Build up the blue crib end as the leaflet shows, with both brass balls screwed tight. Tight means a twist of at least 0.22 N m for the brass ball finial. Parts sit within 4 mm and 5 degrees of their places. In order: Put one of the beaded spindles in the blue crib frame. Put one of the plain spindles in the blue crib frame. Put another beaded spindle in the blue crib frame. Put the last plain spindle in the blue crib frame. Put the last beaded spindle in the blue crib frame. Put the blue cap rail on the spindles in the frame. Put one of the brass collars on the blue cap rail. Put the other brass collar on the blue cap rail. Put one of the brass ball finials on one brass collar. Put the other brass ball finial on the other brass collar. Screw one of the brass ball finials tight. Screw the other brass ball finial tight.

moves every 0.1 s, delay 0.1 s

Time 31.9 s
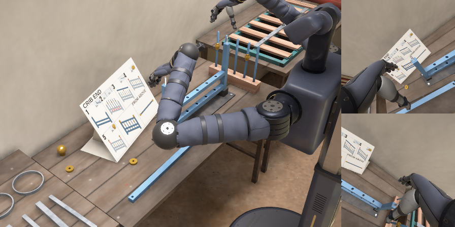C538 R555700675500600500421500562096t515488623i521606624m504606625r487607622l472604602e638699672 L493719577500600500579500438096t515512623i521394624m504394625r487393622l472396602e494702489

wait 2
Li501500500r500511501l500502501
Li502500500m501500500r500542494l502524507
Li502500500m502500500r502563467l506554496
Lr503550448l507561468
Ll505538455
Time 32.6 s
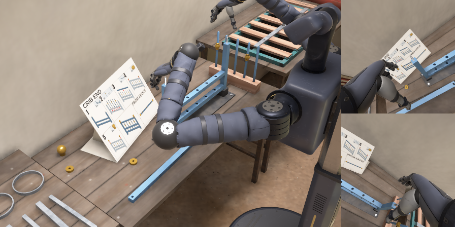C538 R555700675500600500421500562096t515488623i521606624m504606625r487607622l472604602e638699672 L493719577500600500579500438096t515512623i523395624m505394625r488438613l474424609e494702489

Ll501511465
Ll500500486
Lr500500495l501500495
Ll501499497
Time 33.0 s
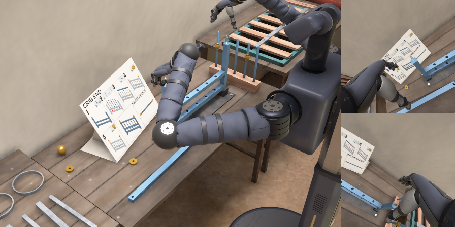C538 R555700675500600500421500562096t515488623i521606624m504606625r487607622l472604602e638699672 L493719577500600500579500438096t515512623i523394624m506394625r490460570l478462563e494702489

Ri501500500r500489501l500498501
Ri502500500m501500500r500458494l502476507
Ri502500500m502500500r502437467l506446496
Rm502500500r503450448l507439468
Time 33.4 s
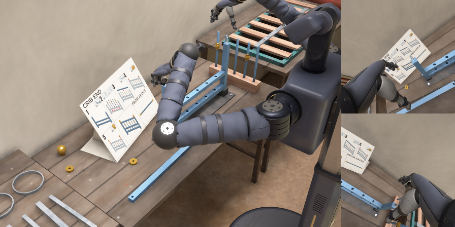C538 R555700675500600500421500562096t515488623i522605624m504606625r487589622l472597606e638699672 L493719577500600500579500438096t515512623i523394624m506394625r490460566l479461560e494702489

Rl505462455
Rl501489465
Rl500500486
Rr500501495l501500495
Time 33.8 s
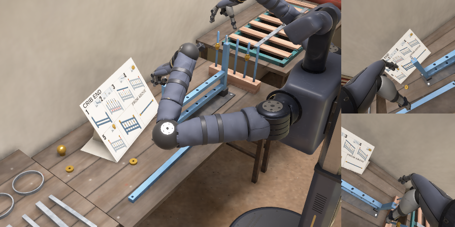C538 R555700675500600500421500562096t515488623i523606624m506606625r490539571l478538564e638699672 L493719577500600500579500438096t515512623i523394624m506394625r490460566l479461560e494702489

R500497500l501501497 L500497500
R500491500l500501497e500491500 L500491500e500491500
R500483500l500501499e500483500 L500482500e500483500
R501476499e500477500 L500476499e500478500
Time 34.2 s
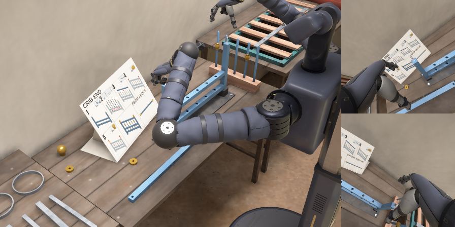C538 R554698675500600500421500562096t515488623i523606624m506606625r490540567l479539560e637697672 L493718577500600500579500438096t515512623i523394624m506394625r490460566l479461560e494701489

R501474499e499476500 L501474499e500476501
R500475500e499476500 L501475500e500476501
R500478500e500478500 L500478500e500478500
R500483500e501481500 L499484500e501480498
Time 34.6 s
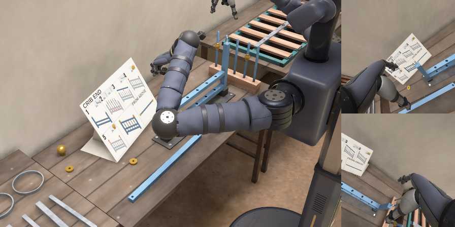C538 R555687675500600500421500562096t515488623i523606624m506606625r490541566l479539560e637687672 L493706577500600500579500438096t515512623i523394624m506394625r490460566l479461560e494690490

R500491500e502488500 L500491500
hold
hold
hold
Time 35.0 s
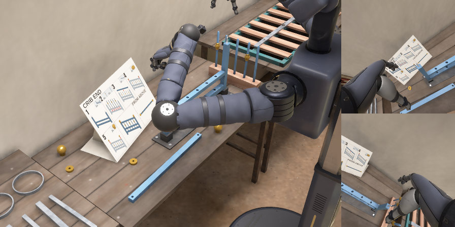C538 R555682675500600500421500562096t515488623i523606624m506606625r490541566l479539560e638681672 L493702577500600500579500438096t515512623i523394624m506394625r490460566l479461560e494684489

hold
L500501499
L500512497
L500525494
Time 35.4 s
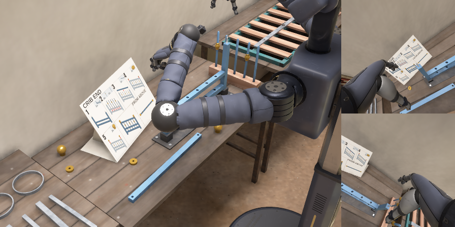C538 R555682675500600500421500562096t515488623i523606624m506606625r490541566l479539560e638681672 L493702577500600500579500438096t515512623i523394624m506394625r490460566l479461560e494684489

L499537491
L499545490
L499548489
L500548489500499500500
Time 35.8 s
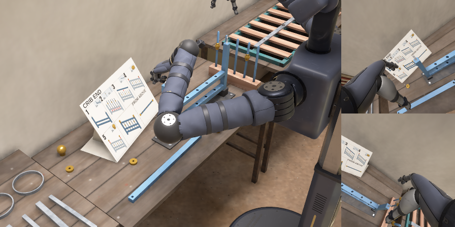C538 R555682675500600500421500562096t515488623i523606624m506606625r490541566l479539560e638681672 L493717573500600500579500438096t515512623i523394624m506394625r490460566l479461560e496691482

L500549490
L500549490
L499549490e508512484
L499549490
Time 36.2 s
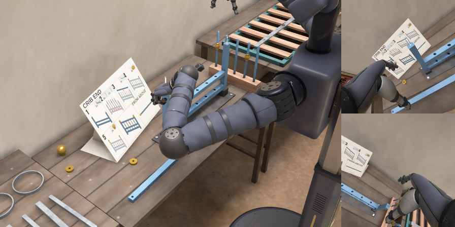C538 R555682675500600500421500562096t515488623i523606624m506606625r490541566l479539560e638681672 L493739569500600500579499439096t515512623i523394624m506394625r490460566l479461560e500699474

L499548490
L499548490501499500500
L500549490
L500547490
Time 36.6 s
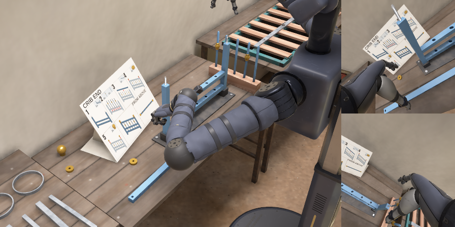C538 R555682675500600500421500562096t515488623i523606624m506606625r490541566l479539560e637681672 L492761565500600500579500439096t515512623i523394624m506394625r490460566l479461560e504705469

L500540492
L500531495e503508500
L500517497
hold
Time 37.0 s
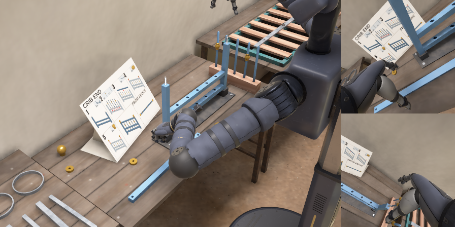C538 R555682675500600500421500562096t515488623i523606624m506606625r490541566l479539560e637682672 L492779561501600500580500439096t515512623i523394624m506394625r490460566l479461560e506711467

hold
hold
hold
L500500500
R502501500496501501500
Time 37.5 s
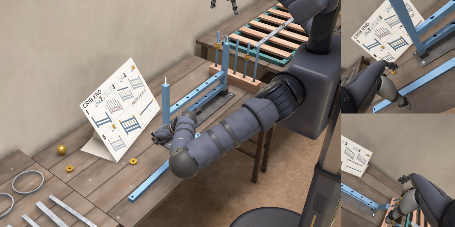C538 R555682675500600500421500562096t515488623i523606624m506606625r490541566l479539560e637682672 L492780561500600500580500440096t515512623i523394624m506394625r490460566l479461560e506711467

R505503500489503504500
R508505501483506506500
R510507502478507508500
R510507501475508509500
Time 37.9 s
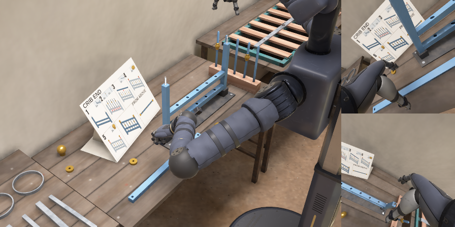C538 R557684674491597477426509567096t515488623i523606624m506606625r490541566l479539560e643685672 L492780561500600500580500440096t515512623i523394624m506394625r490460566l479461560e506711467

R509507500474509508500
R508506500474509507500
R506506500474509506500
R505505500474510505500
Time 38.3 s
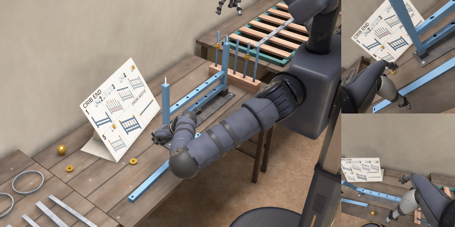C538 R560686673478582447432526569096t515488623i523606624m506606625r490541566l479539560e649690672 L492780561500600500580500439096t515512623i523394624m506394625r490460566l479461560e506711467

R505505499474510505500
R504505499474510504500
R502504500474510503500
R500503499474510503500
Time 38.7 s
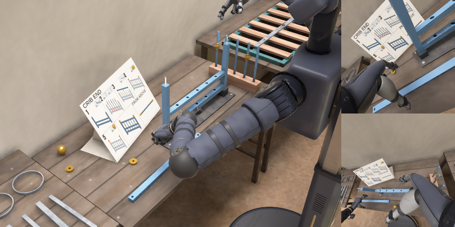C538 R561687672461549422442552562096t515488623i523606624m506606625r490541566l479539560e657696670 L492780561500600500580500440096t515512623i523394624m506394625r490460566l479461560e506711467

R500503499474510503500
R499503499474510502500
R498502500473510501500
R497502500473509501500
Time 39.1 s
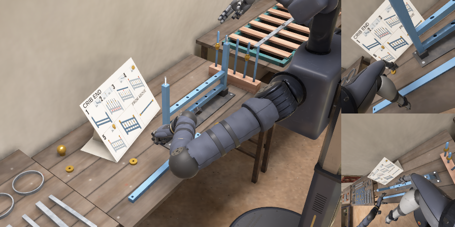C538 R560687671449519416448571548096t515488623i523606624m506606625r490541566l479539560e661700668 L492780561500600500580500440096t515512623i523394624m506394625r490460566l479461560e506711467

R497501500474509501500
R496501500474509500500
R495501501473509500500
R494501501473509500500
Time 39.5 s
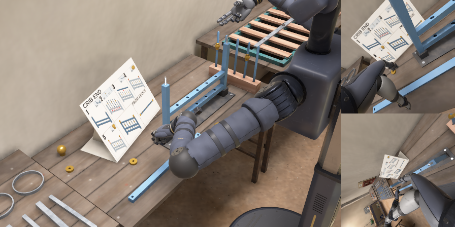C538 R558686671437486423453585522096t515488623i523606624m506606625r490541566l479539560e664704666 L492780561500600500580500440096t515512623i523394624m506394625r490460566l479461560e506711467

R493500501473509500500
R492500501473508500500
R492499501473508500500
R492499501473508499500
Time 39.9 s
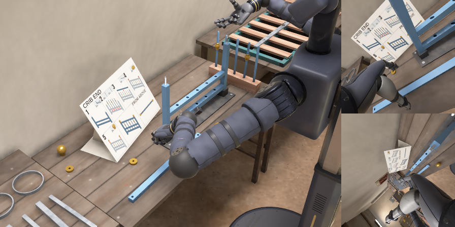C538 R554685673427455448454588488096t515488623i523606624m506606625r490541566l479539560e667710664 L492780561500600500580500440096t515512623i523394624m506394625r490460566l479461560e506711467

R491499501473507499500
R491498502473507500500
R490498503473508499500
R490498502473508499500
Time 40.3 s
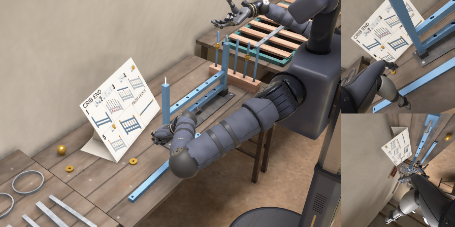C538 R550684675423442475453579461096t515488623i523606624m506606625r490541566l479539560e668712662 L492780561500600500580500440096t515512623i523394624m506394625r490460566l479461560e506711467

R490498502473507499500e503502498
R490498503473507499500e501500499
R490498504473507499500e500499500
R491498504473506499500
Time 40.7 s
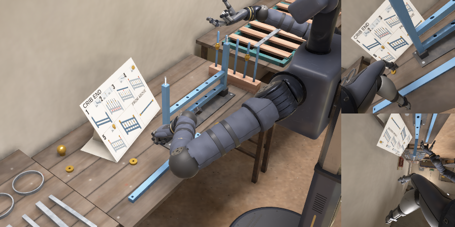C538 R544683678420441513448556435096t515488623i523606624m506606625r490541566l479539560e669713661 L492780561500600500580500439096t515512623i523394624m506394625r490460566l479461560e506711467

R491497504473506500500
R491497503473506499500
R491497503473506499500
R493497504473506499500
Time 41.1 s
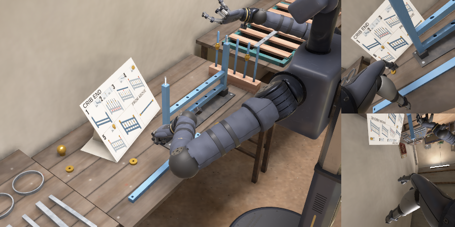C538 R541682681421452539443530423096t515488623i523606624m506606625r490541566l479539560e669712662 L492780561500600500580500440096t515512623i523394624m506394625r490460566l479461560e506711467

R494498505473506499500
R496499505473506499500
R498499505472506499500
R499499505473506499500
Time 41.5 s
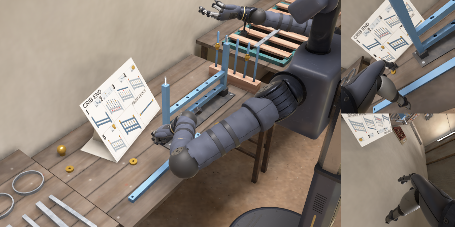C538 R539682684426476562436498423096t515488623i523606624m506606625r490541566l479539560e668706664 L492780561500600500580500440096t515512623i523394624m506394625r490460566l479461560e506711467

R501499504473506498500
R503499504473507498500
R505500504473508498500
R506501503473508498500
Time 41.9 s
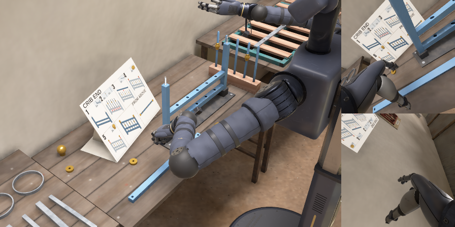C538 R540683686434511574427467440096t515488623i523606624m506606625r490541566l479539560e668695667 L492780561500600500580500440096t515512623i523394624m506394625r490460566l479461560e506711467

R508500504474508497500
R510500503474509496500
R511500503474510495500
R512500502474511495500
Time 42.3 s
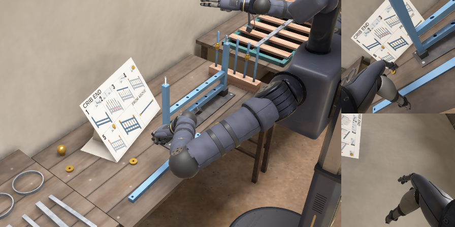C538 R544685688444540572419454463096t515488623i523606624m506606625r490541566l479539560e669691668 L492780561500600500580500440096t515512623i523394624m506394625r490460566l479461560e506711467

R513500502475511495500
R514500502475512494500
R515500502475512493500
R515501501476512493500
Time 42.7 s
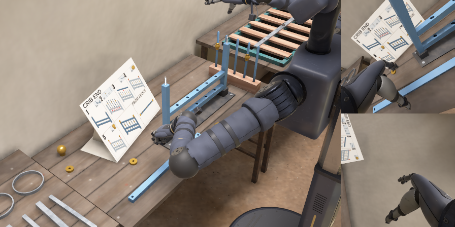C538 R551686688463574556411455501096t515488623i523606624m506606625r490541566l479539560e667686669 L492780561500600500580500440096t515512623i523394624m506394625r490460566l479461560e506711467

R516501501476513493500
R517500501476514493500
R517501501477515493500
R517502501478515492500
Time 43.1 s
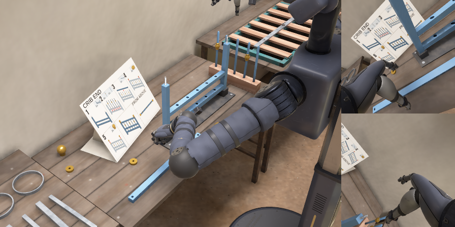C538 R558688688480592535410469530096t515488623i523606624m506606625r490541566l479539560e664684670 L492780561500600500580500440096t515512623i523394624m506394625r490460566l479461560e506711467

R517501500478515491500
R516501500480514492500
R514501500484512493500
R509500500489508495500
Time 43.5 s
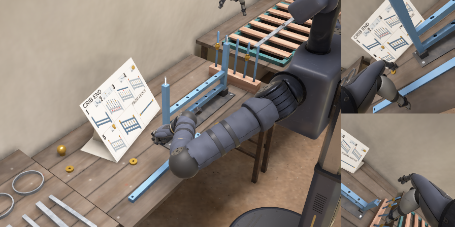C538 R567689687497600504418495557096t515488623i523606624m506606625r490541566l479539560e659681671 L492780561500600500580500440096t515512623i523394624m506394625r490460566l479461560e506711467

R504500500
R501500500499501499500
hold
hold
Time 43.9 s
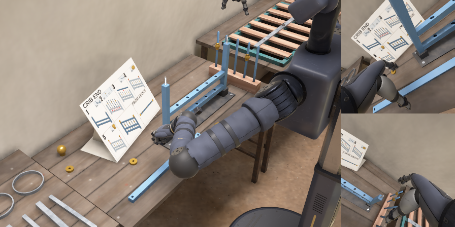C538 R568689687500600500420500560096t515488623i523606624m506606625r490541566l479539560e658681671 L492780561500600500580500440096t515512623i523394624m506394625r490460566l479461560e506711467

R504505504500504500500t500508501i500489501m500492500
R509511508500509500500t500512501i500485501m500488500
R513517511500513500500t500512501i501487500m500488500
R515520513500516500500t500512500i501489500m500488500
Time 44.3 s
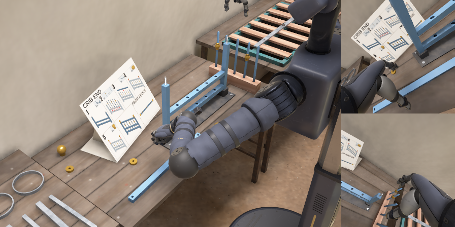C538 R571693690500600500428500569079t515499624i523591625m506595625r490541566l479539560e661682671 L492780561500600500580500440096t515512623i523394624m506394625r490460566l479461560e506711467

R516523514500518500500t500513500i500488500m500488500
R516525513500518500500t500512500i500488500m500488500
R517526514501517500500t500512500i500488500m500488500
R516527514501517500500t500511500i500488500m500488500
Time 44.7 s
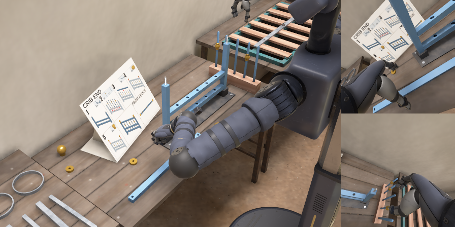C538 R579704696499600500449500586049t515514624i524577625m506580625r490541566l479539560e667684669 L492780561500600500580500440096t515512623i523394624m506394625r490460566l479461560e506711467

R516529514500518500500t500510500i500493500m500488500
R516530514500518499500t500509500i500495500m500495500e510503497
R516531514500517499500t500503500i500497500m500495500e509503497
R516532514500517500500t500504500m500497500e505503498
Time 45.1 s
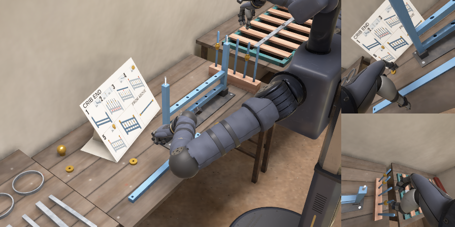C538 R586717703500600500474500596029t515524625i524568625m506570625r490541566l479539560e671686668 L492780561500600500580500440096t515512623i523394624m506394625r490460566l479461560e506711467

R517535514500517500500t500502499i500498499m500497499l500500499e504505498
R516534514500517500500t501508498i499496499m500496498r500500498l500500498
R514532511500515500500t500502500i500499500m500499500r500500499l500500499
R510526508500511500500t500505499i500498500m500497500r500500499l500500499
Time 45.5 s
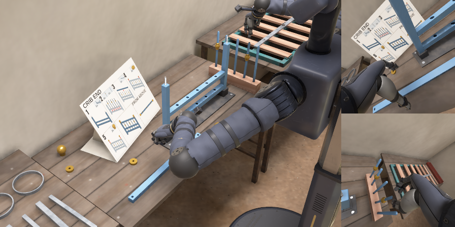C538 R592731708500600500496500600021t516529623i523565625m506566624r490540565l479539559e672688667 L492780561500600500580500440096t515512623i523394624m506394625r490460566l479461560e506711467

R505514504500506500500t500508498i500496499m500496499r500500497l500500498
Rt500497501i500502501m500501501r500500501l500500501
Rm500503501
Ri500504501
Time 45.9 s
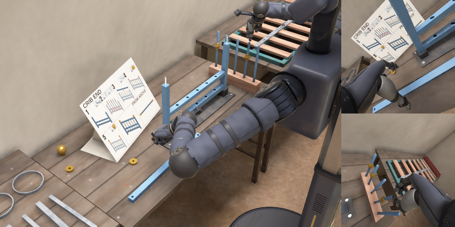C538 R594736710499600500504500600018t515531623i524564625m506564625r490540565l479539558e672690667 L492780561500600500580500440096t515512623i523394624m506394625r490460566l479461560e506711467

R500502500
R500512501
R500522501
R500526500
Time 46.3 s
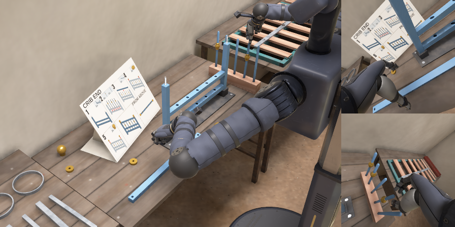C538 R594740710500600500504500600025t515527625i523567626m506567625r490540566l479539559e672690667 L492780561500600500580500440096t515512623i523394624m506394625r490460566l479461560e506711467

R500524500t500506500i500495500m500496500
R500516500i500494500m500495500
R500508500t500506500i500494500m500495500
Rt500505500i500494500m500495500
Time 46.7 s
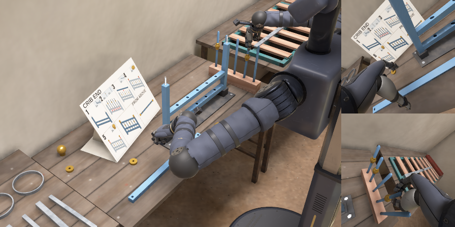C538 R594748710500600500504500600015t515532625i524562626m506563625r490540566l479539559e672693667 L492780561500600500580500440096t515512623i523394624m506394625r490460566l479461560e506711467

Rt500505500i500494500m500495500
Rt500505500i500494500m500495500
Rt500505500i500493500m500495500
Rt500500499i500499499
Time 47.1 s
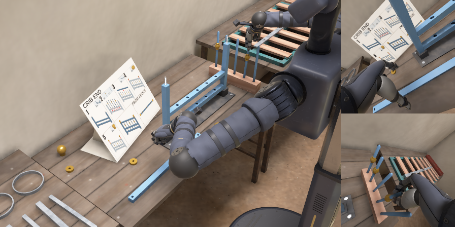C538 R594749710499600500504500600005t515536625i524556626m506557626r490540566l479539559e672693667 L492780561500600500580500440096t515512623i523394624m506394625r490460566l479461560e506711467

Rt500506498i499497498m500498499
Rt501511496i499496497m500497497r500500497l501500498
Rt501510497i499497499m500498498
Rt501507498r500500497l501500497
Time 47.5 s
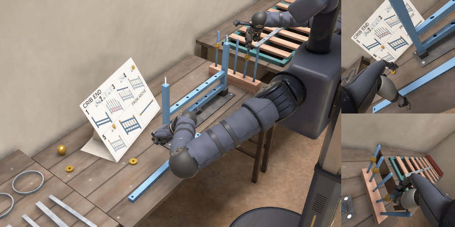C538 R594749710500600500504500600003t515537624i524554625m506557625r490540564l479539558e672693667 L492780561500600500580500440096t515512623i523394624m506394625r490460566l479461560e506711467

Rr500500497
Rr500500497l500500498
Rr500500497l500500498
R500498500m500496498l500501498
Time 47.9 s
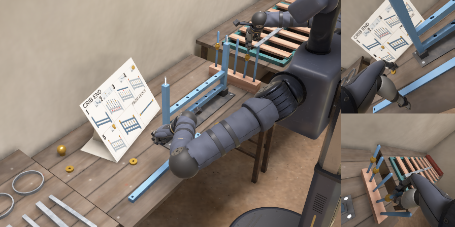C538 R594749710500600500504500600003t515537624i524555626m506557625r490540561l479539555e672693667 L492780561500600500580500440096t515512623i523394624m506394625r490460566l479461560e506711467

R500496500i499496499r500501498
R500494500l500501499
R501489500t500507498l500501499
R501484500r499501499l500501499
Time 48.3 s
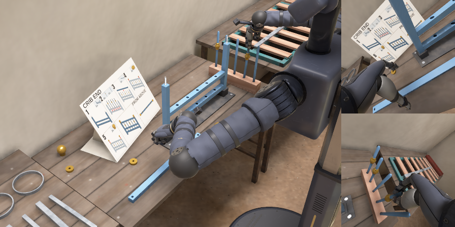C538 R594747710500600500504500600003t515537624i524555626m506557625r491541559l479540554e672693667 L492780561500600500580500440096t515512623i523394624m506394625r490460566l479461560e506711467

R500478499t501508497r499501498l500501499
R499473499t501509497i499496498l500501499
R498468498r500501498l500500498
R497465496500499499500l500500499
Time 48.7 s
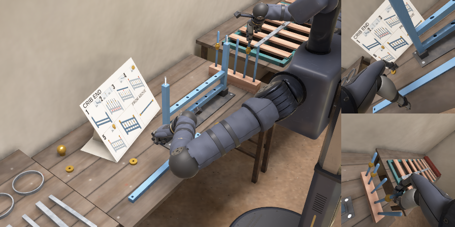C538 R593735710499600500504500600003t515537624i524554625m506557625r490542557l478542552e672690667 L492780561500600500580500440096t515512623i523394624m506394625r490460566l479461560e506711467

R494464492500497499500l500500499
R491465487500496500500
R486468481500494500500e490491504
R481472476500492500500
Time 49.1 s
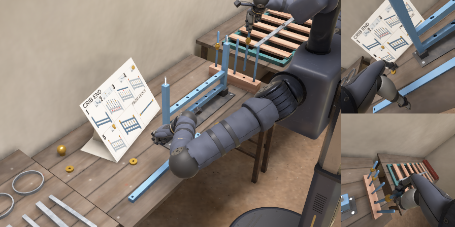C538 R589720704500600500498500600003t515537624i524555625m506557625r490543556l478542551e669687668 L492780561500600500580500440096t515512623i523394624m506394625r490460566l479461560e506711467

R477477471500491500500
R474481466500490500500
R471485463500488499500
R469487462500487499500
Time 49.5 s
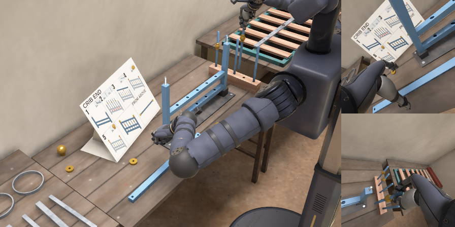C538 R580712692500600501484499599003t515537624i524555625m506557625r490543556l478542551e663686670 L492780561500600500580500440096t515512623i523394624m506394625r490460566l479461560e506711467

R468489461500487500500
R467490461500487500500e469497504
R467491462500487500500
R466491462500486500500
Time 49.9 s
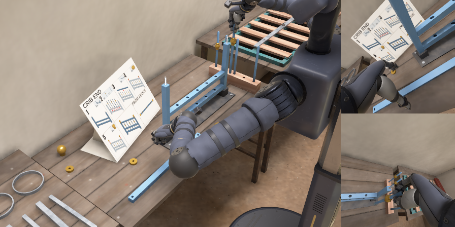C538 R564707672501600501463499593003t515537624i524555625m506557625r490543556l478542551e646685672 L492780561500600500580500440096t515512623i523394624m506394625r490460566l479461560e506711467

R465492462500485500500e467490500
R465492463500486500500e466486498
R464492464500486500500e464491496
R463494465500485500500e463494494
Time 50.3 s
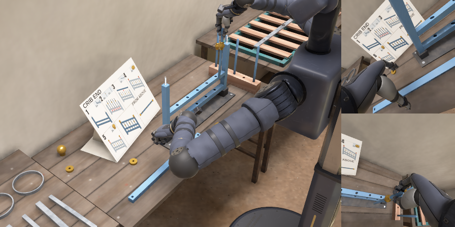C538 R549703656501600502443499582003t515537624i524555625m506557625r490543556l478542551e630681671 L492780561500600500580500440096t515512623i523394624m506394625r490460566l479461560e506711467

R462495466500485500500
R461495466500485501500
R461497467500485501500
R461499467500485500500
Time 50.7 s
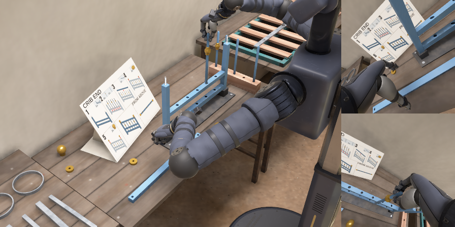C538 R534702642500600502428499569003t515537624i524555625m506557625r490543556l478542551e617680667 L492780561500600500580500440096t515512623i523394624m506394625r490460566l479461560e506711467

R461501468500485500500
R462503470500485501500e472498485
R465505473500486501500
R469505475500488501500
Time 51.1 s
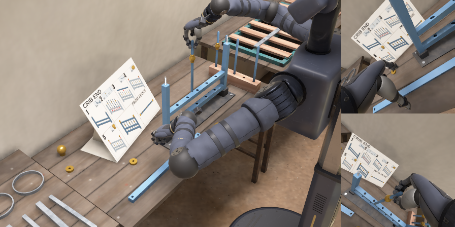C538 R517703628500600502414499551003t515537624i524555625m506557625r490543556l478542551e602680660 L492780561500600500580500440096t515512623i523394624m506394625r490460566l479461560e506711467

R474506479500490501500
R478506483500492501500t502508498m500495498
R484505488500494501500e489508491
R490503492500496501500
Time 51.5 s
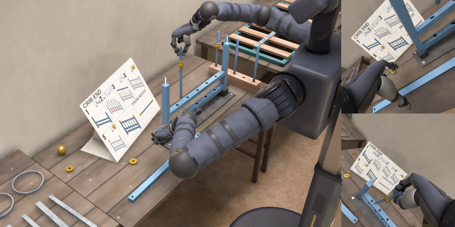C538 R505705619500600503407499537003t516537624i524555625m506556625r490543556l478542551e592682653 L492780561500600500580500440096t515512623i523394624m506394625r490460566l479461560e506710467

R494502495
R497501497500499500500
R499500499
hold
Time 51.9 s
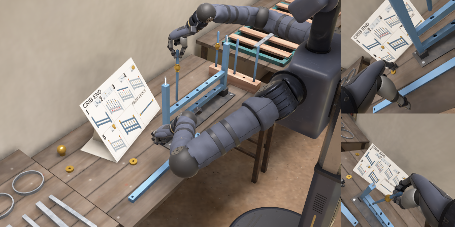C538 R503706617500600502406499535003t516537624i524555625m506556625r490543556l478542551e590682651 L492780561500600500580500439096t515512623i523394624m506394625r490460566l479461560e506710467

R501500501500500501500
hold
hold
R500500499
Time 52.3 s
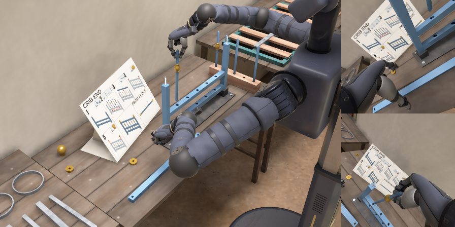C538 R503706618499600502406498535003t516537624i524555625m506556625r490543556l478542551e591683652 L492780561500600500580500439096t515512623i523394624m506394625r490460566l479461560e506710467

R500502499
R501504498
R502506499
R502506499
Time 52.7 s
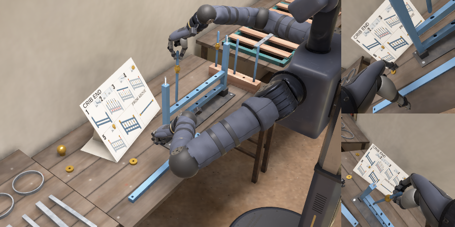C538 R503708617499600503406498535003t516537624i524555625m506556625r490543556l478542551e591684652 L492780561500600500580500440096t515512623i523394624m506394625r490460566l479461560e506710467

R502505498
R501504498
R501503499
R500505500
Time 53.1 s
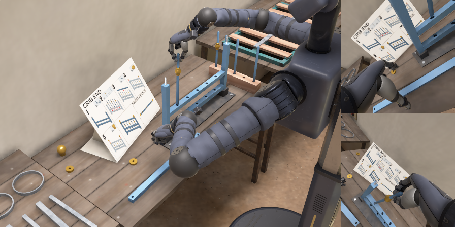C538 R504710616499600502406498535003t516537624i524555625m506556625r490543556l478542551e591685652 L492780561500600500580500440096t515512623i523394624m506394625r490460566l479461560e506710467

R500506500t500509497i500497499
R500504500
hold
hold
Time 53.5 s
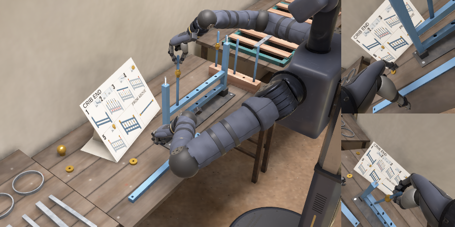C538 R504712616499600502406498535003t516538624i525555625m506557625r490543556l478542551e591686652 L492780561500600500580500440096t515512623i523394624m506394625r490460566l479461560e506710467

hold
R500505501500500499500
R499511502
R499517502
R500520501499500500500
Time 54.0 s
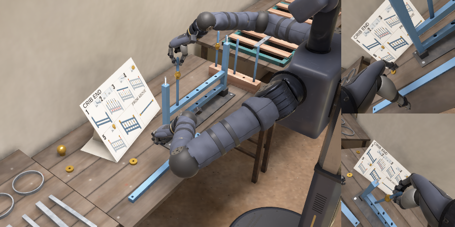C538 R503717617500600502406499535003t516538624i525555625m506557625r490543556l478542551e592688652 L492780561500600500580500440096t515512623i523394624m506394625r490460566l479461560e506710467

R500525500
R500528500
R500528500
R501524500
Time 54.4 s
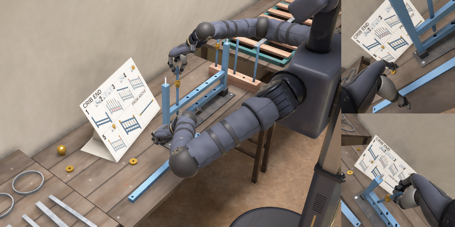C538 R503727617500600501406499534003t516538624i525555625m506557625r490543556l478542551e593694652 L492780561500600500580500440096t515512623i523394624m506394625r490460566l479461560e506710467

R500521500e503508501
R500518500
R500510500
hold
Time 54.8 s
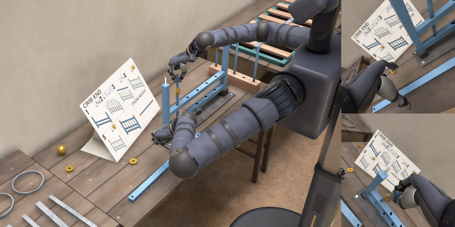C538 R503736617500600502406499535003t516538624i525555625m506557625r490543556l478542551e594698652 L492780561500600500580500440096t515512623i523394624m506394625r490460566l479461560e506711467

hold
R501500500
hold
hold
R501500500
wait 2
Rt500506498m499496498
Rt500502500i500499500m500499500
Rt500499500i500501500m500501500
Rt500498500i500502500m501502500
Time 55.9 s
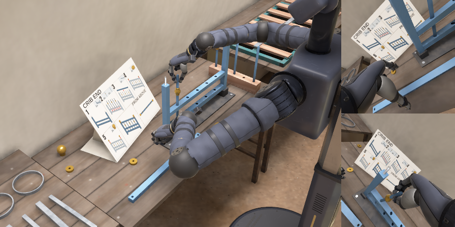C538 R503736617500600502406499535004t516537625i525555626m506557625r490543556l478542551e594699652 L492780561500600500580500440096t515512623i523394624m506394625r490460566l479461560e506711467

Rt500497500i500504500m500503500
Rt500496500i500505500m500504500
Rt500491500i500511500m500511500r500499502l501498504
Ri499509500m500508500r500498506l500499503
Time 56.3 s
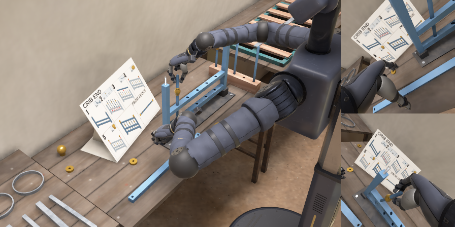C538 R503736617500600502406499535012t516533625i525560625m506561625r490543556l478542551e594699652 L492780561500600500580500440096t515512623i523394624m506394625r490460566l479461560e506711467

Rm500504500r500500505l501498506
Rr500499503
Rt499499500r500500502l500500503
Rr500500502l500500502
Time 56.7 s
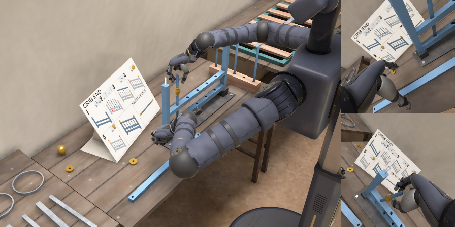C538 R503736617500600502406499535025t515527624i524568626m506567625r490541562l479539557e594699652 L492780561500600500580500440096t515512623i523394624m506394625r490460566l479461560e506711467

Rr500500502
Rr500500502
R500497500r500500502l501500501
R500484500r500500502
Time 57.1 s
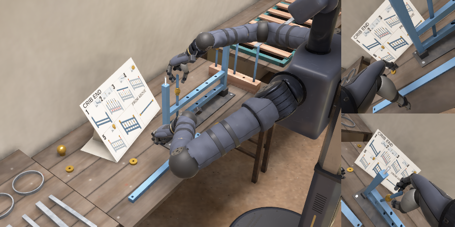C538 R503736617500600502406499535026t515526625i524568626m506567625r490541564l478539559e594699652 L492780561500600500580500440096t515512623i523394624m506394625r490460566l479461560e506711467

R501471501i500499500r500499501
R507464506500498500500r500499501
R516465513500495500500
R529474523500491500500
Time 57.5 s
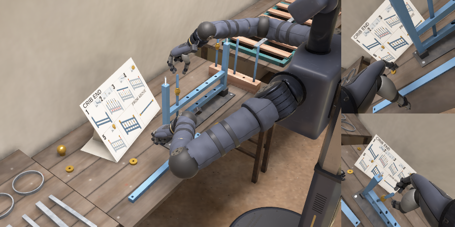C538 R506722620499600502405499531025t515526625i524567626m506567625r490540566l479539559e596692655 L492780561500600500580500440096t515512623i523394624m506394625r490460566l479461560e506711467

R539487531500487500500e545494528
R543495535500486500500
R543496535499486499500
R543498534499486499500
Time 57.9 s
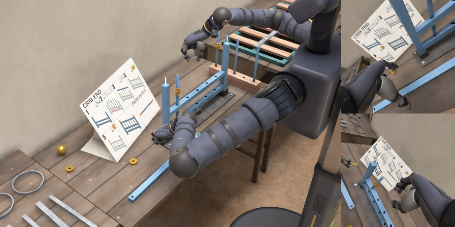C538 R524718635499600502401499512025t515526625i524567626m506567625r490540566l479539559e618691667 L492780561500600500580500439096t515512623i523394624m506394625r490460566l479461560e506711467

R542500534500486500500
R542501535500486500500
R543502535499486499500
R543503535499486499500
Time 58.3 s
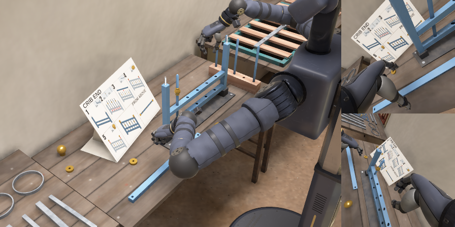C538 R543718650499600501400499490025t515526625i524567626m506567625r490540566l479539559e642692671 L492780561500600500580500440096t515512623i523394624m506394625r490460566l479461560e506711467

R542505534500486499500
R542506534500486499500e543496496
R542506534500487500500e537493495
R542507534500487500500
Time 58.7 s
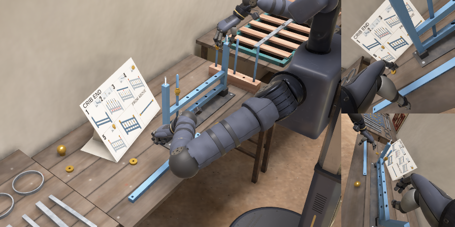C538 R559720664499600501404499472025t515526625i524567626m506567625r490540566l479539559e656692671 L492780561500600500580500440096t515512623i523394624m506394625r490460566l479461560e506710467

R542509534500486499500
R541510535500486499500
R541512534500486499500
R541513533500486499500
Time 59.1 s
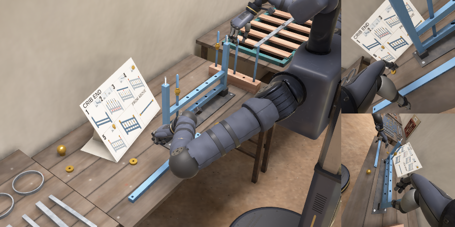C538 R580725681499600500413499451025t515526625i524567626m506567625r490540566l479539559e672690667 L492780561500600500580500440096t515512623i523394624m506394625r490460566l479461560e506711467

R541514533500486500500
R540517533500487500500
R538519531500487499500
R533517527500489499500
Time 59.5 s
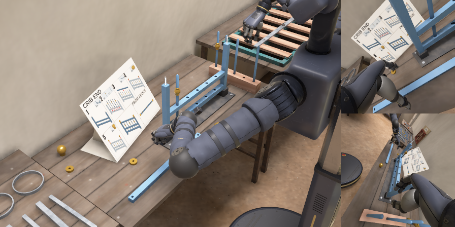C538 R595731694499600500423499436025t515526625i524567626m506567625r490540566l479539559e675690666 L492780561500600500580500440096t515512623i523394624m506394625r490460566l479461560e506711467

R525515521500492499500
R513509511501495499500
hold
hold
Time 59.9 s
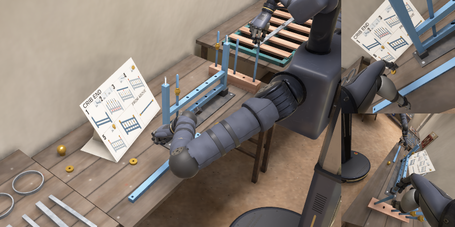C538 R604736701500600500430500428025t515526625i524567626m506567625r490540566l479539559e673692666 L492780561500600500580500440096t515512623i523394624m506394625r490460566l479461560e506711467

R500499499
R500501500e501495500
R500512501e499498501
R499522501e498505500
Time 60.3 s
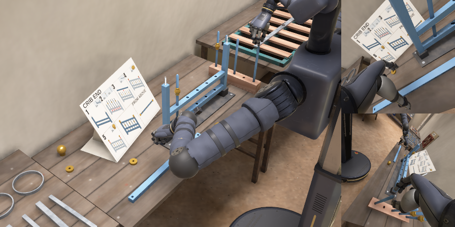C538 R604738701500600500430500428025t515526625i524567626m506567625r490540566l479539559e673691666 L492780561500600500580500439096t515512623i523394624m506394625r490460566l479461560e506711467

R499527500
R500525500t500505500i500495500m500496500
R500517500m500495500
R500507500t500505500i500494500m500495500
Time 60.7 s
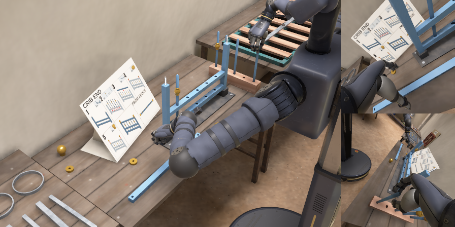C538 R604748701500600500430500428021t515529625i524564626m506565625r490540566l479539559e673693666 L492780561500600500580500440096t515512623i523394624m506394625r490460566l479461560e506711467

R500502500t500505500i500494500m500495500
Rt500505500i500494500m500495500
Rt500505500i500494500m500495500
Rt500505500i500494500m500494500
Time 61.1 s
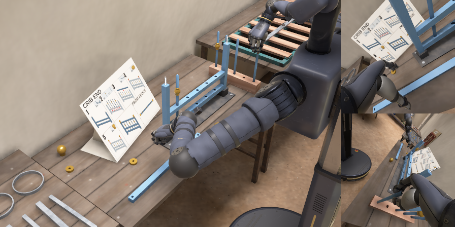C538 R604749701500600500430500428008t515535625i524557626m506559626r490540566l479539559e672694666 L492780561500600500580500440096t515512623i523394624m506394625r490460566l479461560e506711467

Rt500501500i500498500m500494500
Rt500503499i499497499m500499499
Rt501509497i499496498m500498498r500500498l500500499
Rr500500497l500500497
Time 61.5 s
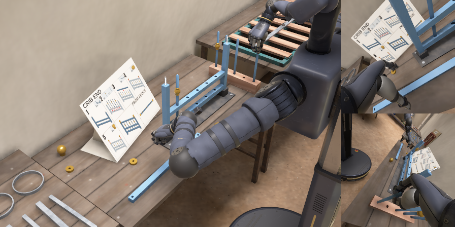C538 R604749701500600500430500428005t515535625i524555626m507556626r490540566l479539559e672694666 L492780561500600500580500440096t515512623i523394624m506394625r490460566l479461560e506711467

Rt501508498r500500497
Rt501507498r500500497l501500497
Rm499497498r500500497
Rr500500497l500500498
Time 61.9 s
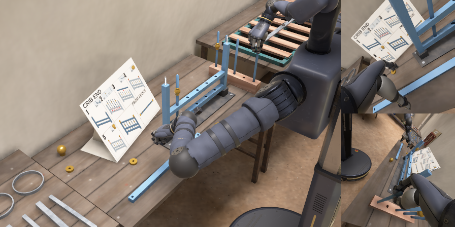C538 R604749701500600500430500428003t515537624i524554626m507556626r490540562l479539556e672694666 L492780561500600500580500440096t515512623i523394624m506394625r490460566l479461560e506711467

R500499500l500501498
R499499499r500501498
Rt501507498m500497499l500501498
R500499500r500501498
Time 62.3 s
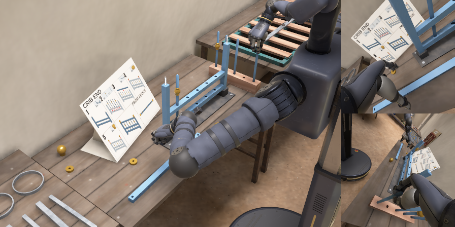C538 R604749701500600500430500428003t515537624i524554626m506556625r490540559l479540554e672694666 L492780561500600500580500440096t515512623i523394624m506394625r490460566l479461560e506711467

Rl500501499
Rr499501499l500501499
Rt501508497i499496498m500496498r499501499
R500499499
R500497499i498495498r500501499
R500495500t501508498l500500499
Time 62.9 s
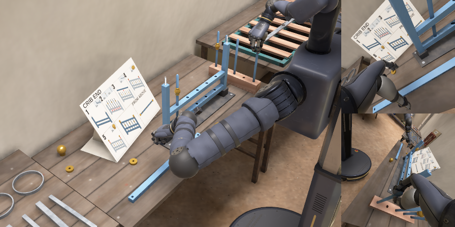C538 R604748701500600500430500428003t515537624i524554625m506556625r490542557l478542552e673694666 L492780561500600500580500440096t515512623i523394624m506394625r490460566l479461560e506711467

R500491500r500501499
R500486500t501509498
R500480500
R500475499
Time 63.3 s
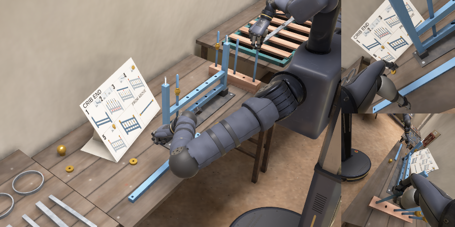C538 R604743701500600500430500428003t515537624i524554625m506556625r490543556l478542551e673693666 L492780561500600500580500440096t515512623i523394624m506394625r490460566l479461560e506711467

R499470498
R497466497
R493464494
R488464491499501500500
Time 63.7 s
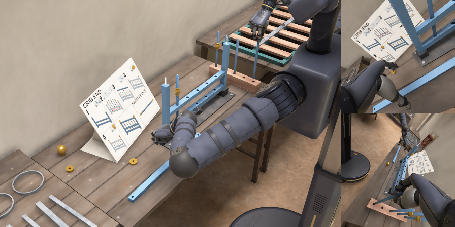C538 R602728700500600500430500428003t515537625i524554625m506556625r490543556l478542551e673690667 L492780561500600500580500440096t515512623i523394624m506394625r490460566l479461560e506711467

R483467487
R477471482500501500500
R471476477500502500500e490494504
R466480473500503500500
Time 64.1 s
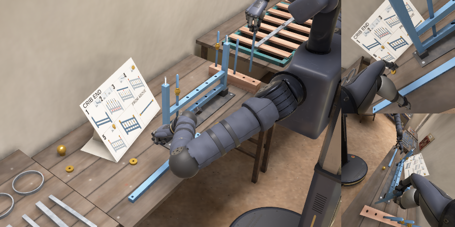C538 R594716694500600500429500430003t515537625i524554625m506556625r490543556l478542551e670688668 L492780561500600500580500440096t515512623i523394624m506394625r490460566l479461560e506711467

R462484471499505501500
R460487470499506501500
R459489469500507500500
R458490468500507500500
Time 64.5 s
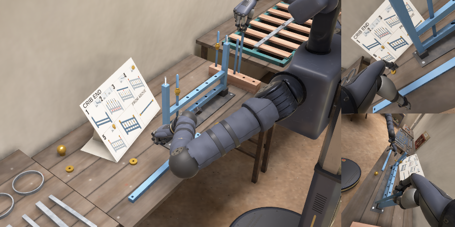C538 R577710681500600500424499435003t515537625i524554625m506556625r490543556l478542551e663688670 L492780561500600500580500440096t515512623i523394624m506394625r490460566l479461560e506711467

R458491468500508501500
R458491468500510501500
R458491468499511501500e473495503
R458492468499512501500
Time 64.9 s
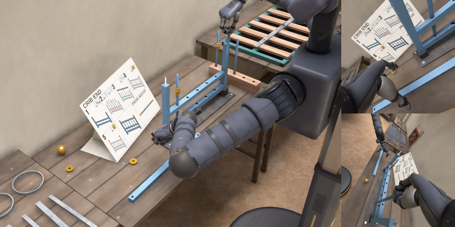C538 R559706666500600499416499446003t515537625i524554625m506556625r490543556l478542551e651688672 L492780561500600500580500440096t515512623i523394624m506394625r490460566l479461560e506711467

R459493468500513501500
R458494468500513501500
R458497469500513501500
R459498469500514501500
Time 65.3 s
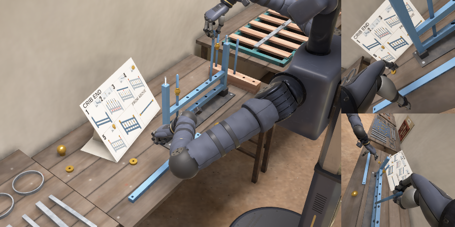C538 R538703650499600499406498466003t515537625i524554625m506556625r490543556l478542551e633686671 L492780561500600500580500440096t515512623i523394624m506394625r490460566l479461560e506711467

R462501470500514501500
R465502473500513501500
R469504476500511501500
R474505480500509501500
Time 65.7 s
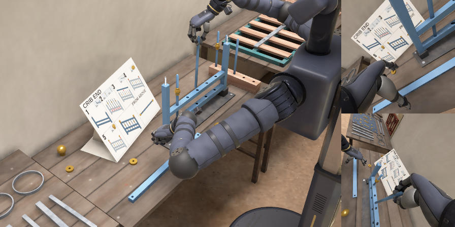C538 R524704639498600499402498483003t515537625i524554625m506556625r490543556l478542551e621684668 L492780561500600500580500440096t515512623i523394624m506394625r490460566l479461560e506711467

R480504485500507501500
R487503489501505501500e487495495
R492502493501503500500
R496502497500502500500
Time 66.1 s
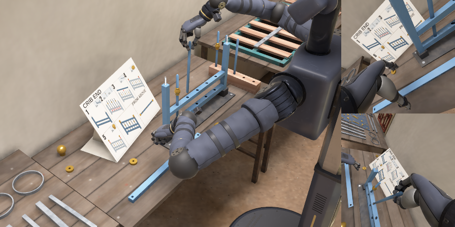C538 R516706633497600500400497492003t515537625i524554625m506556625r490543556l478542551e612683665 L492780561500600500580500440096t515512623i523394624m506394625r490460566l479461560e506711467

R498501498
hold
hold
hold
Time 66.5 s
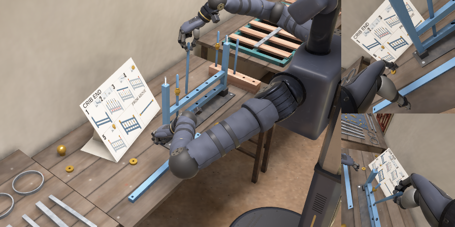C538 R515706632497600500400497494003t515537625i524554625m506556625r490543556l478542551e610683664 L492780561500600500580500440096t515512623i523394624m506394625r490460566l479461560e506711467

R501500501
R501502501
R501503500
R502504500
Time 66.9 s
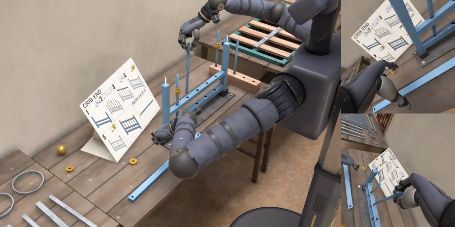C538 R515707632497600500400497494003t515537625i524554625m506556625r490543556l478542551e611684665 L492780561500600500580500440096t515512623i523394624m506394625r490460566l479461560e506711467

R503505500
R503505500
R502504501
R502504501
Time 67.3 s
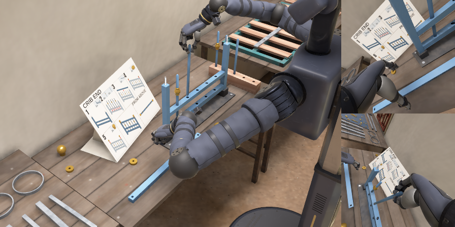C538 R516709632497600500400497494003t515537625i524554625m506556625r490543556l478542551e612685665 L492780561500600500580500440096t515512623i523394624m506394625r490460566l479461560e506711467

R502503500
R501503500
R501505500
R501506500
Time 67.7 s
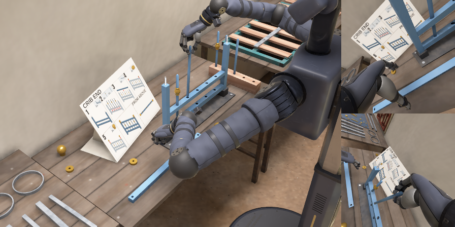C538 R517711632497600500400497494003t515537625i524554625m506556625r490543556l478542551e613686665 L492780561500600500580500440096t515512623i523394624m506394625r490460566l479461560e506711467

R500504500
hold
hold
Rt500509497i499495499m500496499
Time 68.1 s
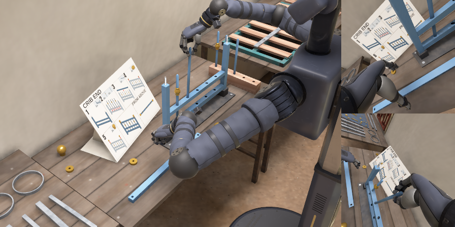C538 R517712632497600500400497494003t515537625i524554625m506556625r490543556l478542551e613687665 L492780561500600500580500440096t515512623i523394624m506394625r490460566l479461560e506711467

R500500500
R498505499500500499500
R496510498501500498500
R496515499
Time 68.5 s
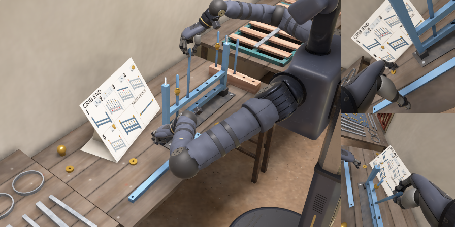C538 R516714632498600500400498493003t514537624i524554626m506556626r490543556l478542551e612687665 L492780561500600500580500440096t515512623i523394624m506394625r490460566l479461560e506711467

R498519499
R500525499
R501529500
R500528501
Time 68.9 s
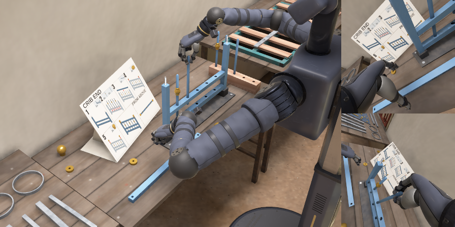C538 R515725632499600501400499493003t514537624i524554626m506556626r490543556l478542551e612693664 L492780561500600500580500440096t515512623i523394624m506394625r490460566l479461560e506711467

R500525500
R500522500
R501519500e502506499
R500510500
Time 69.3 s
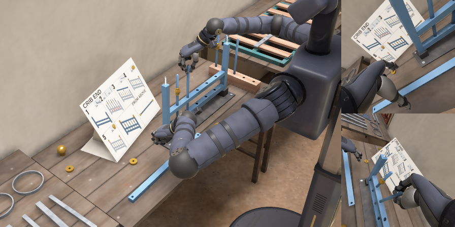C538 R515735632499600501400499493003t514537624i524554626m506556626r490543556l478542551e613697664 L492780561500600500580500440096t515512623i523394624m506394625r490460566l479461560e506711467

hold
R500500500
Rt502509497
Rt501507498i499496499m500497499
Rt500502499i500499499m500499499
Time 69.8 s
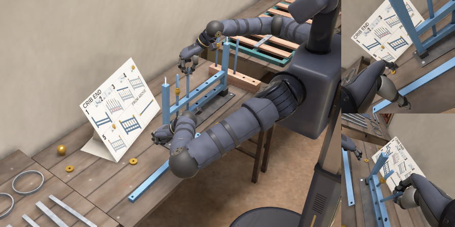C538 R515736632499600501400499494003t514537624i524554626m506556626r490543556l478542551e613698664 L492780561500600500580500439096t515512623i523394624m506394625r490460566l479461560e506711467

Rt500499500i500501500m500501500
Rt500498500i500502500m500502500
Rt500497500i500503500m500504500
Rt500496500i500504500m500504500
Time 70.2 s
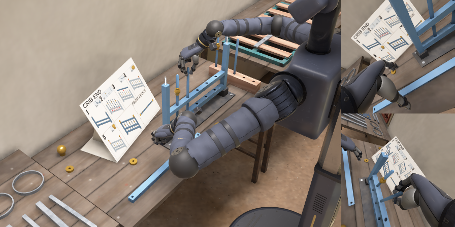C538 R515736632499600501400499494007t514535625i524556626m506558626r490543556l478542551e613698664 L492780561500600500580500440096t515512623i523394624m506394625r490460566l479461560e506711467

Rt501491500i499512500m500510500r500499502l500500503
Rm500507500r500498506l500499503
Rt501495500i500507500r500498506l501498506
Rr500499503l501499503
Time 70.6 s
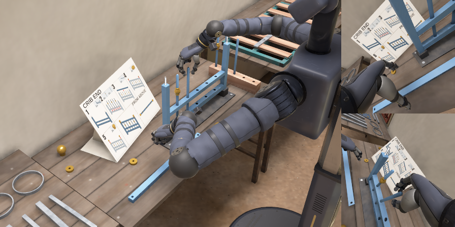C538 R515736632499600501400499494025t515527625i523567626m506567626r490541560l478541554e613698664 L492780561500600500580500440096t515512623i523394624m506394625r490460566l479461560e506711467

Rr500500502l500500503
Rr500500502l500500502
hold
Rr500500502
R500499500r500500502l501500501
hold
R500497500
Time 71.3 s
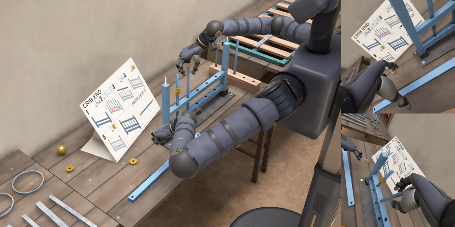C538 R515736632499600501400499494026t515526625i524568626m506567626r490540565l478540559e613697664 L492780561500600500580500440096t515512623i523394624m506394625r490460566l479461560e506711467

R501486500l500499501
R501472501t500501500i500499500m500499500
R504464506
R508464513500501500500
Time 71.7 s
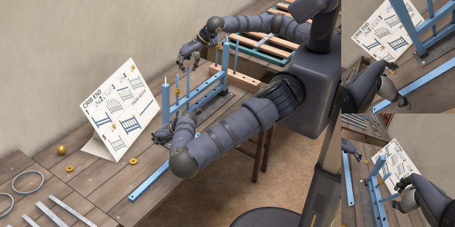C538 R515730632499600501400499494026t515526625i524567626m506567626r490540566l479539560e613695664 L492780561500600500580500440096t515512623i523394624m506394625r490460566l479461560e506711467

R516474527500503500500
R523487539500504499500
R526493545499504499500e532494510
R527496546499504500500e534494509
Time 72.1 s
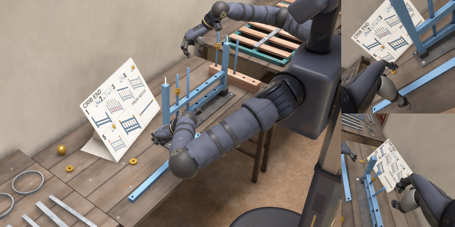C538 R523718646500600501400500498024t515527624i524567626m506566626r490540566l479539560e624689669 L492780561500600500580500439096t515512623i523394624m506394625r490460566l479461560e506711467

R526498545500504500500
R526501544500504500500
R526502545500504500500
R526503545500504499500
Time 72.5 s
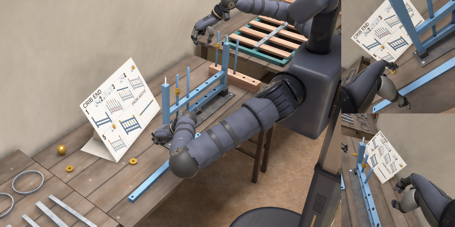C538 R534718666499600500400499504024t515527625i524567626m506566626r490540566l479539560e638689671 L492780561500600500580500440096t515512623i523394624m506394625r490460566l479461560e506711467

R526504545500504499500
R526506545500504500500
R525507544500504500500
R525509544500505500500e518499499
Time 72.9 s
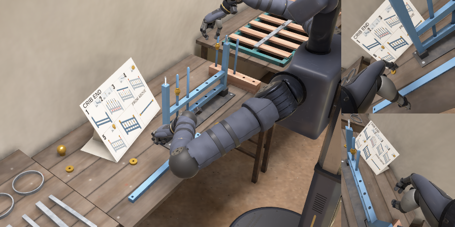C538 R544719684500600500400500510024t515527625i524567626m506566626r490540566l479539560e645689672 L492780561500600500580500440096t515512623i523394624m506394625r490460566l479461560e506711467

R525510545500505500500
R525511544500504500500
R525514543501504500500
R525515543501504500500
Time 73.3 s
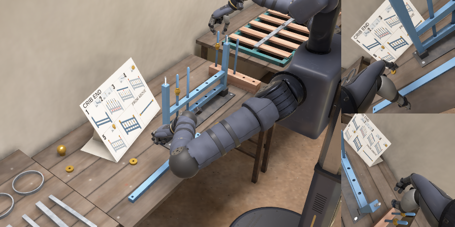C538 R555724704500600499401500516024t515527625i524567626m506566626r490540566l479539560e651690671 L492780561500600500580500440096t515512623i523394624m506394625r490460566l479461560e506711467

R524517542500504500500
R523520540500504500500
R519518533500503500500
R515515525500502499500
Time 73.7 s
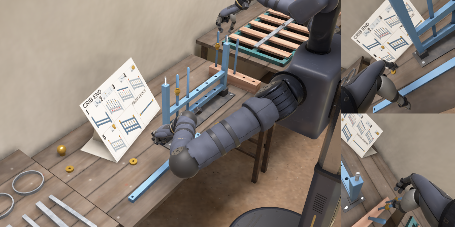C538 R565732722499600500403499522024t515527624i524567626m506566626r490540566l479539560e651692671 L492780561500600500580500440096t515512623i523394624m506394625r490460566l479461560e506711467

R508509514
R502502504501501500500
hold
hold
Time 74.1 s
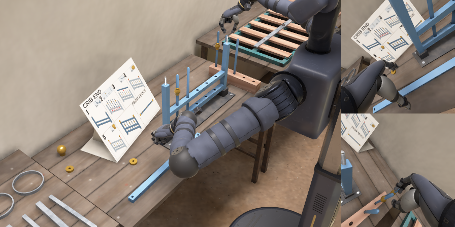C538 R569736730500600500403500525024t515527625i524567626m506566626r490540566l479539560e649693671 L492780561500600500580500440096t515512623i523394624m506394625r490460566l479461560e506711467

R498512500e499501500
R495524500
R495527500
R498525500t500504500i500494500m500495500
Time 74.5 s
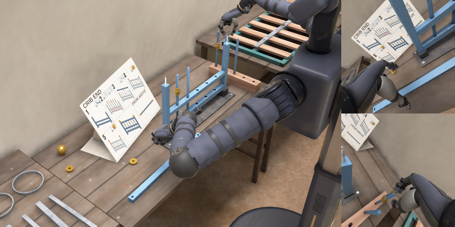C538 R568741729500600500403500525024t515527625i524567626m506566626r490540566l479539560e649694671 L492780561500600500580500440096t515512623i523394624m506394625r490460566l479461560e506711467

R499517500t500505500i500493500m500494500
R500508500t500505500i500492500m500494500
Rt500505500i500492500m500494500
R500500499t500505500i500492499m500494499
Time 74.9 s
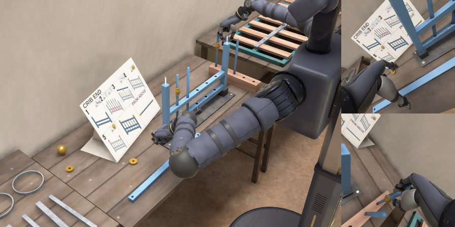C538 R568749730500600500403500525014t515531625i524560626m506561626r490540566l479539560e647698670 L492780561500600500580500440096t515512623i523394624m506394625r490460566l479461560e506711467

Rt500505500i499492499m500494500
R501500500t500503500m500494500
Rt500504499i499498499m500499499
Rt501509497i499497499m500498498r500500498l500501498
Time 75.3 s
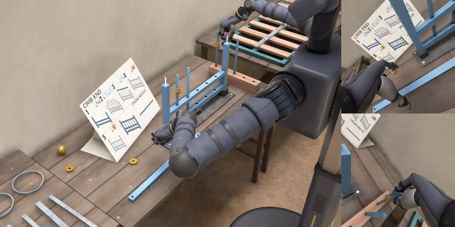C538 R568749729500600500403500525004t515534625i524553626m506555626r490540566l479539560e647698670 L492780561500600500580500440096t515512623i523394624m506394625r490460566l479461560e506711467

Rt501511496i499497498m500498497r500500497l501500497
Rt501511497i499495498m500495498l501501497
Rt501509497i499494498m499494498r500500497l501501497
Rr500500497
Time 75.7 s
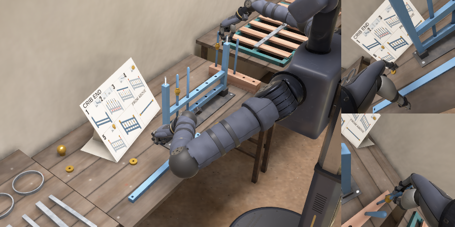C538 R568749730500600500403500525003t515536624i524553626m507556625r490540563l479540557e647698670 L492780561500600500580500440096t515512623i523394624m506394625r490460566l479461560e506711467

Rl500500498
R500499500r500500497l500500498
R500498500
R500496500r500501497l500501498
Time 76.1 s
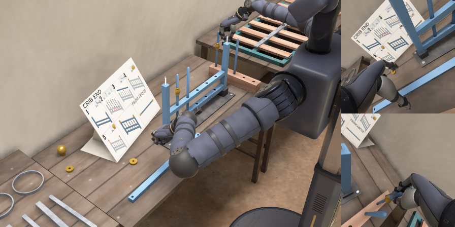C538 R568749730500600500403500525002t515536624i524551625m506555626r490540559l479540554e647698670 L492780561500600500580500440096t515512623i523394624m506394625r490460566l479461560e506711467

R500493500
R500488500
R500482500r500501498l500501498
R500476499
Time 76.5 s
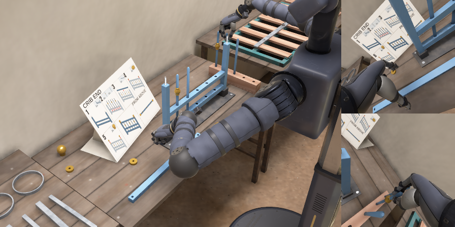C538 R568744730500600500403500525002t515536624i524551626m506555626r490541557l478541552e648696671 L492780561500600500580500440096t515512623i523394624m506394625r490460566l479461560e506711467

R499471498
R498465496t500509497r499501499
R496462493
R493462488e503485501
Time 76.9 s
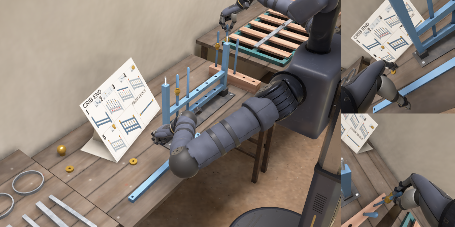C538 R567731729500600500403500525002t515536624i524551626m506555626r490542556l478542551e648692671 L492780561500600500580500440096t515512623i523394624m506394625r490460566l479461560e506711467

R491464483e502485502
R487468476e502488501
R482472469500500501500
R479477463
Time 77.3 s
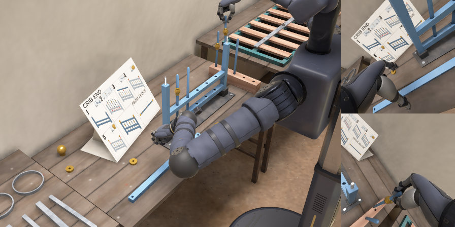C538 R561715718499600500403499525002t515536624i524551626m506555626r489542556l478542551e650686672 L492780561500600500580500440096t515512623i523394624m506394625r490460566l479461560e506710467

R477481459
R475485456
R474487454500500501500i499497499m500494497r500501500
R474488453e490494501
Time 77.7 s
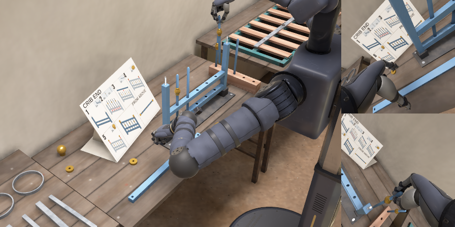C538 R552709701499600500403498525002t515536624i524551626m506555626r489542556l478542551e649685672 L492780561500600500580500440096t515512623i523394624m506394625r490460566l479461560e506711467

R475489452499500501500
R476491451
R476493451500500501500
R477495452
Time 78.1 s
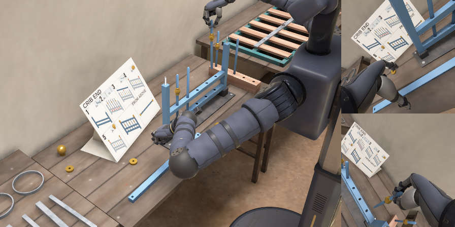C538 R541705680497600500403497525002t515536624i524552626m506555626r490543556l478542551e643683672 L492780561500600500580500440096t515512623i523394624m506394625r490460566l479461560e506711467

R479497453500499501500
R481500456
R482502460500500501500e481497498
R485503466
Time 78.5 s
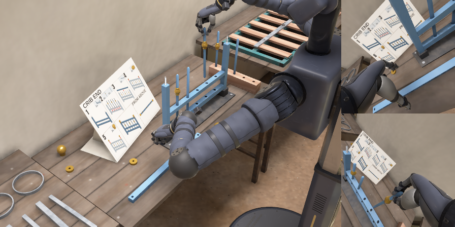C538 R532704659496600501403496524002t515536624i524552626m506555626r490543556l478542551e633683671 L492780561500600500580500440096t515512623i523394624m506394625r490460566l479461560e506711467

R488503472499500501500
R492503480
R495503486
R497502492
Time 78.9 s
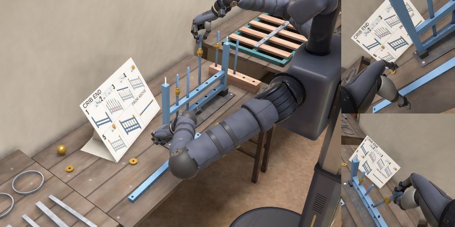C538 R527706648495600500403495525002t515536624i524552626m506555626r490543556l478542551e626682670 L492780561500600500580500440096t515512623i523394624m506394625r490460566l479461560e506711467

R498501495
hold
hold
hold
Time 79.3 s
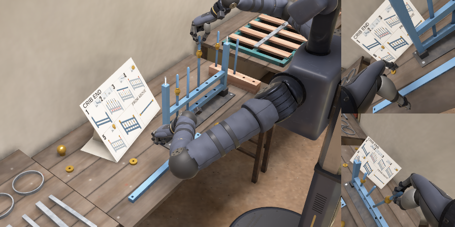C538 R527706646495600500403495525002t515536624i524552626m506555626r490543556l478542551e625683670 L492780561500600500580500440096t515512623i523394624m506394625r490460566l479461560e506711467

R500501501
R500503501t499508498i498496499
R499505500501500500500
R498506500
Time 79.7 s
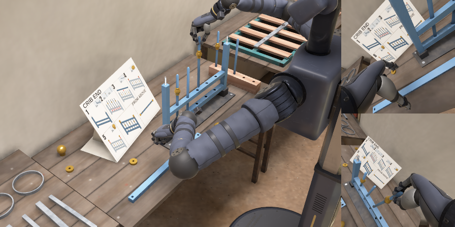C538 R526707647495600500403495525002t515536624i524551626m506555626r490543556l478542551e625683670 L492780561500600500580500440096t515512623i523394624m506394625r490460566l479461560e506711467

R498506501
R499506501
R499505500
R499503500
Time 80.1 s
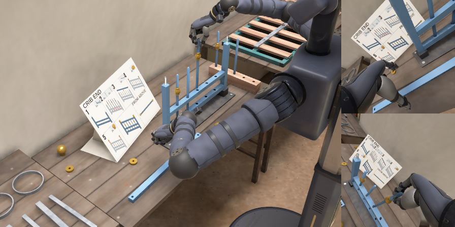C538 R526710647495600501403495525002t514536625i523551626m506555626r490543556l478542551e624684670 L492780561500600500580500440096t515512623i523394624m506394625r490460566l479461560e506711467

R499504500
R500506500
R501505500
hold
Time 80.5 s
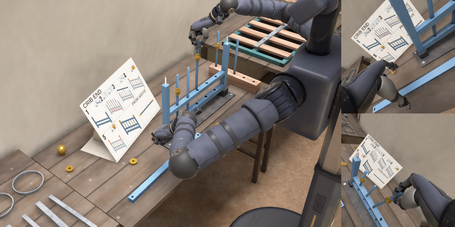C538 R525711647494600501403494524002t514536625i523551626m506555625r490543556l478542551e624685669 L492780561500600500580500440096t515512623i523394624m506394625r490460566l479461560e506711467

hold
R500504501
R500503501
R501499500
R501496500
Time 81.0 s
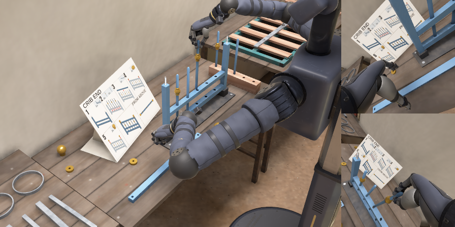C538 R525711647494600501403494525002t514536625i523551626m506555625r490543556l478542551e625685670 L492780561500600500580500440096t515512623i523394624m506394625r490460566l479461560e506711467

R500496500
R501497499
hold
R501499498
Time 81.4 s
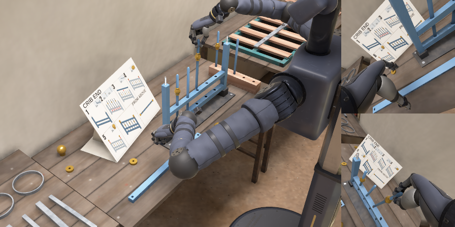C538 R526710647495600501403495525002t514536625i523551626m506555625r490543556l478542551e624685670 L492780561500600500580500440096t515512623i523394624m506394625r490460566l479461560e506711467

R502499498
R502500498
R502500498
hold
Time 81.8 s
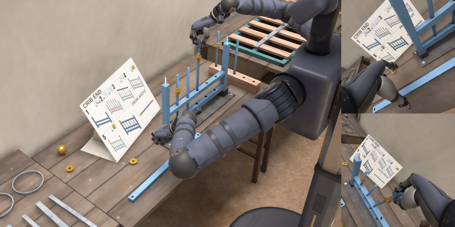C538 R526710646495600501403495525002t514536625i523551626m506555625r490543556l478542551e625685670 L492780561500600500580500440096t515512623i523394624m506394625r490460566l479461560e506711467

R501499498
R501500499
R501503499
R500506500
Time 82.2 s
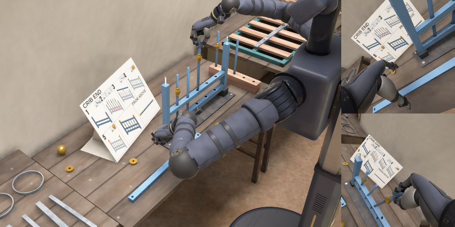C538 R527710645495600501403495525002t514536625i523551626m506555625r490543556l478542551e625685670 L492780561500600500580500440096t515512623i523394624m506394625r490460566l479461560e506711467

R500504500
hold
hold
R500505501499500500500
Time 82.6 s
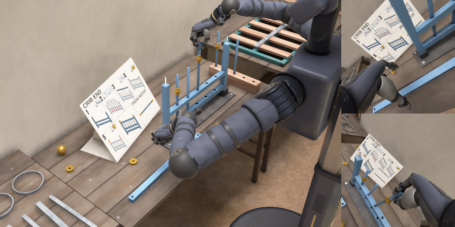C538 R527712645495600501403495525002t514536625i523551626m506555625r490543556l478542551e625686670 L492780561500600500580500440096t515512623i523394624m506394625r490460566l479461560e506711467

R499512502
R499517502499500500500
R500520501
R500525500
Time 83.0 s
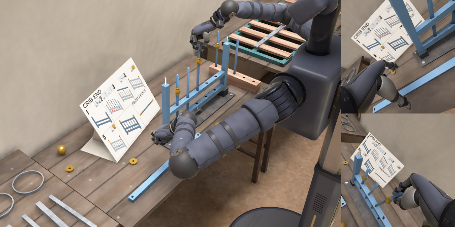C538 R526717646495600499403495525002t514536625i523551626m506555625r490543556l478542551e626688670 L492780561500600500580500440096t515512623i523394624m506394625r490460566l479461560e506711467

R501529499e505510500
R501528500
R500524500
R500521500
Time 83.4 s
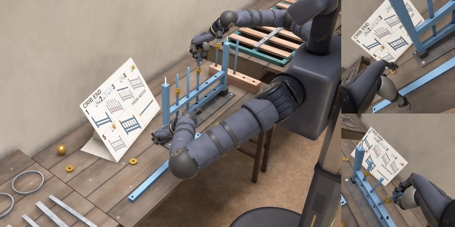C538 R527729646495600499403495525002t514536625i523551626m506555625r490543556l478542551e628693669 L492780561500600500580500440096t515512623i523394624m506394625r490460566l479461560e506711467

R500518500
R500511500
hold
hold
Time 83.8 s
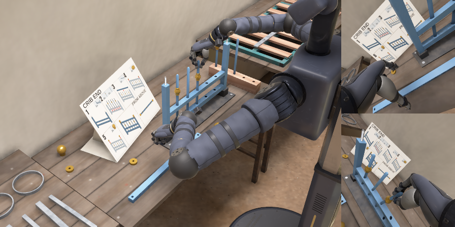C538 R526736646494600499403495525002t514536625i523551626m506555625r490543556l478542551e628697669 L492780561500600500580500440096t515512623i523394624m506394625r490460566l479461560e506711467

hold
Rt500507498i500498499m500495498
Rt500502499i500499499m500498499
Rt500499500i500501500m500501500
Rt500498500i500502500m500502500
Rt500497500i500504500m500504500
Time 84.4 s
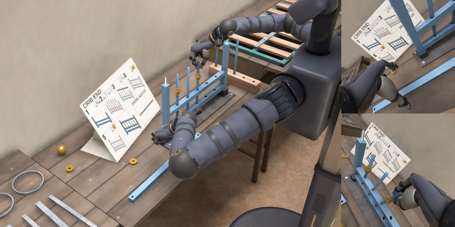C538 R526736646495600499403495525004t514535625i524552626m506556626r490543556l478542551e628697669 L492780561500600500580500440096t515512623i523394624m506394625r490460566l479461560e506711467

Rt500496500i500505500m500504500
Rt500490500i500516500m500511500r500498504l500498504
Rt501493500i500513500m500509500r500499503l500499503
Rt501497500r500498507l501498506
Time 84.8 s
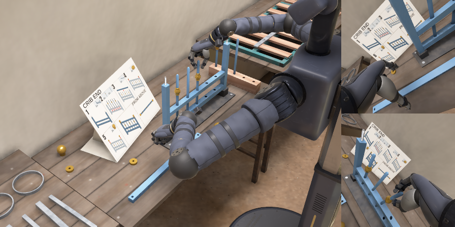C538 R526737646495600499403495525021t514527625i524563626m506564625r490542558l478541553e628697669 L492780561500600500580500440096t515512623i523394624m506394625r490460566l479461560e506711467

Ri500502500r500500504l501500503
Rr500500504l500500503
Rr500500502l500500502
Rr500500502
R500499500m501499500
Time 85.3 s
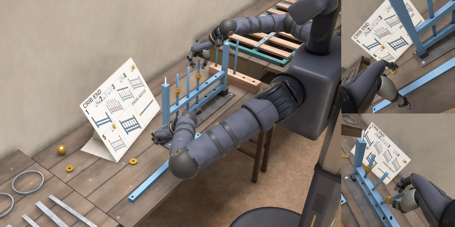C538 R526736646495600499403495525026t515526625i524568626m506568625r490541564l478540558e628697669 L492780561500600500580500440096t515512623i523394624m506394625r490460566l479461560e506711467

R500496500r500499501l501500501
R501484500r500499501
R501472501i500499500
R504465508500499500500r500500501l500499501
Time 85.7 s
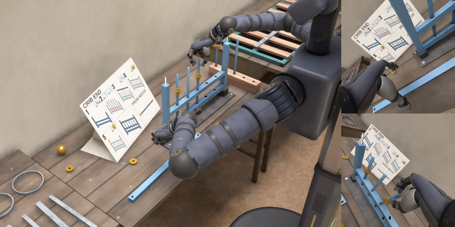C538 R527732646494600499403495525025t515526625i524567626m507567625r490540565l479540559e628696669 L492780561500600500580500440096t515512623i523394624m506394625r490460566l479461560e506711467

R509464517500498499500
R515476532500497499500
R520489544500496499500e526493504
R522497550500496499500e527496503
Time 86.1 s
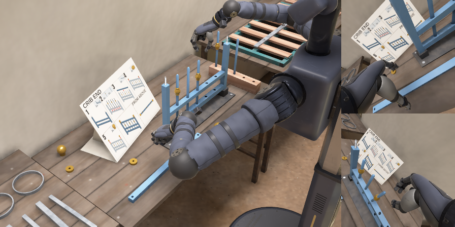C538 R531719656496600499402496521025t515526625i524567626m507567625r490540566l478539560e632690671 L492780561500600500580500440096t515512623i523394624m506394625r490460566l479461560e506711467

R522500551500496499500e525497502
R523503549500496499500e522499501
R524503548500497499500e520500500
R526505547500497499500e519502499
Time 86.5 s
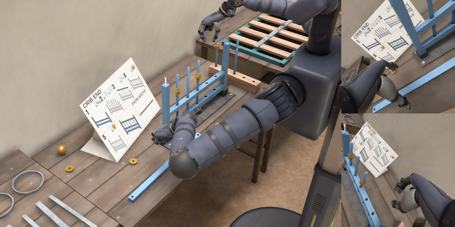C538 R541720679497600499401497515025t515526625i524567626m507567625r490540566l478539560e643688672 L492780561500600500580500440096t515512623i523394624m506394625r490460566l479461560e506711467

R529507545e519500499
R532511542501498499500e518501499
R535511540501498499500
R537514536501498499500
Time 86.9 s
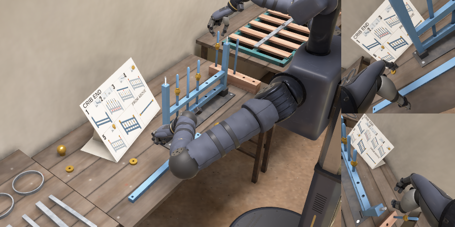C538 R554724698499600499401499512025t515526625i524567626m507567625r490540566l478539560e651689672 L492780561500600500580500440096t515512623i523394624m506394625r490460566l479461560e506711467

R539516533501497499500
R540518531500496499500
R540519529500497500500
R535518524500497500500
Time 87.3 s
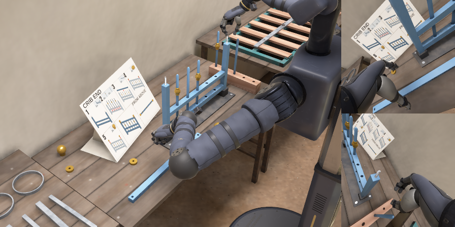C538 R574732715499600500400499507025t515526625i524567626m507567625r490540566l478539560e661691670 L492780561500600500580500440096t515512623i523394624m506394625r490460566l479461560e506711467

R528514518500497499500
R515508510
R504502503
hold
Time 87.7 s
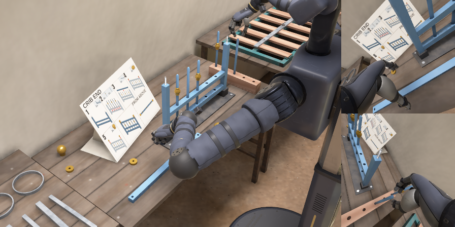C538 R581736720500600500400500504025t515526625i524567626m507567625r490540566l478539560e663692669 L492780561500600500580500440096t515512623i523394624m506394625r490460566l479461560e506711467

hold
R500512500
R500524500
R500528500e500505499
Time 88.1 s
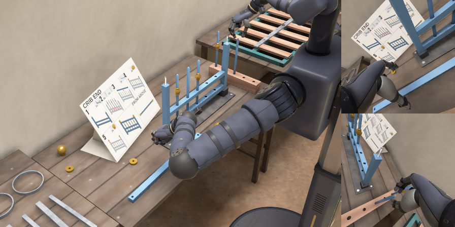C538 R581739720500600500400500504025t515526625i524567626m507567625r490540566l478539560e663693669 L492780561500600500580500440096t515512623i523394624m506394625r490460566l479461560e506711467

R500525500t500505500i500495500m500495500
R500517500t500506500i500494500
R500509500t500506500i500494500m500494500
Rt500505500i500494500m500494500
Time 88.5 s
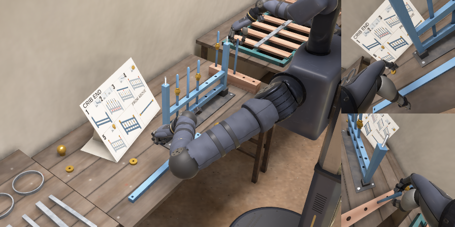C538 R581749720500600500400500504016t515531625i524562626m507563625r490540566l478539560e663695669 L492780561500600500580500440096t515512623i523394624m506394625r490460566l479461560e506711467

Rt500505500i500494500m500494500
Rt500505500i500494500m500494500
Rt500505500i500493500m500494500
Rt500503499i500498499m499498499
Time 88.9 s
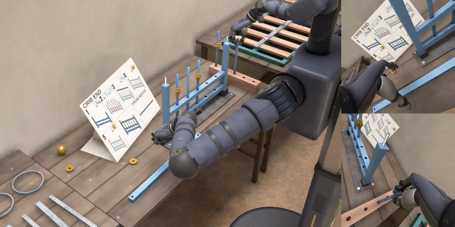C538 R581749720500600500400500504005t515535625i524556626m507556626r490540566l478539560e663696669 L492780561500600500580500440096t515512623i523394624m506394625r490460566l479461560e506711467

Rt500508497i499497498m499498498r500500499l500501499
Rt501511496i498497497m499497497r500500497l501500497
Rm500496498l501501497
Ri499495499m500494498r500500497
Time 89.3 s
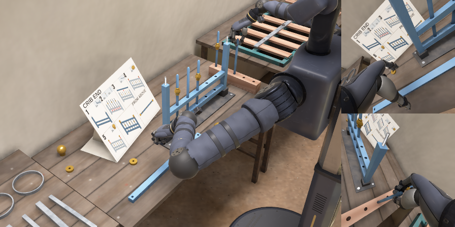C538 R581749720500600500400500504003t515537624i524555625m506556625r490540564l479539558e663696669 L492780561500600500580500440096t515512623i523394624m506394625r490460566l479461560e506711467

Ri499494499r500500497l501500497
Rl500500498
Rr500500497l500500498
R500498500r500501497l500500498
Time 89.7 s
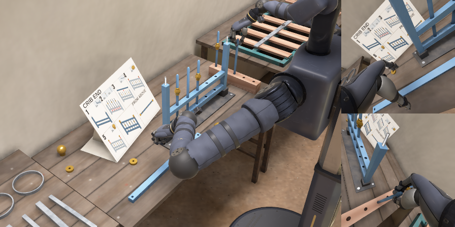C538 R581749720500600500400500504003t515537624i524554626m506555626r490540561l479540555e663696669 L492780561500600500580500440096t515512623i523394624m506394625r490460566l479461560e506711467

R500496500
R500493500r500501497l500501498
R500489499
R500484499
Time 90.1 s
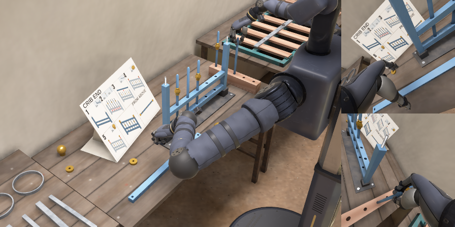C538 R581747720500600500400500504003t515537624i524554626m506555626r490541558l478540553e663695669 L492780561500600500580500440096t515512623i523394624m506394625r490460566l479461560e506711467

R500477500t500509497r500501499l500501499
R499471500
R497467498
R495464496
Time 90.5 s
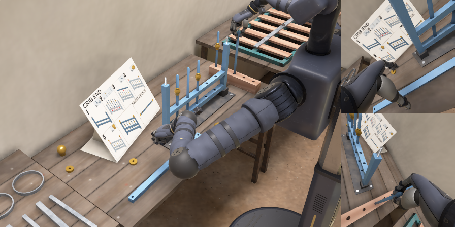C538 R581736720500600500400500504003t515537624i524554626m506555626r490542556l478541551e663693669 L492780561500600500580500440096t515512623i523394624m506394625r490460566l479461560e506711467

R490462493500501500500
R485463490500502500500
R479466486500502500500
R474470482500502500500e488488503
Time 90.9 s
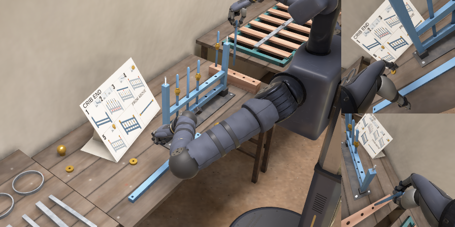C538 R576720717500600500400500506003t515537624i524554626m506555626r490542556l478541551e661689670 L492780561500600500580500440096t515512623i523394624m506394625r490460566l479461560e506711467

R469474477500502500500
R466478473500502501500
R464482468500502501500
R465484465500502501500
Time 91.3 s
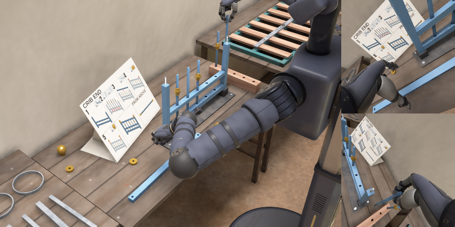C538 R560709704499600500400499509003t515537624i524554626m506555626r490542556l478541551e652684672 L492780561500600500580500440096t515512623i523394624m506394625r490460566l479461560e506711467

R468487462500502501500
R471489459
R475493456500501500500e486494501
R479496456500501500500
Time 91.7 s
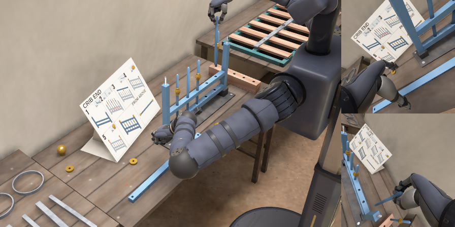C538 R548704688498600500401498512003t515537624i524554626m506555626r490542556l478541551e647683672 L492780561500600500580500440096t515512623i523394624m506394625r490460566l479461560e506711467

R483498458500501501500
R486501461500501501500
R489504466500501501500
R492505472
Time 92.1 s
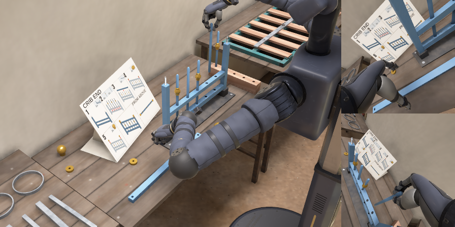C538 R541704670498600501401498513003t515537624i524554626m506555626r490542556l478541551e642682672 L492780561500600500580500440096t515512623i523394624m506394625r490460566l479461560e506711467

R495504479
R497503485
R498502491
R499501496
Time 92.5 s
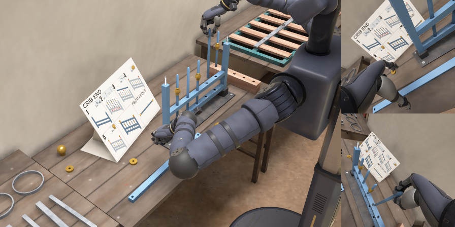C538 R539706661497600501401497514003t515537624i524554626m506555626r490542556l478541551e639683672 L492780561500600500580500440096t515512623i523394624m506394625r490460566l479461560e506711467

R500500499500501500500
hold
hold
R500500499
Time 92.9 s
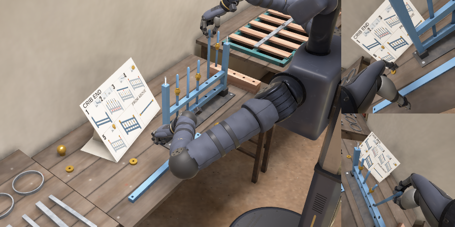C538 R539706661497600501401497515003t515537624i524554626m506555626r490542556l478541551e639683672 L492780561500600500580500440096t515512623i523394624m506394625r490460566l479461560e506711467

R500502499
R499503499
R499504499
R499505499
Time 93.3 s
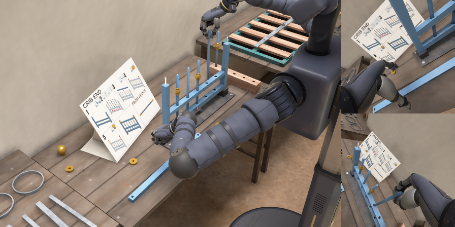C538 R538708661497600500401497515003t515537624i524554626m506555626r490542556l478541551e639684672 L492780561500600500580500440096t515512623i523394624m506394625r490460566l479461560e506711467

R499505498
R499505498
R499504499
R499503499
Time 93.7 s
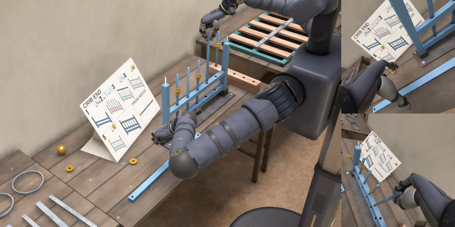C538 R538710660497600500401497515003t515537624i524554626m506555626r490542556l478541551e639685672 L492780561500600500580500440096t515512623i523394624m506394625r490460566l479461560e506711467

R499503499
R500505499
R500506500
R501504500
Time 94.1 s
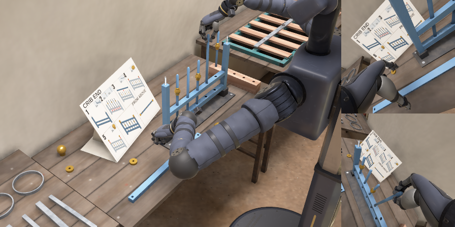C538 R537712660497600500401497515003t515537624i524554626m506555626r490542556l478541551e639685672 L492780561500600500580500440096t515512623i523394624m506394625r490460566l479461560e506711467

hold
hold
hold
R502504502499500501500
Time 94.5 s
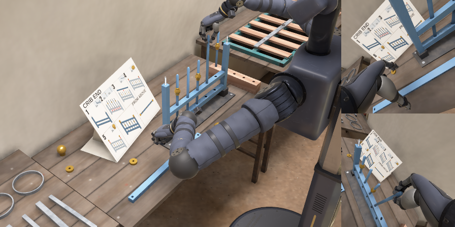C538 R538712660497600500401497515003t515537624i524554626m506555626r490542556l478541551e639686672 L492780561500600500580500440096t515512623i523394624m506394625r490460566l479461560e506711467

R503510503t501509498i499495498m500495497r499501499e507503500
R503516503499500501500e508504500
R502520502
R501526500
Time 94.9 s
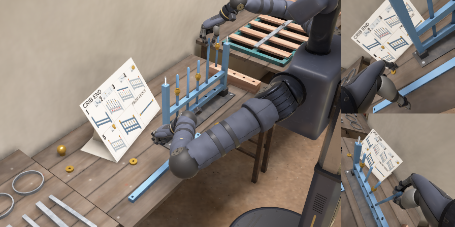C538 R539718661496600499401496515003t515537625i524554626m507555625r490543556l478542551e641687672 L492780561500600500580500440096t515512623i523394624m506394625r490460566l479461560e506711467

R500529500
R500527500
R500524500
R500522500
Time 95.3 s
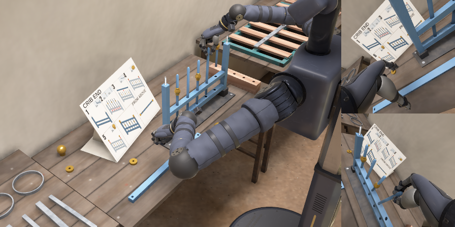C538 R539730661496600499401496514003t515537625i524554626m507556625r489543556l478542551e643692671 L492780561500600500580500440096t515512623i523394624m506394625r490460566l479461560e506711467

R500519500
R500510500
hold
hold
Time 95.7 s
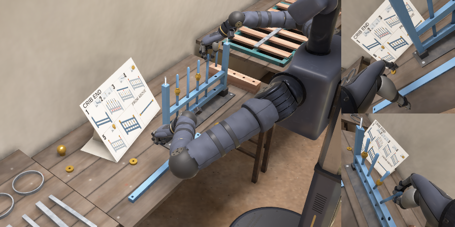C538 R539736661496600499401496515003t515537625i524554626m507556625r489543556l478542551e644695671 L492780561500600500580500440096t515512623i523394624m506394625r490460566l479461560e506711467

Rt501507498i499496498m500496498
Rt500502499i500499499m500499499
Rt500499500i500501500m500501500
Rt500498500i500502500m500502500
Rt500497500i500503500m500503500
Rt500496500i500504500m500504500
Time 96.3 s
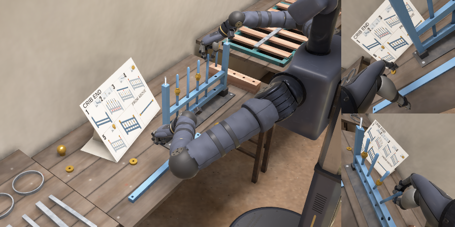C538 R538736661496600499401496515007t515535625i525556625m507558626r489543556l478542551e644695671 L492780561500600500580500440096t515512623i523394624m506394625r490460566l479461560e506711467

Rt500491500i499512500m500510500r500498504l500499502
Rt500493500i499510500m500508500r500499504l501498505
Rr500498507l500499504
hold
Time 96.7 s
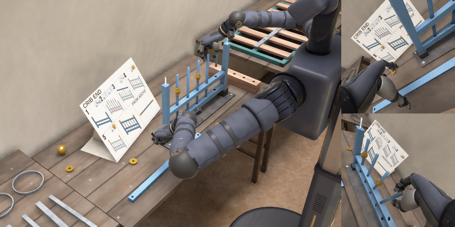C538 R538736661496600499401496515023t515527625i524565625m507566626r490541559l478540553e644695671 L492780561500600500580500440096t515512623i523394624m506394625r490460566l479461560e506711467

Rr500500503l500500502
Rr500500502
Rr500500502l501500502
Rl501500502
Rr500500502
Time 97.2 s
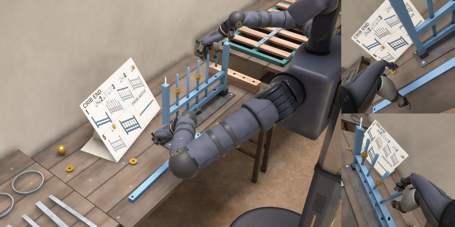C538 R539736661496600499401496515026t515526625i524567625m507567626r490540566l478540559e644695671 L492780561500600500580500440096t515512623i523394624m506394625r490460566l479461560e506711467

hold
R500497500l500499501
R500484500
R501470501t500501500
R503463507500502500500e499484502
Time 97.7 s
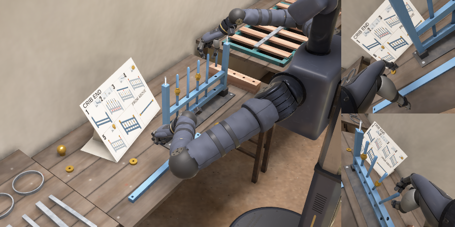C538 R538731661496600499401496515026t515526625i524567625m507567626r490540566l478539559e643694671 L492780561500600500580500440096t515512623i523394624m506394625r490460566l479461560e506711467

R505464518500506499500l501500500e500483502
R509474534500510499500e504487501
R512487547500514499500e509491501
R514496553500516499500
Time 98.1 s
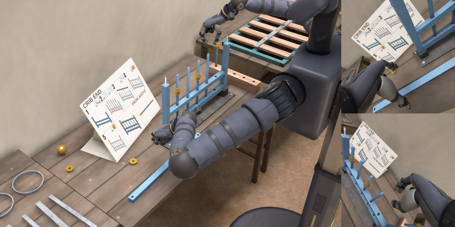C538 R541718672497600500403497526025t515527625i524567625m507567626r490540566l479539560e644688672 L492780561500600500580500440096t515512623i523394624m506394625r490460566l479461560e506711467

R514499553500517499500
R513501552500516500500
R514505552500516500500
R514509553501516499500
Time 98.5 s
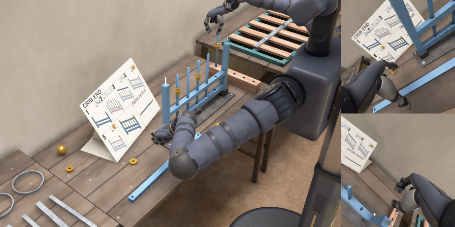C538 R547718696497600500413498549025t515527625i524567625m507567626r490540566l479539560e647687672 L492780561500600500580500440096t515512623i523394624m506394625r490460566l479461560e506712467

R514512552501516499500
R513515551500516499500e492501500
R512517550500516499500e488500500
R512521548501515499500e486501500
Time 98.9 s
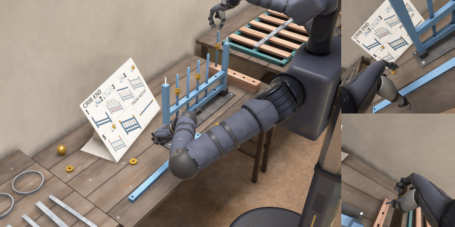C538 R554725722499600499430500571025t515527625i524567625m507567626r490540566l479539560e644687672 L492780561500600500580500440096t515512623i523394624m506394625r490460566l479461560e506711467

R512524546501514500500e483506500
R509523538501512500500
R507520528501509500500
R504512515
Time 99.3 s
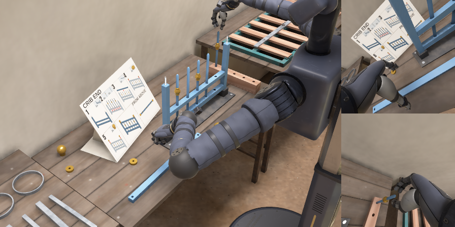C538 R558734737500600499442500582025t515527625i524567625m507567626r490540566l479539560e638689671 L492780561500600500580500440096t515512623i523394624m506394625r490460566l479461560e506711467

R501504504501501500500
hold
hold
R499511500
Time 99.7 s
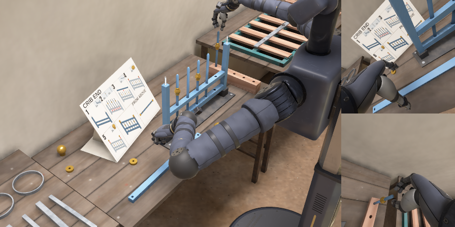C538 R558736740500600500444500583025t515527625i524567625m507567626r490540566l479539560e636691671 L492780561500600500580500440096t515512623i523394624m506394625r490460566l479461560e506711467

R499523501
R499527501
R500525501t500505500i500496500m500495500
R500517500t500506500i500495500m500494500
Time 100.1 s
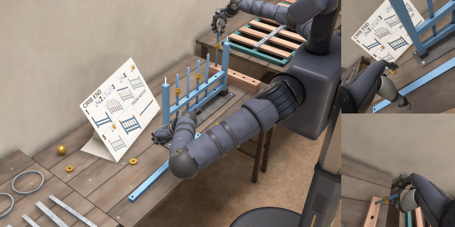C538 R558745740500600500444500583025t515527625i524567625m507567626r490540566l479539560e635694671 L492780561500600500580500440096t515512623i523394624m506394625r490460566l479461560e506711467

R500508500t500506500i500495500m500494500
Rt500506500i500495500m500494500
Rt500506500i500495500m500494500
Rt500506500i500495500m500494500
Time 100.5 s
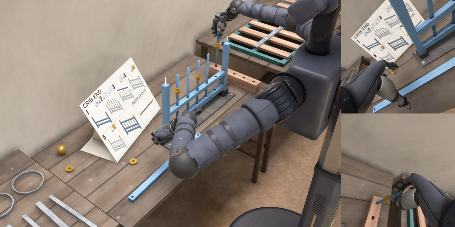C538 R558749740500600500444499583008t515536625i524560626m507558626r490540566l479539560e635696670 L492780561500600500580500440096t515512623i523394624m506394625r490460566l479461560e506711467

Rt500506500i500494500m500494500
Rt500503499i500499500m499498499
Rt501508497i499497499m499497498r500500498l500500499
Rt501511496i499496498m499496497r500500497l500500497
Rm500497498l501500497
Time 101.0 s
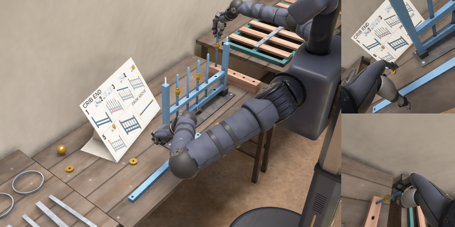C538 R558749740500600500444500583003t515539625i524558626m506555625r490540564l479539558e635696670 L492780561500600500580500440096t515512623i523394624m506394625r490460566l479461560e506711467

Ri499494498m500496499r500500497
Rt500507498m500497499r500500497l501501498
Rl500500498 L500502500t500496501i500507501m500504500
Rm500498499r500500497l500500498 L500512500t500488501i500515501m500512500
R500498500r500501498l500501498 L500523500i501514501m500512500
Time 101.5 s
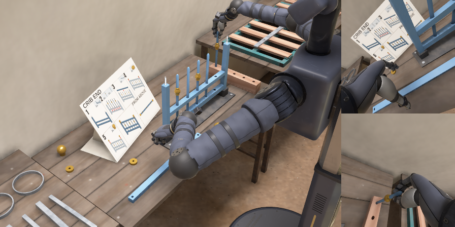C538 R558749740500600500444499583002t515538625i524558626m506554625r490540561l479539555e635696670 L492781561500600500580500439096t515510624i523399625m506396625r490460566l479461560e506711467

R500496500 L500527500t500487500i501511500m500512500
R500493500 L501526500t500488500i500511500m500512500
R500488499r500501499 L501516499t500487500i500511500m500512500
R500483499 Lt500487500i500511500m500512500
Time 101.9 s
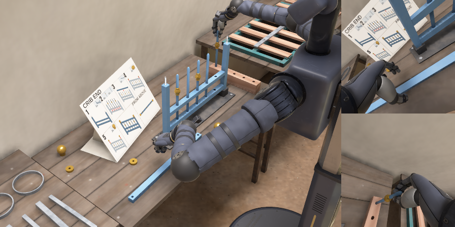C538 R558747740500600500444500583003t515538625i524558626m506554625r490541560l479541553e635695670 L492792561501600500580500439063t515493624i524416626m506413625r490460566l479461560e508716469

R500476500 Lt500489500i500505500m500511500
R500471499t501509497r500501499 Lt500497500i500505500m500505500
R499466496t501510497i498494498m500497499r500501498l500501499e502483503 Lt500498500m500504500
R499463493i498493498 Lm500501500
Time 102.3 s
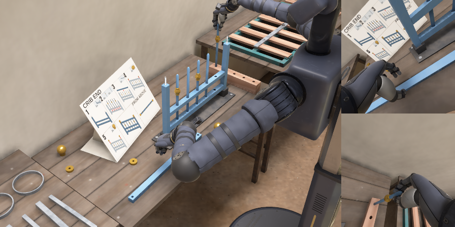C538 R558736740499600500444499583002t515538625i524558626m506554625r490542559l479541553e636692671 L492792561500600500580500439043t515483624i524425626m506424625r490460566l479461560e508717469

R498461488500499500500r500501498l500501498 Lt500494499i500503499m500504499r500499498l500500498
R496463482500498500500 L500500500t500499500i500501500m500501500r500499500l500500499
R494466475500498500500 Lt500499500i500499500
R492470468500497500500 Lr500500501l500500501
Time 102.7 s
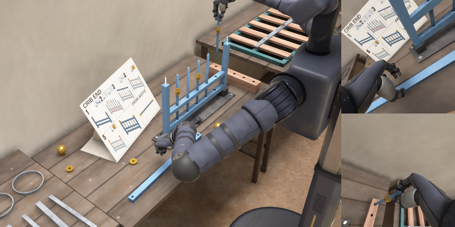C538 R556720734499600501443499582002t515538625i524558626m506554625r490543556l478542551e638685672 L492792561500600500580500440037t515480624i524427625m506427625r490460565l479461559e508717469

R491475461500497500500 Li500499500
R491479456500497500500
R490483452500496500500e508494501
R491486450500495500500e506493500
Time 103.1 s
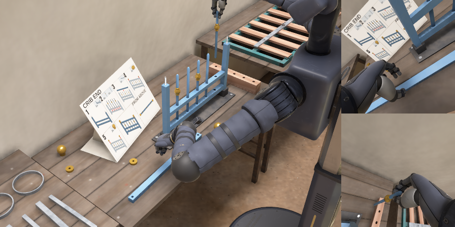C538 R553709716499600502439498579002t515538625i524558626m506554625r490543556l478542551e642682672 L492792561500600500580500440039t515480624i524426625m506427625r490460566l479461560e508717469

R493489449501495500500e506495500
R494493450501496500500
R496496453500496500500
R498498457499495500500
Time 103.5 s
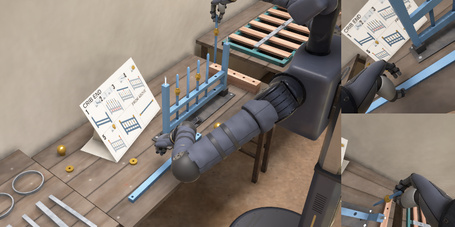C538 R550705691498600504433496574002t515538625i524558626m506554625r490543556l478542551e645680672 L492792561500600500580500440039t515480624i524426625m506427625r490460566l479461560e508717469

R500501463499496500500
R500502470500496500500
R501502478
R501502485500498500500
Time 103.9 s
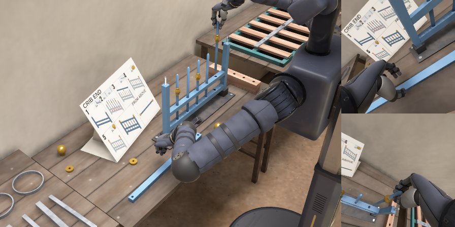C538 R550705679498600504429496571002t515538625i524558626m506554625r490543556l478542551e645681672 L492792561500600500580500440039t515480624i524426625m506427625r490460566l479461560e508717469

R500502491
R500501495
hold
R500500499
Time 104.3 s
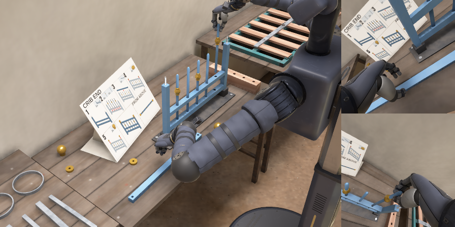C538 R550706675498600504429496570002t515538625i524558626m506554625r490543556l478542551e646681672 L492792561500600500580500440039t515480624i524426625m506427625r490460566l479461560e508717469

hold
hold
R501503500
R501508500
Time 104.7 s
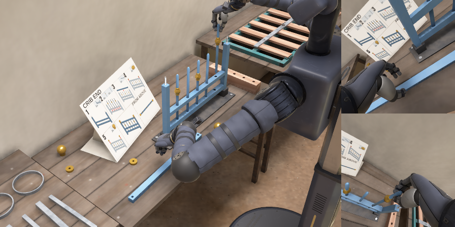C538 R550706675498600504429496570002t515538625i524558626m506554625r490543556l478542551e645681672 L492792561500600500580500440039t515480624i524426625m506427625r490460566l479461560e508717469

R500509500
R500509500
R500508500t500510497i499492497m500498499
R501508499
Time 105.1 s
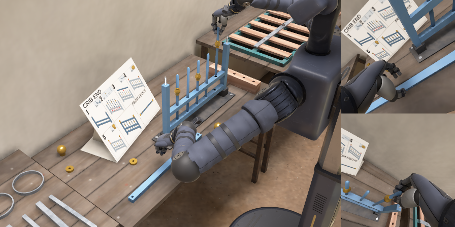C538 R550711675498600504429496570002t515538625i524558626m506554625r490543556l478542551e646683672 L492792561500600500580500440039t515480624i524426625m506427625r490460566l479461560e508717469

hold
R500501500
hold
hold
R501505500
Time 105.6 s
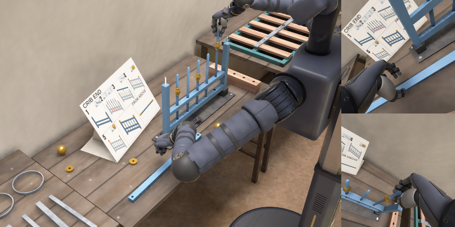C538 R550712675498600504429496570002t514538625i524557626m506555626r490543556l478542551e647684672 L492792561500600500580500440039t515480624i524426625m506427625r490460566l479461560e508717469

R502511501
R502516501e507502500
R502520500
R500525500
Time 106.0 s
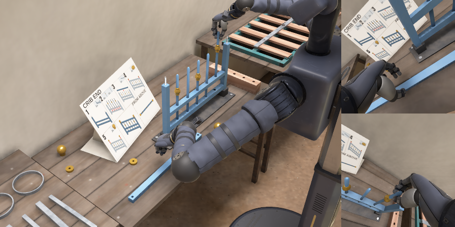C538 R551717675498600504429496570002t514538625i524557626m506555626r490543556l478542551e648685672 L492792561500600500580500440039t515480624i524426625m506427625r490460566l479461560e508717469

R500529499
R500527499
R500523500
R500521500500500501500
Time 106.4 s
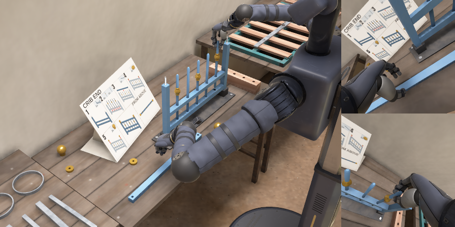C538 R551730675498600504429496570002t514538625i524557626m506555626r490543556l478542551e649690672 L492792561500600500580500440039t515480624i524426625m506427625r490460566l479461560e508717469

R500518500t502510497m500497499
R501510500
hold
hold
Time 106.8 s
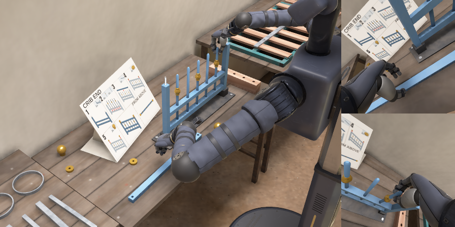C538 R551736676497600504429495570002t514538625i524557626m506555626r490543556l478542551e650692671 L492792561500600500580500440039t515480624i524426625m506427625r490460566l479461560e508717469

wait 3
R500501500
hold
hold
Rt502507498i498495498m500498499 L500513499
Rt501503499i499498499m500499499 L500526499
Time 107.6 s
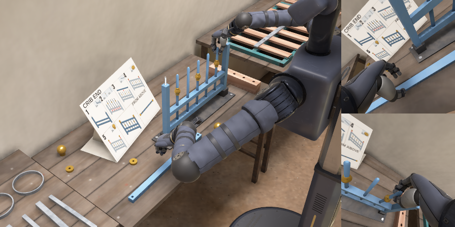C538 R551736675497600504429495570002t514538625i524557626m506555626r490543556l478542551e650692671 L492793561500600501580500440039t515480624i524426625m506427625r490460566l479461560e508718469

Rt500499500i500501500m500501500 L500530499e504511507
Rt500498500i500502500m500502500 L500527500t500496500i500504500m500504500e503510508
R500500500t500497500i500503500m500504500 L500517500i500505500m500505500
R500497500t500496500i500504500m500505500 L501508500t500496500i500505500m501505500
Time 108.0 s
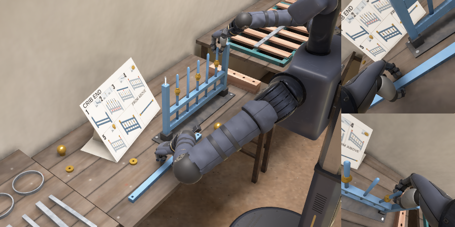C538 R551736675497600504429495570005t514537625i524559626m506556626r490543556l478542551e650692671 L492804561500600500580500440037t515479624i524427625m506427625r490460566l479461560e510722472

R500484500t500489500i500510500m500511500r500499502l501498502 Lt500496500i500505500m501505500
R500471500t500491500i500507500r500497504l501497503 Li500505500m500505500
R500465500r500498506l500499504 Lt500496500i500505500m500505500
R500468499r500499503l500499503 Lt500496500i500506500m500501500
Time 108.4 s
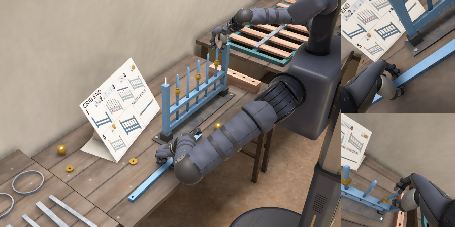C538 R551730676497600504429495570023t514528625i524567626m506566625r490541558l479540553e650690672 L492806561500600500580500440025t515474624i524434626m507434626r490460566l479461560e510723472

R500480500r500500502 Lt500496500i500500499
Rt501500500r500500502l500500502 Lt500495499i499503499m500504499r500500499l500500499
Ri499500500l500500502 Lt500489497i499507498m499508497r500500497l500500498
Rr500500502 Lt501484495i498510497m499510496l501500497
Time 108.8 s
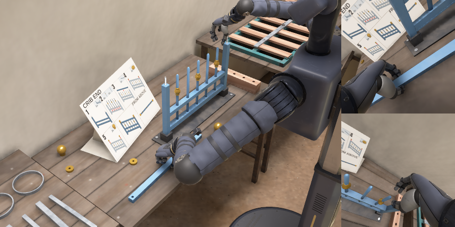C538 R551721675497600504429495570027t514526625i524568626m506568625r490540562l478539556e649687672 L492806561500600500580500440022t515472625i524435625m507435626r490460566l479461559e510723472

Rr500500502l500500502 Lr500500497
Rr500500502 Lt501484495i499510497m500510496r500500497l501499497
Rl501500502
Lr500500497l500500498
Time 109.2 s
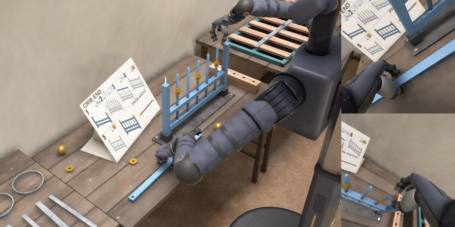C538 R551721676497600504429495570026t515526625i523568626m506568625r490540565l478539559e649687672 L492806561500600500580500440020t515471624i524436625m506436625r491460562l479460556e510723472

R500498500e499496500 Lm499509497r499500497l500500498
R495487504e495490501
R489473509499500499500e485489501 L500499500r500499497l500499498
R483462513e477487501 L500496500
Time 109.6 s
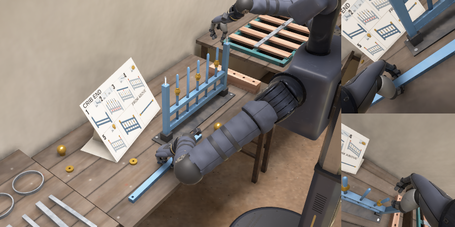C538 R549717677497600504429496570026t515526625i523568626m506568625r490540566l479539560e648685672 L492806561500600500580500440020t515471624i524437625m506437625r490460559l479460553e510723472

R479456517499500499500e473483499 L499494500
R477454519499500499500e470481498 L500489500t502483495r499499499l500499499
R477456519499500499500e469480496 L501483501
R479464518499500500500e470481495 L501476502
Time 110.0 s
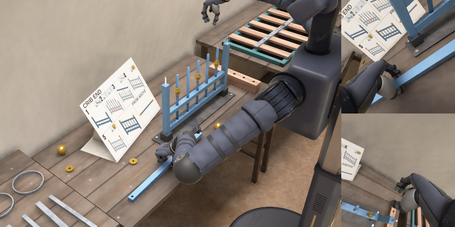C538 R538696685500600501428499570026t515526625i523568626m506568625r490540566l479539560e632676671 L492802561500600500580500440020t515472624i524437625m506437626r490458557l478459551e509721471

R482473515499500500500e475485494 L503472504r500498499
R490485508 L504466507
L507463510500499500500
L510459514
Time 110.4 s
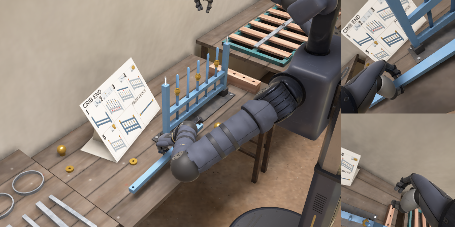C538 R533688689500600500428500570026t515526625i523568626m506568625r490540566l479539560e626672669 L493791563500600501580500440020t515472624i524437625m506437626r490457556l478459551e508718470

L513459518
L515459522
L517460525e489495526
L518460527
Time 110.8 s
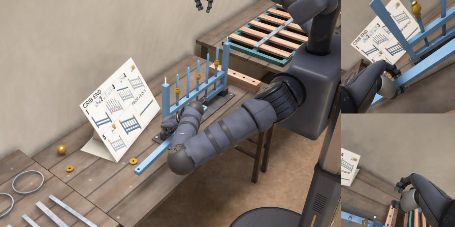C538 R534688689500600500428500570026t515526625i523568626m506568625r490540566l479539560e626671669 L499773571500600501580500440020t515472624i524437625m506437626r490457556l478459551e505716475

L519461529
L520462530
L520462531
L520463532
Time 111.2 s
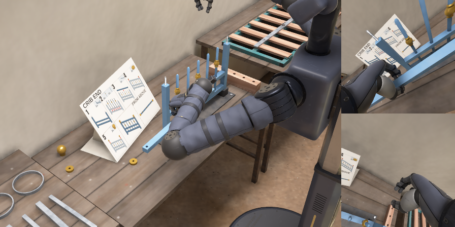C538 R533688689500600500428500570026t515526625i523568626m506568625r490540566l479539560e626672669 L508756584500600501580500440020t515472624i524437625m506437626r490457556l478459551e501715490

L519464533
L518465534e499488549
L518466535e502485549
R500499500 L517466536e506485549
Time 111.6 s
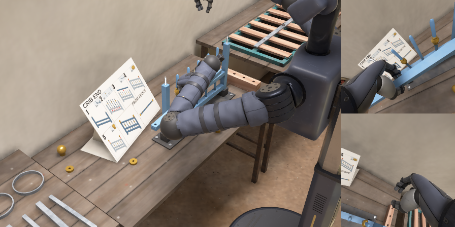C538 R533689689500600500428500570026t515526625i523568626m506568625r490540566l479539560e626672669 L515741599500600500580500440020t515472624i524437625m506437626r490457556l478459551e499712511

L516467537500499500500e508484547
L514469538e511483546
L513471540e512479542
L511474541500501500500e510467537
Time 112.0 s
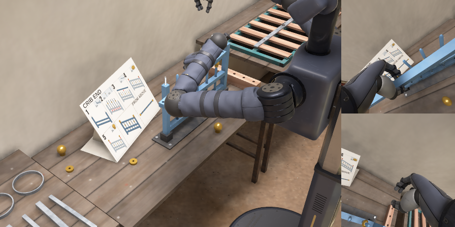C538 R533688689500600500428500570026t515526625i523568626m506568625r490540566l479539560e626671669 L522728616500600500581500441020t516472624i524437625m506437626r490457556l478459551e502705532

L510476541500502501500e509458532
L507480538501502501500e512468528
L505484536501502500500e516482526
L504489532501502500500e515488521
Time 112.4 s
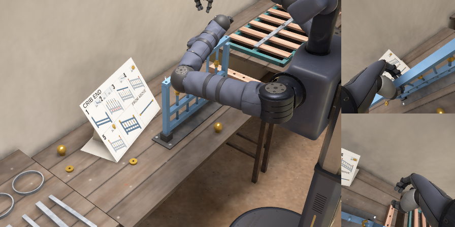C538 R533688690500600500428500570026t515526625i523568626m506568625r490540566l479539560e626672669 L525719634500600499579500439020t516472624i524437625m506437626r490457556l478459551e508690547

L503492526501502500500
L501495519
L500497513501501500500
L500498508
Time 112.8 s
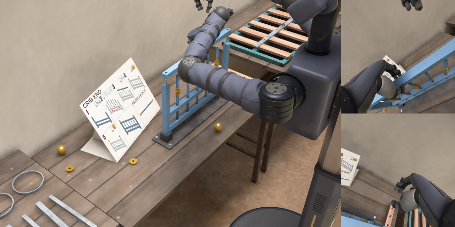C538 R533688690500600500428500570026t515526625i523568626m506568625r490540566l479539560e626672669 L526716645500600500578500437020t516472624i524437625m506437626r490457556l478459551e514686556

L500498504
hold
hold
hold
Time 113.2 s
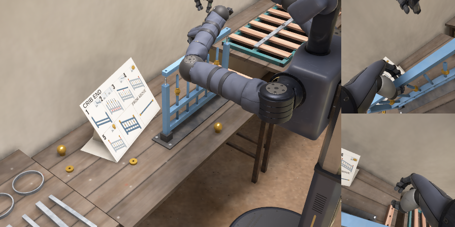C538 R533688689500600500428500570026t515526625i523568626m506568625r490540566l479539560e626672669 L526716647500600500577500437020t516472624i524437625m506437626r490457556l478459551e515686558

hold
hold
L501498499
R501499499
hold
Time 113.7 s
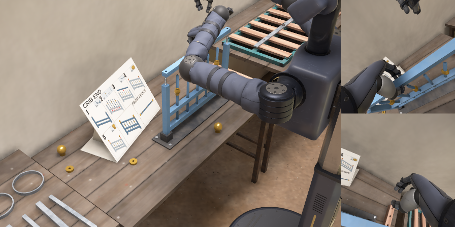C538 R533688689500600500428500570026t515526625i523568626m506568625r490540566l479539560e626672669 L526716647500600500577500437020t516472624i524437625m506437626r490457556l478459551e515686557

hold
hold
L499501500
L499502500
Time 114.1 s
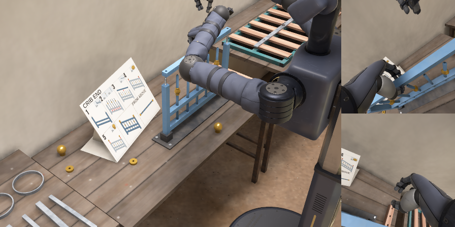C538 R533688689500600500428500570026t515526625i523568626m506568625r490540566l479539560e626671669 L526716647500600500577500437020t516472624i524437625m506437626r490457556l478459551e515686557

L498503501
L498503501
L500502500
L500501500
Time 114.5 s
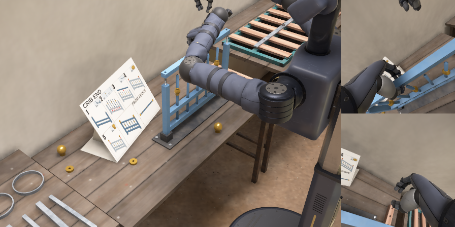C538 R533688689500600500428500570026t515526625i523568626m506568625r490540566l479539560e626671669 L526718647500600500577500437020t516472624i524437625m506437626r490457556l478459551e515687557

L500502500
L501503499
L501504499
L500504499
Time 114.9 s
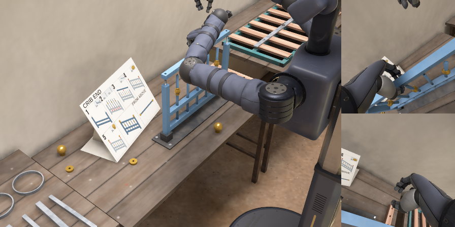C538 R533688689500600500428500570026t515526625i523568626m506568625r490540566l479539560e626671669 L526720647500600500577500437020t516472624i524437625m506437626r490457556l478459551e515688557

hold
hold
hold
L502498498500502500500
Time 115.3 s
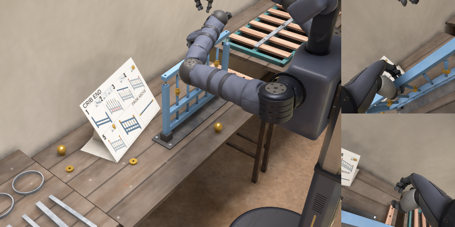C538 R533688689500600500428500570026t515526625i523568626m506568625r490540566l479539560e626671669 L526721647500600500577500437020t516472624i524437625m506437626r490457556l478459551e515689557

L503498497
L502498498500501500500t500482495i498508498
L501499499
hold
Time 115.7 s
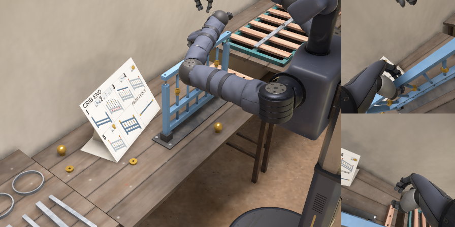C538 R533688689500600500428500570026t515526625i523568626m506568625r490540566l479539560e626671669 L526721647500600500576500435020t515472624i524437625m506437626r490457556l478459551e515689557

L501500500499500501500
L501500500
L501500500
hold
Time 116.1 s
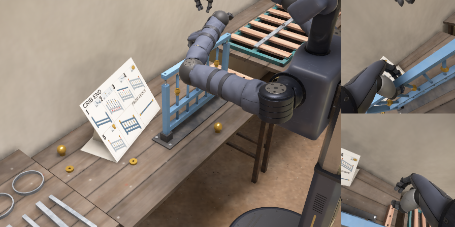C538 R533688689500600500428500570026t515526625i523568626m506568625r490540566l479539560e626671669 L526721647499600499576500435020t515472624i523436626m506437626r490457556l478459551e515689557

hold
hold
L500504499
L500510499500500499500
L499512500
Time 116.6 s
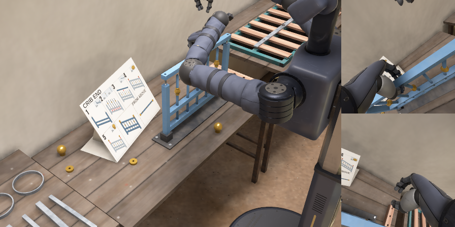C538 R534688689500600500428500570026t515526625i523568626m506568625r490540566l479539560e626671669 L527723647499600499576500435020t515472624i523436626m506437626r490457556l478459551e515691557

L499510500500500499500
L500508499
L501507499
L501504499
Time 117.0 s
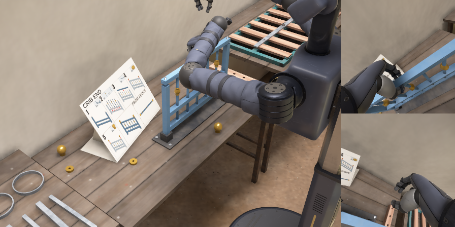C538 R533688689500600500428500570026t515526625i523568626m506568625r490540566l479539560e626671669 L526728647501600499576499435020t515472624i523436626m506437626r490457556l478459551e515693556

hold
hold
hold
L500500500t500491498i500504499m500505498
Lt500499500i500500501m500501500
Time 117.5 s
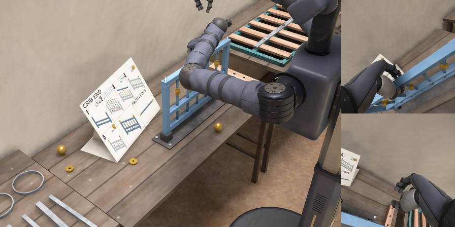C538 R533688689500600500428500570026t515526625i523568626m506568625r490540566l479539560e626671669 L526729647501600499576499435020t515472624i523436626m506437626r490457556l478459551e515694556

Lt500501500i500498500m500498500
Lt500502500i500497500m500497500
Lt500503499i500496499m500496499
Lt500507500i500492500m500492500r500501502l500501502
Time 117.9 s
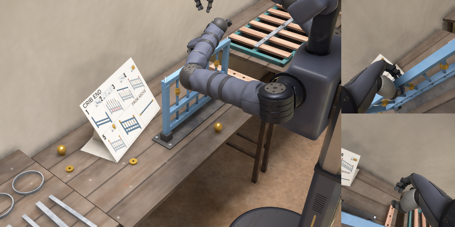C538 R534688689500600500428500570026t515526625i523568626m506568625r490540566l479539560e626671669 L526729647501600499576499435025t515474625i524434626m506434626r490457556l478459551e515694556

L500499499t500506500i500493500m500493500r500502505l500501504
Lt500503500r500501504l500501503
Lr500503504l501501505
L500500500r500502504
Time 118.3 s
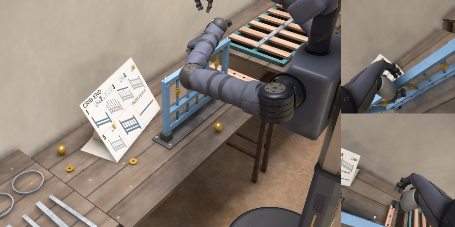C538 R534688689500600500428500570026t515526625i523568626m506568625r490540566l479539560e626671669 L526729647501600499576499435038t515479624i524426626m506427626r490459561l478460555e515694556

Ll501501504
Lr500500502l500500502
Lr500500502
L500499500
L500492500
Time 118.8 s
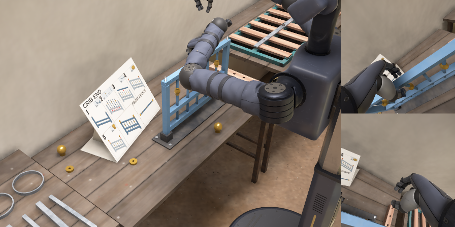C538 R534688689500600500428500570026t515526625i523568626m506568625r490540566l479539560e626671669 L526729647501600499576499435038t515479624i524426626m506427626r490460564l478461559e515694556

L500480500r500499501e499487501
L500472499e500481504
L500469499
L501476499
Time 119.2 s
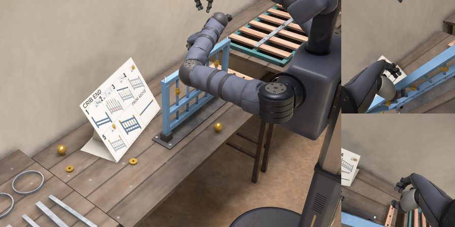C538 R534688689500600500428500570026t515526625i523568626m506568625r490540566l479539560e626671669 L526720647501600499576499435038t515479624i524426626m506427626r490460566l478461559e515687557

L500489500
hold
L500500500
hold
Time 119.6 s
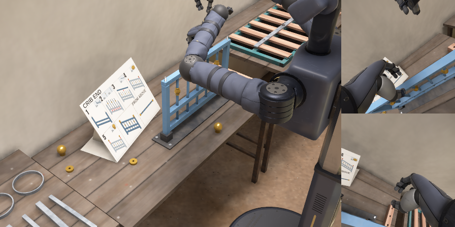C538 R534688689500600500428500570026t515526625i523568626m506568625r490540566l479539560e626671669 L526716647501600499576499435038t515479624i524426626m506427626r490460566l478461559e515686557

B500500502
B500500508
B500500517
B500500526
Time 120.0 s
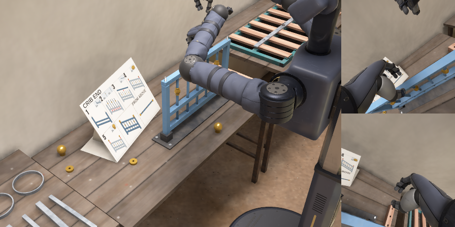C538 R532688689500600500428500569026t515526625i523568626m506568625r490540566l479539560e625671669 L526715646501600499577499436038t515479624i524426626m506427626r490460566l478461559e515686556

R497500498 B500500534
B500500542
L499500498 B500500549
B500500555
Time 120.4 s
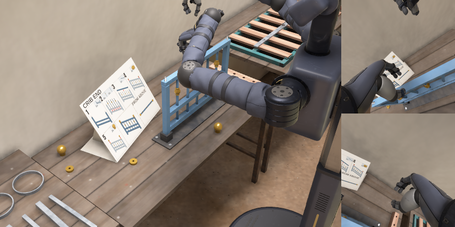C538 R514688676500600500420500560026t515526625i523568626m506568625r490540566l479539560e605671668 L513715633501600499584499445038t515479624i524426626m506427626r490460566l478461559e513686541

R499499499 B500500561
B500500567
L499500499 B500500572
L499499499500499500500 B500500575
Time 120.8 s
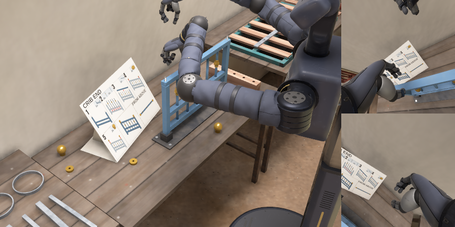C538 R492688656500600500411500546026t515526625i523568626m506568625r490540566l479539560e586671664 L498716613501600499592499460038t515479624i524426626m506427626r490460566l478461559e513686524

L500499499 B500500578
R501499499 B500500580
B500500581
B500500581
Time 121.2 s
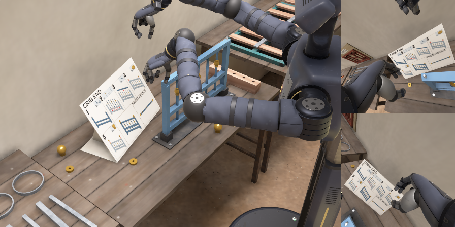C538 R464688616500600500402500520026t515526625i523568626m506568625r490540566l479539560e549671646 L481715577501600500599499487038t515479624i524426626m506427626r490460566l478461559e521686492

B500500580
B500500578
R501500500 B500500575
B500500571
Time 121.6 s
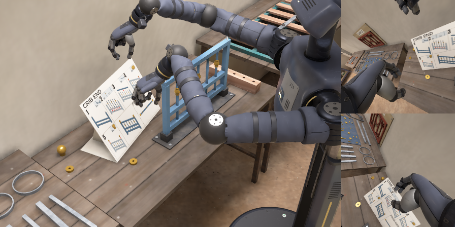C538 R449688575500600500400500496026t515526625i523568626m506568625r490540566l479539560e524671625 L475715541501600500599499511038t515479624i524426626m506427626r490460566l478461559e534686469

B500500566
B500500561
B500500555
B500500549
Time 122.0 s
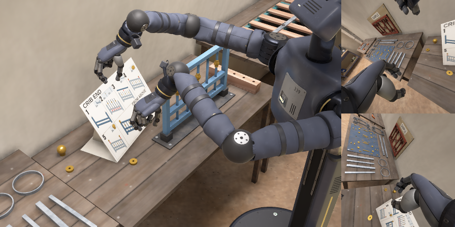C538 R445688543500600500402500479026t515526625i523568626m506568625r490540566l479539560e512671609 L477715514501600500596499529038t515479624i524426626m506427626r490460566l478461559e545686456

B500500541
R500500502 L500500501 B500500533
L500500502 B500500525
B500500517
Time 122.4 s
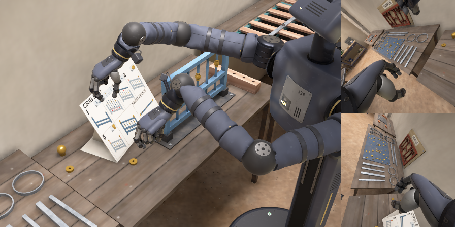C538 R445688518500600500406500465026t515526625i523568626m506568625r490540566l479539560e502671592 L481715494501600501591499542038t515479624i524426626m506427626r490460566l478461559e557686445

R500499502 L500500502500501500500 B500500508
B503500501
B511500499
R499501500 L499500500 B521500499
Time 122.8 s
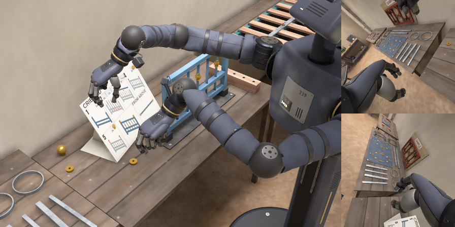C538 R445688515500600500407499463026t515526625i523568626m506568625r490540566l479539560e500671590 L481715491501600500590499543038t515479624i524426626m506427626r490460566l478461559e557686443

B530500500
B539500500
B547500500
B553500500
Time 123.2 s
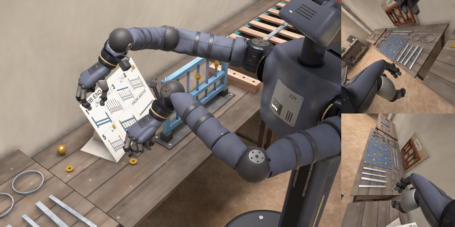C538 R434688509500600500407499463026t515526625i523568626m506568625r490540566l479539560e490672585 L471715485501600500590499543038t515479624i524426626m506427626r490460566l478461559e547686438

B557500500
B561500500
B563500500
B562500500
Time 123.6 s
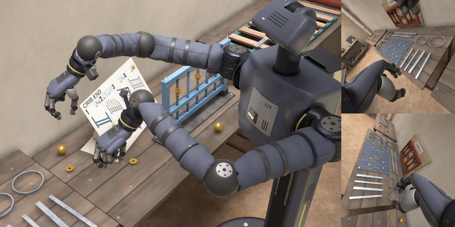C538 R409688496500600500407500463026t515526625i523568626m506568625r490540566l479539560e462671570 L445715472501600500590499543038t515479624i524426626m506427626r490460566l478461559e519686423

B561500500
B558500501
B553500501
B547500500
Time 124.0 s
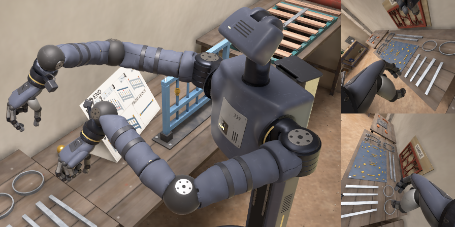C538 R388688484500600500407500463026t515526625i523568626m506568625r490540566l479539560e444671560 L424716461501600501590499543038t515479624i524426626m506427626r490460566l478461559e501686414

B539500500
B531500500
B522500500
B512500500
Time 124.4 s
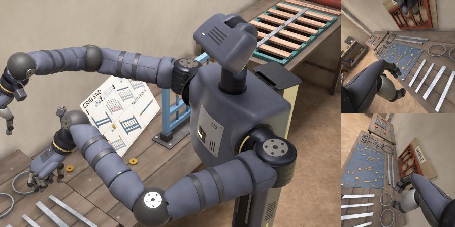C538 R371689475500600500407500463026t515526625i523568626m506568625r490540566l479539560e426671551 L407716451501600501590499543038t515479624i524426626m506427626r490460566l478461559e483686405

B503500499
B500500494
B500500487
B500500479
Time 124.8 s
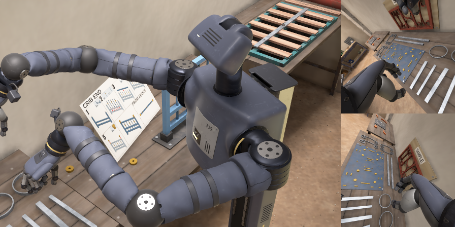C538 R370688476500600500407500464026t515526625i523568626m506568625r490540566l479539560e426671553 L406715452501600501591499542038t515479624i524426626m506427626r490460566l478461559e481686405

R498501501 B499500472
R499501502 L499501501 B500500466
L501499502 B500500460
B500500453
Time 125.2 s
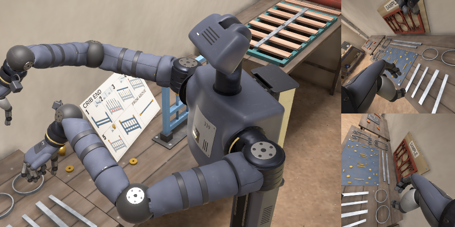C538 R368688493500600500404500473026t515526625i523568626m506568625r490540566l479539560e433672565 L402716466501600500594499534038t515479624i524426626m506427626r490460566l478461559e472686413

R501499501 B500500447
L500500501 B500500442
B500500437
B500500433
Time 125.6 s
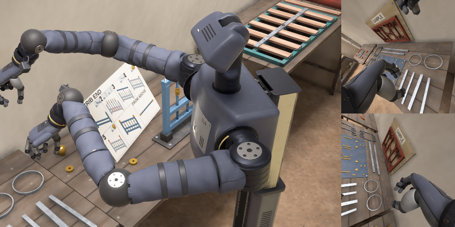C538 R370688519500600500401500487026t515526625i523568626m506568625r490540566l479539560e443672579 L399715487501600500598499520038t515479624i524426626m506427626r490460566l478461559e463686423

R501499501 B500500429
B500500426
B500500422
L501500501 B500500420
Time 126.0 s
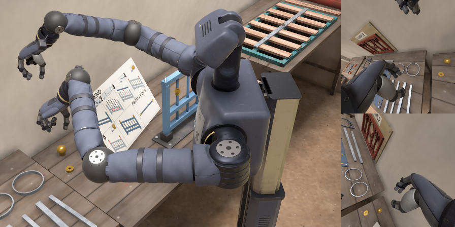C538 R382688562500600500401500511026t515526625i523568626m506568625r490540566l479539560e470671605 L402716524501600500600499495038t515479624i524426626m506427626r490460566l478461559e446686449

R501500500 B500500419
R501500500 B500500418
B500500417
B500500417
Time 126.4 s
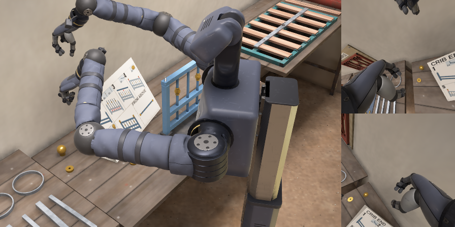C538 R404688601500600500407500536026t515526625i523568626m506568625r490540566l479539560e501672621 L414716560501600500596499471038t515479624i524426626m506427626r490460566l478461559e438686477

B500500418
B500500420
B500500422
L500499499 B500500425
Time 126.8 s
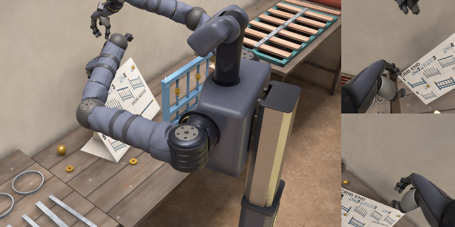C538 R431688630500600500417500555026t515526625i523568626m506568625r490540566l479539560e525672627 L432716587501600499587499450038t515479624i524426626m506427626r490460566l478461559e437686497

B500500428
B500500432
B500500436
B500500441
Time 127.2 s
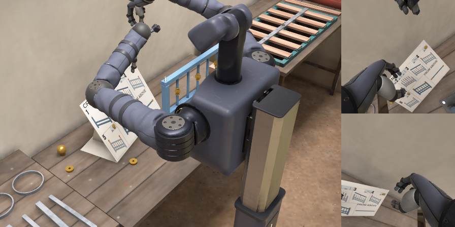C538 R464688653500600500431500572026t515526625i523568626m506568625r490540566l479539560e555672629 L455716611501600499574499432038t515479624i524426626m506427626r490460566l478461559e440686522

L499500499 B500500447
R499499499 B500500453
B500500459
R498500499 B500500465
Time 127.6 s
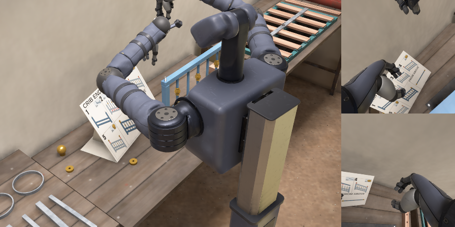C538 R492688665500600500444500583026t515526625i523568626m506568625r490540566l479539560e578672626 L476716624501600499561499421038t515479624i524426626m506427626r490460566l478461559e446686539

B500500472
L499500499 B500500479
B500500486
R498499499 L498499499 B500500492
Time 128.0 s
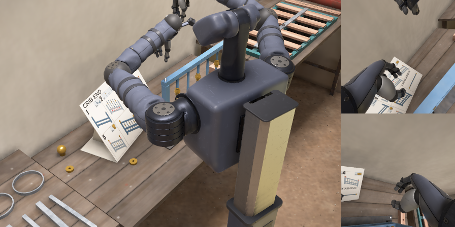C538 R508688669500600500452500588026t515526625i523568626m506568625r490540566l479539560e590672622 L489716631500600499553499415038t515479624i524426626m506427626r490460566l478461559e451686549

hold
hold
hold
hold
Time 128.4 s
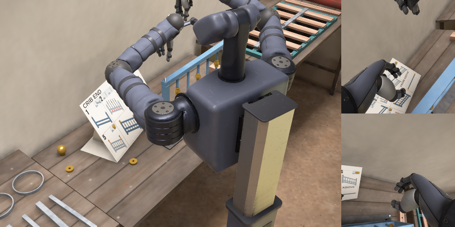C538 R509688670500600500453500588026t515526625i523568626m506568625r490540566l479539560e591671622 L489715631501600499553499415038t515479624i524426626m506427626r490460566l478461559e451686550

L491506491500499500500t500502500i500498499m500498499
R499501498t500497500i500503500m500503500 L481512481
R492507489500499500500t500492500i500508500m500508500 L471517473500498500500i500499500m500498500
R484515478500498500500 L466520468500497500500
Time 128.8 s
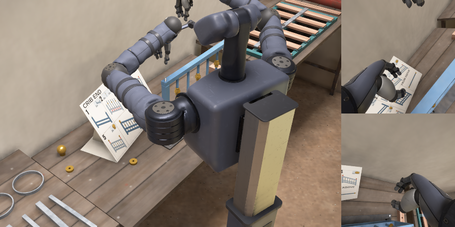C538 R509689669500600500453500588030t515524625i523569626m506569625r490540566l479539560e591672622 L484719626500600499554499416041t515481624i524425625m506425625r490460566l478461559e443690544

R478522469500497500500 L465522466500497500500e466516469
R474526464500497500500 L467521466499497500500e468514467
R473528462500496500500 L467521466499497500500e470512465
R474529462500496500500 L467522466500497500500e472511463
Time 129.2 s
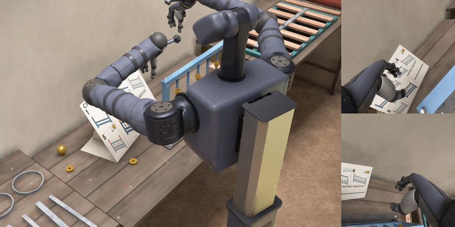C538 R499699655500600501449499586042t515518625i523576626m506576626r490540566l479539560e587677623 L469728610500600499558499418042t515481624i524425625m506424625r490460566l478461559e429697529

R474528462500496500500 L467521466500497500500
R474529462499495500500 L468521465499497500500
R474530462499494500500 L468522465499497500500
R474530463500494500500e481510499 L467522466500498500500
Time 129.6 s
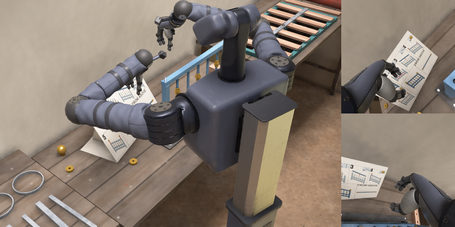C538 R489710640500600500444500583042t515518625i523576626m506576626r490540566l479539560e582681623 L457737597500600500561499421042t515481624i524425625m506424625r490460566l478461559e420701515

R475530463500493500500 L468522466500498500500
R476531463500492500500 L468522465500497500500e487501453
R477533462500491500500 L467523466500497500500
R478533462500490500500 L467524467500498500500
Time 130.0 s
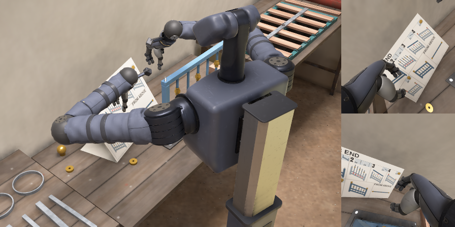C538 R477726621500600500434500575042t515518625i523576626m506576626r490540566l479539560e570689621 L440748580500600500564500424042t515481624i524425625m506424625r490460566l478461559e413703489

R480534463500489500500 L467525468500498500500
R482535464500488500500 L466526470500498500500
R484537464499487500500 L466528473500498500500
R486538464499486500500 L465530477500498500500
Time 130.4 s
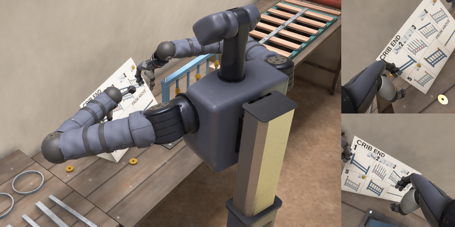C538 R468741605500600500422500562042t515518625i523576626m506576626r490540566l479539560e562698618 L426759566500600500567500425042t515481624i524425625m506424625r490460566l478461559e412703470

R488539465500485501500e489520492 L464532482500498500500e502496479
R489541466500484501500e490520491 L463534486500498500500
R489542468500483500500e490521490 L462534491500498501500
R490543469500482500500e490521489 L463535494500498501500
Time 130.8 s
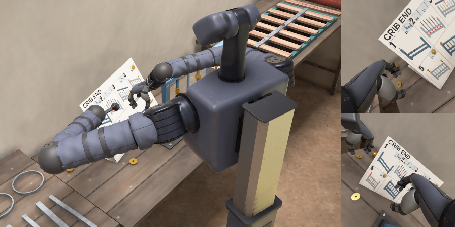C538 R463759589500600500409500542042t515518625i523576626m506576626r490540566l479539560e557707614 L410774558501600500569499427042t515481624i524425625m506424625r490460566l478461559e413703463

R491544470500482501500e491520489 L462536497500498500500
R491544471500482501500 L464535499500498500500
R490544473499482500500 L469530500
R490543475499482500500 L476523500501498501500
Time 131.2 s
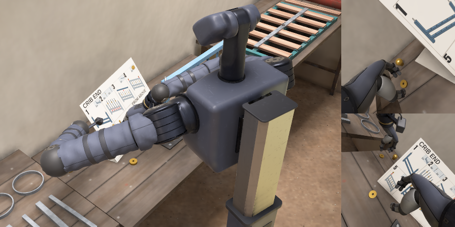C538 R458779576500600500401500515042t515518625i523576626m506576625r490540566l479539560e552716608 L393789556501600499571499429042t515481624i524425625m506424625r490460566l478461559e414708466

R492538479500485501500 L487512501
R494530484500488501500 L496503501
R497516492500493500500 L500499501500500500500
R499505498
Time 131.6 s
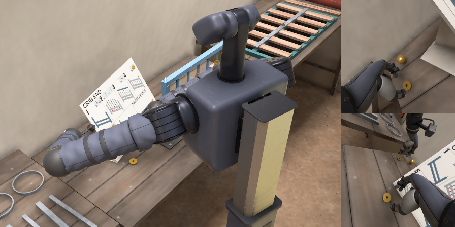C538 R455793568500600500400500495042t515518625i523576626m506576625r490540566l479539560e548720604 L388794557500600500572500430042t515481624i524425625m506424625r490460566l478461559e414709468

L501500500
hold
R501499500
hold
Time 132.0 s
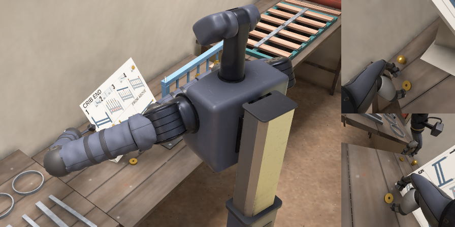C538 R455794567500600500400500493042t515518625i523576626m506576625r490540566l479539560e548721603 L388794557500600500572500430042t515481624i524425625m506424625r490460566l478461559e414709468

R500506500e499500499 L500506500
R500517500e498506495 L500516499
R500524500e499511492 L500524499
R500525499e499512490 L499526499
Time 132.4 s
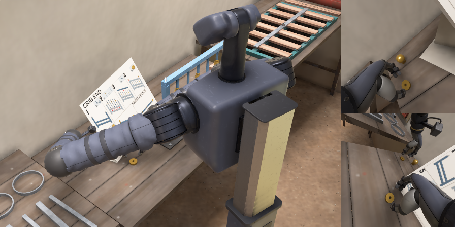C538 R455798567500600500400500494042t515518625i523576626m506576625r490540566l479539560e547722602 L388798556500600500572500430042t515481624i524425625m506424625r490460566l478461559e415711469

R500520499t500508500i500494500m500495500e499510492 L500520499t500495500i500505500m500505500
R501512499e500506495 L500511500
R501505500t500507500i500494500m500495500 L500505499t500495500i500505500m500505500
R500501500t500506500i500494500m500495500 Lt500496500i500505500m500505500
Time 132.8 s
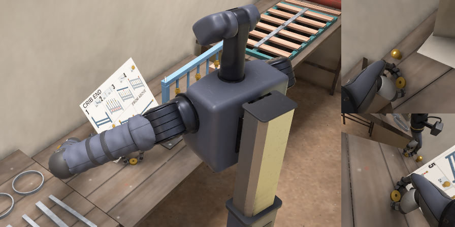C538 R455806567500600500400500494031t515524625i523570626m506571626r490540566l479539560e547726598 L388806556500600500572500430033t515477624i524429625m506429625r490460566l478461559e416715471

Rt500500499i500494500m500495500 Li500505500m500505500
Ri500499499m500497499 Lt500496500i500505500m500505500
Rt501507498i500497499 Lt500499500i500501500m500501500
Rt501514498i500497499m500498499r500500498l500500498 L500500500t501494499i500502499m500502499r500500499
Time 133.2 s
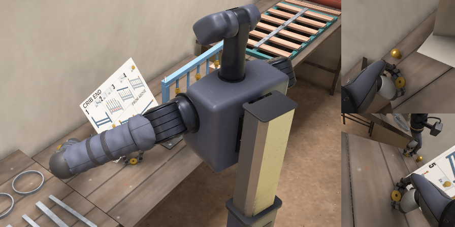C538 R455806567500600500400500494028t515524625i524567626m506568626r490540566l479539560e547726598 L388806556500600500572500430028t515476625i524433626m506433626r490460566l478461559e416715471

Rt501514497i500495499m500497499r500500497 L500500501t501489497i499504498m500503498r500500497l501500497
Rt501510498i499495499m500497499l501500497 L500500500t501488497i499506498m500505498
Rr500500497 Lr500500497
Rr500500497l501500497 Li499507499m500506498r500500497l501500498
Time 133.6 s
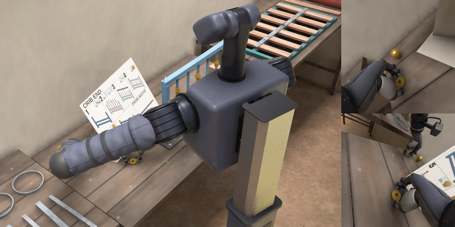C538 R455806567500600500400500494026t515527624i524568626m506568625r490540563l479539557e547726598 L388807556500600500572500430026t515474624i524433625m506433625r490460563l479461557e416715471

Ll500500498
Rr499500497l500500498 Lr500500497l500500498
Rl500500498 Lr500500497l500500498
hold
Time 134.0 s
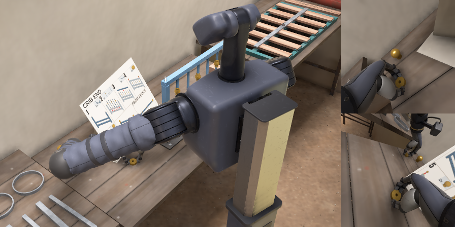C538 R455806567500600500400500494026t515527624i524568626m506568625r490540560l479539554e547726598 L388807556500600500572500430026t515474624i524433626m506433625r490460561l479460555e416715471

Rr500501498l500501498 Lt501491498i499505498m500505498r500499497l500499498
L500500501t501493499i500504499m500504499
R501500501
Lr499498499l500499499
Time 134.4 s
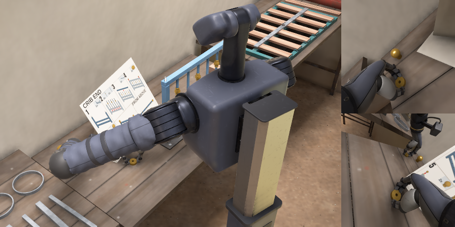C538 R455806567500600500400500494026t515527624i524568626m506568625r490541557l479540552e547726598 L388807556500600500572500430027t515475624i524433625m506433625r490459557l478459552e416715471

R500500501r500501499l500501499 Lt501492498i499504499
hold
hold
hold
R500495500 L501495500
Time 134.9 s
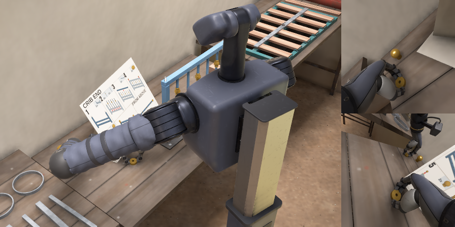C538 R455806567500600500400500494026t515527624i524568626m506568625r490542557l478541551e547726598 L388807556500600500572500430027t515475624i524434625m506433625r490457556l478459551e416715472

R500489500 L501488500
R501478500 L500479500
R504469500 L501471499
R518466500 L510464500t501491498
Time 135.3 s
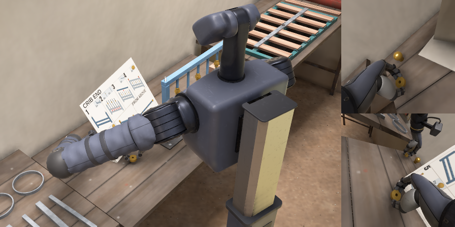C538 R455800567500600500400500494026t515527624i524568626m506568625r490542557l478541551e547724600 L388800556500600500572500430027t515475624i524434625m506433625r490457556l478459551e416713470

R533468501i499494499m500496499r500501499e529486523 L519459502500501500500t501489498i499505499m500505499
R543470504500501500500t501511497i499493498m500495498e536485524 L528458504499502500500t501488497m500505498
R546471506t501512497i499492498l500501500e540484522 L533459505500503500500t501488498i499506499
R546472508499501500500e542484519 L535461506500504500500t501489498
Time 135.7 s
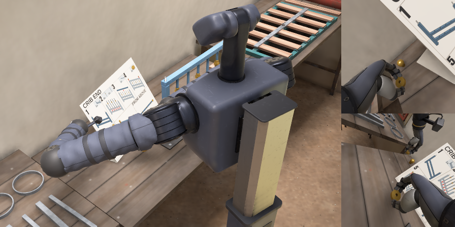C538 R473784569500600501400500495026t515527624i524568626m506568625r490542556l478541551e563716612 L400780558500600500570501428026t515474624i524433626m507433625r490457556l478459551e413705464

R544471510e542481517 L534462506499504500500
R543471512e542477515 L535464508499505499500e496489504
R542469515500501499500e543474512 L536464510500506499500
R541468518e545472509 L537465512500507500500
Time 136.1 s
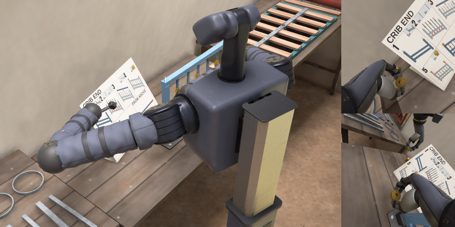C538 R489773573499600500400499496026t515527624i524568626m506568625r490543556l478542551e578710618 L413766561500600500565500424026t515475624i524434626m507433625r490457556l478459551e412701464

R539468520e546469506 L538466513500508500500
R537467522499501499500e547467502 L538467515500510499500
R535467525e547467497 L537467516500511499500
R533467528500501500500e548468492 L537468517500511500500
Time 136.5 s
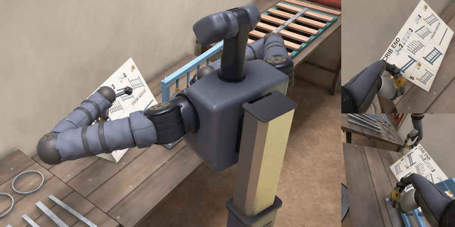C538 R508756584500600500400500497026t515527624i524568626m506568625r490543556l478542551e604693620 L431749568500600501553500415026t515475624i524434626m507433625r490457556l478459551e411698473

R531467531500502500500 L538469518499511500500
R529468533 L538469520499512500500
R527469535500502499500 L537470521500513500500
R525470538500503499500 L536472522500513500500
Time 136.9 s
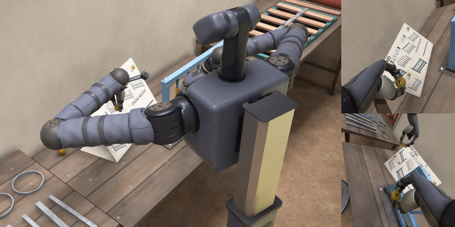C538 R519744597499600500400499500026t515527624i524568626m506568625r490543556l478542551e619684616 L446737576499600500538500408026t515475624i524434626m507433625r490457556l478459551e411697483

R523471539500504500500 L536472523500513500500
R522474541500504500500 L537473524500513499500
R522476543500505499500 L538474524500513499500e510486539
R521477545499505499500 L539476525501513500500
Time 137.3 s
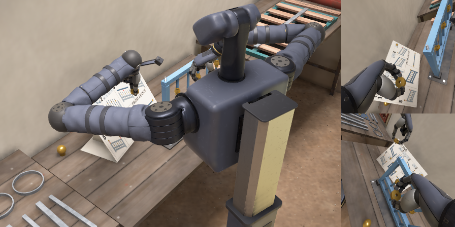C538 R529732615500600500400500506026t515527624i524568626m506568625r490543556l478542551e632680608 L462725586500600500519499402026t515475624i524434626m507433625r490457556l478459551e413694501

R521480546500505500500 L540479525501513500500
R520482547500506500500 L542485525500512500500
R520485547500507500500 L542492524500509500500
R520487548500507500500e499495500 L537500519500506499500
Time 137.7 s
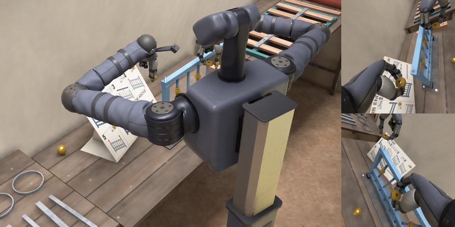C538 R539722638500600499401500516026t515527624i524568626m506568625r490543556l478542551e636679605 L482717599499600500499500400026t515475624i524434626m507433625r490457556l478459551e423688523

R521489548501507499500 L529505513501503499500
R520491548501508499500 L515504506501501500500
R520494548500508500500
R521496548500508500500
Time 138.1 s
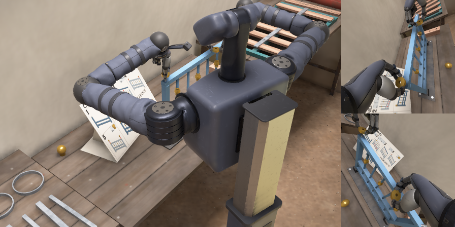C538 R547719657500600499403500526026t515527624i524568626m506568625r490543556l478542551e635678606 L490718603500600500496500400026t515475624i524434626m507433625r490457556l478459551e427689529

R522497548501508500500
R524499548501509500500 L501500500
R524501547501509499500e485496509
R521501541501507499500
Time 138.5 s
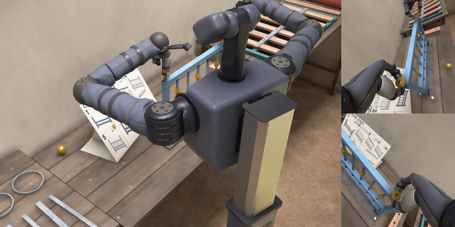C538 R557718679499600499407500538026t515527624i524568626m506568625r490543556l478542551e630678610 L490719603500600500496500400026t515475624i524434626m507433625r490457556l478459551e427689529

R516500532501506500500
R508501517
R501499505 L499499499
hold
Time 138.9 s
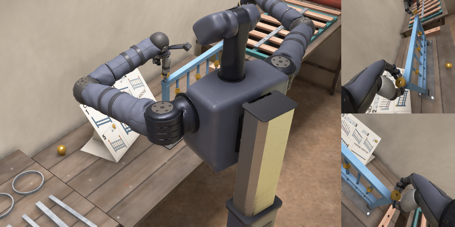C538 R563719691500600499410500544026t515527624i524568626m506568625r490543556l478542551e623677613 L490719603500600500496500400026t515475624i524434626m507433625r490457556l478459551e427689529

hold
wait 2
L500500500
L500500501
hold
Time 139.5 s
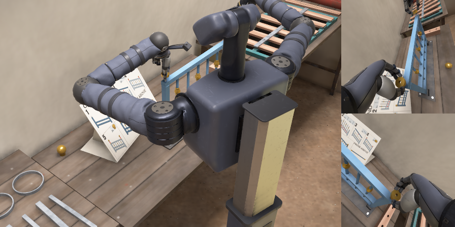C538 R563719691500600500410500544026t515527624i524568626m506568625r490543556l478542551e623677613 L490718603500600500496500400026t515475624i524434626m507433625r490457556l478459551e427689529

hold
R501500500 L501500500
hold
R501500499 L500500499
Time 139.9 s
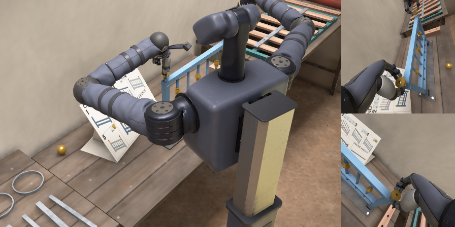C538 R563719691500600500410500544026t515527624i524568626m506568625r490543556l478542551e623677613 L490719603500600500496500400026t515475624i524434626m507433625r490457556l478459551e428689529

R501501499 L500501497
R501504499 L500504497
R501508499 L500507498
R501511500 L500510500
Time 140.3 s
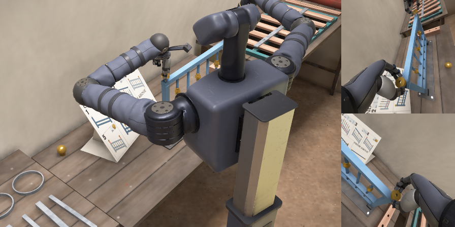C538 R563720690500600500410500544026t515527624i524568626m506568625r490543556l478542551e624677613 L490720602500600500496500400026t515475624i524434626m507433625r490457556l478459551e427690529

R500513500 L500512500
R500510500 L500511500
hold
hold
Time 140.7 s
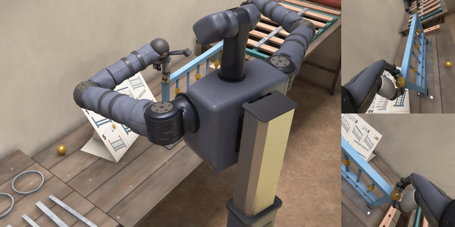C538 R563725690500600500410500544026t515527624i524568625m506568625r490543556l478542551e624679613 L491725602500600500496500400026t515475624i524434626m507433625r490457556l478459551e427693528

R500501500
hold
Rt500506499i499496499m500498500 Lt500494499i500503499m500502499
Rt500501500i500500501m500500501 Lt500501500i500501500m500501500
R499501500t500499500i500502500m500502500 L499500500t500502500i500498500m500499500
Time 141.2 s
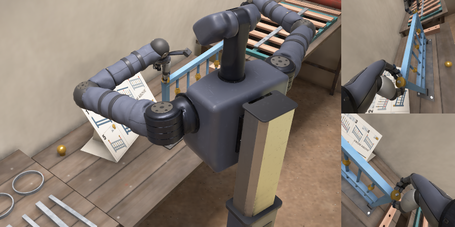C538 R563725690500600500410500544027t515526625i524568626m506568625r490543556l478542551e624679613 L491725602500600500496500400027t515475624i524433626m507433625r490457556l478459551e427693528

Rt500497500i500503500m500503500 Lt500503500i500497500m500497500
Rt500496499i500504499m500504499 Lt500503500i500496500m500496500
Rt500493500i500506500m500506500r500499502l500499501 Lt500506500i500491500m500493500r500501502l500501501
Ri500504500m500504500r500497503l501498505 Lt500504500i500491500r500501504l500501504
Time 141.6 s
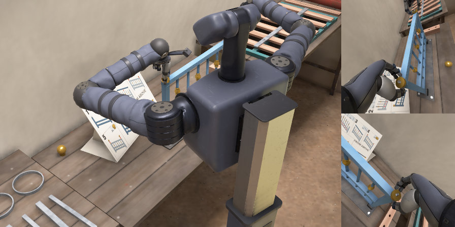C538 R563725690500600500410500544034t515523624i524572625m506572625r490543556l478542551e624679613 L490725602500600500496500400034t515479624i524430626m507429625r490457556l478459551e427693528

Rr500498506l500499503 Li499492500l500501503
R500499500t500499500r500499504l501499505 Li500498500r500501506l501501505
Rl501499504 Li500502500l501501504
Rr500500502 Lr500501505l501501504
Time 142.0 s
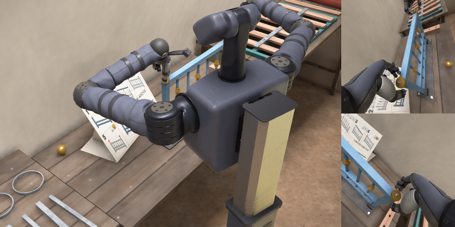C538 R563725690500600500410500544041t515518624i524575626m506575625r490540561l479540556e624679613 L490725602500600500496500400044t514482624i524422626m507425625r490459562l478460556e427693528

R501499500r500500502l500499502 Lr500500502
Rr500500502 Li500502500r500500502
Rr500500502l500500501 L501499500i500501500
R500492499r500500502 L501492500
R500478499 L500479499e499484502
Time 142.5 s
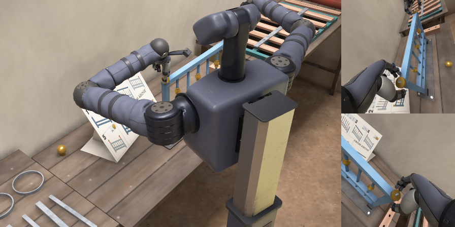C538 R563725690500600500410500544041t515518624i524575626m506575625r490540564l479539559e624679613 L490724602500600500496500400042t514482624i524425626m507425625r490460566l479461559e427693528

R495468493500501500500t500495500i500505500m500505500 L492473497500498500500t501505500i500495500m500495500e496483498
R487466481500503500500 L478476492500495500500e489487488
R478472469500504499500e513489491 L465486488500493500500t500504500
R473482459500505499500e515491490 L455498487500492500500
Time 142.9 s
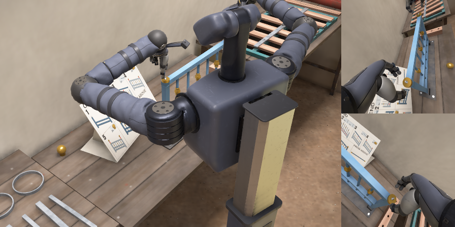C538 R561713687499600500411499546048t515515624i524579626m507579625r490540565l479539559e626676612 L486715601500600500500500400049t515485624i524421626m507421625r490460566l479461559e425687526

R472490454500506500500e516495489 L450506488500491500500
R474497452499506500500 L450510488500491500500
R476502452499506500500 L451509491500493500500
R478507451499507501500 L451509492499494500500
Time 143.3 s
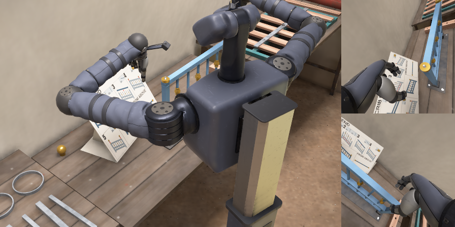C538 R549708667501600500415500553051t515514624i524580626m507580625r490540565l479539559e632674608 L465716595500600500513500401052t515487624i524420626m507420625r490460566l479461559e417688512

R481513451499507501500 L450510491499494500500
R483519452500507500500 L450510492500494500500
R487526455500508500500 L450511492500494500500
R491533459499509500500 L450512492500494501500
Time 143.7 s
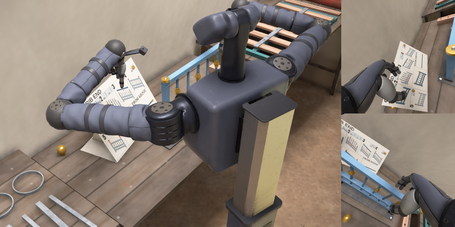C538 R541713646500600501422500562051t515514624i524580626m507580625r490540565l479539559e636675605 L444720591500600500522500402052t515487624i524420626m507420625r490460566l479461559e412691498

R494539463499509500500 L450513492500495501500e495500474
R498544468499510500500 L451514493501496500500
R502547473499510500500e498508502 L452517493501496500500
R505549477500510500500e497508503 L453521492500496500500
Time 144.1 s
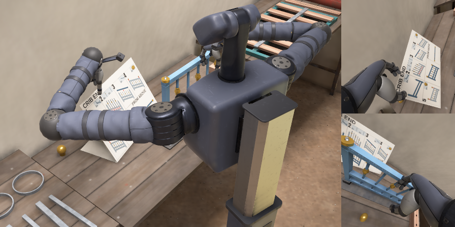C538 R539730629500600500431500573051t515514624i524580626m507580625r490540565l479539559e636679605 L421726588500600500529500404052t515487624i524420626m507420625r490460566l479461559e410692487

R507550482500509500500 L455525492500496500500
R509552486500509500500 L459529493500497501500
R510553489500510500500 L463533493500498501500
R511553492500510500500 L467538494500498500500
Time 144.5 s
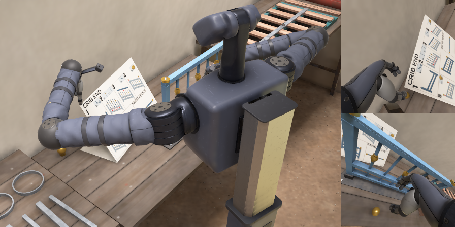C538 R542755620500600500444500583051t515514624i524580626m507580625r490540565l479539559e634686607 L400739584500600500535500406052t515487624i524420626m507420625r490460566l479461559e410696480

R512552494500510500500 L471542495
R513552496500510500500e489519505 L476545496
R512548498500509500500e490517505 L479547497
R510540499500507500500e490517503 L480547498500499501500
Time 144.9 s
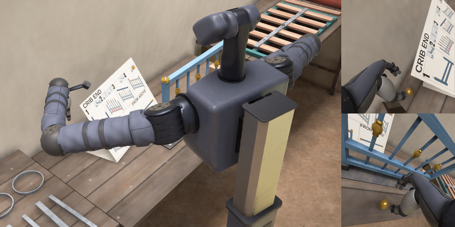C538 R548779618500600500457501590051t515514624i524580626m507580625r490540565l479539559e629695609 L387758581501600500536500407052t515487624i524420626m507420625r490460566l479461559e412703481

R507527499501505500500e495512502 L481548499
R504512500 L482548499
L484544499
L487537500
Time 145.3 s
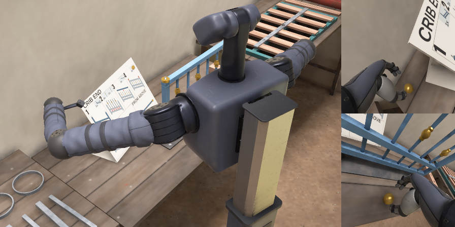C538 R550788618500600500463500593051t515514624i524580626m507580625r490540565l479539559e627698609 L379779581500600499537499407052t515487624i524420626m507420625r490460566l479461559e415711487

L491525500
L496510500
L500501500
hold
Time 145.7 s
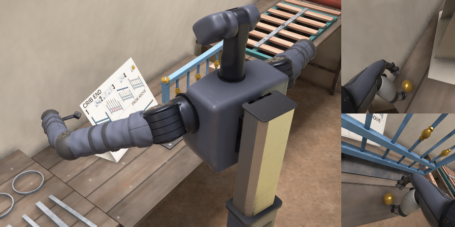C538 R550788618500600500463500593051t515514624i524580626m507580625r490540565l479539559e627698609 L376788581500600500537500407052t515487624i524420626m507420625r490460566l479461559e417714490

L500500500
hold
hold
hold
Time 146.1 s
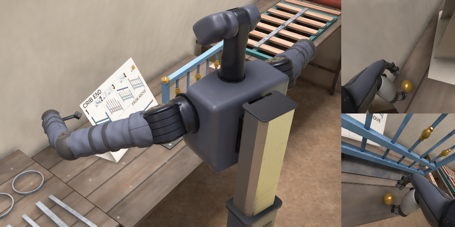C538 R550788618500600500463500593051t515514624i524580626m507580625r490540565l479539559e627698609 L376788581500600500537500407052t515487624i524420626m507420625r490460566l479461559e417714490

R500512499 L500512498
R500525499 L499524497
R500529499 L499529498e508511510
R499526500t500506500i500496500m500496500 L500527500t500495500i500505500m500504500e508510512
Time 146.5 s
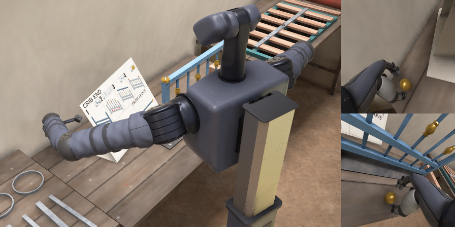C538 R550795617500600500463500593051t515514624i524580626m507580625r490540565l479539559e624703610 L376795580500600500537500407052t515487624i524420626m507420625r490460566l479461559e419718493

R500517500t500512500i500488500m500488500 L500518500t500488500i500512500m500512500
R501508499t500502500i500498500m500498500 L500508500t500495500i500505500m500506500
R500502500t501506499i500497499m500498499l500500499 Lt500494499i500502499m500502499r500500499
Rt501510498i499497499m500497499r500500498l500500497 Lt501490498i499502499m500502499r500500497l500500498
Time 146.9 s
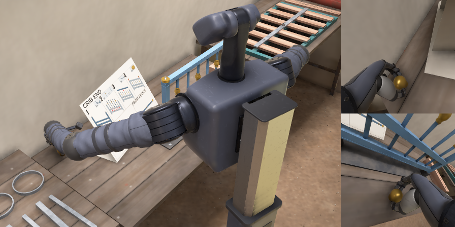C538 R550801617500600500463500593037t515521625i524573626m507573625r490540565l479539559e622705610 L376801580500600500537500407037t515480625i524428626m507428626r490460566l479461559e421720496

Rt501516497i499492499m500493499r500500497l501500497 Lt501485497i499506499m499505498l501500497
L500500500t501488498m499506499r500500497
Rm499493498r500500497l501501498 Lt501488498i500508499m500508498r500500497l501499497
Ri499493498r500500497l500500498 Lr500500497
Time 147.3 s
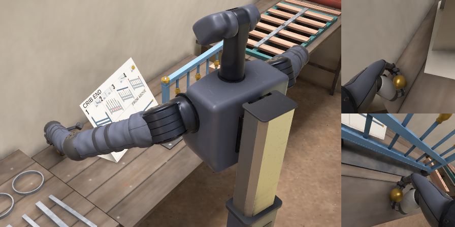C538 R550802617500600500463500593034t515524624i523573625m507573625r491540563l479539556e622705610 L376802580500600500537500407035t515477624i523428625m506427625r490460563l479461557e421720496

Rl500500498 Lt501487497r500500497l500500498
Rt501513497r500500497l500500498 L500500499r500499497l500500498
hold
Rr499501497l500501498 Lr500499497l500499498
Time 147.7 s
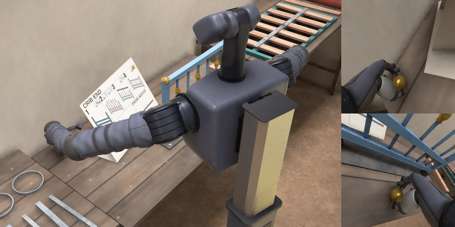C538 R550802617500600500463500593034t515523624i523572625m506572625r491540560l479540554e622705610 L376802580500600500537500407034t515477624i524429625m507428625r490460560l479460554e421720496

hold
hold
R500494499i500493499r500501499l500501499 L500495500r500499499l500499499
R500488499 L500488500
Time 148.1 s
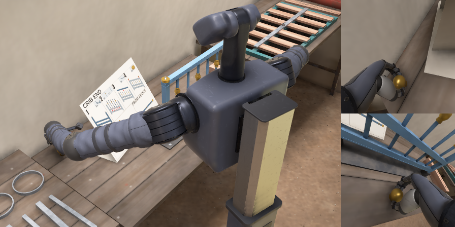C538 R550801617500600500463500593033t515523624i523572625m506572625r490541557l478541552e623705610 L376801580500600500537500407034t515477624i524429625m507428625r490458557l478459552e421720495

R500479500 L500478500
R500471501t500513497r500502499e509483500 L501470498
R498461501500499500500 L505462492500501500500
R497454502499498500500 L512458486500503500500
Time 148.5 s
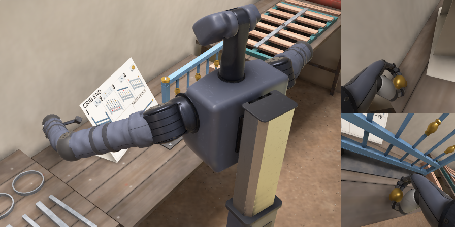C538 R550791618500600500463500593033t515524624i524572625m506572625r490542556l478541551e625701610 L376791579500600500537500407034t515477624i524429625m507428625r490458556l478459551e418716491

R494450504499496500500 L518457480500504500500
R492448506500494500500 L523458476500505499500
R491448507500493500500e511478495 L528459477500505499500
R490449508500493500500e509479496 L531461480500505499500
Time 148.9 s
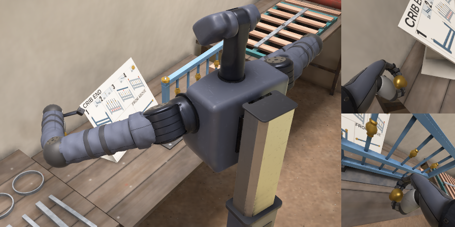C538 R547769620500600500456500590033t514524624i524572625m506572625r490543556l478541551e632691607 L385773570499600500531500405034t515477624i524429625m507428625r490458556l478459551e413707475

R490450511500492500500e506482496 L534462485500504499500
R490451513500492500500 L537463490500503499500
R491451516500491500500 L540464494500503499500
R492452520500491500500 L541465498
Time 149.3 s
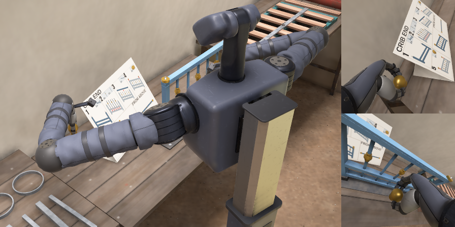C538 R542744626500600500444500583033t514524624i524572625m506572625r490543556l478541551e636682605 L402754564499600501525501403034t515477624i524429625m507428625r490458556l478459551e412697461

R494455525500490500500 L542467503499502499500e498491502
R497457530500490500500 L543468506e497492509
R501461535500491501500 L544471510
R505465538500491501500 L544472513500501500500
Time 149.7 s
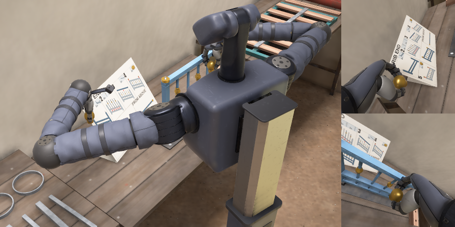C538 R540725638500600500433500574033t514524624i524572625m506572625r490543556l478541551e636677605 L421741567500600500524500403034t515477624i524429625m507428625r490458556l478459551e411694464

R510469541500492500500 L544473515
R513473543500493500500 L544474516
R516478544500494500500 L544475519
R518482545501494500500e493494505 L543476521e501496545
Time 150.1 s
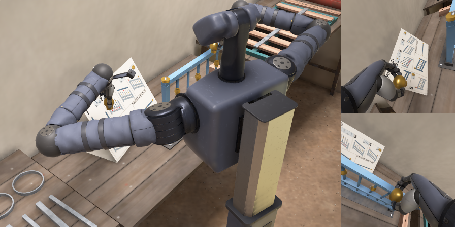C538 R544714655500600499426500567033t514524624i524572625m506572625r490543556l478541551e636676605 L438730573500600500523500403034t515477624i524429625m507428625r490458556l478459551e410695474

R521485546501494500500e492493506 L543477521500501500500e504493548
R524487545501494500500 L543477522500502500500e508493550
R526490544501494500500 L543478523e512491552
R526493543500494500500 L543478524500502499500
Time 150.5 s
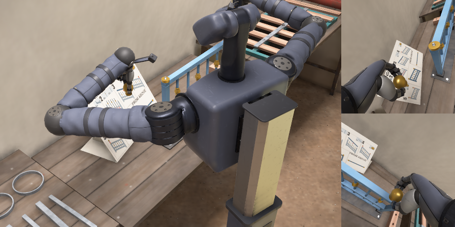C538 R554708675500600500420500560033t514524624i524572625m506572625r490543556l478541551e632673608 L457720583500600500522500402034t515477624i524429625m507428625r490458556l478459551e412693495

R523494538500495500500 L543480524500503499500
R518496529501496499500 L543480525500504500500
R510497515 L542480525500505500500
R504499504501499500500 L542481523501507500500
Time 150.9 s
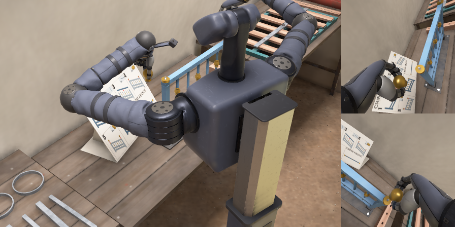C538 R562706690500600500416500554033t514524624i524572625m506572625r490543556l478541551e624673613 L476711595500600500517500401034t515477624i524429625m507428625r490458556l478459551e419688517

R500499499 L536485519501507500500i498507498r499499499
L528489514500506500500
L515494508500504500500e508493510
L504498502
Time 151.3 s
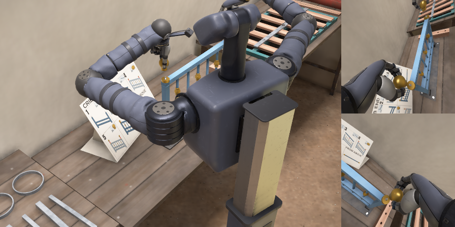C538 R563706691500600500415499553033t514524624i524572625m506572625r490543556l478541551e624673613 L491706603500600499507499400034t515478624i523429625m507428625r489457556l478459551e430683533

hold
Rt502513497i499493499m501494498
hold
R501500500
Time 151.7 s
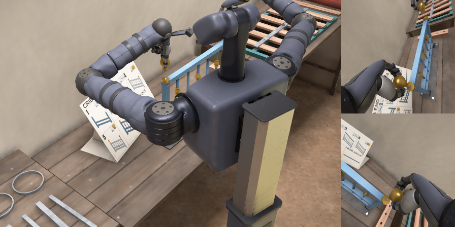C538 R562706690500600500415500553033t515524624i524572625m506572625r490543556l478541551e624673613 L490706603500600500507500400034t515478624i523429625m507428625r489457556l478459551e430683533

R502500500
hold
hold
hold
R500510499 L501510498
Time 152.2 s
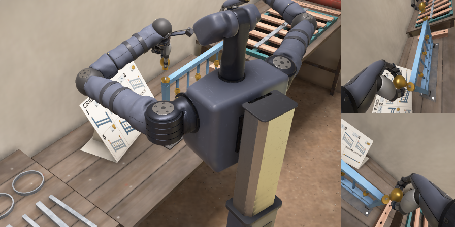C538 R563706691500600500415500553033t515523624i524572625m507572625r490543556l478541551e624673613 L490706603500600500507500400034t515478624i523429625m507428625r489457556l478459551e430683533

R500520498 L501520497
R500520498 L500520497
R500515499 L500515499
R499511499500500500500 L500512499
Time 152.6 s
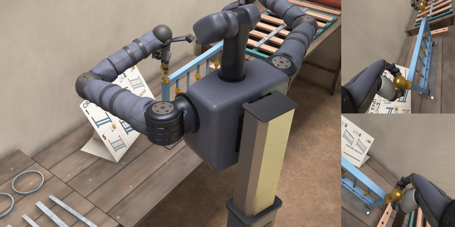C538 R563713690500600500415500553033t515523624i524572625m507572625r490543556l478541551e625675612 L490712602500600500507500400034t515478624i523429625m507428625r489457556l478459551e429687531

R500508499 L500508499
R500503500 L500504499
hold
Lt500487498m500507499
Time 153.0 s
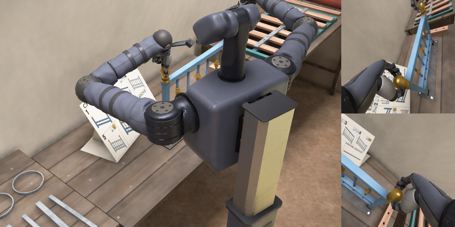C538 R563716690500600500415500553033t515524624i524572625m507572624r490543556l478541551e625676612 L491716602500600500507500400034t515477624i523429625m507427625r489457556l478459551e429689531

hold
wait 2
R500500499500518500500 L500500499500517500500
R500500499500536500500 L499500499500533500500
R500499499500542500500e508491494 L499500499501538500500
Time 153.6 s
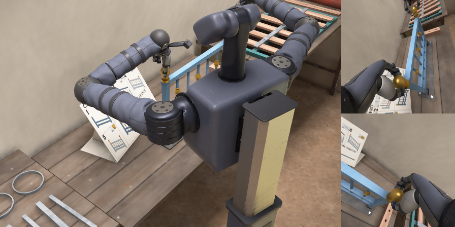C538 R563716690500600500432500574033t515524624i524572625m507572624r490543556l478541551e628676610 L491716602500600499482499402034t515477624i523428625m507427626r489457556l478459551e427690528

R500499500500543500500 L499500500501539500500
R500500500500544500500 L500500500500540499500
R500500500500547500500 L500500501500542499500
R500499500500550500500 L500500500500545500500
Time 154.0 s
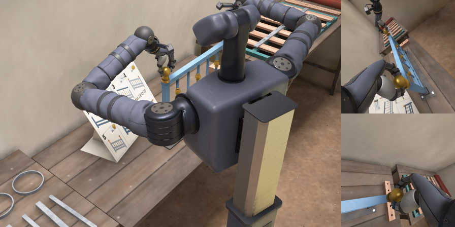C538 R563716690500600500484500599033t515524624i524572625m507572624r490543556l478541551e628673610 L490716602500600499435499424034t515477624i523428625m507428626r489457556l478459551e426693527

R501500501500552500500 L500500500500547500500
R501500501500552500500e459491518 L500500501500547500500
R501499501500552499500 L500500501500546500500
R501500501499551499500t501509498i499496499m500497499 L501500500500546500500t499492498i500505499m500504498
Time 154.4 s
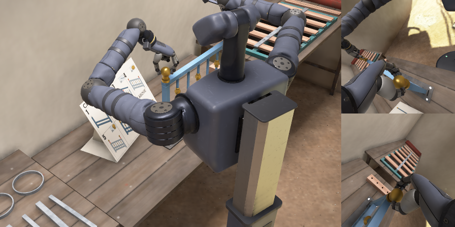C538 R563716690499600500558500582033t515523624i524571625m507572624r490543556l478541551e614670617 L490716602499600500401499484034t515477624i523429625m507428626r489457556l478459551e432694534

R501500500499551500500t500503500i500499500m500499500e447498512 L501501500500547500500t500498500i500501500m500501500e528477526
R502500500500545500500t500499500i500502500m500501500 L501500500500541500500t500501500i500499500m500499500e525472522
R501500499500526500500t501498500i500503500m500503500 L501499500500523500500t500502500i500497500m500497500
R500500499499502500500t501498500i500504500m500504500 L501499499500501501500t499503500i500496500m500496500
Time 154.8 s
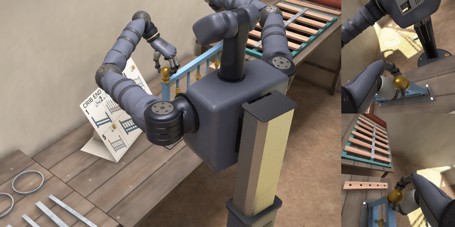C538 R563717690500600501596500527036t514520624i524572625m507572624r490543556l478541551e593669622 L490716602501600500411501545036t516479625i523428625m507427626r489457556l478459551e444686545

R500499500499476500500t501498500i500505500m500504500 L500499499500476501500t500505500i500494500m500495500r500500501l500500501
R500499499500457500500t501498500m500502500 L499499499500457501500t500505500i500497500r500502504l500500503
R499499498500451500500i500502500e551498488 L499500499501450500500i500498500r500501503l500501503e462506468
R499499498500450500500 L500499499501449500500t500501500r500502506l501502505
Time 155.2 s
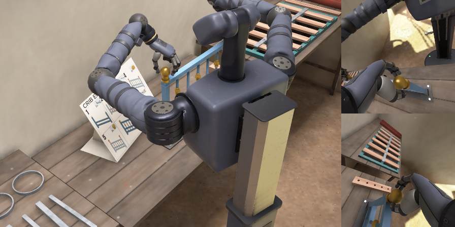C538 R563717690501600500571500570044t515518624i524577625m507576624r490543556l478541551e606669619 L490716602499600500400499495047t515485625i523423625m507422625r490459559l478459553e434688536

R500500499500449501500t500499500r500498504l500499501 L499499499500449500500l501501503
R500501500500450501500i500501500m500501501r500499504l500498505 L500500500501450499500r500500504l500500503
R500500500500452501500t500499500r500498507l500499504e533505484 L501500501501452499500r500500502l500500502
R500500500500453501500t500499500l500499503 L500499500501454499500r500500502
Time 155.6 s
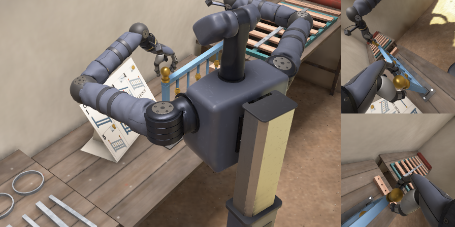C538 R563717690501600500513500599045t515517624i524577625m507577625r490541559l478540554e620671614 L490716602499600500425499434048t515485625i523422625m507422625r490459564l478460557e426687527

R500499500500455501500m499501500r500500503l501500502 L500499500501455500500l501500501
R500500501500456501500r500500502e510505495 L500500500500456500500r500500502l501500501e505497507
R500500501500457501500r500500502l500500502 L500500501500456499500
R500500501500458501500l500500502 L500500501500457499500
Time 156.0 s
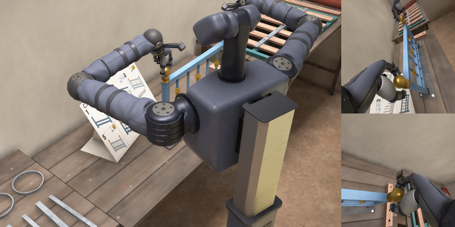C538 R563716690501600500441501581046t515516624i524578625m506578625r490540564l479540557e628674610 L490716602500600500491500400048t515485625i523422625m507422625r490460566l479460559e426682527

R500500501500457501500t500505500i500494500m500493500r500500502l500499503 L500500501500457500500t500494500i500506501m500505500l500501501
R500499501500456501500i500490500m500490500 L501500500499456501500i500510501
R500500500500459501500i500495500m500495500 L500500500499459501500i500505500m500505500e527486526
R500500499500475501500t500504500i500501500m501500500e481507509 L500500500500475501500t500495500i500502500m500505500
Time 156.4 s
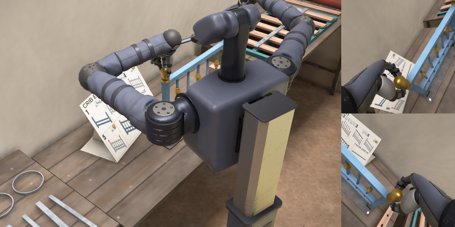C538 R563716690500600500405500530036t515520624i524571625m506571625r490540566l478539560e619676615 L490716602500600500552500415037t515480625i524429626m507427625r490460566l478461560e435678538

R500500499t500502500i500499500m500499500r500500499l500500499 Lt500499500i500503500m500503500
Rt500507499i499495500m500495499r500500497l501501498 Lt501494499i500506499m500502499r500500499l501500499
Rt501512498i499492499m500492498l501500497 Lt501488497i499508498m499504498r500500497l501500497
Rt501512497r500500497l501501497 Lt501484497i499509498m499506498
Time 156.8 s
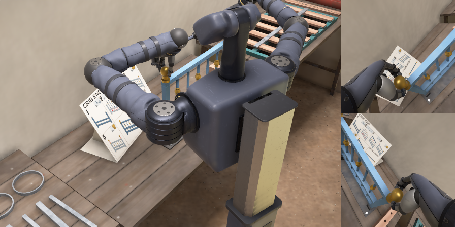C538 R563717690499600500403500523032t515523624i524570626m506570625r490540564l479539558e618678616 L490716602500600501558501419035t515480625i524430626m506429625r490460565l479461559e437677539

Rt501514497i499492498m500491498r500500497 Lt501485497r500500497l501500497
R499498499r500500497l501500498 Lt501485497i499510498r500500497l501499497
Rr500500497l500500498
Rt501514497r500500497l500500498 Lr500500497l500500498
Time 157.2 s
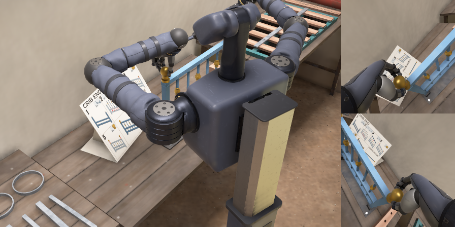C538 R563717690500600500403500523031t515523624i523569625m507570626r490540561l479539555e618678616 L490716603499600500558501419033t515479624i524431626m506429625r490460561l479460555e437677539

Rl500500498 L500498498r500499497l500500498
Rr500501497l500501498
Lr500499497l500499498
hold
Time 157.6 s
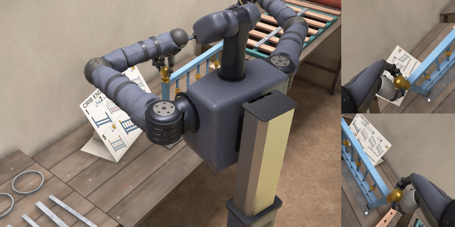C538 R563717690500600500403500523031t515523624i523569625m507569626r491541558l479540553e618678616 L490716603499600500558501419033t515479624i524431626m506429625r490459559l479460553e437677539

Rr499501499l500501499
Lm500506498r500499499l500499499
R500499499500512499500 L500498498500512499500
R500499499500530499500r500501499 L500499498499531499500e479500480
R500498499501541500500 L500498498500543500500r500499499
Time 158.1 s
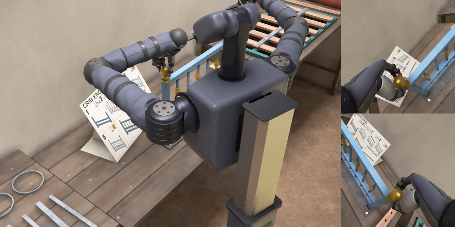C538 R563717690501600499407501536031t515523624i524569625m507569626r490542557l478541552e623677614 L490716603500600500547500411033t515478624i524431626m506429625r490458557l478459551e432677535

R500498499501544500500 L500498498500546500500
R500499499500544500500 L500499498500546500500
R500499499500544501500 L499499499500546499500
R500499500500544500500e495491502 L499499499500545499500e490505489
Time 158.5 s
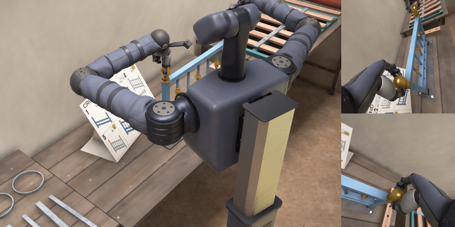C538 R563717690501600500441501581031t515523624i524569625m507569626r490543556l478541551e628676610 L490716602499600499488499401033t516478624i524431626m506429625r490457556l478459551e426680527

R500499500500543500500 L499499499501545499500
R500498500500543500500 L499498499500545499500t499486497
R500499500500545500500 L499498499500546500500
R501499500500548499500 L500499499500549500500
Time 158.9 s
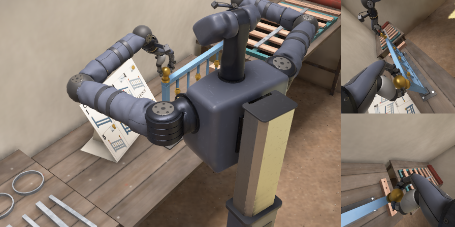C538 R563717690499600500511500599031t515523624i524569625m507569626r490543556l478541551e621673614 L490716602499600500422499437033t515478624i524430626m506429625r490457556l478459551e426686527

R501499499500550499500e458490517 L500499499500552499500
R501499499500550500500 L500499500499552499500e530495531
R501498499499550500500t501507499i500497500m500496499 L500499500500552500500t500493499i499505499m500503499
R501499499499550500500t501500500i500500501m500499500 L501499499500552501500t501500500i500499500m500501500e539488531
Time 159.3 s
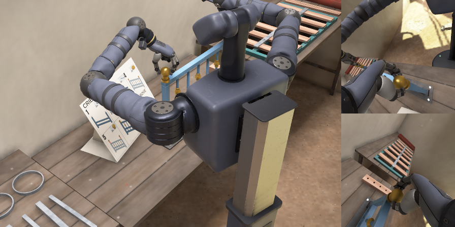C538 R563717690499600500576500565031t515523624i524569625m507569626r490543556l478541551e602670621 L490716602500600500400500510033t515478624i524431626m506429625r490457556l478459551e438686540

R500499499500538499500t500499500i500502500m500502500 L501498499500540501500t500502500i500498500m500499500e532485524
R500499499500518499500t500498500i500503500m500503500 L501498499500519500500t500502500i500497500m500497500
R500498499500492500500t500497500i500504500m500504500 L500499499500493500500t499503500i500496500m500496500e493496495
R500498499500466500500t500494500i500506500m500508500r500499502l500499502 L500500499500466501500t500505500i500492500m500494500r500501502l500501501
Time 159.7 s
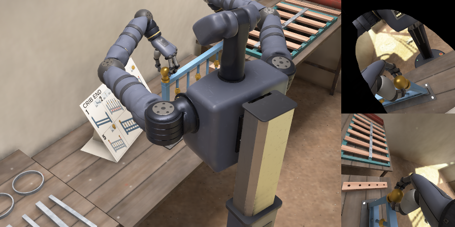C538 R563717691500600500596500527037t515519625i524571626m507571626r490543556l478541551e593671622 L491716603501600500414501551039t515481625i524428626m506427625r490457556l478459551e445682546

R500499499500450500500t500495500i500505500r500497503l500499504 L500500498500450501500i500494500m500496500r500503503l501503503
R499500498500445500500t500498500m500504500r500498506l500499503 L500500498500445500500t500502500i499497499r500502506l501502505
R499500499500447501500i500502500m500501499r500499504l501498503e550503483 L499499499501446499500m501500500r500501504
R500500500500450501500l501498503 L500499500501449499500r500500503l500500502
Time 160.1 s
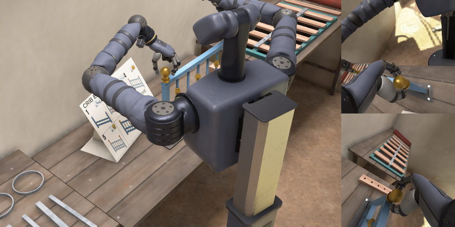C538 R563717690501600500562500579047t515515625i524577626m507578626r490540560l478540555e610671619 L490716602499600500400499491048t515485625i524421626m506422625r490460559l479461554e432684535

R500500499500452501500r500500502 L501499500501452499500t500499500r500500502l500500502e480482475
R500500499500454501500r500500502 L501500500501454499500r500500502
R500500500500455501500r500500502l500500502 L500500499501456499500r500500502
R501500501501457501500m500499500r500500502 L500500499500457499500i500501500r500500502l500500502e500492499
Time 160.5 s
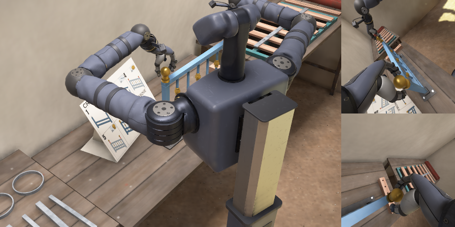C538 R563717690501600499494501600047t515515625i524578626m507578625r490540563l479538557e625674612 L490716602499600500432499426047t515484625i524422625m507422625r490460563l479461557e423677524

R500500500501458501500r500500502 L501500500500458500500r500500502e506511510
R500500500500458501500l500501501 L501500501500458500500e511512516
R500500501500458501500e491504506 L500500501500458500500
R500500501500458501500 L500499501500458500500
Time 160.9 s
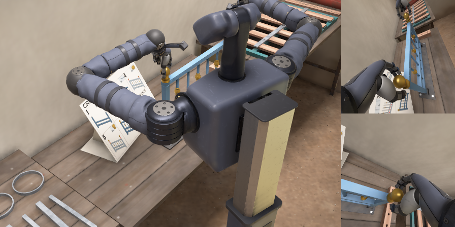C538 R563717690501600500435501576047t515515625i524578626m507578625r490540565l478539559e628676611 L490716602500600500490500400047t515484625i524422625m507422625r490460565l478461559e425677527

R500498501500458501500t500505500i500494500m500495500 L501499500500458500500t500495500i500508500m500505500
R501500500500459500500 L501501499499458500500i500510500
R500501500501461500500t500505500i500494500m500495500 L500501500499460500500t500495500i500505500m500505500e528486524
R499501500501474500500t500505500i500494500m500495500 L499500500499473501500t500495500i500499500m499500500e520483515
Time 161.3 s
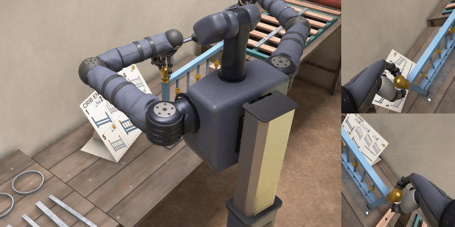C538 R563717690500600500401500515038t515519625i524573626m507573625r490540566l478539560e612677618 L491716602501600501558500418038t515480625i524429626m507427625r490460566l478461559e437672539

R498499499500489500500t500505500m500495500 L499499499t500497500i500501500m500501500
Rt500505500i500498500 Lt501492498i499505499m500503499r500500499l501499499
R501499498t501505499i499496499m500499499 L500499498500500500500t501490498i499507499m500505499r500500497l501499497
Rt501510497i499494498m499496498r500501498l501500498
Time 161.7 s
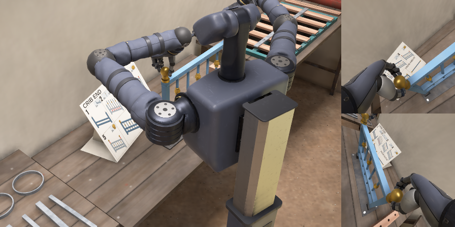C538 R563717690499600500400499498033t515521625i524570626m507570626r490540566l478539560e608677620 L490716602500600500570500429036t515479625i524428626m506427625r490460565l479461559e440670541

R500499499t502514497i499492498m499494498r500500497 Lt501489498i499507499m500505499r500500497l500500498
Rr500500497l501500497 Lr500500497l500500498
Rt502514497i499491498m500493498r500500497 Lt501489498l500500498
Rr500500497l501500498 L500499499r500500497l501499498
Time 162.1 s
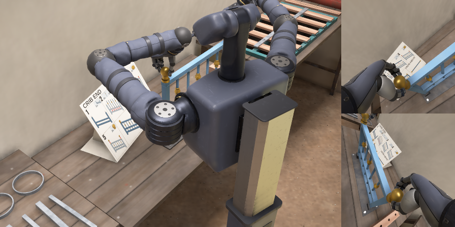C538 R563717690500600500400500499031t515523624i524569626m506570625r490540563l479539557e608677620 L490716602500600500570500429035t515479624i524429626m506429625r491460561l479460555e439670541

R500496498r500500497l500500498
Lr500499497l500499498
Rr500500497l500500498
hold
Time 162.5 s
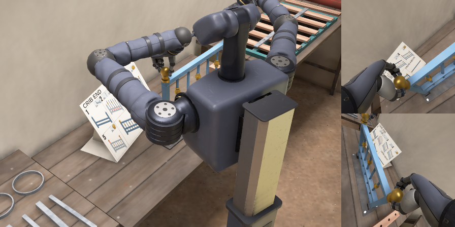C538 R563717690500600500400500498031t515523624i524569626m506570625r490540560l479539555e609677619 L490716602500600500570500429035t515479624i524430626m506429625r491460559l479459553e439670541

Rr500501498l500501498 Lr499499499l500499498
R500496498500502500500 L500499499500502500500
R500496498500516500500 L500499499500516500500
R500496498500532499500t502514497r499501499l500501499 L500499498500532500500r500499499
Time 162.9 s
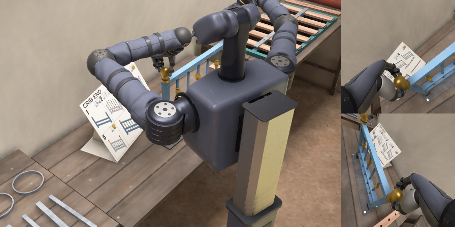C538 R563717690500600499400500503031t514523624i524569626m506570625r491541557l479540552e613677618 L490716603500600500567500426035t515479624i524430626m506429625r490458557l478458551e438670539

R501496497501540499500 L500499497500542500500e472505474
R500497498501544500500 L500499498500545500500t500488498r500499499
R499497499501545501500r500502499l500501499 L499499499500545499500t500485497i500507498m500505498
R499497499501544501500 L499500499501545499500
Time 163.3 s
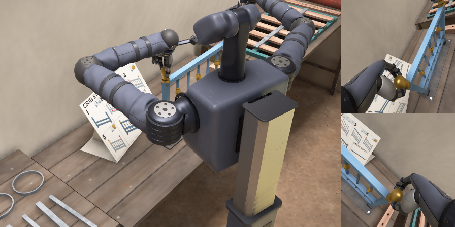C538 R563717690501600499420501560031t514523624i524569626m506570625r490541557l478541552e627677611 L491716602499600499510499401034t516479625i524430626m506429625r490458556l478458551e427674528

R499497499500543500500 L499499499501545499500i499508498
R499497499500543500500 L499499499500544499500t499485497
R499497499501543500500 L499499499500544500500
R499497499501544499500 L499499499500545500500
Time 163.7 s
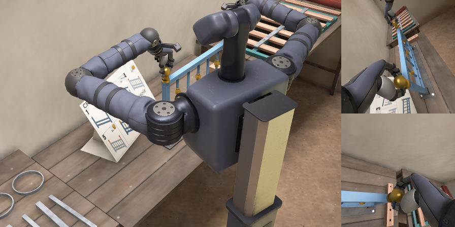C538 R563717690500600499465501594031t514523624i524569626m506570625r490543556l478542551e628676610 L490716602499600499453499412034t516478624i524430625m506429625r490457556l478458550e423679524

R499497499500545499500 L499499499500546499500
R499497499500546499500e470491514 L499499499500548499500
R499497499500547499500 L500499499500549499500
R500496498500548499500 L500499499499549499500e530501531
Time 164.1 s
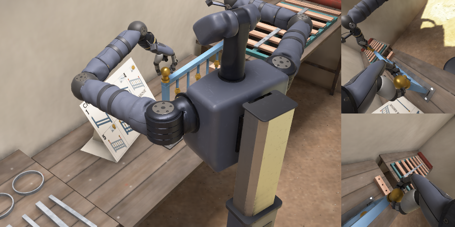C538 R563717690499600500531501595031t514523624i524569626m506570625r490543556l478542551e619674615 L490716602499600500407499463034t515478624i524429625m507429625r490457556l478458550e428685530

R500496498500548499500t502510498i499493499m500495499 L500499498499549500500t499490498i499506499m500505499
R499497499500547499500t500504500i499498500m500498500 L500499498500549500500t500497500i500502500m500502500
R499496498500544499500t500499500i500501500m500501500 L501499498500546500500t500501500i500499500m500499500e536483528
R499497498500527499500t500498500i500502500m500502500 L501499498499529501500t500502500i500498500m500498500
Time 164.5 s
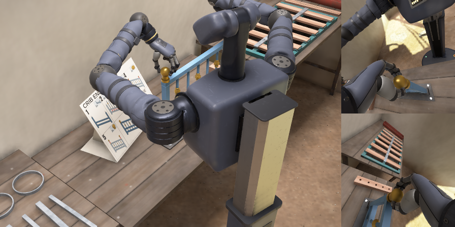C538 R563717690499600500586501551032t514522625i524569626m506570626r490543556l478542551e600672621 L490716603500600501406500535034t515478625i524429626m507428625r490457556l478458550e441685543

R500497498500506499500t500497499i500503499m500503499 L500498498499506501500t500503500i500497500m500496500
R500498498500479500500t500496499i500504499m500504499e523497496 L500499498500479500500t500504500i500496500m500496500e482502488
R500499499500457500500t501495500i499508500m500506500r500498504l501498502 L500500498500457500500t500504500i500495500m500497500r500500503l500502504
R501499498500448500500i499506500r500499503l500499503 L500500498500447500500m500498500r500501504l500501503
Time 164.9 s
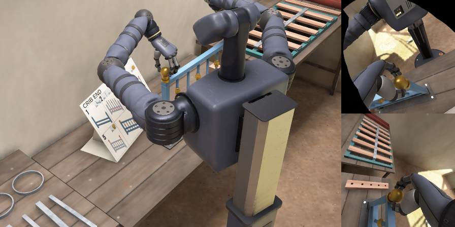C538 R562717690500600500591500542039t514519624i524573625m506574625r490543556l478542551e597672622 L490716603500600500411500545041t515482625i524426626m507425625r490457556l478458550e444681545

R500499499500447500500i500503500m500502500r500498507l501498505e549502485 L500499499500446500500r500502507l501502506
R501500500500448500500r500500504l500499503 L500499500500447499500r500501504l500501503
R502501500500450500500i500499500r500500504l501498503 L501499500501449499500r500500504
R501501499500453501500r500500502l501499503 L501499499501453499500r500500502l500500502
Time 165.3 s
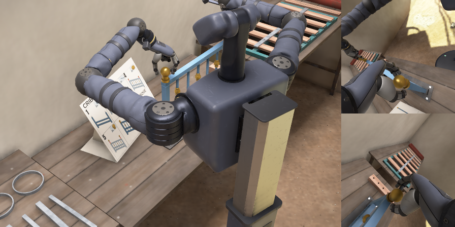C538 R563716690501600500525500597048t515515624i524579625m506578625r490541562l478540556e621674614 L490716602499600499409499459047t515484625i524422626m507423625r490459562l478461556e426681528

R500500499500455501500r500500502 L501499499501455499500r500500502
R501500500500457501500t500501500r500500502e516504491 L501500500501456499500r500500502
R501500501500457501500l500500501 L501500500500457499500l501500502e501491500
R501500501500457501500r500499501e501502499 L501500500500457499500r500501501e506514511
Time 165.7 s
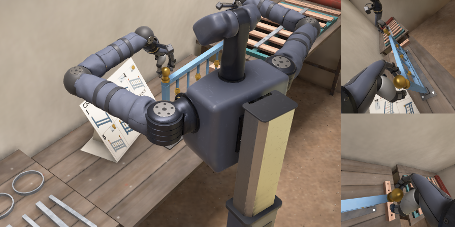C538 R563716689501600499466501594047t515515624i524578625m506578625r490541565l479539558e628676611 L490716602499600500448500414047t515484625i524422626m507423625r490459565l478461558e423674523

R501501501500457501500 L500500500500457500500
R500500501500457501500 L499499501500457500500
R499501501500457500500t500505500i500493500m500494500 L500500500500456500500t500495500i500506500m500505500
R499499501501458500500i500490500m500490500 L500500500500457500500
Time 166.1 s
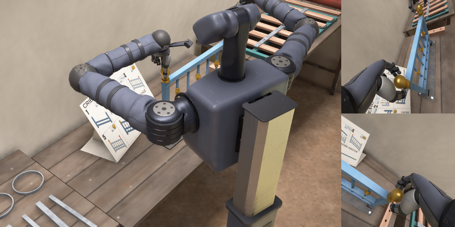C538 R563716690500600499412501547046t515516624i524578625m506578625r490540566l479539559e622678614 L490716602501600500519500402047t515484625i524422626m507423625r490460566l479461560e430675532

R499500500500459500500t500505500i500495500m500495500 L500501500499459501500t500495500i500506500m500505500e528490526
R500500500500471500500t500504500i500496500m500501500 L500501500499471501500t500495500i500506500m500505500
R500499499500488500500t500503499i500498499m500499499 L500499499499487501500t500499500i500502500m500501500
Rt500508499i499495499m500495499r500500498l500501499 L500499498499497500500t500494499i499503499m500502499r500500499l500500499
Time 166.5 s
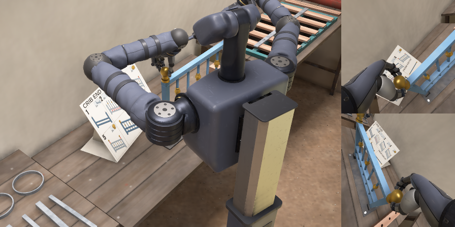C538 R563717690500600500400500501036t515520625i524571626m506572625r490540566l479539559e609678619 L490716603500600501562501422037t515480625i524429626m507428625r490460566l479461560e437673539

Rt500508498r500500497l501500497 Lt501488497i499505498m500504498r500500497l500500497
Rr500500497l501500497 Lt501485496i499507498m499506498
R499499500t501509498i500495499r500500497l501501497 Lt501486497r500500497l501500497
Rr500500497l501500497 Lt501486497i499508498m500508498r500500497l501499498
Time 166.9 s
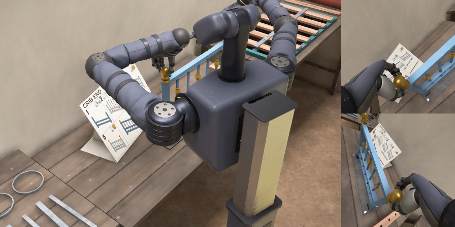C538 R563717690500600500400500499034t515521624i523570625m506571625r490540563l479539556e608678620 L490716602500600500564500424034t515478624i524429625m506428625r490460563l479461557e438673540

Rt500510499i500494499m500494499r500500497l500500498 Ll501499498
R500499499500512500500r500500497l500500498 L500499498500512500500m500507498r500500497l500500498e491497492
R500499499500529500500 L500499499500529500500
R501498498501539500500m500496498r500501498l500501498 L500499498500539500500i499508499r500499497l500500498
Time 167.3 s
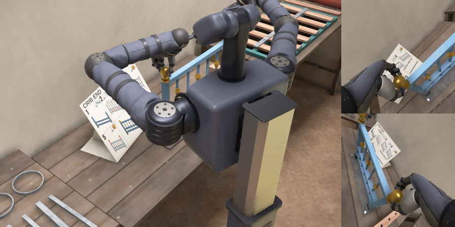C538 R562717690500600499401500512033t515521625i524569625m506570626r490540559l479539553e616679617 L490717603500600500554500416033t515478624i524430625m506429625r490460560l479460554e434672536

R501499499501542500500t501512498m500495498 L500499498500542500500
R501499500500543500500t502513497i498494498m500493497r499501498l500501499 L500499499500543500500
R500499500500543500500t503514497i498493499l500501499 L500499499500544499500r499499498l500499499e482504478
R500499499501543501500r500501499 L499499499500544499500
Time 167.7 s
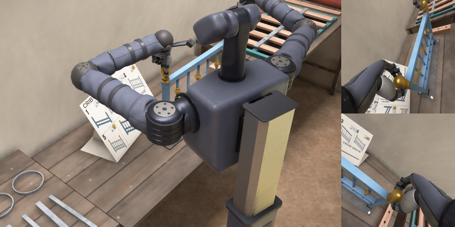C538 R563717690501600499428501569032t515522624i524569625m506570625r490541557l479541552e628678611 L490717602499600499493499400033t516478624i524430626m506429625r490459558l479460553e425676526

R501498499501544501500i499493498l500501499 L499499500501543499500
R501499499500544500500i499492498r500502499 L500499500501544499500t499486497r500498499l500499499
R500499500500545500500 L499499500500545500500
R499498500500546500500e478492512 L499499500500545500500e509508514
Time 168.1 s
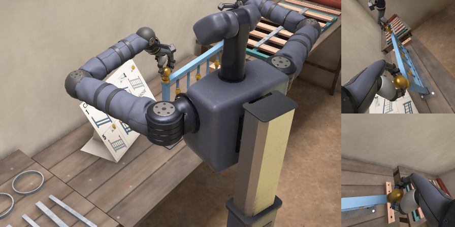C538 R563717690500600500477500597032t516523624i524569625m506571625r490542556l478542551e627677611 L490717602499600500439499420033t516478624i524430626m506429625r490458556l478459551e423680524

R500498499499546500500 L499499500500546499500
R500498499499548499500 L500499499500548499500
R500498499500551499500 L500499499500552500500e531503533
R500498499500553499500t500507499i499495499m500496499 L500499499500554500500t499493499i499505499m500504499
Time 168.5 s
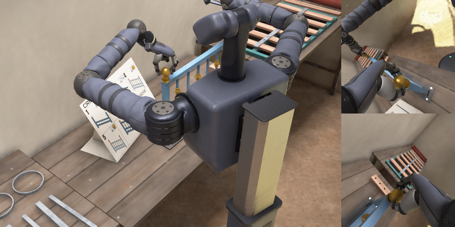C538 R563717690500600500554501584032t516522624i524569626m506571625r490543556l478542551e610674619 L490717602500600500401500488033t516477624i524429626m506429625r490457556l478458551e433685536

R501498498500554499500t500501500i500499500m500499500e447496512 L501499499499554500500t500499500i500501500m500501500
R500498497500543499500t500499500i500502500m500502500 L501499499499544500500t501501500i500499500m500499500e536487528
R500498498500522499500t500498500i500503500m500503500 L501499498499523500500t500502500i500497500m500497500
R499499498500495500500t500497500i500504500m500504500 L500498498500496500500t500503500i500496500m500496500
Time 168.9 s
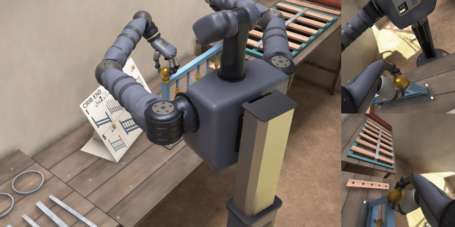C538 R563717690500600500594500534035t516521625i525571626m506572625r490543556l478542551e594673622 L490717603500600500414500551035t517479624i524428626m506428625r490457556l478458551e445682546

R499499498500468500500t500495500i500507500m500505500r500499502l500499501 L500499498500469501500t499505500i500494500m500495500r500501502l500501501e472498481
R500499499500452500500t499496500i499505500r500498504l500499503 L500500498500452501500t499505500r500502504l501502503
R501499499500447500500r500499503l501498506 L500499498500447500500t499503500r500501503l501502506
R500500499500447501500r500499506 L500499499501447499500i499500500r500501506l500500504
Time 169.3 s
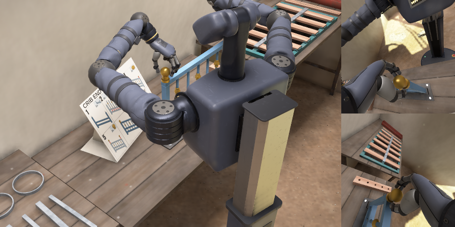C538 R563716690500600500576500565046t516516625i524577626m506577625r490542558l478541552e604673620 L490717602499600500401499517046t516484624i524423626m506423625r490458558l478459552e437681540

R500500500500449501500r500499505l500499502 L501500500501449499500l500501503
R500500500500451501500r500499505l500500502 L501500500501451499500r500500504l500500502
R500500500500454501500r500500502e528503485 L501499500501455499500r500500502e487477481
R500500499501457501500r500500502 L501499499501458499500r500500502l500500502
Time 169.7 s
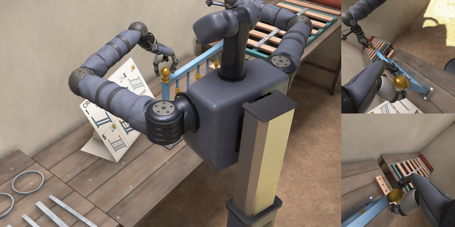C538 R563716690501600499509501600047t515515625i524578626m506577625r490540564l478539556e622676614 L490717602499600500418499443047t515485624i523422626m506422625r490459563l478461557e425678526

R501499500501458501500l500500502 L500499499500459499500
R501500500500458501500 L500500500500459499500e503500504
R500500501500458501500 L501500501500458500500r500501501l501500501e507516513
R500500501500458501500l501500501 L501500501500457500500
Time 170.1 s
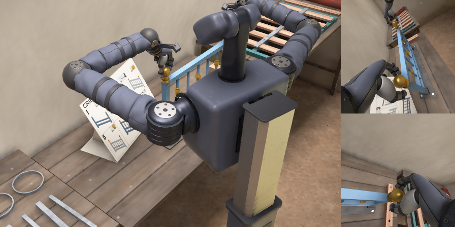C538 R563716689501600500447501585047t515515625i524578626m506577625r490540566l478539559e628678610 L490716602500600500467500405047t515485624i523422626m506422625r490459565l478461559e424671524

R500499501500458501500 L500500501500457500500
R501500500500458500500t500506500i500494500m500495500 L500500500500458500500t500491500i500506500m500505500
R500500500500458500500e464498517 L501500500500458500500t500489500
R499500500500460500500i500494500m500495500 L500500500499460500500t500495500i500506500m500505500
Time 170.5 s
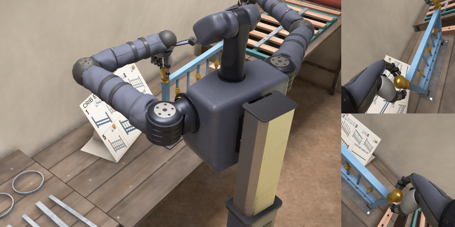C538 R563717690500600499404501529042t515518625i524575626m506575625r490540566l479539560e617679617 L490716602501600501538500408040t515481625i523426626m506425625r490460566l479461560e433671535

R499499500501474500500t500505500i500494500m500501500 L499500500499474501500t500501500i500502500m500502500
Rt500501500 L500501499499490501500t501495499i500504499m500502499r500500499l500500499
R501499499500499500500t500505499i500498499m500497499r500500499l500500499 L501500498t502488498i500505499m500503499r500500497l500500497
Rt500510497i499496498m500493498r500500497l500500497 Lt502483496i499507498m500505498
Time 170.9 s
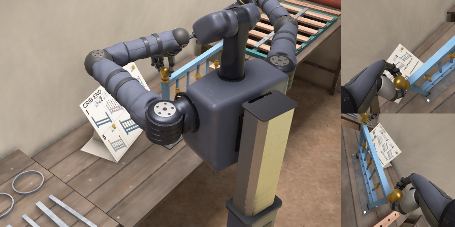C538 R563717690500600500400500499036t516521625i524570626m506575625r490540566l479539560e609678619 L490716603500600501565500424037t515480625i524428626m506427625r490460566l479461560e438670540

R499500500t501515497i499493498m500492498 L499500499m500506498r500500497l501500497
Rr500500497l501500497 Li499509498m500507498r500500497l501499498
Rt500509498i499495499m500495499r500500497l501501498 Lt502486497r500500497l501499498
Rr500500497l501501498 Lr500500497l500500498
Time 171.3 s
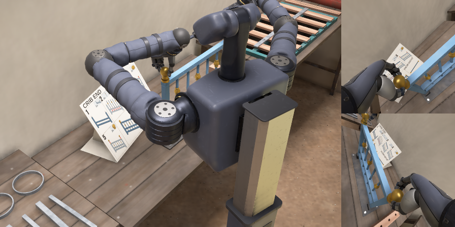C538 R563717690500600500400500499033t516523624i524570625m507572625r490540563l479539556e609679620 L490716602500600500565500424034t515477624i524428625m506427625r490460562l479460556e438670540

Rr500500497l500500498
Rr500500497l500500498 Lr500499497l500500498
R500499500500508500500 L500499499500508500500
R500499500500524500500r500501498l500500498 L500499499500525500500
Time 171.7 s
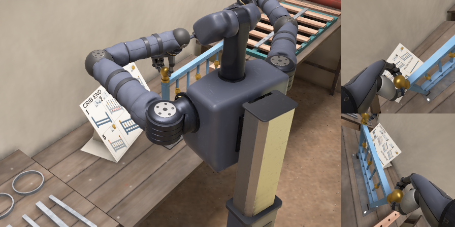C538 R563717690500600500400500499033t515522624i523570625m507572625r491540559l479540554e609679620 L490716602500600500565500424034t515477624i524428625m506427625r490460559l479460554e438670540

R501498499500537500500 L500499499500538500500r499499499l500499498
R501498499501542500500t501511498i500495499r499501498l500501498 L501499499500543500500
R501499500501543500500t501512498i500494499m499494499r499501499e529494484 L501499500500545499500e476509474
R501499500500543500500t501514497i499493498m499494498 L500500500500545499500t500486497r500499499l500499499e481505477
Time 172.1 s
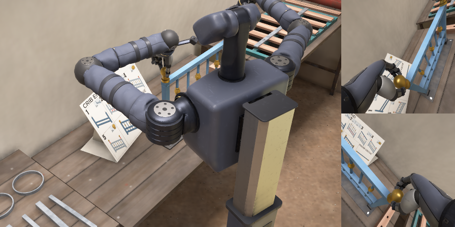C538 R563717690501600500411501545033t515522624i524570625m507572625r490541557l479540552e623680614 L490716602499600499521499402034t517477624i524428625m506428625r490459557l478459551e429673531

R501499500500543500500r500502499l500501500 L500499500501545499500
R501499500500543501500i498492498m500493498 L500499500501544500500
R501499500500544501500i499492499 L500499500501544500500
R501499500500544500500 L500499500500545500500e503515506
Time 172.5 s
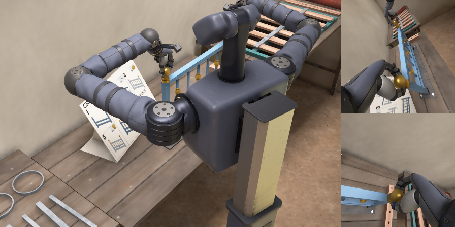C538 R563717690500600500456500590032t515523624i524570625m506572625r490543556l478542551e629677610 L490717602499600500454499411034t517477624i524429625m506428625r490458556l478458551e423677524

R501499500500544499500 L500500500500546499500e509510514
R501499500500545499500t501510498i499494498m500494498 L500500500500546499500
R501499500500546500500t500509499i499494499m500495499e468494515 L500499500500548500500
R500499500500549500500 L500500500499551501500
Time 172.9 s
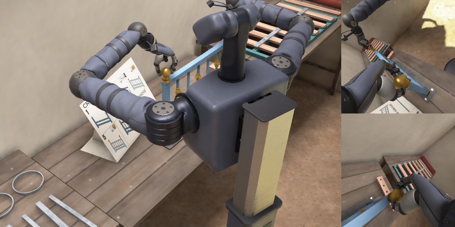C538 R563717690500600500522500598032t516523624i524570625m506572625r490543556l478542551e621675615 L490717602500600500408500460033t517477624i524429625m506428625r490458556l478458551e427682529

R501499499500551500500t500505499i499497499m500497499 L500500500499553501500t499492498i499505499m500503499r500499500
R501499499500552499500t500501500i500500499m500500499e449496514 L500499499499554500500t500499500i500501500m500501500r500499500e541494536
R500499498499542499500t500499500i500501500m500501500 L500499499499544500500t500502500i500499500m500499500r500501500
R499498498500521499500t500498499i500503500m500503500 L500499498499523501500t500503500i500498500m500498500r500501500
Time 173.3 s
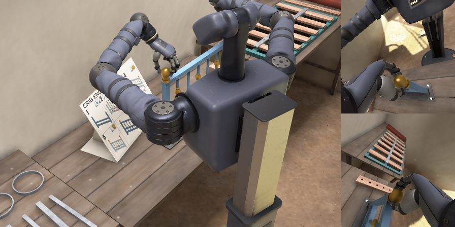C538 R563717690500600500588500548035t516521624i525570625m506572625r490543556l478542551e597673622 L490717603501600500411501545035t518478624i524427626m506427625r490457556l478458551e445682546

R499499498500495500500t500497499i500504500m500504500 L500499497500496501500t500504500i500497500m500496500
R500499499500469500500t500495500i500507500m500505500r500499502l500499501 L500499497500469501500t499505500i500495500m500495500r500500502l500501501e474503483
R500498499500453500500t500496500i499505500r500497503l500498503 L500500498500453501500t498504500m500497500r500500504l500501503
R500499498500449500500r500498506l501498506 L500500499500448500500r500501503l501502506
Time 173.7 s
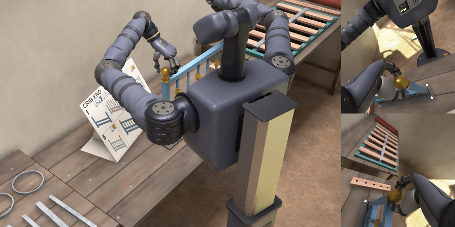C538 R563717690500600500577500564044t516517624i525576625m506577625r490542557l478541552e607674620 L490717602499600500404499527045t517483624i524423626m506423625r490458557l478459551e437683540

R500500499500448501500t499499500r500499504l500500504e546502483 L500499499500447499500i499500500r500501506l501501504e465497466
R500500500500449501500r500500503l500500502 L500499500500447499500
R500500499500451501500r500500502l500500502 L501499500501450499500r500500504l500500502e477477471
R500500499501455501500r500500502 L501500499501455499500r500500502
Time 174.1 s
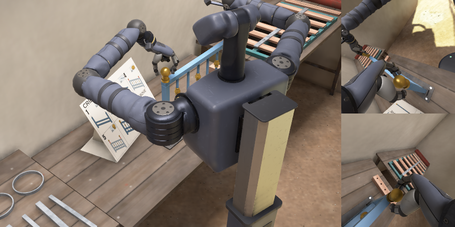C538 R563717690500600499520501598047t515515624i524578625m506578625r490540562l478540556e621675615 L490716602499600499409499458047t516484624i524422626m506422625r490460563l479460556e427682529

R500500500501458501500r500500502 L500499499500458500500r500500502
R500499501500460501500r500500502l500500501e510501494 L500500500500459500500l500500502
R500500501500460501500r500500502 L501500500500459500500e503491503
R500500500500460501500 L501500500500459500500e507515513
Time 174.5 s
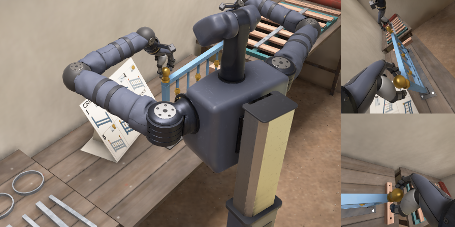C538 R563717690501600499456501590047t515515624i524578625m506578625r490540564l478540558e628677611 L490716602499600500454499411047t516484624i523423626m506422625r490460566l478460558e423670523

R501500500500459501500l501499501 L501500500500457500500l501501501
R500499501501457501500t500502500i500499500m500499500 L500500501500456500500t499498500i500502500m500501500
R500501500501457500500t500510500i500490500m500490500 L500500501500456500500t499495500i500505500m500509500
R500500500500458500500t500503500i500499500m500499500 L500500500500456500500i500505500m500510500
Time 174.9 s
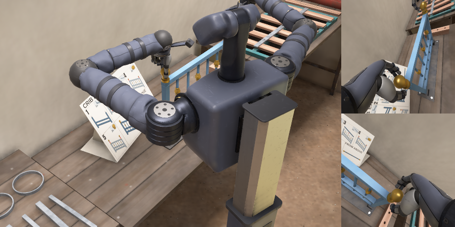C538 R563717690500600500408500540045t515516624i524577625m506577625r490540566l479539559e620679615 L490717602500600500525500403045t515483624i523424626m506423625r490460566l479461560e431671533

R500500500500464500500i500499500m500499500 L500500500500462501500t500495500i500506500m500504500
R499500500500479500500t500501500i500499500m500499500 L500500499499479501500t501500500i500503500
Rt501507499i500494499m500494499r500500499l500500499 L500500498t501495499i500502499m500503499r500500499l500500499
Rt501513498i499492499m500492498r500500497l500500497 Lt501490498i500504499m500506498r500500497l500500497
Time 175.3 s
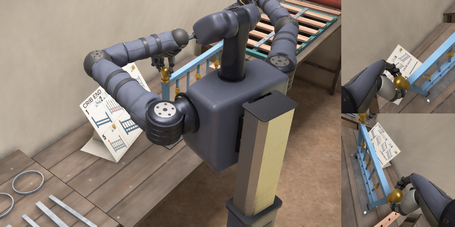C538 R563717690500600499400500498038t515520624i524573625m506573625r490540566l479539559e608679620 L490716603500600500563500422037t515481625i524429626m506428625r490460566l479461560e438670539

R499499498t501514497i499493499m500493498l501500497 L500500498500500500500
R499499499t501514497r500500497 Li499505499m500506498r500500497l501500497
Ri500494499m499493498r500500497l501501498 Lr500500497l501499497
Rl500500498 Lt501491499i499505499
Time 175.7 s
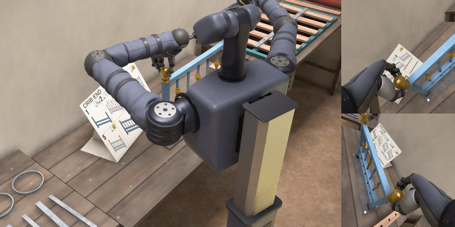C538 R563717690500600500400500499033t515522624i523570625m507571625r490540562l479539556e608679620 L490717602500600500563500423035t515479624i524429625m506429625r490460562l479461556e437670539

Rr500500497l500500498 Lm500506499r500500497l500500498
R500498499501513500500r500500497l500500498 L500499498500512500500r500500497l500500498
R500498499500530500500e539499485 L500500499500530500500
R500498498500539500500r500501498l500501498 L500500498500541500500
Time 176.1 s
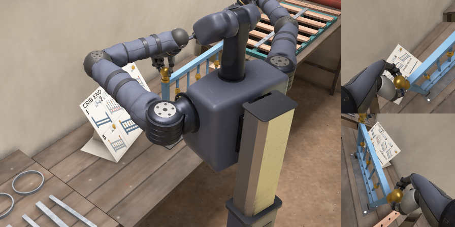C538 R563717690500600500400500507032t515522624i524569625m506570625r490540559l479539554e612679619 L490717603500600500557500418034t515479624i524429625m506429625r491460559l479460554e436670538

R500498499501542500500 L500499498500544500500t500489498i499506499m500506498r499499498l500499499
R500498499501543500500 L500500499500544500500t499487498i499507499m500507498
R500498499500543501500r499501499l500501499 L500500500500545500500t499487497m500508497l500499499e483505479
R500498499500543501500e508494495 L499500499500545499500r500498499l500499499
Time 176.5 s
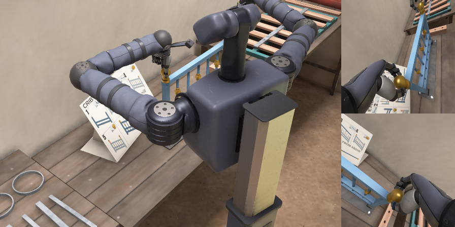C538 R563717690501600500423501563032t515522624i524569625m506570625r491541558l479540552e627678611 L490717602499600499497499400034t516478624i523429625m506430625r490459557l479459552e426675528

R500499500500543500500 L499499499500544499500
R499499500500543500500r500501499l500501499 L499500500501543499500
R500498499500542500500 L499500500501543499500
R500498500500543500500e479492511 L499500500500544500500e512513515
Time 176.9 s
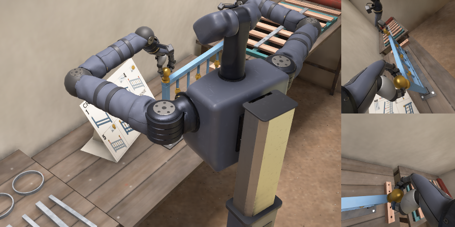C538 R563717690500600500484500599032t514523624i524570625m506571625r490542556l478542551e626676612 L490717602500600500429500429034t516478624i523429626m506430625r490457556l478458551e424681525

R500499500500545500500 L499500499500546500500
R500498499500547499500 L499499499500549500500
R500498499499550499500t502512498i498494499r500501500 L500500499500552500500t499488498e531501532
R500498499499551500500t501506499i499497499m500497499e452494516 L500500499500553500500t500494499i500503499m500504499
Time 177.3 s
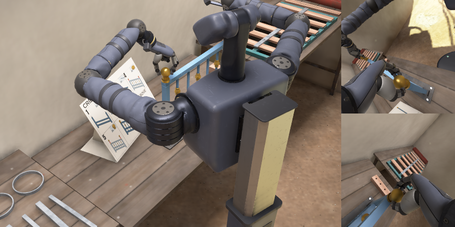C538 R563717690500600500551500586032t515523624i525570625m506571625r490542556l478542551e611673618 L490717602500600500400500494034t515478624i523429626m506429625r490457556l478458551e434684537

R500498499500551500500t499500500i501500500m500501500r500499500 L500499499500553501500t500501500i500499500m500500501
R500498498500538499500t499499500i500501500m500502500r500499500 L500499499500540501500t500502500i500498500m500498500e534490525
R500499498500517499500t500498500i500503500m500503500 L500499499500518500500t500503500i500497500m500497500
R500499498500490500500t500497500i500504500m500504500 L500499498500490501500t500503500i500496500m500496499
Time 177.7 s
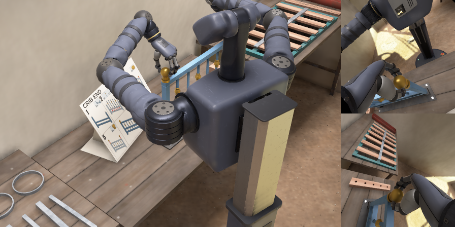C538 R563717690500600500592500539036t514520624i525571625m506572625r490542556l478542551e596672622 L490717603501600500417501556038t516480624i524427626m506428625r490457556l478458551e447681547

R499499498500465500500t501495500i500506500m500505500r500499502l500499502 L499500498500465501500t500504500i500495500m500495500r500501502l500501502
R500498499500452500500t500496500r500499504l500499503 L499500498500451501500r500503503l501503503e458500468
R500499499500448500500i499503500l501498506 L500500499500447500500r500502506l501502505
R500500499500448500500m501501500r500499506l501499503e544503483 L500499500501447499500r500501504l500500504
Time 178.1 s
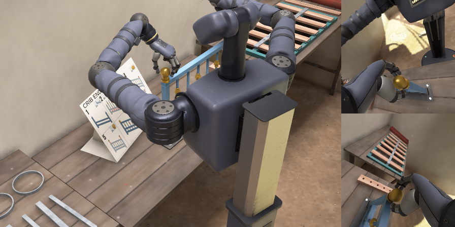C538 R563717690500600500567500574045t515516624i525577625m506577625r490541558l478541552e608673619 L490717602499600500401499516046t515484624i524423626m506423625r490459558l478460553e437682539

R500501500500449501500l500500502 L500499500501448499500r500500503l500500503
R500500500500452501500r500500504l501499503 L501498499501451499500r500500502
R501500499500456501500r500500502 L501499499501455499500r500500502l500500502e487475480
R501500500500458501500r500500502 L501499500501457499500r500500502
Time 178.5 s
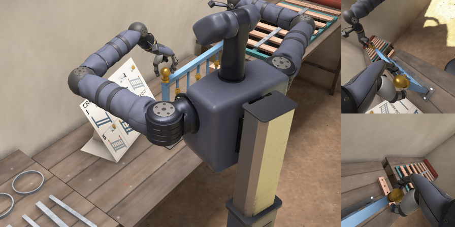C538 R562717690501600499490501599047t515516624i524578625m507578625r490540564l479539557e626676612 L490717602499600499424499435047t515485624i524422626m506422625r490460563l478461557e424674524

R500500500501459501500l500500502 L500499500501458500500r500500502l500500502e500478495
R500500501501459501500 L501500500500460500500r500500502e503498504
R501500501500459501500l500500501 L501500500500459499500e507514513
R500500501499459501500 L500500501500457499500l501500500
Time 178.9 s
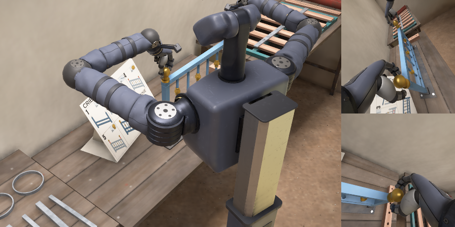C538 R563717690501600500433501575047t515516624i524578625m507578625r490540566l479539560e628678611 L490717602500600500476500403047t515485624i524422626m506422625r490460566l478461559e425672525

R500500500500458501500t500504500i500496500m500496500 L500500501500456500500t500496500i500505500m500504500
R499500500501458501500t500510500i500495500m500490500 L500500500500457501500t500490500m500505500
R500500500500459500500t500505500i500495500m500495500 L501500500500459501500t499494500i500505500m500505500
R500500500500468500500t500504500i500495500m500495500 L500500500500467500500t499496500i500506500m500505500
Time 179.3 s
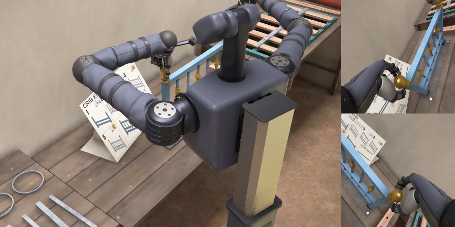C538 R563717690500600500402500521037t515521624i524574625m507573626r490540566l479539560e614679618 L490717602500600501540500408038t515479624i524426626m506426625r490460566l479461559e434669535

R499500499500484500500t500498500i500495500m500500499 L499500500499483500500t500501500i500503500m500501500
R500499499t500503500i500499500m500498500 Lt501494499m500502499r500500499
R500498499501499499500t501509498i499498499m500497499r500500498l500500498 L500499498t502488498i499502499m500503499r500500497l500500498
Rt501515497i499496499m500494498r500500497 Lm500504499
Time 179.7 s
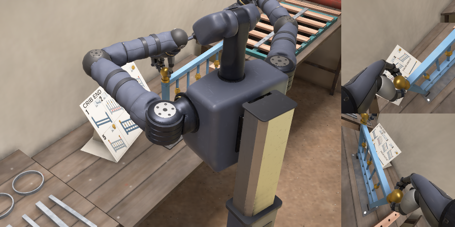C538 R563717690499600500400499499036t515520625i524570626m507572625r490540566l479539560e609679619 L490717603500600500559500420036t514480624i524429626m506428625r490460566l479461559e437669538

R499499500500500500500t501514497i499495499m499493498l501500497 Li499505499m500506499r500500497l501500497
Rt501514497i500493499m499492498r500500497 Li500506499m500506498r500500497
Rr500500497l501501497 Lr500500497l501500498
Rr500500497 Lr500500497l500500498
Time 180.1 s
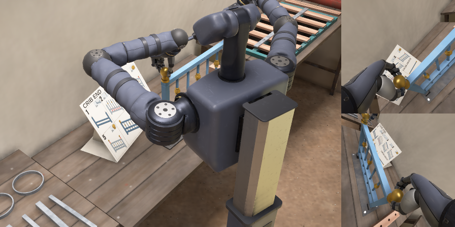C538 R563717690500600500400500498033t515522624i524570625m506571625r490540563l479539557e609679620 L490717602500600500559500419034t515477624i524428625m507428625r490460562l479461556e437669538

R500499499500502500500i499495499m500493498r500500497l500500498 L500499499500502500500
R500499499500516500500t500515497r500500497l500500498e523498492 L500499499500516500500r500499497l500500498
R500499499500532499500t500512498i499496499m500494499l500500498 L500499499500533500500
R501499499500540500500t500511498m500495499r500501498l500501498 L501499498501541500500t501489498l500499498
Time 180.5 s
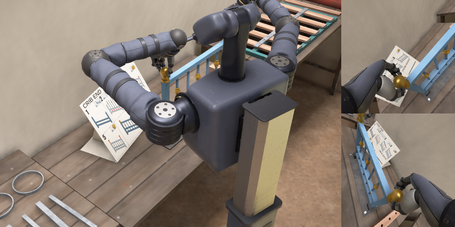C538 R562717690500600500400500509032t515522624i524569625m506571625r491540559l479540554e613678618 L490717602500600499551500414034t515477624i524429625m506428625r490460559l479461554e435669536

R501499499501543501500m500494498 L501499499501544500500e477508475
R501499500501543500500t501510498i499497499m500495498l500501499 L500499500500545500500t500488498i499506499m500506499r499499499
R501499500500542500500t501511498i499496499m500494498r499501499l500501499 L500499500500544499500t500487497i499507498m500507498l500499499e486506482
R500499500500542501500t501512498i499495499e506493496 L500499500500543499500t500486497r500499499
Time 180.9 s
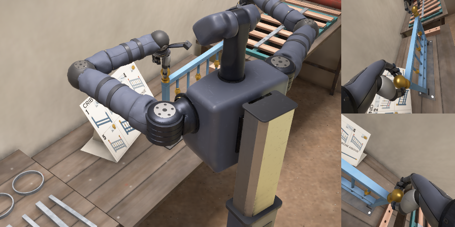C538 R563717690501600500424500565033t515522624i524570625m506571626r491541557l479541552e627678611 L490717602499600500488499401034t516477624i524428625m506428625r490459557l479460552e425673526

R501499500500542501500t501513497m500493498r499501499l500501499 L500499500500543500500r500499499l500499499
R501499500500542500500t501514497i499494499m500492498r500502499 L500499500500543499500r500498499
R501499500500543500500 L500499500500543499500e508515511
R501499500500545500500 L500499500500546500500
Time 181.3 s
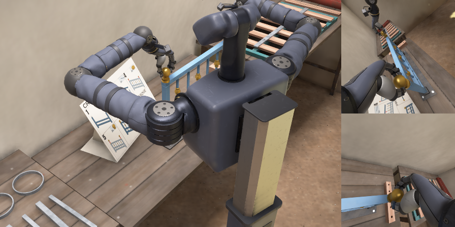C538 R563717690500600500486500599032t515523624i524570625m507571626r490543556l478542551e626675612 L490717602500600500424500435033t516477624i524429625m506429625r490457556l478458551e425679526

R501499500500548500500e468490516 L501499500500550500500
R501499500500550499500 L501500499500552500500
R501499500500551499500t500511498i499495499m500494498 L500500499500553500500t499489497i499506499m500506498
R501499499499552500500t500504499i500498499m500498499 L500499499499554500500t500496500i500502500m500502500e541494535
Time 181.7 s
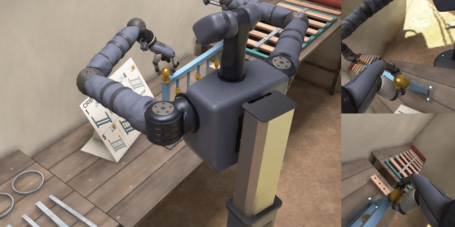C538 R563717690500600500547500588032t515523624i524570625m507571626r490543556l478542551e615672617 L490717602500600501400500494033t517476624i524428625m507429625r490457556l478458551e432683535

R501499499499549500500t500499500i500501500m500501500 L501499499499552501500t500501500i500499500m500499500
R500499498500532499500t500499500i500503500m500502500 L501499498499534501500t500503500i500498500m500498500
R499499498500509499500t500498500i500504500m500504500e487501503 L500499498499510501500t500503500i500497500m500497500e509491505
R499498498500482500500t500497500i500505500m500505500e518496496 L499499498500483501500t500504500i500496500m500496500e483491489
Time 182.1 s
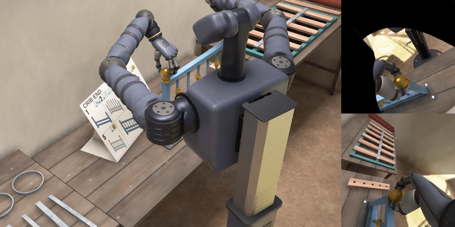C538 R563717690500600500592500539037t515520624i524572625m507573626r490543556l478542551e596673622 L491717603501600500420501560038t517479624i524426625m506427625r490457556l478458551e448680548

R500498499500460500500t500495500i500505500m500505500r500499502l500499501 L499499498500460501500t499505500m500496500r500501502l500501501
R500499498500450500500r500498506l501498505 L500500498500450500500r500502506l501502505
R500500499500447501500t500498500r500499504l500498504 L500500499501448499500r500501504l500501504
R500500499500447501500r500497504l501498506e545504482 L500500499501447499500t499501500r500503504l501502504
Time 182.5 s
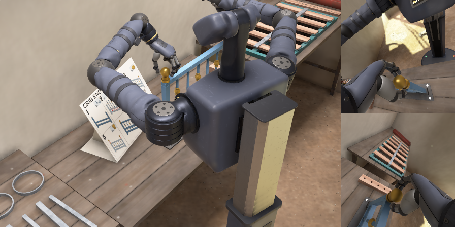C538 R563717690501600500563500578046t515516624i524577625m507578626r490542558l478541552e609672619 L490717602499600500401499516046t516484625i524423625m507422625r490458558l478460553e436680539

R500500499500448501500r500498504 L501500499500448499500t499500500r500502504l501502503
R500500499500452501500l501500504 L501499499500452499500l501501503
R500500500501456501500l500500502 L501499500501456499500e489475482
R500500501501458501500r500500502 L501500500501458499500r500500502
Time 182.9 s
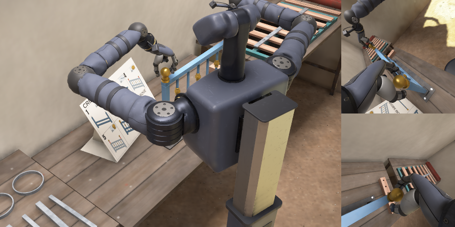C538 R563717690501600499492501600047t515516624i524578625m507578626r490539564l479539558e625675612 L490717602499600499418499442047t515484624i524422625m507422625r490461564l479462558e425676526

R500499500500459501500r500501501 L500500499500460499500r500499501l500500501
R500499500500459501500r500501501 L500500499500461500500r500499501e504488502
R501500500501459501500 L501500500500459500500r500499501e507509512
R501500501500458501500 L501500501500457500500e511513519
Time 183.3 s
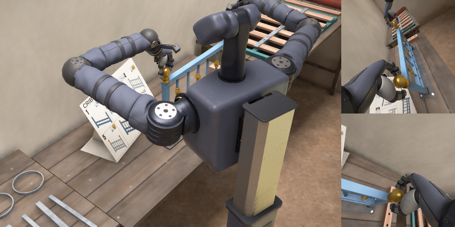C538 R563717690501600499435501576047t515516624i524578625m507578626r490540565l479539559e628677611 L490717602500600500467500406047t515484624i524422625m507422625r490460565l479461559e424666523

R500500501500458501500t500505500i500493500m499494499 L500500501500457500500t500495500i499505500m500505500
R499500500500459500500i500490500 L500500501500459500500
R500500500501461500500t500505500i500495500m500495500 L501500500500461500500t500495500i500505500m500505500
R500499500501473500500t500504500i500501500m500496500 L500500499500473501500t500496500i500505500m500505500
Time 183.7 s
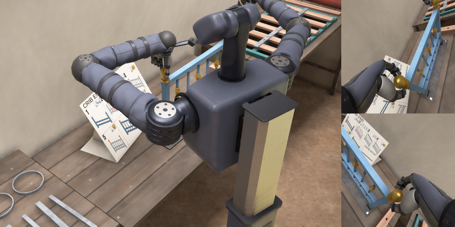C538 R563717690500600500401500515037t515520624i524571625m506573625r490540566l479539559e613678618 L490717602501600501536500407039t515480625i523427625m507426625r490460566l479461559e433668534

R500500499500489500500t500499500m500495500 L500500499t500496500i500505500m500505500
R500499499t500502500i500498500m500499500 L500500499499498500500t500497499i500501499m500501499
Rt500507498i499495499m500498499r500500499l500500499 Lt501491498i499502499m500502498r500500498l500499499
Rt500510498i499494499r500500497l501500497 Lt501486497i499505499m499505498r500500497l501500497
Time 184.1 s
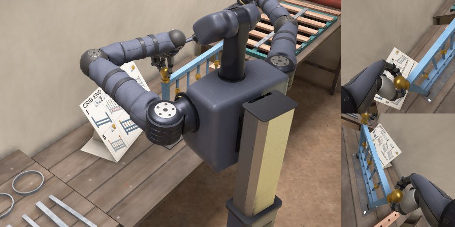C538 R563717690499600500400499498037t515520625i524572625m506571626r490540566l479539559e609678619 L490717603500600500551500414036t515480625i524429625m507428626r490460566l479461559e435667536

R499500500t500508498m500497498 L499499499t501486497i499506499m499507498l501499497
R499499499t501508499m500496499r500500497l501501497 Lt501486497i499507499r500500497
Rr500500497l501500497 Lm500508498r500500497l500500498
Rt500509498i500495499m500495499l500500498 Ll500500498
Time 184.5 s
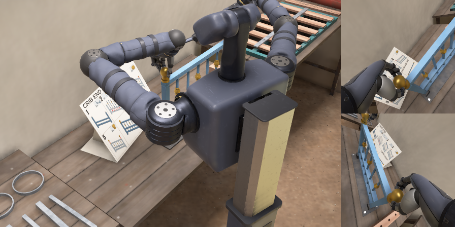C538 R563717690500600500400500499034t515522624i523570625m506572625r490540562l479539556e609678620 L490717602500600500551500414034t515477624i524429625m506428625r490460563l479461556e435667536

Rr500500497l500500498 Lm500507498r500500497l500500498
R500499500500510500500 L500499499500509500500
R500499499500526500500r500501497l500501498e534498487 L500499499500525500500r500499497l500499498e485501485
R500498498500537500500 L500499498500536500500
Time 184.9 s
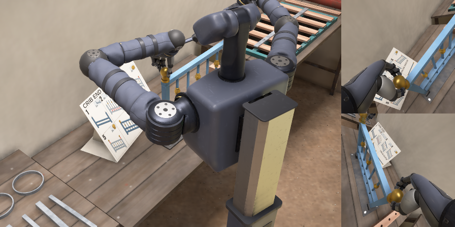C538 R563717690500600500400500505033t515522624i524570625m506571625r491540559l479539554e611679619 L490717603500600500546500411033t515477624i524429625m506429625r490460559l479460554e434668535

R501498498500542500500t501511498i499494499l500501498 L500499498500540500500
R501499500501543500500t503513498m500494498r499501499 L500499499500541500500t499487497i499507498r499499498l500499499
R500499500501543500500t503514498i499493499m500493498l500501499 L499499500500541499500e486506483
R500499499500543500500r499501499 L500499500500541499500
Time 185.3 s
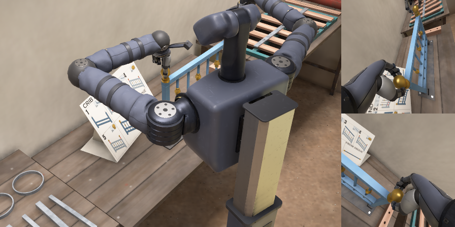C538 R563717690501600500420501560032t515523624i524570625m506571625r490541557l479541552e626677612 L490717602499600499490499400033t516477624i524429625m506429625r490459557l479459552e425672526

R500499499500543501500r500502499 L500499500500541500500
R500499500500544500500i498492498 L500499499500542499500
R500499500500545500500e485491508 L500499500500543499500e504512508
R500499500500547500500 L499499500500545499500
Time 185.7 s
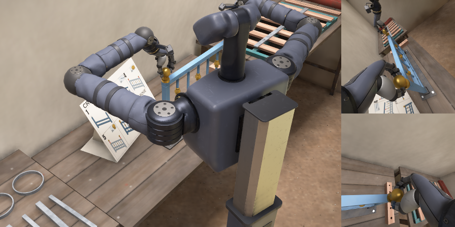C538 R563717690500600500482500598032t515523624i524570625m506571625r490543556l478541551e626674612 L490717602499600500428499431033t516477624i523429625m506429625r490458556l478459551e424677525

R500499500500551500500 L500499500500549500500
R501499499500553499500t500508499i499494499m500495499 L500499500500551500500
R501499499500554499500t500508498e454492517 L501499499499552500500e533504534
R501499499500554500500t500504499i500497499m500497499 L501499499499552500500t499494499i500504499m500503499
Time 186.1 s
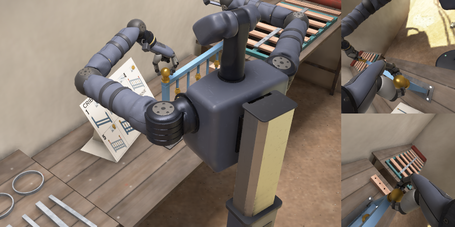C538 R563717690500600500556500583032t516523624i524570625m507571625r490543556l478541551e610671619 L490717602500600501400500498033t516477624i523429625m506429625r490458556l478459551e435682537

R501499499500554500500t500501500i500500499m500500499 L501499499499552500500t500501500i500501500m500501500
R500499498499541499500t500499500i500502500m500502500 L501499499499541500500t500502500i500499500m500499500e536493526
R500498498499519499500t500499500i500503500m500503500 L501498499499520501500t500503500i500497500m500497500
R500498498500493500500t500497499i500504500m500504500 L500499498500493501500t500503500i500496500m500496500
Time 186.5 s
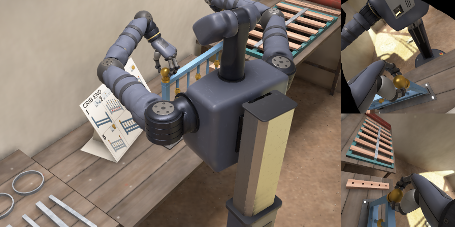C538 R563717690500600500595500533035t516521625i524571625m507572625r490543556l478541551e594671622 L490717603501600500418501557036t516479624i524428625m506428625r490458556l478459551e447681547

R499499499501467500500t500495500i500506500m500505500r500499502l500499501 L500499497500468501500t500503500i500496500m500496500
R499499499500452500500r500500504l501497503e548498489 L500499498500454500500t500503500i500498500m500497500r500500501l500500501e461504471
R500499499500448500500r500499504l501498505 L500500499500449500500i500499500r500501504
R500500499500448500500r500497504l500499503 L500499499500448500500t499502500i500499500l501502505
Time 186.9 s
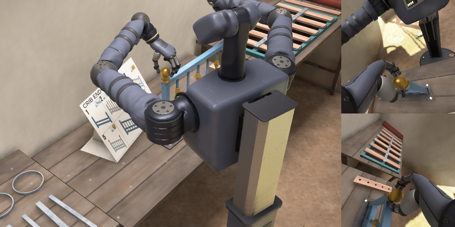C538 R563717690500600500576500566046t515516624i524577625m507577625r490542558l478540552e605671620 L490717602499600500403499523044t516482624i524424625m506424625r490458556l478459552e438682541

R500500500500447501500r500498504l500500502 L501499499500449499500m501499500r500501507l500501504e470491468
R500500499500449501500t500501500r500499505l500500502 L501500499501451499500l500501502
R500499499501453501500e529504485 L500499499501454499500r500500504l500500502
R500499500500455501500l501500502 L500499499501457499500r500500502
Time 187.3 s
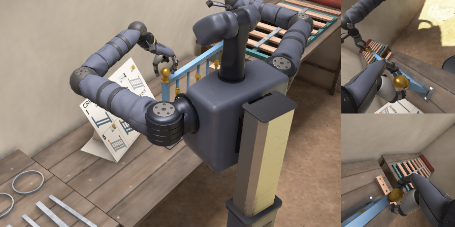C538 R563717690501600499508501600047t515515625i524578625m507578625r490540563l478539556e623674613 L490717602499600500414499449046t515484624i524423625m506422625r490460564l478460556e425678527

R500500501500457501500r500500501 L500500500501459499500
R500501501500458501500l500500502 L501500500500459499500r500500501l500500502e502487500
R500500501500458501500 L501500500500459500500e506504509
R501499501501458501500 L501500501500459500500l501500501
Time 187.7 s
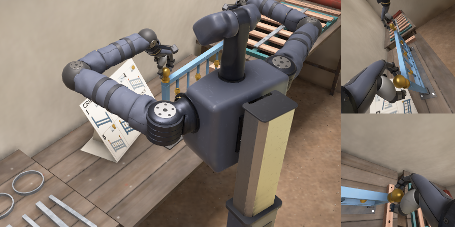C538 R563717690501600499445501583046t515516625i524578625m507578625r490540566l479539558e628676610 L490717602500600500461500408047t515484624i524423625m507422625r490460566l478460558e423670523

R501500500500458501500t500505500i500495500m500495500 L500500501500458499500t500495500i500504500m500505500l501501501
R500499500500456501500i500490500 L500499500500457500500t500497500m500504500
R500500500500456501500t500505500i500495500m500495500 L501500500500457501500t500495500i500502500m500502500r500500499
R499500500501470500500t500504500i500495500m500501500 L500500501500471501500t500496500i500504500m500505500r501500500
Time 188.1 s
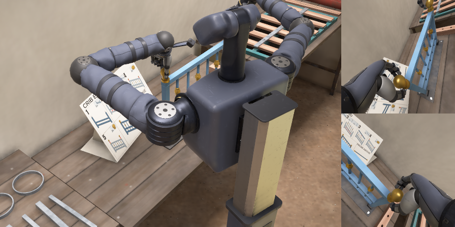C538 R563717690500600500406500533039t515519625i524573625m507574625r490540566l478539559e621678615 L490717602501600500524500403041t515481624i524426625m507425625r490460566l479461559e429669531

R499500499501489500500t500501500i499499500m500499500 L500500500499489500500r501500500
Rt500506498i499497499m500497499r500500499l501500499 L499500498499498500500t500501500i500504500m500505500
Rt500510498i499496499m500495499r500500497l501501497 Li500504500m500499500r499500500
R499499500t500508498 Lt500495499i499501500m500503499
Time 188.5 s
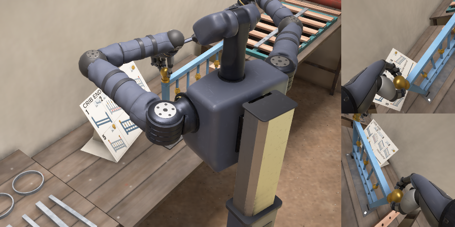C538 R563717690499600500400499507035t515521625i524570625m507573625r490540566l479539559e613678618 L490717603500600501548500412037t515480624i524428625m507428626r491460566l479461560e434668535

Rt500509498r500500497l501500497 Lt500488498i499504499m499506498r499500497l500500498
Rr500500497l500500498 Lt500489498r500500497l501500497
Rt500510498i500495499m499495499l500500498 Li499505499r500500497
R500499499500502500500r500500497l500500498 L500499498500502500500i499506499m500506498r500500497l501499497
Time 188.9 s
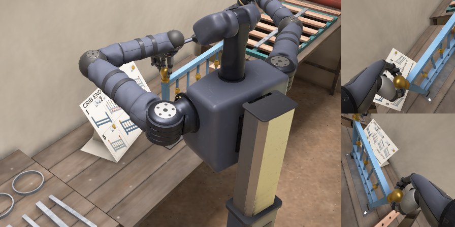C538 R563717690500600500400500507033t515522624i524570625m507572625r490540561l479539555e613678618 L490717602500600500548500412034t515478624i524429625m506428625r490460563l479461557e434668535

R500499500500518499500t501511498l500501498 L500499499500518500500r500500497
R500499500500536499500r500501497l500501498 L499499499500536500500t500490498m500507498r500500497l500500498
R500498499500544500500i499494499l500501498 L499499498500543500500t500489498r500499497l500500498
R500498499500544501500t501511498m500495499r500501498 L500499498500544500500t500487498i499507499m500508498l500500498e481509478
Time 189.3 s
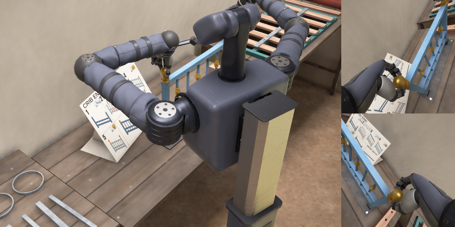C538 R563718690501600500406501534032t515523624i524569625m506571625r490540559l479540553e621679615 L490717602500600500522500402034t516478624i523429625m506429625r490460560l479460555e429670531

R501499499500543501500t501513498i498493499l500501499 L500499499500544500500r500499497l500499498e486503482
R501498499500543500500t501514497m500494498r499501499l500501499 L500499500500543499500l500499498
R500499500500544500500 L499499500500543499500t499488497r500499498
R500499500500544500500i499492498r499501499 L499500500500543499500t499487497l500499499
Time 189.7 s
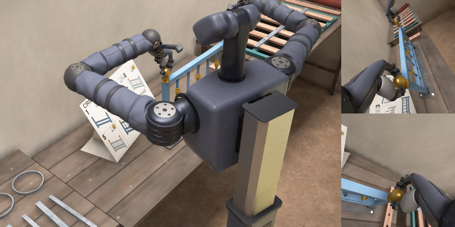C538 R563717690500600500447501585032t515523624i524570625m506571625r490541557l478541551e629677610 L491717602499600499457499410033t516478624i523429625m506429625r490459557l478460552e423674524

R501499500500543500500e486492508 L499500500500543499500e507513511
R501499500500545500500 L500499500500545500500r499498499
R501499500500549499500 L500500500500549500500
R501499500500552499500 L500500500500551500500
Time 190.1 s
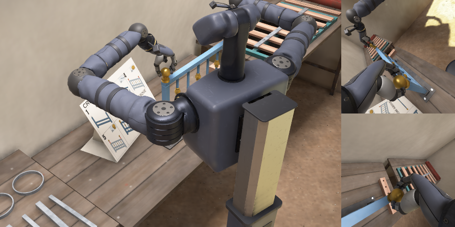C538 R563718690499600500520500598031t516524624i524570625m506571625r490542556l478542551e619674615 L490717602499600500407499464033t516477624i523429626m506429625r490457556l478459551e429682531

R501499500500552500500e455493517 L500499500500552500500e535502533
R501499499500552500500t500506499i499496499m500497499 L500499500499553500500t499494499i500504499m500504499
R501498499500552499500t500501500i500501500m500501500 L501500499499552500500t500501500i500501500m500501500e543491534
R501498498499540499500t500499500i500502500m500502500 L501499499499540500500t500502500i500499500m500499500
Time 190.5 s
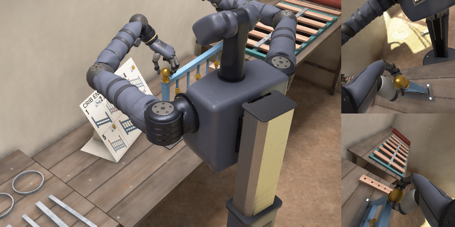C538 R563718690499600500578500562032t516523624i524570625m506571625r490542556l478542551e604673620 L490717602500600501405500532033t516477624i524429626m506429625r489457556l478459551e440683542

R500499497500518499500t500498500i500503500m500503500e479500503 L501499499499520501500t500503500i500497500m500497500e518491511
R500499498500492500500t500498500i500504500m500504500 L501499498500494501500t500503500i500496500m500495500e495493497
R499498499500468500500t500495500i500506500m500505500r500499502l500499501 L500498498500469501500t500505500i500494500m500494500r500501502l500500502
R500499499500454500500r501497503l501497503 L499498498500455500500t499504500r500502506l501503503e461499473
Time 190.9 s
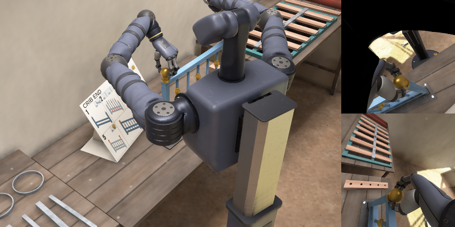C538 R563717690500600500590500543040t516520624i525574625m506575625r490542556l478542551e600673621 L490718603500600500415500553041t516481624i524425626m506425626r489457556l478459551e444679545

R500500499500449500500i499503500r500499506l500499504 L499499498500451500500t499502500r500501504l501502505
R500500499500448501500r500500504l500499503 L500500499500451499500r501503504l500501502
R500500500500449501500r500499503l500501504 L501500500501450499500m501500500r501502504l500500502
R500500500500450501500r500500502l501499504 L501499500501451499500l501500502
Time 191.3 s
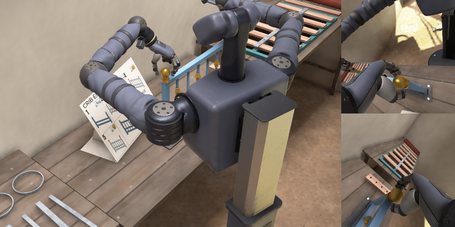C538 R563717690500600500544500590047t516516624i524578625m506578625r490540561l478540555e615674617 L490717602499600500400499492047t515484624i524422626m506422626r490459561l478461555e432679534

R500500499500453501500t499500500r500500502l501499504e528503485 L500499499500455499500r500500502l501500502
R500500499500455501500r500500502 L500499499500457499500r500500502l500500502
R500499500500457501500r500500502 L500499500501459499500l500500502
R500500501500459501500r500500502 L501499500501461500500r500499501
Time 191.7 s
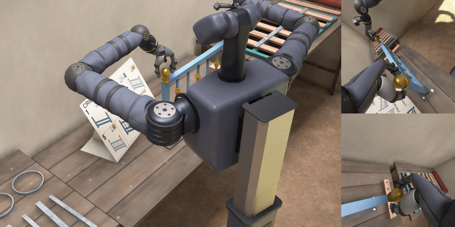C538 R563717689501600499474501596047t515516624i524578625m506578625r490540564l479539559e627676611 L490717602499600499429499429047t515484624i524422626m507422626r491460565l479461557e424671524

R500500501500459501500 L501500500500461500500l500500501e504490503
R501500501500458501500 L501500500500459499500l500500501e507501510
R501500501500457501500t500505500i500493500m500494500 L500500500500458499500t500493500i500505500m500506500
R500500500501455501500i500490500m500490500 L500500501500457500500t500490500
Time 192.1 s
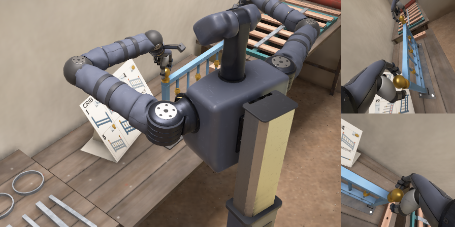C538 R563717690501600499422501562047t515516624i524578625m506578625r490540566l479539560e627678612 L490717602500600500482500402047t515484624i524422626m507422626r491460566l478461559e425666524

R499500500501458501500t500505500i500495500m500495500 L500500501500460501500t500496500i500505500m500506500
R499500500500475500500t500504500i500495500m500501500 L500500500500476501500t500501500i500506500m500506500
R500500499500492500500t500501500i500499500m500499500 L500499500500492500500t501500500i500503500m500502500
Rt500506499i500497499m500496499r500501499l500500499 Lt501493499i500502499m500502499l500500499
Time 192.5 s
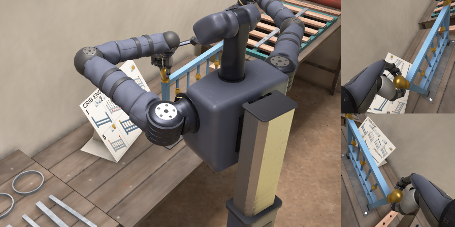C538 R563718690500600499401500512036t515520625i524571625m506572625r490540566l479539560e614679618 L490717603500600501534501406036t515480624i524428626m507428626r491460566l478461560e432663532

Rt501509498i499495499m500493499r500500497l501500497 Lt501486498i499503499m499503498r499500497l501500497
Rt501507499i499496499m500495499 Lt501484497i499506499m499506498
R499499500t501508498i499495499r500500497l501501497 Lt501486497i499506499m499507498r500500497l501499497
Rm500495498r500500497l501500497 L499499499500499500500t501485497i499508499m500508498r500500497l501499497
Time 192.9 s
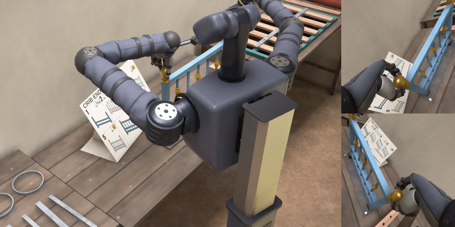C538 R563718690499600500401499511033t515522624i524570625m506571626r490540563l479539557e614679618 L490717602500600500535500406034t515477624i524429625m506428625r490460563l479461557e432663532

R500498499t501510498i500494499m500494498r500500497l500500498 L500499499
R500499500r500500497l500500498 L500499499r500500497l500500498
Li499507498r500499497l500500498
R499499500r500501497l500501498
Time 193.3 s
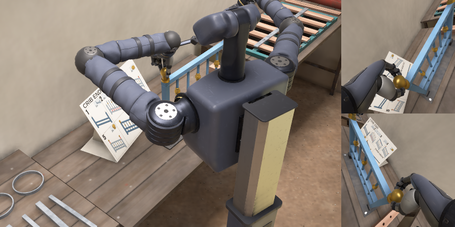C538 R563718690500600500401500511032t515522624i524568625m506570625r490540560l479539554e614679618 L490717602500600500536500407033t515477624i524429626m506429626r490460560l479460554e432663532

Lr500499498l500499498
hold
Rr500501499l500501499
R500499500500512499500 L500499499500512500500r499499499l500499499
R500499500500532499500e531496486 L500499499499531500500
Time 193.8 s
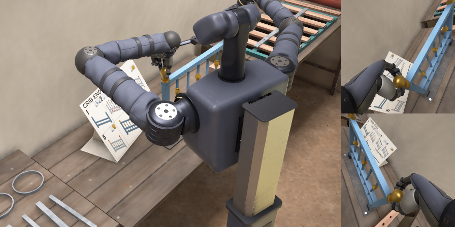C538 R562718690500600500401500511032t515522624i524568625m506570625r490541557l479540552e614679618 L490717602500600500536500407033t515477624i524429625m506429626r490459557l478459552e432663532

R501499499500543500500r499501499l500501499 L500499498500541500500
R501499499501544501500 L500499499501542500500e483508481
R500499500501543500500t500512498m500495499r499501499 L500499500500542500500e488506486
R500499500500543500500t501513498i498494499m500494499r500501499 L500499500500542500500
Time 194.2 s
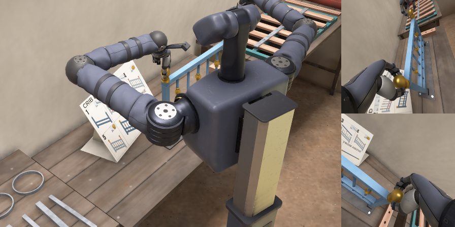C538 R563718690501600500422501562032t515522624i524568625m506569625r490542556l478542551e626678612 L490717602499600500482500402033t515477624i523429625m506429626r490458557l478458551e425667525

R500499500500544501500t501514497i498493498m500493498 L500499500500541499500
R500499500500544501500r500501500 L500500500500541499500e502515506
R500499500500544500500t502514497 L500500500500542500500
R500499500500545499500 L500499500500543500500
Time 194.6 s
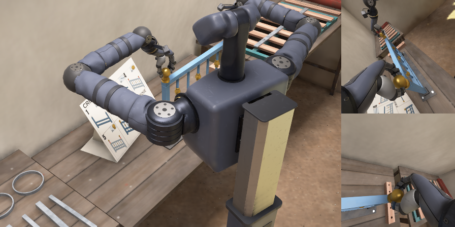C538 R562718690500600500476500597031t514522624i524568625m506569625r490543556l478542551e627676611 L490717602500600499428500431033t515477625i523429625m506429626r490458557l478458551e424673524

R500499500500548500500e471491514 L500499500500546500500
R500499499500551500500 L500500500500549500500t499486497r500499499
R501499499499552499500 L501500499500550500500
R501499499499552499500t501509498i499495499m500495498 L501500499500550501500t499491498i500505499m500505498
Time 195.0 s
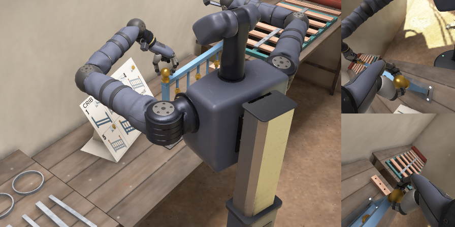C538 R562718690499600501546500589031t515523624i524568625m506570625r490543556l478542551e615673617 L490717602500600500400500493033t516477625i523429625m506429626r490458556l478458551e432680535

R500499499499552500500t500502500i500499500m500499500e446497513 L500499499500550501500t500498500i500501500m500501500r500501500e541492532
R500499498499546500500t500499500i500501500m500501500 L500499499500544501500t500501500i500499500m500499500
R500499497499526499500t501498500i500503500m500502500 L501499498500525501500t500502500i500497500m500497500
R499499498500502499500t501497500i500504500m500504500 L500499498499502501500t500503500i500496500m500496500
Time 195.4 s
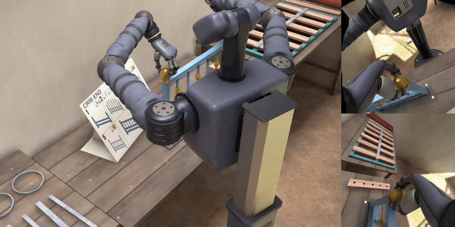C538 R563718691499600500594501533034t514521624i524569625m506570626r490543556l478542551e594672622 L490717603501600501420501560035t516478625i524428625m506429626r490458556l478458551e448679548

R499498498500477500500t501495500i500506500m500506500r500499501l500500501 L499499498499478502500t499505500i500495500m500494500r500500501l500500501
R500499498500460500500i500506500m500506500r500498503l500498504 L499500498500462501500t499505499r500502503l500502504e466503477
R500500499500453500500r500498506l500499503e547498489 L499500498500455500500r500501506l500501503
R500500499500453500500r500500505l501498505 L500500499500454500500t500501500r500501504l501502505
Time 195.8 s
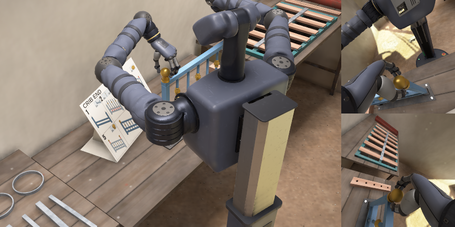C538 R562718690500600500582500557044t515517624i524576625m506577626r490542557l478541552e601672621 L490717602500600500408500539045t516483625i524423625m506423626r490459557l478459552e442680544

R500499499500453501500r500500503l501500503 L500500500500454500500l501500503
R500500500499453501500r500500502l500500503 L499501500500454500500t500499500r500500502l500500503
R500500500500453500500r500500502l500500502 L499500500501454500500r500500502l500500502e476484471
R501500500500453501500r500500502 L500500499501455500500r500500502
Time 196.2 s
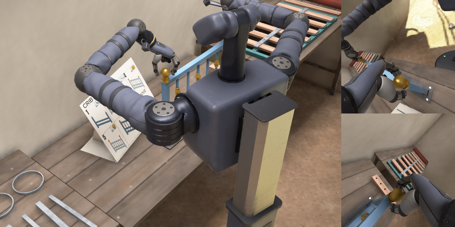C538 R562718690500600499524501597047t515516624i524577625m506578626r490541562l478540557e619674615 L490717602500600499404499471047t515485625i524422625m506422626r490460562l478460557e428679531

R501499500500455501500r500500502l501500501 L500499499501457500500r500500502l501500501
R501500500500458501500l501500501 L501500499501459500500r500500502l501500501e497472489
R501501501500459501500r500499501 L501500500500461499500r500500502
R501500501500459501500t500501500i500499500m500499500r500499501l500499501 L500500500500461499500i500501500m500501500l500501501e505488503
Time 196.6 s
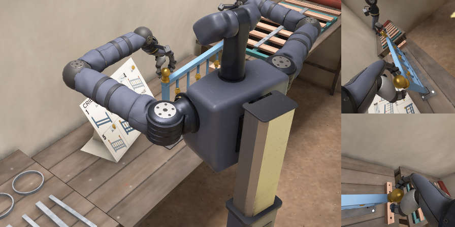C538 R562718690501600500451501587047t515516624i524578625m506578626r490541565l479540559e628677610 L490717602499600500448500414047t515484624i524422625m506422626r490460565l479460559e424665522

R501500501500459501500t500509500i500495500m500494500 L500500500500460500500t500491500i500505500m500505500
R499499501500458501500t500510500 L500500500500459500500t500490500
R499500500500465501500t500504500i500495500m500494500e479499511 L500499501500466500500t500496500i500505500m500506500
R499500500500482501500t500498500i500495500m500494500 L500499501500482500500i500499500m500503500
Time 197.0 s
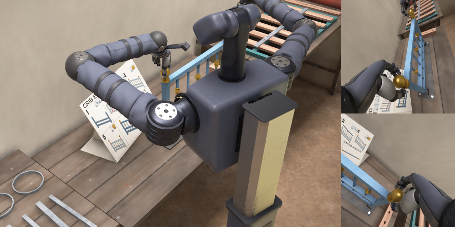C538 R563718690500600500412500548037t515522624i524574625m506574626r490540566l478539560e624678613 L490717602500600500499500400037t515478624i524426625m506426626r490460566l478461560e427662526

Rt500499500i499500500m500499499 Lt501496499i500502500m500503499
R499499499t500507499i499499500m500498499r500500499l501500499 Lt501488498i499504499m500503498r500500497l501499498
Rt501514497i499497499m500497498r500500497l501500497 Lt501486497i499506499m500504498
Rt501516497i500494499m500494498 Lt501491498i500504499r500500497l501500497
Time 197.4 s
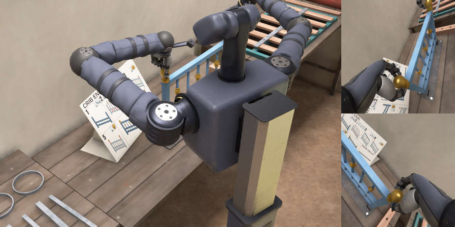C538 R562718690499600500406500534035t515521624i523571625m506571625r490540566l479539559e621678615 L490717602500600500514500401035t515478624i524427625m506427625r490460565l479461559e429661528

Rr500500497l501500497 Lt501491498i500505499m500506499r500500497l501500498
Ri500494499m500492498r500500497l501501497 L500499499t502490498l500500498
R499499499500502500500 L500499499501502500500t502489498r500500497l500500498
R500499500500516499500t502514497r500500497l500500498 L500499499500516500500i499505499m500506498l500500498
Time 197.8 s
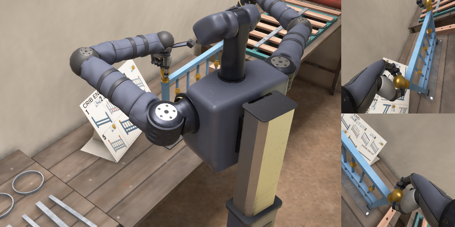C538 R563718690499600500406500534032t515523624i524569625m506570625r490540561l479539555e621678615 L490717602500600500514500401034t515477624i524428625m506428625r490460561l479460556e429661528

R500499500500533499500i499495499m500493498l500500498 L500499499499532500500t501488498r500499497l500499498e487506486
R500499499501542500500t502512497i499496499m500494498r500501497l500500498 L500499499500539500500l500499498e487505485
R500499499501542500500t502510498i499497499m500496499l500501498 L500499499501540500500t499488497i500506499r500499498l500499498
R500498500500542500500t503509498 L501499500500540500500t498487497i500507499m500506498r500499498l500499498
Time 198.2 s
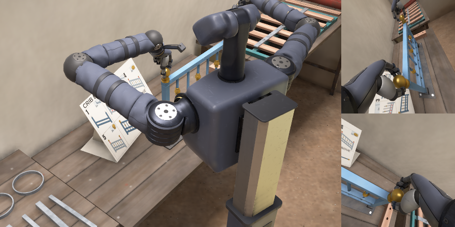C538 R563718690501600500433500574031t514524624i524569625m506570625r490540558l479540553e628676611 L490718602499600500468499405033t517476624i523428625m506428625r490459558l478459553e425663523

R500498501500543501500t504510498m500495498r500501499l500501499 L500499501500541499500
R500498500500544500500t505511498i499495499m500494498l500501499 L500499501501542499500r500499499l500499499e503540512
R501498500500546500500t504509498i499496499r499501499 L500499500501544500500t496487497i499504499r499499499
R500497500500550500500i499494499r499501499 L500499500500547500500
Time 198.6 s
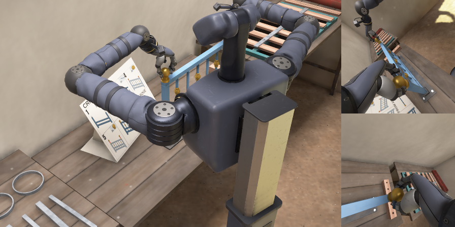C538 R562718690500600500492500600030t514525624i524571625m507571625r490541557l478541551e627675611 L490718602500600500419500442031t520476624i524431625m506429625r490458556l478458551e424675525

R501497500500552499500t504510498i498493498m499493498l500501500e463491517 L500498501500549500500t493488497i500502500r500499499
R501498499500553499500i498491498m499493498 L500498501500550500500t493489497
R500498499500553499500t502504499i499495499m500498499 L502498502500551501500t496495499i500499500m500501500e537496535
R499498500499552500500t501499500i501500500m501504501l500499500 L503498503500551501500t498501500m500498500r500501500
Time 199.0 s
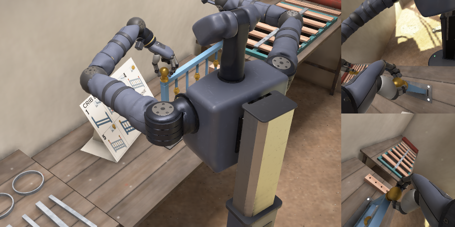C538 R563718690500600500564500577027t513526624i524572625m506566624r490542556l478542551e612672618 L490718601501600500401501512026t524473624i524433625m506431624r490457556l478458551e433683536

R499499501499538500500t503498500i501502500m501507501 L503498504500538500500t496504501i500497500m500496501
R500500501499517500500t503498500i500503500m500507501 L503499504500517501500t493504500i500496500m500495500
R501501501499492500500t503498500i500504500m500506501 L503500502500492502500t493503500i500495500m500495500e495498496
R502500500499469500500t502495500i500505500m500506500r500499502l501499502e530497493 L502500499499468502500t494505499i500494500m500495500r500501502l500501502
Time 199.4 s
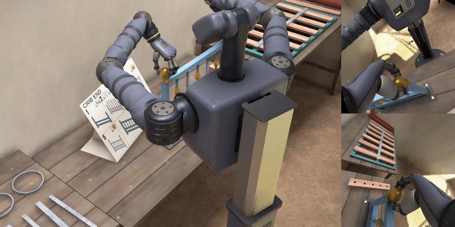C538 R562718690500600500590500544037t514522624i525574625m507573625r490542556l478541551e597672622 L490718603501600500413501550036t523479624i524429625m506427625r490458556l478458551e445681546

R501499498500456500500t501494500i499503500m500504500r500499504l501499503 L499499498500455501500t493506500i500495501r500501506
R499499497500451500500t500495500l501498504 L498499497500452500500t493505500m500498501r500501505l501502506e463499467
R498500498500451500500r500499506l501499505 L498500498500451500500t496502500l501501503
R500501500500451500500t500501500i500499500m500499500 L499500499500451500500t499498500i500501500r500500506l501501506e472486468
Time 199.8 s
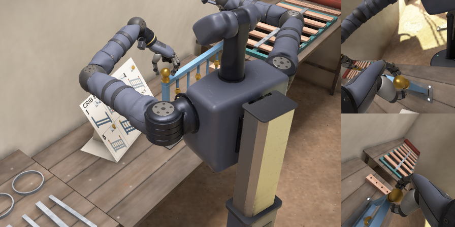C538 R562717690500600500544500590047t515515624i524578625m507578625r490541560l478539555e613672618 L490717602500600500401500486047t515485624i524423626m506423625r490460561l478460555e432681535

R501501500499453501500t500509500i500491500m500491500r500499505l500500504 L501500500500453500500t500494500i500505500m500505500r500500505
R501500499499455501500t500503500i500499500m500499500 L501500499500455500500i500505500
R500500500500463501500i500499500m500499500r500500502 L500500499501464499500t500495500i500505500m500505500
R500499500501481501500t500503500i500495500m500499500 L500499500501481499500t500496500i500505500m500505500
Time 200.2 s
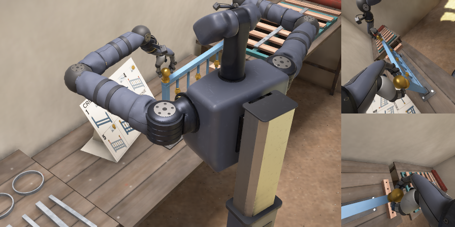C538 R563718690500600500472500596040t515519624i524575625m507575625r490540566l478539559e627675611 L491717602500600500436500423037t515479624i524428626m506427626r490460566l479461560e423672523

Rt500503500i500495500m500499500 L499500500t500501500i500501500m500501500
Rt500504500i500495500 Lt501496499i500502499m500503498r500500499l500500499
Rt500501500i500498499m500499499 Lt501490498i499504499m500505498r500500497l500500497
Rt500506499i499496499m500496499r500500499l501500499 Lt501486497i499507498m500507497
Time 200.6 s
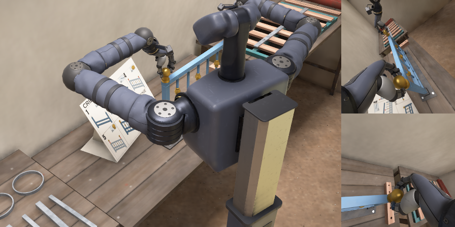C538 R562718690500600500467500595036t515521624i524571626m507574625r490540566l478539559e628676611 L490717602500600500440500420035t515479624i524429625m506428625r490460566l479461559e423671523

R500500500t501511498i499494499m500494499r500500497l501500497 Lm500507498r500500497l501500497
Rt501514497i499493498m500493498 Li499508499m500508498r500500497l501499498
R501499499r500500497l501500497 Lr500500497l501499498
R501499499t501514497i499492498m499494498r500500497l501501498 Lr500500497l500500498
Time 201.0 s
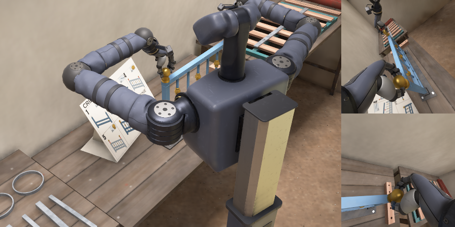C538 R562718690500600500468500595032t515523624i524570625m507572625r490540563l479539556e628676611 L490718602500600500440500420033t515477624i524430625m506428625r490460561l479460555e423671523

Ri499492499l501501498 Lt501484497i499509498m500509498r500500497l500500498
Rt501517496i499490498m499491498r500500497l500500498 Lt502475493i498513496m499513496l500500498
R500499500500502500500t501518496m500491498l500500498 L500499500500502500500t502474492i498514496m499514495r500499498l500499498
R500499500500511500500t501519496i499489498r500501497l500500498 L500499500500511500500t502472492i498515496m499515495l500499498
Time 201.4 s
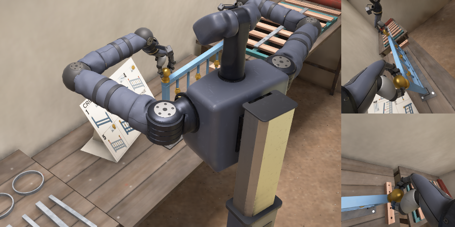C538 R563718690500600500468500595032t516523624i524569625m506571625r490540560l479540554e628676611 L490718602500600500440500420032t516477624i524430625m506429625r491460558l479460553e423671523

R500499499500520500500t501519495l500501498e494494503 L500499499500520500500r499499498e502507504
R500499500500523500500t502520495m500490497r500501498 L500499499500524500500r499499499l500499499
R501499500500522500500t505523494i497488497m500489496r500501498l500501499 L500499500500522500500t498473491i498516496m501514495
R501499500500513499500t508526492i497487496m499487495l500501499 L500498499500513500500
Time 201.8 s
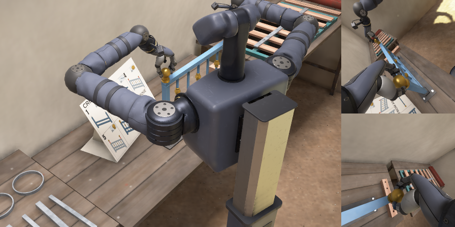C538 R562718690499600500495500600030t511524624i525568625m507571625r490541557l479541552e626674612 L490718602500600500420500440031t520475624i524430625m505430625r490458557l478458551e424675525

R502498500500505499500t509527492r500501499 L501498499t495474491r500498499
R502498499r500502499
Rt509527491
R502498500500500500500 Lt494474491
hold
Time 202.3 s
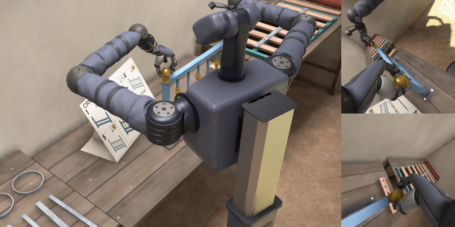C538 R562718690500600500503500600029t512524624i525568625m506571625r490543556l478541551e624674613 L490718602500600500416500446031t520476624i524430626m506430625r490457556l478458551e425676526

Rt510527491i497487496 Lt493474491
hold
R501498500
hold
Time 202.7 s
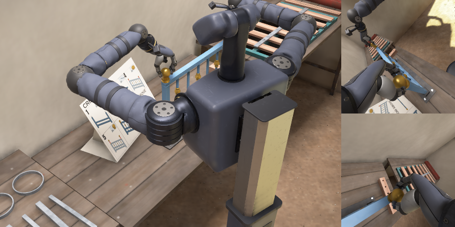C538 R562718690500600500503500600029t513525624i525568625m506571625r490543556l478541551e624674613 L490718602500600500416500446031t518476624i524430626m506430625r490457556l478458551e425676526

Rt509526492 Lt493473491i499515496
hold
R501498500500507500500 L500498500500507500500
R501498500500517500500 L500498500500517500500
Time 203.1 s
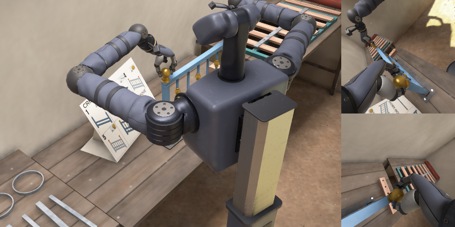C538 R562718690500600500506500600029t514525624i525568625m506571625r490543556l478541551e623674613 L490718602500600500414500449031t517476624i525431626m506430625r490457556l478458551e425677527

R500498500500523500500 L500498499500523500500
R501498499500524500500 L501498499500525500500t493474491m500513496
R501497499500518500500t510525492 L501497499500519500500
R500496499500509500500 L501496498500509500500t493476492i497513496m501511496
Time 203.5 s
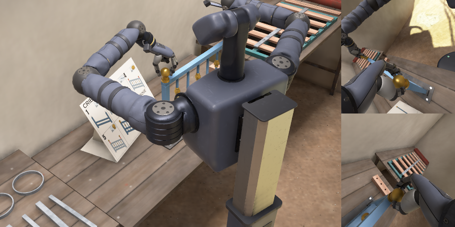C538 R562719690500600500534500594028t514525624i525567625m506570624r490543556l478541551e619673615 L490718603500600500403500476029t516475624i525431625m505431625r490457556l478458551e428680531

L501496498
R502496498 Lt493478493i498512497
Rt508523493i497489497m500490497 L501496499t495480494i499511497m501510497
Rt504511498i498495499m500495499 Lt496490498i499505499m500505499
Rt499500500i501500500m499500500 Lt499500500i499500500m499500500
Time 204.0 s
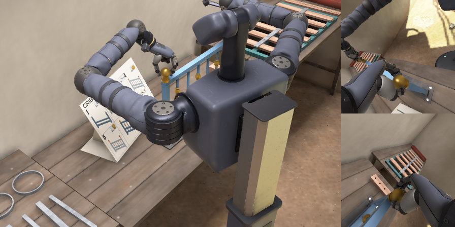C538 R562719690500600500538500592028t515525624i525567625m506570625r490543556l478541551e617673616 L490718603500600500402500479030t516476624i525431625m506431625r490457556l478458551e429681532

Rt500498500i500501500m500501500 Lt500501500i499498500m500499500
Rt500498500i500502500m500503500 Lt500502500i500498500m500497500
Rt500498500i499503500m500504500 Lt500502499i500497499m500496499
Rt500492500i499509500m500509500r500498502l500499501 Lt499507499i500492499m500492499r500502502l500501502
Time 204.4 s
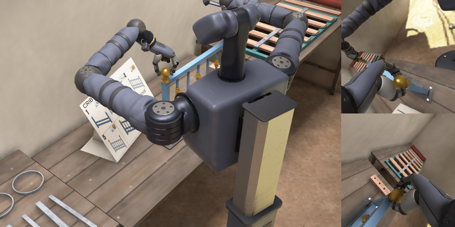C538 R563718690500600500539500592034t515521624i525570626m506572625r490543556l478541551e617673616 L490717603500600500402500480036t517479625i524428626m506428626r490457556l478458551e430681532

R499499499t500491499i499510499m500507500r500499504l500499503 Lt499508500i500492500m501492500r500501503l500502503
Rt500494500m501504500r500497505l501497504 Lt499505500i500495500m501496500r500502506l501502506
Rt500499500i499502500r500499506l501499505 Lr500501504l500501504
Ll500500503
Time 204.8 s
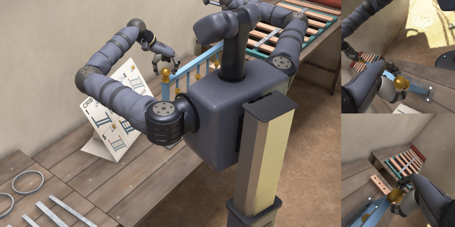C538 R563717690500600500539500592052t515513624i524580625m506580625r490540560l479539555e617673616 L490717602500600500402500480051t515487624i524420625m506420625r490459561l478460556e430681532

Rr500500504l500500503 Lt500499500r500500502l500500502
Ri500499500
Rr500500502l500500502 Lr500500502
L500499499r500500502l501500501
R500491500 L500491499r500500502e501492501
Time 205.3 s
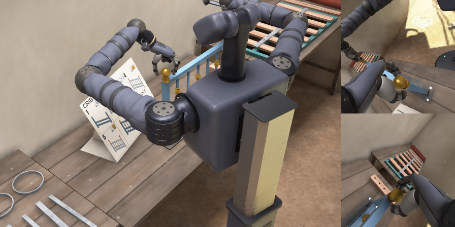C538 R563717690500600500539500592050t515514624i523579625m506580625r490540565l479539558e617673616 L490717602500600500402500480050t515486624i524420625m506421625r490459563l478460558e430681532

R500478500t500499500i500501500m500501500e498489499 L499478500t500501500i500499500m500499500e500485501
R501467498500499500500t500491500i500509500m500509500 L501467499500499500500t500510500i500491500m500491500r500501501l500501501e502483501
R502461497500497500500t500490500i500510500m500510500 L504462496500498500500i500490500m500490500e502479500
R509465492500493500500 L509468492500493500500
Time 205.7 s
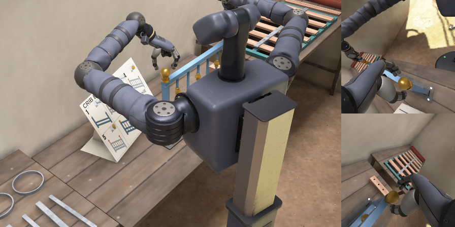C538 R562709690500600500538500592054t515512624i524582625m506582625r490540566l479539559e616669616 L490709602500600500402500480055t515488624i524418625m506418625r490459565l479461559e430675532

R516471486500487500500 L516477487500487500500
R520481483500483500500 L520484483500483500500
R519489484500482500500 L521488482500482500500
R519496484500482500500 L520492482500482500500
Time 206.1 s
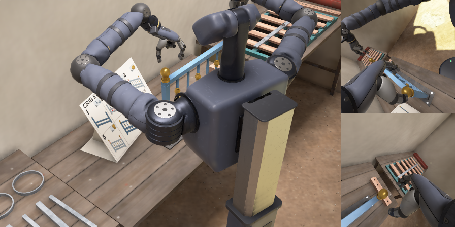C538 R569696684500600500518500598070t514504624i524589625m506589625r490540566l479539559e628668610 L498697596500600500408500460070t515495624i524411625m506411625r490460566l479461560e428666528

R520500483500483500500 L519496483500482500500e497479488
R519502484500485500500 L518499485500484499500e499480490
R516502487500487500500 L515501487500487499500
R510501491499491500500 L509501491500492500500
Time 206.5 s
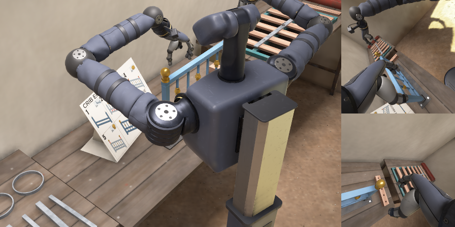C538 R577696678500600501496499600070t514504624i524589625m506589625r490540566l479539559e637672603 L505696590500600500420500440070t515495624i524410625m506411625r490460566l479461560e427659524

L503501497500497500500
R500500500
R499500501500500500500
hold
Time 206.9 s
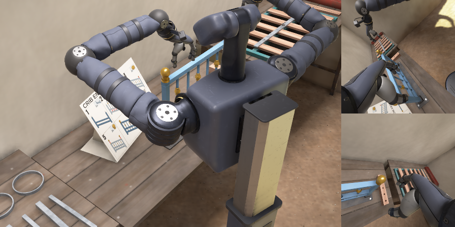C538 R580696676500600500488500599070t514504624i524589625m506589625r490540566l479539559e641674601 L508696588500600500425500434070t515495624i524410625m506411625r490460566l479461560e427657523

R501500499
hold
L500501499
L500501500
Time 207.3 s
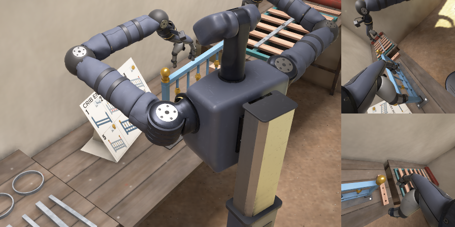C538 R580696676500600500487500599070t514504624i524589625m506589625r490540566l479539559e641674601 L508696588500600500425500434070t515495624i524410625m506411625r490460566l479461560e427657523

hold
hold
hold
hold
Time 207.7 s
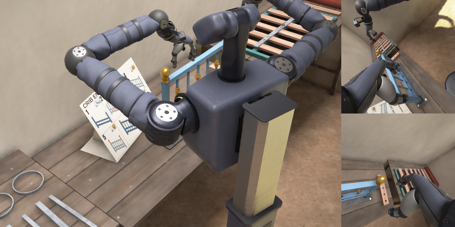C538 R580696676500600500488500599070t514504624i524589625m506589625r490540566l479539559e641674601 L508696588500600500425500434070t515495624i524410625m506411625r490460566l479461560e427657523

hold
hold
hold
hold
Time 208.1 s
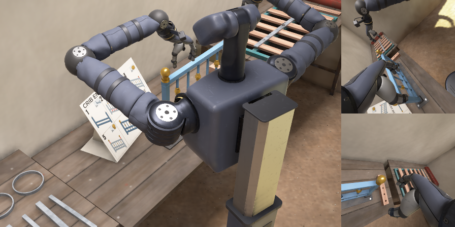C538 R580696676500600500488500599070t514504624i524589625m506589625r490540566l479539559e641674601 L508696588500600500425500434070t515495624i524410625m506411625r490460566l479461560e427657523

hold
hold
hold
hold
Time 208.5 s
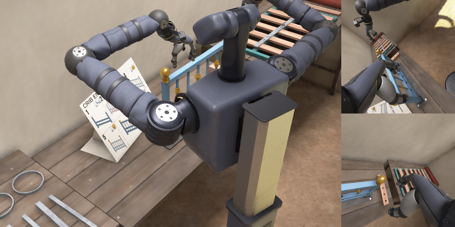C538 R580696676500600500488500599070t514504624i524589625m506589625r490540566l479539559e641674601 L508696588500600500425500434070t515495624i524410625m506411625r490460566l479461560e427657523

done
